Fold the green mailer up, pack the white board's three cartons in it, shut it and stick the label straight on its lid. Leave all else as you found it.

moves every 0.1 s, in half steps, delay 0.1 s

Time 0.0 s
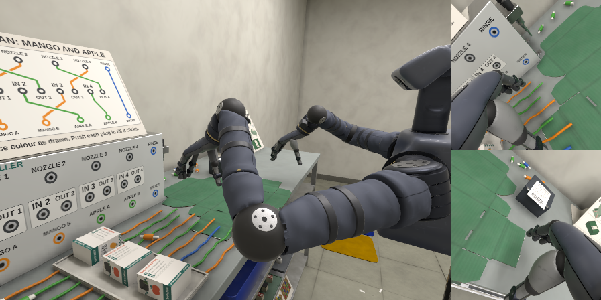C513 R566567511500600500417500556096t515488623i521606624m504606625r487607622l472604602e647544545 L485561429500600500583500444096t515512623i521394624m504394625r487393622l472396602e516556348

hold
R500498500 L500498500
R500490500e500490500 L500490500e500490500
R500480500e500480500 L500480500e500480500
R502472501e500472500 L501472498e501472498
R502464501e500466500 L501464498e500466500
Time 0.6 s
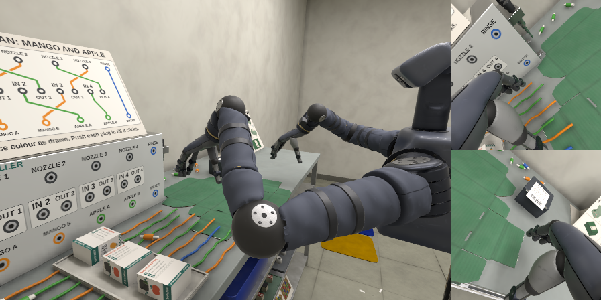C513 R566564511500600500417500556096t515488623i521606624m504606625r487607622l472604602e647540545 L485557429500600500583500444096t515512623i521394624m504394625r487393622l472396602e516552348

R500456500e498460499 L500456500e499460502
R500450500e498454499 L502450501e499454504
R501450498e498452499 L502448501e499452502
R501452498e500454500 L500452500e499454502
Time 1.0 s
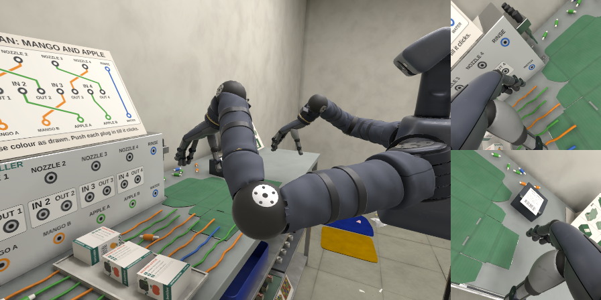C513 R566554511500600500417500556096t515488623i521606624m504606625r487607622l472604602e647530545 L485547429500600500583500444096t515512623i521394624m504394625r487393622l472396602e516542349

R500456500e500456500 L500458500e500456500
R500458500e500458500 L500460500e501458498
R500458500e500458500 L500458500e500458500
R500458500e500458500 L500456500e500458500
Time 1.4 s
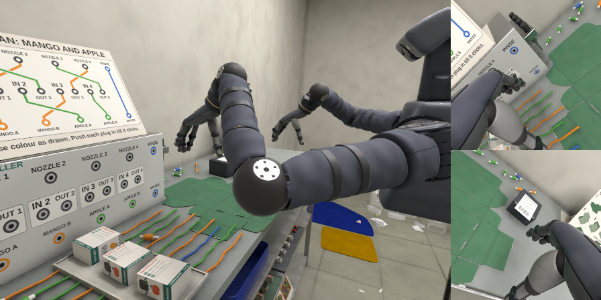C513 R566545511500600500417500556096t515488623i521606624m504606625r487607622l472604602e647523545 L485539429500600500583500444096t515512623i521394624m504394625r487393622l472396602e516535349

R500456500e500456500 L500456500e500456500
R500456500e500456500 L500456500e500456500
R500460500e500458500 L500460500e501458498
R500460500e500458500 L500460500e500458500
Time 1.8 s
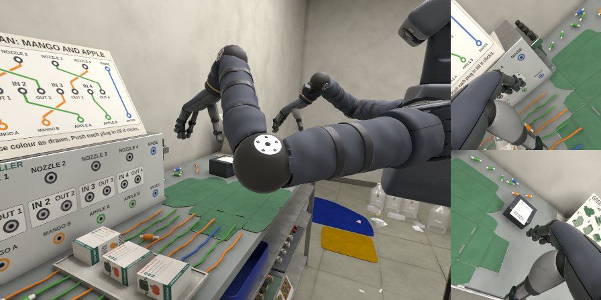C513 R566536511500600500417500556096t515488623i521606624m504606625r487607622l472604602e647513545 L485529429500600500583500444096t515512623i521394624m504394625r487393622l472396602e516525349

R500458500e500458500 L502458501e500458500
R500456500e500458500 L502456501e500458500
R502458501e500458500 L500456500e500458500
R502458501e500458500 L500460500e501458498
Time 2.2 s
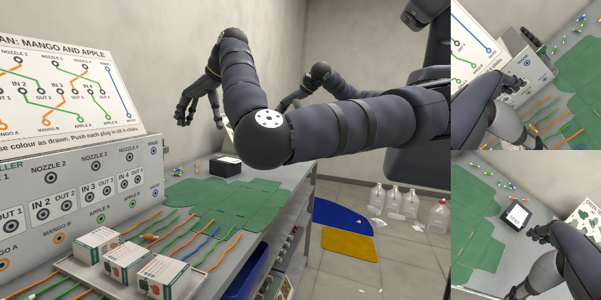C513 R566526511500600500417500556096t515488623i521606624m504606625r487607622l472604602e647504545 L485520429500600500583500444096t515512623i521394624m504394625r487393622l472396602e516516349

R500458500e500458500 L500458500e500458500
R501458498e500458500 L501458498e500458500
R501458498e500458500 L501458498e500460500
R500462500e500460500 L500462500e500462500
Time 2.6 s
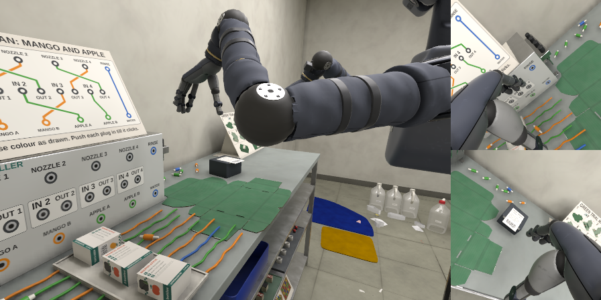C513 R566517511500600500417500556096t515488623i521606624m504606625r487607622l472604602e647495545 L485510429500600500583500444096t515512623i521394624m504394625r487393622l472396602e516507349

R500462500e500462500 L500462500e500462500
R500462500e500464500 L500462500e500462500
R500466500e500464500 L500466500e501464498
R500474500e502468501 L500474500e501468496
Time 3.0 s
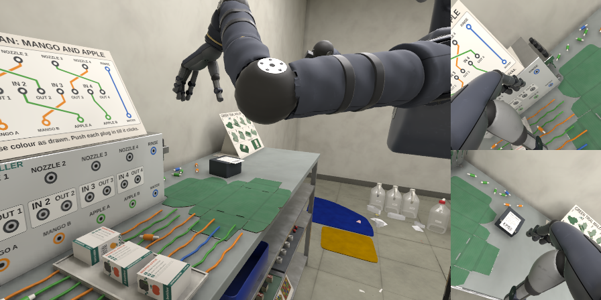C513 R566508511500600500417500556096t515488623i521606624m504606625r487607622l472604602e647486545 L485502429500600500583500444096t515512623i521394624m504394625r487393622l472396602e516498349

R500482500e502476501 L500482500e502476494
Le501488496
hold
hold
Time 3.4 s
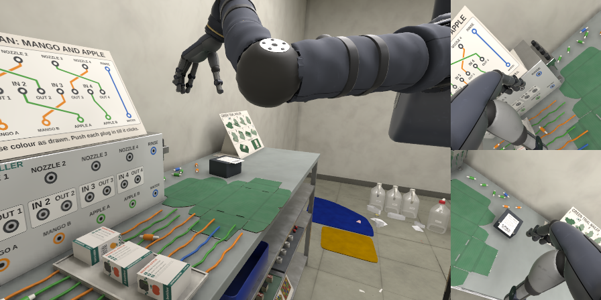C513 R566505511500600500417500556096t515488623i521606624m504606625r487607622l472604602e647481545 L485498429500600500583500444096t515512623i521394624m504394625r487393622l472396602e516493348

hold
hold
hold
B507500508
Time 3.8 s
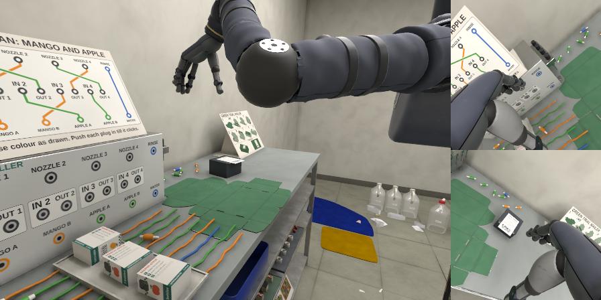C513 R566505511500600500417500556096t515488623i521606624m504606625r487607622l472604602e647481545 L485498429500600500583500444096t515512623i521394624m504394625r487393622l472396602e516493348

R500498500 B521500523
L494502500 B533501536
L485508502 B536501539
B528501530
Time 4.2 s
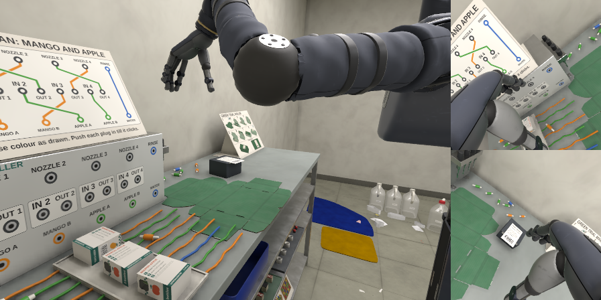C513 R550504511499600500413499550096t515488623i521606624m504606625r487607622l472604602e632481549 L476497422499600500587501450096t515512623i521394624m504394625r487393622l472396602e513493345

B514500514
L520490495
hold
hold
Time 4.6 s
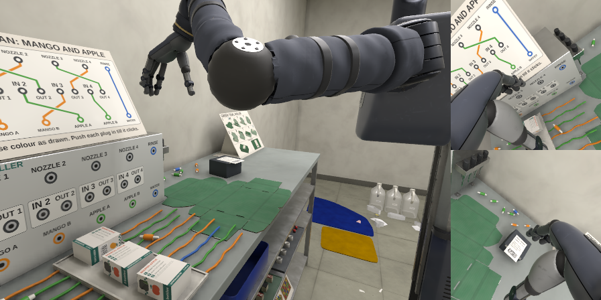C513 R539505510500600500411501546096t515488623i521606624m504606625r487607622l472604602e618481553 L469498419500600500589500454096t515512623i521394624m504394625r487393622l472396602e511493341

L507496496
L484506504
hold
hold
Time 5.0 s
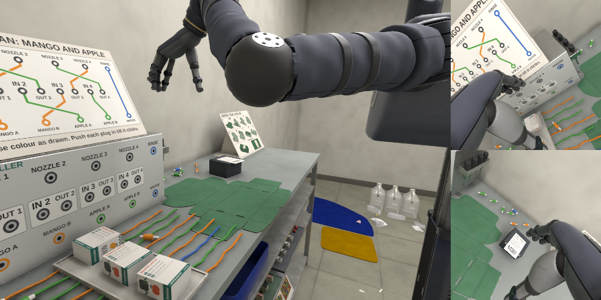C513 R541504509500600500411500546096t515488623i521606624m504606625r487607622l472604602e618481553 L471497418500600500589500453096t515512623i521394624m504394625r487393622l472396602e511493342

hold
hold
R511544507499500498500 L519540515496500499500
R504598524496500491500 L518590540493500494500
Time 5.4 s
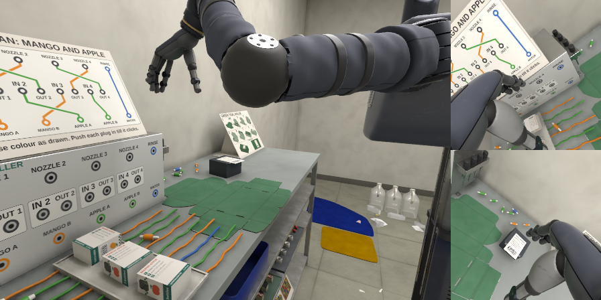C513 R542508510501600500411501546096t515488623i521606624m504606625r487607622l472604602e619483553 L472501420500600499589499454096t515512623i521394624m504394625r487393622l472396602e510494343

R500618533493500488500 L519608553490500491500
R504614532492500490500 L523604554489502493500
R512610526494500490500 L529600547491502496500
R515608523496500491500e525534498 L532598544493500496500
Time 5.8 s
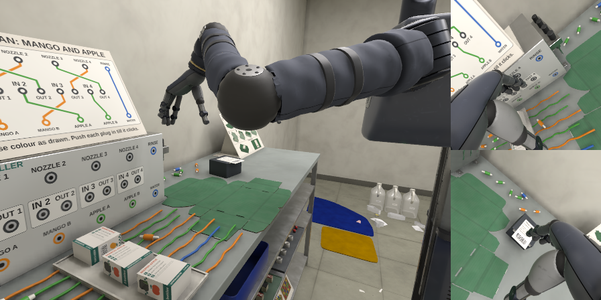C513 R542531516509599495412510546096t515488623i521606624m504606625r487607622l472604602e625491554 L476522430506600492588491453096t515512623i521394624m504394625r487393622l472396602e510502348

R510610523496500491500e519530497 L530598543493500494500
R505612526496500491500e516532496 L525602546491500494500
R500612525496500493500e508534494 L523604547491500494500
R495612519497500495500e500538492 L523602545491502494500
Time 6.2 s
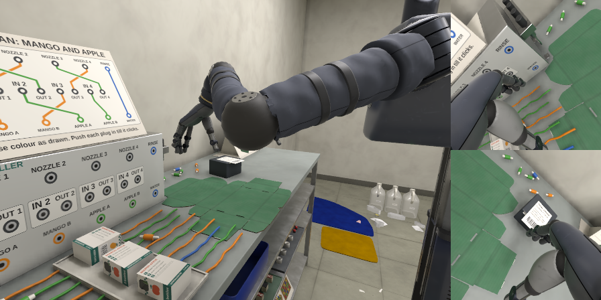C513 R545555521517598492413518546096t515488623i521606624m504606625r487607622l472604602e630498553 L482544439510599486587485454096t515512623i521394624m504394625r487393622l472396602e511511356

R490610514499500498500e490540489 L519604538493502496500
R487602509e485542486 L508606531497500497500
R491562504e490524491 L494610521
R496520501 L486604513500500500500
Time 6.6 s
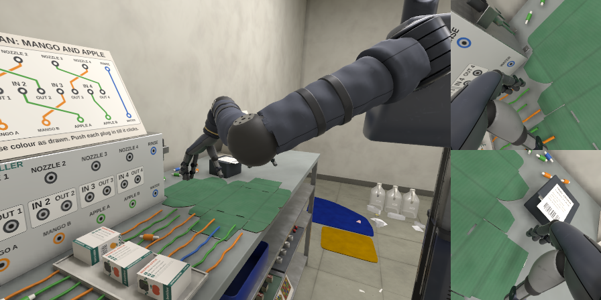C513 R543578524519598490413521545096t515488623i521606624m504606625r487607622l472604602e628507551 L485567447514597481586479454096t515512623i521394624m504394625r487393622l472396602e514520365

L491562504
L498518499
hold
hold
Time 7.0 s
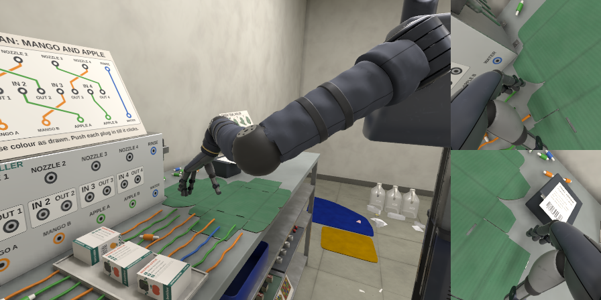C513 R542579525518598491413520545096t515488623i521606624m504606625r487607622l472604602e627508550 L484579448513597481586479454096t515512623i521394624m504394625r487393622l472396602e516526367

hold
hold
L498498499
R498498499 L498498501
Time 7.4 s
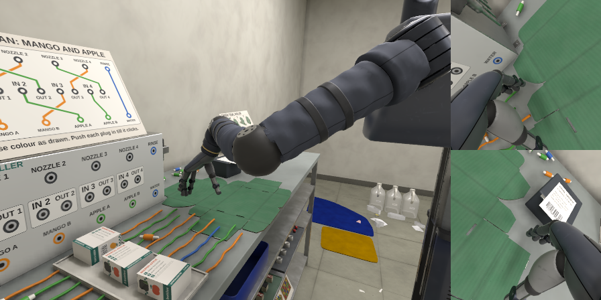C513 R542579525518598491413520545096t515488623i521606624m504606625r487607622l472604602e627508550 L484579448513597481586479454096t515512623i521394624m504394625r487393622l472396602e516526367

hold
L500500500
hold
hold
R502518499 L502518499
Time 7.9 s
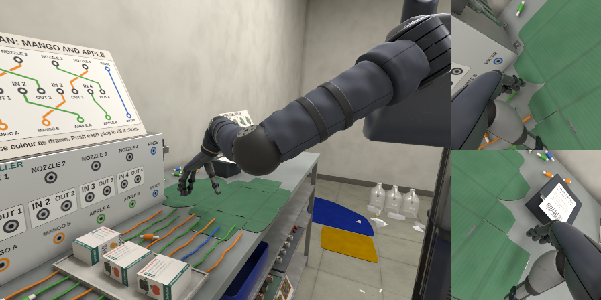C513 R542579525518598491413520545096t515488623i521606624m504606625r487607622l472604602e627508550 L483579448513597481587480454096t515512623i521394624m504394625r487393622l472396602e516525367

R505538497 L503536497
R505544497 L505544495e507510498
R503542497 L505542495
R503538497 L503538497
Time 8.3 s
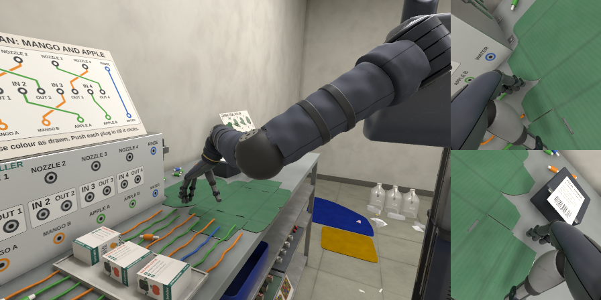C513 R542586524518598491413520545096t515488623i521606624m504606625r487607622l472604602e627511549 L484586448513597481586479454096t515512623i521394624m504394625r487393622l472396602e517527367

R502530499 L502530499
R502518499 L502516499
hold
hold
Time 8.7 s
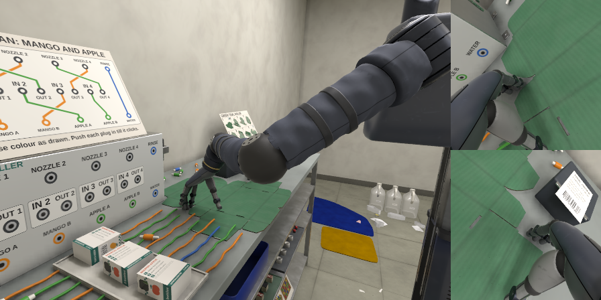C513 R543591524517598491413519546096t515488623i521606624m504606625r487607622l472604602e626514548 L485591447513597482587480454096t515512623i521394624m504393625r487393622l472396602e519529367

hold
R504502499 L501500498
R509498496 L507496496
R521498489 L520496489
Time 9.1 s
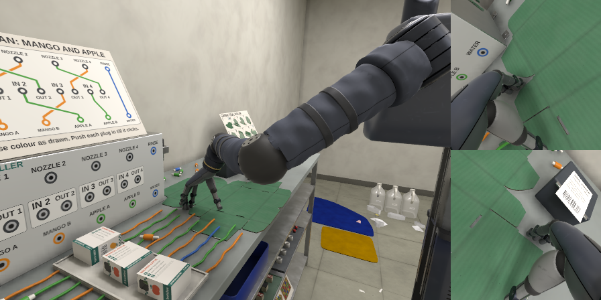C513 R543591523517598491413519545096t515488623i521606624m504607625r487607622l472604602e627514548 L485591447513597482587480454096t515512623i521394624m504393625r487393622l472396602e519529366

R534498482m500499501 L531496483
R539500479 L538498481
R538500481 L539500479
R538500481 L538500481
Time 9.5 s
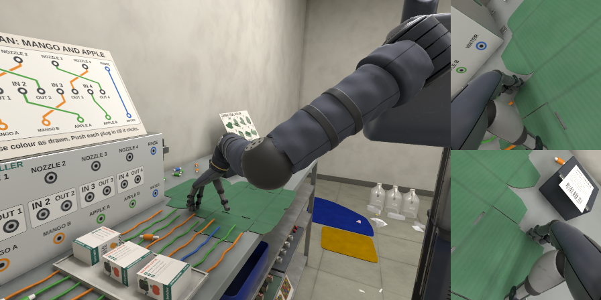C513 R551590519518598491413520545096t515488623i521606624m504608626r487607622l472604602e632513549 L493590443513597482587480454096t515512623i521394624m504393625r487393622l472396602e521531361

R538502481m500498500 L536500481
R538500481 L536500481
R538500481 L536500481e504498478
R537500479e520494503 L538500481
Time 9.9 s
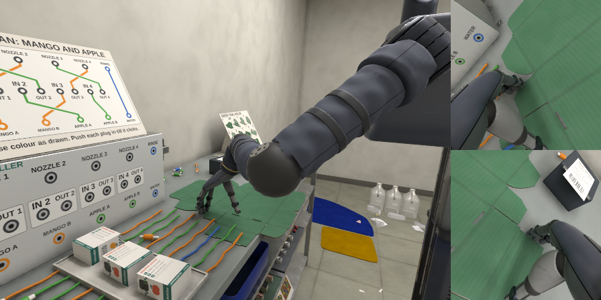C513 R559590515518598491413520545096t515488623i521606624m504606625r487607622l472604602e638513549 L501590439513597482587480454096t515512623i521394624m504393625r487393622l472396602e522531355

R534500482e518492503 L536498483
R521502489e512494503 L522500487
hold
hold
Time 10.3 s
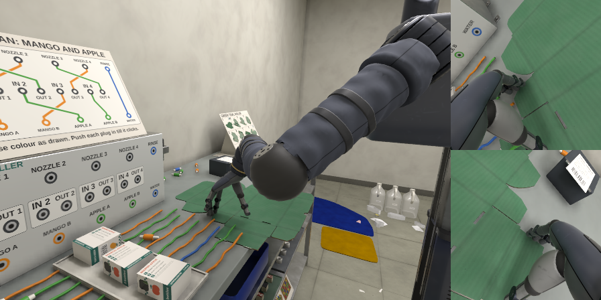C513 R564590512517598491413520545096t515488623i521606624m504607625r487607622l472604602e640512550 L506590436513597482587480454096t515512623i521394624m504393625r487393622l472396602e523531353

Rm501498501
L500500500500498500500
L500500500
R502478492499496502500 L494478500500502500500
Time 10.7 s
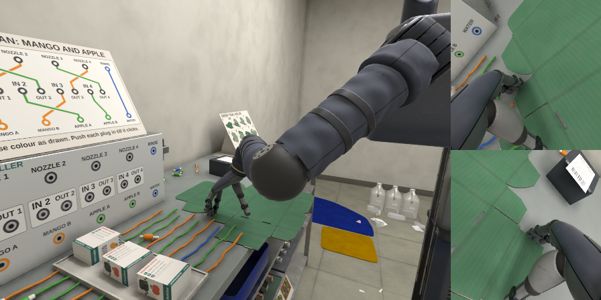C513 R564590513517598491413520545096t515488623i521606624m504606625r487607622l472604602e640511550 L506590436513597482587480455096t515512623i521394624m504393625r487393622l472396602e523531353

R503438480498488506500 L483436502502508501500
R514438454499476512500 L469430492506520502500
R534482418500460523500m499501499 L457462476510538503500
R547518394501448529500 L450496464514550502500
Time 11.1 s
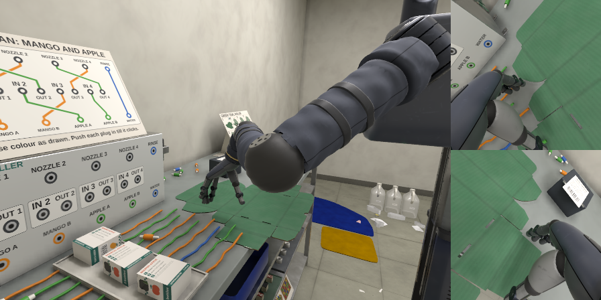C513 R566581505511599493406513533096t515488623i521606624m505605626r487607622l472604602e644508551 L501580435510598483581482444096t515512623i521394624m504393625r487393622l472396602e521527350

R548530389501446529500 L448512461516552502500
R548532389501446529500 L448520461516554502500
R550532391500446531500e522536481 L448522461516554502500
R547532399499448529500 L450520462516550502500
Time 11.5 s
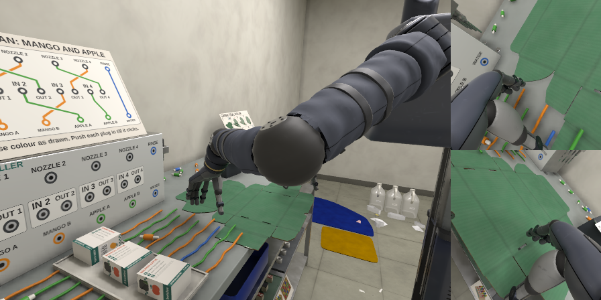C513 R576587481491599495401490492096t515488623i521606624m504606625r487607622l472604602e651515548 L489582427503600491552491415096t515512623i521394624m504393625r487393622l472396602e522519336

R543530408499454527500 L453518465516546502500e496470482
R536526419500460523500 L455516467514542502500
R521516452498476514500 L455516467514542504500
R506504485 L457518468514544504500
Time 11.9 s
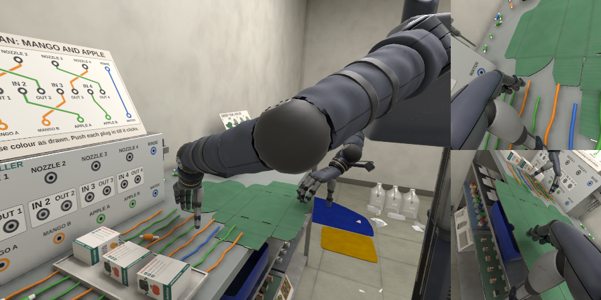C513 R585593461475596489413472460096t515488623i521606624m504606625r487607622l472604602e655524542 L478586419500600503516503401096t515512623i521394624m504393625r487393622l472396602e522514332

R500500500500498500500 L467514477510534503500
L487506493506516502500
hold
L502498501
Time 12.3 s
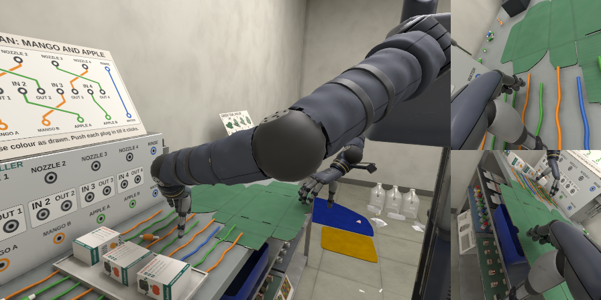C513 R584593461475596488413472459096t515488623i521606624m504606625r487607622l472604602e654524542 L473588416500600508501508400096t515512623i521394624m504393625r487393622l472396602e522517334

hold
hold
Lt501500500
Lt520488503i501493497m500496500r500499500
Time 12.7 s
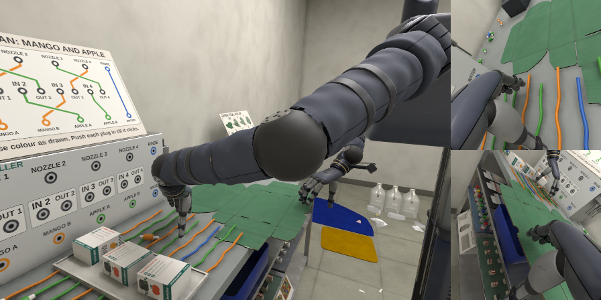C513 R585593461475596488413472460096t515488623i521606624m504606625r487607622l472604602e654524542 L473588416500600508501508400096t515512623i521394624m504393625r487393622l472396602e522517334

Lt550458495i503480489m500486497r499491497l499498499
Lt558429477i504472482m500472491r498484494l495492495
Lt533412458i505469476m500463482r496471483l491486489
Lt493423456i503479481l490486486
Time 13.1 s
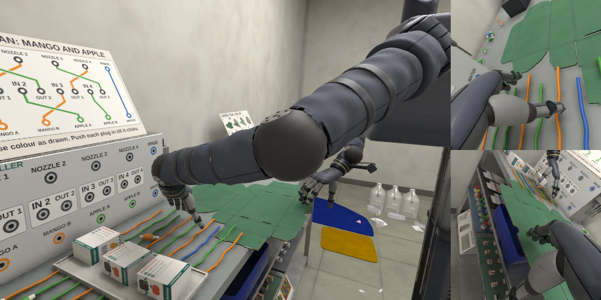C513 R585593461475596488413472460096t515488623i521606624m504606625r487607622l472604602e654524542 L474588416500600508501508400072t574459612i524373613m504371620r486380617l469391599e522516334

Li502489489m501486489r498486489
Li501496495m501493492r498491491
Lt491494497m500495495r499493493
Rt501500500 Lt496497499i500497496l499497497
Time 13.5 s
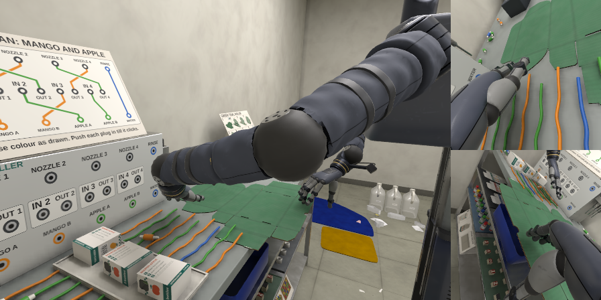C513 R585593461475596488413472460096t515488623i521606624m504606625r487607622l472604602e654524542 L473588416500600508501508400030t559398575i527359600m505349604r483358601l461380589e522516334

Rt520512503i501507497m500504500r500501500 Li500497497
Rt550542496i503520489m500518497r499509497l499502499 Ll500498497
Rt558571477i504528482m500534488r498516493l495508495 Lt501501500i500497497l500498497
Rt533588458i505531476m501533485r496529483l491514489 Lt501500500l500499498
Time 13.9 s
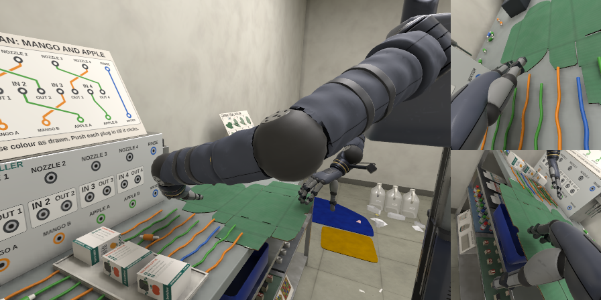C513 R585593461475596488413472460090t552512623i523617619m504619624r487612620l471606602e654524542 L473588416500600508501508400030t556396575i527356597m504346602r482355598l460378586e522516334

Rt496576456i503521481m501523485l491514486 Lt499500500i500499498
Rt479546473i502511489r497519484l493509490 Lt499499500
Ri501504495m500509491
Rt489507498m500506494r499506494l498503496 Li500499498
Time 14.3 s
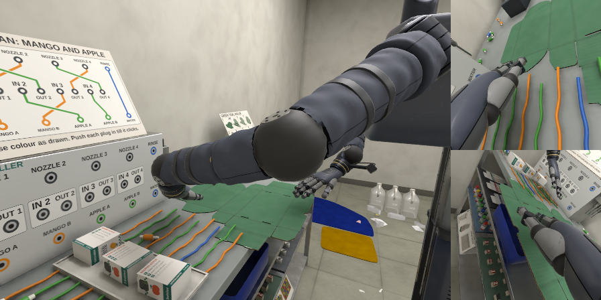C513 R585593461475596488413472460029t561601576i527641601m505650606r483642600l461618591e654524542 L473588416500600508501508400029t556396575i526357598m504346602r482355598l460377585e522516334

R500504500i500503496 L500504500i500499498
R502522501501500498500i500503496 L499518504508502500500
R502540501501502496500t499501499 L498532506515504500500
R502548501501502496500l499503496 L498540506517504498500
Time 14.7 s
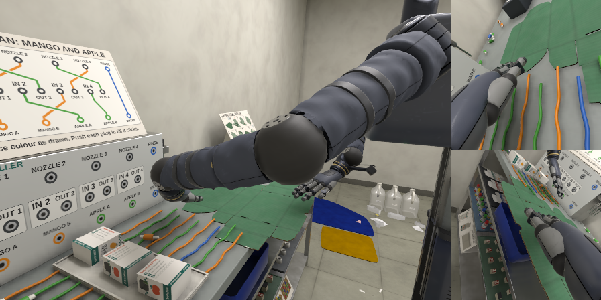C513 R585596461476596489413473460029t556603576i526641601m505653602r482645597l461619590e654524542 L473591417500599512500512401028t556396575i526359600m504346602r482355598l460377585e522518335

R504546501501500496500 L497540505517504498500
R502534501 L497540505516504500500
R502524501 L498540506516504500500
R502520501e493508496 L498540506516504500500
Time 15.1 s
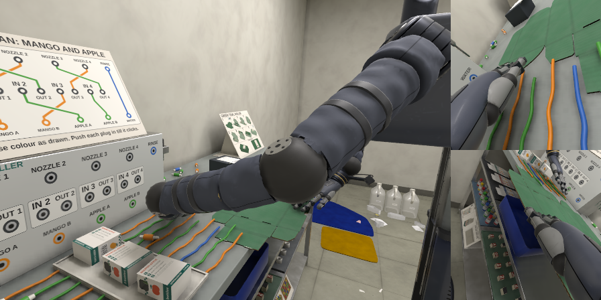C513 R585605461478597489412475460028t556604575i526641600m505653602r482645597l461620589e654529539 L473599419501597525497525403028t556396575i526359600m504346602r482355598l460377585e525527340

R500518500 L498536506515504500500
L499522504508502500500
R500504500i500503496 L500506508
Rm500499502 L509502529
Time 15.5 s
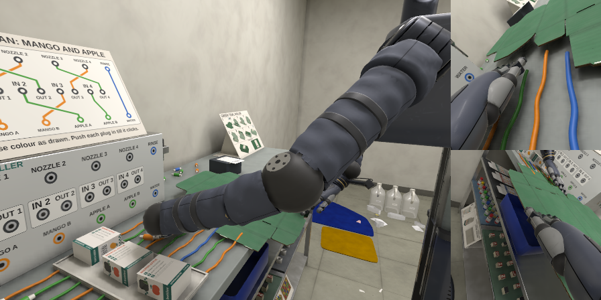C513 R585608461477597489412475460029t556604575i526641600m505654601r482646597l461620589e653530538 L472605420502594533495533406028t556396575i526359600m504346602r482355598l460377585e527533346

Rr500499501 L519502553e496502515
Rm500499501 L522504564e494504521
Rm500496504 L522504566e497508526
Rm500495505r500499501 L522502564e497508526
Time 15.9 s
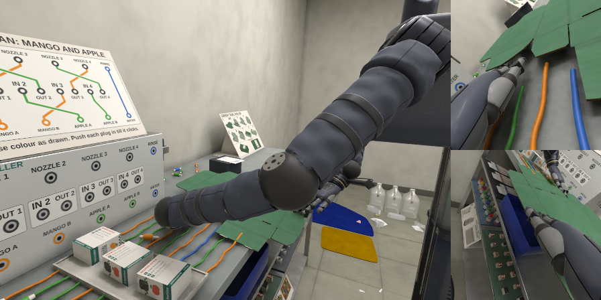C513 R585608461477597489412474460028t556604575i526641600m504653602r482645597l461620589e653530538 L476606432502595533495533406028t556396575i526359600m504346602r482355598l460377585e527534349

Rm500500499 L521500555e496506524
L512500532
Rm499504494
Rm499503494r500501499
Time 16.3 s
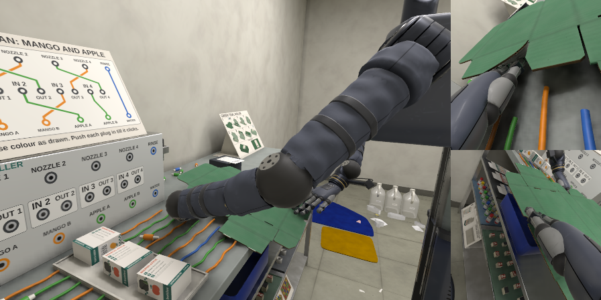C513 R585608461477597489412475460027t556604575i526641600m505650606r482644598l461620589e653530538 L480606441502595532495533406028t555396575i526359600m504346602r482355598l460377585e526535354

hold
Rm499502496 Li501498497
Rm500501499 L500498500
R491482494503506497500 Li501497496
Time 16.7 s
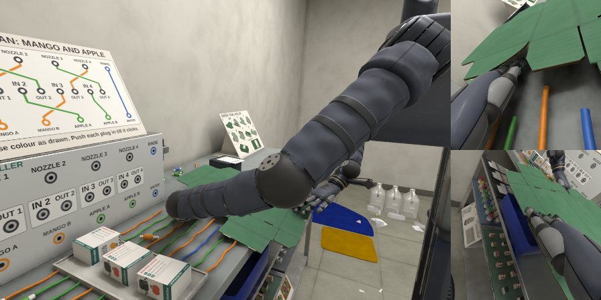C513 R585608461478597489412475460029t556604575i526641600m504654601r482645597l460620589e653530538 L480606441502595533495533406028t555396575i527360601m504346602r482355598l460377585e526535354

R479454486504516491500
R464448480504520491500 Li500496495
R450466477502520494500 Li500496494
R438484475500520500500 Li500496494
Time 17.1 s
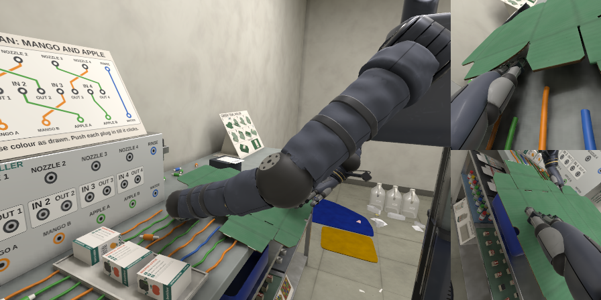C513 R578599457482598494406481472028t556604575i526641600m504653601r482645597l460620589e646534537 L480606441502595533495533406029t556396575i527358599m504346602r482355598l460377585e526535354

R431496478501520504500e449544466 Li500497494
R431500478501520504500 Li500497494
R429502477499520504500 Li500497494
R435512479499516504500 Li501496492
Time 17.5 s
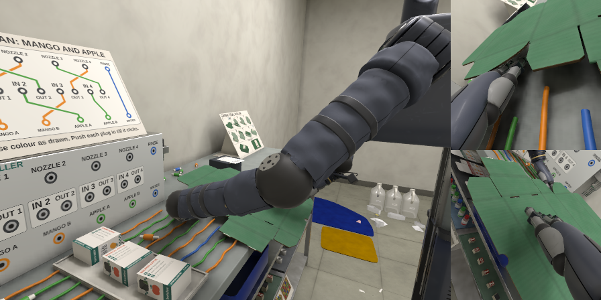C513 R564599453479598497403479485028t556604575i526641600m504653601r482645597l460620589e637541530 L480606441502595533495533406029t556396575i526357598m504346602r482355598l460377585e526535354

R445528481499512504500 L500500500i501495492
R464536486 Li501496492
R487534493m500501500 Li501498495
R502534499i501502498m501500501r500499501e498506491 Li500500498
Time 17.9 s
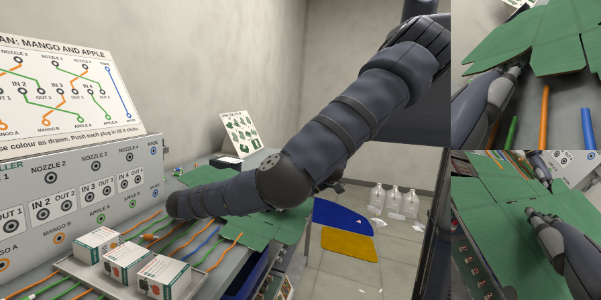C513 R554605450476597498403476492030t556604575i526643598m504656598r482646596l460620589e631549521 L480607441502595533495533406032t556396575i527352589m504346602r482355598l460377585e526535354

R506538500i501501498m501498503e498504493 Li500501500
R506534500502500494500r501497504 L506490510500506500500i500501502
Ri502499501m501496505l500502497 L516472525498512499500i500501502
R506520502i502499501m502495507r501496505 L529460530496514501500i500501502
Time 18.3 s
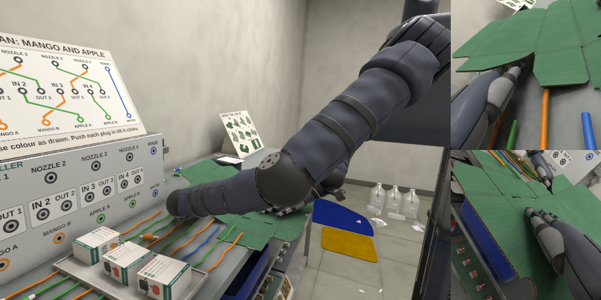C513 R554608449472596498404472493033t556604575i525646594m503658596r482648594l460622587e631549520 L481605442503595532492532406031t555396575i527354591m504346602r482355598l460377585e526535355

Ri503497503m502494508l500502497 L535458526494514500500i501501502
Ri503497503r502494507 L540458519496518499500i500502504
Ri503497502m503493508l499502497 L542460507496520499500t503500498i500502504
Ri503497502r502494507l499502496 L545466495496522499500i499502504
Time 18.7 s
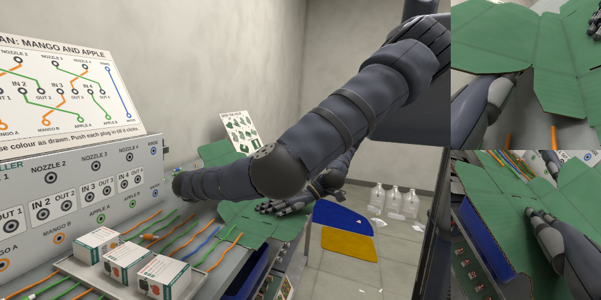C513 R554608450471596498404471493033t556604575i526646594m503657597r482647594l461622587e632550520 L488596447506596529481530406030t553396575i527355594m504346602r482355598l460377585e523531353

Ri503497502m503493508r502493507l499502496 L549476486497524497500t504501498
Ri503498501m502491510r502493508l499502496 L551486480497522495500e496486482
Ri503498500m502490511l499503495 L551496478496518493500t505501499e499488479
Ri503499499m502489511r501493508l500502498 L552504476496512493500t506501499
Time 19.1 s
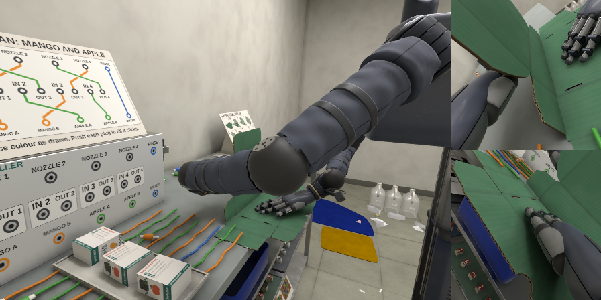C513 R554608450471596498404471493032t556604575i527646594m504657598r482647595l460622586e632549520 L499592444513596525467528410029t553395574i526357597m504346602r482355598l460377585e522528349

Ri503500498m502489512r501492509 L552510475498510493500
Ri502499499m502489512l500501498 L550518476499510496500t506502500
Ri501498500m502487514r501491510l499501498 L547526477501510502500
Ri500498501r502490511l500499500 L538528483506510510500t506503500
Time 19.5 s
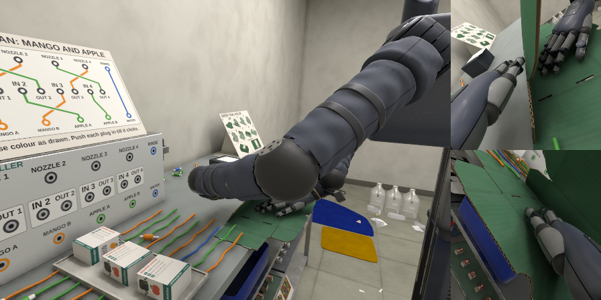C513 R554608450471596498404471493032t556604575i530646592m504657597r482647595l460624584e632550520 L511594439519596522461528412028t554395573i526357597m504346602r482355598l460377585e524528344

Ri499498503m503486515l500499501 L523528490508508517500t506503500
Ri498498503m503487513r502490511 L509526496511506521500t507503501
Ri498498503m503487514r502489511 L504528499512506526500
Ri498498503m503486514 L504526499507506520500t509504503
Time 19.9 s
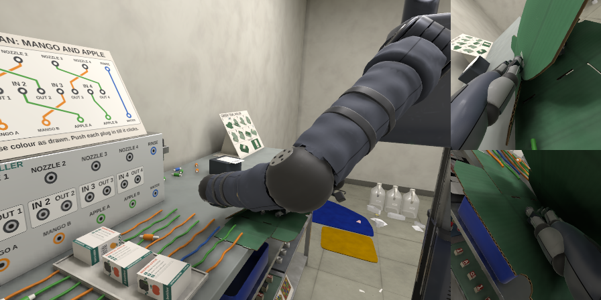C513 R553608450471596499405471493031t556604575i529644593m504656599r482646596l460623585e632550520 L514598437509595529454530416026t551393570i526357597m504346602r482355598l460377585e528530340

Ri498499504 L504522499501504513500t509506505
Ri498498504m504486515 Lt513508506
Rm504486515 L504520499t513508507
Ri498498503m504485515r503490510 Lt512509508
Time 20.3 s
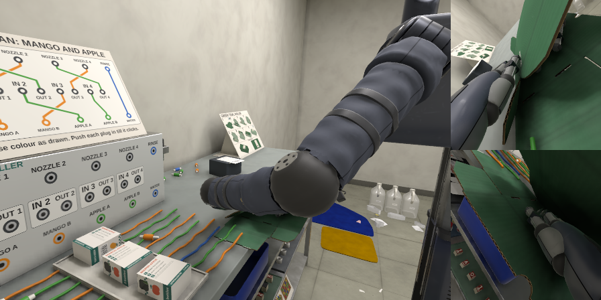C513 R553608450471596498405471493031t556604575i527644595m504655600r482645597l460623585e632550520 L514599438506594533452531418024t550391568i526357597m504346602r482355598l460377585e529531339

Ri498498503 Lt513510509
Ri498497504r503490510 Lt515511510
Rm505485515 Lt515512510
Rm505484515 L503520497t516513510
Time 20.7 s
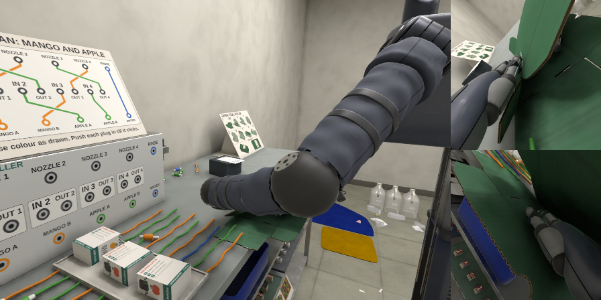C513 R553608450470596498405470493030t556604575i527644596m504655600r482645597l460623585e632550520 L514599438507594533452532418026t551392570i526357597m504346602r482355598l460377585e529532339

Lt515513510
hold
Rm505483515 Lt517514510
Lt516515511
Ri498497504r503491509
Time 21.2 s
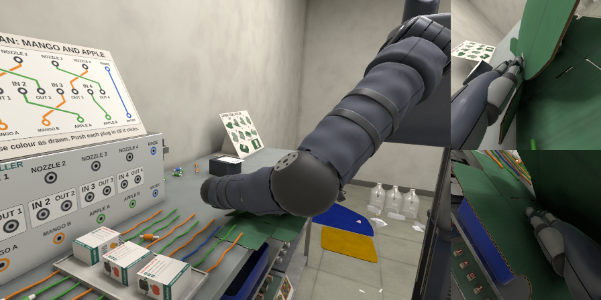C513 R553607450470595498405470493030t556604575i527644596m504654601r482644598l460623585e632550520 L514598438507594533452532418027t552394572i526357597m504346602r482355598l460377585e529531339

Lt514514511
Rm505483516r504491509 Lt515514511
Lt515514510
Lt515515510
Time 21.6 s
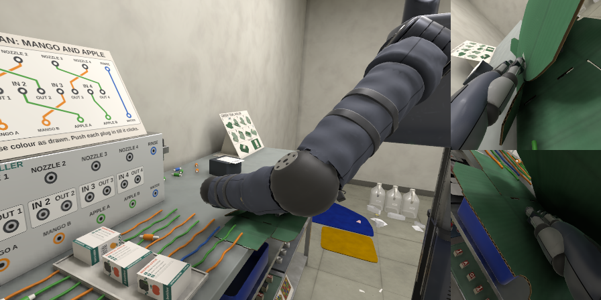C513 R553607450470595498405470493030t556604575i527644597m504654601r482644598l460623585e632550520 L514598438507594533452532418028t553395573i526357597m504346602r482355598l460377585e529531339

Rm505482516 Lt516514509
Lt517516510
Rr503492509 Lt518515508
Rm505482516 Lt517515509
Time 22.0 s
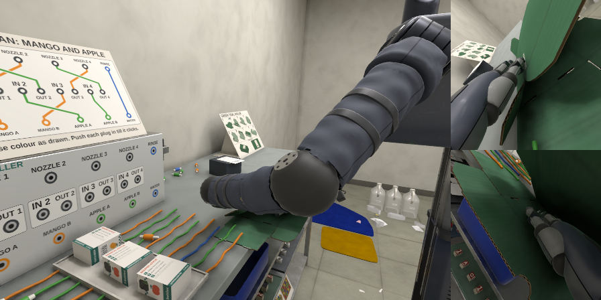C513 R553607450470595498405470493030t556604575i527644597m504654601r483644598l460623585e632550520 L514598438507594533453532418028t553395574i526357597m504346602r482355598l460377585e529531339

Rr503492508
Rm505482516r503490509 Lt517515509
Lt517516510
Rr503492508 Lt516516510
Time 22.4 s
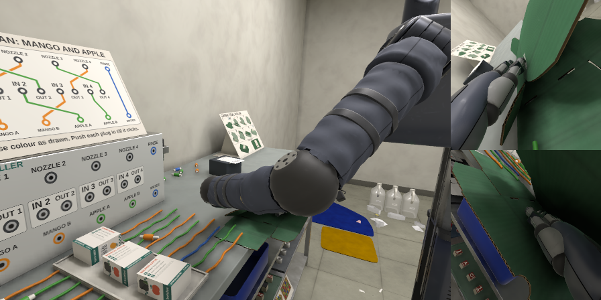C513 R553607450470595498405470493030t556604575i527644597m505654601r483644598l460623585e632550520 L514598438508594533453532418029t554396574i526357597m504346602r482355598l460377585e529531339

Ri498497503m505482517r503493507
hold
Ri499497502m505481517
Rm505482516 Lt517516509
Rr502493507 Lt517515508
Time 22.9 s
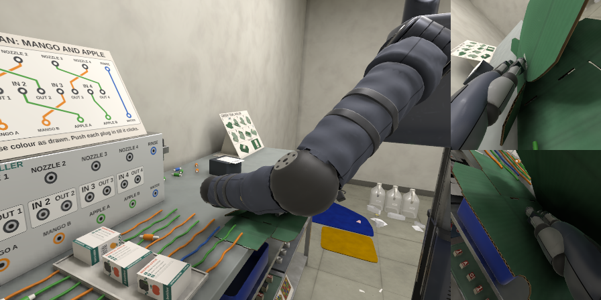C513 R553607450470595498405470493030t556604575i527643597m505654602r483644598l460623585e632550520 L514597438508594533453533418029t554396575i526357597m504346602r482355598l460377585e529531339

hold
Ri499498502m504481517
hold
Ri499499502
Rr502494507
Ri499498502m504480517
Ri499497503 Lt516514508
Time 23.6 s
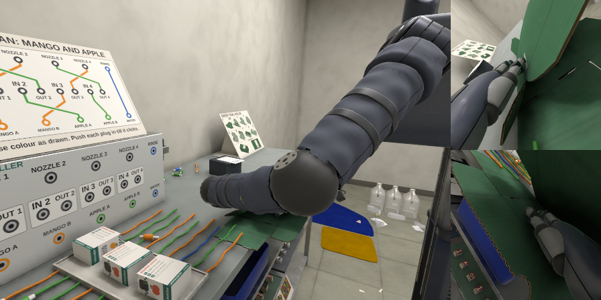C513 R553607450470595498405470493030t556604575i526644596m505654601r483645598l460623585e632550520 L514597438508594533453532418029t554396575i526357597m504346602r482355598l460377585e529531339

Rr502493507 Lt516514507
Ri499496504r502492507 Lt516513507
hold
Ri499496504r501494506
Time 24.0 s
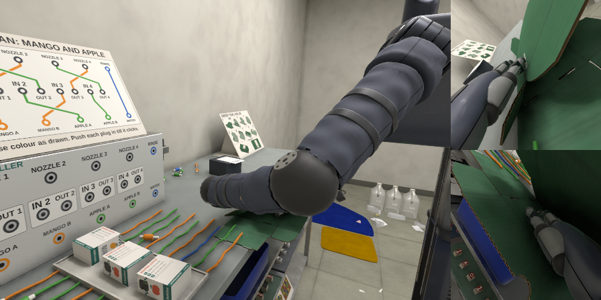C513 R553607450470595498405470493029t556604575i526643597m505654601r483644598l460623585e632550520 L514598438508594533453532418029t554396574i526357597m504346602r482355598l460377585e529531339

Ri499496505 Lt515513507
Lt515513508
Rr501495505 Lt515513507
Ri500498503 Lt515513508
hold
Rm503480517 Lt514512508
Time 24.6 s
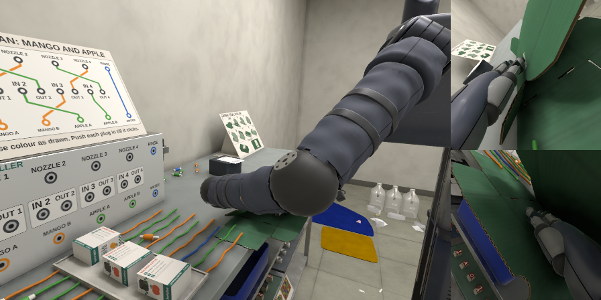C513 R553607450470595498405470493029t556604575i526643597m505654602r482644598l460623585e632550520 L514598438507594533453532418028t554395574i526357597m504346602r482355598l460377585e529531339

Lt514512507
Lt513511507
Ri500497503 Lt513510506
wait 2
Ri501498502m504479518r502496505 Lt512510507
hold
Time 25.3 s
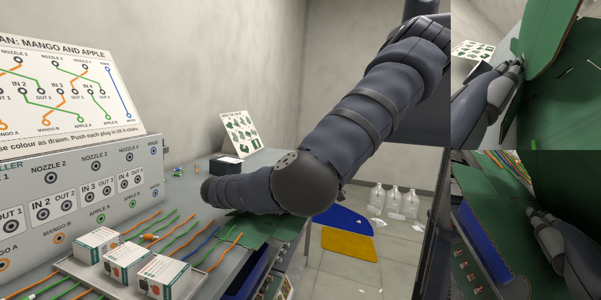C513 R553607450470595498405470493030t556604575i526643597m504654601r482644598l460623585e632550520 L514598438507594533452532418028t553395572i526357597m504346602r482355598l460377585e529531339

hold
Lt511509508
Rr501496504 Lt510508508
hold
Lt508508509
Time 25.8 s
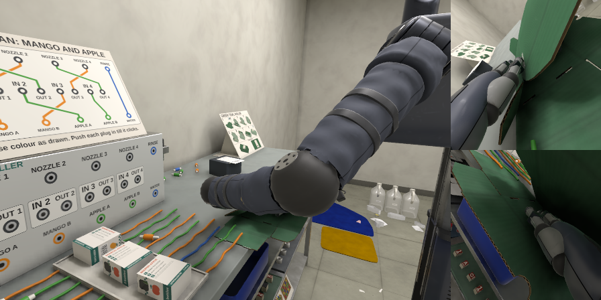C513 R553607450470595498405470493030t556604575i527643597m504654601r483645598l460623585e632550520 L514598438507594533452532418027t552394572i526357597m504346602r482355598l460377585e529531339

Lt506507509
Lt506508509
Rm504479519 Lt509509509
Lt510510509
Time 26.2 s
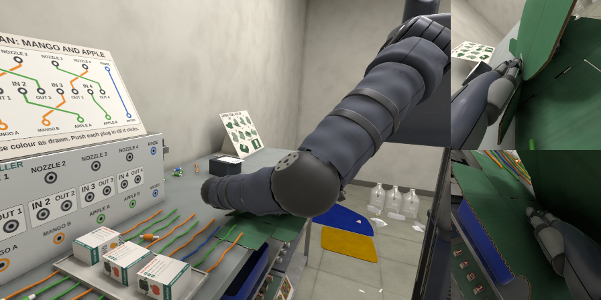C513 R553607450470595498405470493030t556604575i527643597m504654601r483645598l460623585e632550520 L515598438507594533452532419026t548393572i526357597m504346602r482355598l460377585e529531339

Lt512510509
Lt513511509
Rm503480518
hold
Lt513511509
Rr501496504 Lt511510509
Rm504479518
Lt509509509
Lt510509509
Rm503478518 Lt508508509
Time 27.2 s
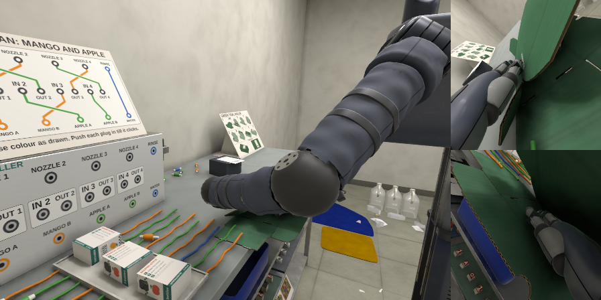C513 R553607450470596498405470493030t556604575i527644597m504654601r483645597l460623585e632550520 L515598438507594533452532418028t548394574i526357597m504346602r482355598l460377585e529531339

Rm503477519 Lt509509509
Lt508509509
hold
Lt509509509
hold
Rm503477519 Lt510509509
Ri501497503
Lt511510508
Lt510510508
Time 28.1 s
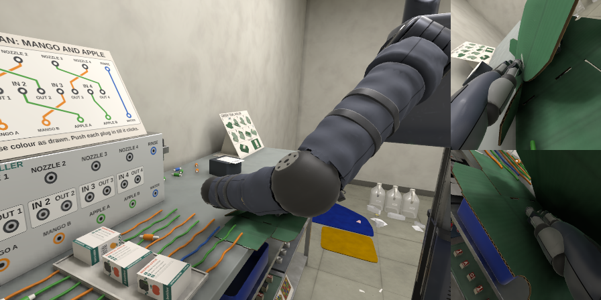C513 R553607450470596498405470493030t556604575i527643597m504654601r482644598l460623585e632550520 L515598438507594533452532419027t547394574i526357597m504346602r482355598l460377585e529531339

Rm503476519 Lt510510509
Lt513511509
Rm503476520r500497505 Lt511509509
Lt512510509
Lt510509509
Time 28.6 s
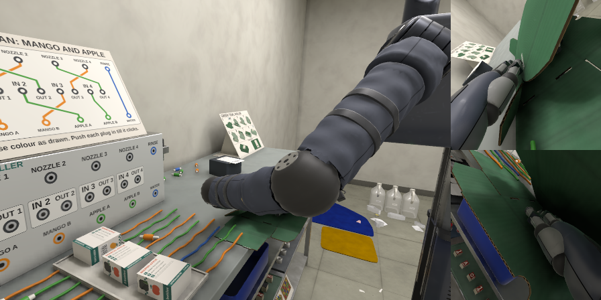C513 R553607450470596498405470493029t556604575i527643597m504653601r482645598l460623585e632550520 L515598438507594533452532418028t548394574i526357597m504346602r482355598l460377585e529531339

Rr501497503 Lt511510508
Rr501498502
Rr501497503
Lt510509508
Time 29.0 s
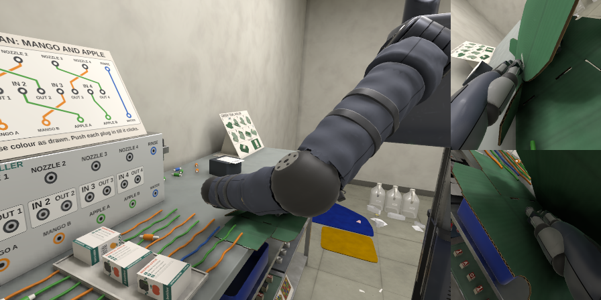C513 R553607450470595498405470493030t556604575i527643597m504654601r482645598l460623585e632550520 L515598438507594533452532418028t548394574i526357597m504346602r482355598l460377585e529531339

Lt511509508
Lt509507508
Lt510508508
Lt509508508
Rm503475521 Lt508509509
Ri500497504 Lt510510509
Lt511509508
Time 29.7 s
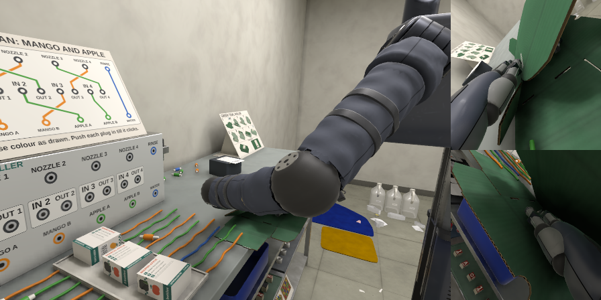C513 R553607450470595498405470493030t556604575i527643597m504654602r482645598l460623585e632550520 L515598438506594533452532419027t546393574i526357597m504346602r482355598l460377585e529531339

Ri500498503
L494510498488500499500t510508508e485488509
Ri501499502m504475520r501497503 L487490501478496480500t511509508e471480523
L462474513481492478500e468482535
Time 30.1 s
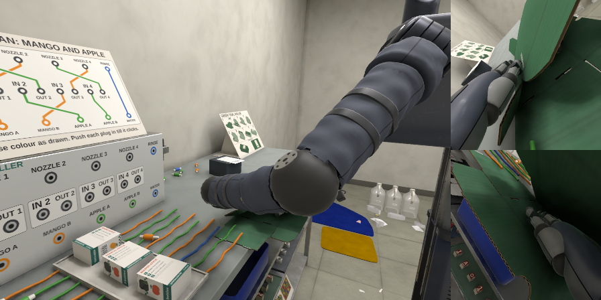C513 R553607450470595498405470493030t556604575i526643597m504654602r482645598l460623585e632550520 L515598438509595531453531418028t548395576i526357597m504346602r482355598l460377585e528531340

L432468530490488491500t504505504e470486542
Rr501498502 L417472526498486501500t502502501e476488535
Ri501498502 L414482504502486507500t500497497e485488519
R513510497500500484500i501499501 L423486471502492507500t499495494
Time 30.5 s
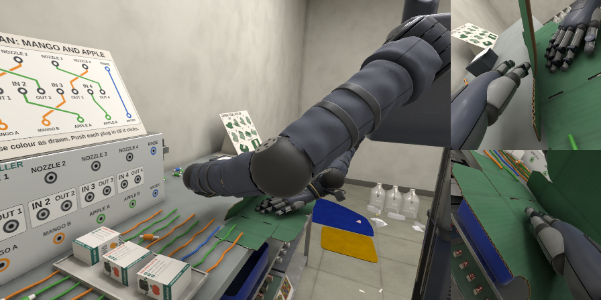C513 R553607450470595498405470493029t556604575i527643598m504653602r482644598l460623585e632550520 L503592442517596524463528412036t556403583i526357597m504346602r482355598l460377585e522528348

R514484495500504484500r500498502 L433484439501496504500t499495495
R509466496r499500500 L447480418t499496495
R502458499i500503496m501479515r499502498e478490513 L462478409t500498497
R500454500m499491506e476488512 L469476407
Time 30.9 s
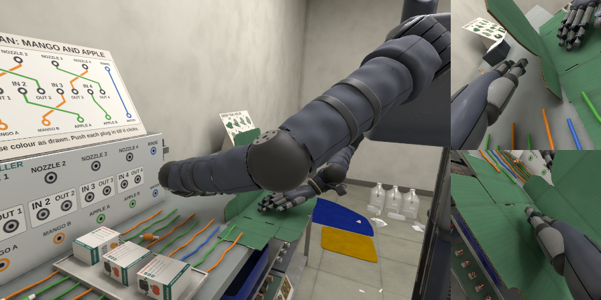C513 R554602449474596498404474495021t556604575i527640601m508640614r483643600l460623585e632549520 L488588430513596525466528410031t556397576i526357597m504346602r482355598l460377585e521524344

R498450501i499503496m498503498e479488509 L470474409
R496462501m497517488 L478480434
R498484499m498521483 L491494471
Rm499515487
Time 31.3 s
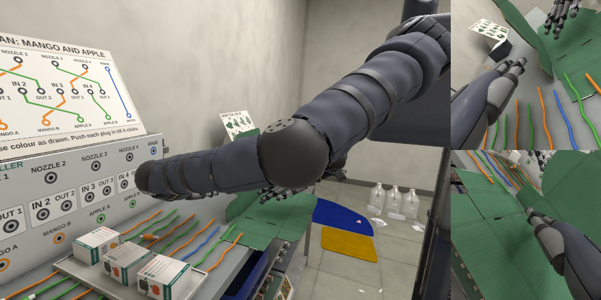C513 R554593449477597499403477495020t556604575i526641600m506637617r482644598l460623585e628547523 L482583412513596525466528410029t555396575i526357597m504346602r482355598l460377585e523519334

Rm499508492
hold
hold
hold
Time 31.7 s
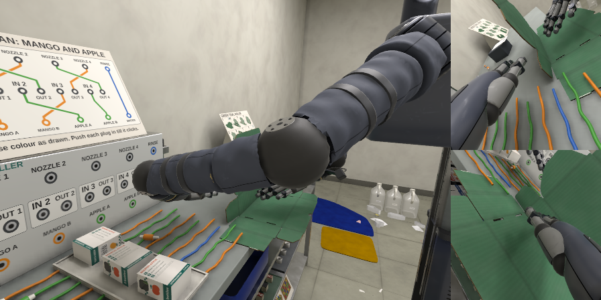C513 R554592449477597498403477495028t556604575i526641600m504653603r482644598l460623585e627547523 L482583411513596525466528410029t555396575i526357597m504346602r482355598l460377585e523519334

L500502500
L502502501
L502502501
hold
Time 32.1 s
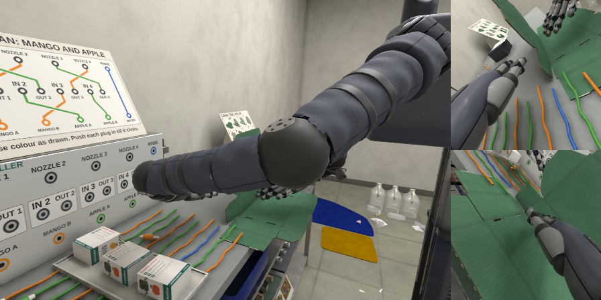C513 R554592449477597498403477495028t556604575i526641600m504653603r482644598l460623585e627547523 L482583411513596525466528410029t555396575i526357597m504346602r482355598l460377585e523519334

hold
hold
Lt512509505i500505506m500503503r500502502
Lt523535522i499517516m501511510r501524517l501510509
Lt512565540i498527522m502527519r504576517l507547519
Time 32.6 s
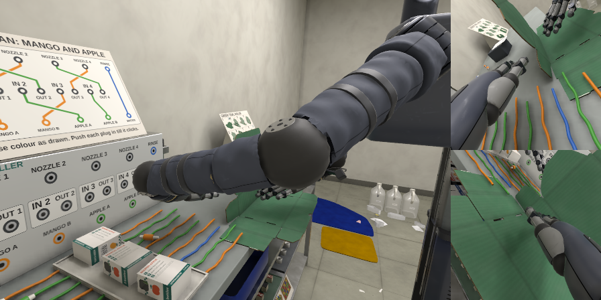C513 R554592449477597498403477495028t556604575i526641600m504653603r482644598l460623585e627547523 L482583411513596525466528410035t568406581i526363604m504351606r483362604l461379587e523519334

Lt475587544i498526518m502538518r507598481l516577498
Lt445581529m501531512r506573453l516568467
Lt452553510i499512506m500517504l519532458
Lt470527498m500508501r501504481
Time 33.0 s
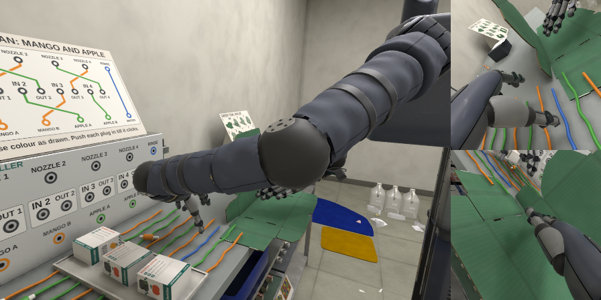C513 R554592449477597498403477495028t556604575i526641600m504653603r482644598l460623585e628547523 L482583411513596525466528410096t529502626i524389622m506389625r490460574l479461568e523519334

Lt488511497r500501493l501500492
R508502500 L509498496t493496500i500506502m500508500r500499495l500500497
R540508504499492504500 L542488482498496506500t496485501i500512501m500513500
R573514507498486508500 L575478468497494512500i500511500m500512500e540454411
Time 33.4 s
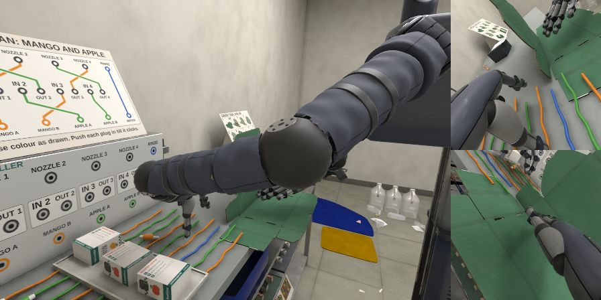C513 R555593449477597498403477494028t556604575i526641600m504653603r482644598l460623585e628547523 L483583411512596525466528410095t516508624i523398626m506397625r490460567l479461560e524519334

R587514508497484510500 L593470462496494514500t499496500i500508499m500511500
R589514507497482510500 L594470465498492514500t500498499i500501499m500505500
R584516510497482510500e569466529 L592472466499492512500t500498500m500501500
R582516509497484510500e563462527 L588476472497494512500t500489500i500504500m500502500r500500499l501499499
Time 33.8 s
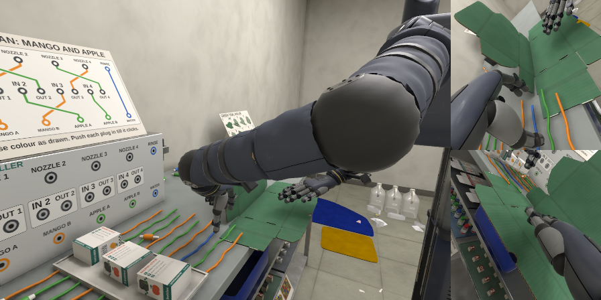C513 R574596450470595493406469482028t556604575i526641600m504653602r482644598l460623585e644542529 L503577402500597523469522408073t515497624i523408625m506409625r490459566l478461559e534507314

R582516509498484508500 L586482494493498513500t500498500i500501500m500501500r500501500l501500500
R584516510498484508500 L583488524489502511500t500502500i500502500m500502500
R584518510497482510500 L565496559485506509500l500500501
R580520509497484510500 L548504585481510508500
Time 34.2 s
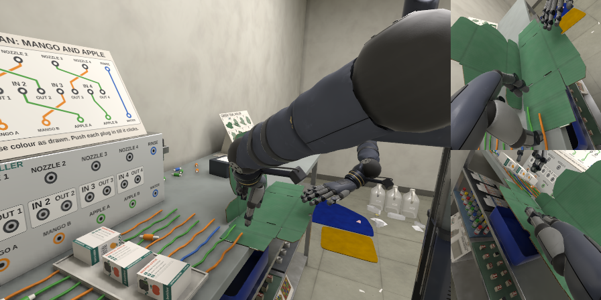C513 R592599452465593488412463471028t556604575i526641600m504653602r482644598l460623585e658534534 L521573403491598516468512406069t515494624i523410625m506410625r490460566l479461559e540495306

R572528509497486512500e529476508 L538510593480510507500
R559542505494486513500 L533510594479508509500r500499500
R529562499493492517500 L536512592481508509500
R501576496491498520500 L538512593483508508500
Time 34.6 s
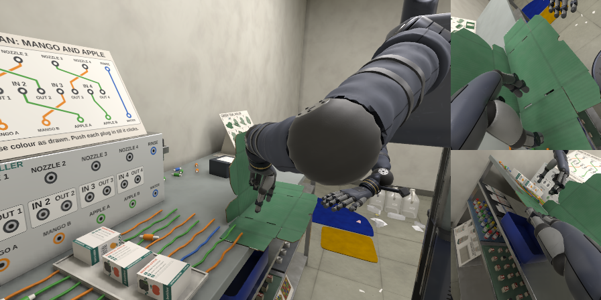C513 R607607454458589481419454463028t556604575i526641600m504653602r482644598l460623585e665529536 L529575423485599502460496408070t515496625i523411625m506411625r490460566l479461560e530513320

R478574498491500520500 L536516590491506504500
R461560506492500514500 L532522589495502503500
R440530515496500507500 L530526589
R435504520 L526532588
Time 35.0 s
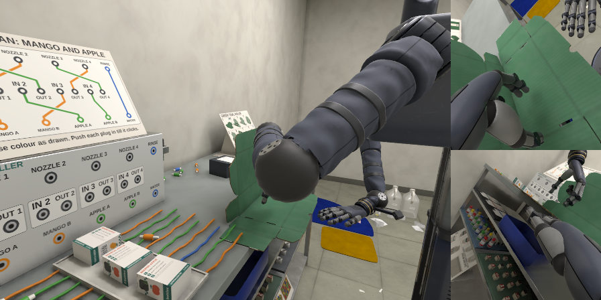C513 R598621454446581475427441466028t556604575i526641600m504653602r482644598l460623585e657540529 L538580446482598495458488410070t515496625i523411625m506411625r490460566l479461560e524531349

R457496513 L521546578e504534578
L515556562
R500498500 L508544533
L503530505
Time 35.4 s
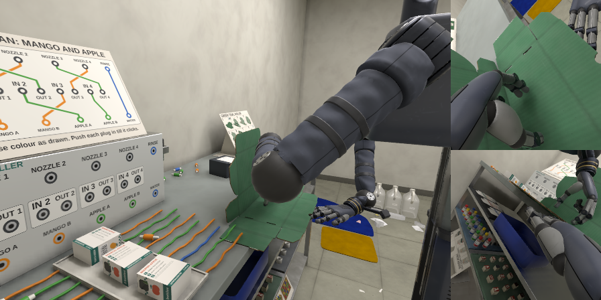C513 R593621456446581475427441466028t556604575i526641600m504653602r482644598l460623585e655540530 L541590459482598495458488410070t515496625i523411625m506411625r490460566l479461560e525536361

L498522491
L497524489
L496524491
Li502500501
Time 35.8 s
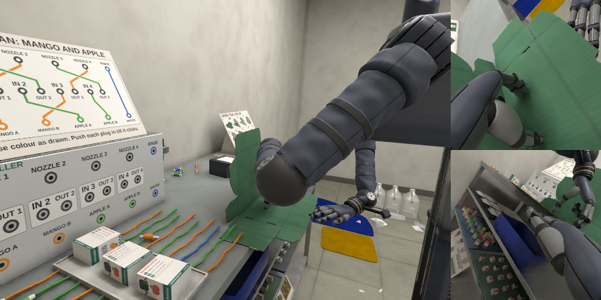C513 R593620456446581476427441466028t556604575i526641600m504653602r482644598l460623585e655540530 L541592459483599498457491410070t515496625i522411625m506411625r490460566l479461560e526538361

hold
hold
hold
Li502499501
hold
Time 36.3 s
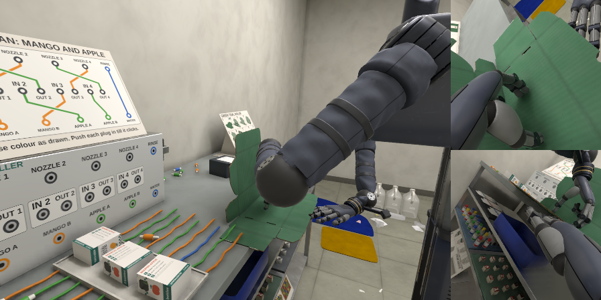C513 R593620456446581476427441466028t556604575i526641600m504653602r482644598l460623585e655540530 L541592459484599499458492410070t515496625i523411625m506411625r490460566l479461560e527538361

R497500503
Li502499501
hold
Li503499500
hold
R499486502501500498500
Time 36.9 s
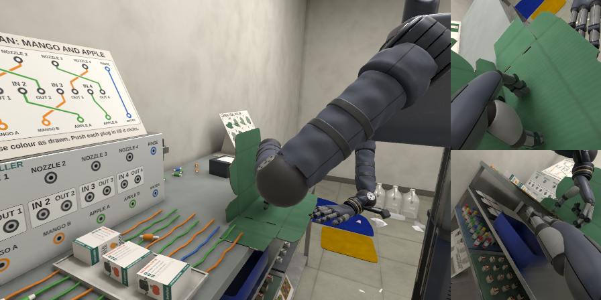C513 R593620456446581476427441466028t556604575i526641600m504653602r482644598l460623585e655540530 L541592459484599499458492410070t515496625i524411626m506411625r490460566l479461560e527538361

R499464504501500496500 Li502499500
R498452506504500493500
R498448508505500489500
R496446509506500487500r500502497
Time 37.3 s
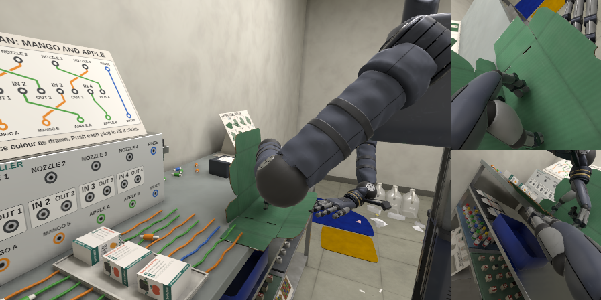C513 R593613457450584478424445465028t556604575i526641600m504653602r483643600l460622585e658535533 L541592459484599499458492410070t515496625i524411625m506411625r490460566l479461560e527538361

R489446511505500489500r500503496l500501499
R482448514504500491500e504466524
R473452518506500491500r499504496
R467458522509500490500 Li502499501
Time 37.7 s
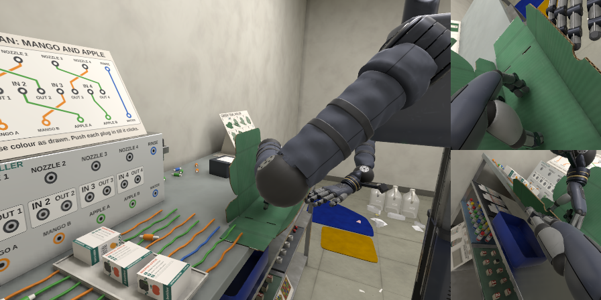C513 R592603460460589480419455463028t556604575i526641600m504653602r484642600l462619590e661528538 L541592459483599499458492410070t515496625i524411625m506411625r490460566l479461560e527538361

R462462527510502484500r498504496
R456468532512502478500r498505495l497505495e455470529
R454476533513500473500r497504495l496505494e432470532 L498524491491502502500
R461490529511500474500r497503496l496504495
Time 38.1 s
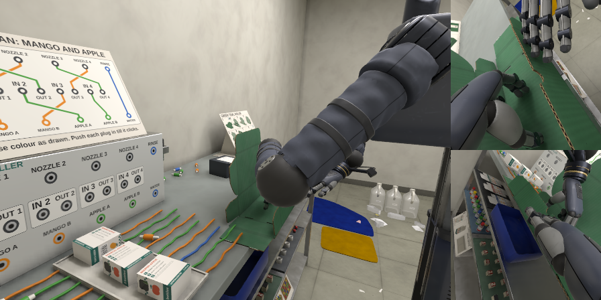C513 R583595466475596489413473459028t556604575i526641600m504653602r484647596l461624585e651520545 L541592459483599499458492410070t515496625i523411625m506411625r490460566l479461560e526538361

R474504520507500483500r496503496l497503496
R482512514504502491500r496501498l498501498 Li502498501
R486516513502502492500r496501499l499500499
R484516514502502492500r496500500
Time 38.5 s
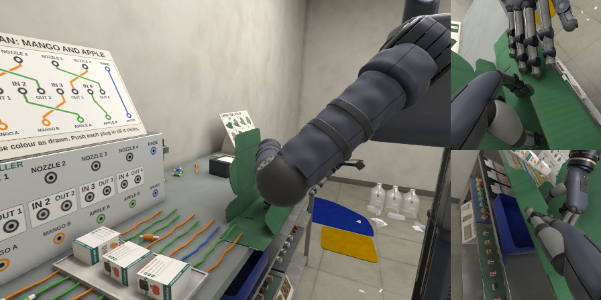C513 R580595468482598492411481458028t556604575i526641600m504653602r483649593l459625583e646519546 L541592459484599499457492410070t515496625i523411626m506411625r490460566l479461560e526538361

R482518514502502492500r496498502l500500499e468496502 Li503498500
R484516512502502492500l501500499
Rm500501499l501501498
R494512509502504494500r496496504l500501498
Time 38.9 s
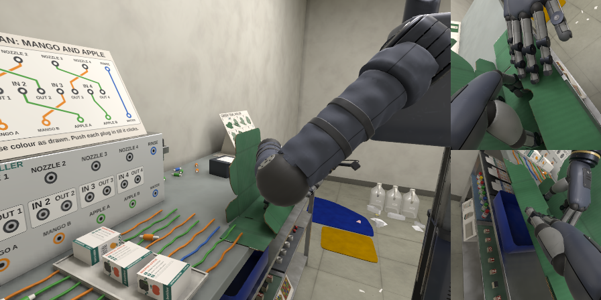C513 R578596469484599493411483457028t556604575i526641600m505653602r483649592l460623585e642518547 L541592459484599499457492410070t515496625i523411626m506411625r490460566l479461560e526538361

Rm500501499r495497504l500501497 Li503498500
Rm499500500r495497504l500501497
Rr494496504l499501496
Rm500499500r494494507l499502496 Li503498500
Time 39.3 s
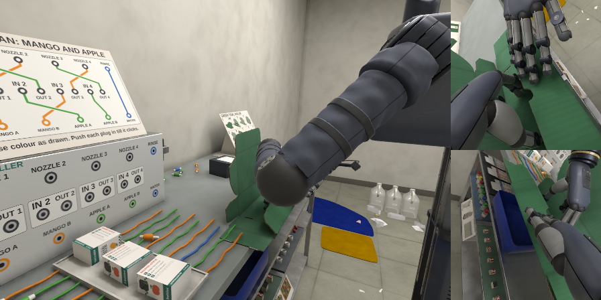C513 R578596469484598493411482458028t556604575i526641600m504654601r484648593l460624585e642518547 L541592459484599499457492410070t515496625i523411626m506411625r490460566l479461560e526538361

Rm500499500l499502495
Rr494493508l501500500
Rr494492508l501499503
R508512500498504501500r493492508l500499502
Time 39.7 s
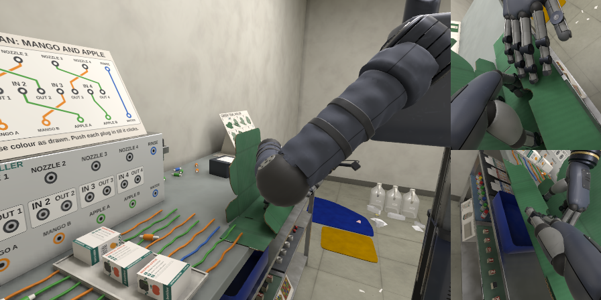C513 R578596469484598493411482457028t556604575i526641600m504653602r484647595l460625582e642518547 L541592459484599499457492410070t515496625i523410625m506411625r490460566l479461560e526538361

R531510485490504514500r493492508l500498503
R550508474486504521500 Li503499500
R562510477488502524500r498495506e575516476
R568516487488502522500r498496504e565504480
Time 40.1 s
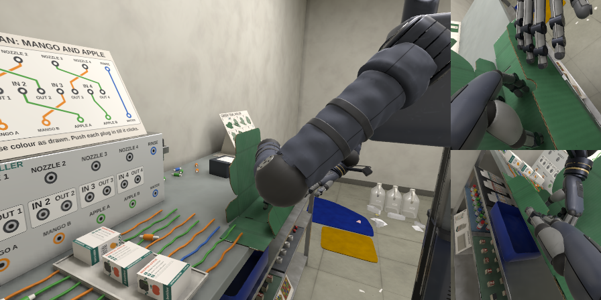C513 R585596464470594487414467460028t556604575i526641600m504653601r478641601l460623585e653521544 L541592459484599499457492410070t515496625i524410625m506411625r490460566l479461560e526538361

R569518496489500520500r499498502
R562494525493494511500r504505495
R553466557498488501500r506507493
R544452578501486496500
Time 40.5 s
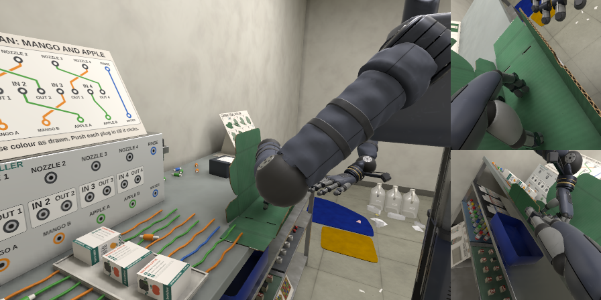C513 R598595467459589480420455460028t556604575i526641600m504653601r479641601l460623585e666518542 L541592459484599499457492410070t515496625i524410625m506411625r490460566l479461560e526538361

R536448582502484494500
R532446583502484494500
R529448578502486494500
R520466551501492496500 Li502499501
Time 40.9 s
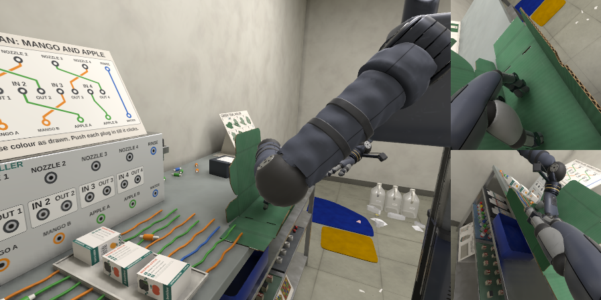C513 R607583485464591478424458450028t556604575i526641600m504653601r482645598l460623585e674492547 L541592459484599499457492410070t515496625i524411625m506411625r490460566l479461560e526538361

R507488520
hold
hold
hold
hold
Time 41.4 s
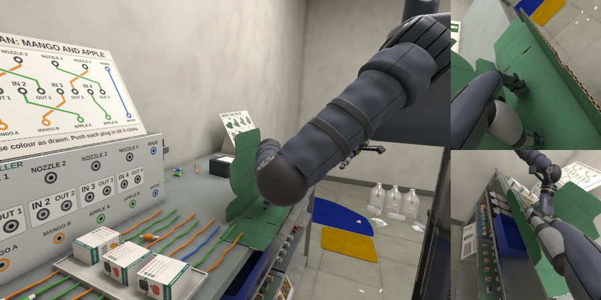C513 R609580489466591477425459448028t556604575i526641600m504653601r482645598l460623585e677483546 L541592459484599499457492410070t515496625i524411625m506411625r490460566l479461560e526538361

Rt501499500i501502497
Rt516486508i500495505m500496505r500495505
Rt522458526i499483515m501482515r502464522l501485512
Rt506429542i498477517m502466521r505416511l508447518
Rt466412542i498478514m502463517r507405469l517422491
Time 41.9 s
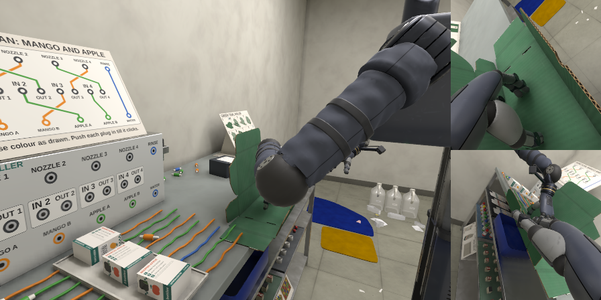C513 R609580489466591477425459448042t575578592i526629612m505641612r484621615l461613594e677483546 L541592459484599499457492410070t515496625i524411625m506411625r490460566l479461560e526538361

Rt445424524i499481510m501475509r506437449l516437462
Rt454454507m500486503l515473462
Rt477477497l505497479
Rt488492498r500500495
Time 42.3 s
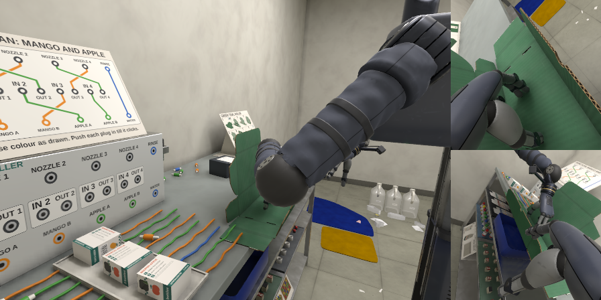C513 R609580489466591477425459449096t524493625i524607624m506608625r490539570l479539565e677483546 L541592459484599499457492410070t515496625i524411625m506411625r490460566l479461560e526538361

R501496504t493506500i500494501m500494500r500501497l500500496 L498514491t500504500i502494501m500496500
R504486509i500493501 L499490489i502493501
R506478516t498508501i500493501 L501466490493498502500i502493500
R509474519t499505500i500495500m500496500e496460501 L502446494498496501500i500498499e493492502
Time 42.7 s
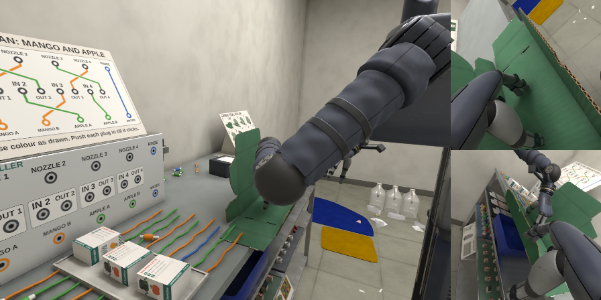C513 R609577491466591477425459449088t515497624i524599625m506602625r490540566l478539560e679480545 L541588458483599496458490410079t515499625i526404626m506407625r490460566l479461560e525536360

R513468520t500504500i500495500m500495500e480446507 L504442476503482495500i498502499e498488468
R514460524t500504500i500496500e469432508 L506442452512462487500e511488426
R489466520504500493500t500505500i500495500m500495500e467444508 L509448436517450482500i499502500
R459480508508500484500t500505500i500495500m500495500e471470509 L512456433517446482500
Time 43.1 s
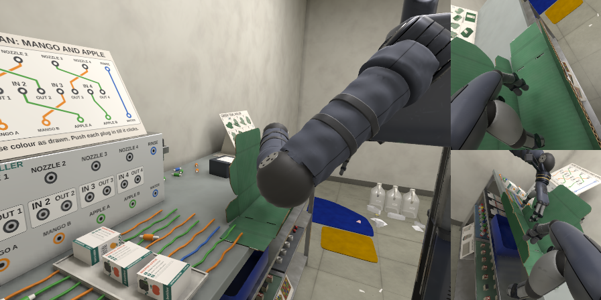C513 R612571496467592477424460448079t515501624i524593626m506597625r490540566l478539560e675470546 L542577451490600500476497403078t515500625i524406625m506407625r490460566l479461560e526535353

R446486502511498480500t500505500i500496500m500495500e475488508 L515470450516444486500
R445486504511498480500t500504500i500495500m500495500e477494508 L522484473513442491500
R445488506511500480500t500504500i500495500m500495500e481506509 L527498491509440496500
R445488504511500480500t500504500i500495500m500495500 L529504501506440502500
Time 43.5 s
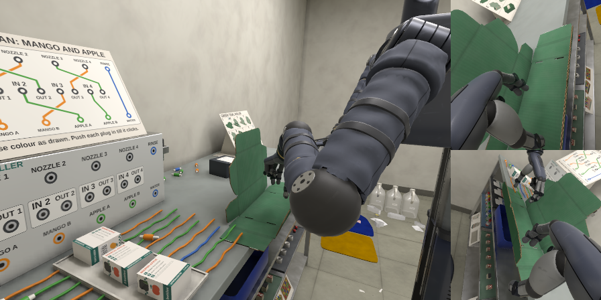C513 R600567497481597485420476445067t515507624i524587625m506591625r490540566l478539560e669466548 L546571442498600509519509402078t515500625i524407625m506407625r490460566l479461560e536537336

R448488503511500482500t500504500i500495500m500495500 L526508505505444503500
R448488503510500486500t500504500i500495500m500495500e516570502 L521510508507448504500
R453490512509500490500t500504500i500495500m500495500e553616487 L520512511507450504500
R459494516503500497500t500504500i500495500m500495500e562644471 L519518515505448505500
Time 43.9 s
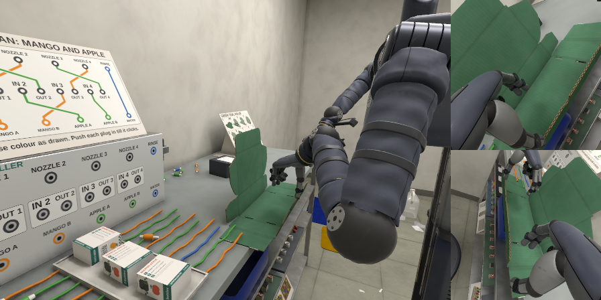C513 R589565497495600493418491444055t515512624i524581625m506584625r490540566l478539560e668474550 L551573443492599512557515419078t515500625i524407625m506407625r490460566l479461560e553550340

R459498514497496503500t500504500i500495500m500495500e537630470 L516526517504448507500
R462506519493494513500t500504500i500495500m500495500e511572482 L509550519507452512500
R465512524488496522500t500504500i500495500m500495500e507530489 L501574521509458515500
R472514526486496523500t500504500i500495500m500495500 L494590515509474515500
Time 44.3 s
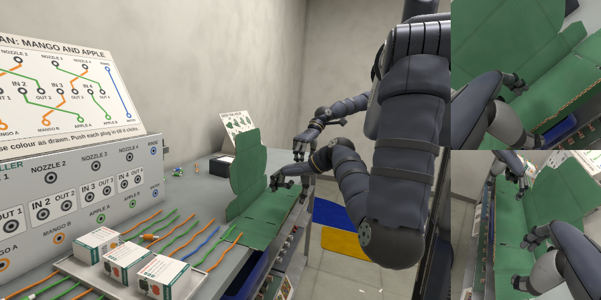C513 R581565501490599489420485442044t515517624i524574626m506578626r490540566l478539560e676499544 L553581447481597513582523447078t515500625i524407625m506407625r490460566l479461560e571559349

R476516529484496523500t500504500i500495500m500495500 L493588511505488512500
R471518532484496521500t500504500i500494500m500495500 L495558505500496500500e501500504
R465520532485494517500t500504500i500494500m500495500 L497524503493498486500e491502510
R459520530487492509500t500504500i500494500m500495500 L495504503488500476500e488504522
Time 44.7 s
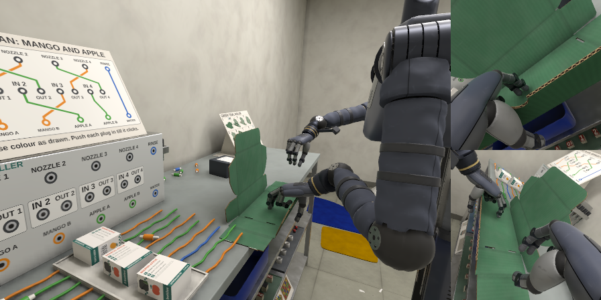C513 R574569507474594476426465442033t515521624i524568626m506572626r490540566l478539560e679510539 L552596449476596512586527456078t515500625i524407625m506407625r490460566l479461560e577561351

R455520528489490501500t500505500i500494500m500495500 L493496502483500469500
R454520527491490494500t500505500i500494500m500495500 L493496502481500464500
R454520527492492490500t500505500i500494500m500495500 L493500502479502461500m501500501
R454520527492492490500t500505500i500494500m500495500 L496502501478502459500m501500502
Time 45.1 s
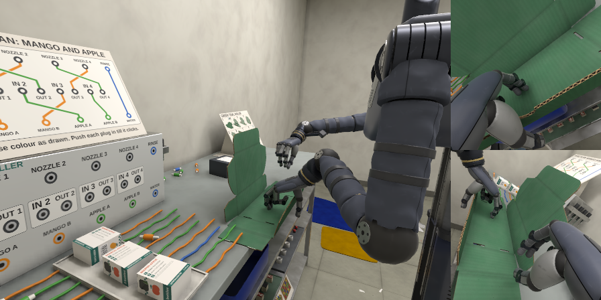C513 R565573513477591467430460440021t515527625i524560626m506565626r490540566l478539560e669525536 L551593450497600502589503455078t515500625i524407625m506407624r490460566l479461560e575562357

R454520527494492492500t500505500i500494500m500494500 L498506499479502461500t500499500
R452522525496492493500t500505500i500494500m500494500 L501512498486502474500
R454526519496494493500t500505500i500495500m500494500
R455530513497496495500t500505500m500494500 Li500501500
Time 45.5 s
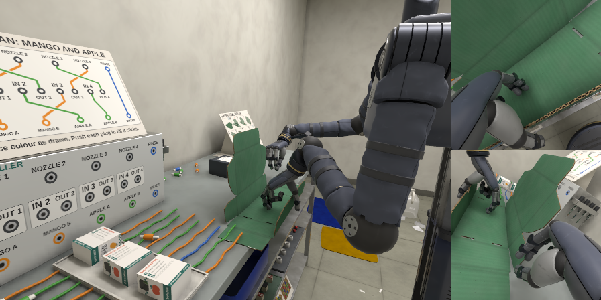C513 R555578518485591461432461438008t515533625i524553626m506558626r490540566l478539560e654532537 L550591450515599493588484455078t515500624i524406625m506407625r490460566l479461560e572563365

R457532507t500505500m500494500 Lm502500502
R458534503t500506500m500495500
R462532502t500506500
R477518502500500500500t500503499i500499499m500499499
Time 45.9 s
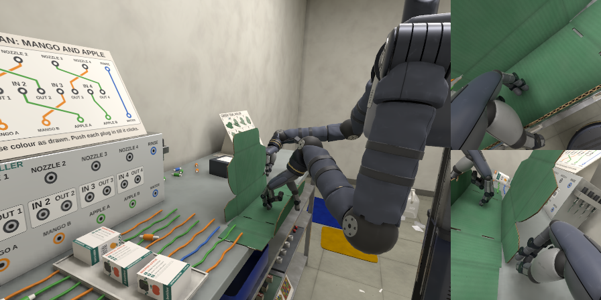C513 R546585519487590459432462437000t515539625i524551626m506551626r490540566l478539560e641537534 L550591450514599493588484455078t515500624i524406625m506407625r490460566l479461560e572563365

Rt501509497i498495498m500495498r500500498l501500499
Rt502522490i497489495m499489494r500500497l501501498 Lm502500503
Rt503527487i496487494m499487492l501500497
Rt502517492i497491496m500492495r500500497l501500497 Li499501501
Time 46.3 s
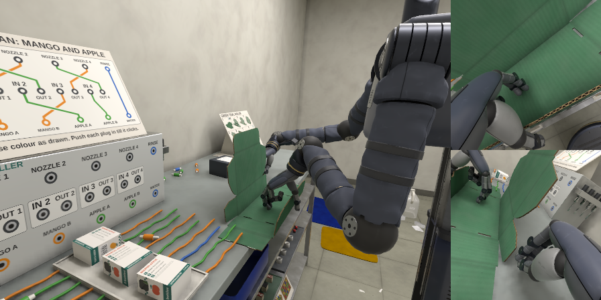C513 R544586519487590459432462437000t515544623i524549625m505548625r491540564l479540558e638538534 L550591450514599493588484455078t515500624i524407625m506407625r490460566l479461560e572563365

Rt501507497i498496498m501497498r500500497l501500498 L507520498
R498502501t500499500i500499500m500501501l500500498
Ri500499500r499500497l500500498 Li500499499m501499502
R499502502t500500499l500501498
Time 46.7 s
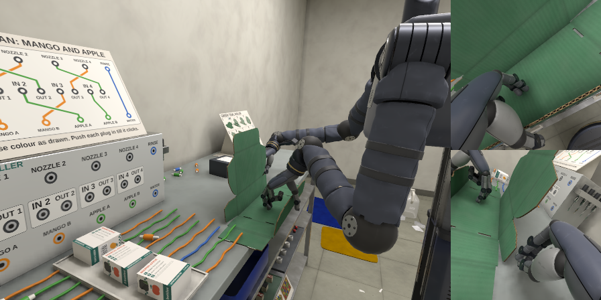C513 R544586519487590460432462437000t516543623i524551626m506549625r491540561l479539555e638538534 L550591450514599493588484455077t515500624i523407626m506407625r490460566l479461560e572563365

Rr499501499l500501499
hold
R498502501l500500501
R494506492t500502500 Lm501498502
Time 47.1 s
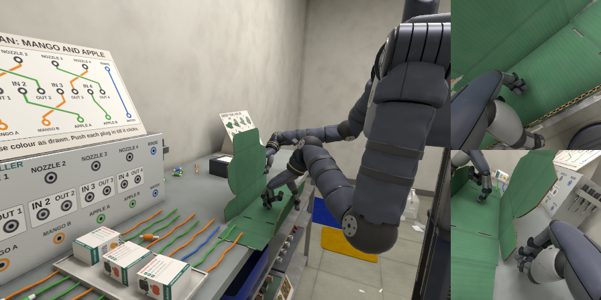C513 R544586520486590459432462437000t515542623i524550626m505549625r490541560l479540554e638538534 L550591450514599493588484455078t515500624i524407625m506407625r490460566l479461560e572563365

R489510479
R485514469500502500500
R484516467 Lm502498502
R505510472
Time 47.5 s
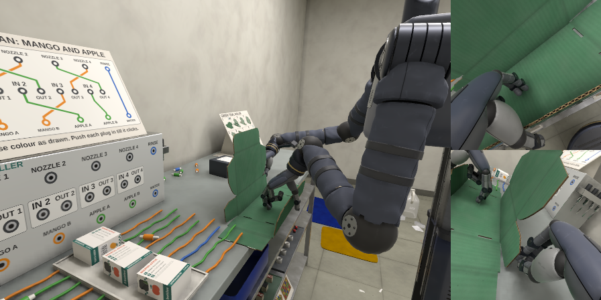C513 R542589514486590460432462438000t515542623i524550626m505549625r490541560l478540554e637539532 L550591450514599493588484455078t515500624i524406625m506407625r490460566l479461560e572563365

R536500483i499498499r500501500
R551494487502504507500
R553496481505508520500e587502486
R546496473506512533500 Lm502497502
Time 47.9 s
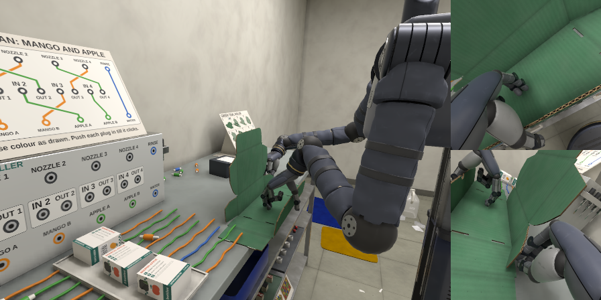C513 R551588509479590462432459439000t515542623i524550625m505549625r490542560l478540554e651540531 L550591450514599493588484456078t515500624i524406625m506407625r490460566l479461560e572563365

R536498464508516539500 Lt501500499
R526500457510518542500
R519502451509516544500
R508502448508516541500
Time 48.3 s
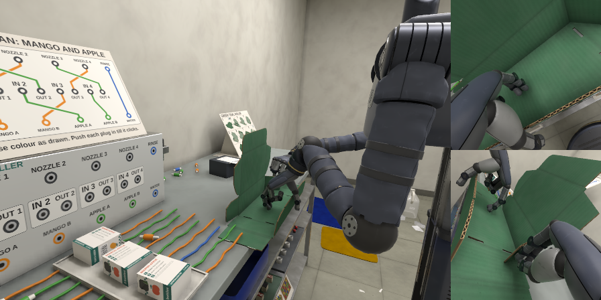C513 R556587502451582471439444443000t515542623i524550625m505549625r490542560l478540555e666542523 L550591450514599493588484456078t516500624i524406625m506407625r490460566l479461560e572563365

R495504447507514535500 Lt500500501
R481504447507512527500 Lt499500501m501497503
R470504451504508518500
R459504460502504509500
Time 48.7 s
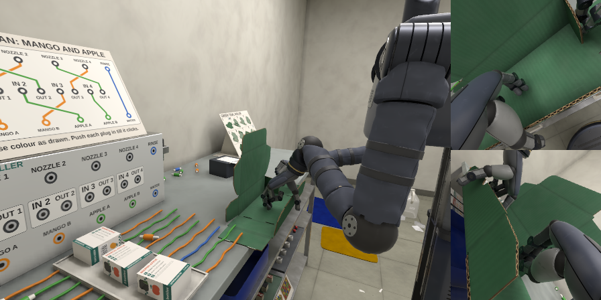C513 R554587491430569482449434446000t515542623i524550625m505549625r490542560l478540555e673550504 L550591450514599493588484456079t515501624i524406625m506407625r490460566l479461560e572563365

R450506470e461524483
R459506483e465518493 Lt500499500m502497502
R479504492e484506500
Lt500498500
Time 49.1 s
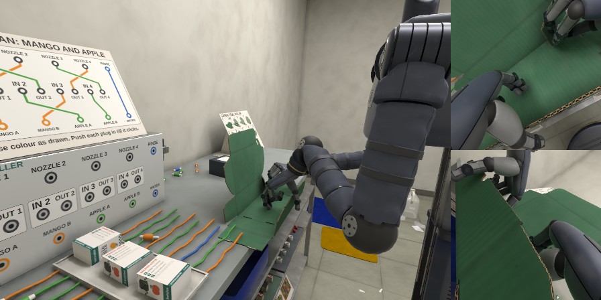C513 R545588485428568483450433446000t515542623i524550625m505549625r490542560l478540555e666555499 L550591450514599493588484455078t515500624i524406625m506407626r490460566l479461560e572563365

hold
hold
hold
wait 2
R514492502
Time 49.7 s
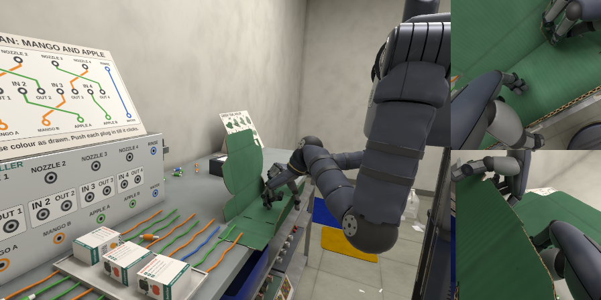C513 R545588485428568483450433446000t515542623i524550625m505549625r490542560l478540555e666555499 L550591450514599493588484456077t515499624i524406625m506407626r490460566l479461560e572563365

R540480504 Lt500500501m502497501
R556472509
R556468515
R552470524 Lm502497502
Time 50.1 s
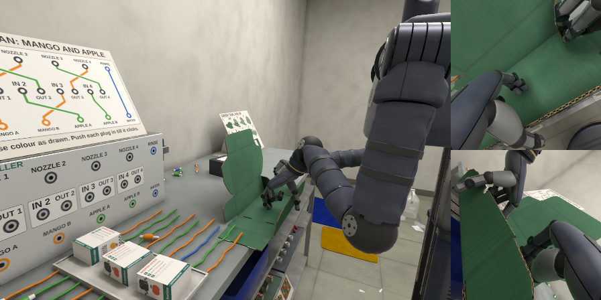C513 R553584486428568483449433446000t515542623i524550625m505549625r490542560l478540555e674551501 L550591450514599493588484456079t515500625i524406625m506406625r490460566l479461560e572563365

R547474535 Lt500501500i500503501m501500502
R533484532 Lt500495501i500506501m500504501r500500498l500500499
R512494516 Lt501488501i500508501m500507501r500500497l501500497
Rm501499499 Lt501483500i500510500m500509500r500500497
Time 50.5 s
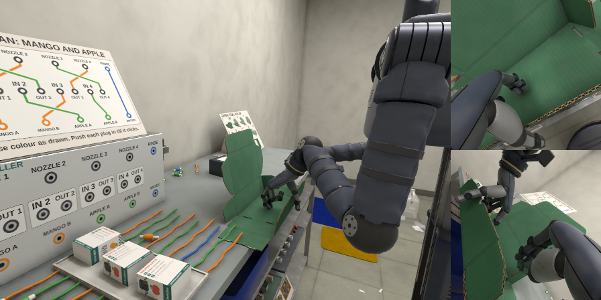C513 R564578492428568483450433446000t515542623i524550625m505549625r490542560l478540555e684544503 L550591450515599493588484456076t515499625i523408626m506407625r490459565l479461559e572563365

Lt501486500m500509500r500500497l501500497
Lt500493499m500508500r500500497l501500497
Li500511500m500505500r500500497
Li500512500m500505500r500500497l500500498
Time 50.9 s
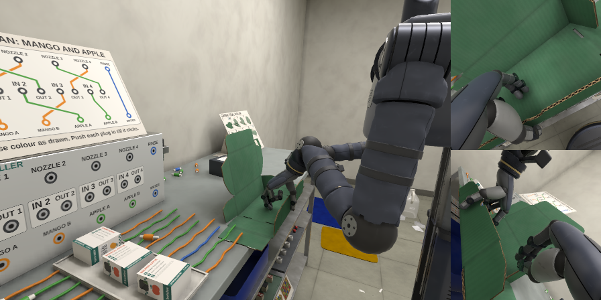C513 R564578492428568483450433446000t516542623i524550625m507549625r490542560l478540555e684544503 L550591450515599494588484455056t516484625i523410625m506416625r490460561l479461555e572563365

R501500498 Lt500501499r500500497l500499498
Li500512500r500499498l500499499
Lt499502499r500498500l500499500
Rm499499500 Lt499502500r500499502l500500502
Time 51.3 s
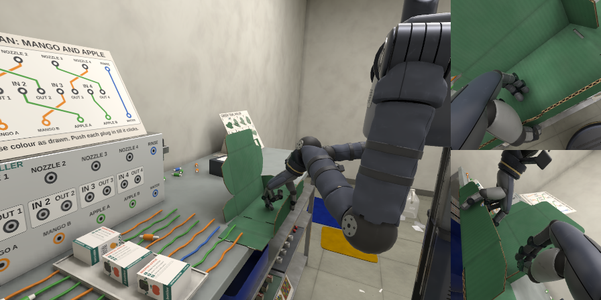C513 R564578492428568483450433446000t516542623i524550625m507549625r490542560l478540555e684544503 L550591450515599494588484456054t516485624i523412625m506420625r490460559l479460553e572563365

Lr500500503
Lt500502501l500501503
R507500512 Lt500501500i500510501r500500502
R521498537e511494499 Lr500500502
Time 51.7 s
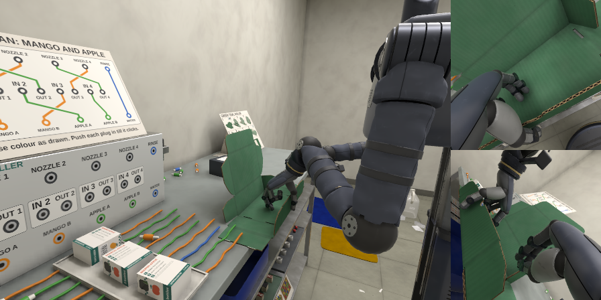C513 R564578492428568483450433446000t515542623i524550625m506549625r490542560l478540555e685544503 L550591450515599494588484455057t515488624i523412624m506421625r490459562l479460556e572563365

R516500550497494489500 Li500509501l501500501
R487506550492482467500 Lm500499500r500501502
R462512550490476452500 Ll500500501
R455516552490474444500
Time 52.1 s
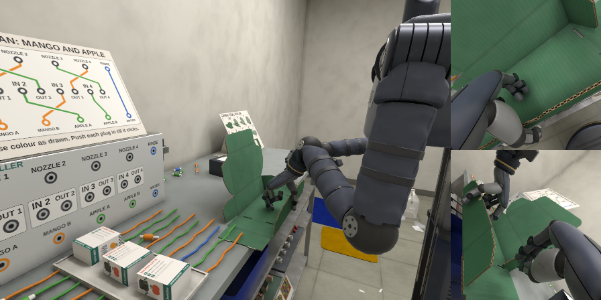C513 R566578500438575476446437444000t515542623i524550625m506549625r490542560l478540555e681540513 L550591450515599494588484455057t515489624i524412625m506420625r491459563l479461557e572563365

R452514547490474444500e381484582 Ll500500501
R448512542492476446500e367506548
R437512533492476446500e352510529
R428512529491476448500
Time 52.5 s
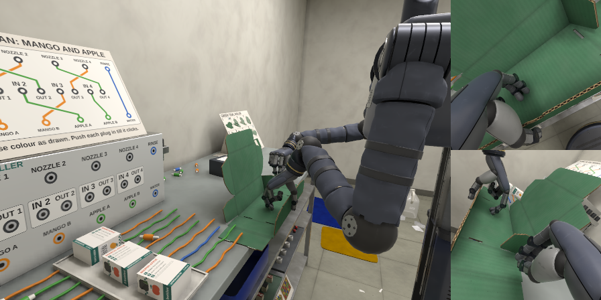C513 R555583511485591461435461435000t515542623i524550625m506549625r490542560l478540555e647537534 L550591450515599494588484455057t515489624i523413625m506420625r491460564l479461558e572563365

R421510518492476450500
R421510494495480457500
R426508466496484468500
R440506437498492483500
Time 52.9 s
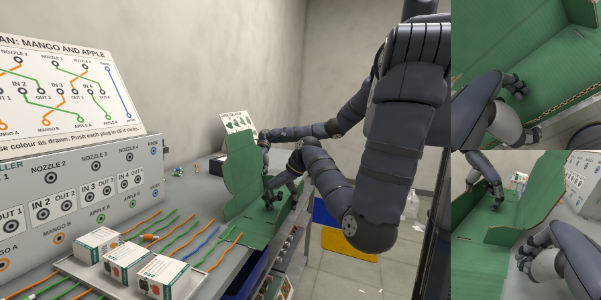C513 R540586511523586455436479426000t515542623i524550625m506549625r490542560l478540555e612535531 L550591450515599494588484455057t515489624i523414625m506420625r491460564l479461558e572563365

R460504425
R491504448502500501500
R512502476
R521498491
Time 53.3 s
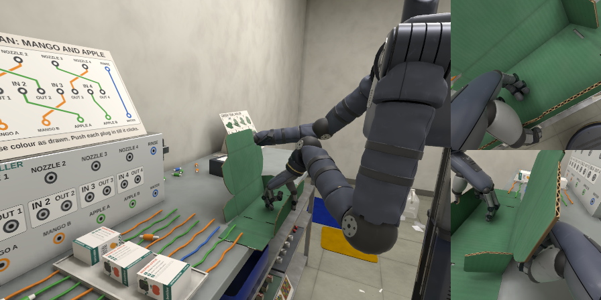C513 R534586499529585456437482425000t515542623i524550625m506549625r490542560l478540555e608536527 L550591450515599494588484455057t515489624i524413625m506420625r491460564l479461558e572563365

R521494491
R521494489
R520494489
R512496493
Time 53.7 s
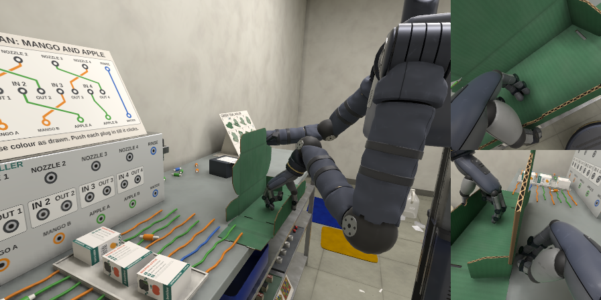C513 R539585496528585456437482425000t515542623i524550625m506549625r490542560l478540555e616538529 L550591450516599494588483455056t515489624i524416625m506420625r491460564l479461558e572563365

R503498503
R492498529
R490496555
R505496567
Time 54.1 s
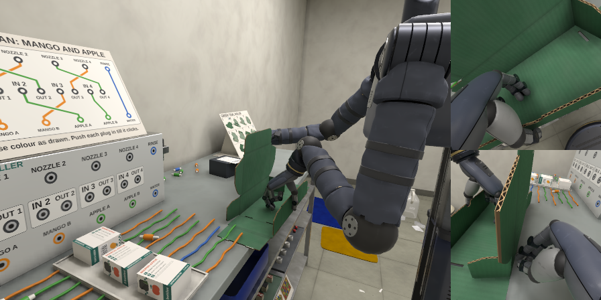C513 R540585498528585456437482425000t515542623i524550625m506549625r490542560l478540555e615537530 L550591450516599494588483455055t515489624i524417625m506420625r491460564l479461558e572563365

R530496566501500504500
R556494546510498517500
R575494522517496529500e613502526
R586496504521496539500
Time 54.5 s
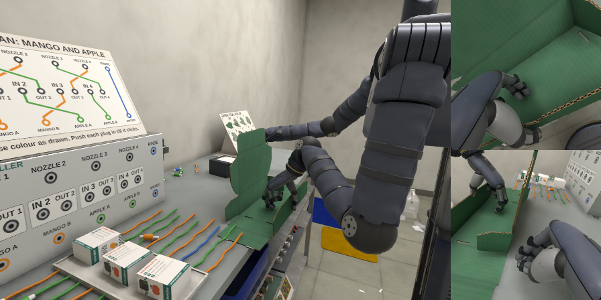C513 R545584511523588459438481424000t515542623i524550625m506549625r490542560l478540555e622534535 L550592450516599494588483455055t515489624i524418625m506420625r491460564l479461558e572563365

R578496496519496538500
R545498495511496521500
hold
R496502501500500500500
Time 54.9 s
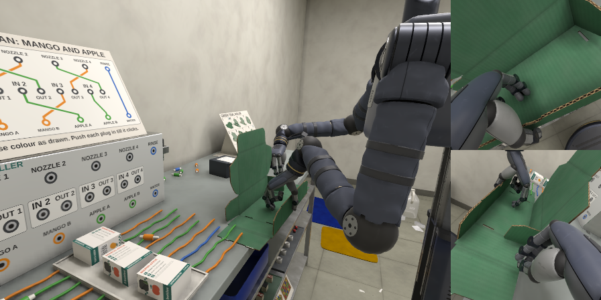C513 R560583512502596472446477419000t515542623i524550625m506549625r490542560l478540555e646532538 L551591450516599494588483455056t515489624i524417625m506420625r491460564l479461558e572563365

hold
R500500500
R509500496501500502500
R544500481507502512500 L508518494496502499500
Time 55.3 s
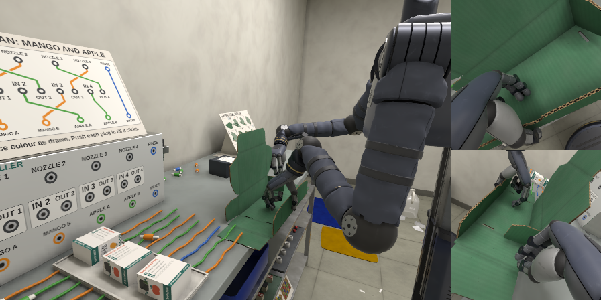C513 R560583512502596472446477419000t515542623i524550625m506549625r490542560l478540555e646532538 L550591450516599494588483455055t515489624i524418625m506420625r491460564l479461558e572563365

R580500465510502523500 L510520492498502501500e499498487
R596498459513502528500 L511520490499502502500
R596496459513504528500 L510520492499502502500
R590498458514504526500e593396510 L508518494
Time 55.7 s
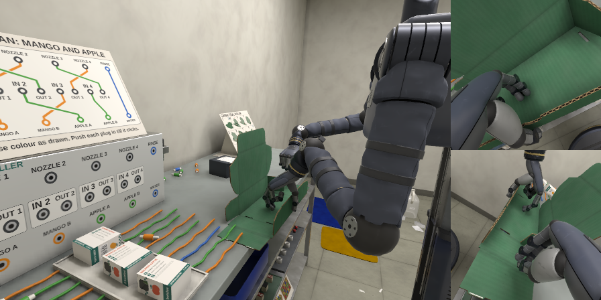C513 R574583506487597479448475418000t515542623i524550625m506549625r490542560l478540555e666524539 L551592450512599496588488455055t515489624i524418625m506420625r491460564l479461558e571563363

R586502457512502524500e556380521
R579514451506502516500e529408516
R565524443502502507500e519464499
R518522441e507526487
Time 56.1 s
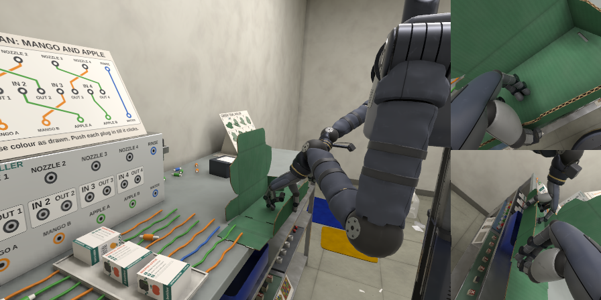C513 R594584495469594488450474417000t515542623i524550625m506549625r490542560l478540555e681500541 L551592450510599497588490454056t515489624i524417625m506420625r491460564l479461558e572563362

R468512442e493570480
R445504473e486570482
R448504515
R451504535
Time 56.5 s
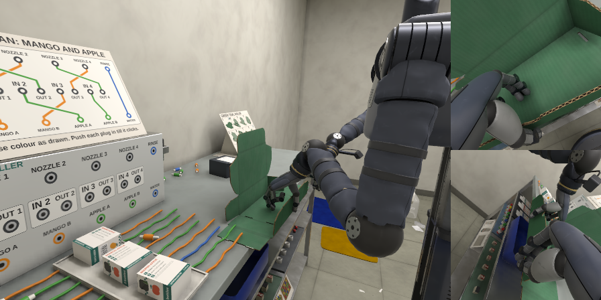C513 R589587486469594489450474417000t515542623i524550625m506549625r490542560l478540555e679513538 L551592450510599497588490454056t515489624i524417625m506420625r491460564l479461558e572563362

R449500536
R444500523
R439502504 Lt500505500i500496500m500493500r499500502l500500501
R440500486 Lt500511500i500488500m500487500
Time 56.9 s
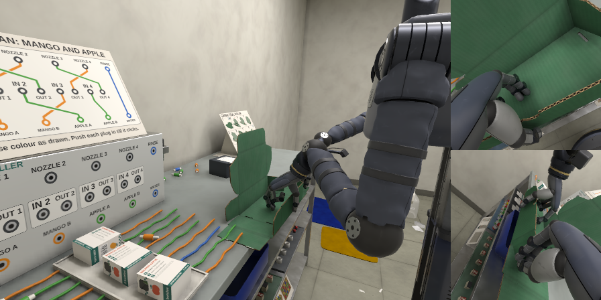C513 R577587492469594488451473417000t515542623i524550625m506549625r490542560l478540555e672522536 L551592450510599497588490454055t515489624i524417625m506420625r491460565l479461558e572563362

R443500474 Li500486500m500486500r500500501
R452502462 Li501486500m501487501
R463502451 Li501486499m501490501
R480500443 Li501485498m501491500
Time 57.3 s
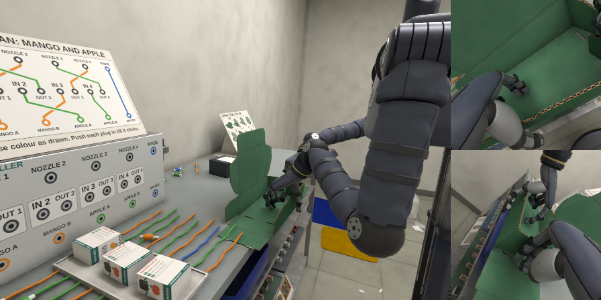C513 R567587487469594488450473417000t515542623i524550625m506549625r490542560l478540555e665530534 L552592449510599497588490454073t515499624i523413626m506409624r490460566l479461559e572563361

R495500441 Li501485498m501491501
R501500459 Li501486498
R500502484 Li501490498
Li500504501
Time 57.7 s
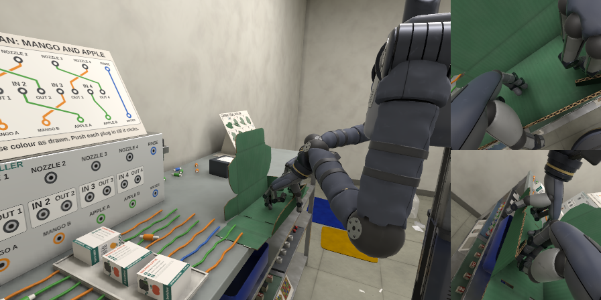C513 R565587475469594489450474417000t515542623i524550625m506549625r490542560l478540555e663537530 L552592449510599497588490454082t515500624i524399624m507407624r490460566l479461559e572563362

L499518498495500495500t500499501i500509502
Li500509501
Lm500491502
R500488516 Li499506500
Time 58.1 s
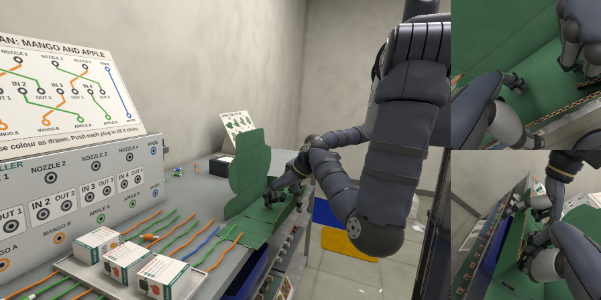C513 R565587475469594488450474417000t515542623i524550625m506549625r490542560l478540555e663537530 L552592449509600496588490454081t514501624i524402625m507408624r490460566l479461559e572563362

R500470539 Lt501498500i499505500
R502458548 Lt501497500i499503500
R505452543 Li500499500m500491502
R509446536 L499518498
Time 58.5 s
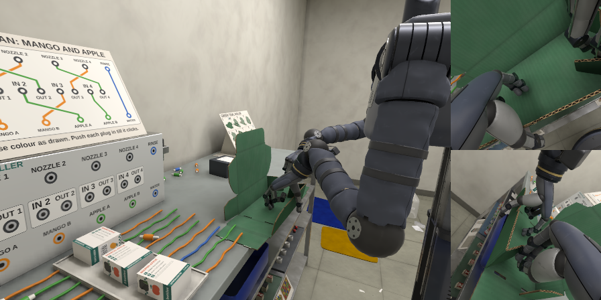C513 R566581481469594489450474417000t515542623i524550625m506549625r490542560l478540555e664531534 L552592450509600496588490454077t515500624i523409625m506408624r490460566l479461559e572563362

R510444532 Lm500490502
R507462520 Lt501500500
R502486509 Lm500489502
hold
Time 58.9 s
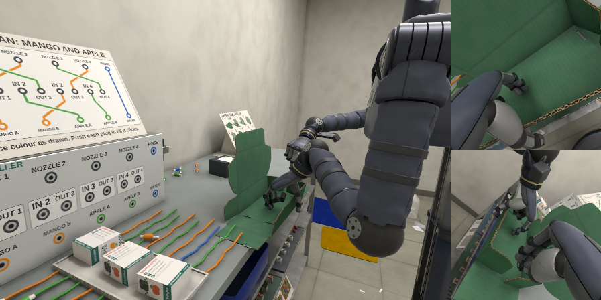C513 R569570488469594489450474417000t515542623i524550625m506549625r490542560l478540555e667521540 L552592450509600496588490454076t515499624i523407625m506408625r490460566l479461559e572563362

hold
hold
Lm500488502
Lt500501500
R493502502
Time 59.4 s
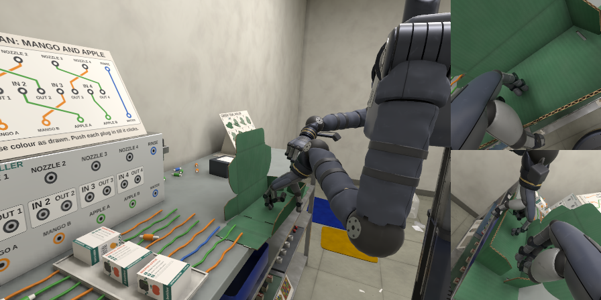C513 R569570488469594489450474417000t515542623i524550625m506549625r490542560l478540555e667521540 L552592450509600496588490454077t516499624i523407625m506408625r490460566l479461559e572563362

hold
R495502503 Lm500487501
hold
hold
R528512510488516505500t501501500i500499500m500501500r500500501 L497518497493500488500
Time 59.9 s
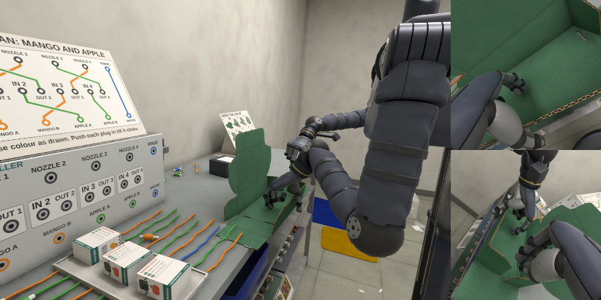C513 R569570488469594489450474417000t515542623i524550625m506549625r490542560l478540555e667521539 L552592450509600496588491454078t515500624i523407625m506408625r490460566l479461559e572563362

R557520517477532510500t500491501i502509501m501511501r500500502l500500502e577416506 L494516498490500483500m500486501
R559518520477534510500t500476502i503523502m501522502r500498503l501498503e568422499 L496516499490500483500t499500500
R544516520481528509500t499469501i500528501m501530501r500498504l501499503e559462480 L497518497491502485500
R537518516483526508500i498523499m500521499l501499503e563496457 L495518497491502485500m501486501
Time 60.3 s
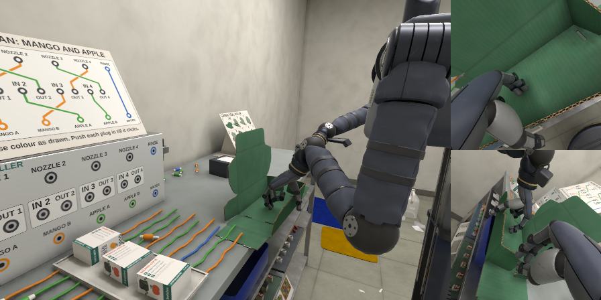C513 R579573491459590482438458434023t515527625i526565627m506565627r490540563l479539557e682508538 L552591450514599493588484455078t515500624i523407625m506407625r490460566l479461559e571563365

R542520515483528508500i497514498m500514498r500500502e584520423 L495516497490500485500t500499500
R555520519479534509500e605538377 L497516497490500483500m501485501
R563526519476538512500r500501501e602548343 L499516498491502485500
R561536512479540515500i500501500e580552323 L499518496493502488500m501484501
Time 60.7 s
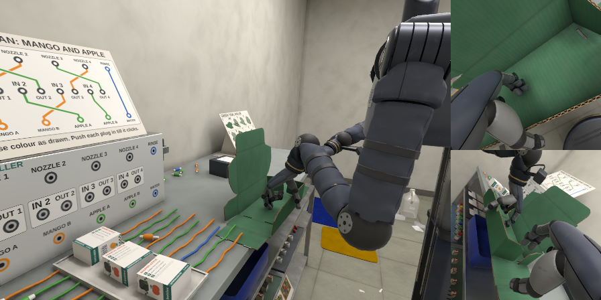C513 R588576494450584480429447453058t515510625i523583626m507583625r490540565l479539559e697512522 L551590450520597490587478456078t515500624i523407625m506408625r490460566l479461559e570563367

R550548499482542520500e548560310
R533564484489542524500e510570304
R518576472497540528500 Lm501484500
R511580466499540529500
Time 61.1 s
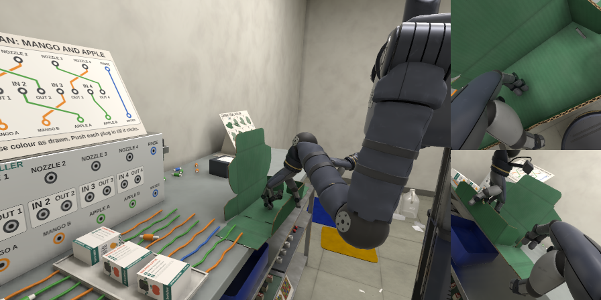C513 R600588494430571491430429487060t515509625i523584626m507584625r490540566l479539559e706529471 L551590450522597488586475456078t515500624i523407625m506407626r490460566l479461559e569563368

R510580463499542529500e435556371
R509582465499542529500e432550414
R496578476500538525500e430552452
R468568498499532518500e431558488 Lm500484500
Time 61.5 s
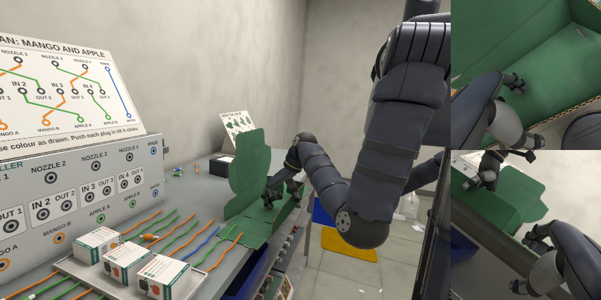C513 R602602488417555512445416505060t515509625i523584626m507584625r490540566l479539559e695538452 L551590450522597488586475456078t515500624i523407625m507407625r490460566l479461559e569563368

R442554518499524510500e437556519 Lm500484500
R425538534501514504500e451548543 Lt500499500
R435514535500508500500e477528548
R467484522e514500533 Lt500499501
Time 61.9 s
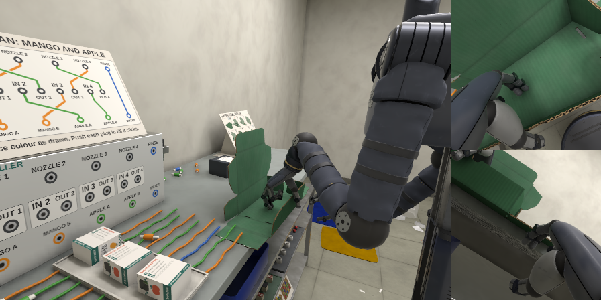C513 R590614492416545529457411515060t515509625i523584626m507584625r490540566l479539559e681552457 L551590450522597488586475456078t515500624i523407625m506407625r490460566l479461559e570563368

R494460509499498496500e540478521
R504452501498496493500e552468522 Lm501483500
R504450501498494491500e553464526
R502452501498492491500e549464525 Lt501498500
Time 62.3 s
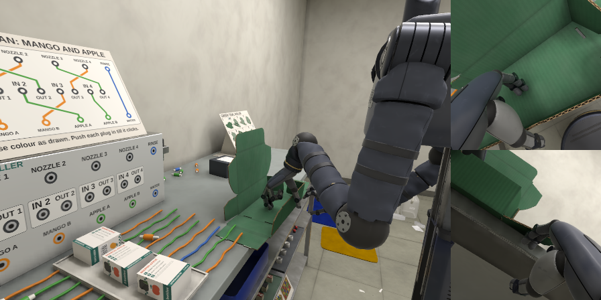C513 R589606494417549527454413516059t515509625i523584626m507583625r490540566l479539559e691545462 L551590450522597488586475456079t515500625i523407625m506406625r490460566l479461559e570563368

R499452502498486491500m499503501e544464537
R498456506499474487500
R496460507500464485500m500504501
R496462509500462485500
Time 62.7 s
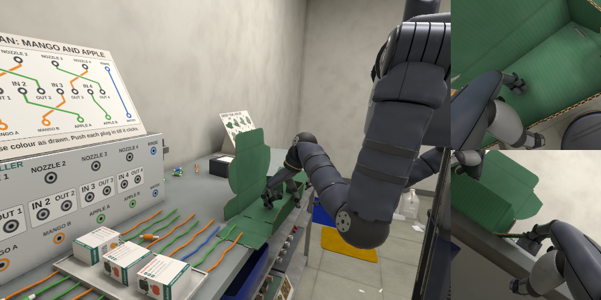C513 R589597493418555518446417510059t515509625i523584626m506583625r490540566l479539559e698539470 L551590450522597488586475456078t516499625i523407625m506406625r490460566l479461559e570563368

R494460509500462485500
R494460507500460485500m500503500
R494462507500460485500
R494462509500460485500 Lt499500500
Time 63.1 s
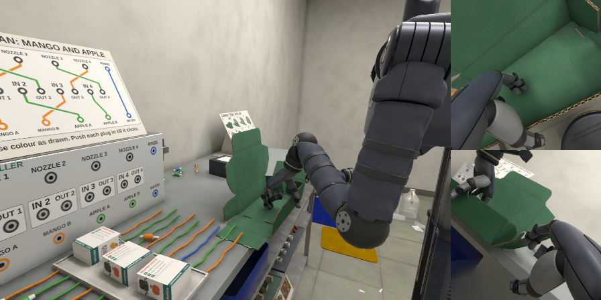C513 R589588494425565491436424490060t515509625i523584626m506585626r490540566l479539559e702526503 L551590450522597488586475456077t516499625i524407625m506406625r490460566l479461559e570563368

R488464505502460486500 Lt499500499
R481470503504460486500 Lm501485501
R477474502505460489500m500502499
R475476500505460489500m500501499
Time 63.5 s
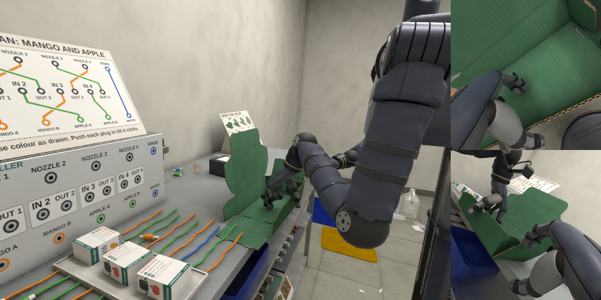C513 R588581494436572473434431471060t515509625i523584626m506585626r490540566l479539559e695516523 L551590450522597488586475456078t515499624i523407625m506406625r490460566l479461559e570563368

R471476499505460489500
R468476498506460491500
R462478494506460493500 Lt500500501
R455478490506460493500
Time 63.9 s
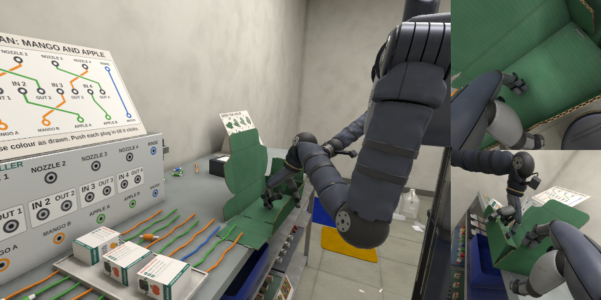C513 R583576493452578459441437449060t515509625i523584626m506585625r490540566l479539559e679507540 L551590450521597488586476456078t515499624i523407625m506407625r490460566l479461559e570563368

R452482487505464495500
R450488485503470495500
R451496483501480496500m501500501
R452504479501492498500m500499501
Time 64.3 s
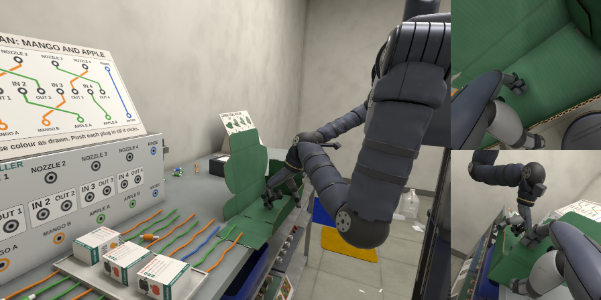C513 R573572489469581451457442431060t515509625i523583626m506586625r490540566l479539559e664515544 L551590450521597488586476456079t515501625i523407625m506406625r490460566l479461559e570563368

R457516476
R461528477498502501500i500503500
R467538483
R474544487i500501500m500501500 Lt501498500m501486501
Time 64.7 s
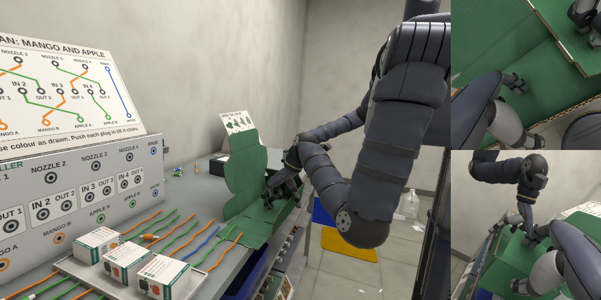C513 R566575484469581450458441431060t515509625i523584626m506584625r490540566l479539559e659522542 L551590450521597488586476456079t515501625i523407625m506406625r490460566l479461559e570563368

R484538492500500500500i500499500
R491522496
hold
Lm501486500
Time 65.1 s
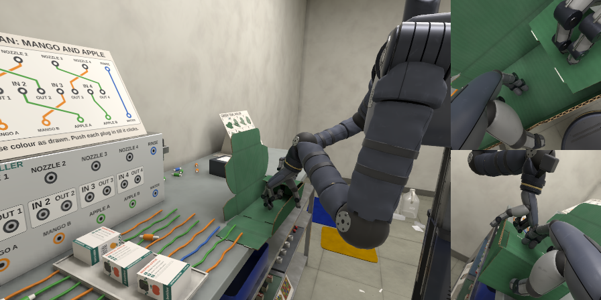C513 R563582482469580449458440431061t515509625i524585626m506585625r490540566l479539559e655528539 L551590450521597488586476456078t515500624i523407625m506406625r490460566l479461559e570563368

Rm500499500
R495506503506502500500t500504500i500501500m499500500 L499520498494500490500
R491510504520508501500m499500500 L497518497491500485500t500499500
R489512503530512504500m500499500 L496516499489502480500
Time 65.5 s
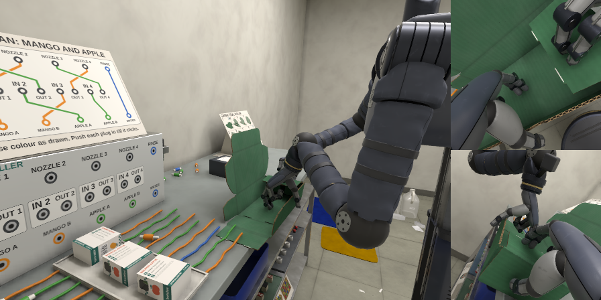C513 R563582482468581451458441431060t515510625i524585626m506586625r490540566l479539559e655528540 L551590450522597488586475456078t515500624i523407625m506406625r490460566l479461559e569563369

R492512500533512507500t500504500m501500500 L494516498489502480500e481498516
R496512501535512507500i500499500 L496516499490500483500i500500501m500487501e480496511
R498512501535512507500t500504500i500499500
R498510501531510506500e489472518 L499520496494502490500
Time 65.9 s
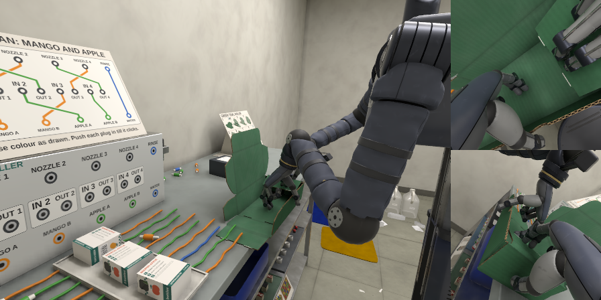C513 R562585483460589478453460421057t515515625i524588625m507586625r490540566l479539559e655520544 L550589450530594484584466458079t515500624i523407625m506406625r490460566l479461559e566562372

R498508501525508507500t500503499i500499500m499500500 Lt500498500
R498508499521504508500t500503499 Li501499500
R498510499521504506500t500503500i500499500
R498514499527504507500
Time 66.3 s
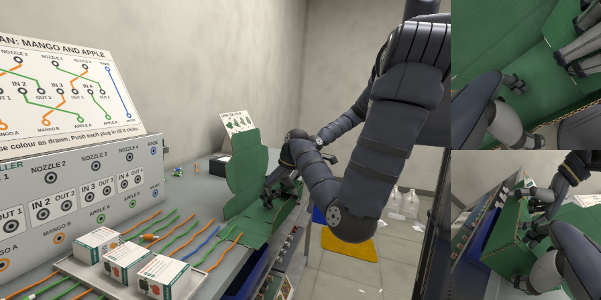C513 R562586483455589494452470418054t515518624i524588625m506586625r490540566l479539559e655519545 L550589450530594484584466457078t515499624i523407626m506406626r490460566l479461559e566562372

R497516503532506511500t501500500i500498500m500499500
R498516506534506511500t501504499i500495500m500496500r500500499l500501499e544560443
R498516508533504507500t500505499i500494500r500500498e538558442
R500516508530504497500m500496500r500500498l500501498e522548450 Lt499499501i501499499m500487500
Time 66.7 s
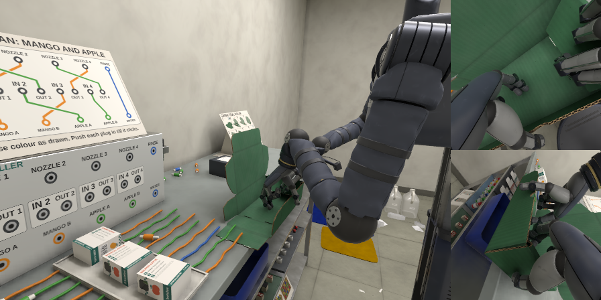C513 R561588483448584515450485415051t516520624i524588625m506585625r490540566l479539559e663530536 L550589450530594484584466457077t515499624i523407626m506406626r490460566l479461559e566562372

R500516508522502494500t500504500i500494501m500497500e510534463
R501514511512500495500t500505499i500493500m500497499r500500499e508520477 Li501499499
R503512511t500506499i499492500m500496499e509508488 L501520496m500487500
Rt500506499i499491500m500495499r500500499l500500499e508504492
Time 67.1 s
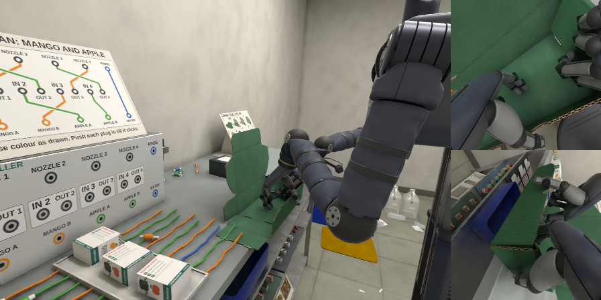C513 R562589484449581528449498414044t516525624i524586625m506582625r490541563l479540557e666537528 L550589450530594483584466457079t515501625i524407625m507406625r490460566l479461559e566562372

R503510511t500506499i499491500m500494500 Li500499500
Rt501507499i499490500
Rt501509498i499489499m500493499r500499499l501500499 Lt500497500
Ri499489499 Li500499501
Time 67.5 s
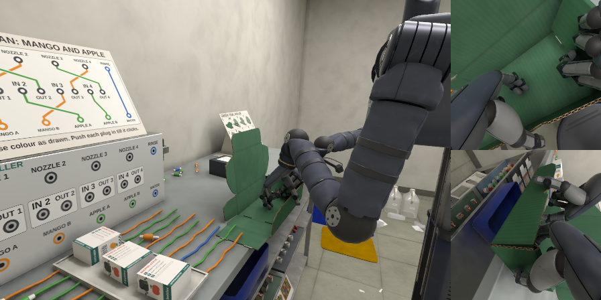C513 R562589485450582529449499414041t515527623i524585626m506581625r490542562l478540556e667538527 L550589450530594483584466457079t515500625i524407625m507406625r490460566l479461559e566562373

Rt501510497i499489499m500493498
Rt501512497i499489499r500499499l500500499
Rt501512497i499488499m500493499 Lm499488500
Rt501513497i499487499m500493499r500500499
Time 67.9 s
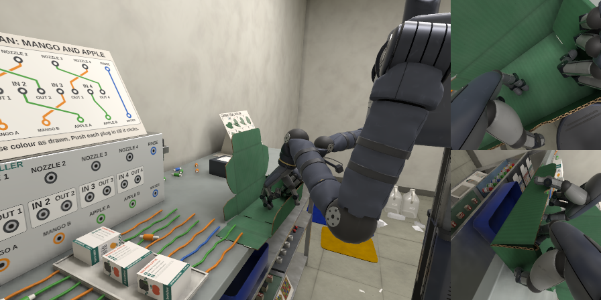C513 R562589485450582529449499414039t515528623i524584625m506579625r490542561l478540555e667538527 L550589450530594484584466457077t515499625i524407626m507406625r490460566l479461559e566562372

R502508509497500495500t502515496i499485499m500491499 Lt499499500i500499500
R499504510488500482500t502517495i499484498m500490498l501500499
R497498510479498470500t502517495m500489497r500499499 Lt499500500i500499500
R497496510476498467500t503518494i498484498
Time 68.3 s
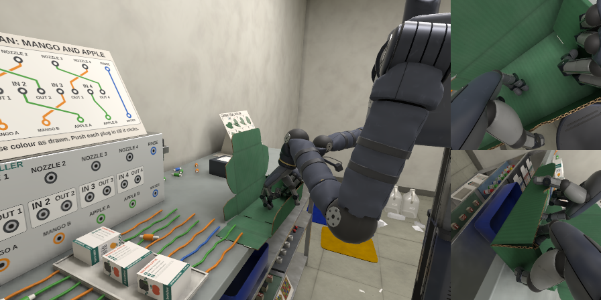C513 R562589485454585526449499414036t515529623i524583626m506578625r490542560l478540555e665537528 L551589450530594484584466457077t515499625i524407626m506406625r490460566l479461559e566562372

R498496508476498467500t502520494i498484498m500488497r500500499l500501499 Lm500489500
R498494506476498465500t502521493i499484498m500487497
R497492503476498465500t502522493i499484498m500486497
R498490501476498465500t503523491i499484497m501485496
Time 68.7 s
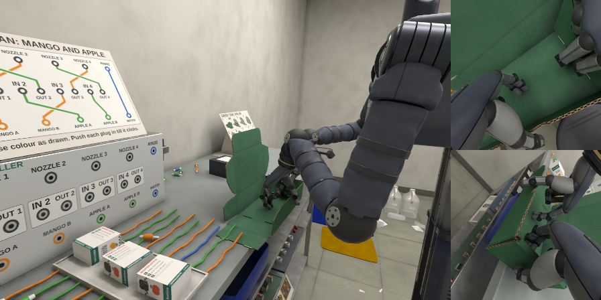C513 R562588485477597509449496414032t515531623i523579625m505577625r490542559l478541553e655535534 L550589450530594484584466457078t514499624i523407626m506406625r490460566l479461559e566562372

R498494501479498470500t503526490i499485497m501484496r500500499 Li500498500
R500508500488498482500t504528488i499486497m500484495 Lt501500500
R502520501496498493500t504529488l500500499
R502530501t504530487m500485495 Li500497500
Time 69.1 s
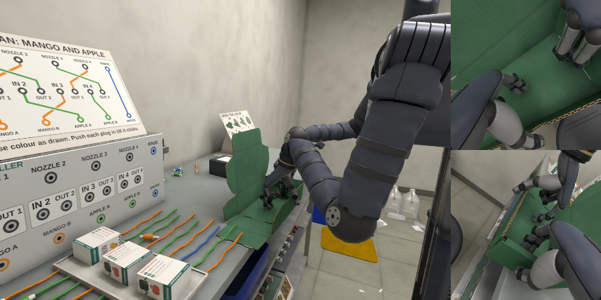C513 R562588485495600496448494415028t515530624i523573625m506574624r490543557l478541553e648536535 L550589450530594484584466457078t515500624i523407626m506406625r490460566l479461559e566562372

R502538501t504529488i499486497m500486496r500500499l500501499
Rt503527490i499488498m500487497 Li500498499
R504536501t503526490m500489497l501501499
Rt503525491i500490498m500489498 Lm501491500
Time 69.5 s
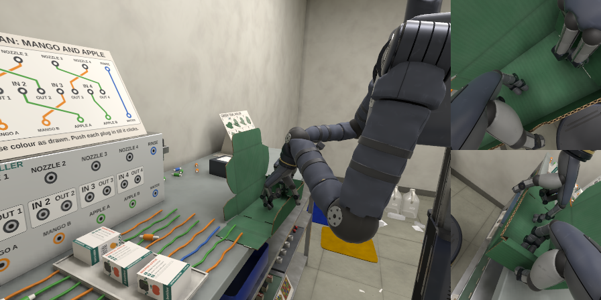C513 R562588485494600496449493414027t515529624i523572624m506572623r490544555l478542552e648536535 L551589450530594484584466457079t515500624i524406625m506405625r490460566l479461559e566562372

Rm500490498 Lt500499500i500499500
Rt502523493i500492499m500491499
R505536503t502520494i499493499m500493499 Li500499500
R507536506t502519494i499494499 Lm501491501
R506536508t502518495i500495499m500494499 Lm500492501
R508536508t502517495 Lm500492501
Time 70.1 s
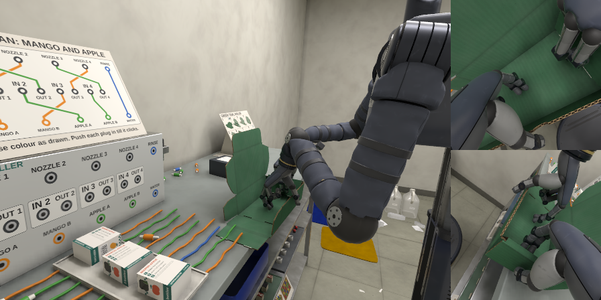C513 R562588485494600496449493414028t515529624i523572624m506572624r490544555l478542551e648536535 L551589450530594484584466457079t515500624i524406625m507405625r490460566l479461559e566562372

R510536511 Li500500501
Rt501516496m500494500
L499520498494500492500t500498500m500492501
Ri499495500 Li499500500
hold
Rt501515496m500494499 Lm499493501
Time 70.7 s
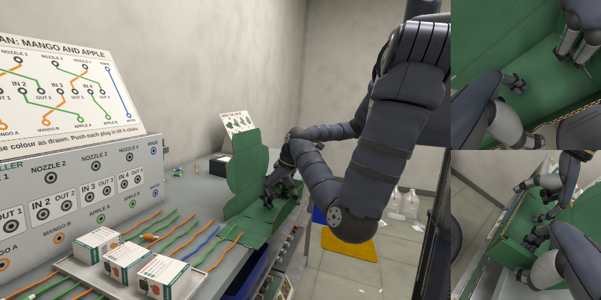C513 R562588485494600496449493414029t515529624i523572625m506573624r490544555l478542551e648536535 L550589450530594484584466457078t515499624i524407626m507406625r490460566l479461559e566562372

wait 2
R506520508t502519494i500493499m500492498 Li499499500
R507506506499500496500t503531488i499486497m500486496r500499501l500499501
R505506503506500510500t505538482i499482495m500481493l500499500 Lt499500501
R506508502516502525500i499481495
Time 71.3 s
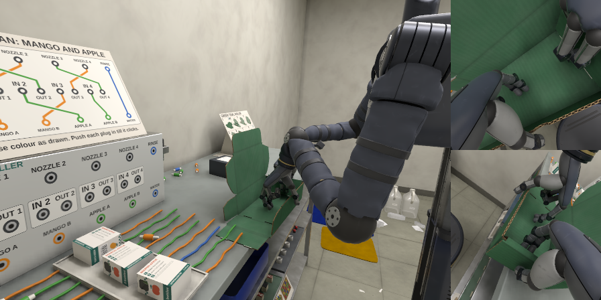C513 R562588485492600498449494414026t515531623i523572625m507573625r490543556l478541552e650535535 L550589451530594484583466457076t515500624i523409626m506408626r490460566l479461559e566562372

R506510500521502530500t505537482i498480495m499480493
R504512499520502532500 Lt500498500i500497499
R502514501522502533500 Li500497499m501491500
R499516502525500531500
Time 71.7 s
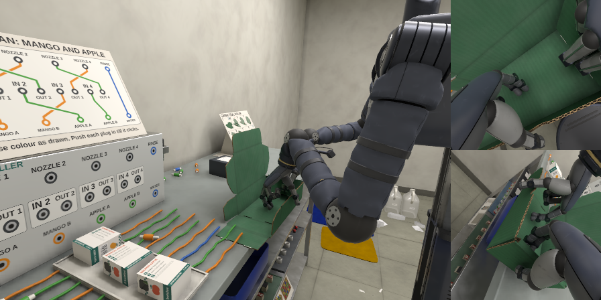C513 R563588485470595511448494415025t515532624i523572625m507571625r490543556l478541551e657535534 L550589450530594484583465457078t514500625i523407625m506407625r490460566l479461559e566562373

R499518502525500531500 Lt501498500i500497500
R497520503523502531500
R497518505516502519500i499481495m499484494l500501500 Lt501499500
Lm501493501
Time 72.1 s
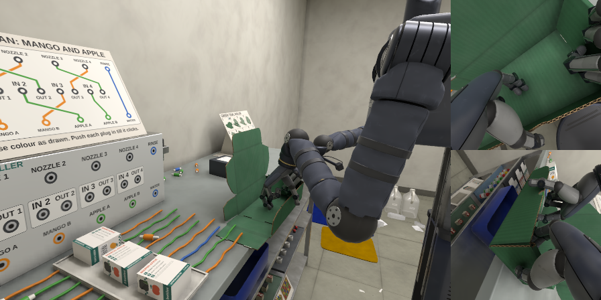C513 R563588485448582525449494414024t515531624i523572624m506569624r490543556l478541551e668537527 L551589450530594484584465457078t515499624i524406625m506405625r490460566l479461559e566562372

hold
hold
R492504508t504529488i499486497m499489496
R492494508t501510497i500495499m500496499
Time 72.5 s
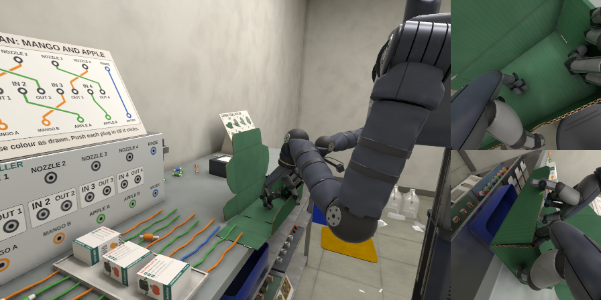C513 R563588485449582525449494414024t515531624i523572624m506569624r490543556l477542551e668537527 L550589450530594484584466457078t515499624i524407625m506406625r490460566l479461559e566562372

R492494506t499499500i500501500m500501500 Lt501500500
R492494506502500499500t498498500i499501500m500503500
R495486505493500488500t498497500i499502500m500504500
R495476505485498477500t499496500i499502500m500504500 L502520494t500499500
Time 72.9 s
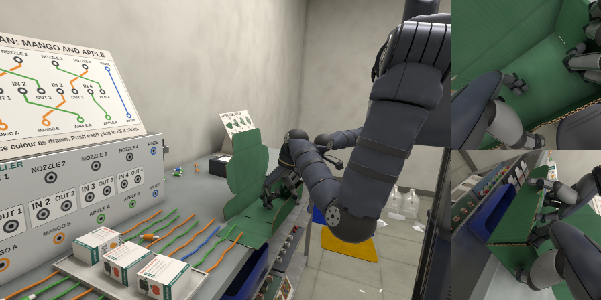C513 R562586485450583525449495414029t515529624i523575625m506571624r490543556l477542551e668537527 L550589450530594484584466457078t516500624i524407625m506407625r490460566l479461559e566562372

R495472505480498472500t500490500i500505500m500504500r500499502l501498502
R495470505479498470500i501506500m500502500r500498506l500499503 Lt499500500
R497470505479496472500i501505500r500499504l501499504
R497472503479496472500m500500501 Li500496500
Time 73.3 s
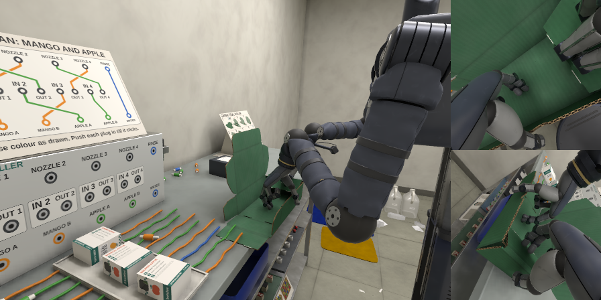C513 R562579486471595509449492414045t515519624i523583625m506575624r490541561l478541554e658532535 L550589450530594484584465457078t515500624i524407625m506407625r490460566l479461559e566562372

R497472505479498472500i501502501r500500502l501498504
R498472508476498473500i501501501e468486518 Lt500499500
R506476522476500475500i500495500r500499505l501499504
R518478540476504481500i500496500
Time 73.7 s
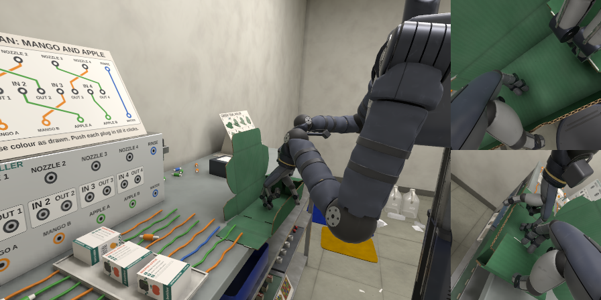C513 R564573486488599494449489415046t515518624i524584626m506575625r490541563l478539558e653530538 L550589450530594484584466457078t515500624i524407626m506407625r490460566l479461559e566562372

R530484558476506489500i499495500
R535490565479508494500i500495500 Lt500499501i499495500
R522496543488506497500t500501500i500499500
R504502516496502499500t501507499i500498499m500496499r500500499l500500499
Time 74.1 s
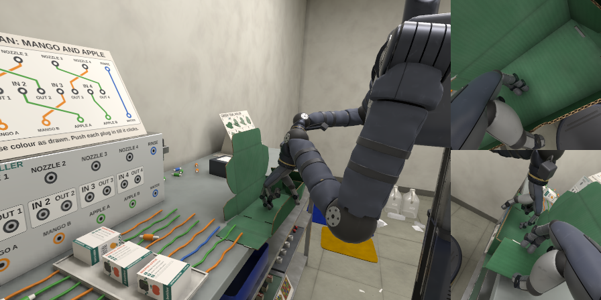C513 R571570498495598478444479420043t515518624i524578626m506575625r490540566l479539560e660522542 L550589450530594484584466457078t515500624i524407626m506406626r490460566l479461559e566562372

Rt500500501i500497500m501500500r500500499 Li500495499
Rt500498500m500501500r500499500 Lt500498500m501493500
R498504501498498501500t500494500i500499500m500504500r500500501
R500510506487498511500m500503500l500500501
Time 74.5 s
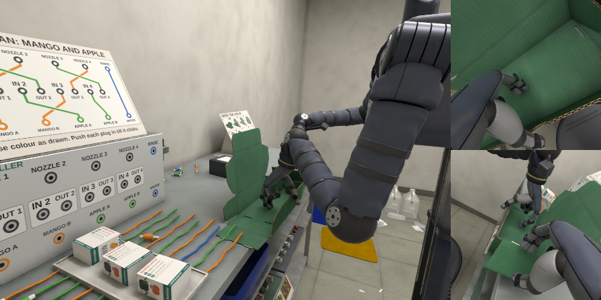C513 R571570498494597477444477420042t515518624i524576625m506575625r490540566l479539559e661520542 L550589450530594484584466457078t515500625i524407626m506406626r490460566l479461559e566562372

R503518511474498522500t500498500i500501500 Li500495499
R505522514468498529500 Lm501493500
R505522514465498530500i499501500
R503524511466498528500 Lt500499500i500495499m501494500
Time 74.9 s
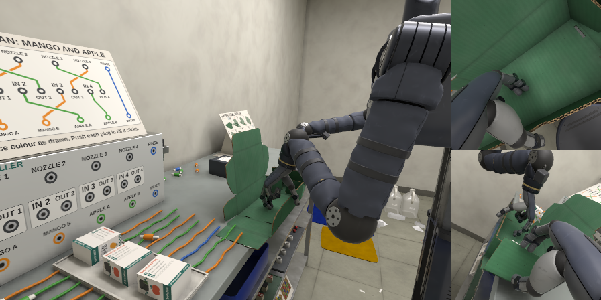C513 R572573499479588459451454426046t515516624i524577625m506577625r490540566l479539560e666523539 L550589450530594484584466457078t515500625i524407626m506406625r490460566l479461559e566562372

R501528511466498528500
R500536508466498526500i500499500
R496542501467500522500e475566448
R486538482477500515500
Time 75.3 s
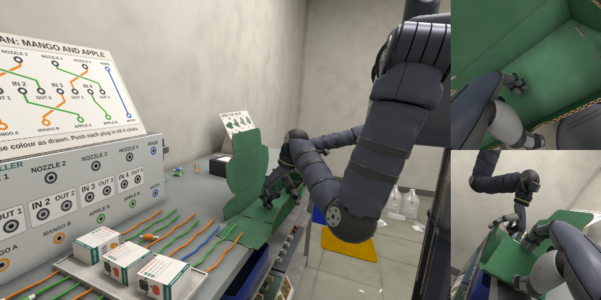C513 R572578501462568437465427441047t515516624i523579625m507577625r490540566l479539560e666535530 L550589450531594484584465457078t515500625i524407625m506406625r490460566l479461559e566562372

R476528465490498506500i500498500
R478514467505498495500
R481502470515500490500t500508500
R482496473518500488500t501513500 Lm501496501
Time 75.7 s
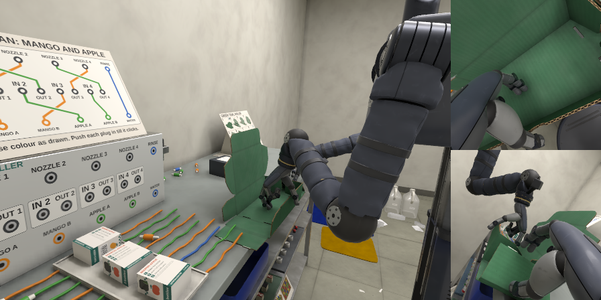C513 R569582496462568437465426442058t514504624i523577625m507577625r490540566l479539560e663541525 L550589450530594484584466458078t515500625i522407625m506405625r490460566l479461559e566562372

R482494473518500488500t501517500
R482494473518500488500t501520500 Li503495500
R482498475518500488500t501516499
R484498481517500490500t501509499 Lt500499499m501496501
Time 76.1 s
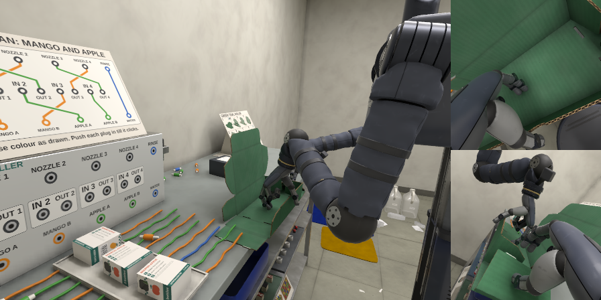C513 R566581491468578447460438433042t515520624i523577625m507577625r490540566l479539560e663538528 L550589450530594484584466458078t515500625i522407625m507405625r490460566l479461559e566562372

R486500484517500490500t500504500 Li503495499m501497501
R486504482515500491500t500499500
R486506482512500493500t500497500 Li504495499
Rt500495500 Lm500497501
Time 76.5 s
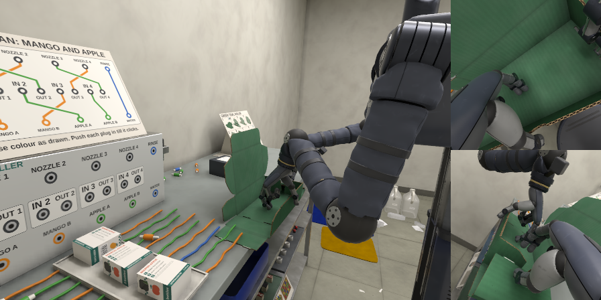C513 R564582487474587457456450426037t516525624i523577625m507577625r490540566l479539560e660535532 L550589450530594484584466458077t515499624i523407625m507406625r490460566l479461559e566562372

Rt500495501 Lt500500501
R498502501500500500500t499494501 Lt500501501
Rt499494501 Lm499497501
Rt499494500
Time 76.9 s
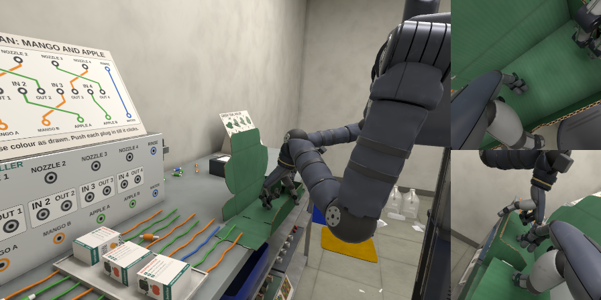C513 R563582486475588459455452425042t515519624i523577625m507577625r490540566l479539560e659535533 L550589450530594484584466458080t515501624i524407625m507406625r490460566l479461559e566562372

Li503495500
Rt500496500 Lt501498500
hold
Lm499498501
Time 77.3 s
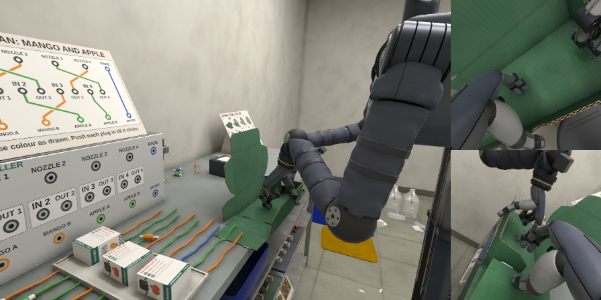C513 R563582486475588459455452425046t515516624i523577625m507577625r490540567l479539560e659535533 L550589450530594484584466458079t515501624i524407625m507406625r490460566l479461559e566562372

hold
hold
R503462511505504495500t500504500i500495500m500495500 Lt500498501
R510426525511506490500t500505500 Lm499498501
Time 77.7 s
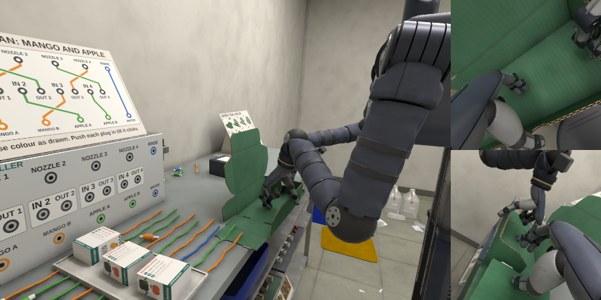C513 R564579487476589461454454424045t515516624i523576625m507576625r490540567l479539560e660532534 L550589450530594484584466458079t515500624i524407626m506406625r490460566l479461559e566562372

R516432548510504484500i500495500m500495500
R516458571507504475500t500504500i500495500m500495500
R510484586502502469500t500504500i500495500m500495500e488472522 Lm499499501
R501506591500502467500t500504500i500495500m500495500
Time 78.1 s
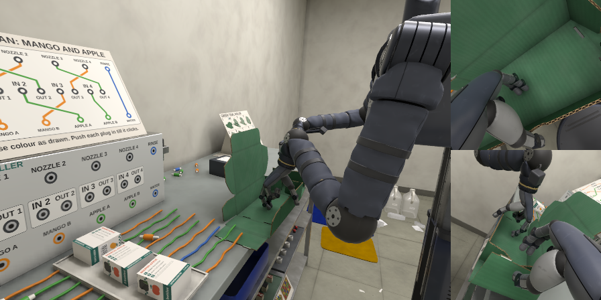C513 R568568499488593467446466423033t515521624i523570625m506570625r490540567l479539560e662522541 L550589450530594484584466458079t515500625i524407626m506406625r490460566l479461559e566562372

R474526584496502468500t500504500i500495500m500495500
R447538575492500469500t500504500i500495500m500495500
R431544565491500471500t500504500i500495500m500495500
R427546551491502473500t500504500i500495500m500495500 Lt501498500
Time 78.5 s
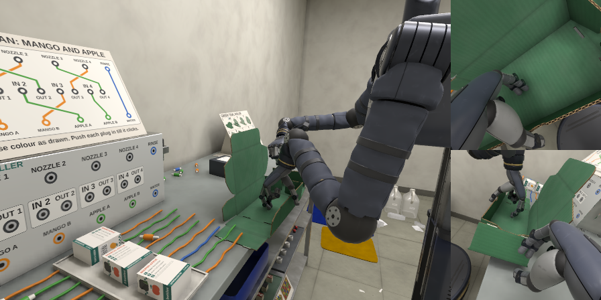C513 R562574516510592462438476425022t515526624i523563626m506564625r490540567l479539560e649525542 L550589450530594484584466458079t515500625i524407626m506406625r490460566l479461559e566562372

R424546513492502477500t500505500i500495500m500495500 Li503495499m499499501
R424544474492502481500t500505500i500494500m500495500
R430534444493500486500t500505500i500494500m500495500 Lm499499501
R438524430496500491500t500505500i500494500m500495500
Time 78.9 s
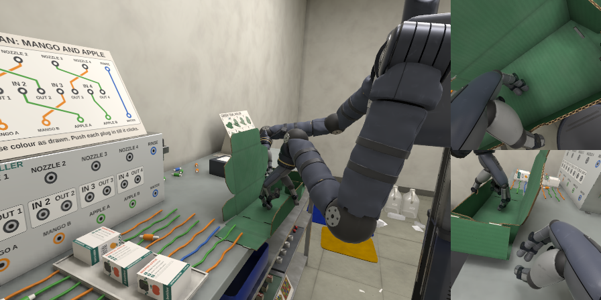C513 R545584514525586455434481428009t515532624i523556626m506557625r490540567l479539560e620532536 L550589450530594484584466458078t515499624i524407625m506407625r490460566l479461559e566562372

R447516420t500505500i500494500m500495500
R459510421t500505500m500495500
R486504445t500505500m500497500 Li503494499
R511502474t500505500
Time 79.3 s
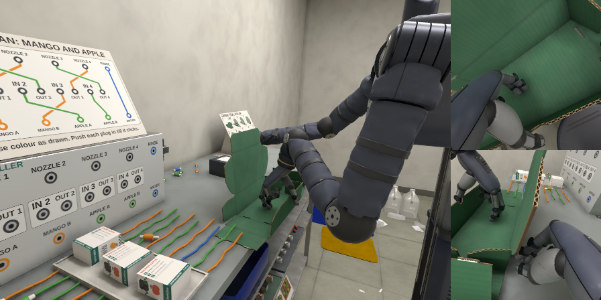C513 R537586498527585455433482428000t516538625i524550626m506551625r490540567l479539560e614536531 L550589450530594484584466458078t515499624i524407625m506406625r490460566l479461559e566562372

R524500488t499505500 Lm499499501
R522496487t500510497i499495498m499495498r500500499l500500499 Lt500499500
R515498491t502517493i498492497m499492496r500500497l501500497
R504498501t501511495i499496498m499495497 Li503492499
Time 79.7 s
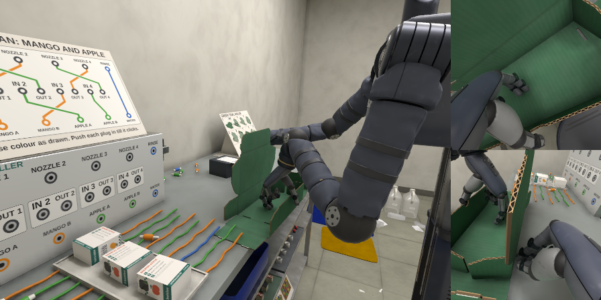C513 R541585496526585455433482428000t515541625i523549625m506550625r490540566l478539559e619536532 L550589450530594483584465458076t515500624i524409625m506408625r490460566l479461559e566562372

R495498526t501505498i500499499m500498499r500500497l501501497 Li503491499
R494498554t501502499i500499499m500499499r500500497l501500497 Li502490499m499496501
R508496572r500500497l500500498 Lt501499500
R528494576499500502500r500501498l500501498e521490516 Li502490499
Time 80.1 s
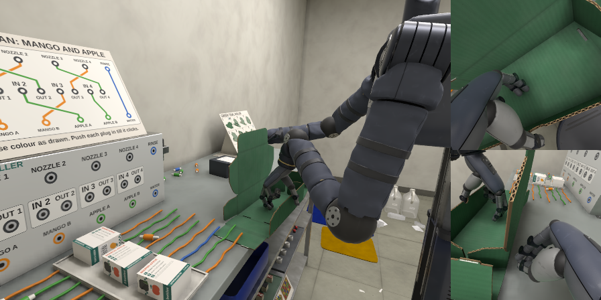C513 R541584504526585455433482428000t515541624i524550625m506550625r490540562l479539555e618535533 L550589450531594484584465457076t515499624i524409625m506408625r490460566l479461559e566562372

R546492570503500513500 Lm499496500
R561490560504498526500l500501500 Li502489498m499495500
R571486552504496538500 Li502488498
R569486543505494543500
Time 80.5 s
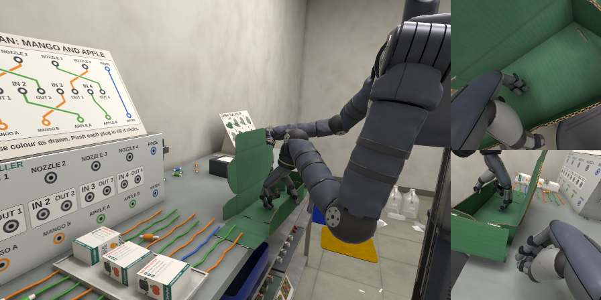C513 R552582518514589457437474427000t515541624i524550625m506550625r490541560l479540554e629533537 L550589450531594484584465457076t515499624i524409625m506408625r490460566l479461559e566562372

R541492525503496528500 Li502488498
R510500509 Lm500495500
Lt501500500
R494504500500500500500 Li503488498
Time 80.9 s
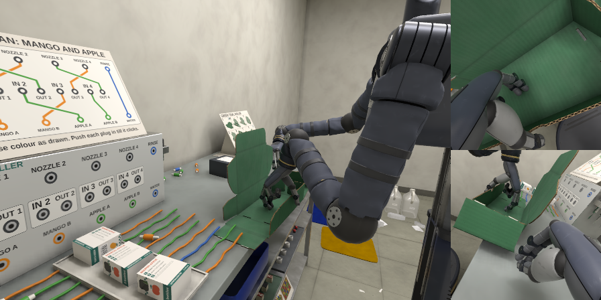C513 R560580523499591459444466425000t515541624i524550625m506550625r490541561l479541555e643530540 L551589450531594484584465457077t515499624i524408625m506407625r490460566l479461559e566562372

Lm500496501
hold
Lt499500500
Li502487498
R500500500498500501500t500499500i500503501m500503501 Lm500496501
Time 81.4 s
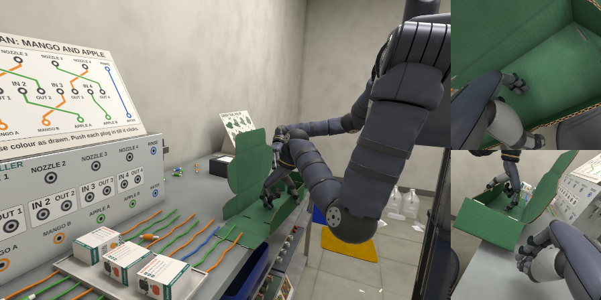C513 R559581522499591459444465425000t515541624i524550625m506550625r490541561l479541555e643530540 L550589450531594484584465457078t515500624i524408625m506407625r490460566l479461559e566562372

R509498496496500507500t499480503i502521504m501522504r500500502l500500502
R516498494495502511500t500460502i502536503m501542502r500499505l500500503
R517498492494502513500t500456499i500538500m500543499l500500502
R514496493496502514500i498526497r500500502l500500502
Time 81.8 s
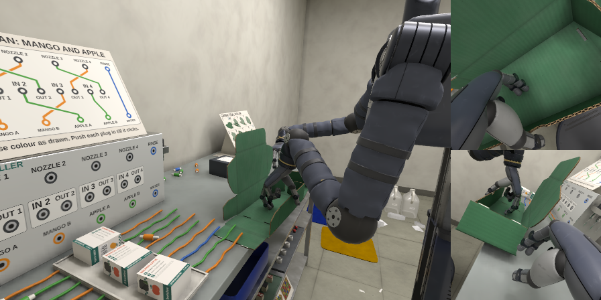C513 R562580521493590457445460426049t515514627i526577629m507580628r490540564l478540557e647530539 L550589450531594484584465457078t515500624i524408626m506407625r490460566l479461559e566562372

R514496493496502514500t500487498i498517497m499513498r500500501 Lt500499501i502486498
R514498493494502513500 Li502486498
R514498493494502513500t500499500l500499501 Li502486497
R514498493494502513500 Lm501497500
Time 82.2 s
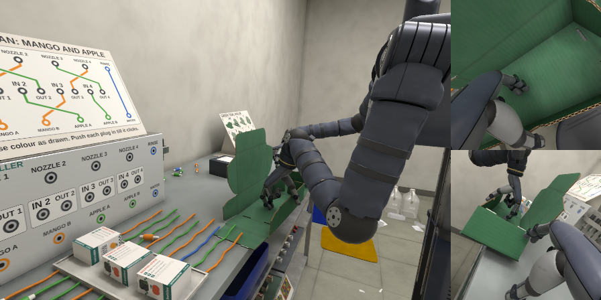C513 R566578518481587454450451429092t515493624i524600626m506600626r490540566l478540558e656530538 L551589450531594484584466457078t515500625i524408627m506406626r490460566l479461559e566562372

R514498493494502513500 Li502486496
R515498491494502513500l501499501
R515498490495502511500 Li502485496
R515498490493502511500 Lt500498500
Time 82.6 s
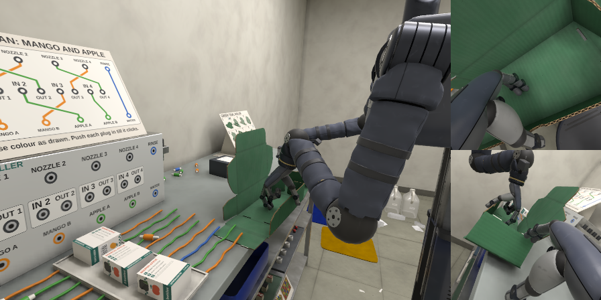C513 R570577516472583451454444432092t515493624i524600626m506600626r490540566l479539560e662530536 L551589450531594484584465457079t515500625i524407625m506406625r490460566l479461559e566562372

R514498487491500512500
R514498485491500510500
R512498485489500510500 Li501486497
R513500483488500507500 Lt500498500
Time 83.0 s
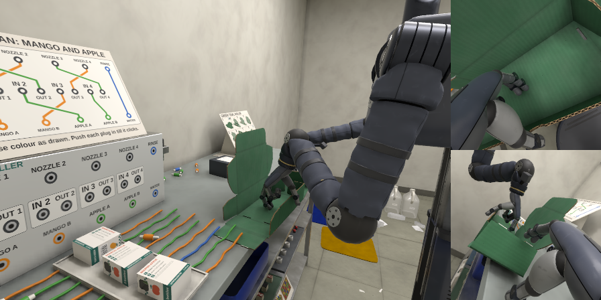C513 R573576513466577447458437435092t515493624i524600626m506600626r490540566l479539560e666530534 L551589450531594483584465457078t515500625i524407625m506406625r490460566l479461559e566562372

R511500482488500507500
R511500482488500507500
R511500482488500507500
R509500480488500507500e512516478
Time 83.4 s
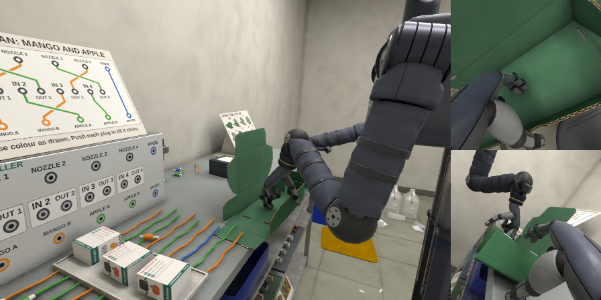C513 R576575508461570440462428441092t515493624i524600626m506600626r490540566l479539560e669532531 L551589450531594483584465457078t515499624i524407625m506406625r490460566l479461559e566562372

R509502480488500507500 Lm501498501
R505506481488500507500
R502512478490500506500 Lt500499500i501485498
R495516478493500504500
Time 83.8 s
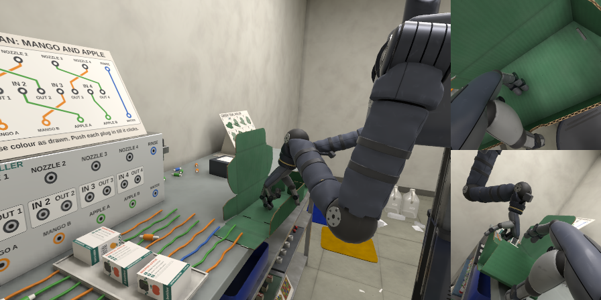C513 R578576503457561434467421449092t515493624i524600626m506600626r490540566l479539560e672536526 L551589450531594483584465457077t515499624i524407625m506406625r490460566l479461559e566562372

R491518479493500504500 Lt500500499
R488520482495500503500 Li501485497m501498501
R488520484496500501500 Li501485496
R487522486
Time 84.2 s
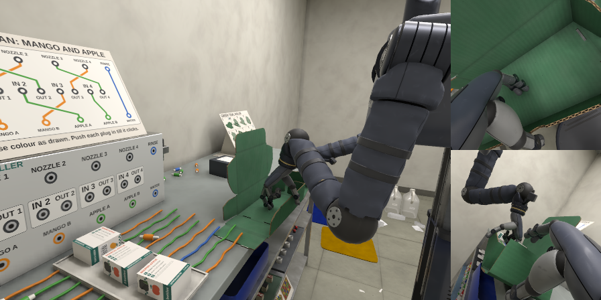C513 R577579498455558432469418452092t515493624i524600626m506600626r490540566l479539560e670539523 L551589450531594484584466457078t515499624i524407626m506406626r490460566l479461559e566562372

R487524488 Lt500500501
R485520486
R483510479
R479502476504500499500 Lm501498500
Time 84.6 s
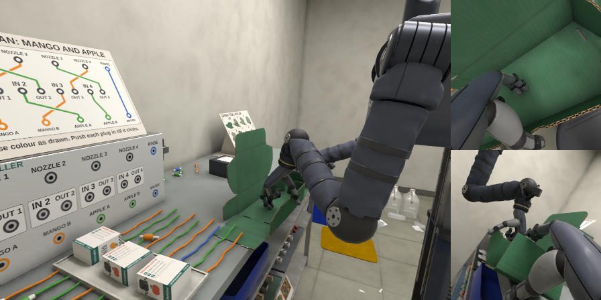C513 R574583494455557431469418452092t515493624i524600626m506600626r490540566l479539560e667543520 L551589450530594484584465457079t515501624i524407626m506406626r490460566l479461559e566562372

R477494477507500496500 Li501484496
R478488482508500494500 Lt500498501
R477482484510500492500 Lt500497501
R477480486515500490500
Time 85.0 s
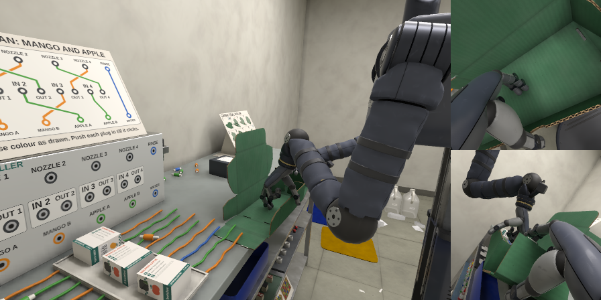C513 R571581489457562434466422448092t515493624i524600626m506600626r490540566l479539560e667543521 L551589450531594484583465457080t515501624i524407625m506406625r490460566l479461559e566562372

R473482485518500486500 Lm501499501
R477488486515500490500 Lt501497500
R487496494507500496500 Lt501497500m501500501
R496500501502500499500 Lt501497500
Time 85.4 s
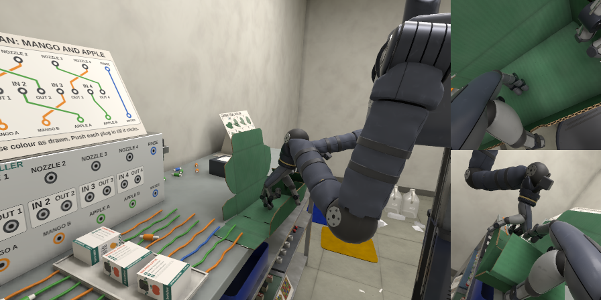C513 R567578486463572442461431439093t515493624i524600626m506600626r490540566l479539560e666539526 L551589450531594484583465457079t515500625i524407625m506406625r490460566l479461559e566562372

Li501485496
hold
R492500506495500503500i500492500m500492500
R484500514488500507500i500489500m500489500 L499522498e490498497
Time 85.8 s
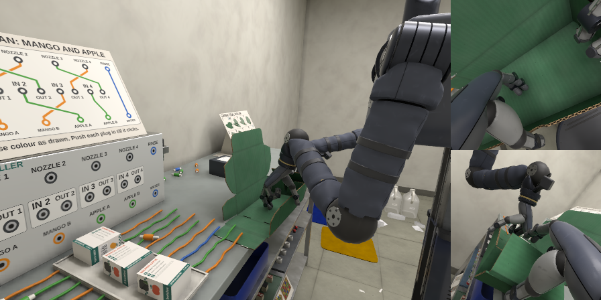C513 R567578486462573442461431439092t515493624i524600626m506600626r490540566l479539560e666538527 L551589450531594484583465457078t515499624i524405625m507406625r490460566l479461559e566562372

R483498516480500511500i500490499m500489499 L499524498e483496493
R493498513477500515500i500490499m500488499 Li501487498e483494493
R497500510480500513500i500489500m500488500 L501524496
R498504508485500509500t500505501i500499500m500499500
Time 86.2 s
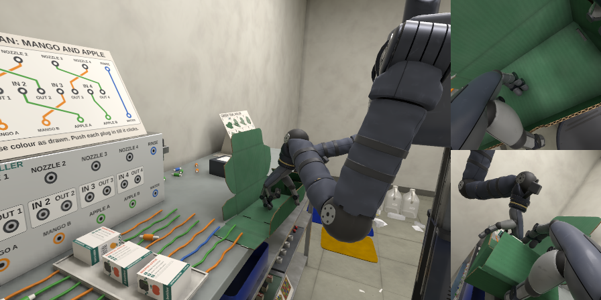C513 R565576489455558432469419451075t515492624i524583625m506582625r490540566l479539560e663544521 L550589450530594484584466457078t515500624i524406625m506407625r490460566l479461559e562561371

R498506506488500505500t500520502i500496500m500498499r500501498l500501498 L501526496t500498500
R498506506493500504500t501536501i499490499m500492497r500500497l500500497
R499508504t502545497i498482498m500483496l501500497
R499508504501500498500t502533497i499487499m500488498r500500497l501500497
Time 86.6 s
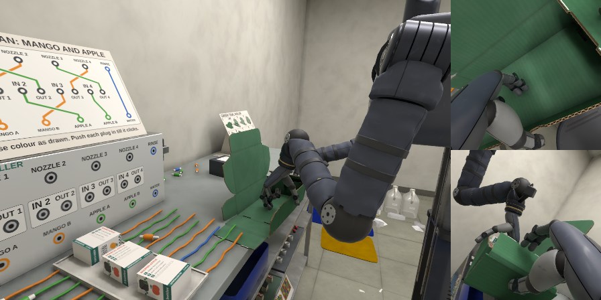C513 R566577489453553429472415456046t515515626i523575625m506577623r490540564l479539558e662546520 L550589450530594484584466457077t515499624i524407625m506407626r490460566l479461559e563561371

R497508503506500493500t499494498i501505501m500504503r500500502l500500502
R494508500513500491500t499481500r500500502
R492508498520500487500t499477499 Lm500497500
R493508496525500484500t499486498r500500502e509480521
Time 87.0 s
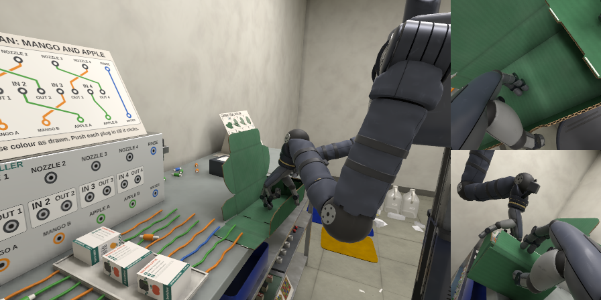C513 R566579489456560433467420450042t515519624i523576625m506576625r491540564l479539559e663544521 L550589450530594484584466457077t515499624i524407625m506407626r490460566l479461559e563561371

R492508498525500482500t500496499l500500501
R492508498525500482500t500503501 Lm501497500
R492508498525500484500t500506501 Lt500499501i501487498
R494510498523500485500t500505501m500496500
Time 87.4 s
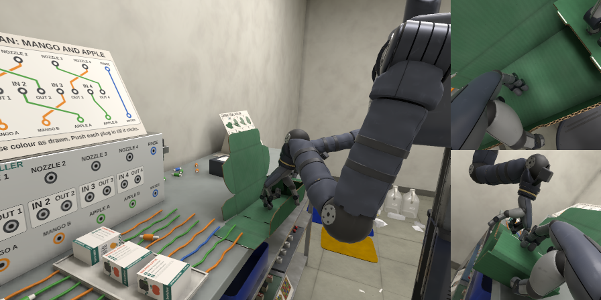C513 R565580488466578448458438434051t515514624i524579626m506582626r491540566l479539560e663538528 L550589450530594485584466457078t515499624i523406625m506407625r490460566l479461559e563561371

R492512498518500488500i500498500
R492512498513500489500i500496500m500492499 Lt500499500
R491512496511500490500m500490499
R491512496510500492500i500495500m500490499 Li502488497
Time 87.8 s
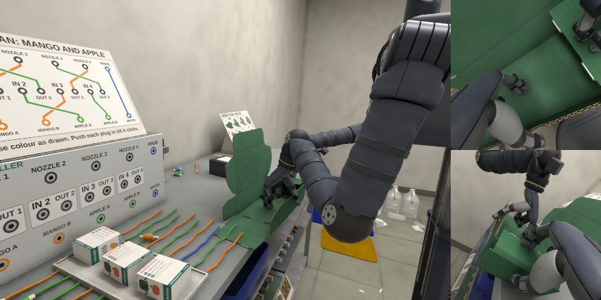C513 R564581488471585456454447429048t515516624i524579626m506582626r491540566l479539560e662535531 L551589450530594485584467457079t515500625i523406626m507406625r490460566l479461559e563561371

R491510496510500494500m500491499
R491510494510502492500m500492499 Lm500499500
R489512493511500490500m500492499
R489514493511500489500t500501500
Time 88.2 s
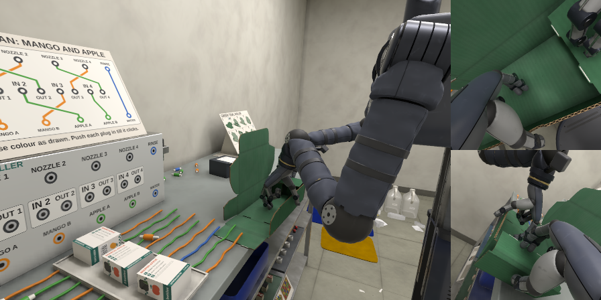C513 R563581486474589462452454426046t515516625i524576626m507578626r491540566l479539560e660534533 L550589450530594485584467457079t515500624i523406625m507406625r490460566l479461559e563561371

R491514494516500488500t500502500i499499499m500492498 Li503488497
R491512494520500487500i499500499
R493512496516500488500 Lm499499501
R496514501508500492500i500501500 Lt501498500
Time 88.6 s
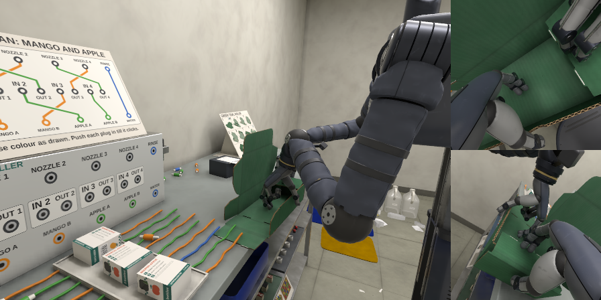C513 R562581484482594473449467421047t515513625i523575625m507575624r491540566l479539560e655532536 L550589450530594485584466457079t515500624i523406625m507406625r490460566l479461559e563561371

Rt500505499
R497514503t500506499m499495501 Li503489498
Rt501507499i500501501 Lt500498500
R498514501501500498500m499496502 Li503489499
R496512499498500499500t501508499 Lm498499502
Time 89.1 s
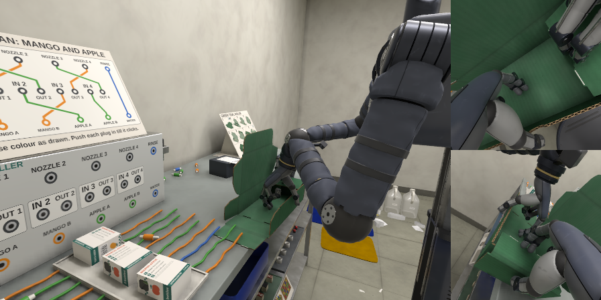C513 R562581484482595473449468420047t515514624i523576625m507575624r491540566l479539560e655532536 L550589450530594484584466457078t515500624i523406625m507406625r490460566l479461559e563561371

R495510497494500500500m499497502
R493508496491500502500t501510499m499498502 Lt501498501m498499501
R495506497486500507500m499499502
R495506497479500511500t501512499m499500501 Lt501499501
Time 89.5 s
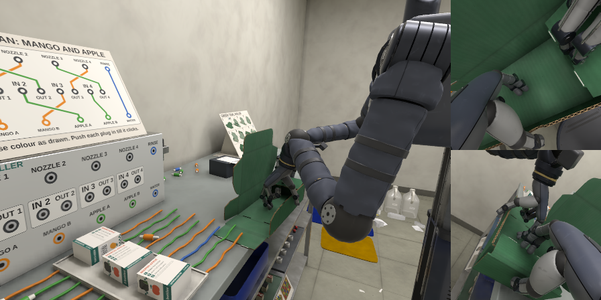C513 R562581483478592468450462423045t515515624i523577626m506573626r491540566l479539560e656533536 L550589451530594484584467457077t515499624i523407626m506407626r490460566l479461559e562561371

R498502501476500514500m500501500
R500500506475500516500m500502500 Li504488497
R498500506478500513500t502505500m501502499
Rm501502499
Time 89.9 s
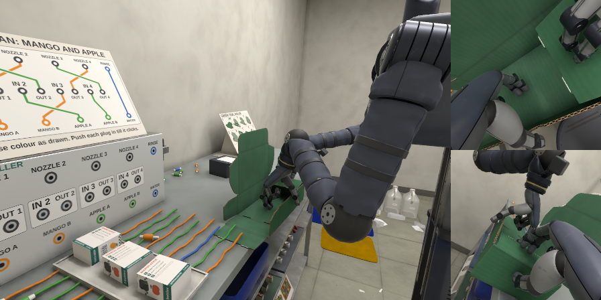C513 R562580483468581451456442432042t515519624i523577626m506575626r491540566l479539560e661538530 L550589450530594484584466457078t515500625i523407625m506407625r490460566l479461559e563561371

Rt502504500 Li504488498
Rt501504500 Lt500497500
Rt501503500 Lm499497501
R499508498506502500500t500501500i500494500m500495500
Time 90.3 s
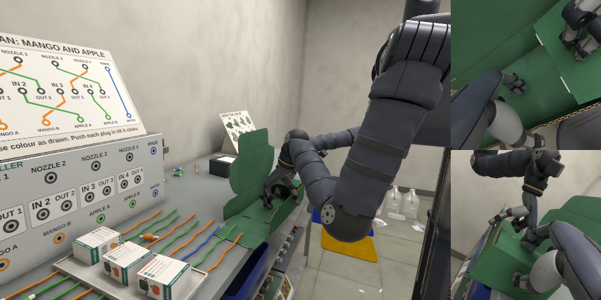C513 R562580483468581451456441432043t515519624i523577626m506577625r491540566l479539560e661538529 L550589450530594484584466457077t515500625i523407625m506407625r490460566l479461559e563561371

R501520498519506499500t501500500 Li505487498m499497500
R501528496530508497500i500499500m500495500
R499526498533510499500t500499500m500495500
R498522499535510501500m500498500 Lt500499500
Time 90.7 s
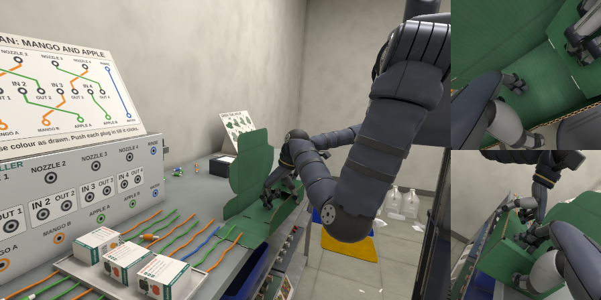C513 R562584483467588466452453426039t515518624i523573626m506572625r491540566l479539560e662535531 L550589450530594485584466457077t515499625i524407626m506406625r490460566l479461559e563561371

R496520501537508501500t500508499i500494499m500497499r499500499l500500499e501486511
R498520501536508503500i500493499r499501498l500500498
R499522502536506505500i500494499m500497499 Lt500500499
R501522502536506505500t500504499i500495499m500497499r500500499 Li503488497
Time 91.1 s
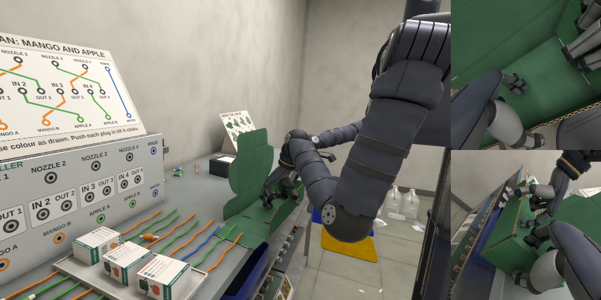C513 R562587484462592494448473419031t515524624i524570625m506569625r490541564l478539558e662532534 L550589450530594485584467457077t515498624i524407626m506406625r490460566l479461559e563561371

R501522502533506507500t500505499i500495499m500496499l501500499 Lt500501500m500498500
R504520501533504509500t500505499l501501499
R504520501533502509500t500506500i499496500m500497500r501500500 Li503487498m501498501
R503518503527502509500t500506499i499495499m500497499l500501499
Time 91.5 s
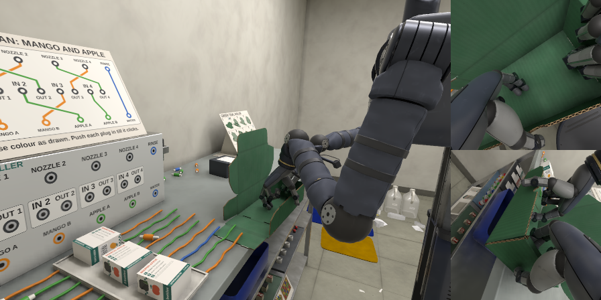C513 R562589484455586521447493416021t516529623i523565624m506565624r490541562l479540557e667539526 L550589450530594485584466457078t515500624i524407625m506407625r490460566l479461559e563561371

R501516502521502508500t500507499i499495499m500496499l500500499
R501516502514502504500t501508498i500494499m500495499r499500500
Rt500509498i500494499
Rt501510497i500493499m500496499l500500499 Li502487498
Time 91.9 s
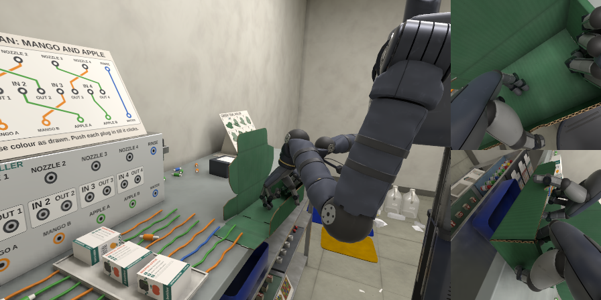C513 R562589485451581531446499416016t515531623i523563624m506561623r490541561l478540556e669542521 L550589450530594485584467457078t515500624i524407626m506406625r490460566l479461559e563561371

Rt501512497i499492499m499495499r500500499
Rt501514496i499492498m499494499 Li502487497
Rt502516495i499491497m500494498
Rt502518495i499491497m500493498 Lt499499501i502487497
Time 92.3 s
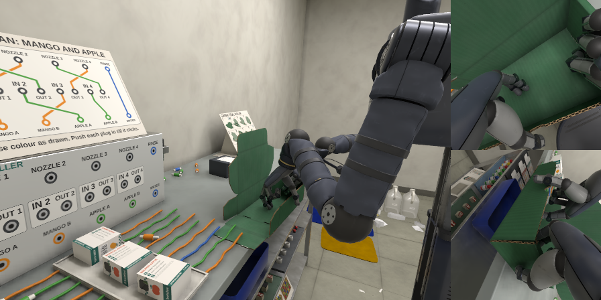C513 R562589484451581531446499416014t515531623i523561625m506559624r490541560l478540555e670542521 L550589450530594485584467457078t515500624i524407626m506406625r490460566l479461559e563561371

Rt502519494i499491497l501501499 Li501487497m501498501
Rt502520493i499490497m500493497
Rt502521493r500500499
Rt503522492m499493497 Lm502499501
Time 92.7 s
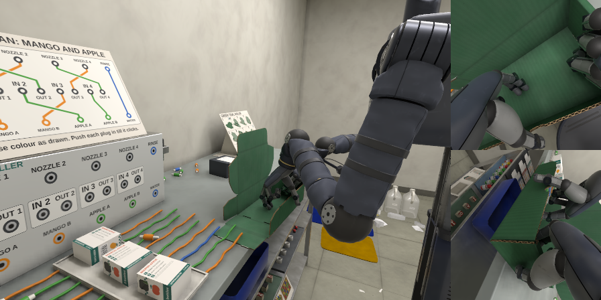C513 R562589485451581531446499416011t515532623i523559624m506558623r490542560l479541554e670542520 L550589450530594484584466457080t514501625i524407625m506406625r490460566l479461559e563561371

hold
R499512504494500498500t503524491i498490497m499492497l500500499 Lt501497500
R498510506481498503500e502474532
R499508510471496507500t503526489i498490496m500492496r500500499 Lt501496500i500487498
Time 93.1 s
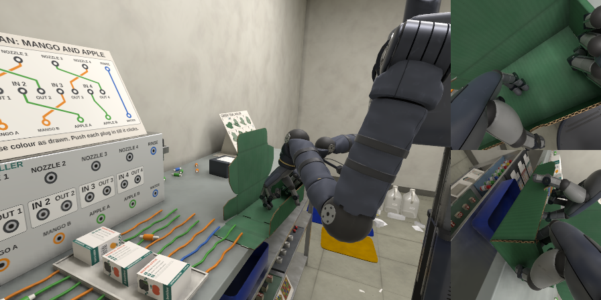C513 R562589484450582528446496416010t515532623i523557624m505557623r490542559l478541554e670541521 L550589450530594484584466457079t515500625i524406625m506406625r490460566l479461559e563561371

R497508512467498508500t504527488m500492495
R496506509467498508500t504527488i499490496m500491495
R496506509473498507500t504528488m500490494l501500499
R493504502476498506500t504528487m499489494r500499499e460448558 Li501488497
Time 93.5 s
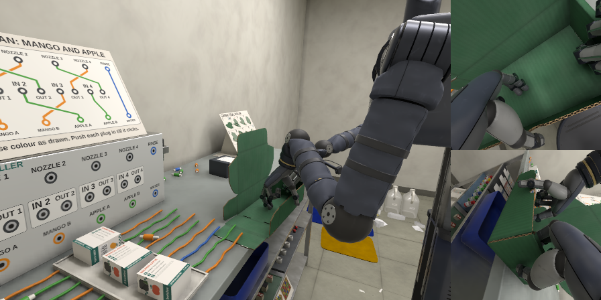C513 R562589485444582509449474418007t515534623i523556624m506557624r490543558l478541553e669532531 L550589450530594485584467457077t515498625i524406626m507406626r490460566l479461559e563561371

R493504504478500505500t505530486i498490496m499486493 Lt500500499
R490504506481500503500t505532485i498491497
R490504506485500502500t506532485i498490496m498485493r500500499l500501499 Lt501500500
R487504503495502497500t506533484i497489496m497485492r500500499 Li501488498
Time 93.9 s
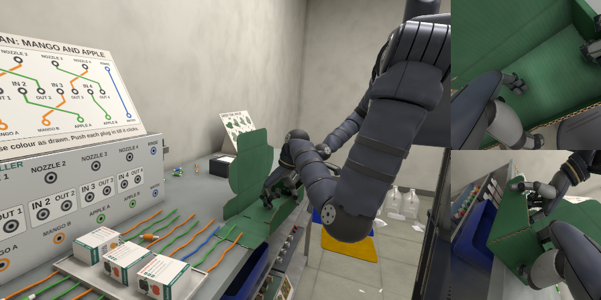C513 R563589486441581497451462422004t514536622i523554624m508557624r490542558l479541552e659519544 L550589450530594484584467457077t515498624i523406625m507407625r490460566l479461559e562561371

R487502501506502493500i497488495m499482490
R491502494508498494500t508533483i497488494m502481489r500500499 Lt500501500
R491502494510498492500t507534482i498486493r500501499
R493504496513500489500e540560442 Li502489498
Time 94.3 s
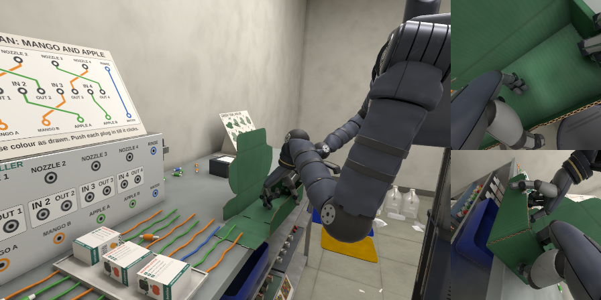C513 R562589486444583500450466420004t514536622i522554624m506556624r490542556l478542551e661522541 L550589450529594484584467457078t515499624i523406625m507407625r490460566l479461559e562561371

R493506496519502484500e530560442 Lm501498500
R493508496525502482500 Li502489498
R493508496528502480500i497488494
R493508496524502481500 Lm500498500
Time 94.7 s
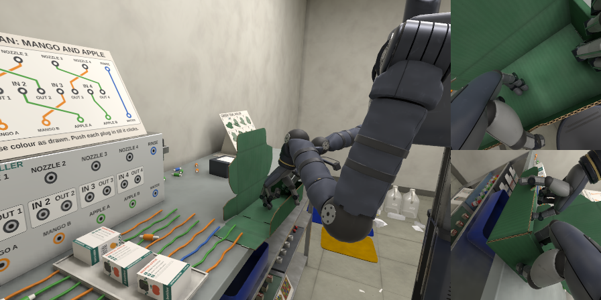C513 R561589486454587517447488416003t515536623i524553624m506554623r490543556l478542551e666537528 L550589450530594485584467457078t515500624i523406625m507407625r490460566l479461559e563561371

R494508498513500489500
R496508501503500495500t506536480i497488495m499485491 Li502490498
hold
Li503491499m499498500
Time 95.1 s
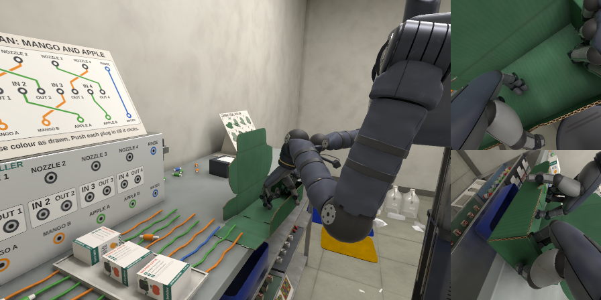C513 R561589486458588523446496416003t515535623i523553623m504554623r490543556l478542551e665539526 L550589450530594485584467457078t515500624i523406625m507407625r490460566l479461559e563561371

hold
R495506503494500490500t505530485i498491496m502488493
R495504505487500480500t505527488i499493497m502490495r500500499 Lm500498501
R495504505482498475500t504524490i499495498m502491496 Lm500499501
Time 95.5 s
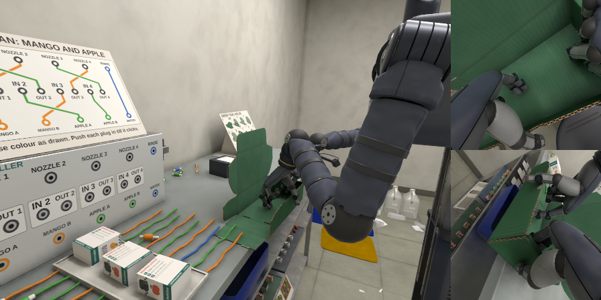C513 R562589485462590520446496416003t515535623i523553624m503554622r490543556l478542551e664539527 L550589450530594485584467457079t515500624i523406625m506406625r490460566l479461559e563561371

R497504503480498472500t504522491m502492496 Li503491499
R499504504481498470500t503520492i499496499m501493497
R499504504481498470500t503519493
R499504504479498470500m500494497e463498513
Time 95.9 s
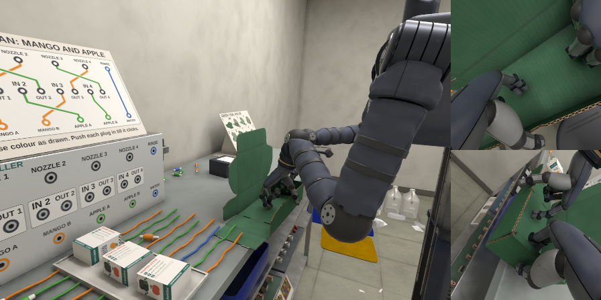C513 R562589486479598508447495416004t515535623i523555624m506554623r490544555l478542551e657538530 L550589450530594485584467457078t515500624i524407626m506407626r490460566l479461559e563561371

R499504504479498470500i499496498m500494497
R498512506483498477500 Lm500499500
R501522504i500497499 Li503491498
R500532506t506520493m500496498
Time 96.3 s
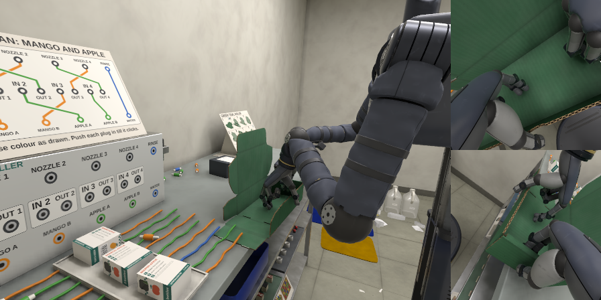C513 R562588485494600497447494415005t513534624i522554624m506554623r490544554l478542551e650538532 L550589450529594485584467457079t515500624i524406626m507406626r490460566l479461559e563561371

R500540506t504518494i499495498
R502542507 Li502493498m499500500
Lm499501500
R502540507 Li502494498
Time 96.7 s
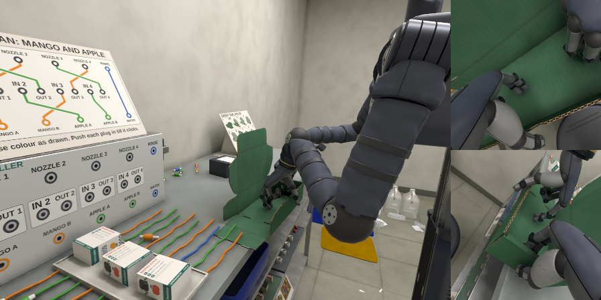C513 R562589485492600498448494415005t513533624i522553624m506553622r490543554l478542551e650538532 L550589450529594485584467457080t515500624i524405625m507405625r490460566l479461559e563561371

hold
Li502494499m499501501
R502528507492502490500 L501520496495504495500i502495499
R502508507 L502514494501508504500m499502501
R505502520494500492500 L500508492505512512500i501496500
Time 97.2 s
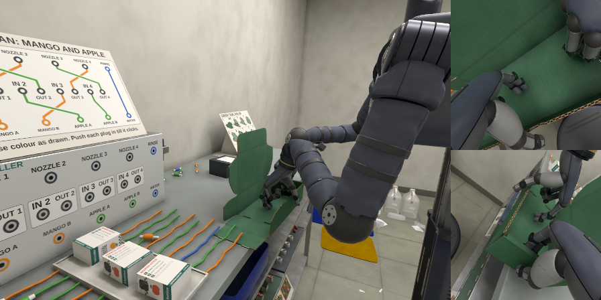C513 R562588485494600498447495415005t513533624i522553624m506553623r490544554l478542551e649538532 L550590450527595486584469455079t515500624i524405624m507406625r490460566l479461559e563561369

R507502537493498494500t504517494 L501500490509512515500m499501501
R511502546495496497500i499494497 L506496508508506510500i499500501m499500501
R512504547495496497500t503518494i499492497m499493497 L516496535503500503500i499504501
R512504549497496497500 L521500555500496500500i499505501m500499500e507504558
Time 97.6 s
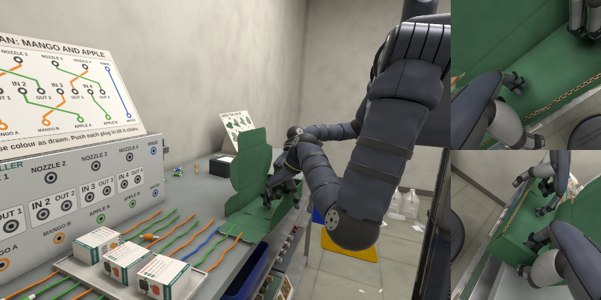C513 R563588491496600497449495414005t514535623i523554624m506554623r490544555l478542551e651536535 L550589450517598490584480449081t515500624i525401624m506408626r490460566l479461559e563561365

R509504550497494497500 L521502561498492499500m501499499e508502564
R510506548497494497500 L521502559498492499500i499502500
R511504546499496498500 L522500558500494500500
R510504534499496498500 L516500540500496500500i500501500
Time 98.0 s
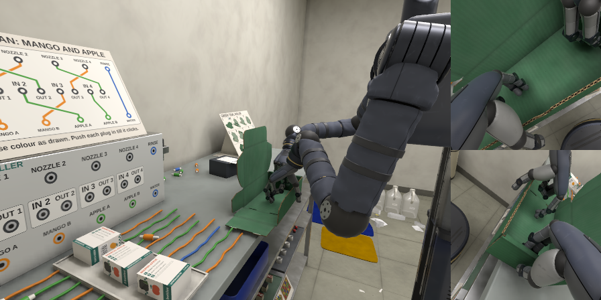C513 R565588502496600496453495412005t513534624i523554624m505554623r490544555l478542551e653531538 L555589464518598490586480454078t515500624i524406625m506407625r490460566l479461559e566562382

R504504518 L508500517
hold
L498502499
Rt504517494
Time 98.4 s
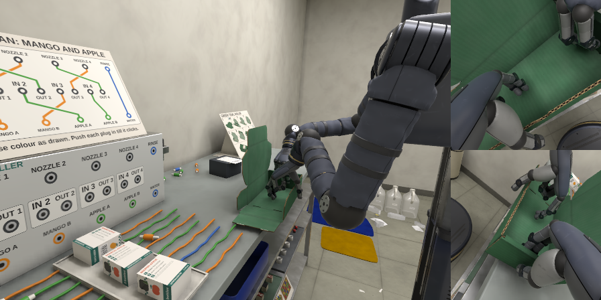C513 R566588506497600496454495411004t513534624i523554624m505554623r490544555l478542551e653530538 L557589468518598490587480455078t515500624i524407625m506407625r490460566l479461559e567562384

Rt502508498i499497499m500497499 L502502501500498500500
Rt500499500i500501500m500501500 L508502502500494500500
Rt500498500i500502500m500502500 L508506502
Rt500498500i500503500m500503500 L504516501
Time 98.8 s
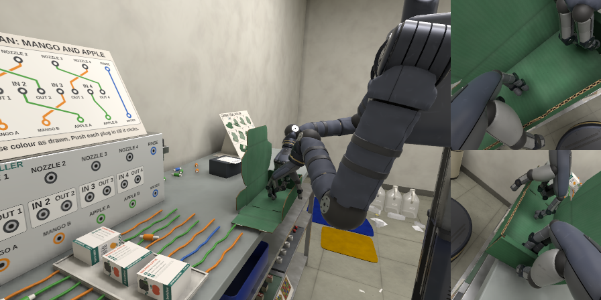C513 R566588506497600496454495411006t513533624i523554624m505554624r490544555l478542551e653530538 L558589468518598491588480456078t515500624i524407625m506407625r490460566l479461559e568562384

R501478502496500501500t500497500i500504500m500504500 L500522500
R503440505491498502500t501492500i500510501m500510501r500498502l500499501 L500526500
R506424524482502504500t502493500i501511501m500510501r500499503l501497503 L502528499499500498500
R513438553469510506500t502496500m501508501r500498507l501498505 Li501497500m501497501
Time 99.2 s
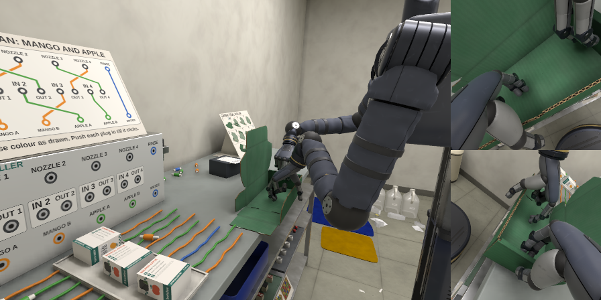C513 R567579506495600491455490411021t513527624i523562625m505563624r490542556l478541552e655526541 L558591468516598493588482457076t515500624i523409625m506409624r490460566l479461559e569562383

R517458577461518508500i501504500m501504501r500500505l500500504 L503526497i501496500
R518472588456524509500i500502500r500499503l500500503 Lm501496501
R513478590454526509500m500501500r500500502l501499502 Li501495500
R501482589454526509500m500501500r500500502l501499503 Lm501495501
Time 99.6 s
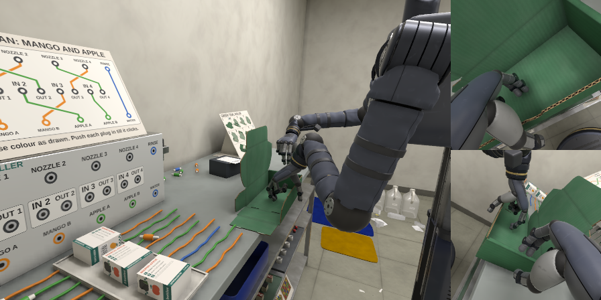C513 R570570519487594468446467423029t515524624i524568625m506568625r490541562l478540557e662522541 L558591468515599494589484457076t515500624i523410625m506409624r490460566l479461559e569562383

R473492578461522508500r500500502 Li501494500m501495502
R437504560469516506500r500500502 Lm502495502
R414508550474512505500 Li502494500m502495502
R410510544476512506500r500500502 Lm502494502
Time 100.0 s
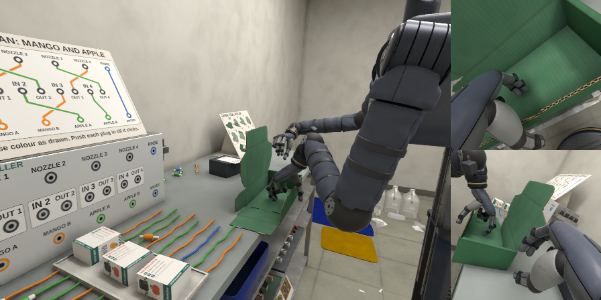C513 R562567536474578444438442448029t515524624i523569625m506569625r490541565l479539560e650530539 L558591468515599494589484457077t515500624i523409626m506408625r490460566l479461559e569562383

R434508532482510504500r500499501 Li502493499
R469504517 Li502492499
Lm502493501
Li502491499m502492501
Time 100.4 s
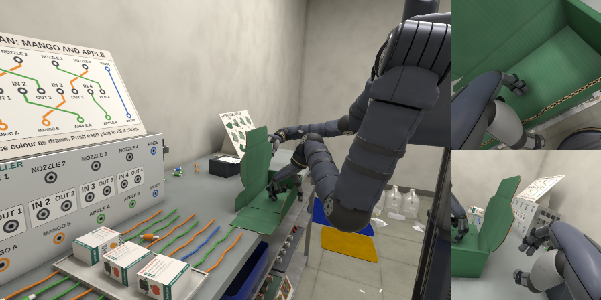C513 R551567540469571437437435458029t515524624i523569625m506569625r490540566l479539560e639533538 L558591468515599494589484457076t515500624i523409626m506409625r490460566l479461559e569562383

R497504503
hold
Li502491498m502493501
R497506505
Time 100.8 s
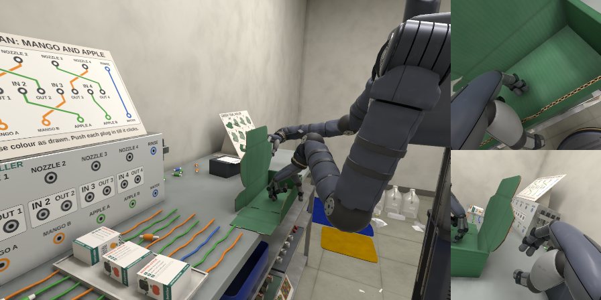C513 R551568540469572438437435457029t515524624i523569625m506569625r490540566l479539560e639533538 L558591468515599494589484457077t515500624i524408626m506407625r490460566l479461559e569562383

Lm502492501
Li501492499m502492502
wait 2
R484502473500502500500
R477502444e525520484 Lm502491502
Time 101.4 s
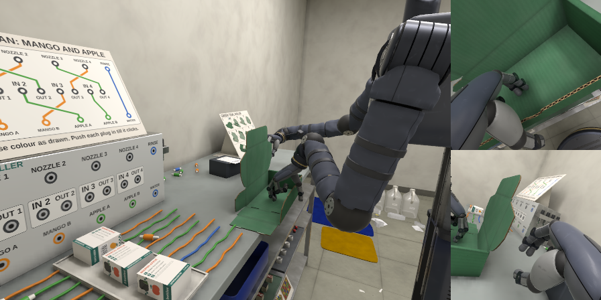C513 R551568540468572438437435457029t515524624i523569625m506569625r490540566l479539560e640533537 L558591468515599494589484457078t515500624i524405625m506408625r490460566l479461559e569562383

R493504448498502499500
R513502466 Li500494499
R531502475 Li500496499
R544502474500502500500 Li500500499m502489502
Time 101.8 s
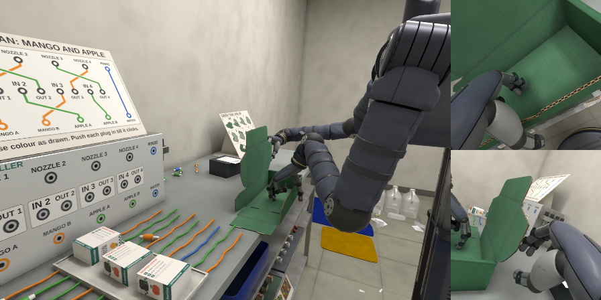C513 R551568530468572438436435458029t515524624i523569625m506569625r490540566l479539560e646535535 L558591468514599494589484457080t515500624i525401625m506408625r490460566l479461559e569562383

R542500466507512504500 Li500501500
R535498455513522507500 Li499502500m503488502
R525498445518532511500 Li499504501m503487502
R516498438523540514500i502503501e599490454 Li499505501m503486502
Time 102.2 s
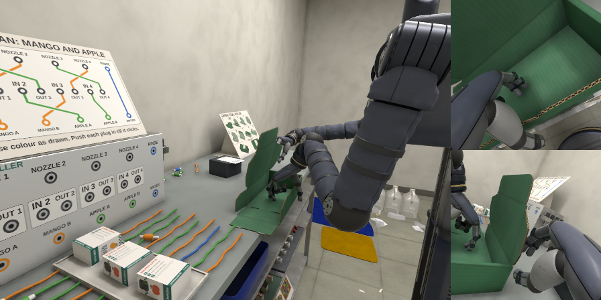C513 R559568523460574446434436461029t515524624i523567625m506569625r490540566l479539560e663533533 L558591468514599493589484457079t515500624i524402624m506409625r490460566l479461559e569562383

R503500435526544513500e584496450 Li499506501
R490500437526544511500i502505501 Li499506501m503485501
R473500447524538511500i502505501 Li500505501m503484501
R455500457518530509500
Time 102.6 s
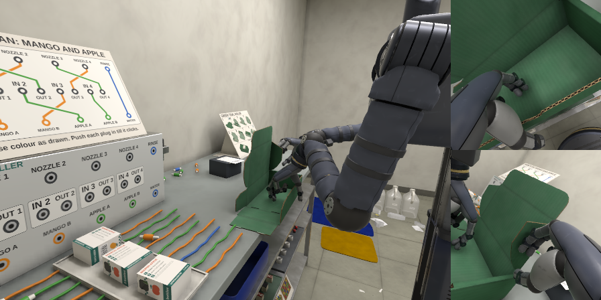C513 R560567510441577476429436471028t515524624i524568625m506568625r490540566l479539560e681530525 L558591468514599493589484457078t515500624i523406625m506408625r490460566l479461559e569562383

R441502474511518507500i499500500 Lm503485501
R439504494505508503500i499498500m501503501 Li500504500m503485501
R460504504m501504501 Lm503484501
hold
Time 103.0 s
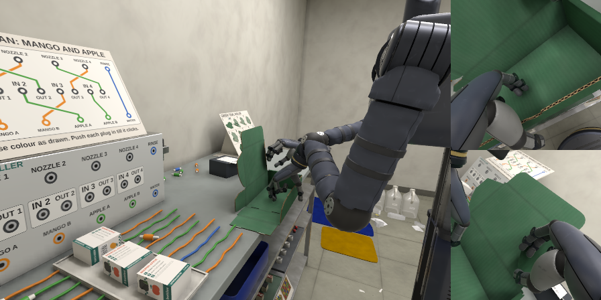C513 R549567505434575493428435476029t515524624i524570626m506567625r490540566l479539560e671526535 L558591468514599493589484457077t515500624i524407625m506408625r490460566l479461559e569562383

Rm500505501 Lm503483501
Li500499500m503483501
Li500498500
R497502505m500503501 Li500497500
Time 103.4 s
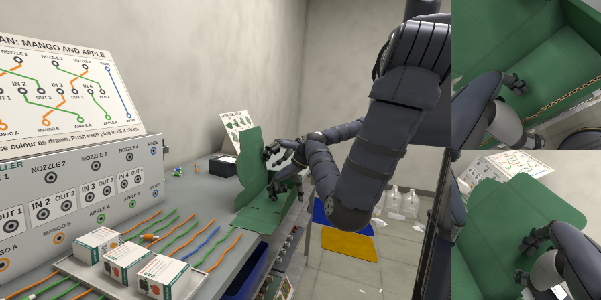C513 R549567505434575493428435476030t515524624i524569626m507569625r490540566l479539560e671526535 L558591468514599493589484457077t515500624i523409625m506407625r490460566l479461559e569562383

R513500512497494497500 Lm503483501
R534498519493490496500m499503501e551520456
R545498524491488496500m499501501e554516452 Li500497500
R538500535487480494500e530508471
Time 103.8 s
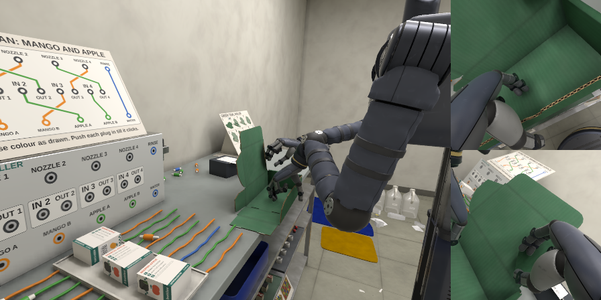C513 R553566506436576489428435475031t515524624i524569626m507571626r490540566l479539560e676528530 L558591468515599493589484457077t515500624i523408626m506407625r490460566l479461559e569562383

R521504553480466491500e492508500
R515504568478462490500m500499500
R526500573483474493500m500498499
R548500562491486496500
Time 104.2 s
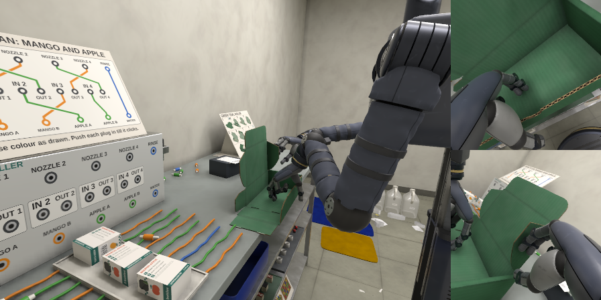C513 R560566515445576466431436468031t515524624i524569626m506572626r490540566l479539560e677530528 L558591468514599493589484457078t515500624i524406626m506407625r490460566l479461559e569562383

R572502542
R568502524 Lm503482500
R534504511 Li501499499
Lm502482500
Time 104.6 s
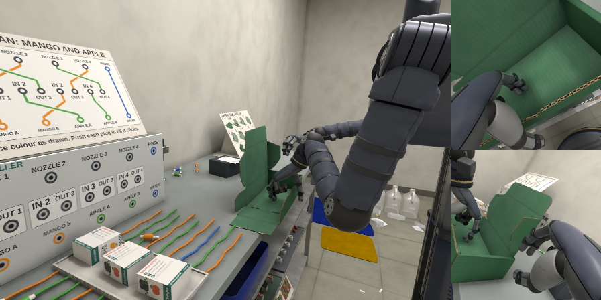C513 R574566525448576460432435466030t515524624i524569626m506570625r490540566l479539560e683524528 L558591468514599493589484457079t515500624i524406626m506407625r490460566l479461559e569562383

R493504502 Li500501500
hold
hold
R497502503498500499500e497474520
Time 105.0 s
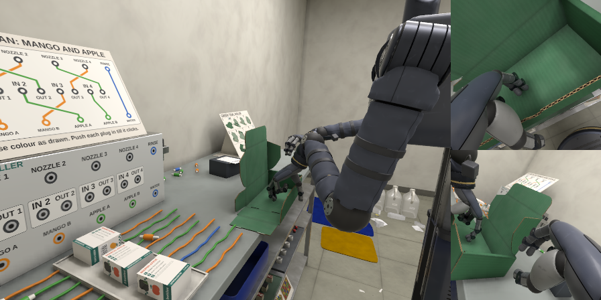C513 R575566525448576460432435466030t515524624i524569626m506570625r490540566l479539560e684524528 L558591468514599493589484457078t515500624i524406625m506407625r490460566l479461559e569562383

R495504503e495454536 Li500501500
Re492450537 Li500502500
Re489452534
Re487452532 Lm503483501
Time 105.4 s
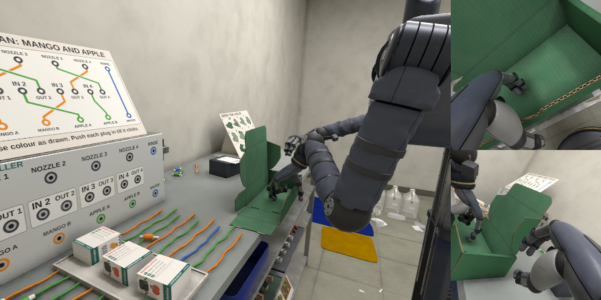C513 R575566525448575460432435466030t515524624i524569626m506570625r490540566l479539560e682513535 L558591468514599493589484457078t515500624i524407625m506407625r490460566l479461559e569562383

Re487458527
Re483464525
Re483460525 Li500499500
Re482464522
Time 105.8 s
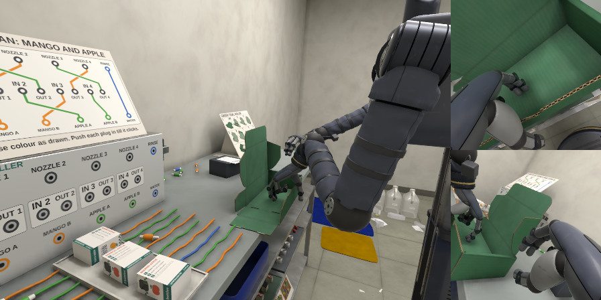C513 R575566525448575460432435466030t515524624i524569626m506570625r490540566l479539560e679504541 L558591468514599493589484457078t515500624i524407625m506407625r490460566l479461559e569562383

Re483470518
R498502501t500498501i500502500m501501500e483474516 Lt500497500i500503500m502489501
R504512478510502492500t500490501i500510500m501509500e493464513 L502498494t500493500i500506500m501502501
R511524443523506483500t500482500i500518500m500518500e497454510 L504458491i500506500m500504500
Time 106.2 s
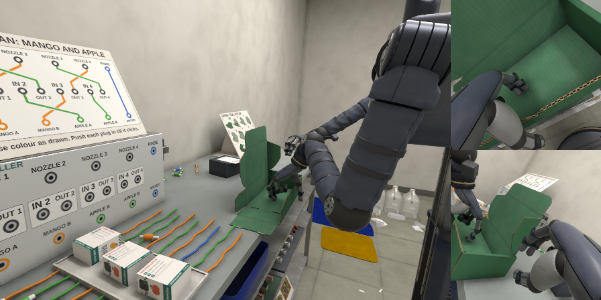C513 R575566525448575460432435466031t515524624i524570626m506570625r490540566l479539560e676499544 L558591468514599493589484457077t515499624i524407625m506407625r490460566l479461559e569562383

R510526422526510478500t500479500i500521500m500521500 L499424481500504494500t500494500i500506500m499504499
R505518419524516473500i500514499 L494412467500508500500t500494500i500506500m499504499
R493506426518522472500 L485434461504520507500t499495500i500506500m500505500e462492480
R481500439513526473500 L476462465509536515500t499495500i500505500e448490447
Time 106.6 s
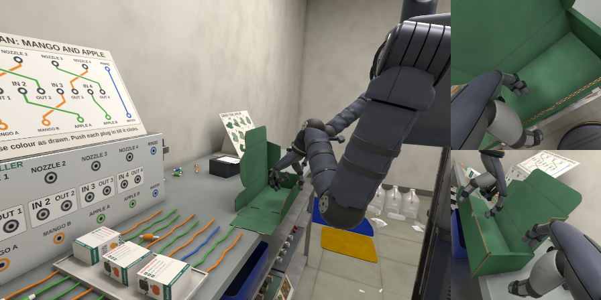C513 R577571511459588478420453463073t514503625i524591626m506591626r490540566l479539560e676492546 L558578464516598492587482455064t516491624i524415625m506410625r490460566l479461559e567562385

R471498447509528473500 L471482468510544517500t500496500i500505500m500505500
R469496446507530473500e481586487 L468492471512546518500t500496500i500505500m500505500
R473498445507530473500e474614474 L470496471511546520500t500496500i500505500m500505500
R476498448507532475500e459624466 L475494471511546520500t500496500i500505500m500505500
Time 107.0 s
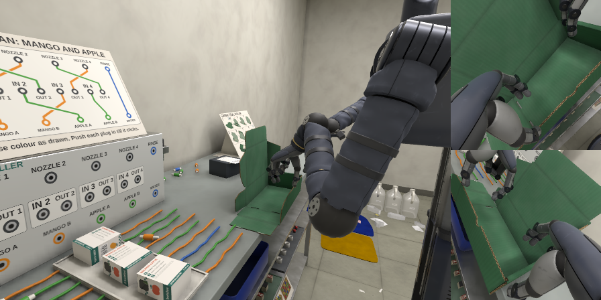C513 R572571498475597492406474478078t514500625i524593625m507593625r490540566l479539560e673504544 L552572457502600496571496429052t515486624i524422625m506416625r490460566l479461559e556559370

R478498457504534476500e447620459 L474494472511546520500t500497500i500505500m500505500
R480498466502534478500 L470496471514546518500t500496500i500504500m500505500
R483500469501536480500 L462500455518546511500i500504500m500505500
R487502472500538484500 L456500432525544500500t500496500i500504500m500505500
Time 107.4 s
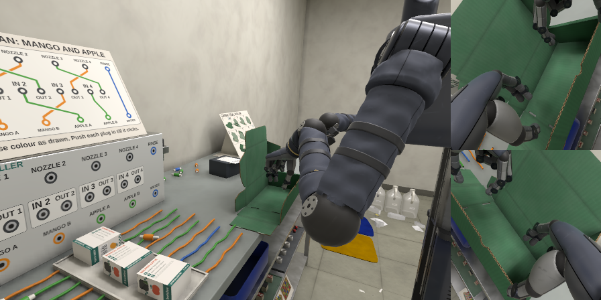C513 R568571489492600498400492502078t514500625i524593625m507593625r490540566l479539560e662530536 L545570451487599507541512409041t515482624i524428625m506423625r490460566l479461559e546550350

R488504474500538485500 L455498422528542495500t500497500i500504500m500504500
R491508479500536485500 L456498422527540493500t500496500i500504500m500505500
R493510486499528487500 L460498442522532494500i500504500m500504500
R495514495498516491500 L466500472514518493500t500496500i500504500m500504500
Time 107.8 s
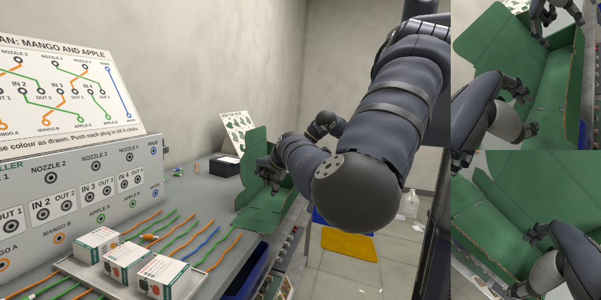C513 R566572482504600497406505532078t514500625i524593625m507593625r490540566l479539560e648548521 L535570435495595531507531405030t515477624i524434625m506430625r490460566l479461559e537518317

R496516499499508496500 L475504491506510493500t500496500i500504500m500504500
R498516499501506498500 L481506493503508495500t500496500i500504500m500504500
R499514498501508498500 L482506491503508497500t500496500i500504500m500504500
R499514496499508496500 L482504489503510497500t500496500i500505500m500504500
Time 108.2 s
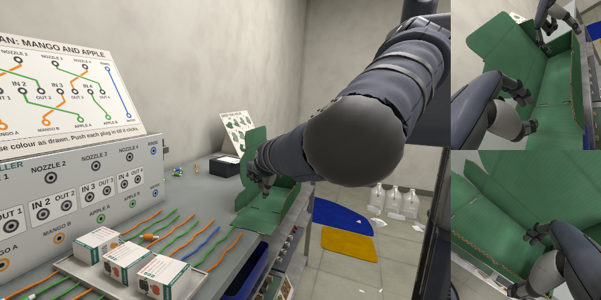C513 R565575481507600496408508539078t514500625i524593625m507593625r490540566l479539560e646551518 L530570432501593536500536407021t515473624i524439625m506434625r490460566l479461559e532509317

R497514495499506496500 L479504492503508495500t500496500i500505500m500504500
R497514497499506498500 L477506494503506497500t500496500i500505500m500505500e491488504
R497518497499506498500 L476506496503508495500t500496500i500505500m500505500e497502503
R498544499499504496500 L456514509501514490500t500496500i500505500m500505500e492528523
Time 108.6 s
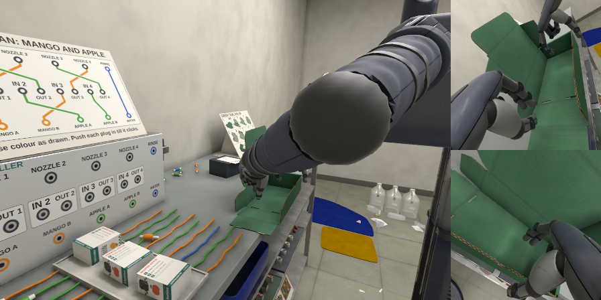C513 R564577481509599495411511544078t514500625i524593625m507593625r490540566l479539560e645552516 L526571431505592538496538408012t515468624i524444625m506439625r490460566l479461559e530506318

R496570501499500496500 L433526528498516483500t500496500i500504500m500505500e478550552
R493564504497500495500 L421534539497516481500t500496500m500505500e468556572
R493544504496500493500 L422540545496514484500t500496500m500505500e466550582
R495530505496500493500 L435548551498508491500t500496500m500504500e471546585
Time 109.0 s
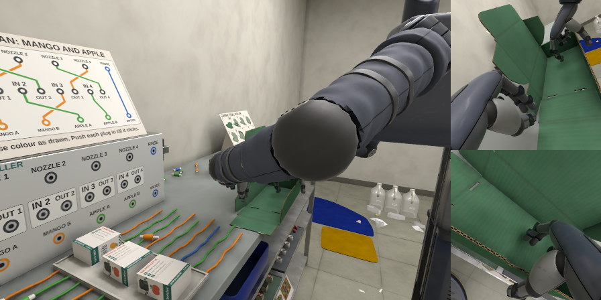C513 R564589481513599494412515545078t514500625i524593625m507593625r490540566l479539560e647553515 L513576435520591536491539408002t515464624i524449626m506445625r490460566l479461559e525515328

R497528503496500493500 L451554551499502496500t500496500
R502530501t501500499 L472538534t499496500
R504530501496500491500i500504501m501506501 L488516513t500492497i498505498m500504498r500500499
Rm501507501 Lt502479490i497511495m499511494r500500497l500500498
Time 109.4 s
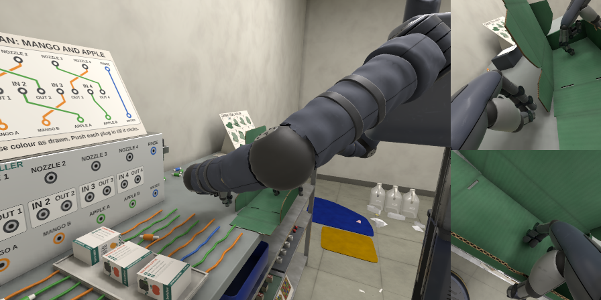C513 R562591481513599492412515545074t515500624i524590625m506589625r490540566l479539560e646553515 L503586445526590535489538408000t515459625i524449626m506449625r490460566l479461559e521524344

Rt500501500i500506501m501508501 Lt504472486i496514493m498514492l501500497
Ri501507500m501509501 Lt502482492i497509496m498509495r500500497l501499497
Ri501508499 Lt501492497i498504499m498504498r500500497l501499497
Ri501509499m501509501 L493502504t500501500i499499501m499499501r500500497
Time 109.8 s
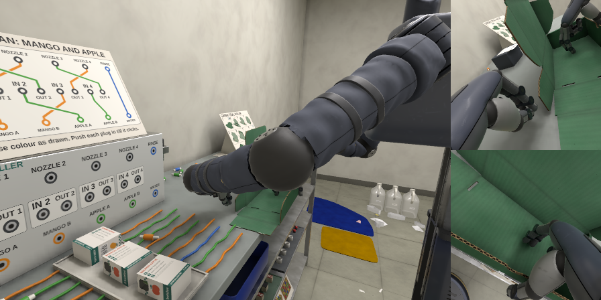C513 R562591481512599492412515545074t515501624i523589626m506591625r490540566l479539560e647553515 L503586445525590535489538408000t515456623i524451625m505452624r490460562l479460556e521524344

Ri501509499 L490504506i500501500r500500497l500500498
Rt500499500i501510499m500510501 Lr500499498l500500498
Lm500501499l500500499
Ri502511498 Lr499498500
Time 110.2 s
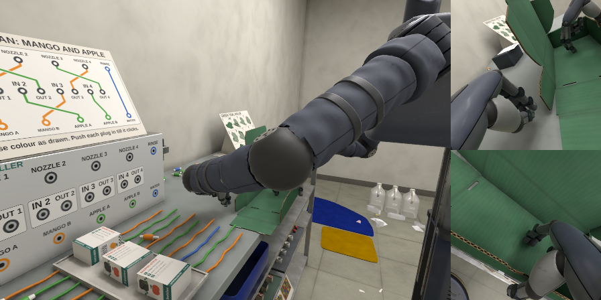C513 R562591481512599492412515545075t515500624i523590626m506591625r490540566l479539560e647553515 L502586445525590535489538408000t515458623i524450626m505450625r491460559l479460553e521524344

Ri502511498m501511500 Lt500498499r499499501l500500501
Ri502512498m501511501 L497504505i499501499
L504508516r500500501
Ri502512498 L513514528t500497500i499502499m501501500
Rm500511501 L516516533
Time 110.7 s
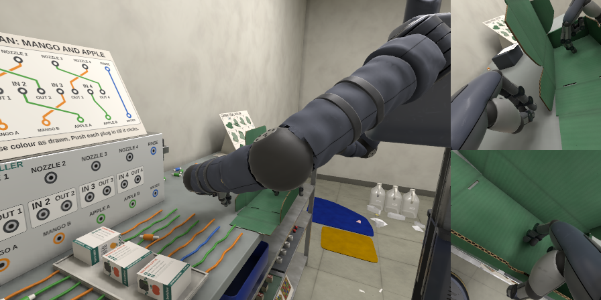C513 R562591481513599492412515545077t515500624i523591625m506592624r490540566l479539560e647553515 L504587447525590535489538408000t515458623i524450625m505451625r490459560l478460554e521525346

Ri503513498 L517516529
L526510503
Ri503513498m500512501 L537504477501500502500
Rm500512502 L541502470510494511500e524494440
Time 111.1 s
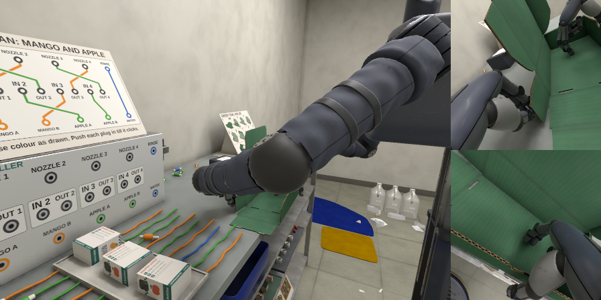C513 R562591481513599492412515545077t515500624i523592625m506592624r490540566l479539560e647553515 L509589450525590535489538408000t515458624i524450625m506450625r490459560l478460554e522526346

Ri503513498 L546502475518490519500
Rm500512502 L549502486522486525500
L548502498527484530500
Ri500503499m501514502 L547504510531484533500
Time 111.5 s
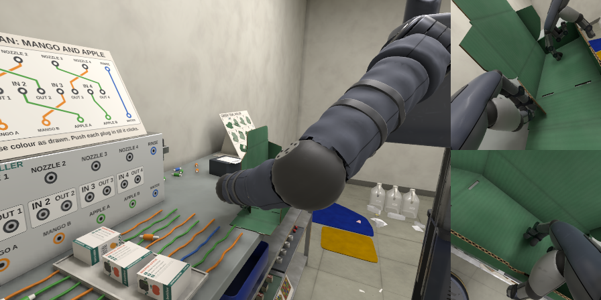C513 R562591481513599493412515545081t515500624i526601624m506591624r490540566l479539560e646553515 L519589445510588546490547412000t515458624i524450625m506450625r490459560l478460554e530527333

Ri499498500m501516502 L546506521531484533500
Rt500501500i498496501 L542506530526484528500
Ri498492502m501517502 L535506538522484525500
Ri498491502m501517502 L526506550516488519500
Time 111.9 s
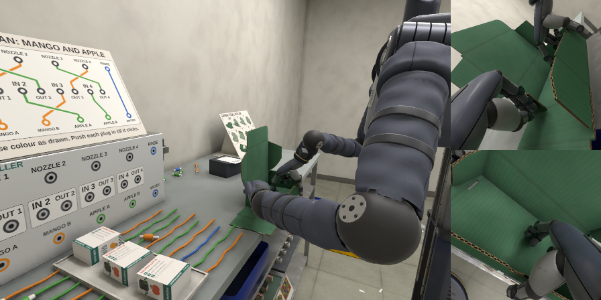C513 R562591481513599493412515545082t515500624i525603623m506591624r490540566l479539560e646553514 L529588448484575564486562423000t515458624i524450625m506450625r490459560l478460554e553543328

Ri498489502m502518502 L516508558510494511500
Ri498489502 L502506563e500526548
Ri499489501 L491504558t501498499e474514543
Ri499490501m502519501 L490502537e481506526
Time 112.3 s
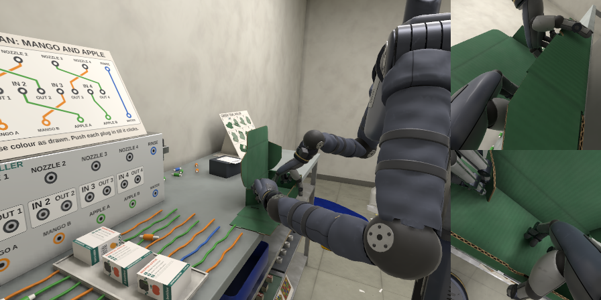C513 R562591481513599493412515545079t515500624i524598625m506590625r490540566l479539560e646553514 L533589460473567569484567428000t515458624i524450625m506451625r490459560l478460554e565554338

Ri499490501 Le494500509
Ri499492501m502521500
hold
hold
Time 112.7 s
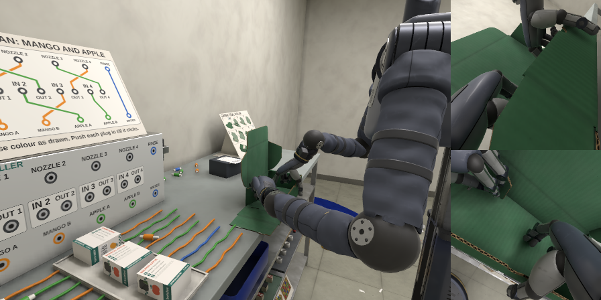C513 R562591481513599493412515545076t515500624i524593625m506590625r490540566l479539560e646553514 L532589464473567569484567428000t516459624i524450625m506451625r490459560l478460554e562554341

Rm501521500
Rm501522500
L498502499
L509488482
Rm502523499 L518474461
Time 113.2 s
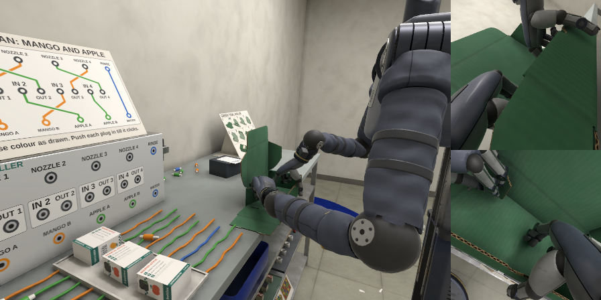C513 R562591481513599493412515545076t515500624i523593625m506590625r490540566l479539560e646553514 L532588463473567569484567428000t516459624i524450625m506451625r490459560l478460554e562553339

L519468451
Ri500493501m502524499 L512468447
L502472445e513468443
L492478444e518468449
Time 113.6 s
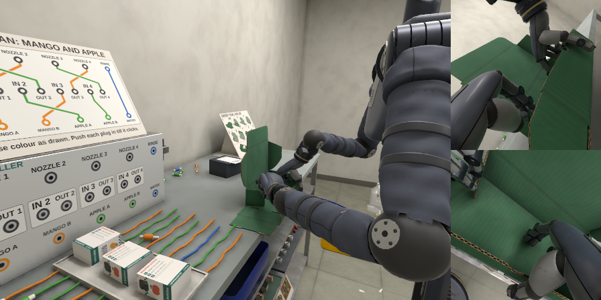C513 R562591481513599493412515545077t515500624i523594625m506591625r490540566l479539560e646553514 L536582453473568569484567428000t516459624i524450625m506451625r490459560l478460554e564548329

R506530502m502524498 L480486443e524472457
Rm502525498 L473494445e526478465
L482500468e516488479
L489502493e506498493
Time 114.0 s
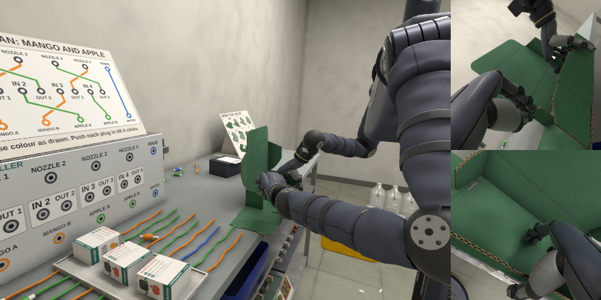C513 R562591481513599492412515545078t515500624i524594625m507593625r490540566l479539560e646553514 L534578440473567569484567428000t516459624i524450625m506451625r490459560l478460554e569542319

Ri500492501 L495504505500498500500e500502500
Rm501521499
Ri500492501 L495502503
Rm501520499 L498502499496502499500
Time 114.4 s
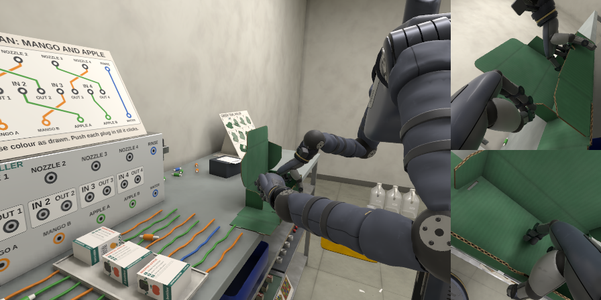C513 R562591481513599492412515545079t515500624i524594625m507595624r490540566l479539560e646553514 L533578439473567569485568428000t516459624i524450625m506451625r490459560l478460554e569542318

Ri500492501m501519500 L506506485482514499500
L514510471468526498500
Rm500517500 L512512464463526499500
L512510464465522499500e400404494
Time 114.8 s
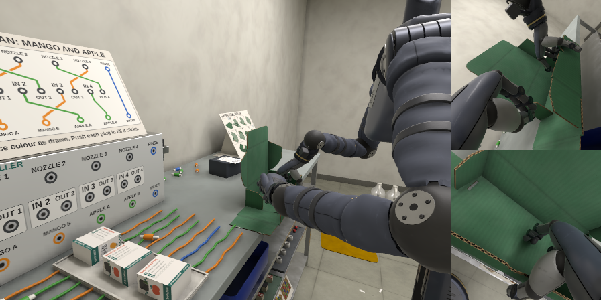C513 R562591481512599493412514545078t515500624i524593626m507595624r490540566l479539560e646553514 L536579435480576562477558422000t516459624i524450625m506451625r490459560l478460554e555531314

Rm501517501 L514510464466522497500e422418504
Rm501517501 L520512462464526497500e435428510
Rm501516501 L529516460464524497500
Ri500496500 L550524468476516498500
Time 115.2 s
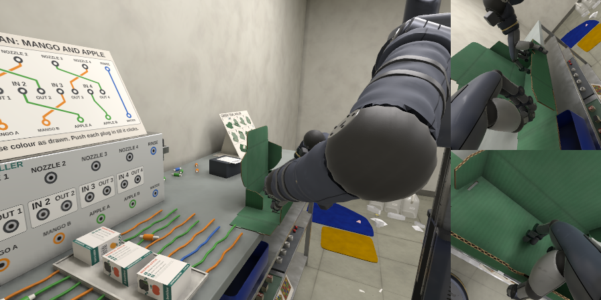C513 R562591481512599493412514545077t515500624i524590626m506595625r490540566l479539560e646553514 L540582425489590543462536415000t516459624i524450625m506451625r490459560l478460554e537512314

Ri500498500m501515501 L563530488488508499500
Ri500499500 L551522534
Ri500502500 L518510567
Ri500503500m501513501 L475504555
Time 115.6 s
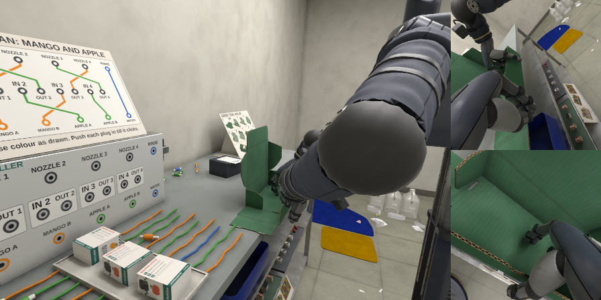C513 R562591481513599493412514545076t515500624i524588626m506596625r490540566l479539560e646553514 L552587423493594533456527414000t516459624i524450625m506451625r490459560l478460554e536515316

Ri500503500m501513502 L446504533
Ri500505500m501512502 L439502527
Ri500506499 L444502533
Ri500506499m501512502 L455502546
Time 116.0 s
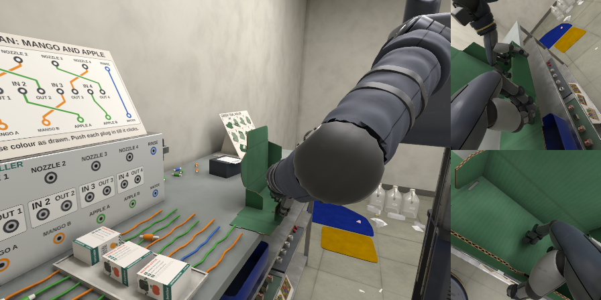C513 R562591481513599493412514545077t515500624i524589626m506596625r490540566l479539560e646553514 L545587432493594533456527414000t516459624i524450625m506450625r490459560l478460554e531519323

Ri500505499m501511502 L468502558
Ri500501500 L483502564
Rm501511502 L496502563
Ri500499500 L513502559
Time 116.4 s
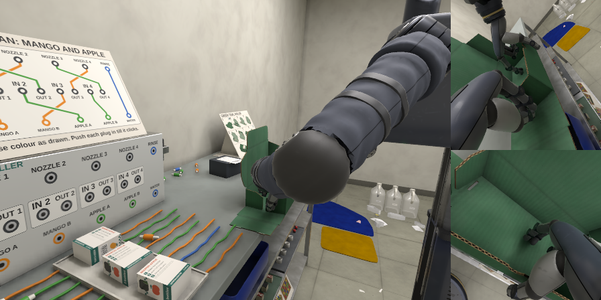C513 R562591481513599493412514545079t515500624i524595625m506594625r490540566l479539560e646553514 L538587443493594533456527414000t516459624i524450625m506451625r490459560l478460554e527524333

Ri500499500 L529502553
Rm501511502 L543502542
L544500530
L527502515
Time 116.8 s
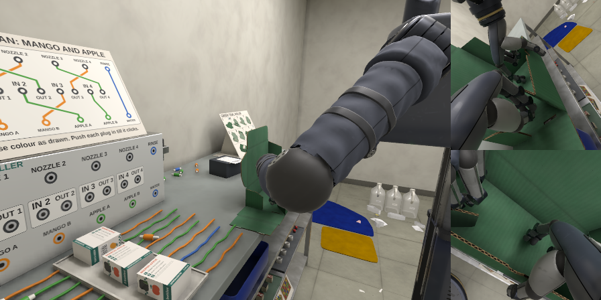C513 R562591481513599493412514545078t515500624i524593625m506594625r490540566l479539560e646553514 L544587454493594533456527414000t516459624i524450625m506451625r490459560l478460554e528532342

hold
hold
hold
Rm501510502
L492496500
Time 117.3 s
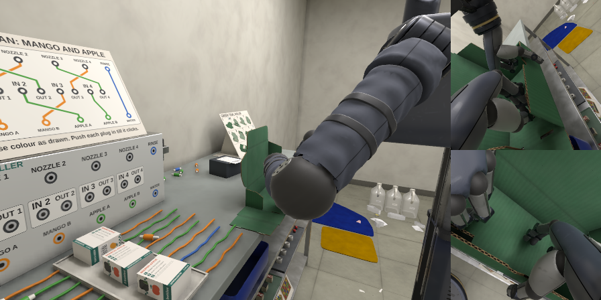C513 R562591481513599493412514545078t515500624i524593625m506594625r490540566l479539560e646553514 L548587455493594533456527414000t516459624i524450625m506451625r490459560l478460554e530534343

L474482489
L461466477
L462454471
L470448473
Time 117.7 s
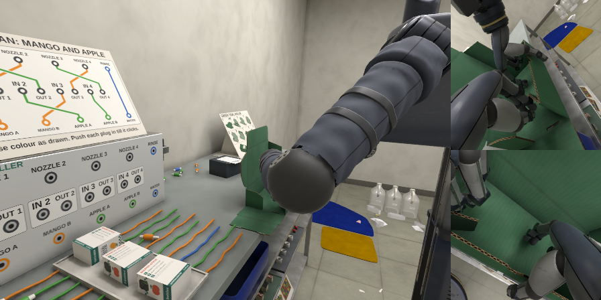C513 R562591481513599493412514545078t515500624i524593625m506594625r490540566l479539560e646553514 L544583452493594533456527414000t516459624i524450625m506451625r490459560l478460554e527529340

L478446475
L483452479
Rm500510503 L489474489
hold
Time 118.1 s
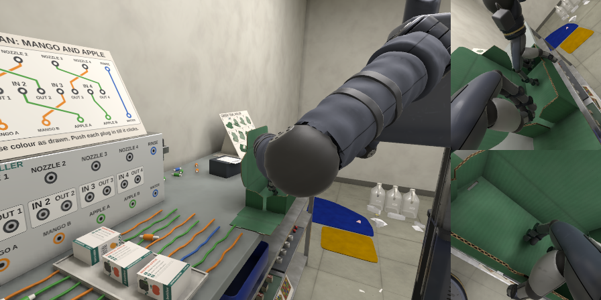C513 R562591481513599493412514545078t515500624i524593625m506594625r490540566l479539560e646553514 L539570446493594533456527414000t516459624i524450625m506451625r490459560l478460554e525520332

Rm500509503
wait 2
Rm501510502
hold
L498502506
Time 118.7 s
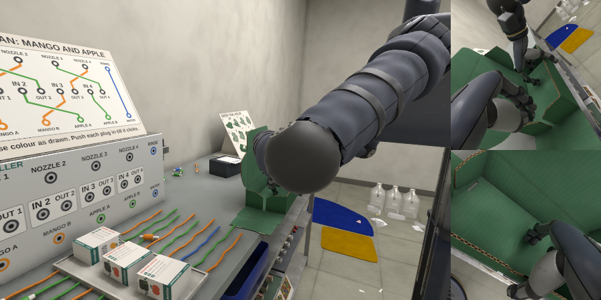C513 R562591481512599493412514545078t515500624i524593625m506594625r490540566l479539560e646553514 L539570446493594533456527414000t516459624i524450625m506451625r490459560l478460554e525520332

Rt500500501
hold
hold
Rt500501500m501509502 L504512470510482492500
Rt500503500i500498500m500501501 L511522441521466485500t500502500i500497501m500496500r500500501l501500501
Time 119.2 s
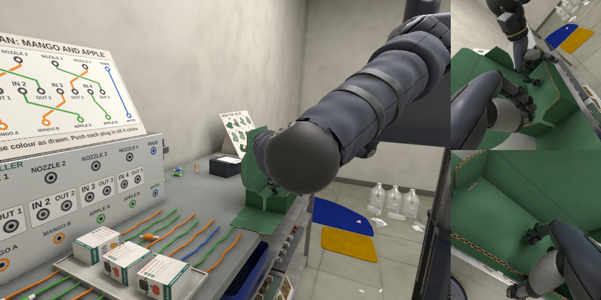C513 R562591481513599493412514545079t515499625i524593625m506594625r490540566l479539560e646553514 L539570446493594533456527414000t516459624i524450625m506451625r490459560l478460554e525520333

Rt500510501i500495501m500496501r500500498l500501498 L514522433523464485500t500516502i502483503m501481502r500500502l501501502
Rt500515501i500493501m500493500r500500497l501500497 L511518443520468487500t500529501i502471501m501471501l500502503
Rt500508501i500495501m500495501l501500497 L513516452518472488500t500528500i500474500m500471500r500500502l500502503
Rt500503500r500500497l501500497 L511516457517474490500t499518499i498483498r500500502l500500502
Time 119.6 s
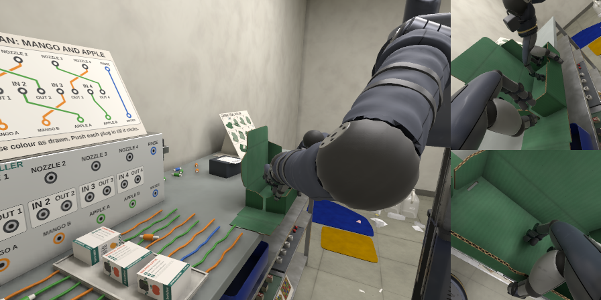C513 R561591481512599493412514545073t515505625i523592626m506593625r490540564l479539558e646553514 L542574433493589546482544412024t516473626i526435628m507433627r490459562l479461556e539517315

Rt500499500i500496500m500499500r500500497 L511516459515476490500i498491498m499492499r500500502l501500502
Rt500498499i500497500l500500498 L509518459513476489500r500500502
Rt500498500m500501501r499501499l500501499 L512522462517474492500l500500501e593516469
Rt500498500m500501501l500501500 L516530463518470494500i500499500r500501501e610526475
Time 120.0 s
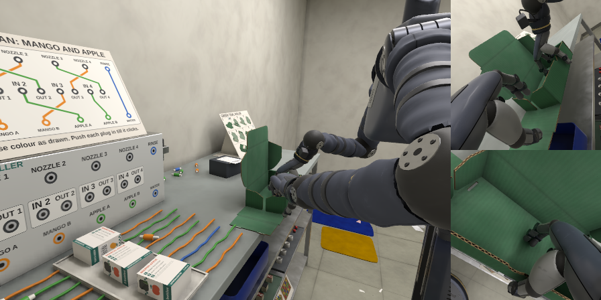C513 R561591481512599492412514545072t515504625i523592625m506590624r491540560l479539555e647553515 L545577422489582556505557418060t515491625i524416625m506416625r490459565l479462559e561519304

Ri500498501r500501501l500500501 L520540464519468497500r500501501e617532488
Rm500502501r500500502l500500502 L526556478522464504500e628552509
Ri500498501r500500502 L533574494525458509500
Rr500500502l500500502 L534582503526456513500
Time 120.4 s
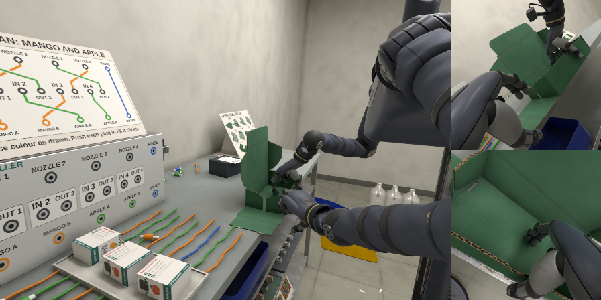C513 R561591481512599492412515545075t515501625i523593625m506590624r490541561l479540556e646553515 L549585416477574564522568430060t515491625i524416625m506416625r490460566l478461560e580525303

Rt499500500r500500502 L535582507525458515500
L535580509523458514500
Ri500498500 L527578515521460514500
Rr500500501l501500501 L499570527518466511500
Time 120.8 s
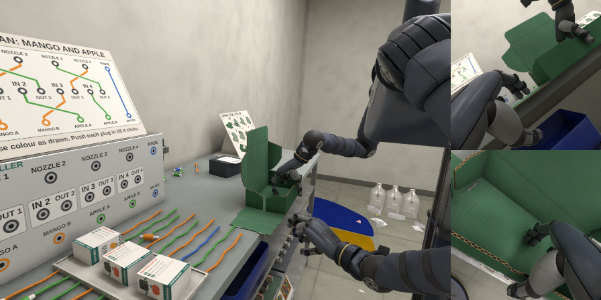C513 R561591481512599492412515545075t515501625i523593625m506590624r490541564l478540557e646553515 L556602416448557564533582454060t515491625i524416625m506416625r490460566l479461560e605542319

L465560538513472507500
L437544543505482503500
L431524542500490500500
L456492524
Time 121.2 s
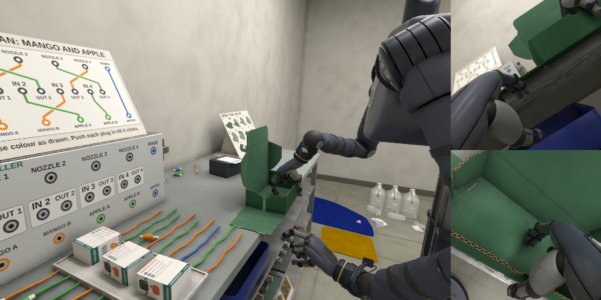C513 R561591481512599492412515545075t515501625i523593625m506590624r490541565l479540558e646553515 L550614423432546557535589471060t515491625i524416625m506416625r490460566l479461560e608555340

L484464504499500498500
L497454495497502495500
L499450498495506495500
L499450498493508494500
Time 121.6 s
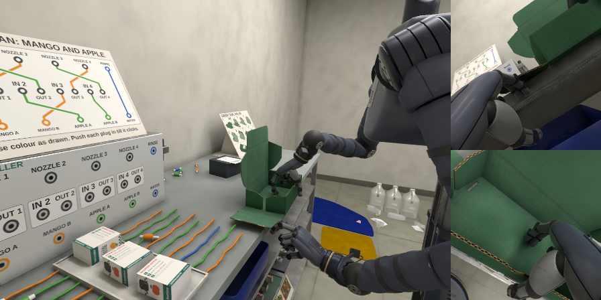C513 R561591481512599492412515545076t515501624i523593624m506590624r490541565l479540558e646553515 L545609426432548556537588470060t515491625i524416625m506416625r490460566l479461560e609554339

L499452498494510492500e500472452
L496456499492522492500m500498500e472470441
L494458500487534493500m500498500e444466431
L492460500487538493500
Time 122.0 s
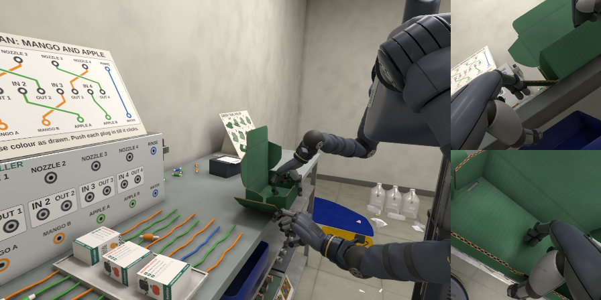C513 R562591481512599492412515545076t515501624i523593624m506590624r490541565l479540558e646553515 L545597425443556561537583459059t515491625i523417625m506416625r490460566l479461560e604545323

L492460500487540493500
L491460502487540493500
L491462504487540493500i501497500m500501500
L491462504488540491500
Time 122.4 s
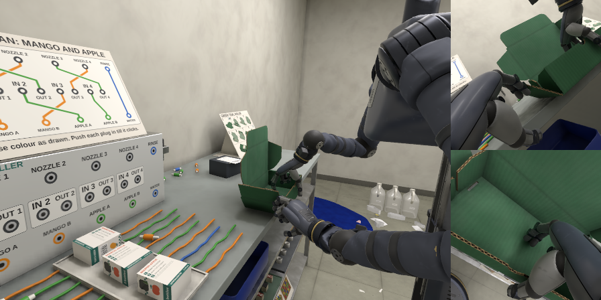C513 R561591481512599492412515545076t515501624i523593624m506590624r490541565l479540558e647553515 L545590425463563568528577443060t515491625i523418625m506415625r490460566l479461560e590539313

L490462506488540491500
L489468511487540494500i500496500
L487474517488538499500
L489478520488536499500
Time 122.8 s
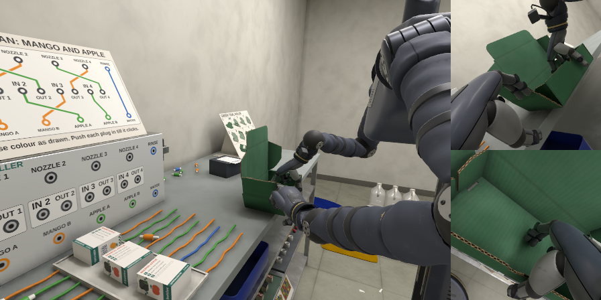C513 R561591481512599492412515545076t515501624i523593624m506590624r490541565l479540558e647553515 L544582426488572569512570429060t515491625i524417625m506416625r490460566l479461560e562527308

L489480520488536499500e407456525
L488480522490534499500i500497500e420462530
L489482526492534500500e426468538
L487482534492536500500e430474546
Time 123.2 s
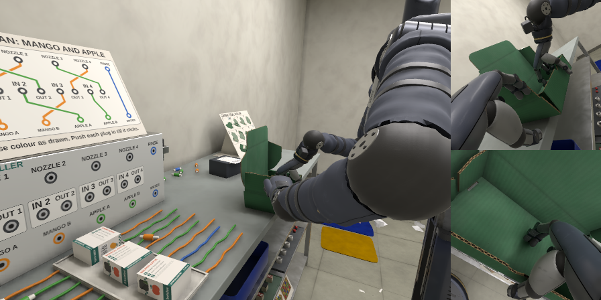C513 R561591481512599492412515545076t515501624i523593624m506590624r490541565l479540558e646553515 L543577429505577563492563423060t515491625i524415625m506416625r490460566l479461560e542517313

L486480544492538500500e431482556
L485482548494536500500e433486565
L487488550494530500500i500499500e441490565
L491496551496520501500
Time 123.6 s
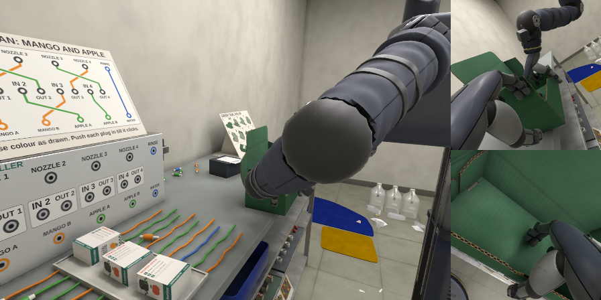C513 R561591481512599492412515545076t515501624i523593624m506590624r490541565l479540558e647553515 L541573437521580555470559425061t515491625i524415625m506416625r490460566l479461560e527512324

L494504552498510499500
L499514551
L498526547
L498538539502498499500
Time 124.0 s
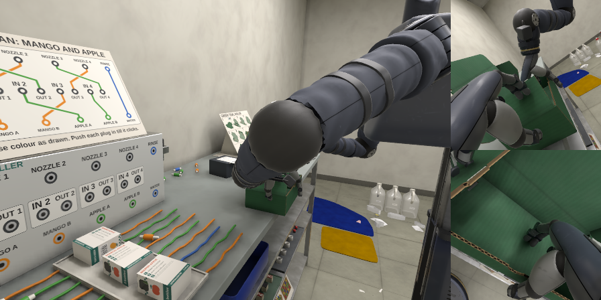C513 R561591481512599492412515545076t515501624i523593624m506590624r490541565l479540558e646553515 L541574447527581552463558428060t515491625i524416625m506416625r490460566l479461560e520514336

L499544529i501500500
L499540518i500501500
L497522512m500499501
Li499501500
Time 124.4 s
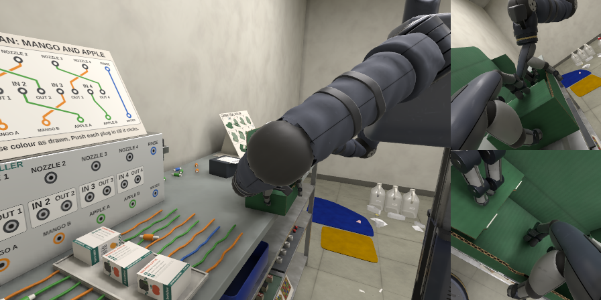C513 R561591481512599492412515545076t515501624i523593624m506590624r490541565l479540558e646553515 L541582453527580553464559428061t515491625i524414625m507416625r490460566l479461560e520522343

Li500501500
hold
L497506503497498505500t500495500i500505500
L496510507493492517500
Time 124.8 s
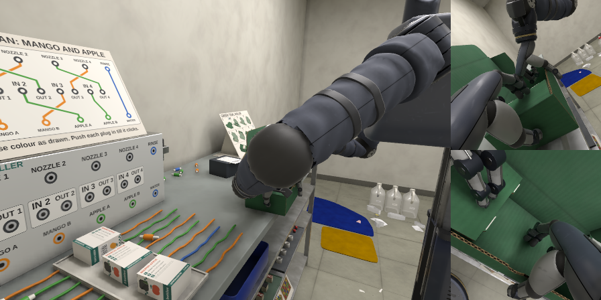C513 R561591481512599492412515545076t515501624i523593624m506590624r490541565l479540558e646553515 L541582453527581553464559428061t515491625i524415625m507415626r490460566l479461560e520522343

L496512509489488526500i499500500
L496512507488488530500t500494500i499503500m500504499r500500499
L498510506489488532500r500500498l500499499
L501508504489488532500t500495499i500506500m500505499l500499498
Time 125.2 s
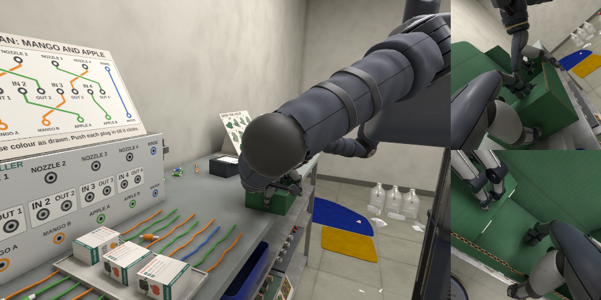C513 R561591481512599492412515545076t515501624i523593624m506590624r490541565l479540558e646553515 L540585454508587549460548422056t515487625i523416625m507416626r490460566l479461560e517517344

L499510504489490532500t499495500i500506500m500504500
L499514504489492532500i500506500r500500499
L498516501489492532500t499495500i500506500m500503500
L498516501489492532500t500495499i500506499m500504499l501500499
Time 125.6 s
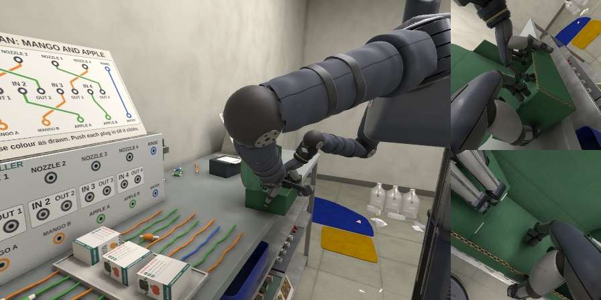C513 R562591481512599492412515545076t515501624i523593624m506590624r490541565l479540558e646553515 L540586454483589542456531416046t515483625i524421625m507421625r490460564l478460558e510508352

L496516501489494534500t501494499
L496516499491496535500t501495499i500505500m500504500e494500548
L496514499490496530500e500512533
L496514499484498521500t500496500i500505500m500503500e500510525
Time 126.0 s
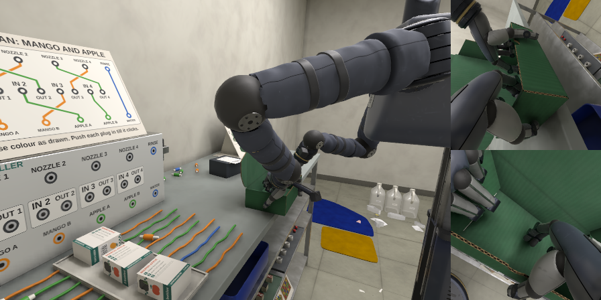C513 R561591481512599492412515545076t515501624i523593624m506590624r490541565l479540558e646553515 L539589453458584535454514412036t515477624i524425625m507426624r490460563l479460557e507505363

L496510499484500512500t500495500i500505500m500503500r500499499e499504520
L497510497491500504500t500494499i499506499m500504499e501506502
L497508497t500493498i499507499m500505499e504510491
Lt501493498i499507499m500505499l500500499e504508493
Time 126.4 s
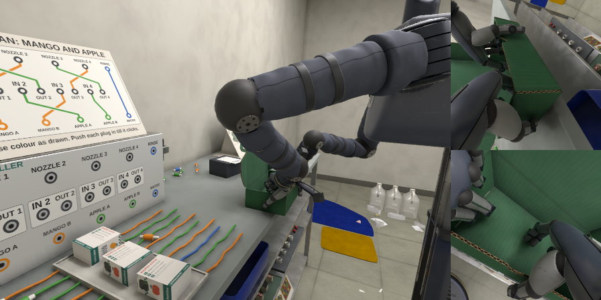C513 R562591481512599492412515545076t515501624i523593624m506590624r490541565l479540558e646553515 L538590453449582527454501411027t515472623i524428625m506430624r490459562l479460557e507506367

Lt501493499i500507499
R498502501500500500500 L498502501500500500500t501492499i500507499m500504500r500501500
Lt501490498i499508499
Ri500501501m500502501 L498502501t501488497i499510498m499505499r500500499
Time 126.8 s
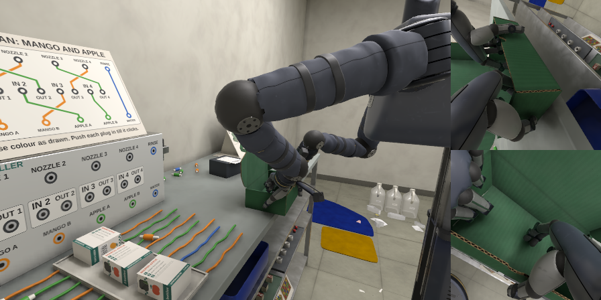C513 R561591481510599493411512545075t515501625i523591625m506591625r490541565l479540558e647553514 L538590452449582527454500411022t516470623i524431625m507434624r490459561l479460556e507506367

Ri500499500m500500501 Lt501485496i499510498m499506499l500499499
Lt501484495i499511497m500506498
Rm500499500 Lt501483495i499511498m500507498
Lt501482494i499512497r500500499
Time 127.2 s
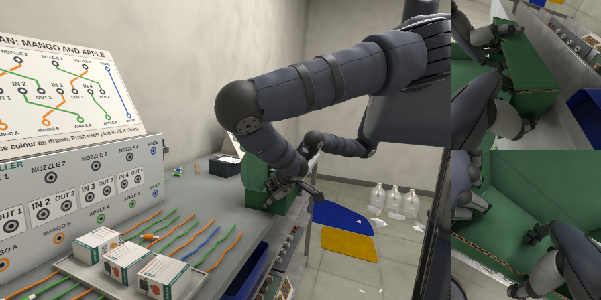C513 R561591481511599493412513545075t514501624i523590625m506592625r490541565l479540558e647553514 L538590452449582527454500411019t515469623i524432625m506436624r490458561l478460555e508506366

R504514499496500491500 L498504499t501481493m500508497
R511524497494500482500 L497508497499498498500t502479493i498512497l501500499e504510491
R514526495494500482500 Lt502478492i498513496m500509496e505512489
R514528495
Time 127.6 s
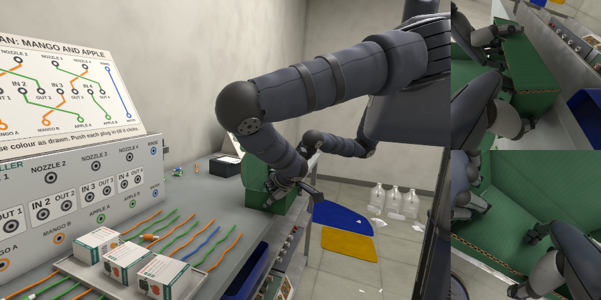C513 R561591481514599492412517545077t514500624i523591625m506593624r490541565l479540558e645553514 L538590452449582527455501411019t515468623i524433626m506436624r490458560l479460555e508507365

Lt502477492i499515496m499511496r500500499l500500499
Rt501501500 Lt503476491
hold
Lt503474489i498516495m500512495
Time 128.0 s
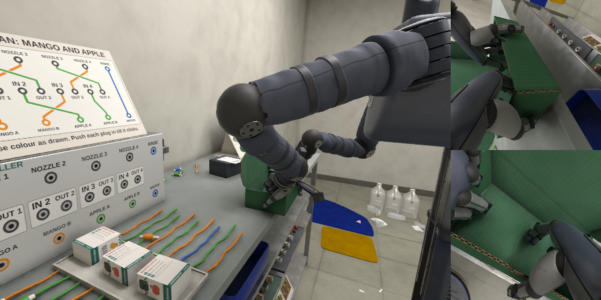C513 R561591481515599492412517545077t515501624i523592624m506594624r490541565l479540558e645553514 L538590452449582527455501411018t515468623i524433626m506436624r490459559l479460553e508508364

Rt500501500 L494506498506500493500
L492504498517502484500t504472488i498517494m500513494r499499499l500499499
L491502496522502479500
L490500497525502478500t504471487i497517494m499514494
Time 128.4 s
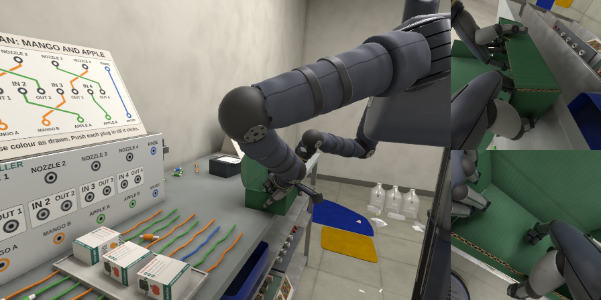C513 R561591481514599492412517545076t515502624i523592624m506594624r490541565l479540558e645553514 L538590452454583532455509411017t515467623i524434625m507436624r490458558l478459553e510509359

L490500499525502478500
L490498499525502476500t504470486m498515493r500500499
L490498499522502479500
L489498501516502486500t505469485i499515495m499516492l500500499
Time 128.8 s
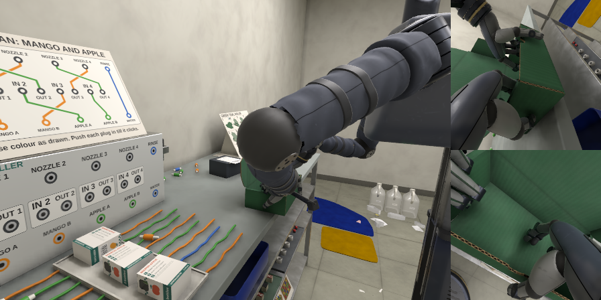C513 R561591481514599492412517545076t515502624i523592624m506594624r490541565l479540558e645553514 L537589451468582547457532416014t515466623i523437625m507437624r489457558l478459553e518518343

L492496506504502493500
L496496509489500503500t506468484i498515494m499518491r500500498
Rt500499500i501500501m500499502 L497498512479500509500t506466483i497518493m498521490
L499500512474500512500
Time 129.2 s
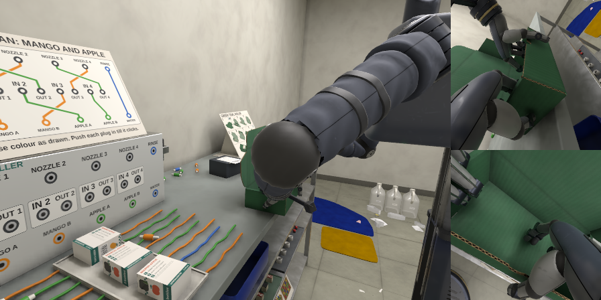C513 R561591481515599492412517545076t515502624i523592624m506594624r490541565l479540558e645553514 L537589451472583547457533416012t516465622i523438625m508437624r490457556l478459551e516515345

L499502512470500513500
L499504510469500515500t503464482i498514495m495516492
Rt500499500i501501501r500500501l500499501 L500506508471500515500t503463481i498511496l501500499
L500504508481500508500
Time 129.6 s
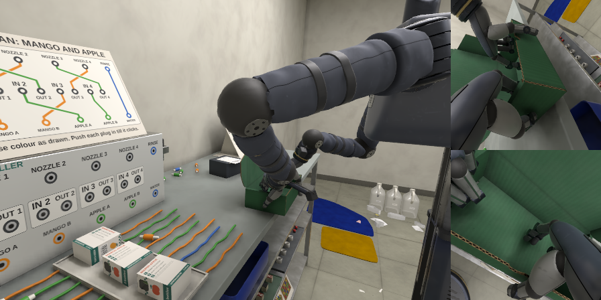C513 R562591481515599492412517545078t515501624i523593625m506595624r490541565l479540558e645553514 L537589452462588529455510411003t517463623i523445623m509445622r490457556l478459551e507502364

hold
R511530499m501498502
hold
Ri502501500m501497502 L498504506499500498500t502470484i499507497m497510495
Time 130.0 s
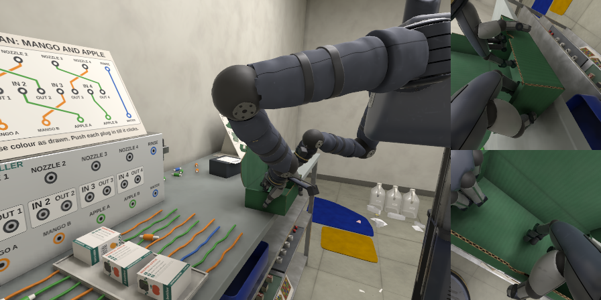C513 R562591481514599492412516545079t515500624i523593626m506595624r490540566l479539559e646553514 L537589452460588524455504411003t517463623i523445623m508444622r490457556l478459551e506500367

L498502506493502486500t501474487i499504498m497508496
Rm500497502 L497500505488502474500t501477490i500502499m498506497
L497500505485500469500t501480492i500502500m499505498
Ri501502499m500496502 L499498504485500469500t502481493i500501500m500504499
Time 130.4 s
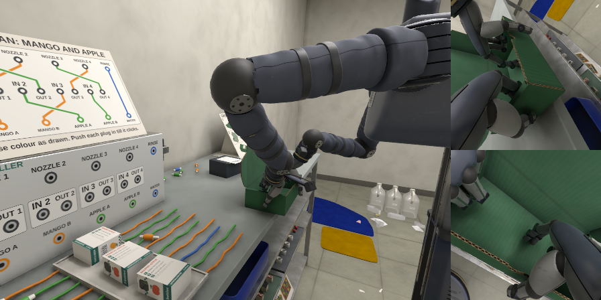C513 R562591481514599492412516545078t515500624i524592626m507595625r490541566l479539559e646553514 L537589451468593521454504411004t515463623i523444623m506444622r490457555l478459550e505496368

L499500504485502469500t502481492i500501500m500503499
L498500501486502467500t503479492i500503499m500506498
Ri501503500 L498502501486500465500
Rm500496503 L498504501485500469500
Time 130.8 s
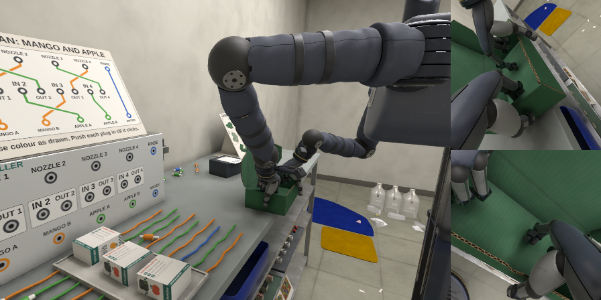C513 R562591481515599492412516545078t515500624i524592625m507594624r490541566l479539559e645553514 L538589451489599511454505411005t514463623i523443624m506444623r490456555l478459550e504486376

Rm499496503 L498514501491498479500i500503500
Ri501503500 L498526501t506479492i500502500
L496534499498498493500t505481493i499506498m500504499
Rm499495503 L496540499
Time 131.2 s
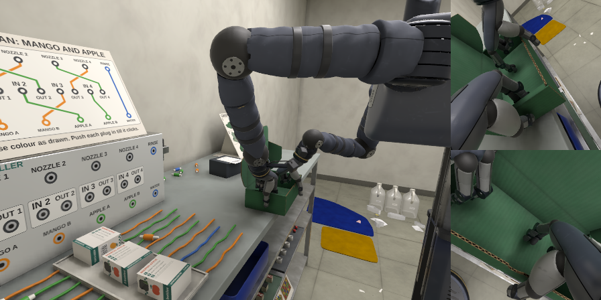C513 R562591481515599493412516545079t515500624i524594625m506595625r490541566l479539559e645553514 L538588451500600507454506411005t512465624i524445624m506445623r490456555l478459550e504482381

hold
Rm500493503 L497540497l500500501
hold
hold
Ri500500501 L497544497t504482494i499503499m499502499
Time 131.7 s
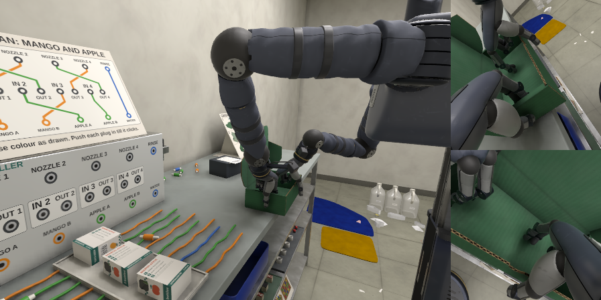C513 R562591481514599493412516545080t515500624i525595625m506595625r490541566l479539559e645553514 L538589451499600507454506411005t513466624i523446624m506446623r490457554l478459551e504482381

Rm500492504 L497546497t504484495i499502499m499501499
Lt504486496i499501500
Ri499499499m500491503 Lt503487496m500499500
Ri499499499 L495546495t503487497i500499500m500499501
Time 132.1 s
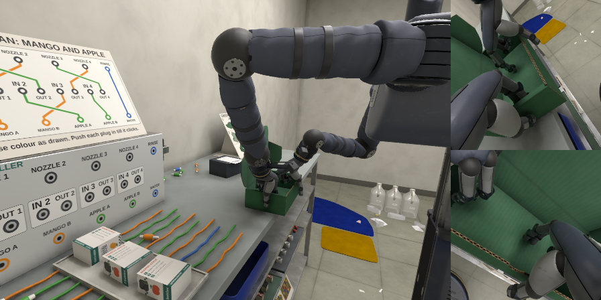C513 R562591481514599493412516545080t515500624i524595626m506595625r490541566l479539559e645553514 L538589452499600507454506412006t513467624i523446624m505446622r490457553l478459551e504483381

Rm500491503 Lt503488497
Lm500499501
Lt502488497
hold
Rm499491502 Lt502488497
Rm499490502 Lt502489497
hold
Li500499501
Lm500499500
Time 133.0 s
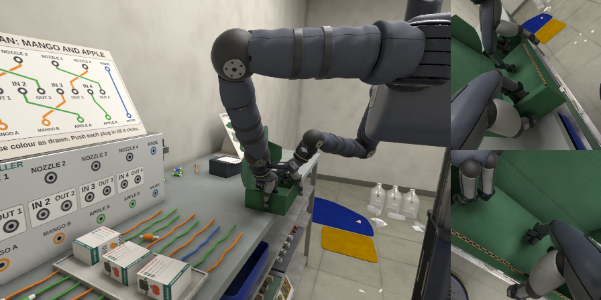C513 R562591481514599493412516545079t515500624i524594625m506594625r490541566l479539559e645553514 L538589452498600507454506412009t514468624i523444624m506444623r490457552l478459551e504483381

hold
hold
hold
hold
Rm500490502
hold
hold
Rm499489502
hold
hold
hold
hold
hold
hold
hold
hold
hold
hold
hold
hold
Rm499488502
hold
hold
hold
Rm500488502
hold
hold
hold
hold
Rm499488502
hold
hold
hold
hold
hold
hold
hold
hold
hold
hold
hold
hold
hold
Rm499487502
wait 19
Rm500487502
hold
hold
hold
hold
hold
hold
hold
hold
Rm499486502
hold
hold
hold
hold
hold
hold
hold
hold
hold
hold
hold
hold
Rm499486502
hold
hold
hold
hold
hold
hold
hold
R511512499 L496522493t502487497i500502500m500501500
R506494500 L492502492t503480494i500505498m500504498r500500504
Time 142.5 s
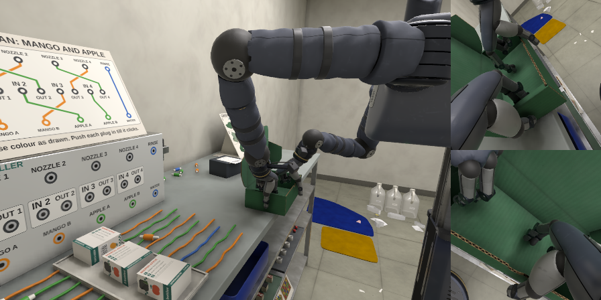C513 R562591481514599493412516544078t515500624i524594625m506594625r490541566l479539559e645553514 L538589452498600507454506412009t514468624i523444624m506444623r490457552l478459551e504483381

R484492500m499492501 L476500496t504479493i499506498m500505498
R459494497m500506499 L457502497t503479493i499507497m500506498
R452498494m501511499 L450504495t503481493i498508497r500500501
R452500495m501511498 L450504495499500496500m500507497
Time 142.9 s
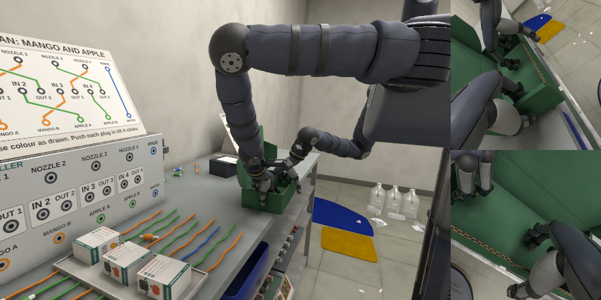C513 R559589481520598490413522544073t515500624i524594625m505582627r490541566l479539559e640554513 L534588451501600505454505411005t514464624i523444625m506444624r490457555l478459551e504479381

R453502498500502500500 L451504497
R453502498 L453506498e500500500
R453502498m500501500 L453504498e499508496
R453502496 L452504495e499506496
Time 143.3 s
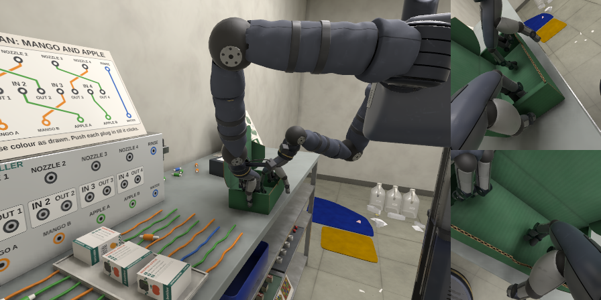C513 R548589480520597490414523545078t515500624i524594625m506593625r490541566l479539559e630555510 L523588450502600505454506411005t514464624i523444625m506445624r490456555l478459551e504478381

R452502495 L452504495e499508496
R453504498 L451504497e499510496
R453502498 L451504497
R455502496 L455504498
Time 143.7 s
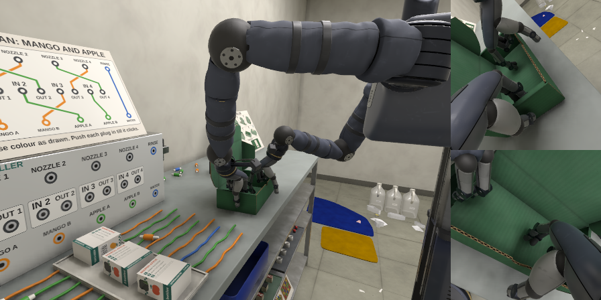C513 R537589479520597490414523545078t515500624i524594625m506593625r490541566l479539559e618554506 L511588449502600505454506411005t514464624i523444625m506445624r490456555l478459551e504479380

R474502497 L473504499
R492502500
L500504500
hold
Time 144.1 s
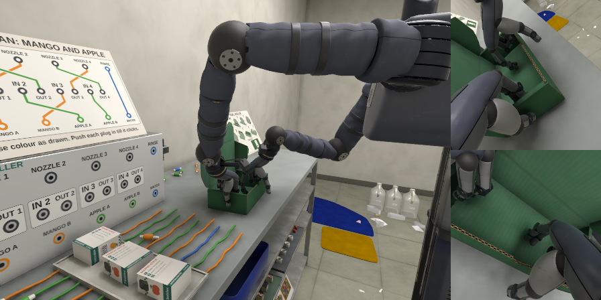C513 R532589479520597490414523545078t515500624i524594625m506593625r490541566l479539559e615554505 L506588449502600505454506411005t514464624i523444625m506445624r490456555l478459551e504479380

L500504500
Lt501482493
R501500498
R503500497
R503500497
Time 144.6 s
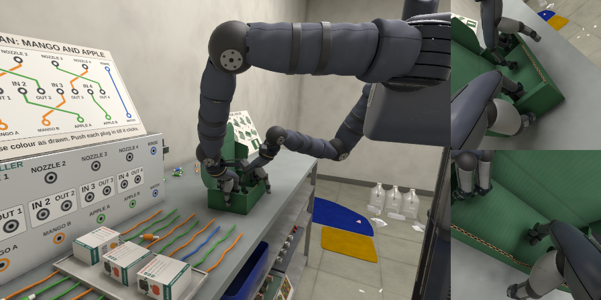C513 R532589479520597490413522545078t515500624i524594625m506593625r490541566l479539559e616554505 L506588449502600505454505411005t514464624i523444625m506445624r490456555l478459551e504479380

hold
hold
R490502506500494500500 Lt501484494i499507497m499506497
R482504512501490502500 Lt500493498i500503499m500502499
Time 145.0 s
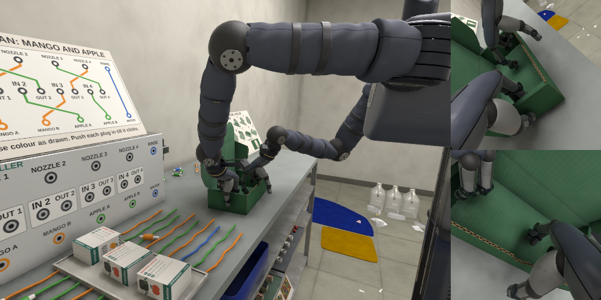C513 R532589478520597490413522545078t515500624i524594625m506593625r490541566l479539559e616554505 L506588449502600505454505411005t514464624i523444625m506445624r490456555l478459551e504479380

R485512510501492502500 Lt500501500i500499500m500499500
R495520503 L500498500t500502500i500498500m500498500e500502494
R500524500 L500462500503496497500t500502500i500497500m500497500e499488467
R502530499m500502500 L495428495510490492500t500503500i500496500m500496500e500472438
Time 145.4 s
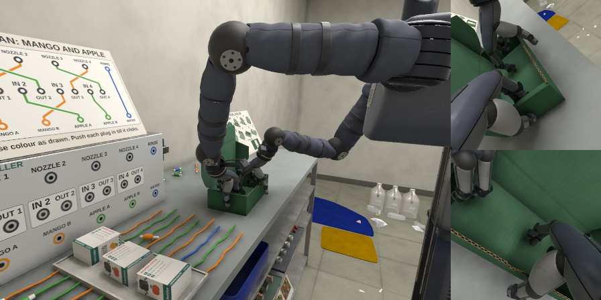C513 R529591480518598492411520540077t515500624i523592625m506591625r490541566l479539559e615553507 L506588449502600505455505411008t514466624i523442625m506443624r490457556l478459551e504479379

R504530499m501504501 L479426476518484486500t501510500i500490501m500490501r500501502l500500502e504494400
Ri501504500m501505501e501500502 L462444455526480478500t501509500m500490501r500502506l500501503e513536367
Rm501505501e501496502 L448464437532478473500t501506500i501493500r500501504l501503504e524562364
R504528499i501505500m501506501 L438478428535476470500r500503504l501502505
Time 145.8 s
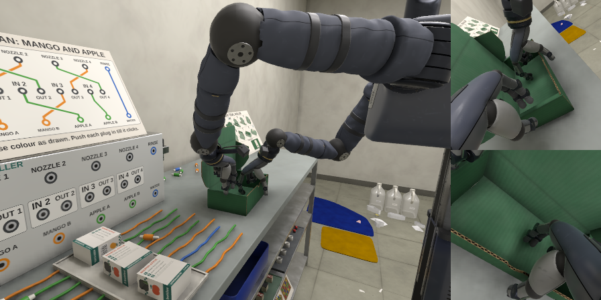C513 R529591480515599492410517541075t515500624i523591625m506590625r490541566l479539559e616554507 L503573444510598519466521408025t515474625i523434626m506434625r490458558l478459553e505479358

Rm501507501 L436484436535476470500r500502504l501500503
Ri502507500m501508501 L430486451534478472500l501500503
Rm501508501 L421496487529480477500
Ri502507500m501508501 L411506522524482481500r500500502l500500502
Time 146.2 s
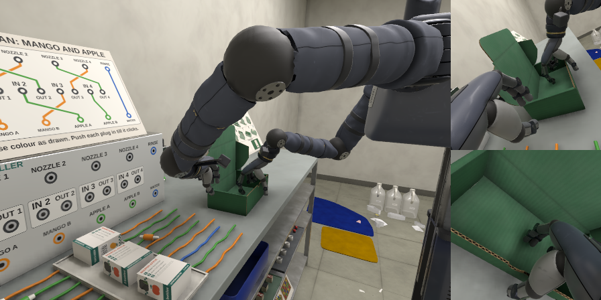C513 R529591480515599493410516541076t515500624i523591625m506591625r490541566l479539559e616554507 L491567431524586546489549414030t515476624i524431625m506431625r490461564l479461557e511492340

Ri502507500m501508501 L409510540521484483500
L413512539519486484500r500499501l500500501
Ri503508499m501509501 L446510525513492491500r500499501
Ri503509499 L480506511505496497500
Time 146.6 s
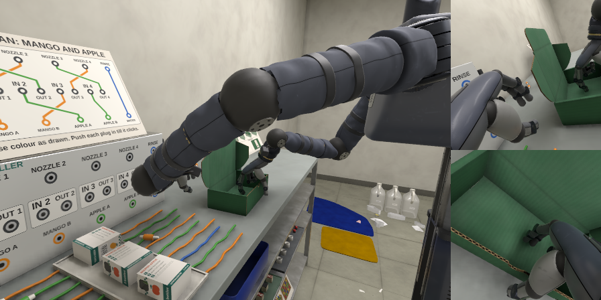C513 R529591480514599493410516541076t515500624i523591626m506592625r490541566l479539559e616554507 L473567437528573562506563423030t515476624i524431625m506431625r490460565l478461559e509504353

Rm501509501
Ri503510499
Ri503510498m501509501
hold
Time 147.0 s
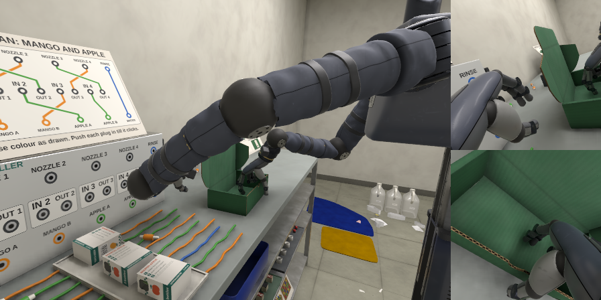C513 R529591480514599493410516541077t515500624i523592626m507593625r490541566l479539559e616554507 L471567438528571564508565424030t515476624i524431625m506431625r490460566l479461560e509506355

Ri503510498 L491506504
L489508503
Rm501510501
hold
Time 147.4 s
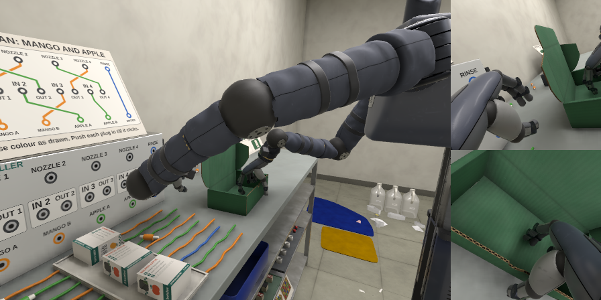C513 R529591480514599493410516541078t515500624i524594626m506592625r490541566l479539559e616554507 L470568438528571564508565424030t515476624i524431625m506431625r490460566l479461560e509507356

hold
Ri501507498 L514504533498502499500
Rm500511501 L534504559
L538502545
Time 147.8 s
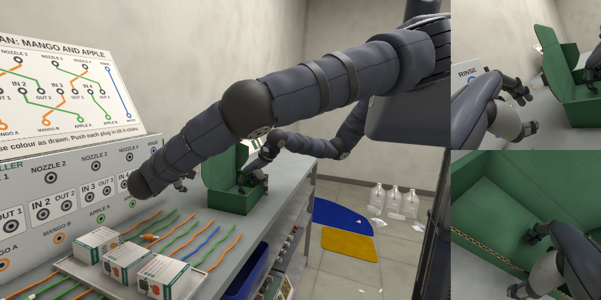C513 R529591480515599493410516541078t515500624i524594625m506592625r490541566l479539559e616554507 L472568441528572564508565424030t515476624i524431625m506431625r490460566l479461560e509506356

Ri500503500 L532502513498500499500
Ri500502500m501512501 L538502489e506482460
Ri500501500m501513501 L548502484499498502500e509482451
Ri499500500 L552502491500488506500
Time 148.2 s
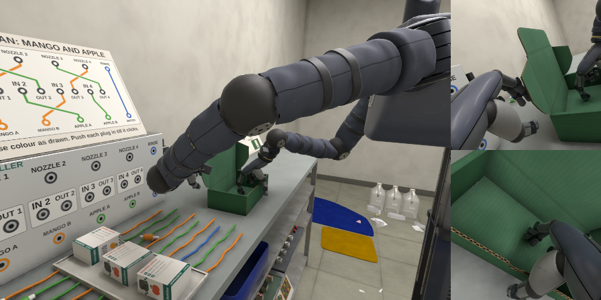C513 R529591480515599493410516541080t515500624i525598625m506592625r490541566l479539559e616554507 L481567445528572563507564423030t515476624i524431625m506431625r490460566l479461560e510504352

Ri499499500m502513501 L555502504499478512500
Ri499499501m502514501 L556500517497468520500
Ri499498501 L553498526496462524500i501497501
Ri499497501m503515501 L540498527497468520500
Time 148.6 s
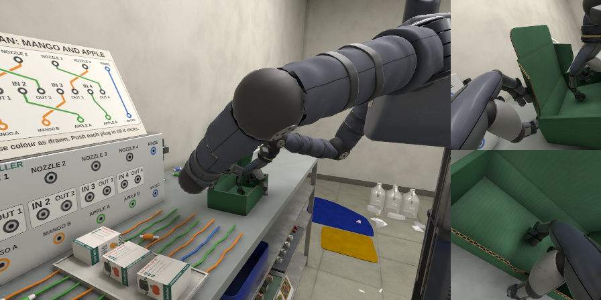C513 R529591480515599493410516541079t515500624i524597625m505591625r490541566l479539559e616554507 L492567445510575565514564424028t515476624i523434624m506431625r490460566l479461560e516505336

Ri499496501 L527502524496478515500i501495501
Ri499495501m503515501 L518504525497482512500i501496501
Ri499494501 L516504527497484512500i501496501
L512504524497482512500
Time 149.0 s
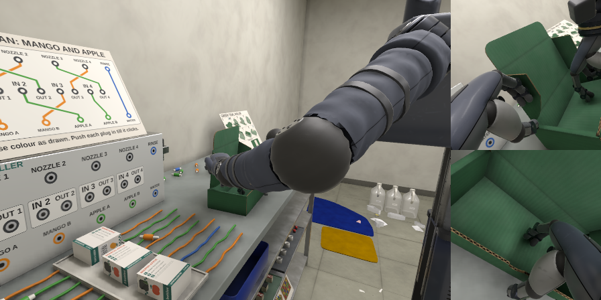C513 R529591480514599493410516541079t515500624i525597625m506592625r490541566l479539559e616554507 L500567450486577562521564426030t515476624i523431625m506431625r490460566l479461560e532526329

Ri498493501m503516501 L507504535496478514500e602626537
L499506551496472515500i501498500m500498501e613632573
Ri498492500m503517500 L481508555495476511500i500501500e576594582
Ri498493500m503517500 L465506553497486505500m501497501
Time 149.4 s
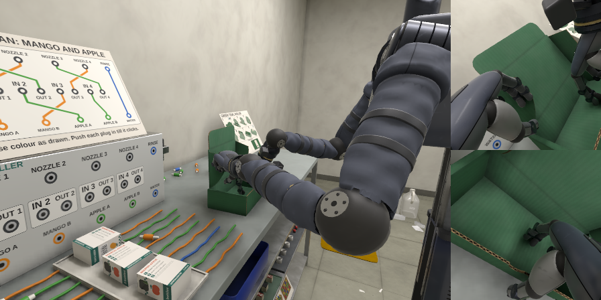C513 R529591480515599493410516541078t515500624i524595625m506592625r490541566l479539559e616554507 L501566458468576557526564428031t515476624i524428626m506432625r490460566l479461560e551550341

Ri499495500m503517500 L469506537i499502500m501497501
Ri500499500 L483506516
Ri501501500 L493506504500500500500m500497501
Ri501502500m502517501
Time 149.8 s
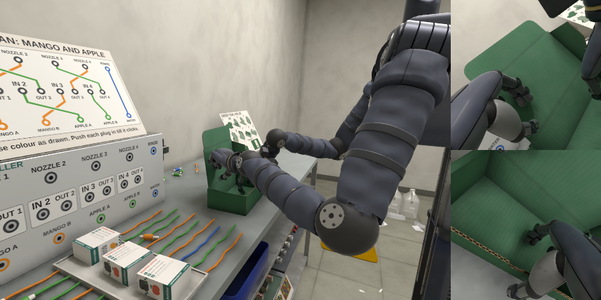C513 R529591480515599494410516541076t515500624i522589625m507593625r490541566l479539559e616554507 L497567464465576555528564428030t515476624i524430626m507432625r490460566l479461560e550552347

Ri501503500m502517501
L494504500m500497500
Ri501504500 L501500471502508494500
Rm501517501 L510496439503518488500
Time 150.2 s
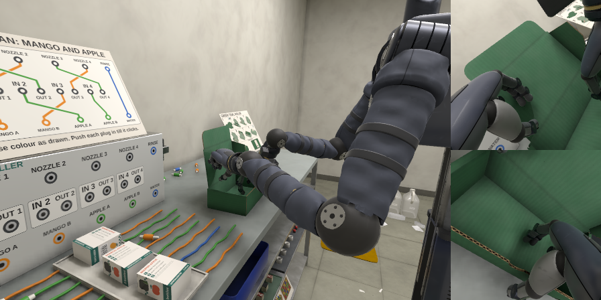C513 R529591480515599494410516541077t515500624i523590625m507593625r490541566l479539559e616554507 L498567463466576555527564428031t515476624i524430626m507430625r490460566l479461560e550552347

Ri501504500 L505498443504520486500
Ri501504500 L492502469503518488500
L483504485503516490500m499500500
L480504491501514490500m499501500
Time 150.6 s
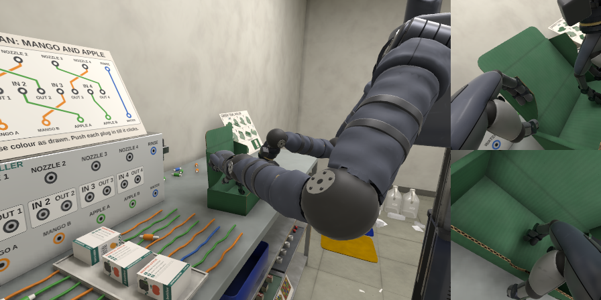C513 R529591480515599494410516541078t515500624i524593626m506594625r490541566l479539559e616554507 L500566453480576561521564427031t515476624i524430626m507429625r490460566l479461560e538535332

L478504488501514488500
L477504484503514488500
Ri500503499 L477504477501512490500m500501500
L476506458500512492500m501501500
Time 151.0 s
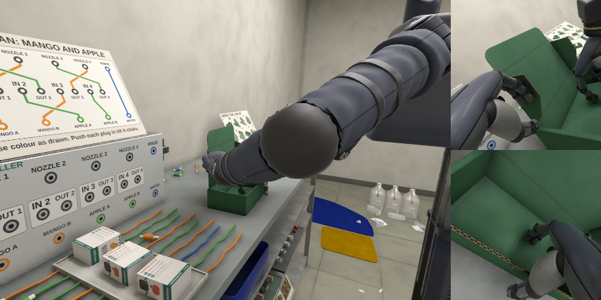C513 R529591480515599494410516541078t515500624i524593626m506593625r490541566l479539559e616554507 L496566449491576564519565426031t515476624i524431626m506430625r490460566l479461560e523514331

L478506436500512492500
Ri500501500 L500506421500508494500
Ri500498500 L524506424
L522504454
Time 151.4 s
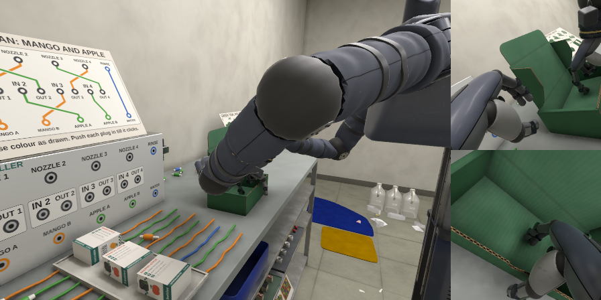C513 R529591480515599494410516541079t515500624i524596625m506593625r490541566l479539559e616554507 L496566434499576565517564425030t515476624i523431626m507430625r490460566l479461560e521501327

hold
hold
hold
R509480498499500498500
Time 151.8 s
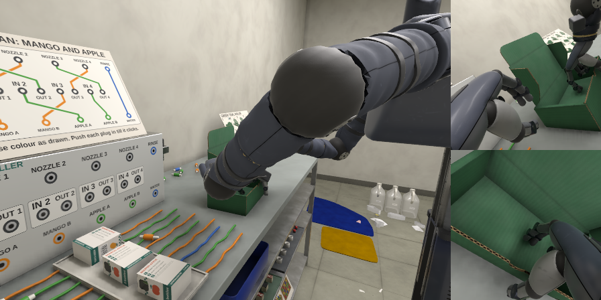C513 R529591480515599494410516541078t515500624i524594625m506593625r490541566l479539559e616554507 L498566430499576565517564425030t515476624i523431626m507430625r490460566l479461560e524500322

R516430494503500505500m501518500 L496504501
R518394496503500511500m500500499
R528390505503498511500m499487500
R543424540503490511500m499486500
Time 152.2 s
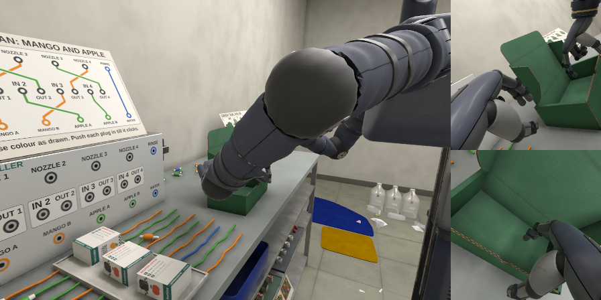C513 R532575479508600496409509541085t515500624i524594625m507606626r490541566l479539559e616553509 L497566431499576565517564425030t515476624i524431626m507430625r490460566l479461560e524500322

R553464580504482509500m499490500e577470578
R558488602502478507500
R554494607500476506500
R549492606499472504500
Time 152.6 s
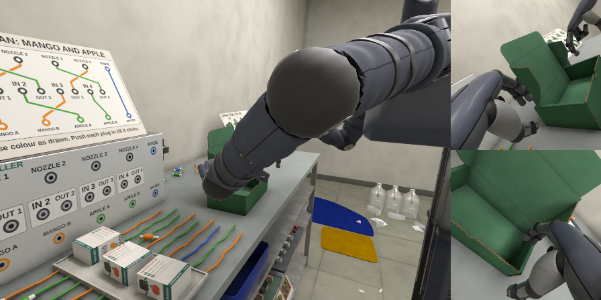C513 R543567497502600500404502529079t515500624i524594625m506594626r490541566l479539559e630547523 L497566431499576565517564425030t515476624i523431626m507430625r490460566l479461560e524500322

R545486605499470502500
R540486608500468500500
R535486602500468500500
R520490563500480500500
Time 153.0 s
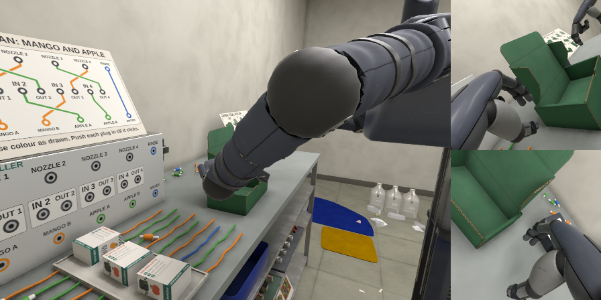C513 R553564521501600500400501505078t515500624i524594625m506594626r490541566l479539559e652530539 L498566430499576565517564425030t515476624i523431626m507430625r490460566l479461560e524500322

R507496520
hold
hold
hold
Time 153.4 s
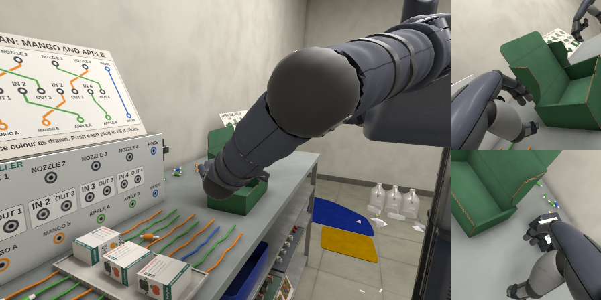C513 R554563526500600500400500499078t515500624i524594625m506594626r490541566l479539559e656523542 L497566430499576565517564425030t515476624i523431626m507430625r490460566l479461560e524500322

hold
hold
hold
R501500498
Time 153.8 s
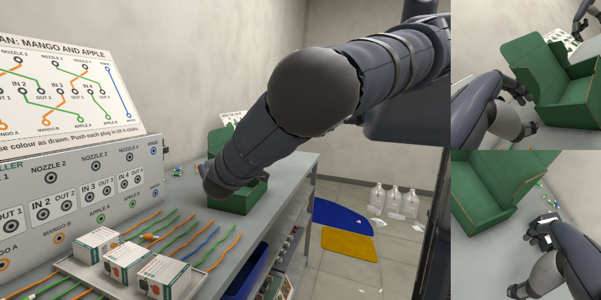C513 R554563526500600500400501499078t515500624i524594625m506594626r490541566l479539559e656523542 L498566431499576565517564425030t515476624i524431626m507430625r490460566l479461560e524500322

hold
R502500501
hold
Lt500501500i500498500
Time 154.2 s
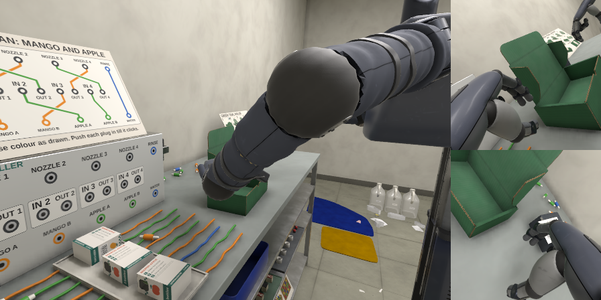C513 R555563526501600500400501499078t515500624i524594625m506594626r490541566l479539559e657523542 L498566430499576565517564425030t515476624i523431626m507430625r490460566l479461560e524500322

Lt500508501i500489501m500494501r500501505l500500501
Lt500521502i499478502m499482502r499499525l501503513
Lt500530500i498470499m498473502r496473550l499491538
Lt500527497m498472499r497442548l494459546
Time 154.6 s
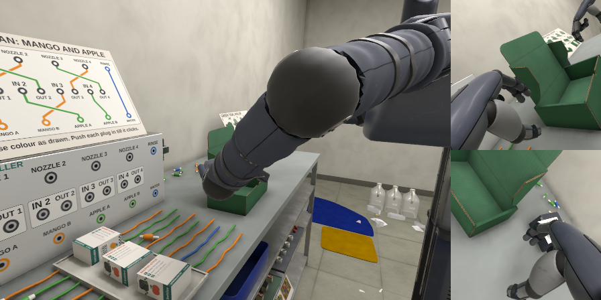C513 R555563526501600500400501499078t515500624i524594625m506594626r490541566l479539559e657523542 L498566430499576565517564425060t515490627i523413628m506418627r490461583l479464568e524500322

Li498487497m498480498r499442528l491437528
Lt500507498m499490498r501466506l495450506
Li500497499r501485498l499474494
Lr500491498l501491496
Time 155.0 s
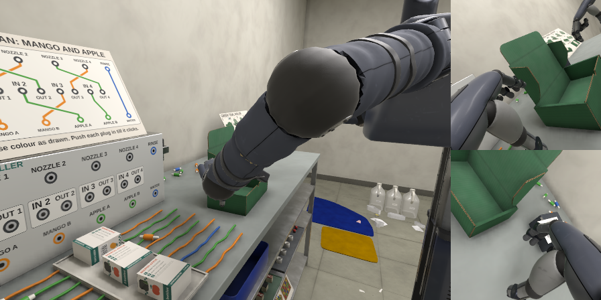C513 R555563526501600500400501499078t515500624i524594625m506594626r490541566l479539559e657523542 L498566430499576565517564425096t515512623i521397625m504394626r488402623l472403606e524500322

Ll500494497
Le505506497
Le510516494
Le512520493
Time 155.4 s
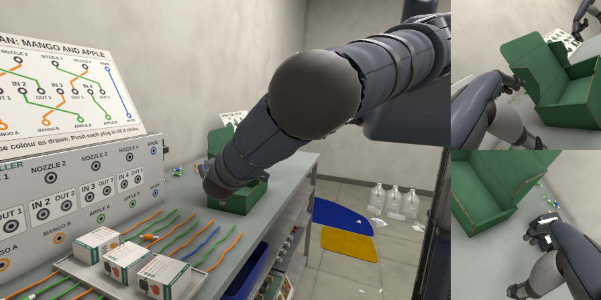C513 R555563526501600500400501499078t515500624i524594625m506594626r490541566l479539559e657522542 L498566431499576565517564425096t515512623i521394624m504394626r488394621l472396602e524500322

Le515522491
Le514522493
Le514522493
Le514520493
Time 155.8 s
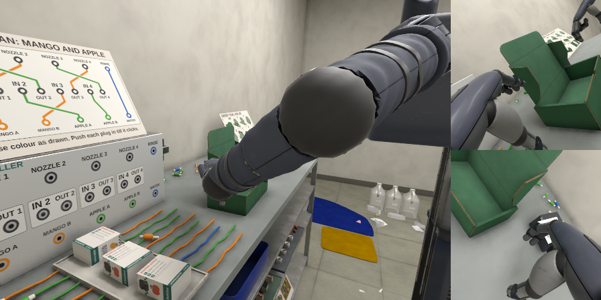C513 R555563526501600500400501499078t515500624i524594625m506594626r490541566l479539559e657523542 L497566430499576565517564425096t515512623i521394624m504394626r488394621l472396602e528506319

Rt500501500i500497501 Lt500499500i500501500m500501500r500501500e516522494
R497504497494490509500t500509500i500489501m500491500 L482500489502486494500t500497501i500502501l500501501
R493510494486474521500t500512500i500487500m500488499 L456500470502462484500t500488503i499506502m500505500r500501500
R493510494483466526500t500511500i500490500m500488500 L445498458501450480500t500499500i499500500m500501500
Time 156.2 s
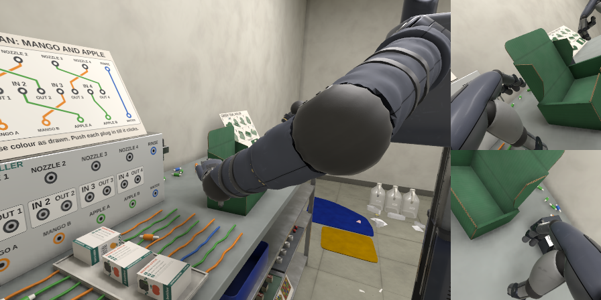C513 R554564525496600496400496493068t515505625i524586626m506589626r490541566l479539559e658522542 L494566429497576565525564427096t515510624i521396625m504395625r488395621l472397603e531509318

R493508494483466526500t500511500i500489500m500488500 L447500459501450480500i500499500
R493510496483468526500t500510500i500488500m500488500 L446500463503452480500
R490510497483468526500t500510500i500494500m500495500 L446500463503452480500
R488512497483468526500t500504500i500496500m500495500 L444500460501450480500t500501500e577592508
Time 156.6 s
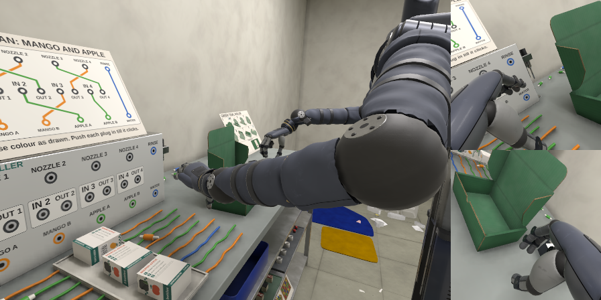C513 R552566523479596480408474471039t515518625i524572626m506573625r490541566l479539559e662520542 L482566420485576563560558444096t515509623i521396625m504396626r488395621l472397603e541516313

R489512495482466528500t500503500m500497500 L441500457502446478500t500501500
R489514493480464530500i499497499m500498499 L437500456502444478500
R487514493480462530500t501512497i499493498m500494498r500500499l500501499 L437502456502444478500
R485514494482462530500t500503500i500498500m500498500r500500501l500501500 L435502458502442478500
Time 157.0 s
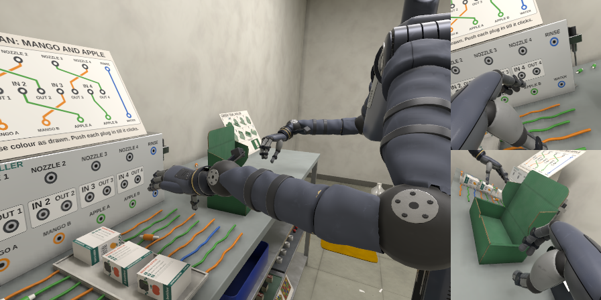C513 R549568521467586460426450454031t515523624i524569625m506570625r490541566l479539559e658532536 L468566410475579556585546474096t515511623i521396625m504396626r488395621l472397603e556536318

R485514494482462530500t501509498i500496499m500495499r500500499l500500499 L433502464502442478500
R484516492482462530500t500496501i500504501m500502501r500500501l500500501 L433502470502442478500
R483520487482462530500 L434504476502444478500
R478524482483464526500 L431506480502444478500e454522602
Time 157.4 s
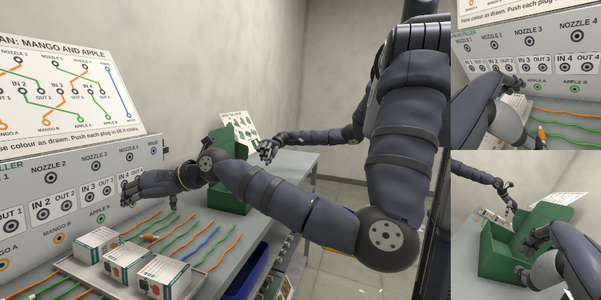C513 R545571519463570438456429446024t516528624i523567625m506567625r490540566l478539559e642542530 L454567401467583545594529515096t515511623i521396625m504396626r488395621l472397603e559552337

R468536463487474519500 L428508481500444477500e441506598
R462546447493484511500m500501500 L428508483500444477500e432494600
R477534461 L429506485502444478500e427480597
R493510488500498500500 L429504485502444478500e420462591
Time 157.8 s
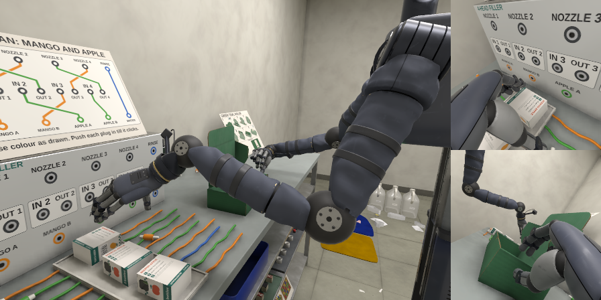C513 R538578510467559426475419447029t515525624i523569625m506569625r490540566l478539560e622545524 L438570395467589531583512554096t515511623i521396625m504396626r488395621l472397603e548554358

L429504485502444478500e413442587
L435502487501448480500e414430576
L458500493499468487500
L485496500499488496500
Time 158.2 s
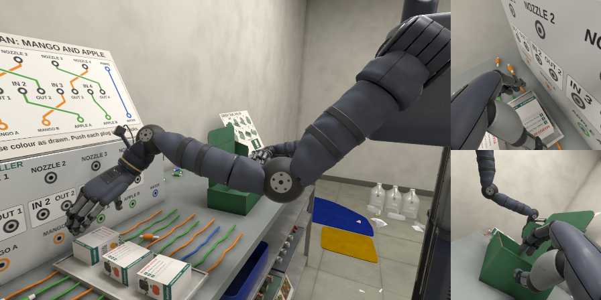C513 R538579510467559426475419447030t515525624i523569625m506569625r490540566l478539560e620545523 L424572391471593521557499582096t515511623i521396625m504396626r488395621l472397603e531543376

hold
hold
R502500501
hold
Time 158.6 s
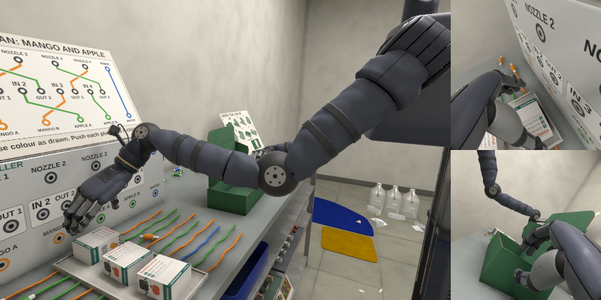C513 R539579509467559426475419446030t515525624i523569625m506569625r490540566l478539560e620545523 L424571391472594520555499583096t515511623i521396625m504396626r488395621l472397603e528540378

hold
R499500502 L502496499
L505494497
hold
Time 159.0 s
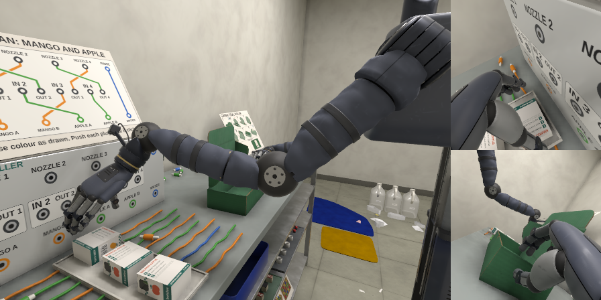C513 R538579510467559426475419447030t515525624i523569625m506569625r490540566l478539560e620545523 L424571391471594520555499583096t515511623i521396625m504396626r488395621l472397603e528540378

L502498501
hold
L500500500
R499502498 L501506498500498500500
R498512493 L499522498500494500500
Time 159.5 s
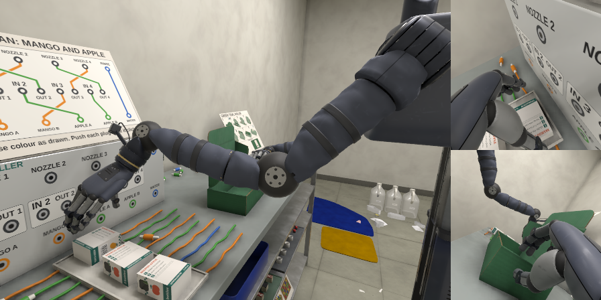C513 R538579510467559426475419447030t515525624i523569625m506569625r490540566l478539560e620545523 L424571391471594520555499583096t515511623i521396625m504396626r488395621l472397603e528541378

R496518493 L499536496500492500500
R497516495 L499538496500490500500
R500516500 L499538498500492500500
R501522502i500499500 L498536499
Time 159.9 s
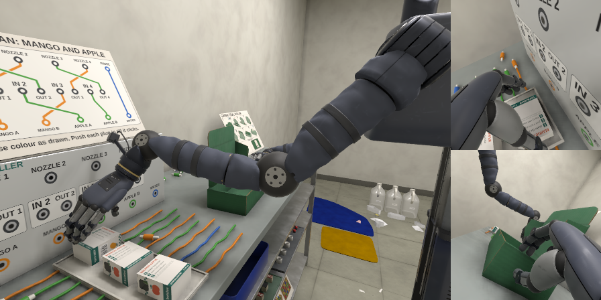C513 R538582509467559426475419447031t515525624i523571626m506570625r490540566l478539560e617545522 L424578390470594518550499587096t515511623i521396625m504396626r488395621l472397603e528541380

R501526502 L500534500
R502522501i500494499m500495499 L500534500
Ri500491499m500492499 L498530501
Ri499489499m499490499 L497516503
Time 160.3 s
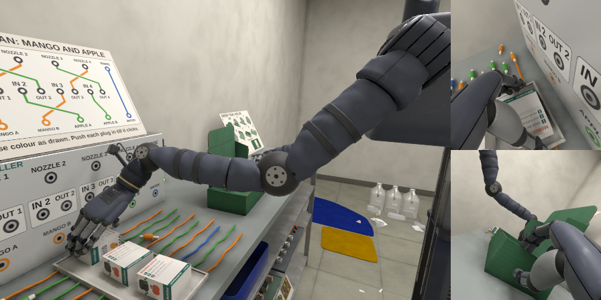C513 R538583509466557426477418448037t515525624i524576626m507576626r490540566l478539560e615544521 L424585390470594518549499587096t515511623i521396625m504396626r488395621l472397603e529541380

Ri499488498m499488498
Ri499486498m499487498
Ri499486497m499486497
Ri499485497m499486497 L498502501
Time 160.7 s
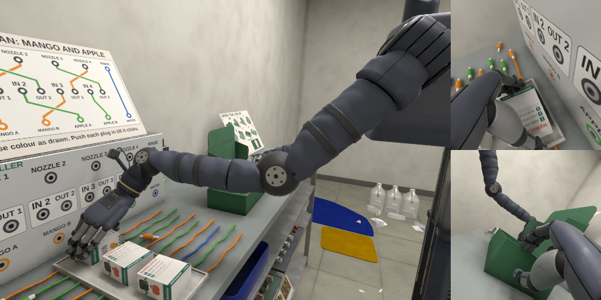C513 R538583509466557425477418448035t515525624i525575626m506575626r490540566l478539560e615544521 L424586390470594518549499587096t515511623i521396625m504396626r488395621l472397603e529541380

Ri498485497m499485497 L498502501
Ri498485497m500485497 L498504501
Ri498484497m500485497
Rm500485497
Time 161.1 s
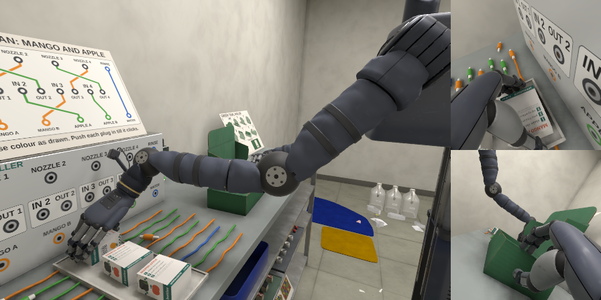C513 R538583509466557425477418448033t515525624i524572625m506572626r490540566l478539560e615544521 L424587390470594518549499587096t515511623i521396625m504396626r488395621l472397603e529541380

Ri498484497
Rm499485496
Ri498484496 Lt500495501i500503501m500502500r500503500
Ri498484496m499485495 Lt500486501i500512501m500510500r500511500l500506503
Ri498484496m499485495 Lt500486501i500513501m500511500r500512500l500507504
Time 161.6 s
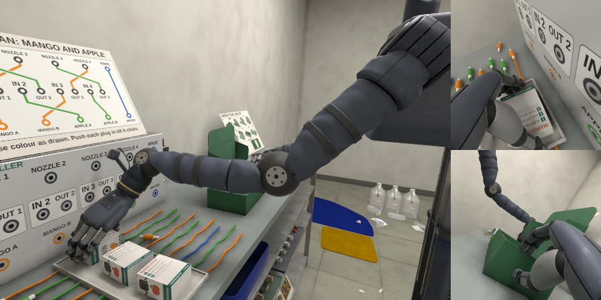C513 R538582509465557425477418448031t515525624i524571626m507571626r490540566l478539560e615544521 L424587390470594518549499587096t515510624i521397625m504396625r488396621l472397603e529541380

Ri498484496 Lt500489500i500510499m500511500r500512500l500507503
R502526501m499485496 Lt500498500i500498500m500501500r500504500l501505502
Ri498483496 Lt501481500i500506501m500502500r500502500
Lt501463497i499516501m500506500r500504500l500499500
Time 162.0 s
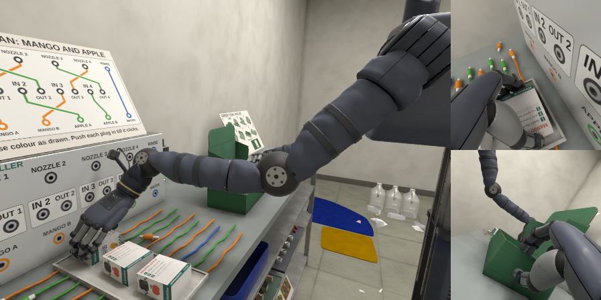C513 R538582509465557425477418448031t515525624i524570626m506570625r490540566l478539560e615544521 L424587390470594518549499587078t516499624i521406626m504406626r488408621l473408608e529541380

Rm499484495 Lt502456493i499521500m500510499r500507500l500499500
Lt501459493i499522500m500511499l500501500
Lt501458492i500525499m500514499r500508500l500504501
Ll500505502
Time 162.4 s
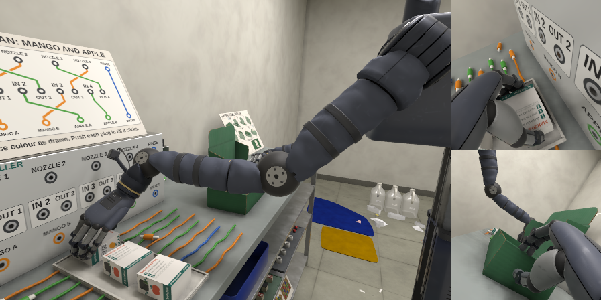C513 R538582509465557425477418448030t515525624i524570626m506570625r490540566l478539560e615544521 L424587390470594518549499587072t517494625i520407626m504407625r487408621l472408608e529541380

Lr501508500
Ri498483495 Lt499457491i500523499m501512499l501502501
Rm500485495
hold
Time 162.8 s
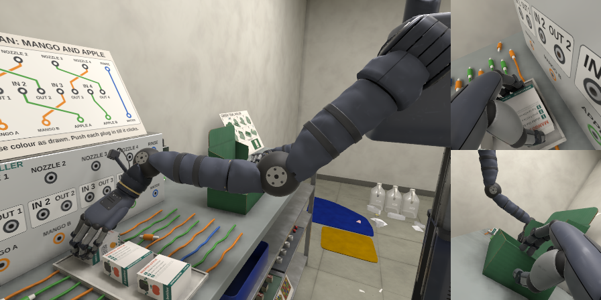C513 R538582509466557425478418448030t515525624i524570626m506570625r490540566l478539560e615544521 L424587390470594518549499587072t518496625i521408626m504408626r487409621l472410609e529541380

hold
Rm500485496 L495502505
Lt498456491m500511499
Ri499484496 L497502505
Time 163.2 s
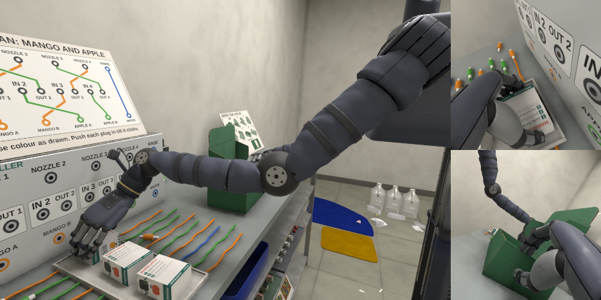C513 R538582509465557425477418448029t515525624i523569625m507569625r490540566l478539560e615544521 L424587390470594518549499587072t517496625i521408626m504408626r488409621l472410609e528540380

Lt497457492l502502500
hold
L497496503
L497478503
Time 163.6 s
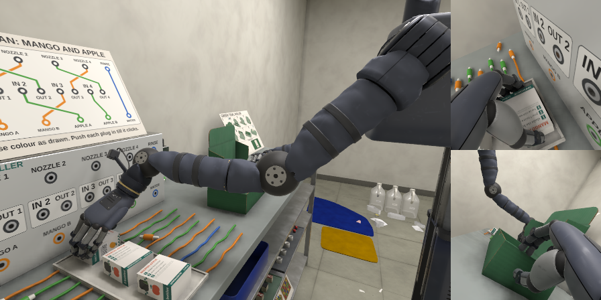C513 R537582509465557425477418448029t515525624i525569625m507569625r490540566l478539560e615544521 L424587390470594518549499587072t517496625i521409626m504408625r488409621l472410609e529541380

Rm498486495 L505452505
L524424511500508500500
L549422519498516499500
Ri497484496 L578448527498522499500e551546470
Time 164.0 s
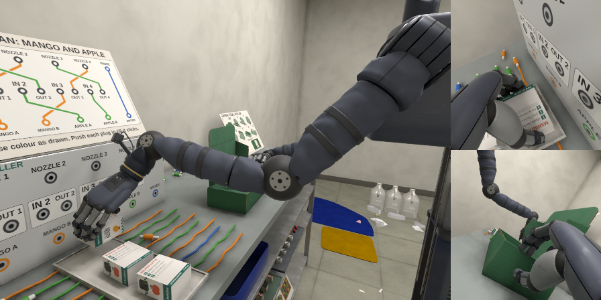C513 R538582509466557425477418448029t515525624i525569625m506569625r490540566l478539560e615544521 L430572391471594519554500584072t517496625i521409626m504409625r488409621l472410609e533545378

L597476532501526498500t496457491l502501500
L605488532501528498500
Rm500486496 L605492534501528498500
L605492534499528498500t498457492i500521499m501510499
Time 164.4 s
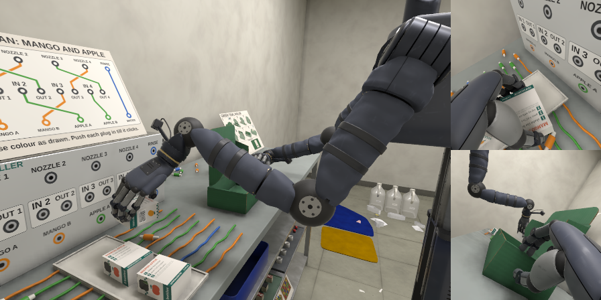C513 R538582509466557425477418448029t515525624i524569625m506569625r490540566l478539560e615544521 L453567398475594525570500571072t515497625i521409626m504409625r488409621l472410609e548555371

L606494536498528499500e569530467
L605496540500528500500t498458493i500519500m500509499l502501500e566524468
L599498547501530498500e561518475
L591502561501534498500t498459493e552512485
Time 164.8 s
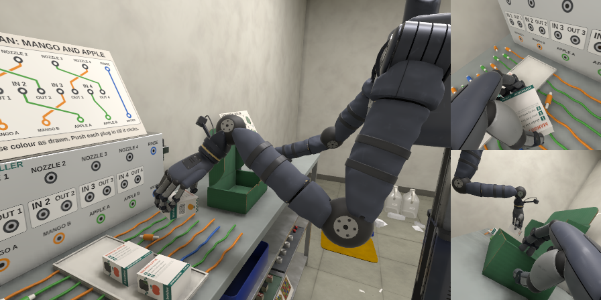C513 R538582509465557425477418448029t515525624i524569625m506569625r490540566l478539560e615545522 L474565405479594529582500557072t515497625i521409626m504409625r488409621l473410609e560560366

L589506571499536498500e546510489
L588506575499534498500e541508492
Rm499486496 L586506574501534498500e527504484
L584506574501534498500e516500479
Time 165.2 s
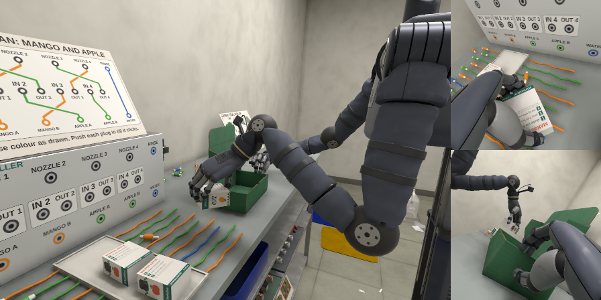C513 R538582509465557425477418448029t515525624i524569625m506569625r490540566l478539560e615544522 L495566420488594533594500535073t515497625i521409626m504409625r488409621l473410609e571562363

L577506578501534498500e506500491
Rm500487496 L565504590501532498500e500502516
L554504601501528498500e472498526
L546502607500528500500e455494529
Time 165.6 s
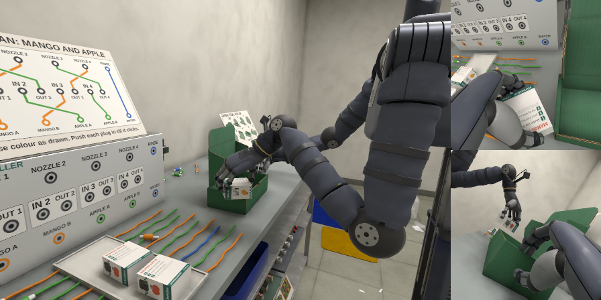C513 R538582509465557425477418448029t515525624i524569625m507569625r490540566l478539560e615544521 L513566440497594535600500508073t515497625i521409626m504409625r488409621l473410609e571563364

L545504605500528500500e445490535
L545504605501526498500e436486539
Ri498484495 L543502604501526498500e430478546
Rm499487496 L542502606501526498500e452480558
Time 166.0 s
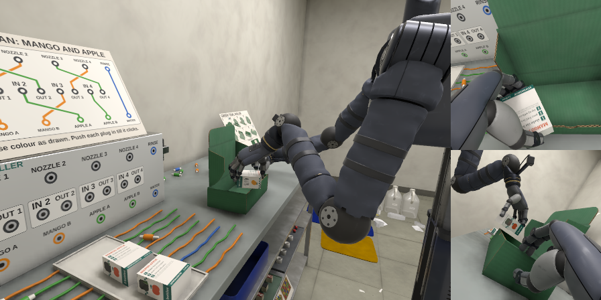C513 R538582509465557425477418448029t515525624i524569625m507569625r490540566l478539560e615544522 L524566463504594534599500488073t515497625i521409626m504409625r488409621l473410609e557559373

L540504608501528498500t499459493e477486571
L530504612501528498500e486488577
Ri498484496m499487496 L511510608500528500500e482482574
L479524602500526500500
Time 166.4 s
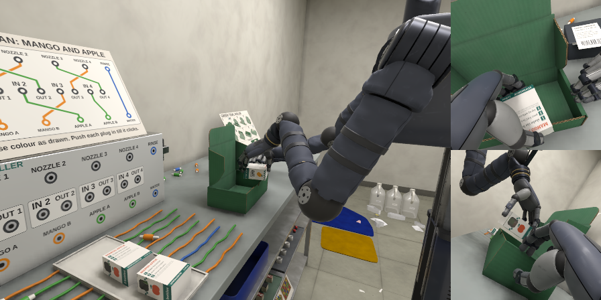C513 R538582509465557425477418448029t515525624i523569625m506569625r490540566l478539560e615545522 L532568486511594532594500467073t515497625i521409626m504409625r488409621l473410609e553556389

L462546581501520498500
L470580544
L484592514
L493566504502500501500
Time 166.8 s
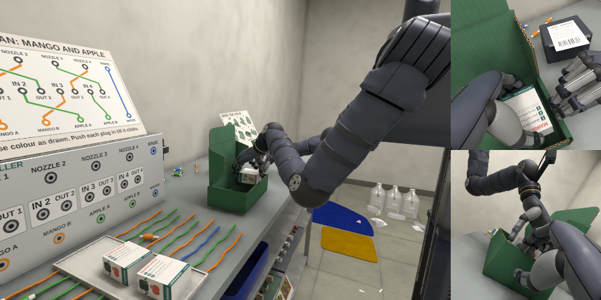C513 R538582509466557425477418448030t515525624i523569625m506570625r490540566l478539560e615545522 L527580497515594531591499458073t515497625i521409626m504409625r488409621l473410609e551554394

L497536505
L498524506
L498520506
hold
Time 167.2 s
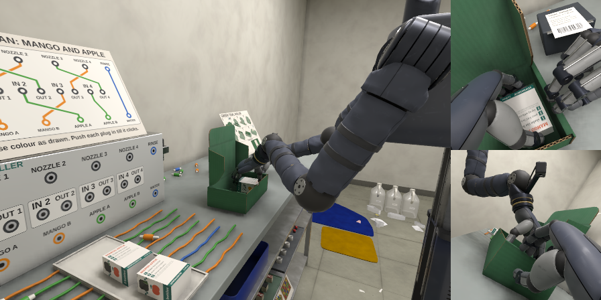C513 R538582509466557425477418448030t515525624i523569625m506569625r490540566l478539560e615545522 L527587497515594531591500458073t515497625i521409626m504409625r488409621l473410609e554555393

Lt500459493i499519499l502500500
L495504503
hold
hold
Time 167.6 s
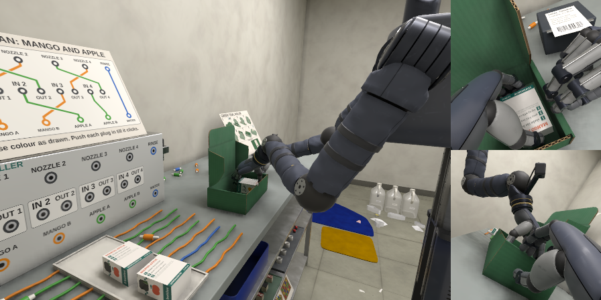C513 R538582509466557425477418448030t515525624i523569625m506570625r490540566l478539560e615545521 L527588497515594532591500458073t515496625i521409626m504409625r488409621l473409608e554556393

Lt500460494
L495504503
Lt500461494i500518500r500506501
Ri499483496
hold
L497504503
Lt500467496i499516500m500508500r500505500l501501500
Lt500486500i500507501m500503500r500502500l501500500
L497504503t500501500i500499500m500499500r500499500l500499500
Lt500502500i500498500m500498500r500498500l500498499
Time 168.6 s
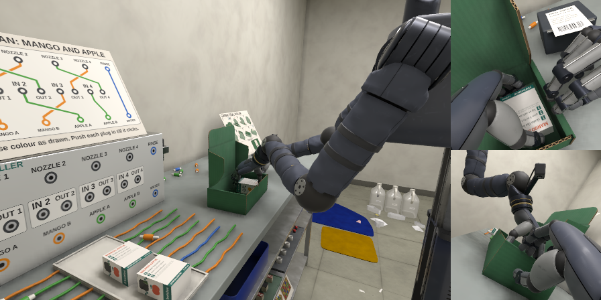C513 R538582509466557425477418448030t515525624i525570626m506570625r490540566l478539560e615545521 L527588497515594532591500458074t516497625i521408626m504408625r487408622l473409608e554556393

Lt499502500i500497500m500497500r500497500l500497499
Ri497483495 Lt499502500i500496500m500496500r500496500
Lt499507500i500494500m500494500r500494500l501496498
Lt500506500i500497500m500497500r500496500l500494497
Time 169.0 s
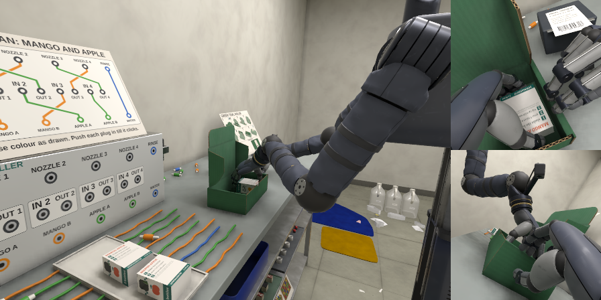C513 R538582509466557425477418448029t515525624i524569625m506569625r490540566l478539560e615545521 L527588497515594532591500458085t515503625i521402626m504403625r487403622l473406607e554556393

Lt500503500l499495498
Li500501500
hold
Lt500500499
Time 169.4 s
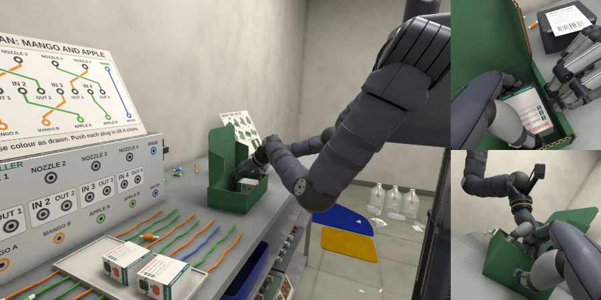C513 R538582509466557425477418448029t515525624i524569625m506569625r490540566l478539560e615545521 L527588497515594532591500458088t515505625i521402626m504401625r487401622l472402606e554556393

hold
L497500503
L500462500501498504500t500501500e490496497
Rm500487497 L503416495503496511500e486494498
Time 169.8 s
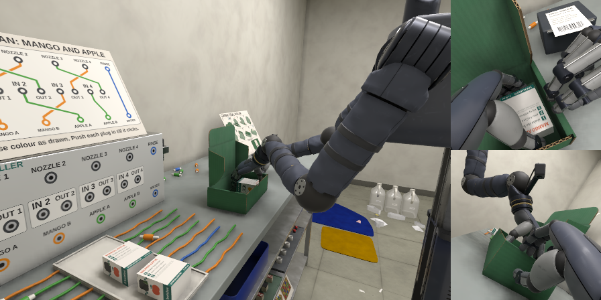C513 R538582509466557425477418448029t515525624i524569625m506569625r490540566l478539560e615545521 L527587497514594532591500459086t515503624i521402626m504401625r487401622l472401605e554556393

L513412466498486506500t500503500
L523436429491474494500t500502500
L512464406489466489500
L493484395489464489500
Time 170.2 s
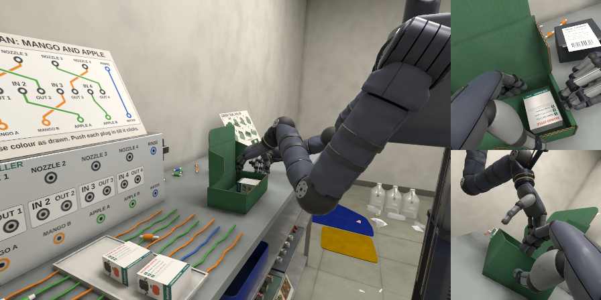C513 R538582509465557425477418448030t515525624i524569625m507570626r490540566l478539560e615545521 L531570486509595532596501472089t515505624i521402626m504401625r487401622l472401605e554556390

L471498391488468491500e505510443
L456504393489472495500e495504434
L447506395491474496500e495502433
Rm499487496 L445504394493474496500e495500433
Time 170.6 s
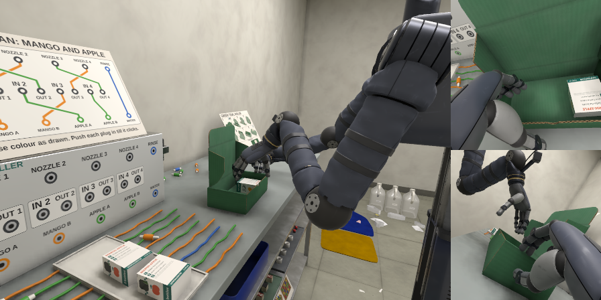C513 R538582509465557425477418448030t515525624i524569625m507570626r490540566l478539560e615544521 L524568462506596527600495495089t515505624i521402626m504402625r487401622l472401605e556559379

L447504395492474498500
L447504397490474497500
L444502400490474497500
L439500403492474498500e490486444
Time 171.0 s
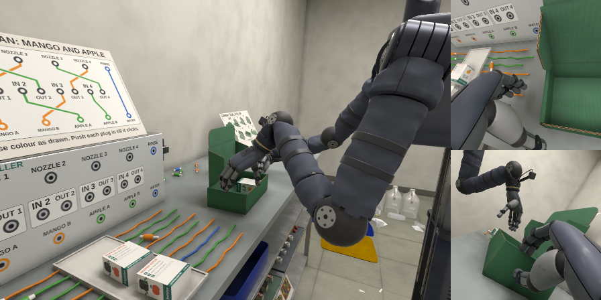C513 R538582509465557425477418448029t515525624i524569625m506569625r490540566l478539560e615544521 L513569437503597523599493516089t515505624i521402626m504402625r487401622l472401605e556558364

L428500411490472497500e483484456
L416496418490468497500e476484475
L410496425490468497500e471482484
L410494426490468497500e468480489
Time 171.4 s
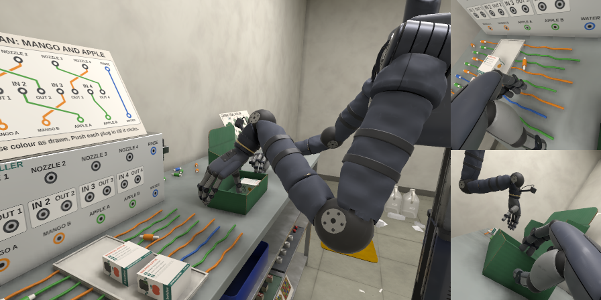C513 R538582509465557425477418448029t515525624i524569625m506569625r490540566l478539560e615544521 L494568415500599517591493540089t515505624i521402626m504402625r487401622l472401605e551554353

L410494426490468497500e467480493
L408494426490468497500e464478495
L408498426490466497500e461476498
L410502426490466497500e460476502
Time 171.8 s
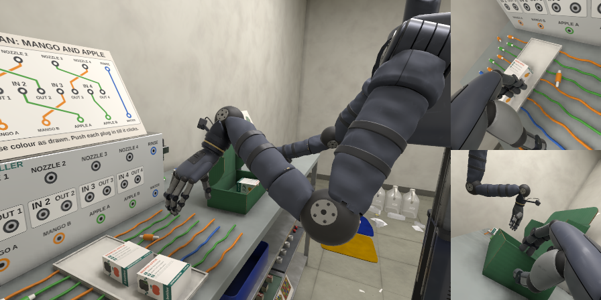C513 R538582509465557425477418448029t515525624i524569625m506569625r490540566l478539560e615544521 L477566399500599512580493559089t515505624i521402626m504402625r487401622l472401605e545551352

Rm500488496 L409510430490466497500e461476506
L408520432490466499500
L406526432490466499500
Rm499488496 L408526434490466497500
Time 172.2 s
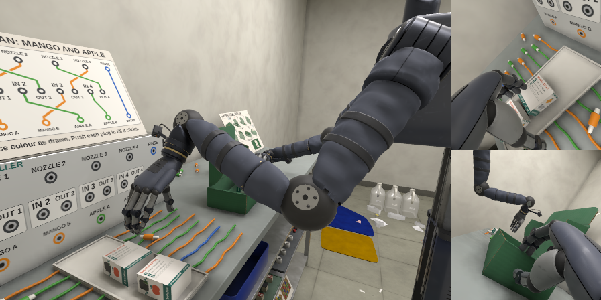C513 R538582509465557425477418448029t515525624i524569625m507569625r490540566l478539560e615544521 L458569383500600505562497579089t515505624i521402626m504402625r487401622l472401605e536545354

L438518459492478500500
L476508489496492501500
L495502503
hold
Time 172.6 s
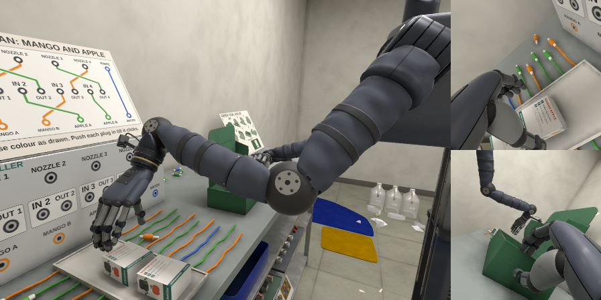C513 R538582509466557425477418448029t515525624i524569625m506569625r490540566l478539560e615544521 L447572374500600501550499586089t515505624i521401626m504402625r487401622l472401605e529540358

Ri499483496
hold
L497510503
L497524503
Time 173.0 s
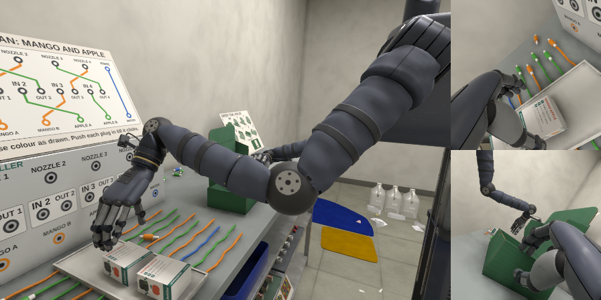C513 R537582509466557425477418448030t515525624i525570626m507570625r490540566l478539560e615544521 L447572374500600501551499586089t515505624i521401626m504402625r487401622l472401605e530540358

L498536506500502500500
Ri497483495 L498540506
L497540503500502500500
L497540503
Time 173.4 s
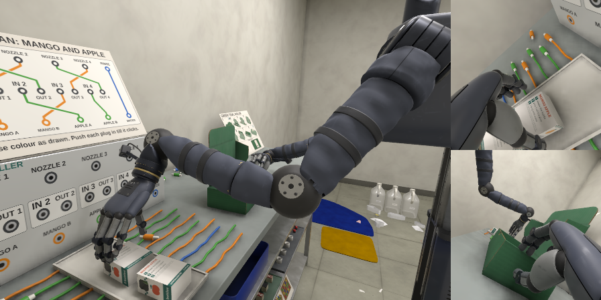C513 R538582509466557425477418448030t515525624i524569625m507569625r490540566l478539560e615544521 L448579374500600501551499586089t515505624i521401626m504402625r487401622l472401605e531542358

Rm499488497 L497536503
L497534503
L497530503
hold
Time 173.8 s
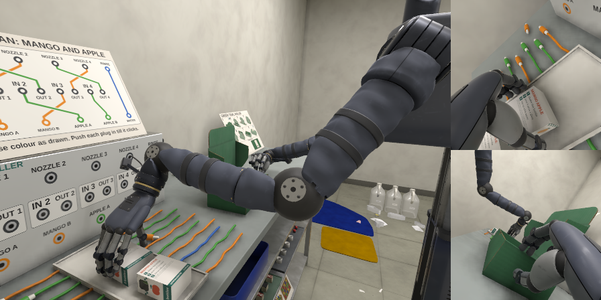C513 R538582509466557425477418448030t515525624i524569625m506570625r490540566l478539560e615544521 L448587374500600501552499586089t515505624i521401626m504402625r487401622l472401605e533543359

L497506505
hold
hold
Ri497483496
hold
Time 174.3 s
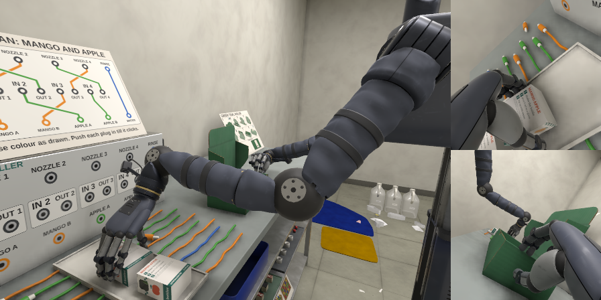C513 R538582509466557425477418448030t515525624i524569625m506570625r490540566l478539560e615544521 L448588374500600501552499586089t515505624i521401626m504402625r487401622l472401605e533544360

L497500503
hold
Ri499482495 L497500503
hold
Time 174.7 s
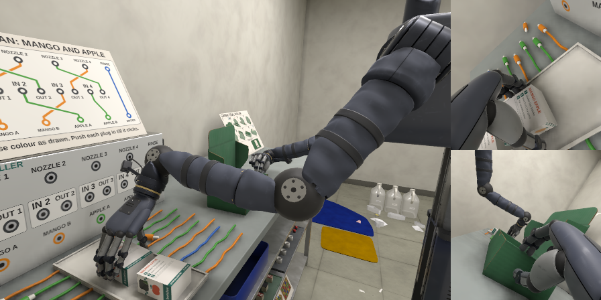C513 R538582509466557425477418448030t515525624i524570626m506570625r490540566l478539560e615544521 L448588374500600501552499586089t515505624i521401626m504402625r487401622l472401605e533544360

hold
Lt500497500i500501500m500502500r500502500l500502501
Rm500487496 Lt500489500i500510500m500511500r500510500l500509504
Lt500488500i500511500m500512500r500511500l500510504
Ri498482494 Lt500489500i500510500m500512500r500511500l500511503
Lt500491500i500509500m500505500r500505500l500505501
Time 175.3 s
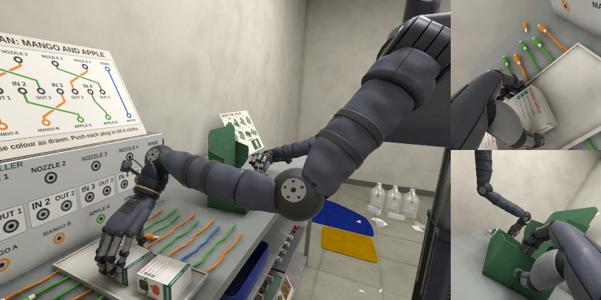C513 R538582509466557425477418448030t515525624i524570626m507570625r490540566l478539560e615544521 L448588374500600501552499586070t515496625i521410626m504411625r487410622l472409608e533544360

Lt500497500i500500499m500501500r500504500l500503500
Ri497483495m499487497 Lt501480499i500507500m500504499
Lt502464494i499515499m500509498r500504500
Lt502457490i499521498m500512498r500505499
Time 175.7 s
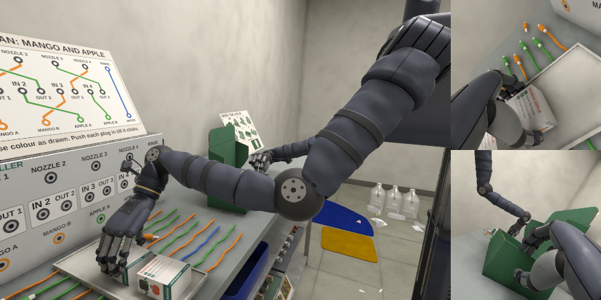C513 R538582509466557425477418448029t515525624i524569625m507569625r490540566l478539560e615544521 L448588374500600501552499586064t516493625i521414625m504414625r487414622l472415610e533544360

Lr501506499l501502500
Lt501458488i500525496m501516497
Lt501458489i500525497r501507500l501503500
Lt500461490i500523497
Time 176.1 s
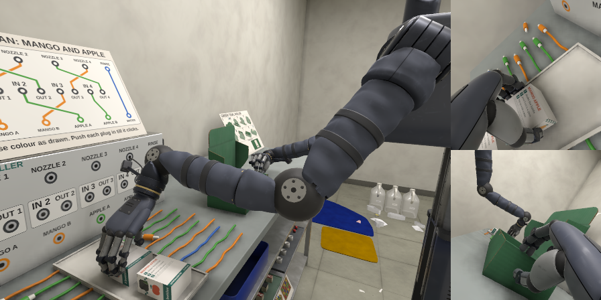C513 R538582509465557425477418448029t515525624i523569625m506569625r490540566l478539560e615544521 L448588374500600501552499586060t517489625i520414625m503414625r487415621l472415609e533544360

Ri499483496 Lt499465492i500519498m501513498r500505500l500502500
L499486504t499471495i500515499m500510499r500504500e496494491
Rm499488496 L499466504t498476496i500513499m500509499
Rm499487496 L511438511498506499500t498478497i500511499m500508499r500503500
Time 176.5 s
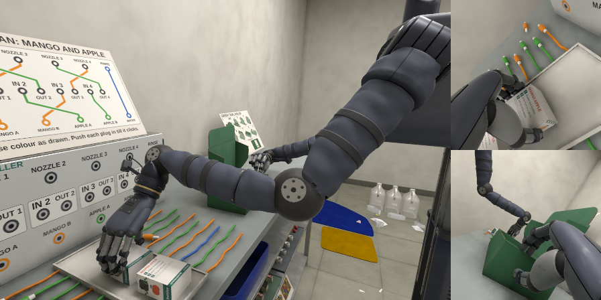C513 R538582509465557425477418448030t515525624i524570625m506570626r490540566l478539560e615544521 L448586374500600501552499586061t516491625i521415625m504415625r487415622l472416609e533543359

L530418520498512499500t497478497
L554430537500520500500t498475497i500512500m501509499
L574458555501530498500t499468495i500515499m501510499r501504500l500502500
L585478564499534498500t500462492i500519498m501512498r501505500e536520474
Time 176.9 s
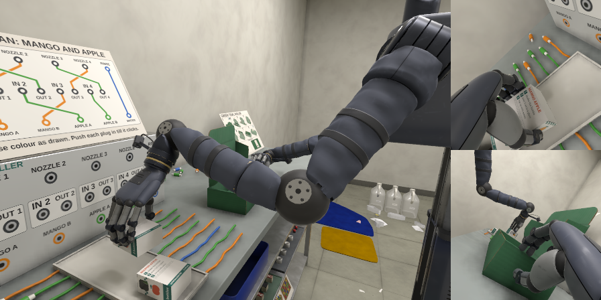C513 R538582509466557425477418448030t515525624i524569625m506570625r490540566l478539560e615544521 L455571378499600501559500581062t515492624i521415625m504415625r487415622l472416609e534544354

L588486565499534498500t501458490i500521498m500513498l500503500e535518478
L588490567501534498500l500504501e533520486
L586492572501534498500i499520498e528518495
Ri497482495 L580496579499534498500t500461491i499519498m501512498
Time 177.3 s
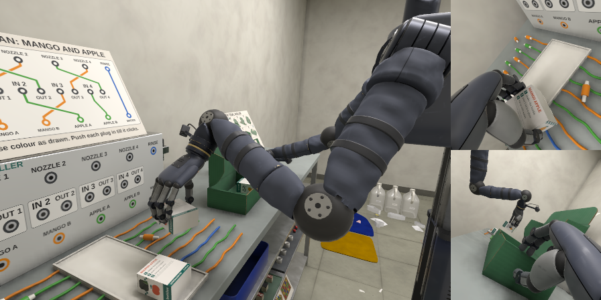C513 R538582509466557425477418448030t515525624i524569625m506570625r490540566l478539560e615544521 L474567392499600501578500563061t516491624i521415626m504415625r488415622l472416609e542548350

L573502585499534498500t500465493i500517498m501511498l500502500
L570504589501532498500t499468494i500516498m501510498l500501500
L569504591501532498500t499471495i500514499r500504500
L567506590500532500500t498473496i500513499m500509499l500502500e505512535
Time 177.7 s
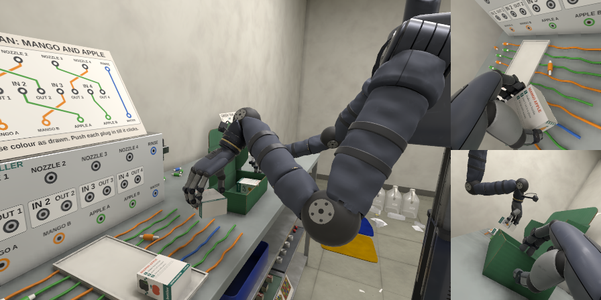C513 R538582509466557425477418448030t515525624i523569625m506570625r490540566l478539560e615544521 L494566411500600501592500539061t515491625i521415625m504415625r488415622l472416609e547553356

L565506590500530500500t498474496i500512499r500503500e502510538
L563504591501532498500m500508499
Ri499482495 L560504594501534498500t499471495i500513499m501509498l500503500
L553504597501536498500t499468495i500515499m501510499r500504499
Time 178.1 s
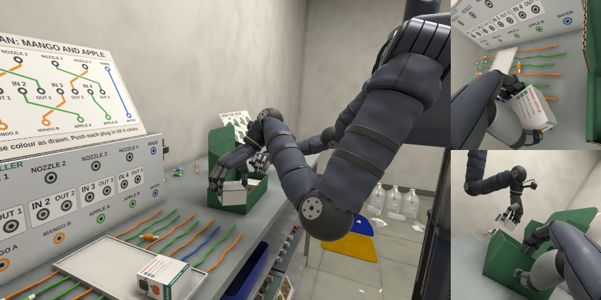C513 R538582509466557425477418448030t515525624i523569625m506570625r490540566l478539560e615544521 L507567428500600501598500518061t515492624i521415625m504415625r487415622l472416609e548554362

L548504602501536498500t499466494i500516499l500504501
Rm500488496 L547504603501536498500e494498561
L545502603500538500500m500511498e493494558
L534504604500538500500l501502500e494492561
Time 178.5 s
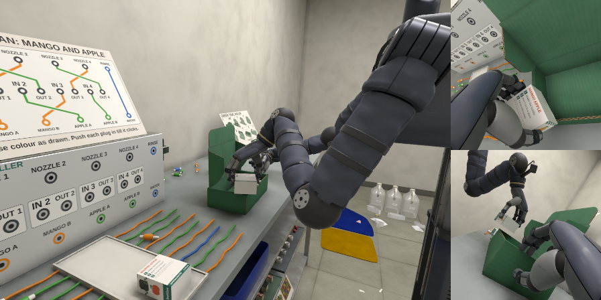C513 R538582509466557425477418448029t515525624i524569625m506569625r490540566l478539560e615544521 L519567450500600501600500491061t515492624i521415625m504415625r487415621l472417609e548555375

L524506606501536498500e492488562
L498518601501532498500
Ri497482495 L470534589500524500500
L468566558500514500500
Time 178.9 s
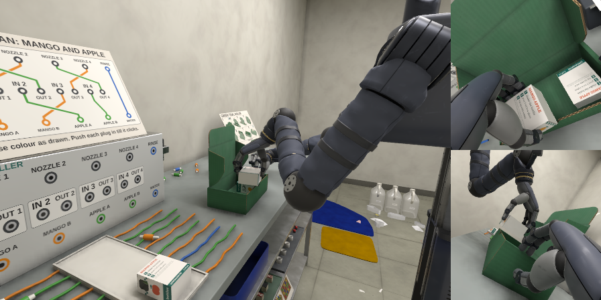C513 R538582509465557425477418448029t515525624i524569625m507569625r490540566l478539560e615545522 L524569472501600500593499464061t515492624i521415626m504416625r487415621l473416609e546552389

L479592523
L490580506502500499500r501504500l499503501
L495548503
L497528503
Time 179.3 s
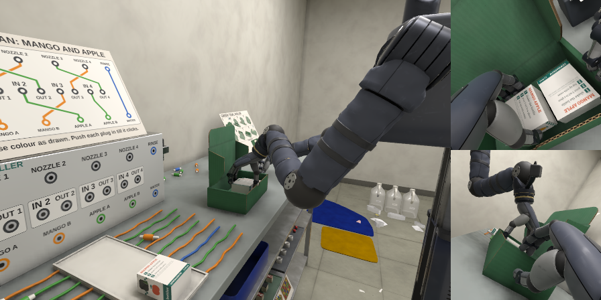C513 R538582509466557425477418448030t515525624i523569625m506570625r490540566l478539560e615545522 L520585480501600500591499458061t515492624i521415626m504416625r487415621l472416609e548553390

L498522506l501502500
L497516505
L497508503
hold
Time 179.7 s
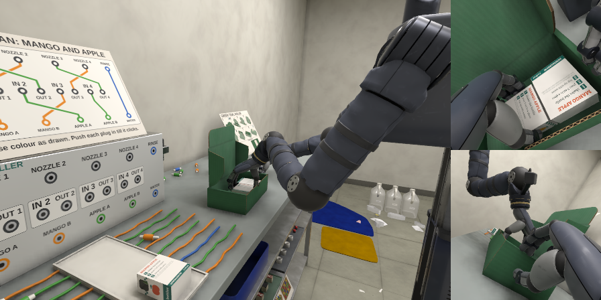C513 R538582509466557425477418448030t515525624i523570625m506570625r490540566l478539560e615545521 L521589480501600500591499458061t515492624i521415626m504416625r488415621l472416609e549554390

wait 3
L497504503
hold
Rm499487497 L497504503
hold
hold
Ri499482494 Lt500479498i500509500m500506499r500503500l500502500
Rm500487496 Lt500496500i500502500m500501500r500501500l500501500
L497504503t500501500i500499500m500499500r500499500l500499500
Lt500502500i500498500m500498500r500497500
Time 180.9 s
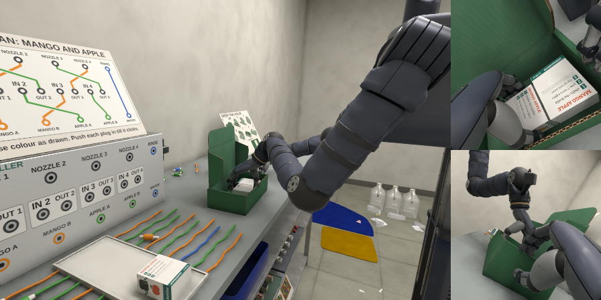C513 R537582509465557425477418448029t515525624i525569625m507570625r490540566l478539560e615545521 L521589480501600501591499459064t516494624i521414626m504414625r488415621l472416609e549554390

Ri497482495 Lt499503500i500497500m500496500r500496500l500496500
Lt499506500i500494500m500494500r500494500l500492499
Lt499507500i500493500m500494500r500495500l500491498
Lt499507499i500497500m500497500l500495499
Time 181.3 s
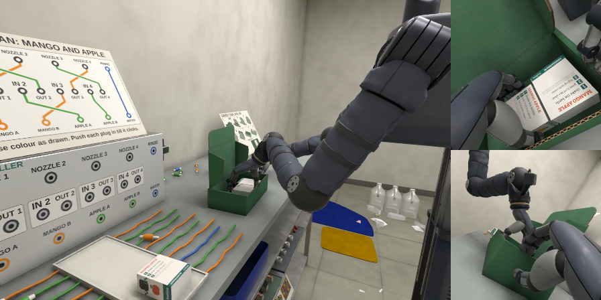C513 R537582509466557425477418448029t515525624i524569625m507570625r490540566l478539560e615545521 L521589480501600500591499459072t516496625i521409626m504409625r487410622l472409608e549554390

hold
Lr500499500
hold
hold
Ri497482496m499487496 L502452501502500507500t498505499e486494496
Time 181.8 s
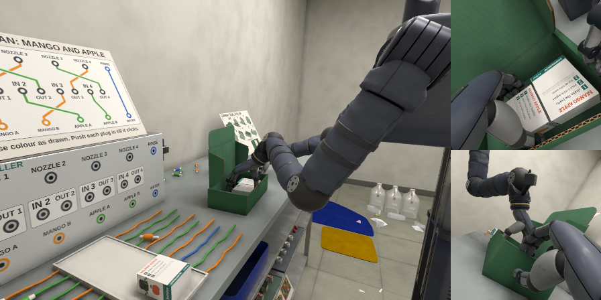C513 R537582509466557425477418448030t515525624i524569625m507570625r490540566l478539560e615545521 L520589480501600500591499459075t516498625i521408626m504408625r487407622l473407608e549554390

L506406491505500512500e481490495
L518408461503502505500t499506499e485496477
L525436428497500497500t500503500
L513464404496500493500t501498501
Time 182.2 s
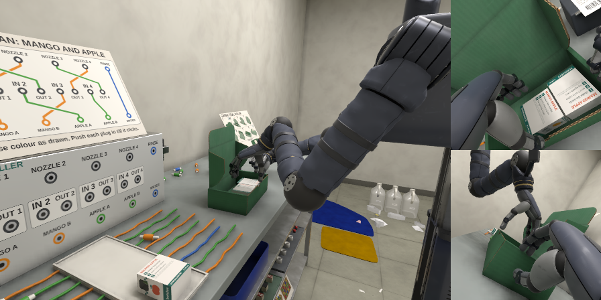C513 R538582509466557425477418448030t515525624i523570626m506570625r490540566l478539560e615545521 L524571471496600502591504459080t514503624i521408626m504408625r487407622l473407608e546553385

L495484393496500491500
L473498391t501497500
Ri499481495 L456502393497500497500e487484387
L448504393t500499500e486472382
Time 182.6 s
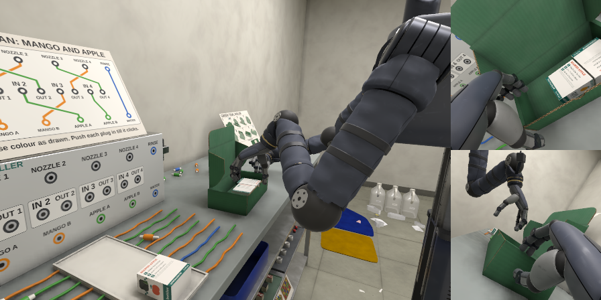C513 R538582509466557425477418448030t515525624i523570626m506570625r490540566l478539560e615544521 L522569450500600501591500459077t515499624i521408626m504408625r487407622l473407608e546554369

Ri498481494 L445502394
L442500398
L439498401
L434496406
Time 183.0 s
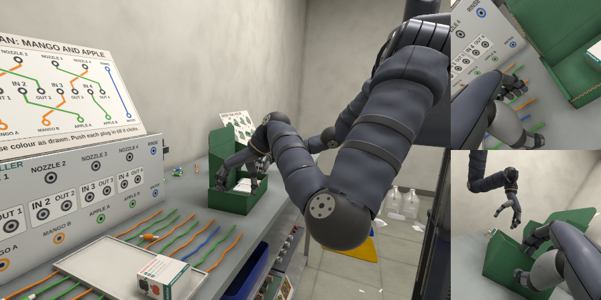C513 R538582509466557425477418448029t515525624i523569625m506569625r490540566l478539560e615544522 L510568426501600501591500458076t515499625i521408626m504408625r487407622l473407608e544546343

L429494409
L427494408e501420409
Ri498483494 L428496406
Ri498483494m499488496 L428496406
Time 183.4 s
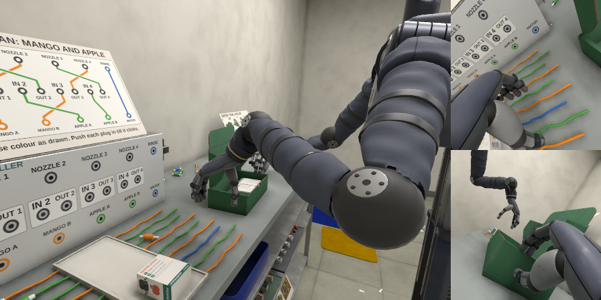C513 R538582509466557425477418448029t515525624i523569625m506569625r490540566l478539560e615544521 L493567402501600500591499458076t515499625i521408626m504408625r487407622l473407608e545527317

Ri498483495 L431498407
L439508403
Rm500489497 L448520399
Ri499483496 L455528397
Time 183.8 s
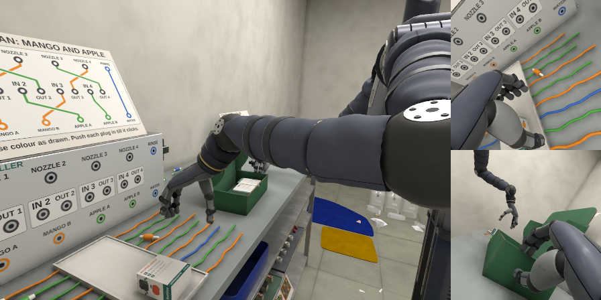C513 R538582509466557425477418448029t515525624i523569625m506569625r490540566l478539560e615544521 L482567382501600500591499458076t515499625i521408626m504408625r487407622l473407608e547512307

L460528402
L474516443500502500500
Ri498483496m500489497 L489506487
hold
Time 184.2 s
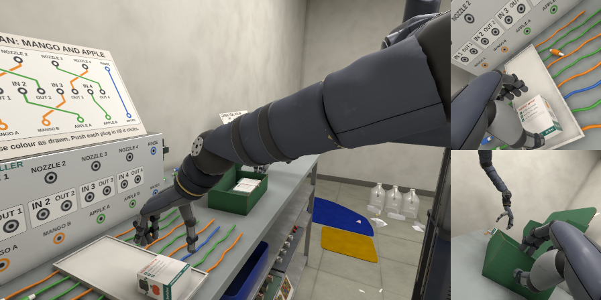C513 R537582509465557425477418448029t515525624i525569625m506569625r490540566l478539560e615544521 L475572365501600501591500458076t515499625i521408626m504408625r487407622l472407608e547493301

hold
Ri497483495
Rm499489497
L497500503
hold
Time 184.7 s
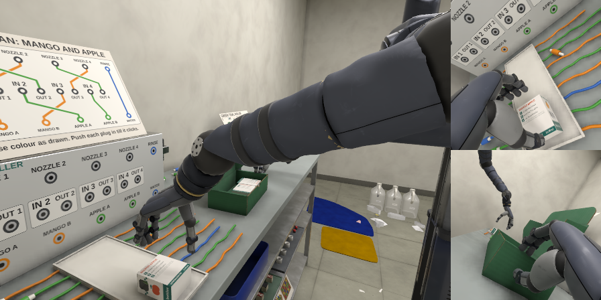C513 R538582509465557425477418448029t515525624i524569625m506569625r490540566l478539560e615544521 L475572365501600501591500458076t515499625i521408626m504408625r487407622l472407608e547493301

hold
hold
L497518503498498499500t500509500i500491500m500491500r500491500l500492496
L495534505t500512499m500488500r500488500
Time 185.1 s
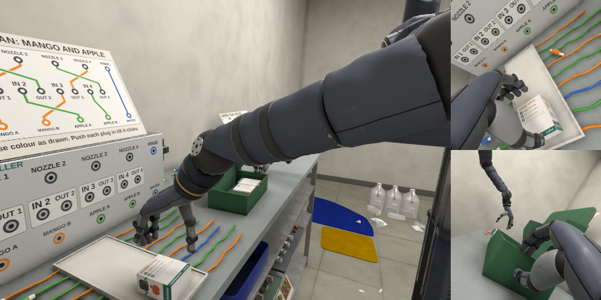C513 R538582509465557425477418448029t515525624i524569625m506569625r490540566l478539560e615544521 L475572365501600500591500458077t515499625i521407626m504407625r487407622l473407608e547493301

L493542504
L493542504i500496499l499494497
L497538505l499494497
L497536503500498500500
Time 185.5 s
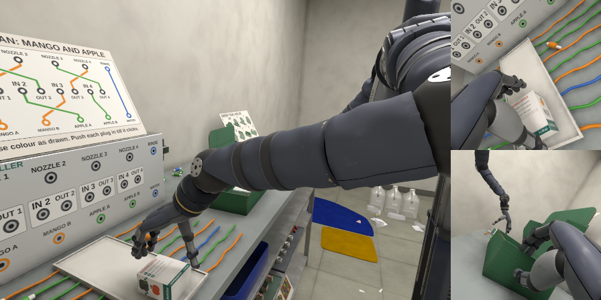C513 R538582509465557425477418448029t515525624i524569625m506569625r490540566l478539560e615544522 L474581366501600500591499458096t515510624i521397625m504396625r487395622l473400605e550504302

L497534503
L497532503
Ri498484495 L497520503
L497508503
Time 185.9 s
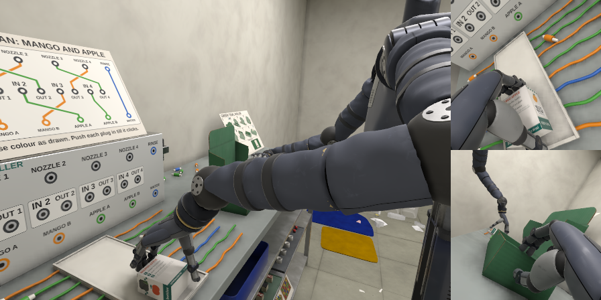C513 R538582509465557425477418448029t515525624i523569625m506569625r490540566l478539560e615544522 L474588366501600500591499459096t515511624i521396625m504396625r487395622l472397603e551512304

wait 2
Ri499484496
Lt500495501i500502501m500502500r500503500l500502501
Lt500487501i500511501m500511500r500511500l500508504
Lt500486501i500512501m500512500r500512500l500508504
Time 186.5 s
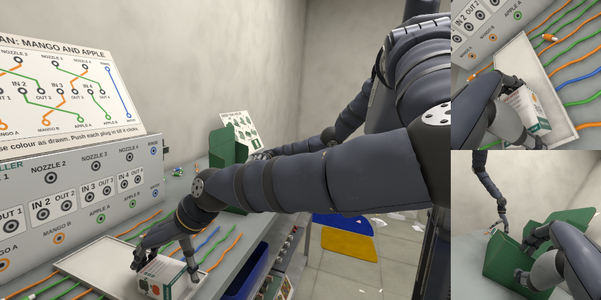C513 R537582509465557425477418448029t515525624i524569625m506569625r490540566l478539560e615544522 L474588366501600500591500459095t515508624i521397625m504397625r487397622l472398604e551512304

Lt500489500i500511500m500512500r500512500l500506503
Lt500501500i500501500m500505500r500505500l500508503
Rm500490497 Lt500489501i500503501m500502500r500501500l500504502
Lt501469499i499511501m501504500r500502500
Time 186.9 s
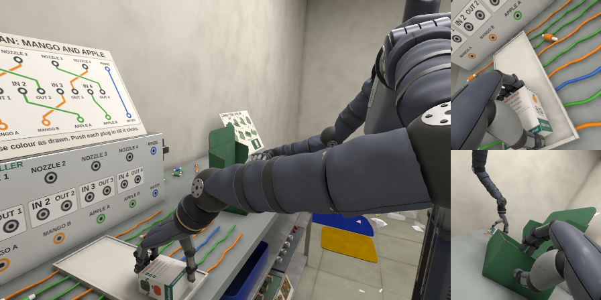C513 R537582509465557425477418448029t515525624i524569625m506569625r490540566l478539560e615544522 L474588366501600500591499459078t516501625i521407626m504408625r487409622l472408608e551512304

Lt502454493i499521500m501509499r500504500l500499500
Ri497484496 Lt501456493i499522500m501511499r501506500l501501500
Lt500457492i500523499m500512499l501503501
Lt500458492l500504501
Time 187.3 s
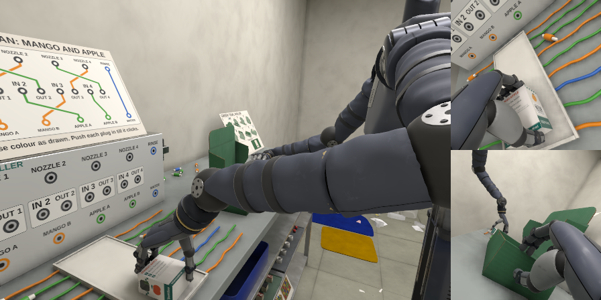C513 R537582509465557425477418448029t515525624i523569625m507569625r490540566l478539560e615544522 L474588366501600500591499459073t517495625i521408626m504408625r487408621l473408608e551512304

Lr500507500l500504501
hold
L497500503
Rm499489498 L497486503
L498466506t498457492m501511499r501506500
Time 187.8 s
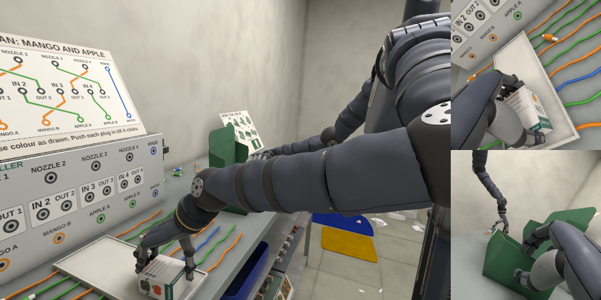C513 R538582509465557425477418448030t515525624i523570625m507570625r490540566l478539560e615544522 L474587366501600500591499459072t518496625i521409626m503409625r487409621l472410609e551511304

Ri499484497 L510438511
L525416523
Ri499483496 L538428553t496456492l501501500
L546458583
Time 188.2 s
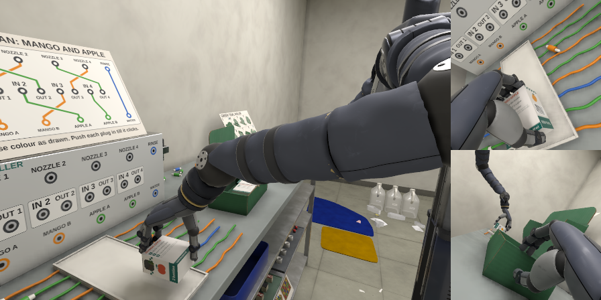C513 R538582509465557425477418448030t515525624i524570626m506570626r490540566l478539560e615544522 L477575368500600500591500459072t518496625i521409626m504409625r487409621l472410609e549499301

L550476594
L549482598
L550488600
Ri498483495m499489496 L550494600
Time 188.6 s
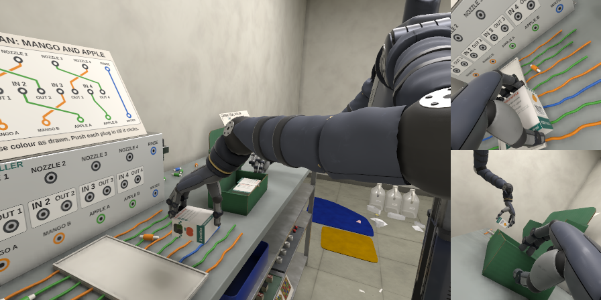C513 R538582509465557425477418448030t515525624i524570626m506570626r490540566l478539560e615544522 L490567389500600500591500459072t517496625i521409626m504409625r487409621l473410609e548518309

L550498600t496456492
L550502602
L551504603500502500500
L552504601
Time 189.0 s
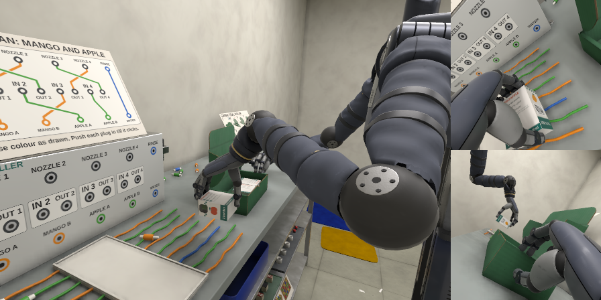C513 R538582509465557425477418448029t515525624i524569625m506569625r490540566l478539560e615544522 L500567408501600500591500459072t516496625i521409626m504409625r487409621l473410609e546533322

Rm500490497 L550504600
L548504602
L548504602e492542608
L545504603t495456492e494534608
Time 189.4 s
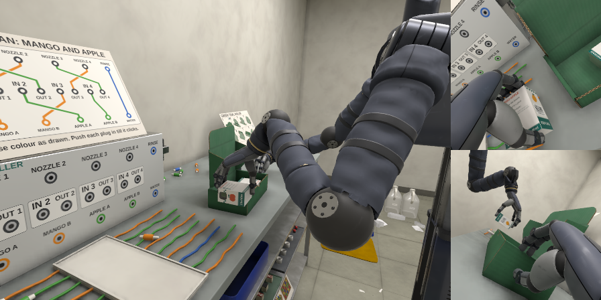C513 R537582509465557425477418448029t515525624i524569625m506569625r490540566l478539560e615544522 L514567432500600500591500459072t516496625i521409626m504409625r487409621l473410609e544549350

Ri498484495m500490498 L543504604e502526608
L543504604e507518607
L527504600
L502506594
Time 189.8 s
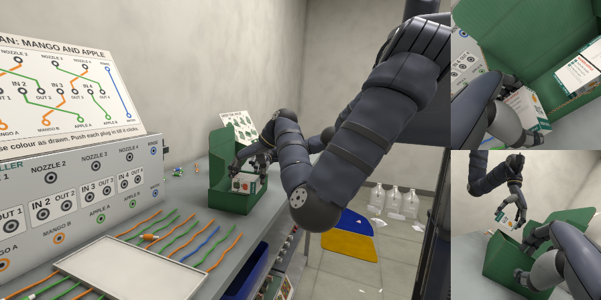C513 R537582509465557425477418448029t515525624i524569625m506570625r490540566l478539560e615544522 L523568452500600500591500459072t515496625i521409626m504409625r487409621l473409609e544553368

L463518563
L427536524
L432566501
Ri497483496 L462592494
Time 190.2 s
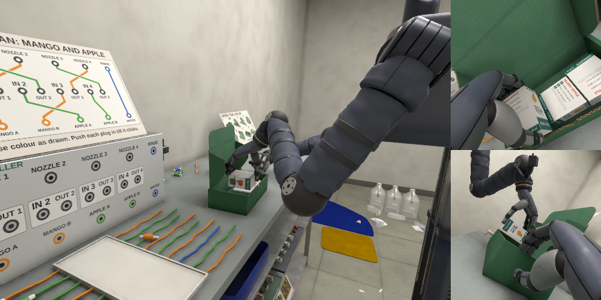C513 R537582509465557425477418448030t515525624i524570625m507570625r490540566l478539560e615544522 L514573465500600500591500459072t514496625i521409626m504409625r487409621l473409608e543552378

L487578494e513510474
L497546497t498456492e505504483
L496526501
Rm500489497 L496522501
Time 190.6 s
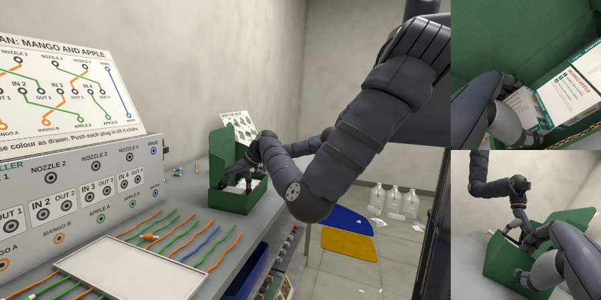C513 R538582509465557425477418448030t515525624i523570625m506570625r490540566l478539560e615544522 L512586464500600500591500459072t514496625i521409626m504409625r487409621l473409608e544553375

L498516499
L498508501
Rm499488497
hold
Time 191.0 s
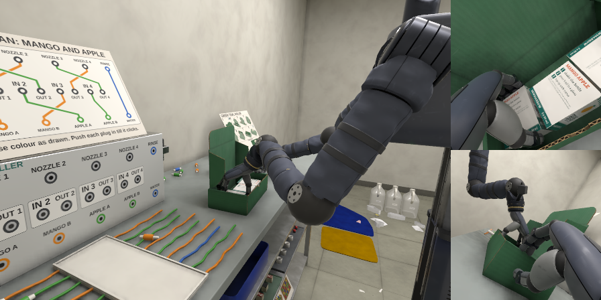C513 R538582509465557425477418448030t515525624i523570625m507570625r490540566l478539560e615544522 L512589464500600500591500459072t514496625i521409626m504409625r487409621l473409608e545554375

Ri499483495
Lt499456492l500502501
Lt499473498i500513501m500506500r501504500l500501501
Lt500495500i500502500m500501500r500501500l500501500
Lt500501500i500499500m500499500r500499500l500499500
Lt499502500i500498500m500497500r500497500l500497499
Lt499502500i500496500m500496500r500496500l500496498
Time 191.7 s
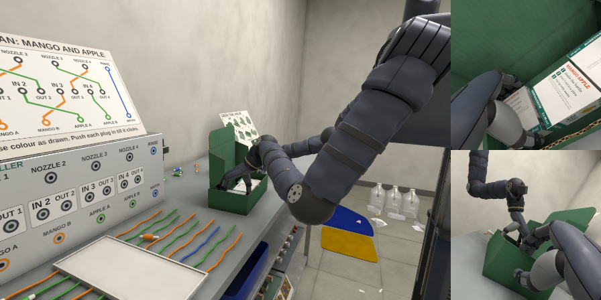C513 R538582509465557425477418448029t515525624i524569625m506569625r490540566l478539560e615544522 L512589464500600500591500459077t515500625i521408626m504408625r488408621l473409609e545554375

Lt499503500i500495500m500495500r500494500l500494498
Ri499483496 Lt500504500m500496500r500495500l499494497
hold
Rm500489496
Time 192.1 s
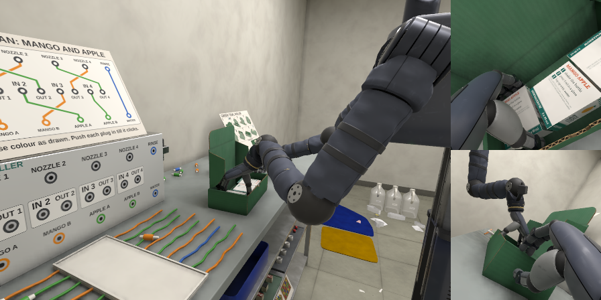C513 R537582509465557425477418448029t515525624i525569625m506569625r490540566l478539560e615544522 L512589464500600500591500459087t515504625i521402626m504402626r487401621l473405607e545554375

hold
hold
Ri497483496 L499468502501500504500
Rm499489497 L502434501504500507500
L502422501504500509500
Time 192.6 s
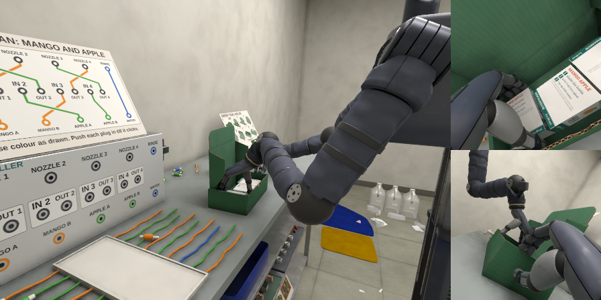C513 R537582509465557425477418448029t515525624i525569626m507569625r490540566l478539560e615544522 L512584464498600502591503459088t515505625i521402626m504402626r487401621l473405607e545554375

Ri497483495 L500430500502500509500
L497458503502500507500
L497488503
hold
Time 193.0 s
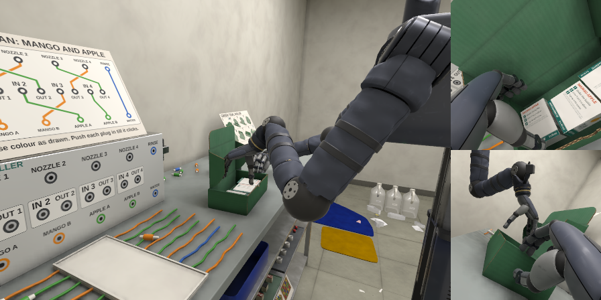C513 R538582509466557425477418448029t515525624i523569625m506569625r490540566l478539560e615544522 L513571464492600504591509459088t515505625i521402626m504402626r487401621l473405607e543552375

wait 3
Rm500489497
Rm500489498 L495504505
hold
Ri499484495
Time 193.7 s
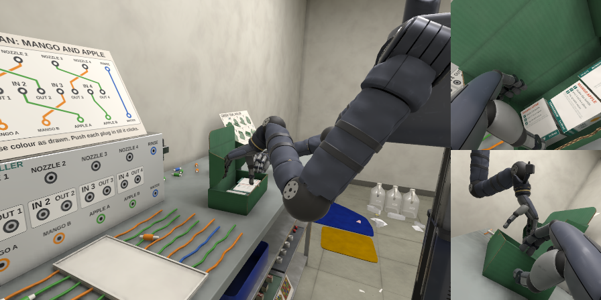C513 R538582509465557425477418448029t515525624i523569625m506569625r490540566l478539560e615544522 L512572464492600504591509459088t515505625i521402626m504402626r487401621l473405607e543552375

hold
hold
Ri498484496 L533482509502498507500t500493500i500506500m500508500r500509500l500509502e506502508
L564462515507498514500t500489500i500510500m500511500r500512500l500513502
L567448520509498521500t500490500i500509500m500511500r500512500l500513501
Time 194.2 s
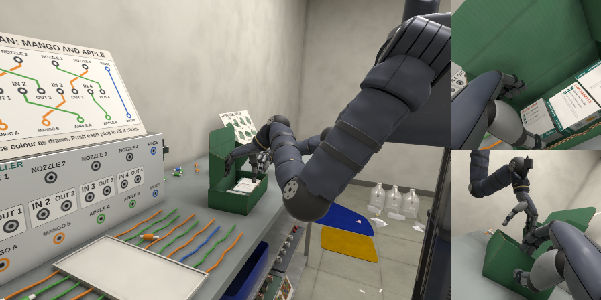C513 R537582509465557425477418448029t515525624i524569625m507570625r490540566l478539560e615544522 L517569465488599506591513460079t515501625i521406626m504406626r488406622l473411609e543553376

Rm499489497 L552440522512498526500t500491500i500509500m500512500r500512500l499508499
L538438522513500530500t500490500i500509500m500512500r500512500
L527438522512500532500t500491500i500509500m500510500r500505500l500503500
L518436527513500530500t500491499i500509499r500505500l500502500e489490532
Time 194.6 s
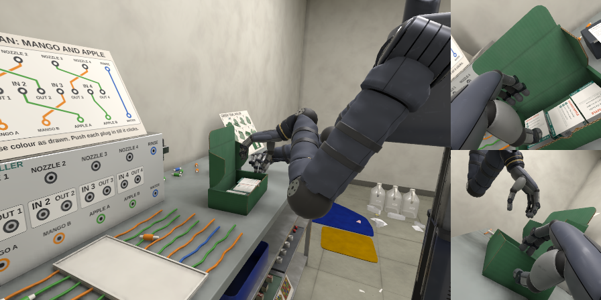C513 R538582509465557425477418448030t515525624i524569625m506570625r490540566l478539560e615544522 L528553470465592516584539463050t515487625i521420626m504423626r488422622l473422609e547554383

L508434533513500528500t500497499i500503499m500503499e483484539
L488436544510500523500t501483497i500509498m500506498e482480545
L470440552508500519500t500499500i500501500m500501500e479476548
L460444556506500516500t501488498i500508499m500503500e477472548
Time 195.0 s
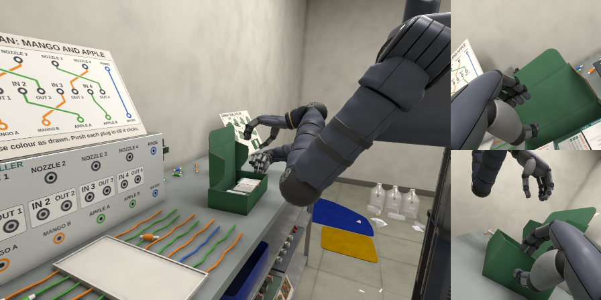C513 R538582509465557425477418448029t515525624i524569625m506570625r490540566l478539560e615544522 L528539477450583523576555467033t515476623i521428625m504428624r488425622l473423609e544551390

L456446557507500514500t500506501i500497501m500497501e476470543
L450450557505502512500t500505501
L444458556504502509500
L433480550504500507500i500499500
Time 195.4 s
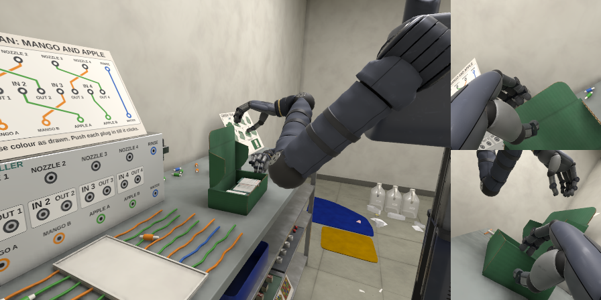C513 R538582509465557425477418448029t515525624i524569625m506570625r490540566l478539560e615544522 L517527489441577526570564469038t515479624i521426625m504426625r488425622l473423609e539544400

L427500543e479478509
Rm500489496 L450508524
L481506509
L495504503
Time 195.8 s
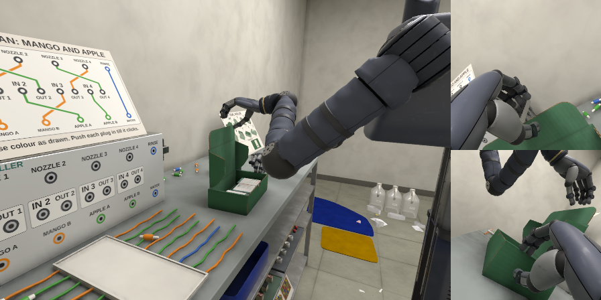C513 R537582509465557425477418448030t515525624i524569625m507570625r490540566l478539560e615544522 L506526496439575527569566470040t515481624i521426625m504425625r488425622l473423609e535539403

hold
Rm499489497 L495506503t500496500i500504500m500504500r500504500l500505500
L495514505t500495500i500505500m500505500r500505500
L495524505t500495500i500505500m500505500r500505500l500506500
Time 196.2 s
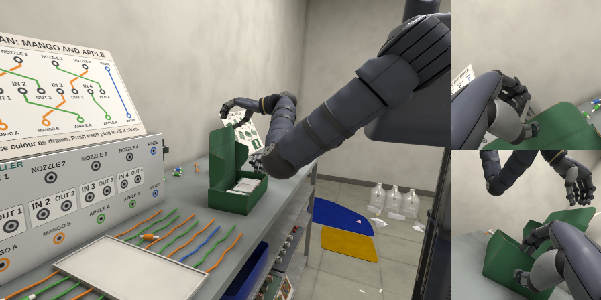C513 R537582509465557425477418448029t515525624i524569625m506569625r490540566l478539560e615544522 L506526496439575527569567470036t515479624i521428625m504427625r488427622l473426609e535540403

L493528504t500496500i500505500m500505500r500505500l500505500
L493528504t500496500i500505500m500505500r500505500l500505500
L492528506t500496500i500505500m500505500r500505500l500505500
Rm500489498 L492524506t500496500i500505500m500505500r500505500l500505500
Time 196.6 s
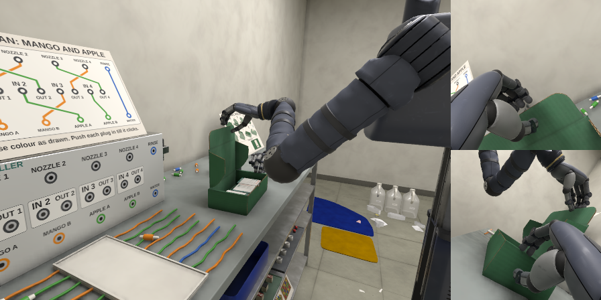C513 R538582509465557425477418448029t515525624i524569625m506569625r490540566l478539560e615544522 L505531496439575527569567470024t515473624i521434625m504434625r488433622l473432609e536541401

L495516505t500496500i500505500m500505500r500505500l500505500
Ri497483496 Lt500496500i500505500m500505500r500505500l500505500
Lt500496500i500505500m500505500r500505500l500505500
Lt500495500i500505500m500505500r500505500l500505500
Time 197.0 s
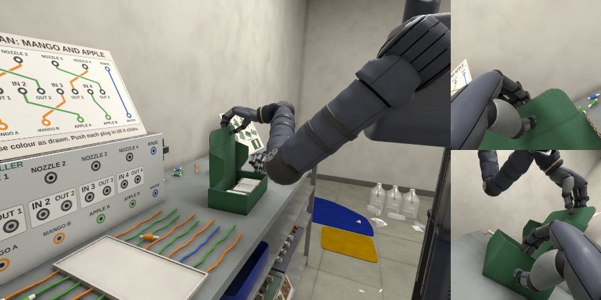C513 R538582509465557425477418448030t515525624i523570625m507570625r490540566l478539560e615544522 L505534496439575527568567470013t515469624i521440626m504440625r488440622l473439609e537542401

Ri499483496 Lt500495500i500506500m500505500r500505500l500505500
Lt499500500i500506500m500505500r500505500l500499500
Li500501500m500506500r500500499
Lt501483494i499509496m500503498r500503499l500501500
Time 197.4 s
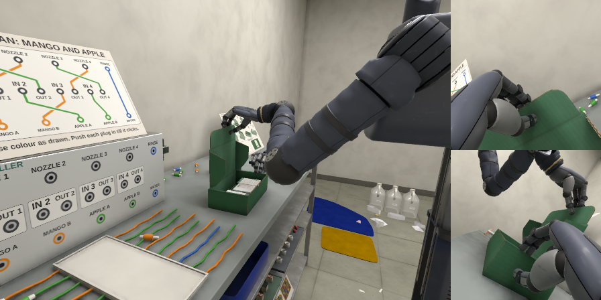C513 R538582509465557425477418448030t515525624i523570626m506570626r490540566l478539560e615544522 L505533496439575527568567470007t515468625i521445627m504446626r487444622l472441609e537542401

Lt504467486i498516492m501506496r500504499l500501500
Lt506458478i498521489m501508494r501505498l500502499
Lt506461479i499519491r501506498l501503499
Rm499488496 Lm500510494
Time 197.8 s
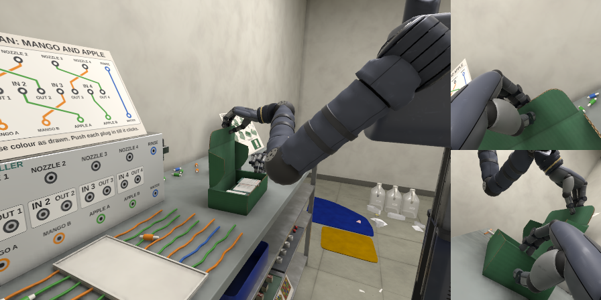C513 R538582509465557425477418448030t515525624i524570626m507570626r490540566l478539560e615544522 L505534496440575527569566470000t515462624i520448624m504448625r487445622l472441609e537542401

hold
Ri498483495 L502502501504500507500
L517506492509498519500m502509495r501506497
L528510487512498526500e506514477
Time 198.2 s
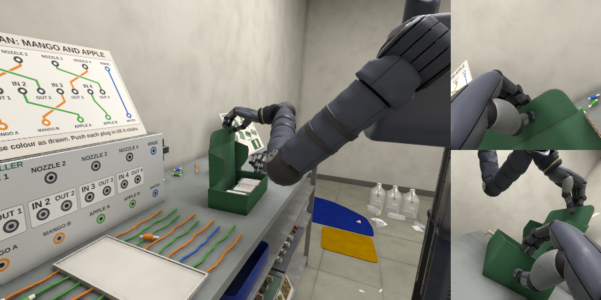C513 R538582509465557425477418448030t515525624i523569626m506570625r490540566l478539560e615544522 L506534496437572528566569471000t515462624i520448625m502448624r487446622l473442609e537542400

Ri498483495 L530512487513500530500
L526516488515500531500
L523520490517498531500
Rm500489497 L519522492516498533500
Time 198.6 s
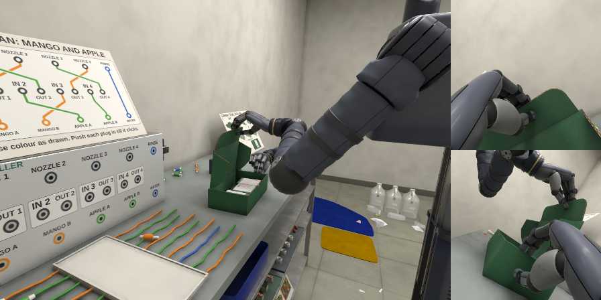C513 R538582509465557425477418448029t515525624i523569625m506569625r490540566l478539560e615544521 L513535493423554534549584478000t515462624i520448625m503448624r488446622l473441609e539546395

L514526495514500533500
L509530496515500529500
L507534496514500526500e503504497
L507540498509500521500
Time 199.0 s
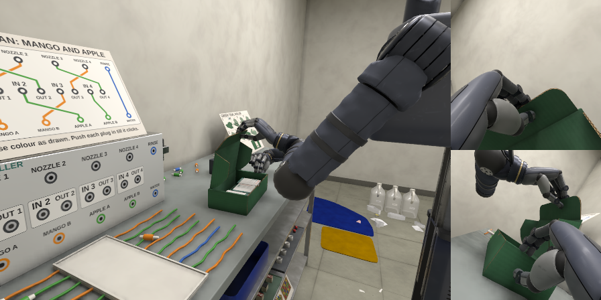C513 R538582509465557425477418448029t515525624i523569625m506569625r490540566l478539560e615544521 L517538491413530539527595488000t515461623i520448625m503448625r488446622l473441609e541548392

Ri499484495 L502544501505500512500t505464480i499520490m502511494l500504499
Ri499484496 L498542501503500503500
Ri499484496m500489498 Lt504466482i499521490m501513494
hold
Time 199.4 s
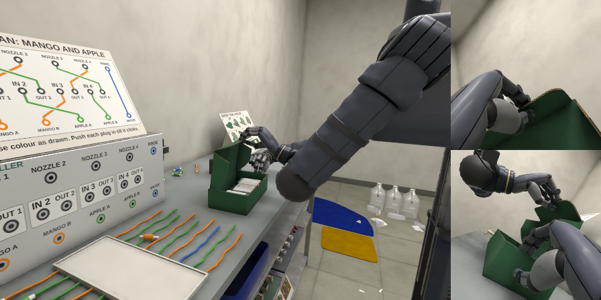C513 R538582509465557425477418448029t515525624i524569625m506569625r490540566l478539560e615544522 L519543490411520540518598492000t516459623i520448625m506447625r488446621l473444608e542549392

Rm500490498 L492514506
hold
Ri498484496 L493512504
Lt504469484i499519491r501504498
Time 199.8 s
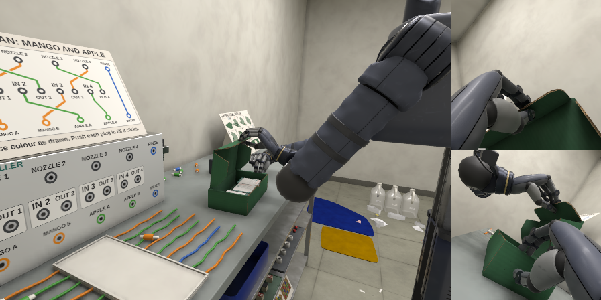C513 R537582509465557425477418448029t515525624i524569625m507569626r490540566l478539560e615544522 L519543490411520540518598492000t516459623i520448625m507447625r488447621l473445608e542549392

L493516504t501485494i500509497m499505498r500502499
L493520504t500501500i500499500m500499500r500499500
Rm499489497 L493524504t500502500i499498500m500498500r500498500l500498500
L493524504t500503500i499498500m501498500r500497500l500496500
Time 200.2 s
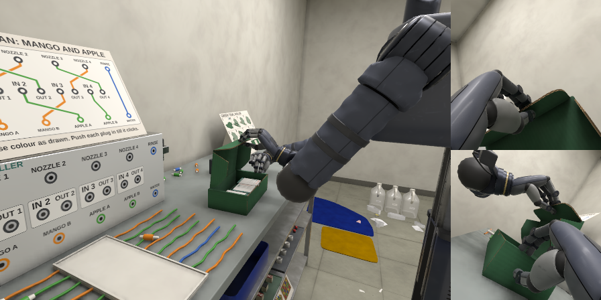C513 R538582509465557425477418448029t515525624i524569625m507569626r490540566l478539560e615544522 L519545490411520540519598492001t516461624i521445626m506445626r488445621l473444608e543550392

Ri498484496 L493524504t500504500i500498499m501498499r500497500l500495500
L493524504t500509500i500491499m500492499r500495499l500491501
Rm500490497 L495528505t499510501i500488499m499489499r500489500l500490501
L495534505i500490499m497490499
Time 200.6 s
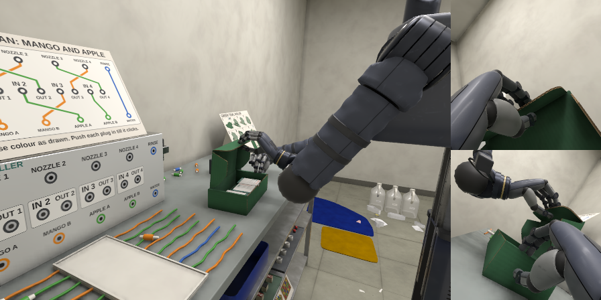C513 R538582509465557425477418448029t515525624i524569625m506569625r490540566l478539560e615544522 L519548490411520540519598492015t516467624i521437625m507437625r488438621l473437609e543550392

L493538504497500495500i501494499m497494499r500492500
L490538506496500491500
L485536509495500488500i501502500m498502500r500500499
L481534509493500486500i500505500m498505500r500502500
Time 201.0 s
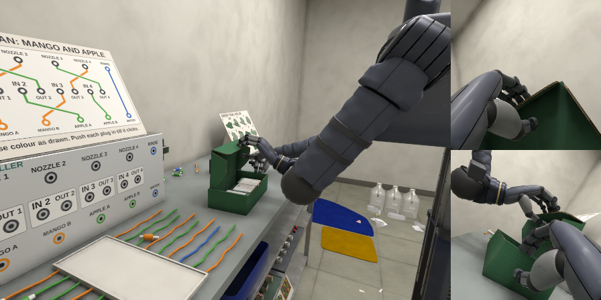C513 R538582509465557425477418448029t515525624i524569625m507569625r490540566l478539560e615544522 L519554490411523540522597491032t515473625i521426625m504426625r487427621l473431609e545551392

L484528506i500506500m499507500r500503500
L489518503495498495500i500507500m500510499r500504501
Li500507500m500511498
Lm501511497
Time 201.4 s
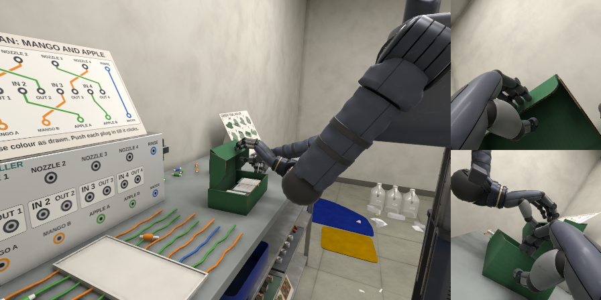C513 R538582509465557425477418448029t515525624i524569625m507569625r490540566l478539560e615544522 L517556491412528539526596489028t515473625i522431626m502428626r488432622l473431609e546551393

Rm499490497 L493512502i499505499m501511497
hold
Ri497484496 Lm501508498
hold
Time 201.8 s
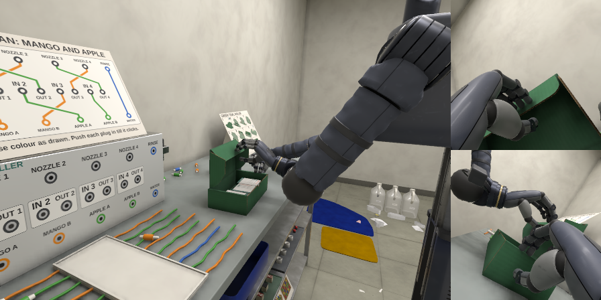C513 R538582509465557425477418448029t515525624i524569625m506569625r490540566l478539560e615544522 L517557491412528539526596489023t515473625i521435625m503433625r488432622l473431609e546551393

Li500499500
Li500498501
Ri499484496 L499494502498500493500e491496496
L509474498493500486500m501505499
L509462496490500475500
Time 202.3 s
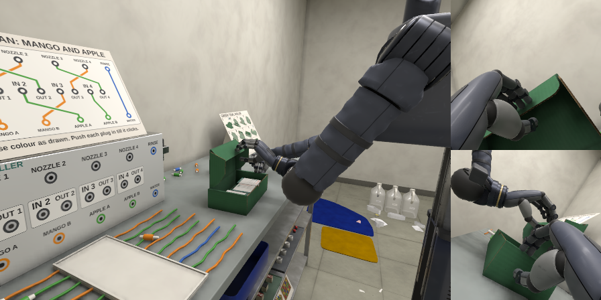C513 R538582509465557425477418448030t515525624i523570625m506570625r490540566l478539560e615544522 L518556491413530539527595488023t515473625i521434626m504436624r488432622l473431609e545551392

Rm500489497 L502460499484500465500m500502500
L495460503482500460500m500501500
L490460506482500458500m500499501e494492515
L492458506482500458500m500498501e493488527
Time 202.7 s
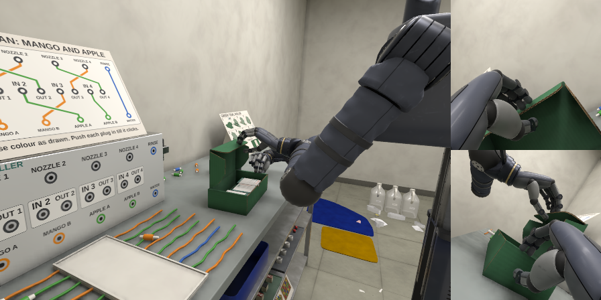C513 R538582509465557425477418448030t515525624i523570625m506570625r490540566l478539560e615544522 L519547489423553534549584479022t515473625i521434626m504438624r488432622l473431609e545551391

L497454505482500460500m500497501e499486537
L499466504487500472500m500497501
Rm500489497 Lm500497500
Ri499484495
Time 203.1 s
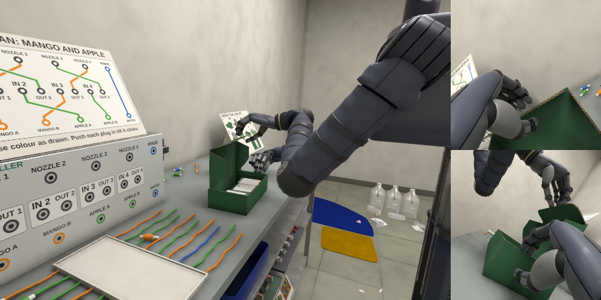C513 R538582509465557425477418448030t515525624i523570625m506570625r490540566l478539560e615544521 L520539490441576526570565470023t515473625i521434626m504435625r488432622l473431609e544548397

L497502503
Lt500501500i500499500m500499500l500499500
Ri498484496 L511492497498502499500t500509500i500491500m500491500r500492500l500491500
L530478487499504498500t500510500i500490500m500490500r500490500l500490500
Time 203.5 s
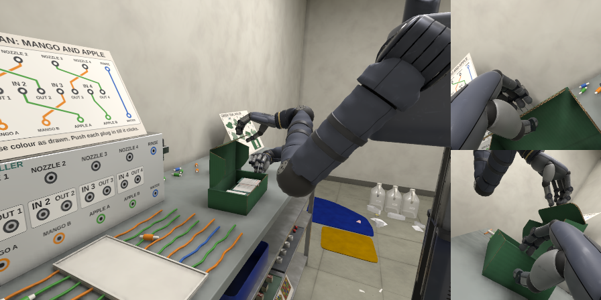C513 R537582509465557425477418448029t515525624i524569625m507569625r490540566l478539560e615544521 L520539489441577526571564470024t515473625i521434626m504433625r488432622l473431609e544548398

L527460491496506493500
Rm499489498 L504444499493512488500e485482525
L476456512491514485500e474476520
L456482524492512483500e476478512
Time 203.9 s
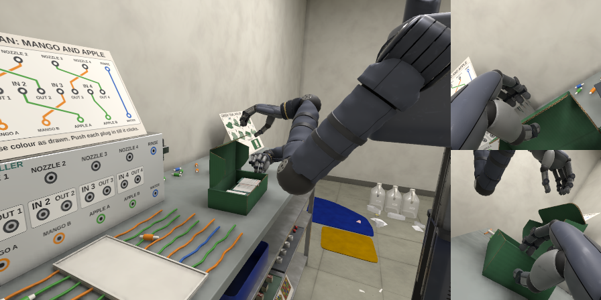C513 R538582509465557425477418448029t515525624i524569625m507570625r490540566l478539560e615544522 L525530487447580527572560464044t515482625i521424626m504423625r488423622l473421609e543547400

L447504529491512485500
L442518530493510488500
L443528528494508490500
L449536528494506490500
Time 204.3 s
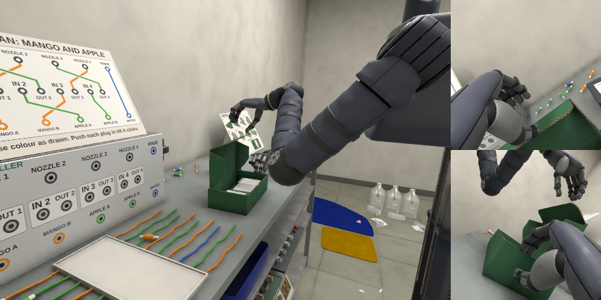C513 R538582509465557425477418448030t515525624i524570625m506570626r490540566l478539560e615544522 L514530493460588526574548453044t515483625i521424626m504423625r488422622l473421609e538542402

Ri498483496m500489497 L468542518493504488500
L494544507488502482500
L504540501484500475500
Rm499489497 L501538502481500470500e499488520
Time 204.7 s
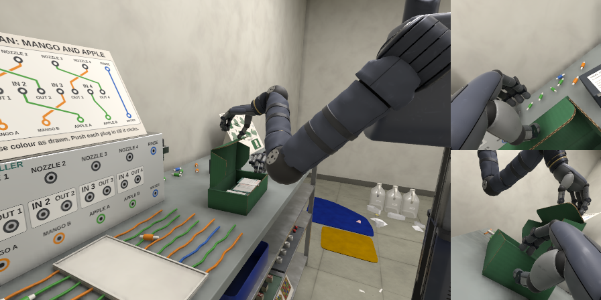C513 R538582509465557425477418448030t515525624i524570625m507570625r490540566l478539560e615544522 L510537495469592521577538448044t515482625i521424626m504423625r488422622l473421609e538542402

L496536507479500470500t500502500e482474520
Ri497483496m499489497 L494536507478500467500e468462518
L497538505476500465500e464458517
L501540502474500464500e467456516
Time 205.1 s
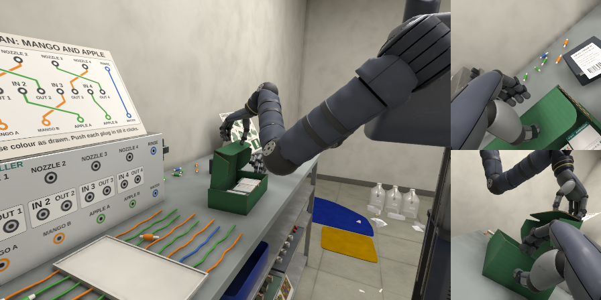C513 R538582509465557425477418448030t515525624i524569625m506570625r490540566l478539560e615544522 L511545495492599507583511445044t514483624i521424626m504423625r488422622l473421609e535537407

L509542498475500462500t501501500e472460513
L516546494476500465500e479466509
L521542491490500483500e482486489
Ri499483495 L523530492506500508500e490514466
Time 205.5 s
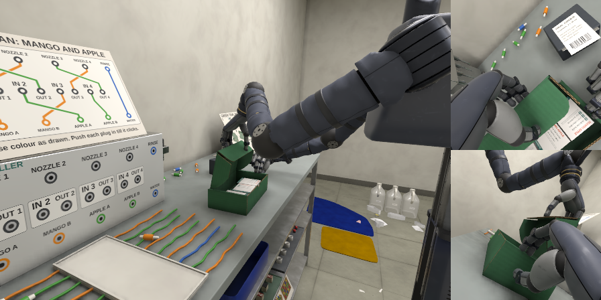C513 R538582509465557425477418448030t515525624i523570626m506570625r490540566l478539560e615544522 L515553493519597487581477446047t515485624i521423626m504423625r488422622l473421609e529528410

L526528488517500523500t500498500e501534457
L528528489520500528500t500497500i500502500r500504500l500504500
L526528488519500530500t500492499i500504499m500502500r500506500l500505500
L525528490520500532500t500491499i500505499
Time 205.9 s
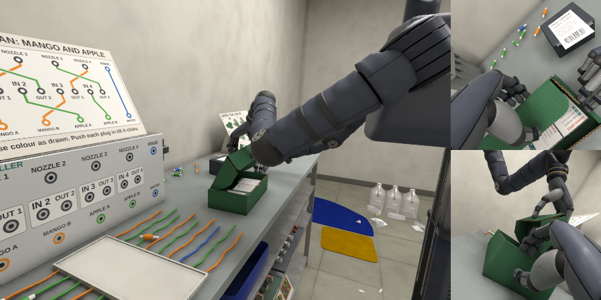C513 R538582509465557425477418448029t515525624i524569625m506569625r490540566l478539560e615544522 L521558491507600496583492445048t516486624i521423626m504423625r488423622l473422609e528533402

Rm500489497 L525528490521500530500
L523528492520502528500i500505500
L520530493520502528500t500495500
L519530492518500525500
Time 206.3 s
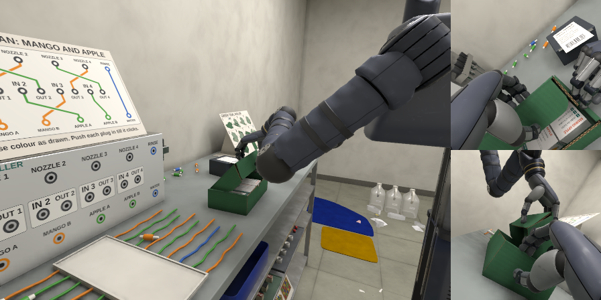C513 R538582509465557425477418448029t515525624i524569625m507569625r490540566l478539560e615544522 L526564488481597513581523446045t515483624i521422625m504424625r488428622l473426609e532541392

L511522497512500518500t500497500i500504500
L504512501t500498500m500501500r500501500
Lt500498500i500503500
Lt500499500
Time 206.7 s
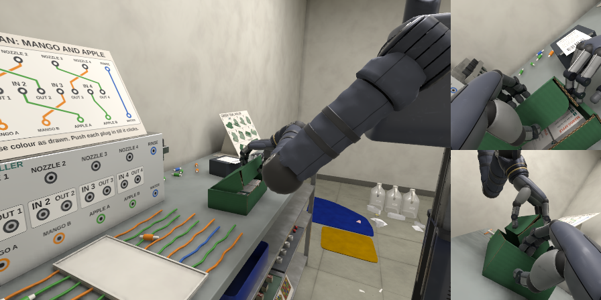C513 R538582509465557425477418448029t515525624i524569625m507569625r490540566l478539560e615544522 L528567487471594520578535448046t515484624i521422626m504423625r488428622l473426609e534543390

hold
hold
hold
L502512501505500505500
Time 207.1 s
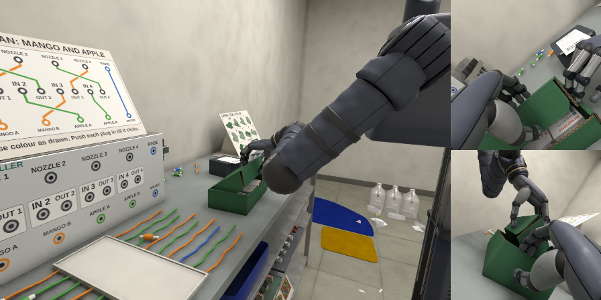C513 R538582509465557425477418448029t515525624i524569625m507569625r490540566l478539560e615544522 L528567487471594519578535448048t515486625i521422626m504423626r488428622l473426609e534544390

Ri498484496 L509522498508500510500e507508487
L511528499507500512500
L509528498509500513500t500495499i500504499
Rm499490497 L511528497512502518500t500491499i500505499m500502499
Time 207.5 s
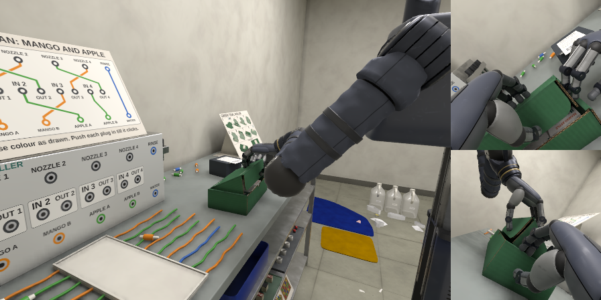C513 R538582509465557425477418448029t515525624i524569625m507569625r490540566l478539560e615544522 L530571486464590524575543450049t515487625i521422626m504423626r487428622l473426609e536546387

L513528497512502516500t500490499
L515516498496500491500i500505499m500503499
L519508499476500465500t500496500m500504499r500503499e500496516
L525508498475502462500m500503499e499496520
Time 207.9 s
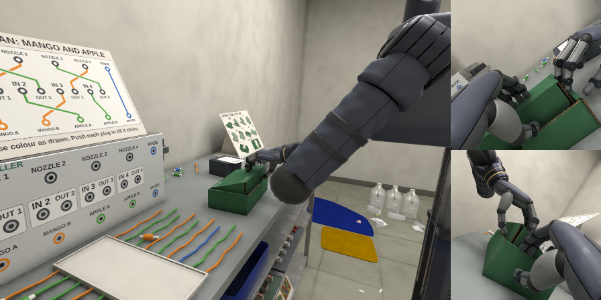C513 R538582509465557425477418448029t515525624i524569625m506569625r490540566l478539560e615544522 L532574485461588527573548452041t515478624i521423625m504422625r487427622l473426609e538548386

L528514495481502470500t500502500i500503500m500503500
L520524495485500477500t500505501i500498501m500500501r500493500l499495500
Ri498484495 L509530498490500485500r500493500
L502524501494500490500
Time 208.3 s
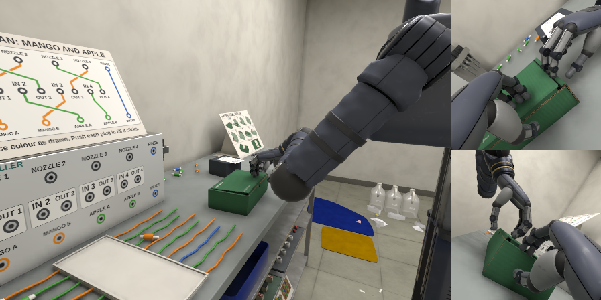C513 R538582509465557425477418448030t515525624i524569626m506570625r490540566l478539560e615544522 L539577483482598513581522446040t515480624i521425625m504423625r487428621l473425609e538548389

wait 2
Rm500490498
Lm500503501
hold
R500524500i498484496 Li500501499
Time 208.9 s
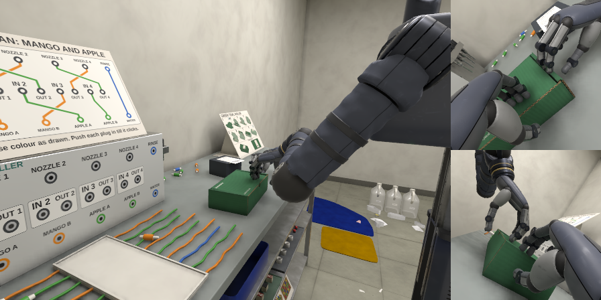C513 R538582509465557425477418448029t515525624i524569625m506569625r490540566l478539560e615544522 L540579483485598511582519446046t515483625i521423626m504421625r487423621l472421609e539548389

R496512501 L497512503m501504500
R490498499 L498510501
R479498492i499487497
R471502484m499495499 L498508499m500504501
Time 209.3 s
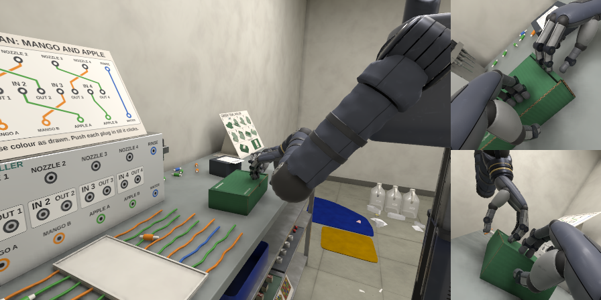C513 R536580508467558426476419447022t515525624i523561623m506562624r490540566l478539560e616545522 L539579483485598511582518446045t515483625i521424625m504422625r487423621l472421609e539548389

R472506474i499495499m499499500 L491508485i500500501m500504501
R477508463i499499500m500502501 L483508469m500505501
R478506457t499500500i500502500m500505501 L480508458
R479506453i501503501m501506501e501508488 L481508456e485494457
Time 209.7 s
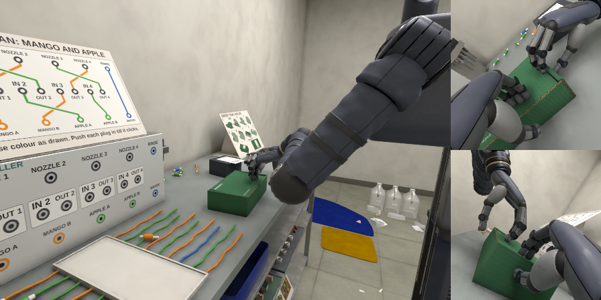C513 R532581503467559426475419447021t515525624i522559623m506562624r490540566l478539560e614546520 L537578479485598510582518445044t515483625i521423626m504424625r487422621l472421609e538548385

R481504456i501504501m501506501 L480508458
R483504462i501505502 L481510462m500501501
R488502476i500506501 L488510476m500499501
Rt500499501i500505501 L495510488
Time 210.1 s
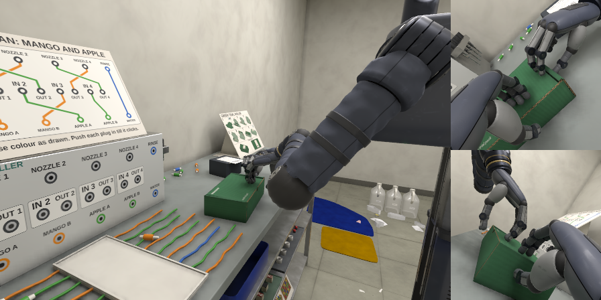C513 R528581494467559426475419446027t515525624i523564625m507569625r490540566l478539560e614547517 L534578471485598511582518445043t515483625i521424626m504426625r487422621l472421609e535547376

Ri500504500 Lm499498501
Lm499498501
R499500498t501501500i500498500m500498500 L497506497m499498501
R498482499t501508498m500497499r500500499l500500499 L495488495m499497501
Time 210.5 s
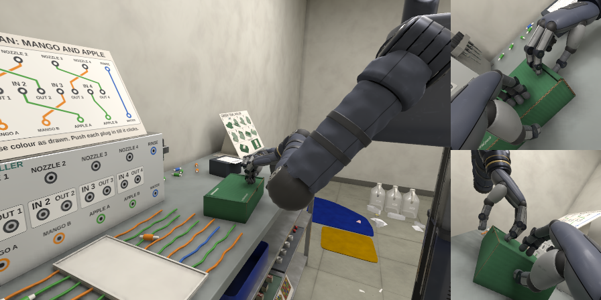C513 R528581494467559426475419446030t514524625i523569625m507569625r490540566l478539560e614548516 L534578470486598510582518445044t515483625i521424626m504425625r487422621l472421609e535547375

R499462502500504500500t501509498i500496499r500500498l501500498 L494466492
R505444505501522498500t501509498m499498499r500500497 L489444480500502500500m500499500e477480492
R510434509501540498500r500500497l500500498 L486434467500506500500e469472477
R517442515501550498500i500499500m500499500l500500498 L475444452498514499500e464466447
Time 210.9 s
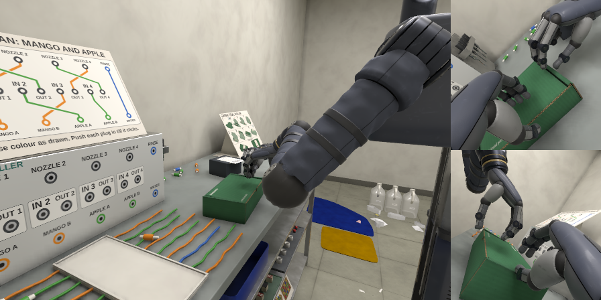C513 R528572495460560431468420449018t516532623i523565624m506566624r490540564l479539558e622549518 L532570467487599510581517444045t515483625i521424626m503423626r487422621l472421609e532545374

R521460522501556498500t500503500i500498500m500498500r500501498 L461462438496528499500e461452411
R522474526501558498500t499493502i500502501m500501501r500500502l500500502 L449476428497536497500e465436383
R521480530501558498500t499493502r500499503l500500502 L445484426497540497500e473424375
R522484533501558496500 L447488426497542497500
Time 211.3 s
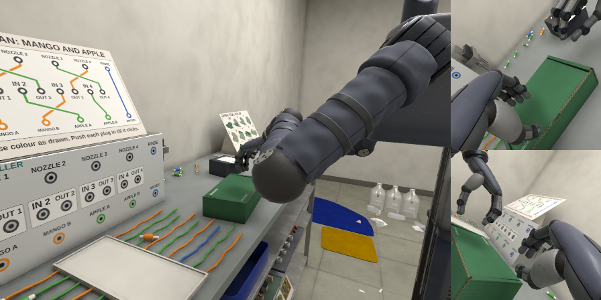C513 R531563501436562454448421466019t515531624i523565625m506565625r490541563l479539558e646551517 L523562453490599510567514428045t515483625i521424626m504423626r487422621l472421609e524534357

R522488533501556496500r500500502l500500501 L447486428497542497500
R517490531501550498500 L454488438497538497500
R510494525501540498500e540476515 L463492451499530498500
R503496519500532500500e525458546 L468494458499524498500
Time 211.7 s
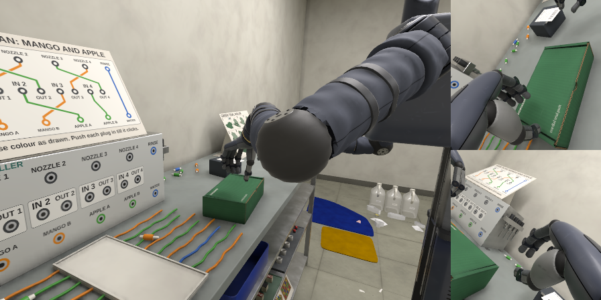C513 R535560509425564482437423489024t515528625i523566625m506566625r490540566l478539559e663549514 L513559438494599510543511410045t515483625i521424626m504423626r487422621l472421609e523516333

R501494521499532502500l501500501e507426591 L466494458497524497500
R501498533501542498500e490422593 L459492446497530497500
R502504546501552496500e480458551 L456490441497534497500
R495514550502558494500e474506505 L471492459499522498500
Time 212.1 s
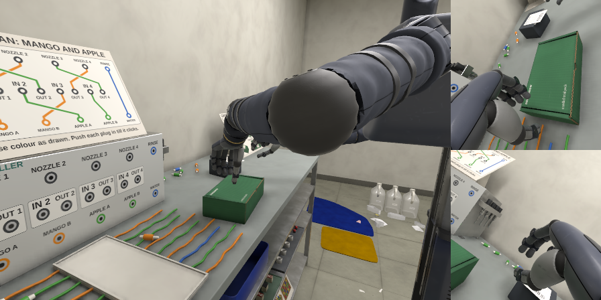C513 R535559516424564504436424507024t515527625i523566625m506566625r490540566l479539560e665536530 L505557428498600508524508403045t515483625i521424626m504423626r487422621l472421609e525505323

R488516555503558495500e466536479
R483520557503558495500 L498500499500502500500
R481520555501554496500
R489512534501534498500
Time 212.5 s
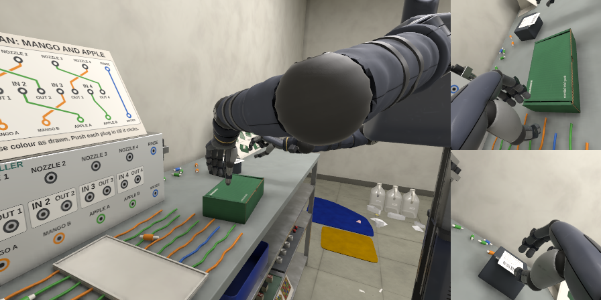C513 R533564530437567538443426536024t515527625i523566625m506566625r490540566l479539560e655544525 L502557424499600508517508402045t515483625i521424626m504423626r487422621l472421609e526501320

hold
hold
hold
hold
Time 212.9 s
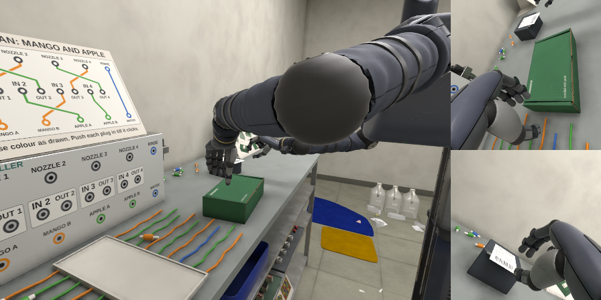C513 R533564532439567542445426538024t515527625i523566625m506566625r490540566l479539560e654545524 L502557424499600508517508402045t515483625i521424626m504423626r487422621l472421609e526501320

hold
R498500501 L501500498
L503498497
R498498499
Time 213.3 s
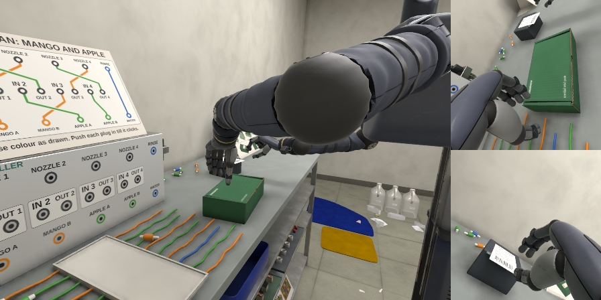C513 R532564532439567542445426538024t515527625i523566625m506566625r490540566l479539560e654545524 L502557424499600508517508402045t515483625i521424626m504423626r487422621l472421609e526501320

hold
hold
R489524510508502510500
R479546517515502521500
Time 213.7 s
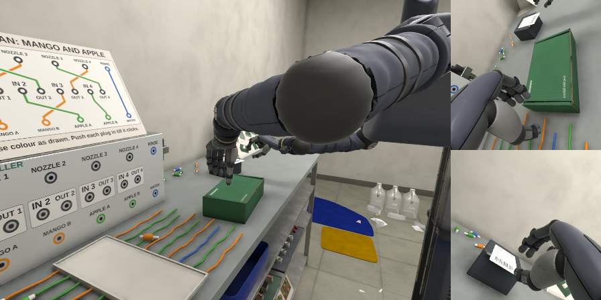C513 R532564533438566543446425538024t515527625i523566625m506566625r490540566l479539560e653545524 L503557424499600508517508402045t515483625i521424626m504423626r487422621l472421609e526501320

R477556517516502525500
R475552518516502525500
R467542522515500521500
R464530526510500515500
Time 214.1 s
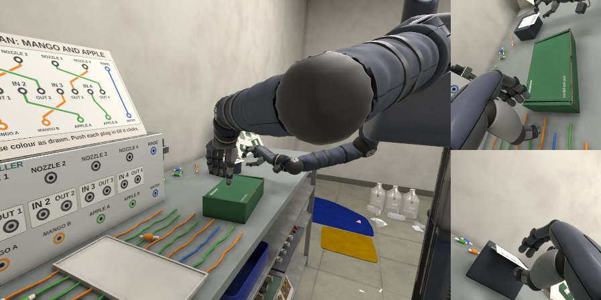C513 R526575537429548551461412528024t515527625i523566625m506566625r490540566l479539560e648552516 L503557424499600508517508402045t515483625i521424626m504423626r487422621l472421609e526501320

R471514523506500508500
R481504516
R487498511
R489498510
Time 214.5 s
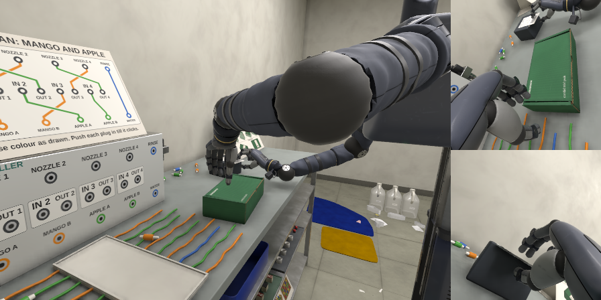C513 R520578542426542553466409525024t515527625i523566625m506566625r490540566l479539560e640553515 L503557424499600508517508402045t515483625i521424626m504423626r487422621l472421609e526501320

R494500507
hold
hold
hold
R500500500
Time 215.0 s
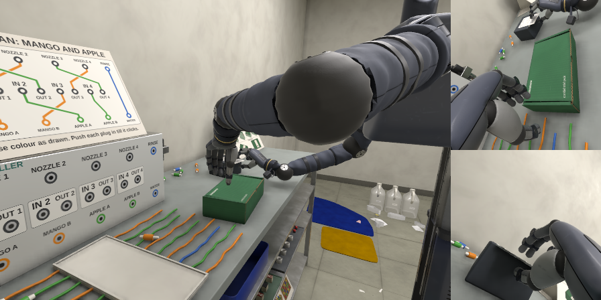C513 R519578543426542553466409525024t515527625i523566625m506566625r490540566l479539560e638553515 L503557424499600508517508402045t515483625i521424626m504423626r487422621l472421609e526501320

Rt500505500i500497500m500497500
Rt500506500i500496500m500496500
Ri500496500m500496500
Rt500505500i500496500m500496500
Rt500505500i500496500m500496500
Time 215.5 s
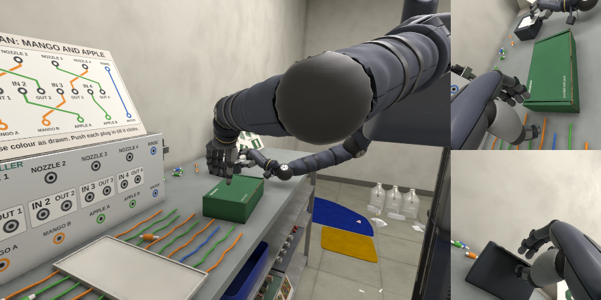C513 R518578543426542553466409525015t515533625i523563625m506563625r490540566l479539560e638553515 L503557424499600508517508402045t515483625i521424626m504423626r487422621l472421609e526501320

Rt500505500i500495500m500496500
Rt500505500i500495500m500496500
Rt500505500i500495500m500496500
Rt500505500i500495500m500496500
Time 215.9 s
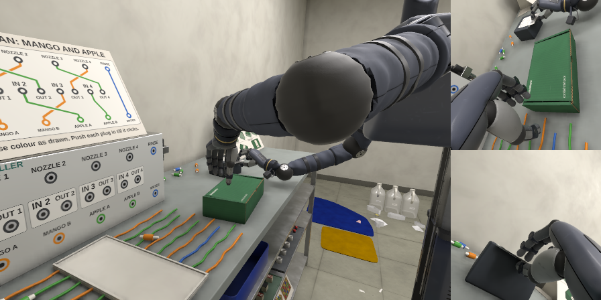C513 R518578543426542553466409525003t515539625i524557626m506557625r490540566l479539560e638553515 L503557424499600508517508402045t515483625i521424626m504423626r487422621l472421609e526501320

Rt500503500i500499500m501500500
Rt502516494i498493497m500494497r500500498l500500499
Rt504531484i497485493m499487492r500500497l500500497
Rt506538476i495479489m498481488
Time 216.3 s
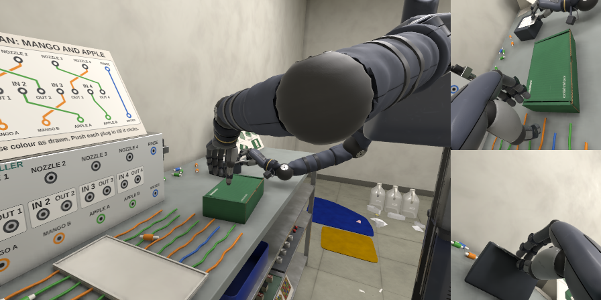C513 R519578543426542553466409525000t515542625i524556626m507556625r490540566l479539560e638553515 L503557424499600508517508402045t515483625i521424626m504423626r487422621l472421609e526501320

Rt505535478i495479489r500500497l501500497
Rt505534479r500500497
Rm498481489l500500498
Rr500500497l500500498
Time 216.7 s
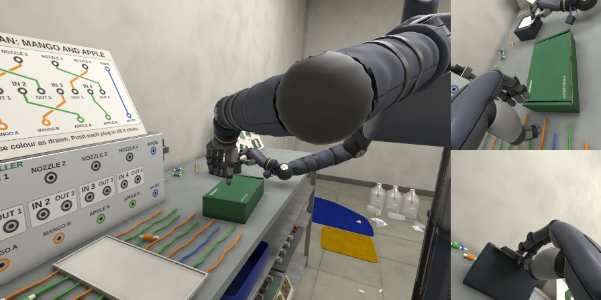C513 R518577543426542553466409525000t516546623i526555625m507556625r491540562l479539556e638553515 L503557424499600508517508402045t515483625i521424626m504423626r487422621l472421609e526501320

R501504498 Lt500503500i500497500m500497500r500497500l500496500
R501496498r499500497l500501498 L499500504498504499500t500512500i500488500m500489500r500489500l500488500
R501488498e506496508 L496500507496508501500t500515500i500485500m500486500r500486500l500486498
R501480498e508494510 L494500509496510501500
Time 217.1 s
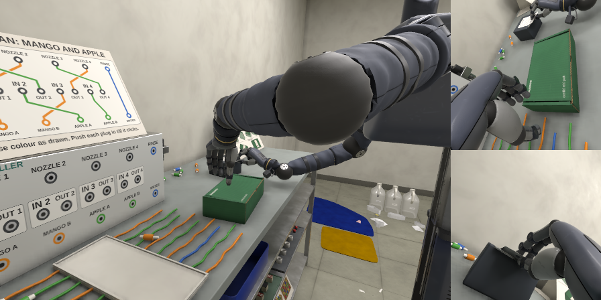C513 R518576543426542553466409525000t516545623i525555625m505555624r490540558l479540553e638553516 L503557424500600507515507401059t515490625i521416626m504416626r487415622l472411609e525502321

R503474497r500501499l500501498 L494500507496510501500
R511460490 L494500507496510501500
R516448488 L494500507494508500500
R519446484499500498500t505533480i494480490r500501499 L494500507494508500500
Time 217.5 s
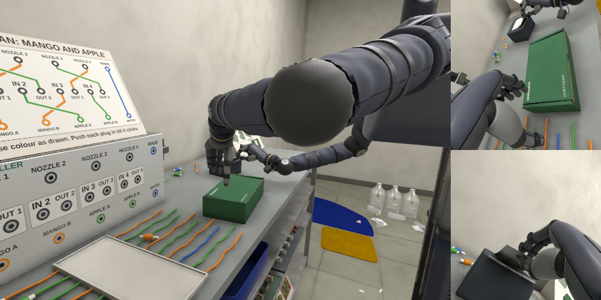C513 R520569542426542553466409525000t516546623i525555625m505555624r490541557l478541551e642552517 L501557426499600503507504400075t515498625i521408626m504408626r487408621l473410609e522503325

R523446483497500497500 L494500509496510499500
R525448482495500495500e530488512 L494500509496510499500
R523452475497500495500t506532480i497478489r500502499 L494500509496510501500
R509472449498496499500 L494502507496510501500
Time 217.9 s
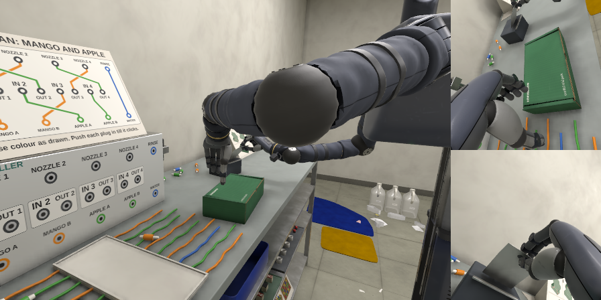C513 R525558538428546552463411527000t515546623i522556625m505555624r490542556l478541551e649550519 L500557428500600500500500400075t515499625i521408626m504408626r487408621l473410609e520504329

R498494421499490502500 L494502507496508501500
R492502407501488504500 L494500507494508500500
R490504404503490505500 L492500506494510500500
R492504407501490504500 L494500509496510501500
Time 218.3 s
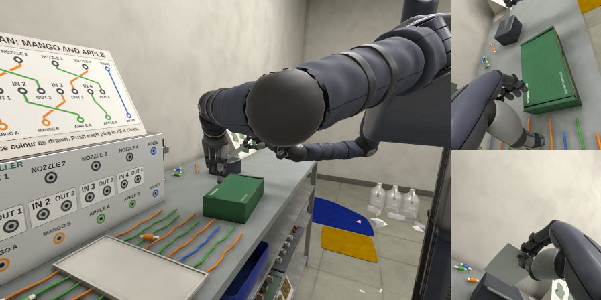C513 R525556523425546547462411525000t515546623i522555625m505555624r490543556l478541551e649553515 L498557429499600496494496400075t515499625i521408626m504408626r487408621l473410609e518504331

R492504407501488504500 L496502509496510501500
R492504407501488504500 L496500509496510501500
R492504407501488504500e483516471 L494500507494508500500
R492504407501488502500 L494500507494508500500
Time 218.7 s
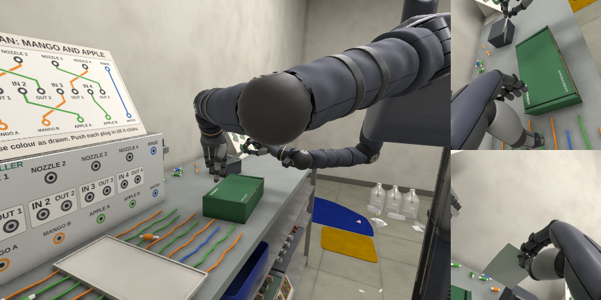C513 R522557502420543541463410521000t515546623i522555625m505555624r490543556l478541551e646557506 L497557431498600493486493401075t515499625i521408626m504408626r487408621l473410609e516505336

R489502408501488502500 L494502509496510499500
R489504408501488504500t505531481 L494502509496510499500
R492504407501488504500 L494500507496510501500
R492502407501488504500 L494500507496510501500
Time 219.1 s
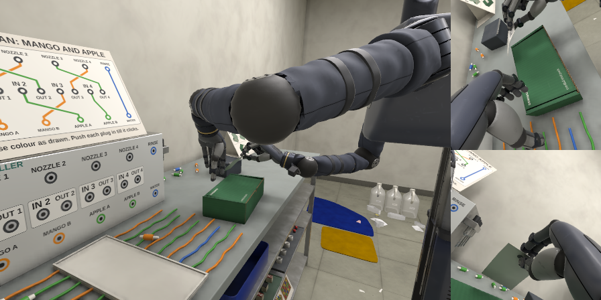C513 R520557481415540535464408517000t515546623i522555625m505555624r490543556l478541551e642561498 L495558432498599489479489403075t515499625i521408626m504408626r487408621l473410609e514505340

R492504413501488504500e477508469 L494500507496508501500
R495502447e483502485 L497500505
Re495500497 L499500504498502499500
hold
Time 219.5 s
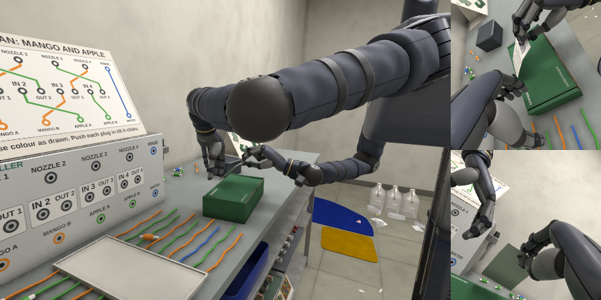C513 R518558463412537529465407514000t515546623i522555625m505554624r490543556l478541551e637563491 L494558433497599486474486405075t515499625i521408626m504408626r487408621l473410609e513505344

hold
hold
hold
R501500498 L501500498
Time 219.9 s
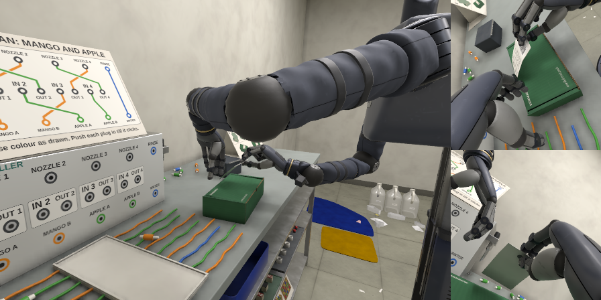C513 R518558463412537529465407514000t515546623i522555625m505554624r490543556l478541551e637563491 L494558434497599486473485405075t515499625i521408626m504408626r487408621l473410609e513505344

L501498498
hold
R502500501 L500500500
Rt504531482
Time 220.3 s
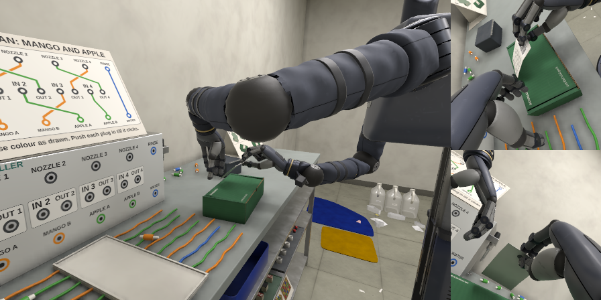C513 R519558463412538529465407514000t515546623i522555625m505554624r490543556l478541551e637563491 L494558433497599486473486405075t515499625i521408626m504408626r487408621l473410609e513505344

hold
R500506500502498501500 L502502507
R498518499504496499500 L507508520
R498526501506494500500 L513512530
R499528504506494500500 L514514533
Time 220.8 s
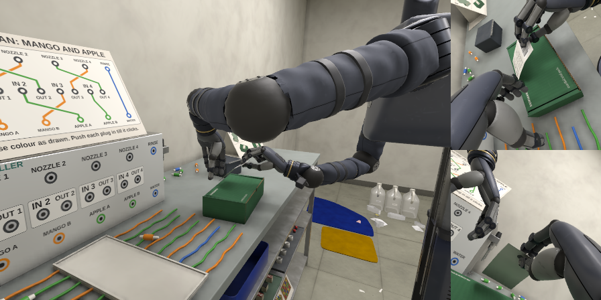C513 R519560463412537528465407512000t514546623i522555625m505554624r490543556l478541551e637562492 L495558435497599486473486405075t515499625i521408626m504408626r487408621l473410609e512506345

R504528501502494499500 L513514530
R507524496501498496500 L513512530
R512524495499500496500 L511512530
R514524495497500495500 L513512530e494502523
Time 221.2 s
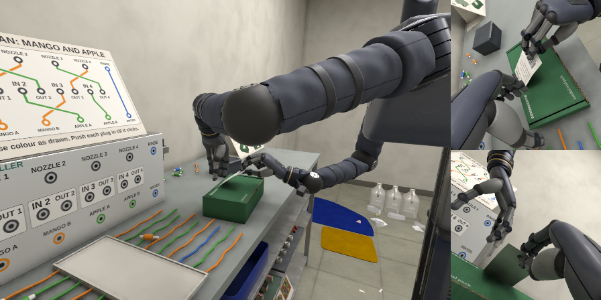C513 R519566463411538526463407508000t514546623i522555625m505554624r490543556l478541551e638562494 L498561442497599486473485405075t515499625i521408626m504408626r487408621l473410609e511508351

R511524497498500493500 L513514530
R507524496497500489500 L512512532
R505524497493500486500 L512512532
R505524497494500484500 L511512530502498501500
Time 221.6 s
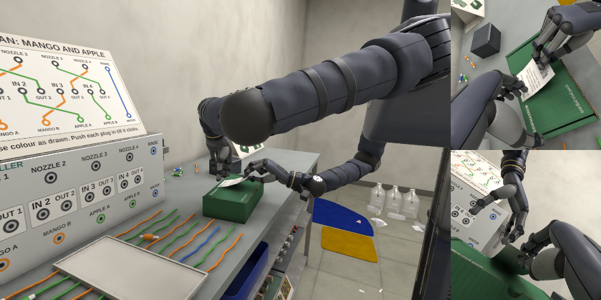C513 R521571462413543525458410510000t514546623i522555625m505554624r490543556l478541551e640562493 L500564449497599486473485405075t515499625i521408626m504408626r487408621l473410609e510510357

R504518499495500486500t504530483m499482489 L512516524
R502508501 L512524516
L513530512
L512530509
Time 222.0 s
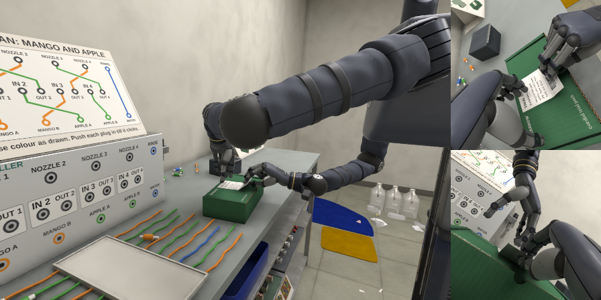C513 R522576462418552523450414513000t515546623i522555625m507554624r490543556l478541551e642563491 L503569455497599486474486404075t515499625i521408626m504408626r487408621l473410609e510513362

L510528509
L507526504
L502526499
L501528496
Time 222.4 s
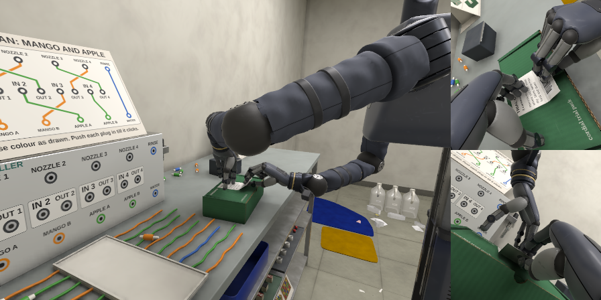C513 R522576462418552523450414513000t515546623i522555625m508554624r490543556l478541551e642563491 L505574456497599487474486404075t515499625i521409626m504409625r487408621l473410609e511515363

L501532496496500501500
Lm500497500
Li500497500
L500530492i500496499m501495500
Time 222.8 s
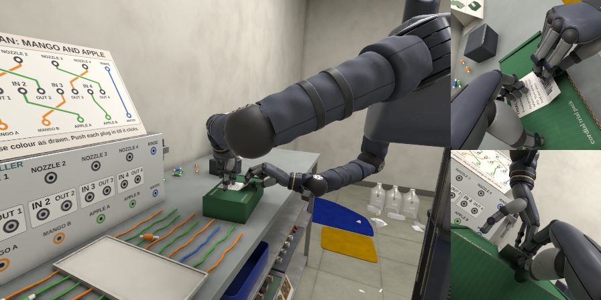C513 R522576462418552524450414513000t515545623i522555625m508554624r490543556l478541551e642563491 L505575457497599490474489404072t515499625i521411626m504411625r487408621l473410609e512516363

L500530492i500495499
Li500495500
Li500495500m500495501
Rt501516493i499489495m498490495 Li499494500
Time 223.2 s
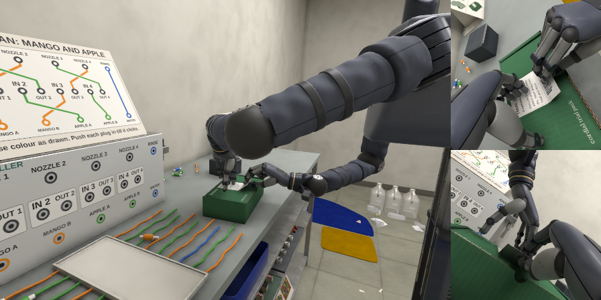C513 R522576462418552524450414513000t515545623i522555625m508554624r490543556l478541551e642563491 L505575457497599490474490404074t515499625i521410625m504409624r487408621l473410609e512517362

Rt500501500i500499500m500499500
R500494500t500499500i500502500m500501500 Li499494500m500495501
R500492500t500498500i499503500m501503500 Li500493500
R500492500t500498499i500504500m500504500
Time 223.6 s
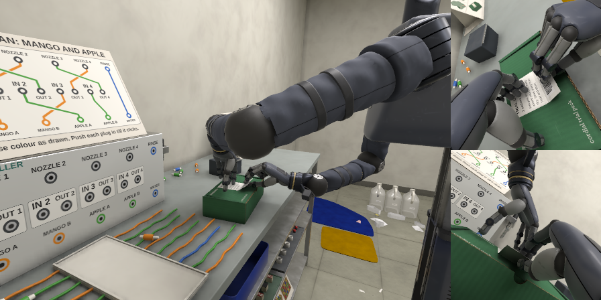C513 R522575462418552523450414513000t514542624i522556625m507555624r490543556l478541551e642563491 L505575457497599490474490404074t515499625i521410625m504409625r487408621l473410609e512517362

R500492500t500493499i500506500m500506500r500499502l500499501 Lm501495501
R499494502t501493499i501503500m499504500r500497503l501497503 Li499493500m501495502
Rt501494499r500499505l501498505e498498506
R504496501t501496500m499501501r500499503 Li499492500
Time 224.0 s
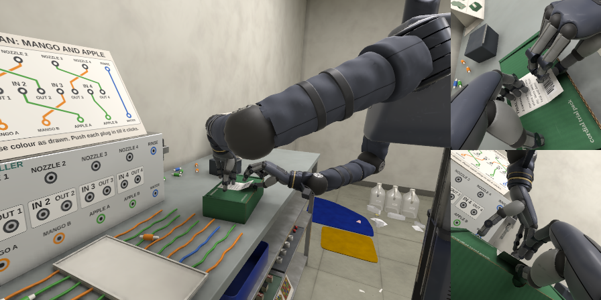C513 R522574462418552524450414513014t515532624i523561625m507561624r490541558l479539553e642563491 L505575457497600490474490404074t515499625i521410626m504408625r487408621l473409609e512516362

R511498497r499501505l500500502 Lm500495501
R516498494r500499505l500500502
R519498492t500501499 Li499493499
R521498491r500500502l500500502
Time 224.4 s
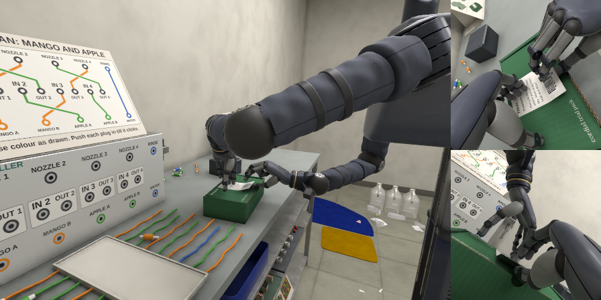C513 R524574461417551524450414513017t515529625i523561625m506561625r490541564l479539557e643562491 L505575457497600491474490404077t515499625i521404626m505408625r487408621l473409609e512516362

R521498491t501502499r500500501 Li500501500m499494502
R517498492l500500502 Li500503500
Rt501503500 Li500505500
Rt501503500 Li500506500m498494503
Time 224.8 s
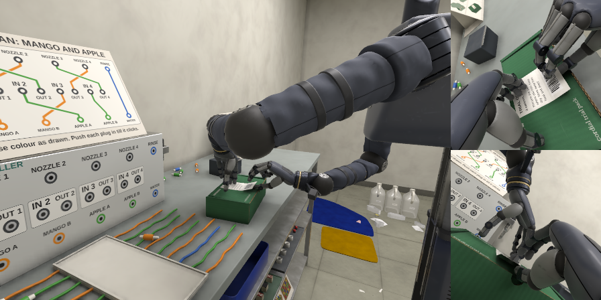C513 R527574461417551524450414513016t515530624i523561625m506561625r490540566l478539559e645562491 L506575457497600491473490404078t515499625i521402625m506409624r487408621l473409609e512517362

Rt501503500 Li500507500m497493502
R503500497t501503499 Li500507500
R508498494t501493499i501509500m500509500 Lm497493502
R521494491t501482499i501518500m500517500 Li500505501m496493503
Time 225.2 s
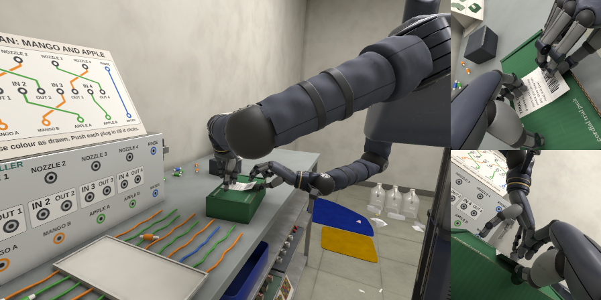C513 R527574460417551524450414513015t515531625i523561625m506562625r490540566l478539559e645562491 L506575457497600491473490404075t515499625i521407624m505409624r487408621l473409609e512517362

R533492486t502471498i500524500m500524500 Lm496492503
R537492487t500474499i500520500m500520500 Li500504501
R528488505t499486500 L501516490
R525478538t499498501e532484537 L509494490
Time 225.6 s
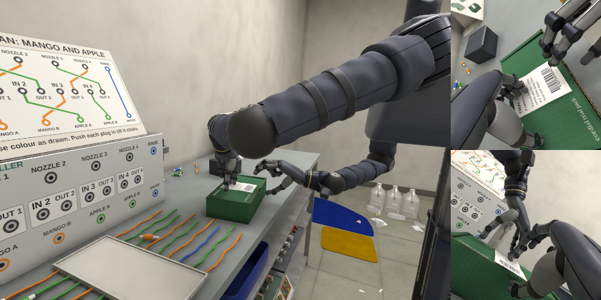C513 R535572457417551523450414513069t516503623i524587625m506587626r490540566l478539559e651562491 L506575457496599490473490404074t515499625i521411625m503407625r487408621l473409608e512517362

R528472559t499503501m500501500 L526480488i500498500
R533466563 L547478486i500497500
R536464559500500500500 L557488482m502505499
R537466557 L553508479m503506498
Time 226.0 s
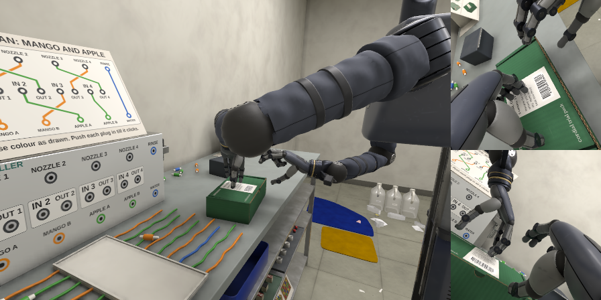C513 R542564471418552523450415513070t515504624i524589625m506589625r490540566l478539559e661556503 L515571453496599486474486404078t515499625i521409626m502402627r487408621l473409608e512515359

R532466558 L535520484m502506498
R532468560 L514520493
R525476546 L502518501
R511490521 L500516500
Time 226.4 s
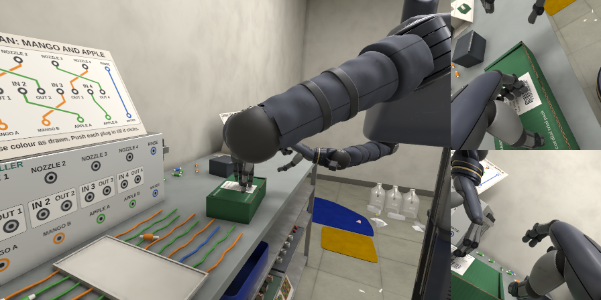C513 R549558482418552523449415513070t515504624i524589625m506590625r490540566l478539559e667549512 L519575451497599486474485405075t515499625i521409626m504408625r487408621l473409608e513517357

L501514498e499500502
R499500498 Lm500497501
Li501498500m501497501
Lm501497501
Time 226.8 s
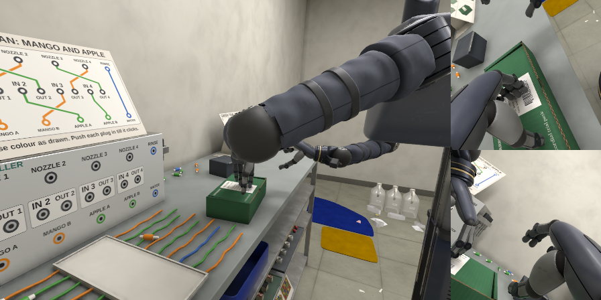C513 R550557483418552523450415513070t515504624i524589625m506590625r490540566l478539559e669547514 L519576451497599487474487404074t515499625i521409626m504410625r487408621l473409608e513517357

hold
Lm500496502
hold
Lm500495502
hold
R497502503 Lm500494501
Li500501500m500493501
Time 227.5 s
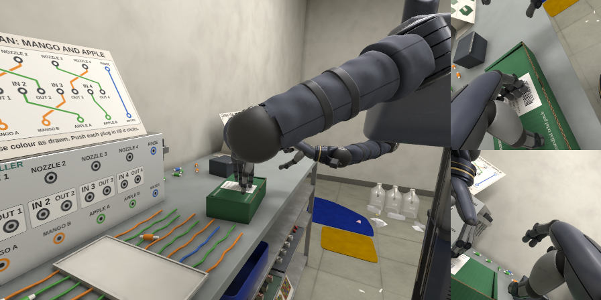C513 R550557483418552523450415513070t515504624i524589625m506590625r490540566l478539559e669547514 L519575452496599488474487404074t515499625i521408626m504411625r487408621l473408608e513517356

hold
Lm500492501
hold
L501508496m500492501
L499478487496498499500
L498446475499492498500m500492501
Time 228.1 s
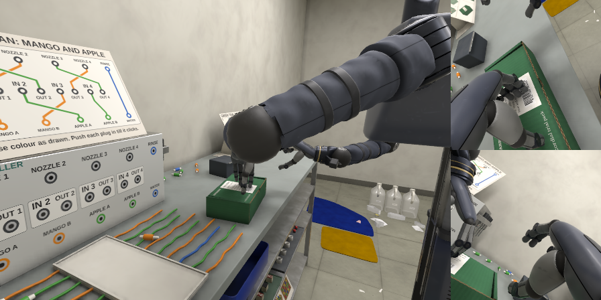C513 R549557484418552523450414513070t515504624i524589625m506590625r490540566l478539559e669547514 L519575451496599488474487404075t515499625i521408626m504409625r487408621l473408608e513516356

R500500500 L492438452504486499500m500501500
L486450428506482500500m500505500
L483460415506480500500
L483464415509478498500m500504500
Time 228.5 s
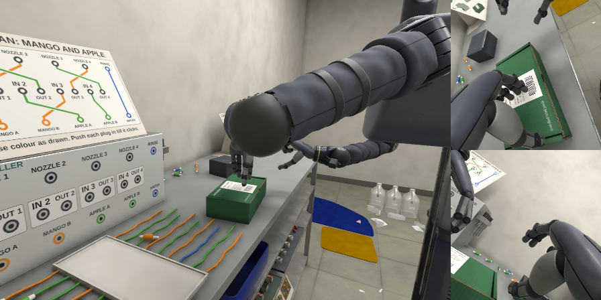C513 R549557484418552523450415513070t515504624i524589625m506590625r490540566l478539559e669547514 L518564441498599490483490402077t515499625i521408626m504405626r487408621l473408608e514511344

L483466417509478498500
L483466417507480498500
L485464417507480498500
L485466424506480500500
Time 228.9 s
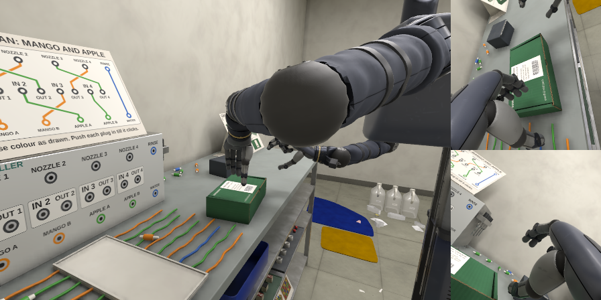C513 R549557484418552523450415513070t515504624i524589625m506590625r490540566l478539559e669547514 L514556423500600496500496400075t515499625i521408626m504408626r487408621l473408608e524501322

L489480454504488499500
L498494485
hold
hold
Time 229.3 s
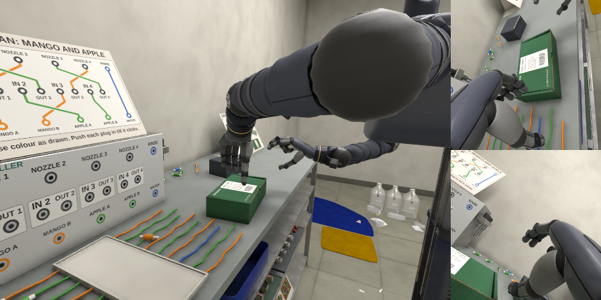C513 R549557484418552523450415513070t515504624i524589625m506590625r490540566l478539559e669547514 L512551412501600500509500400075t515499625i521408626m504408626r487408621l473408608e532494312

hold
hold
hold
hold
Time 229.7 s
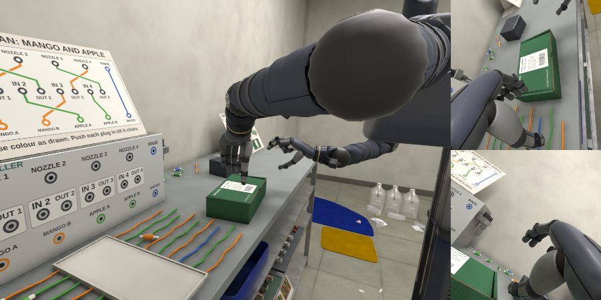C513 R549557484418552523450415513070t515504624i524589625m506590625r490540566l478539559e669547514 L512551412501600500509500400075t515499625i521408626m504408626r487408621l473408608e532494312

hold
hold
L500500500
hold
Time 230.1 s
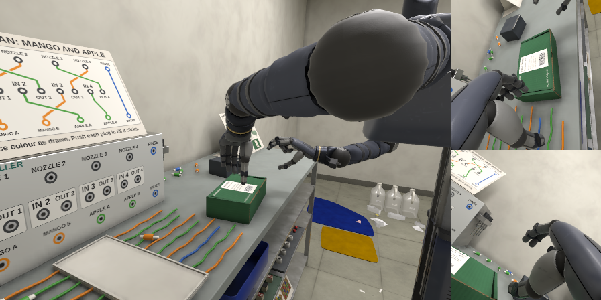C513 R549557484418552523450415513070t515504624i524589625m506590625r490540566l478539559e669547514 L512551412501600500509500400075t515499625i521408626m504408626r487408621l473408608e532494312

hold
hold
hold
hold
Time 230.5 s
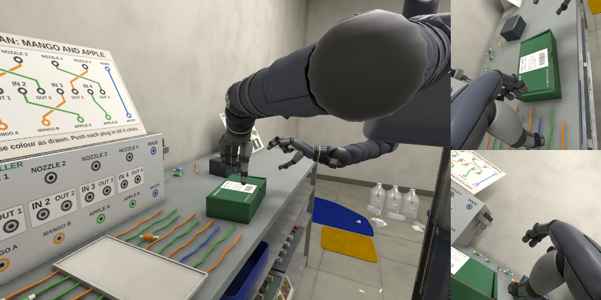C513 R549557484418552523450415513070t515504624i524589625m506590625r490540566l478539559e669547514 L512551412501600500509500400075t515499625i521408626m504408626r487408621l473408608e532494312

hold
hold
hold
hold
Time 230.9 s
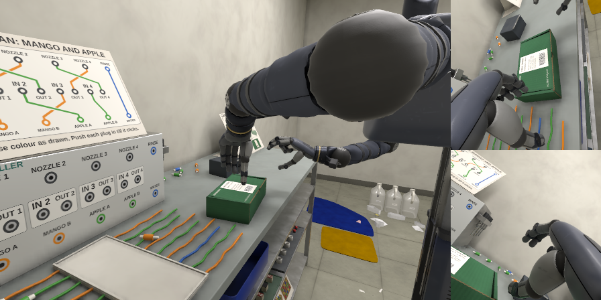C513 R549557484418552523450415513070t515504624i524589625m506590625r490540566l478539559e669547514 L512551412501600500509500400075t515499625i521408626m504408626r487408621l473408608e532494312

done
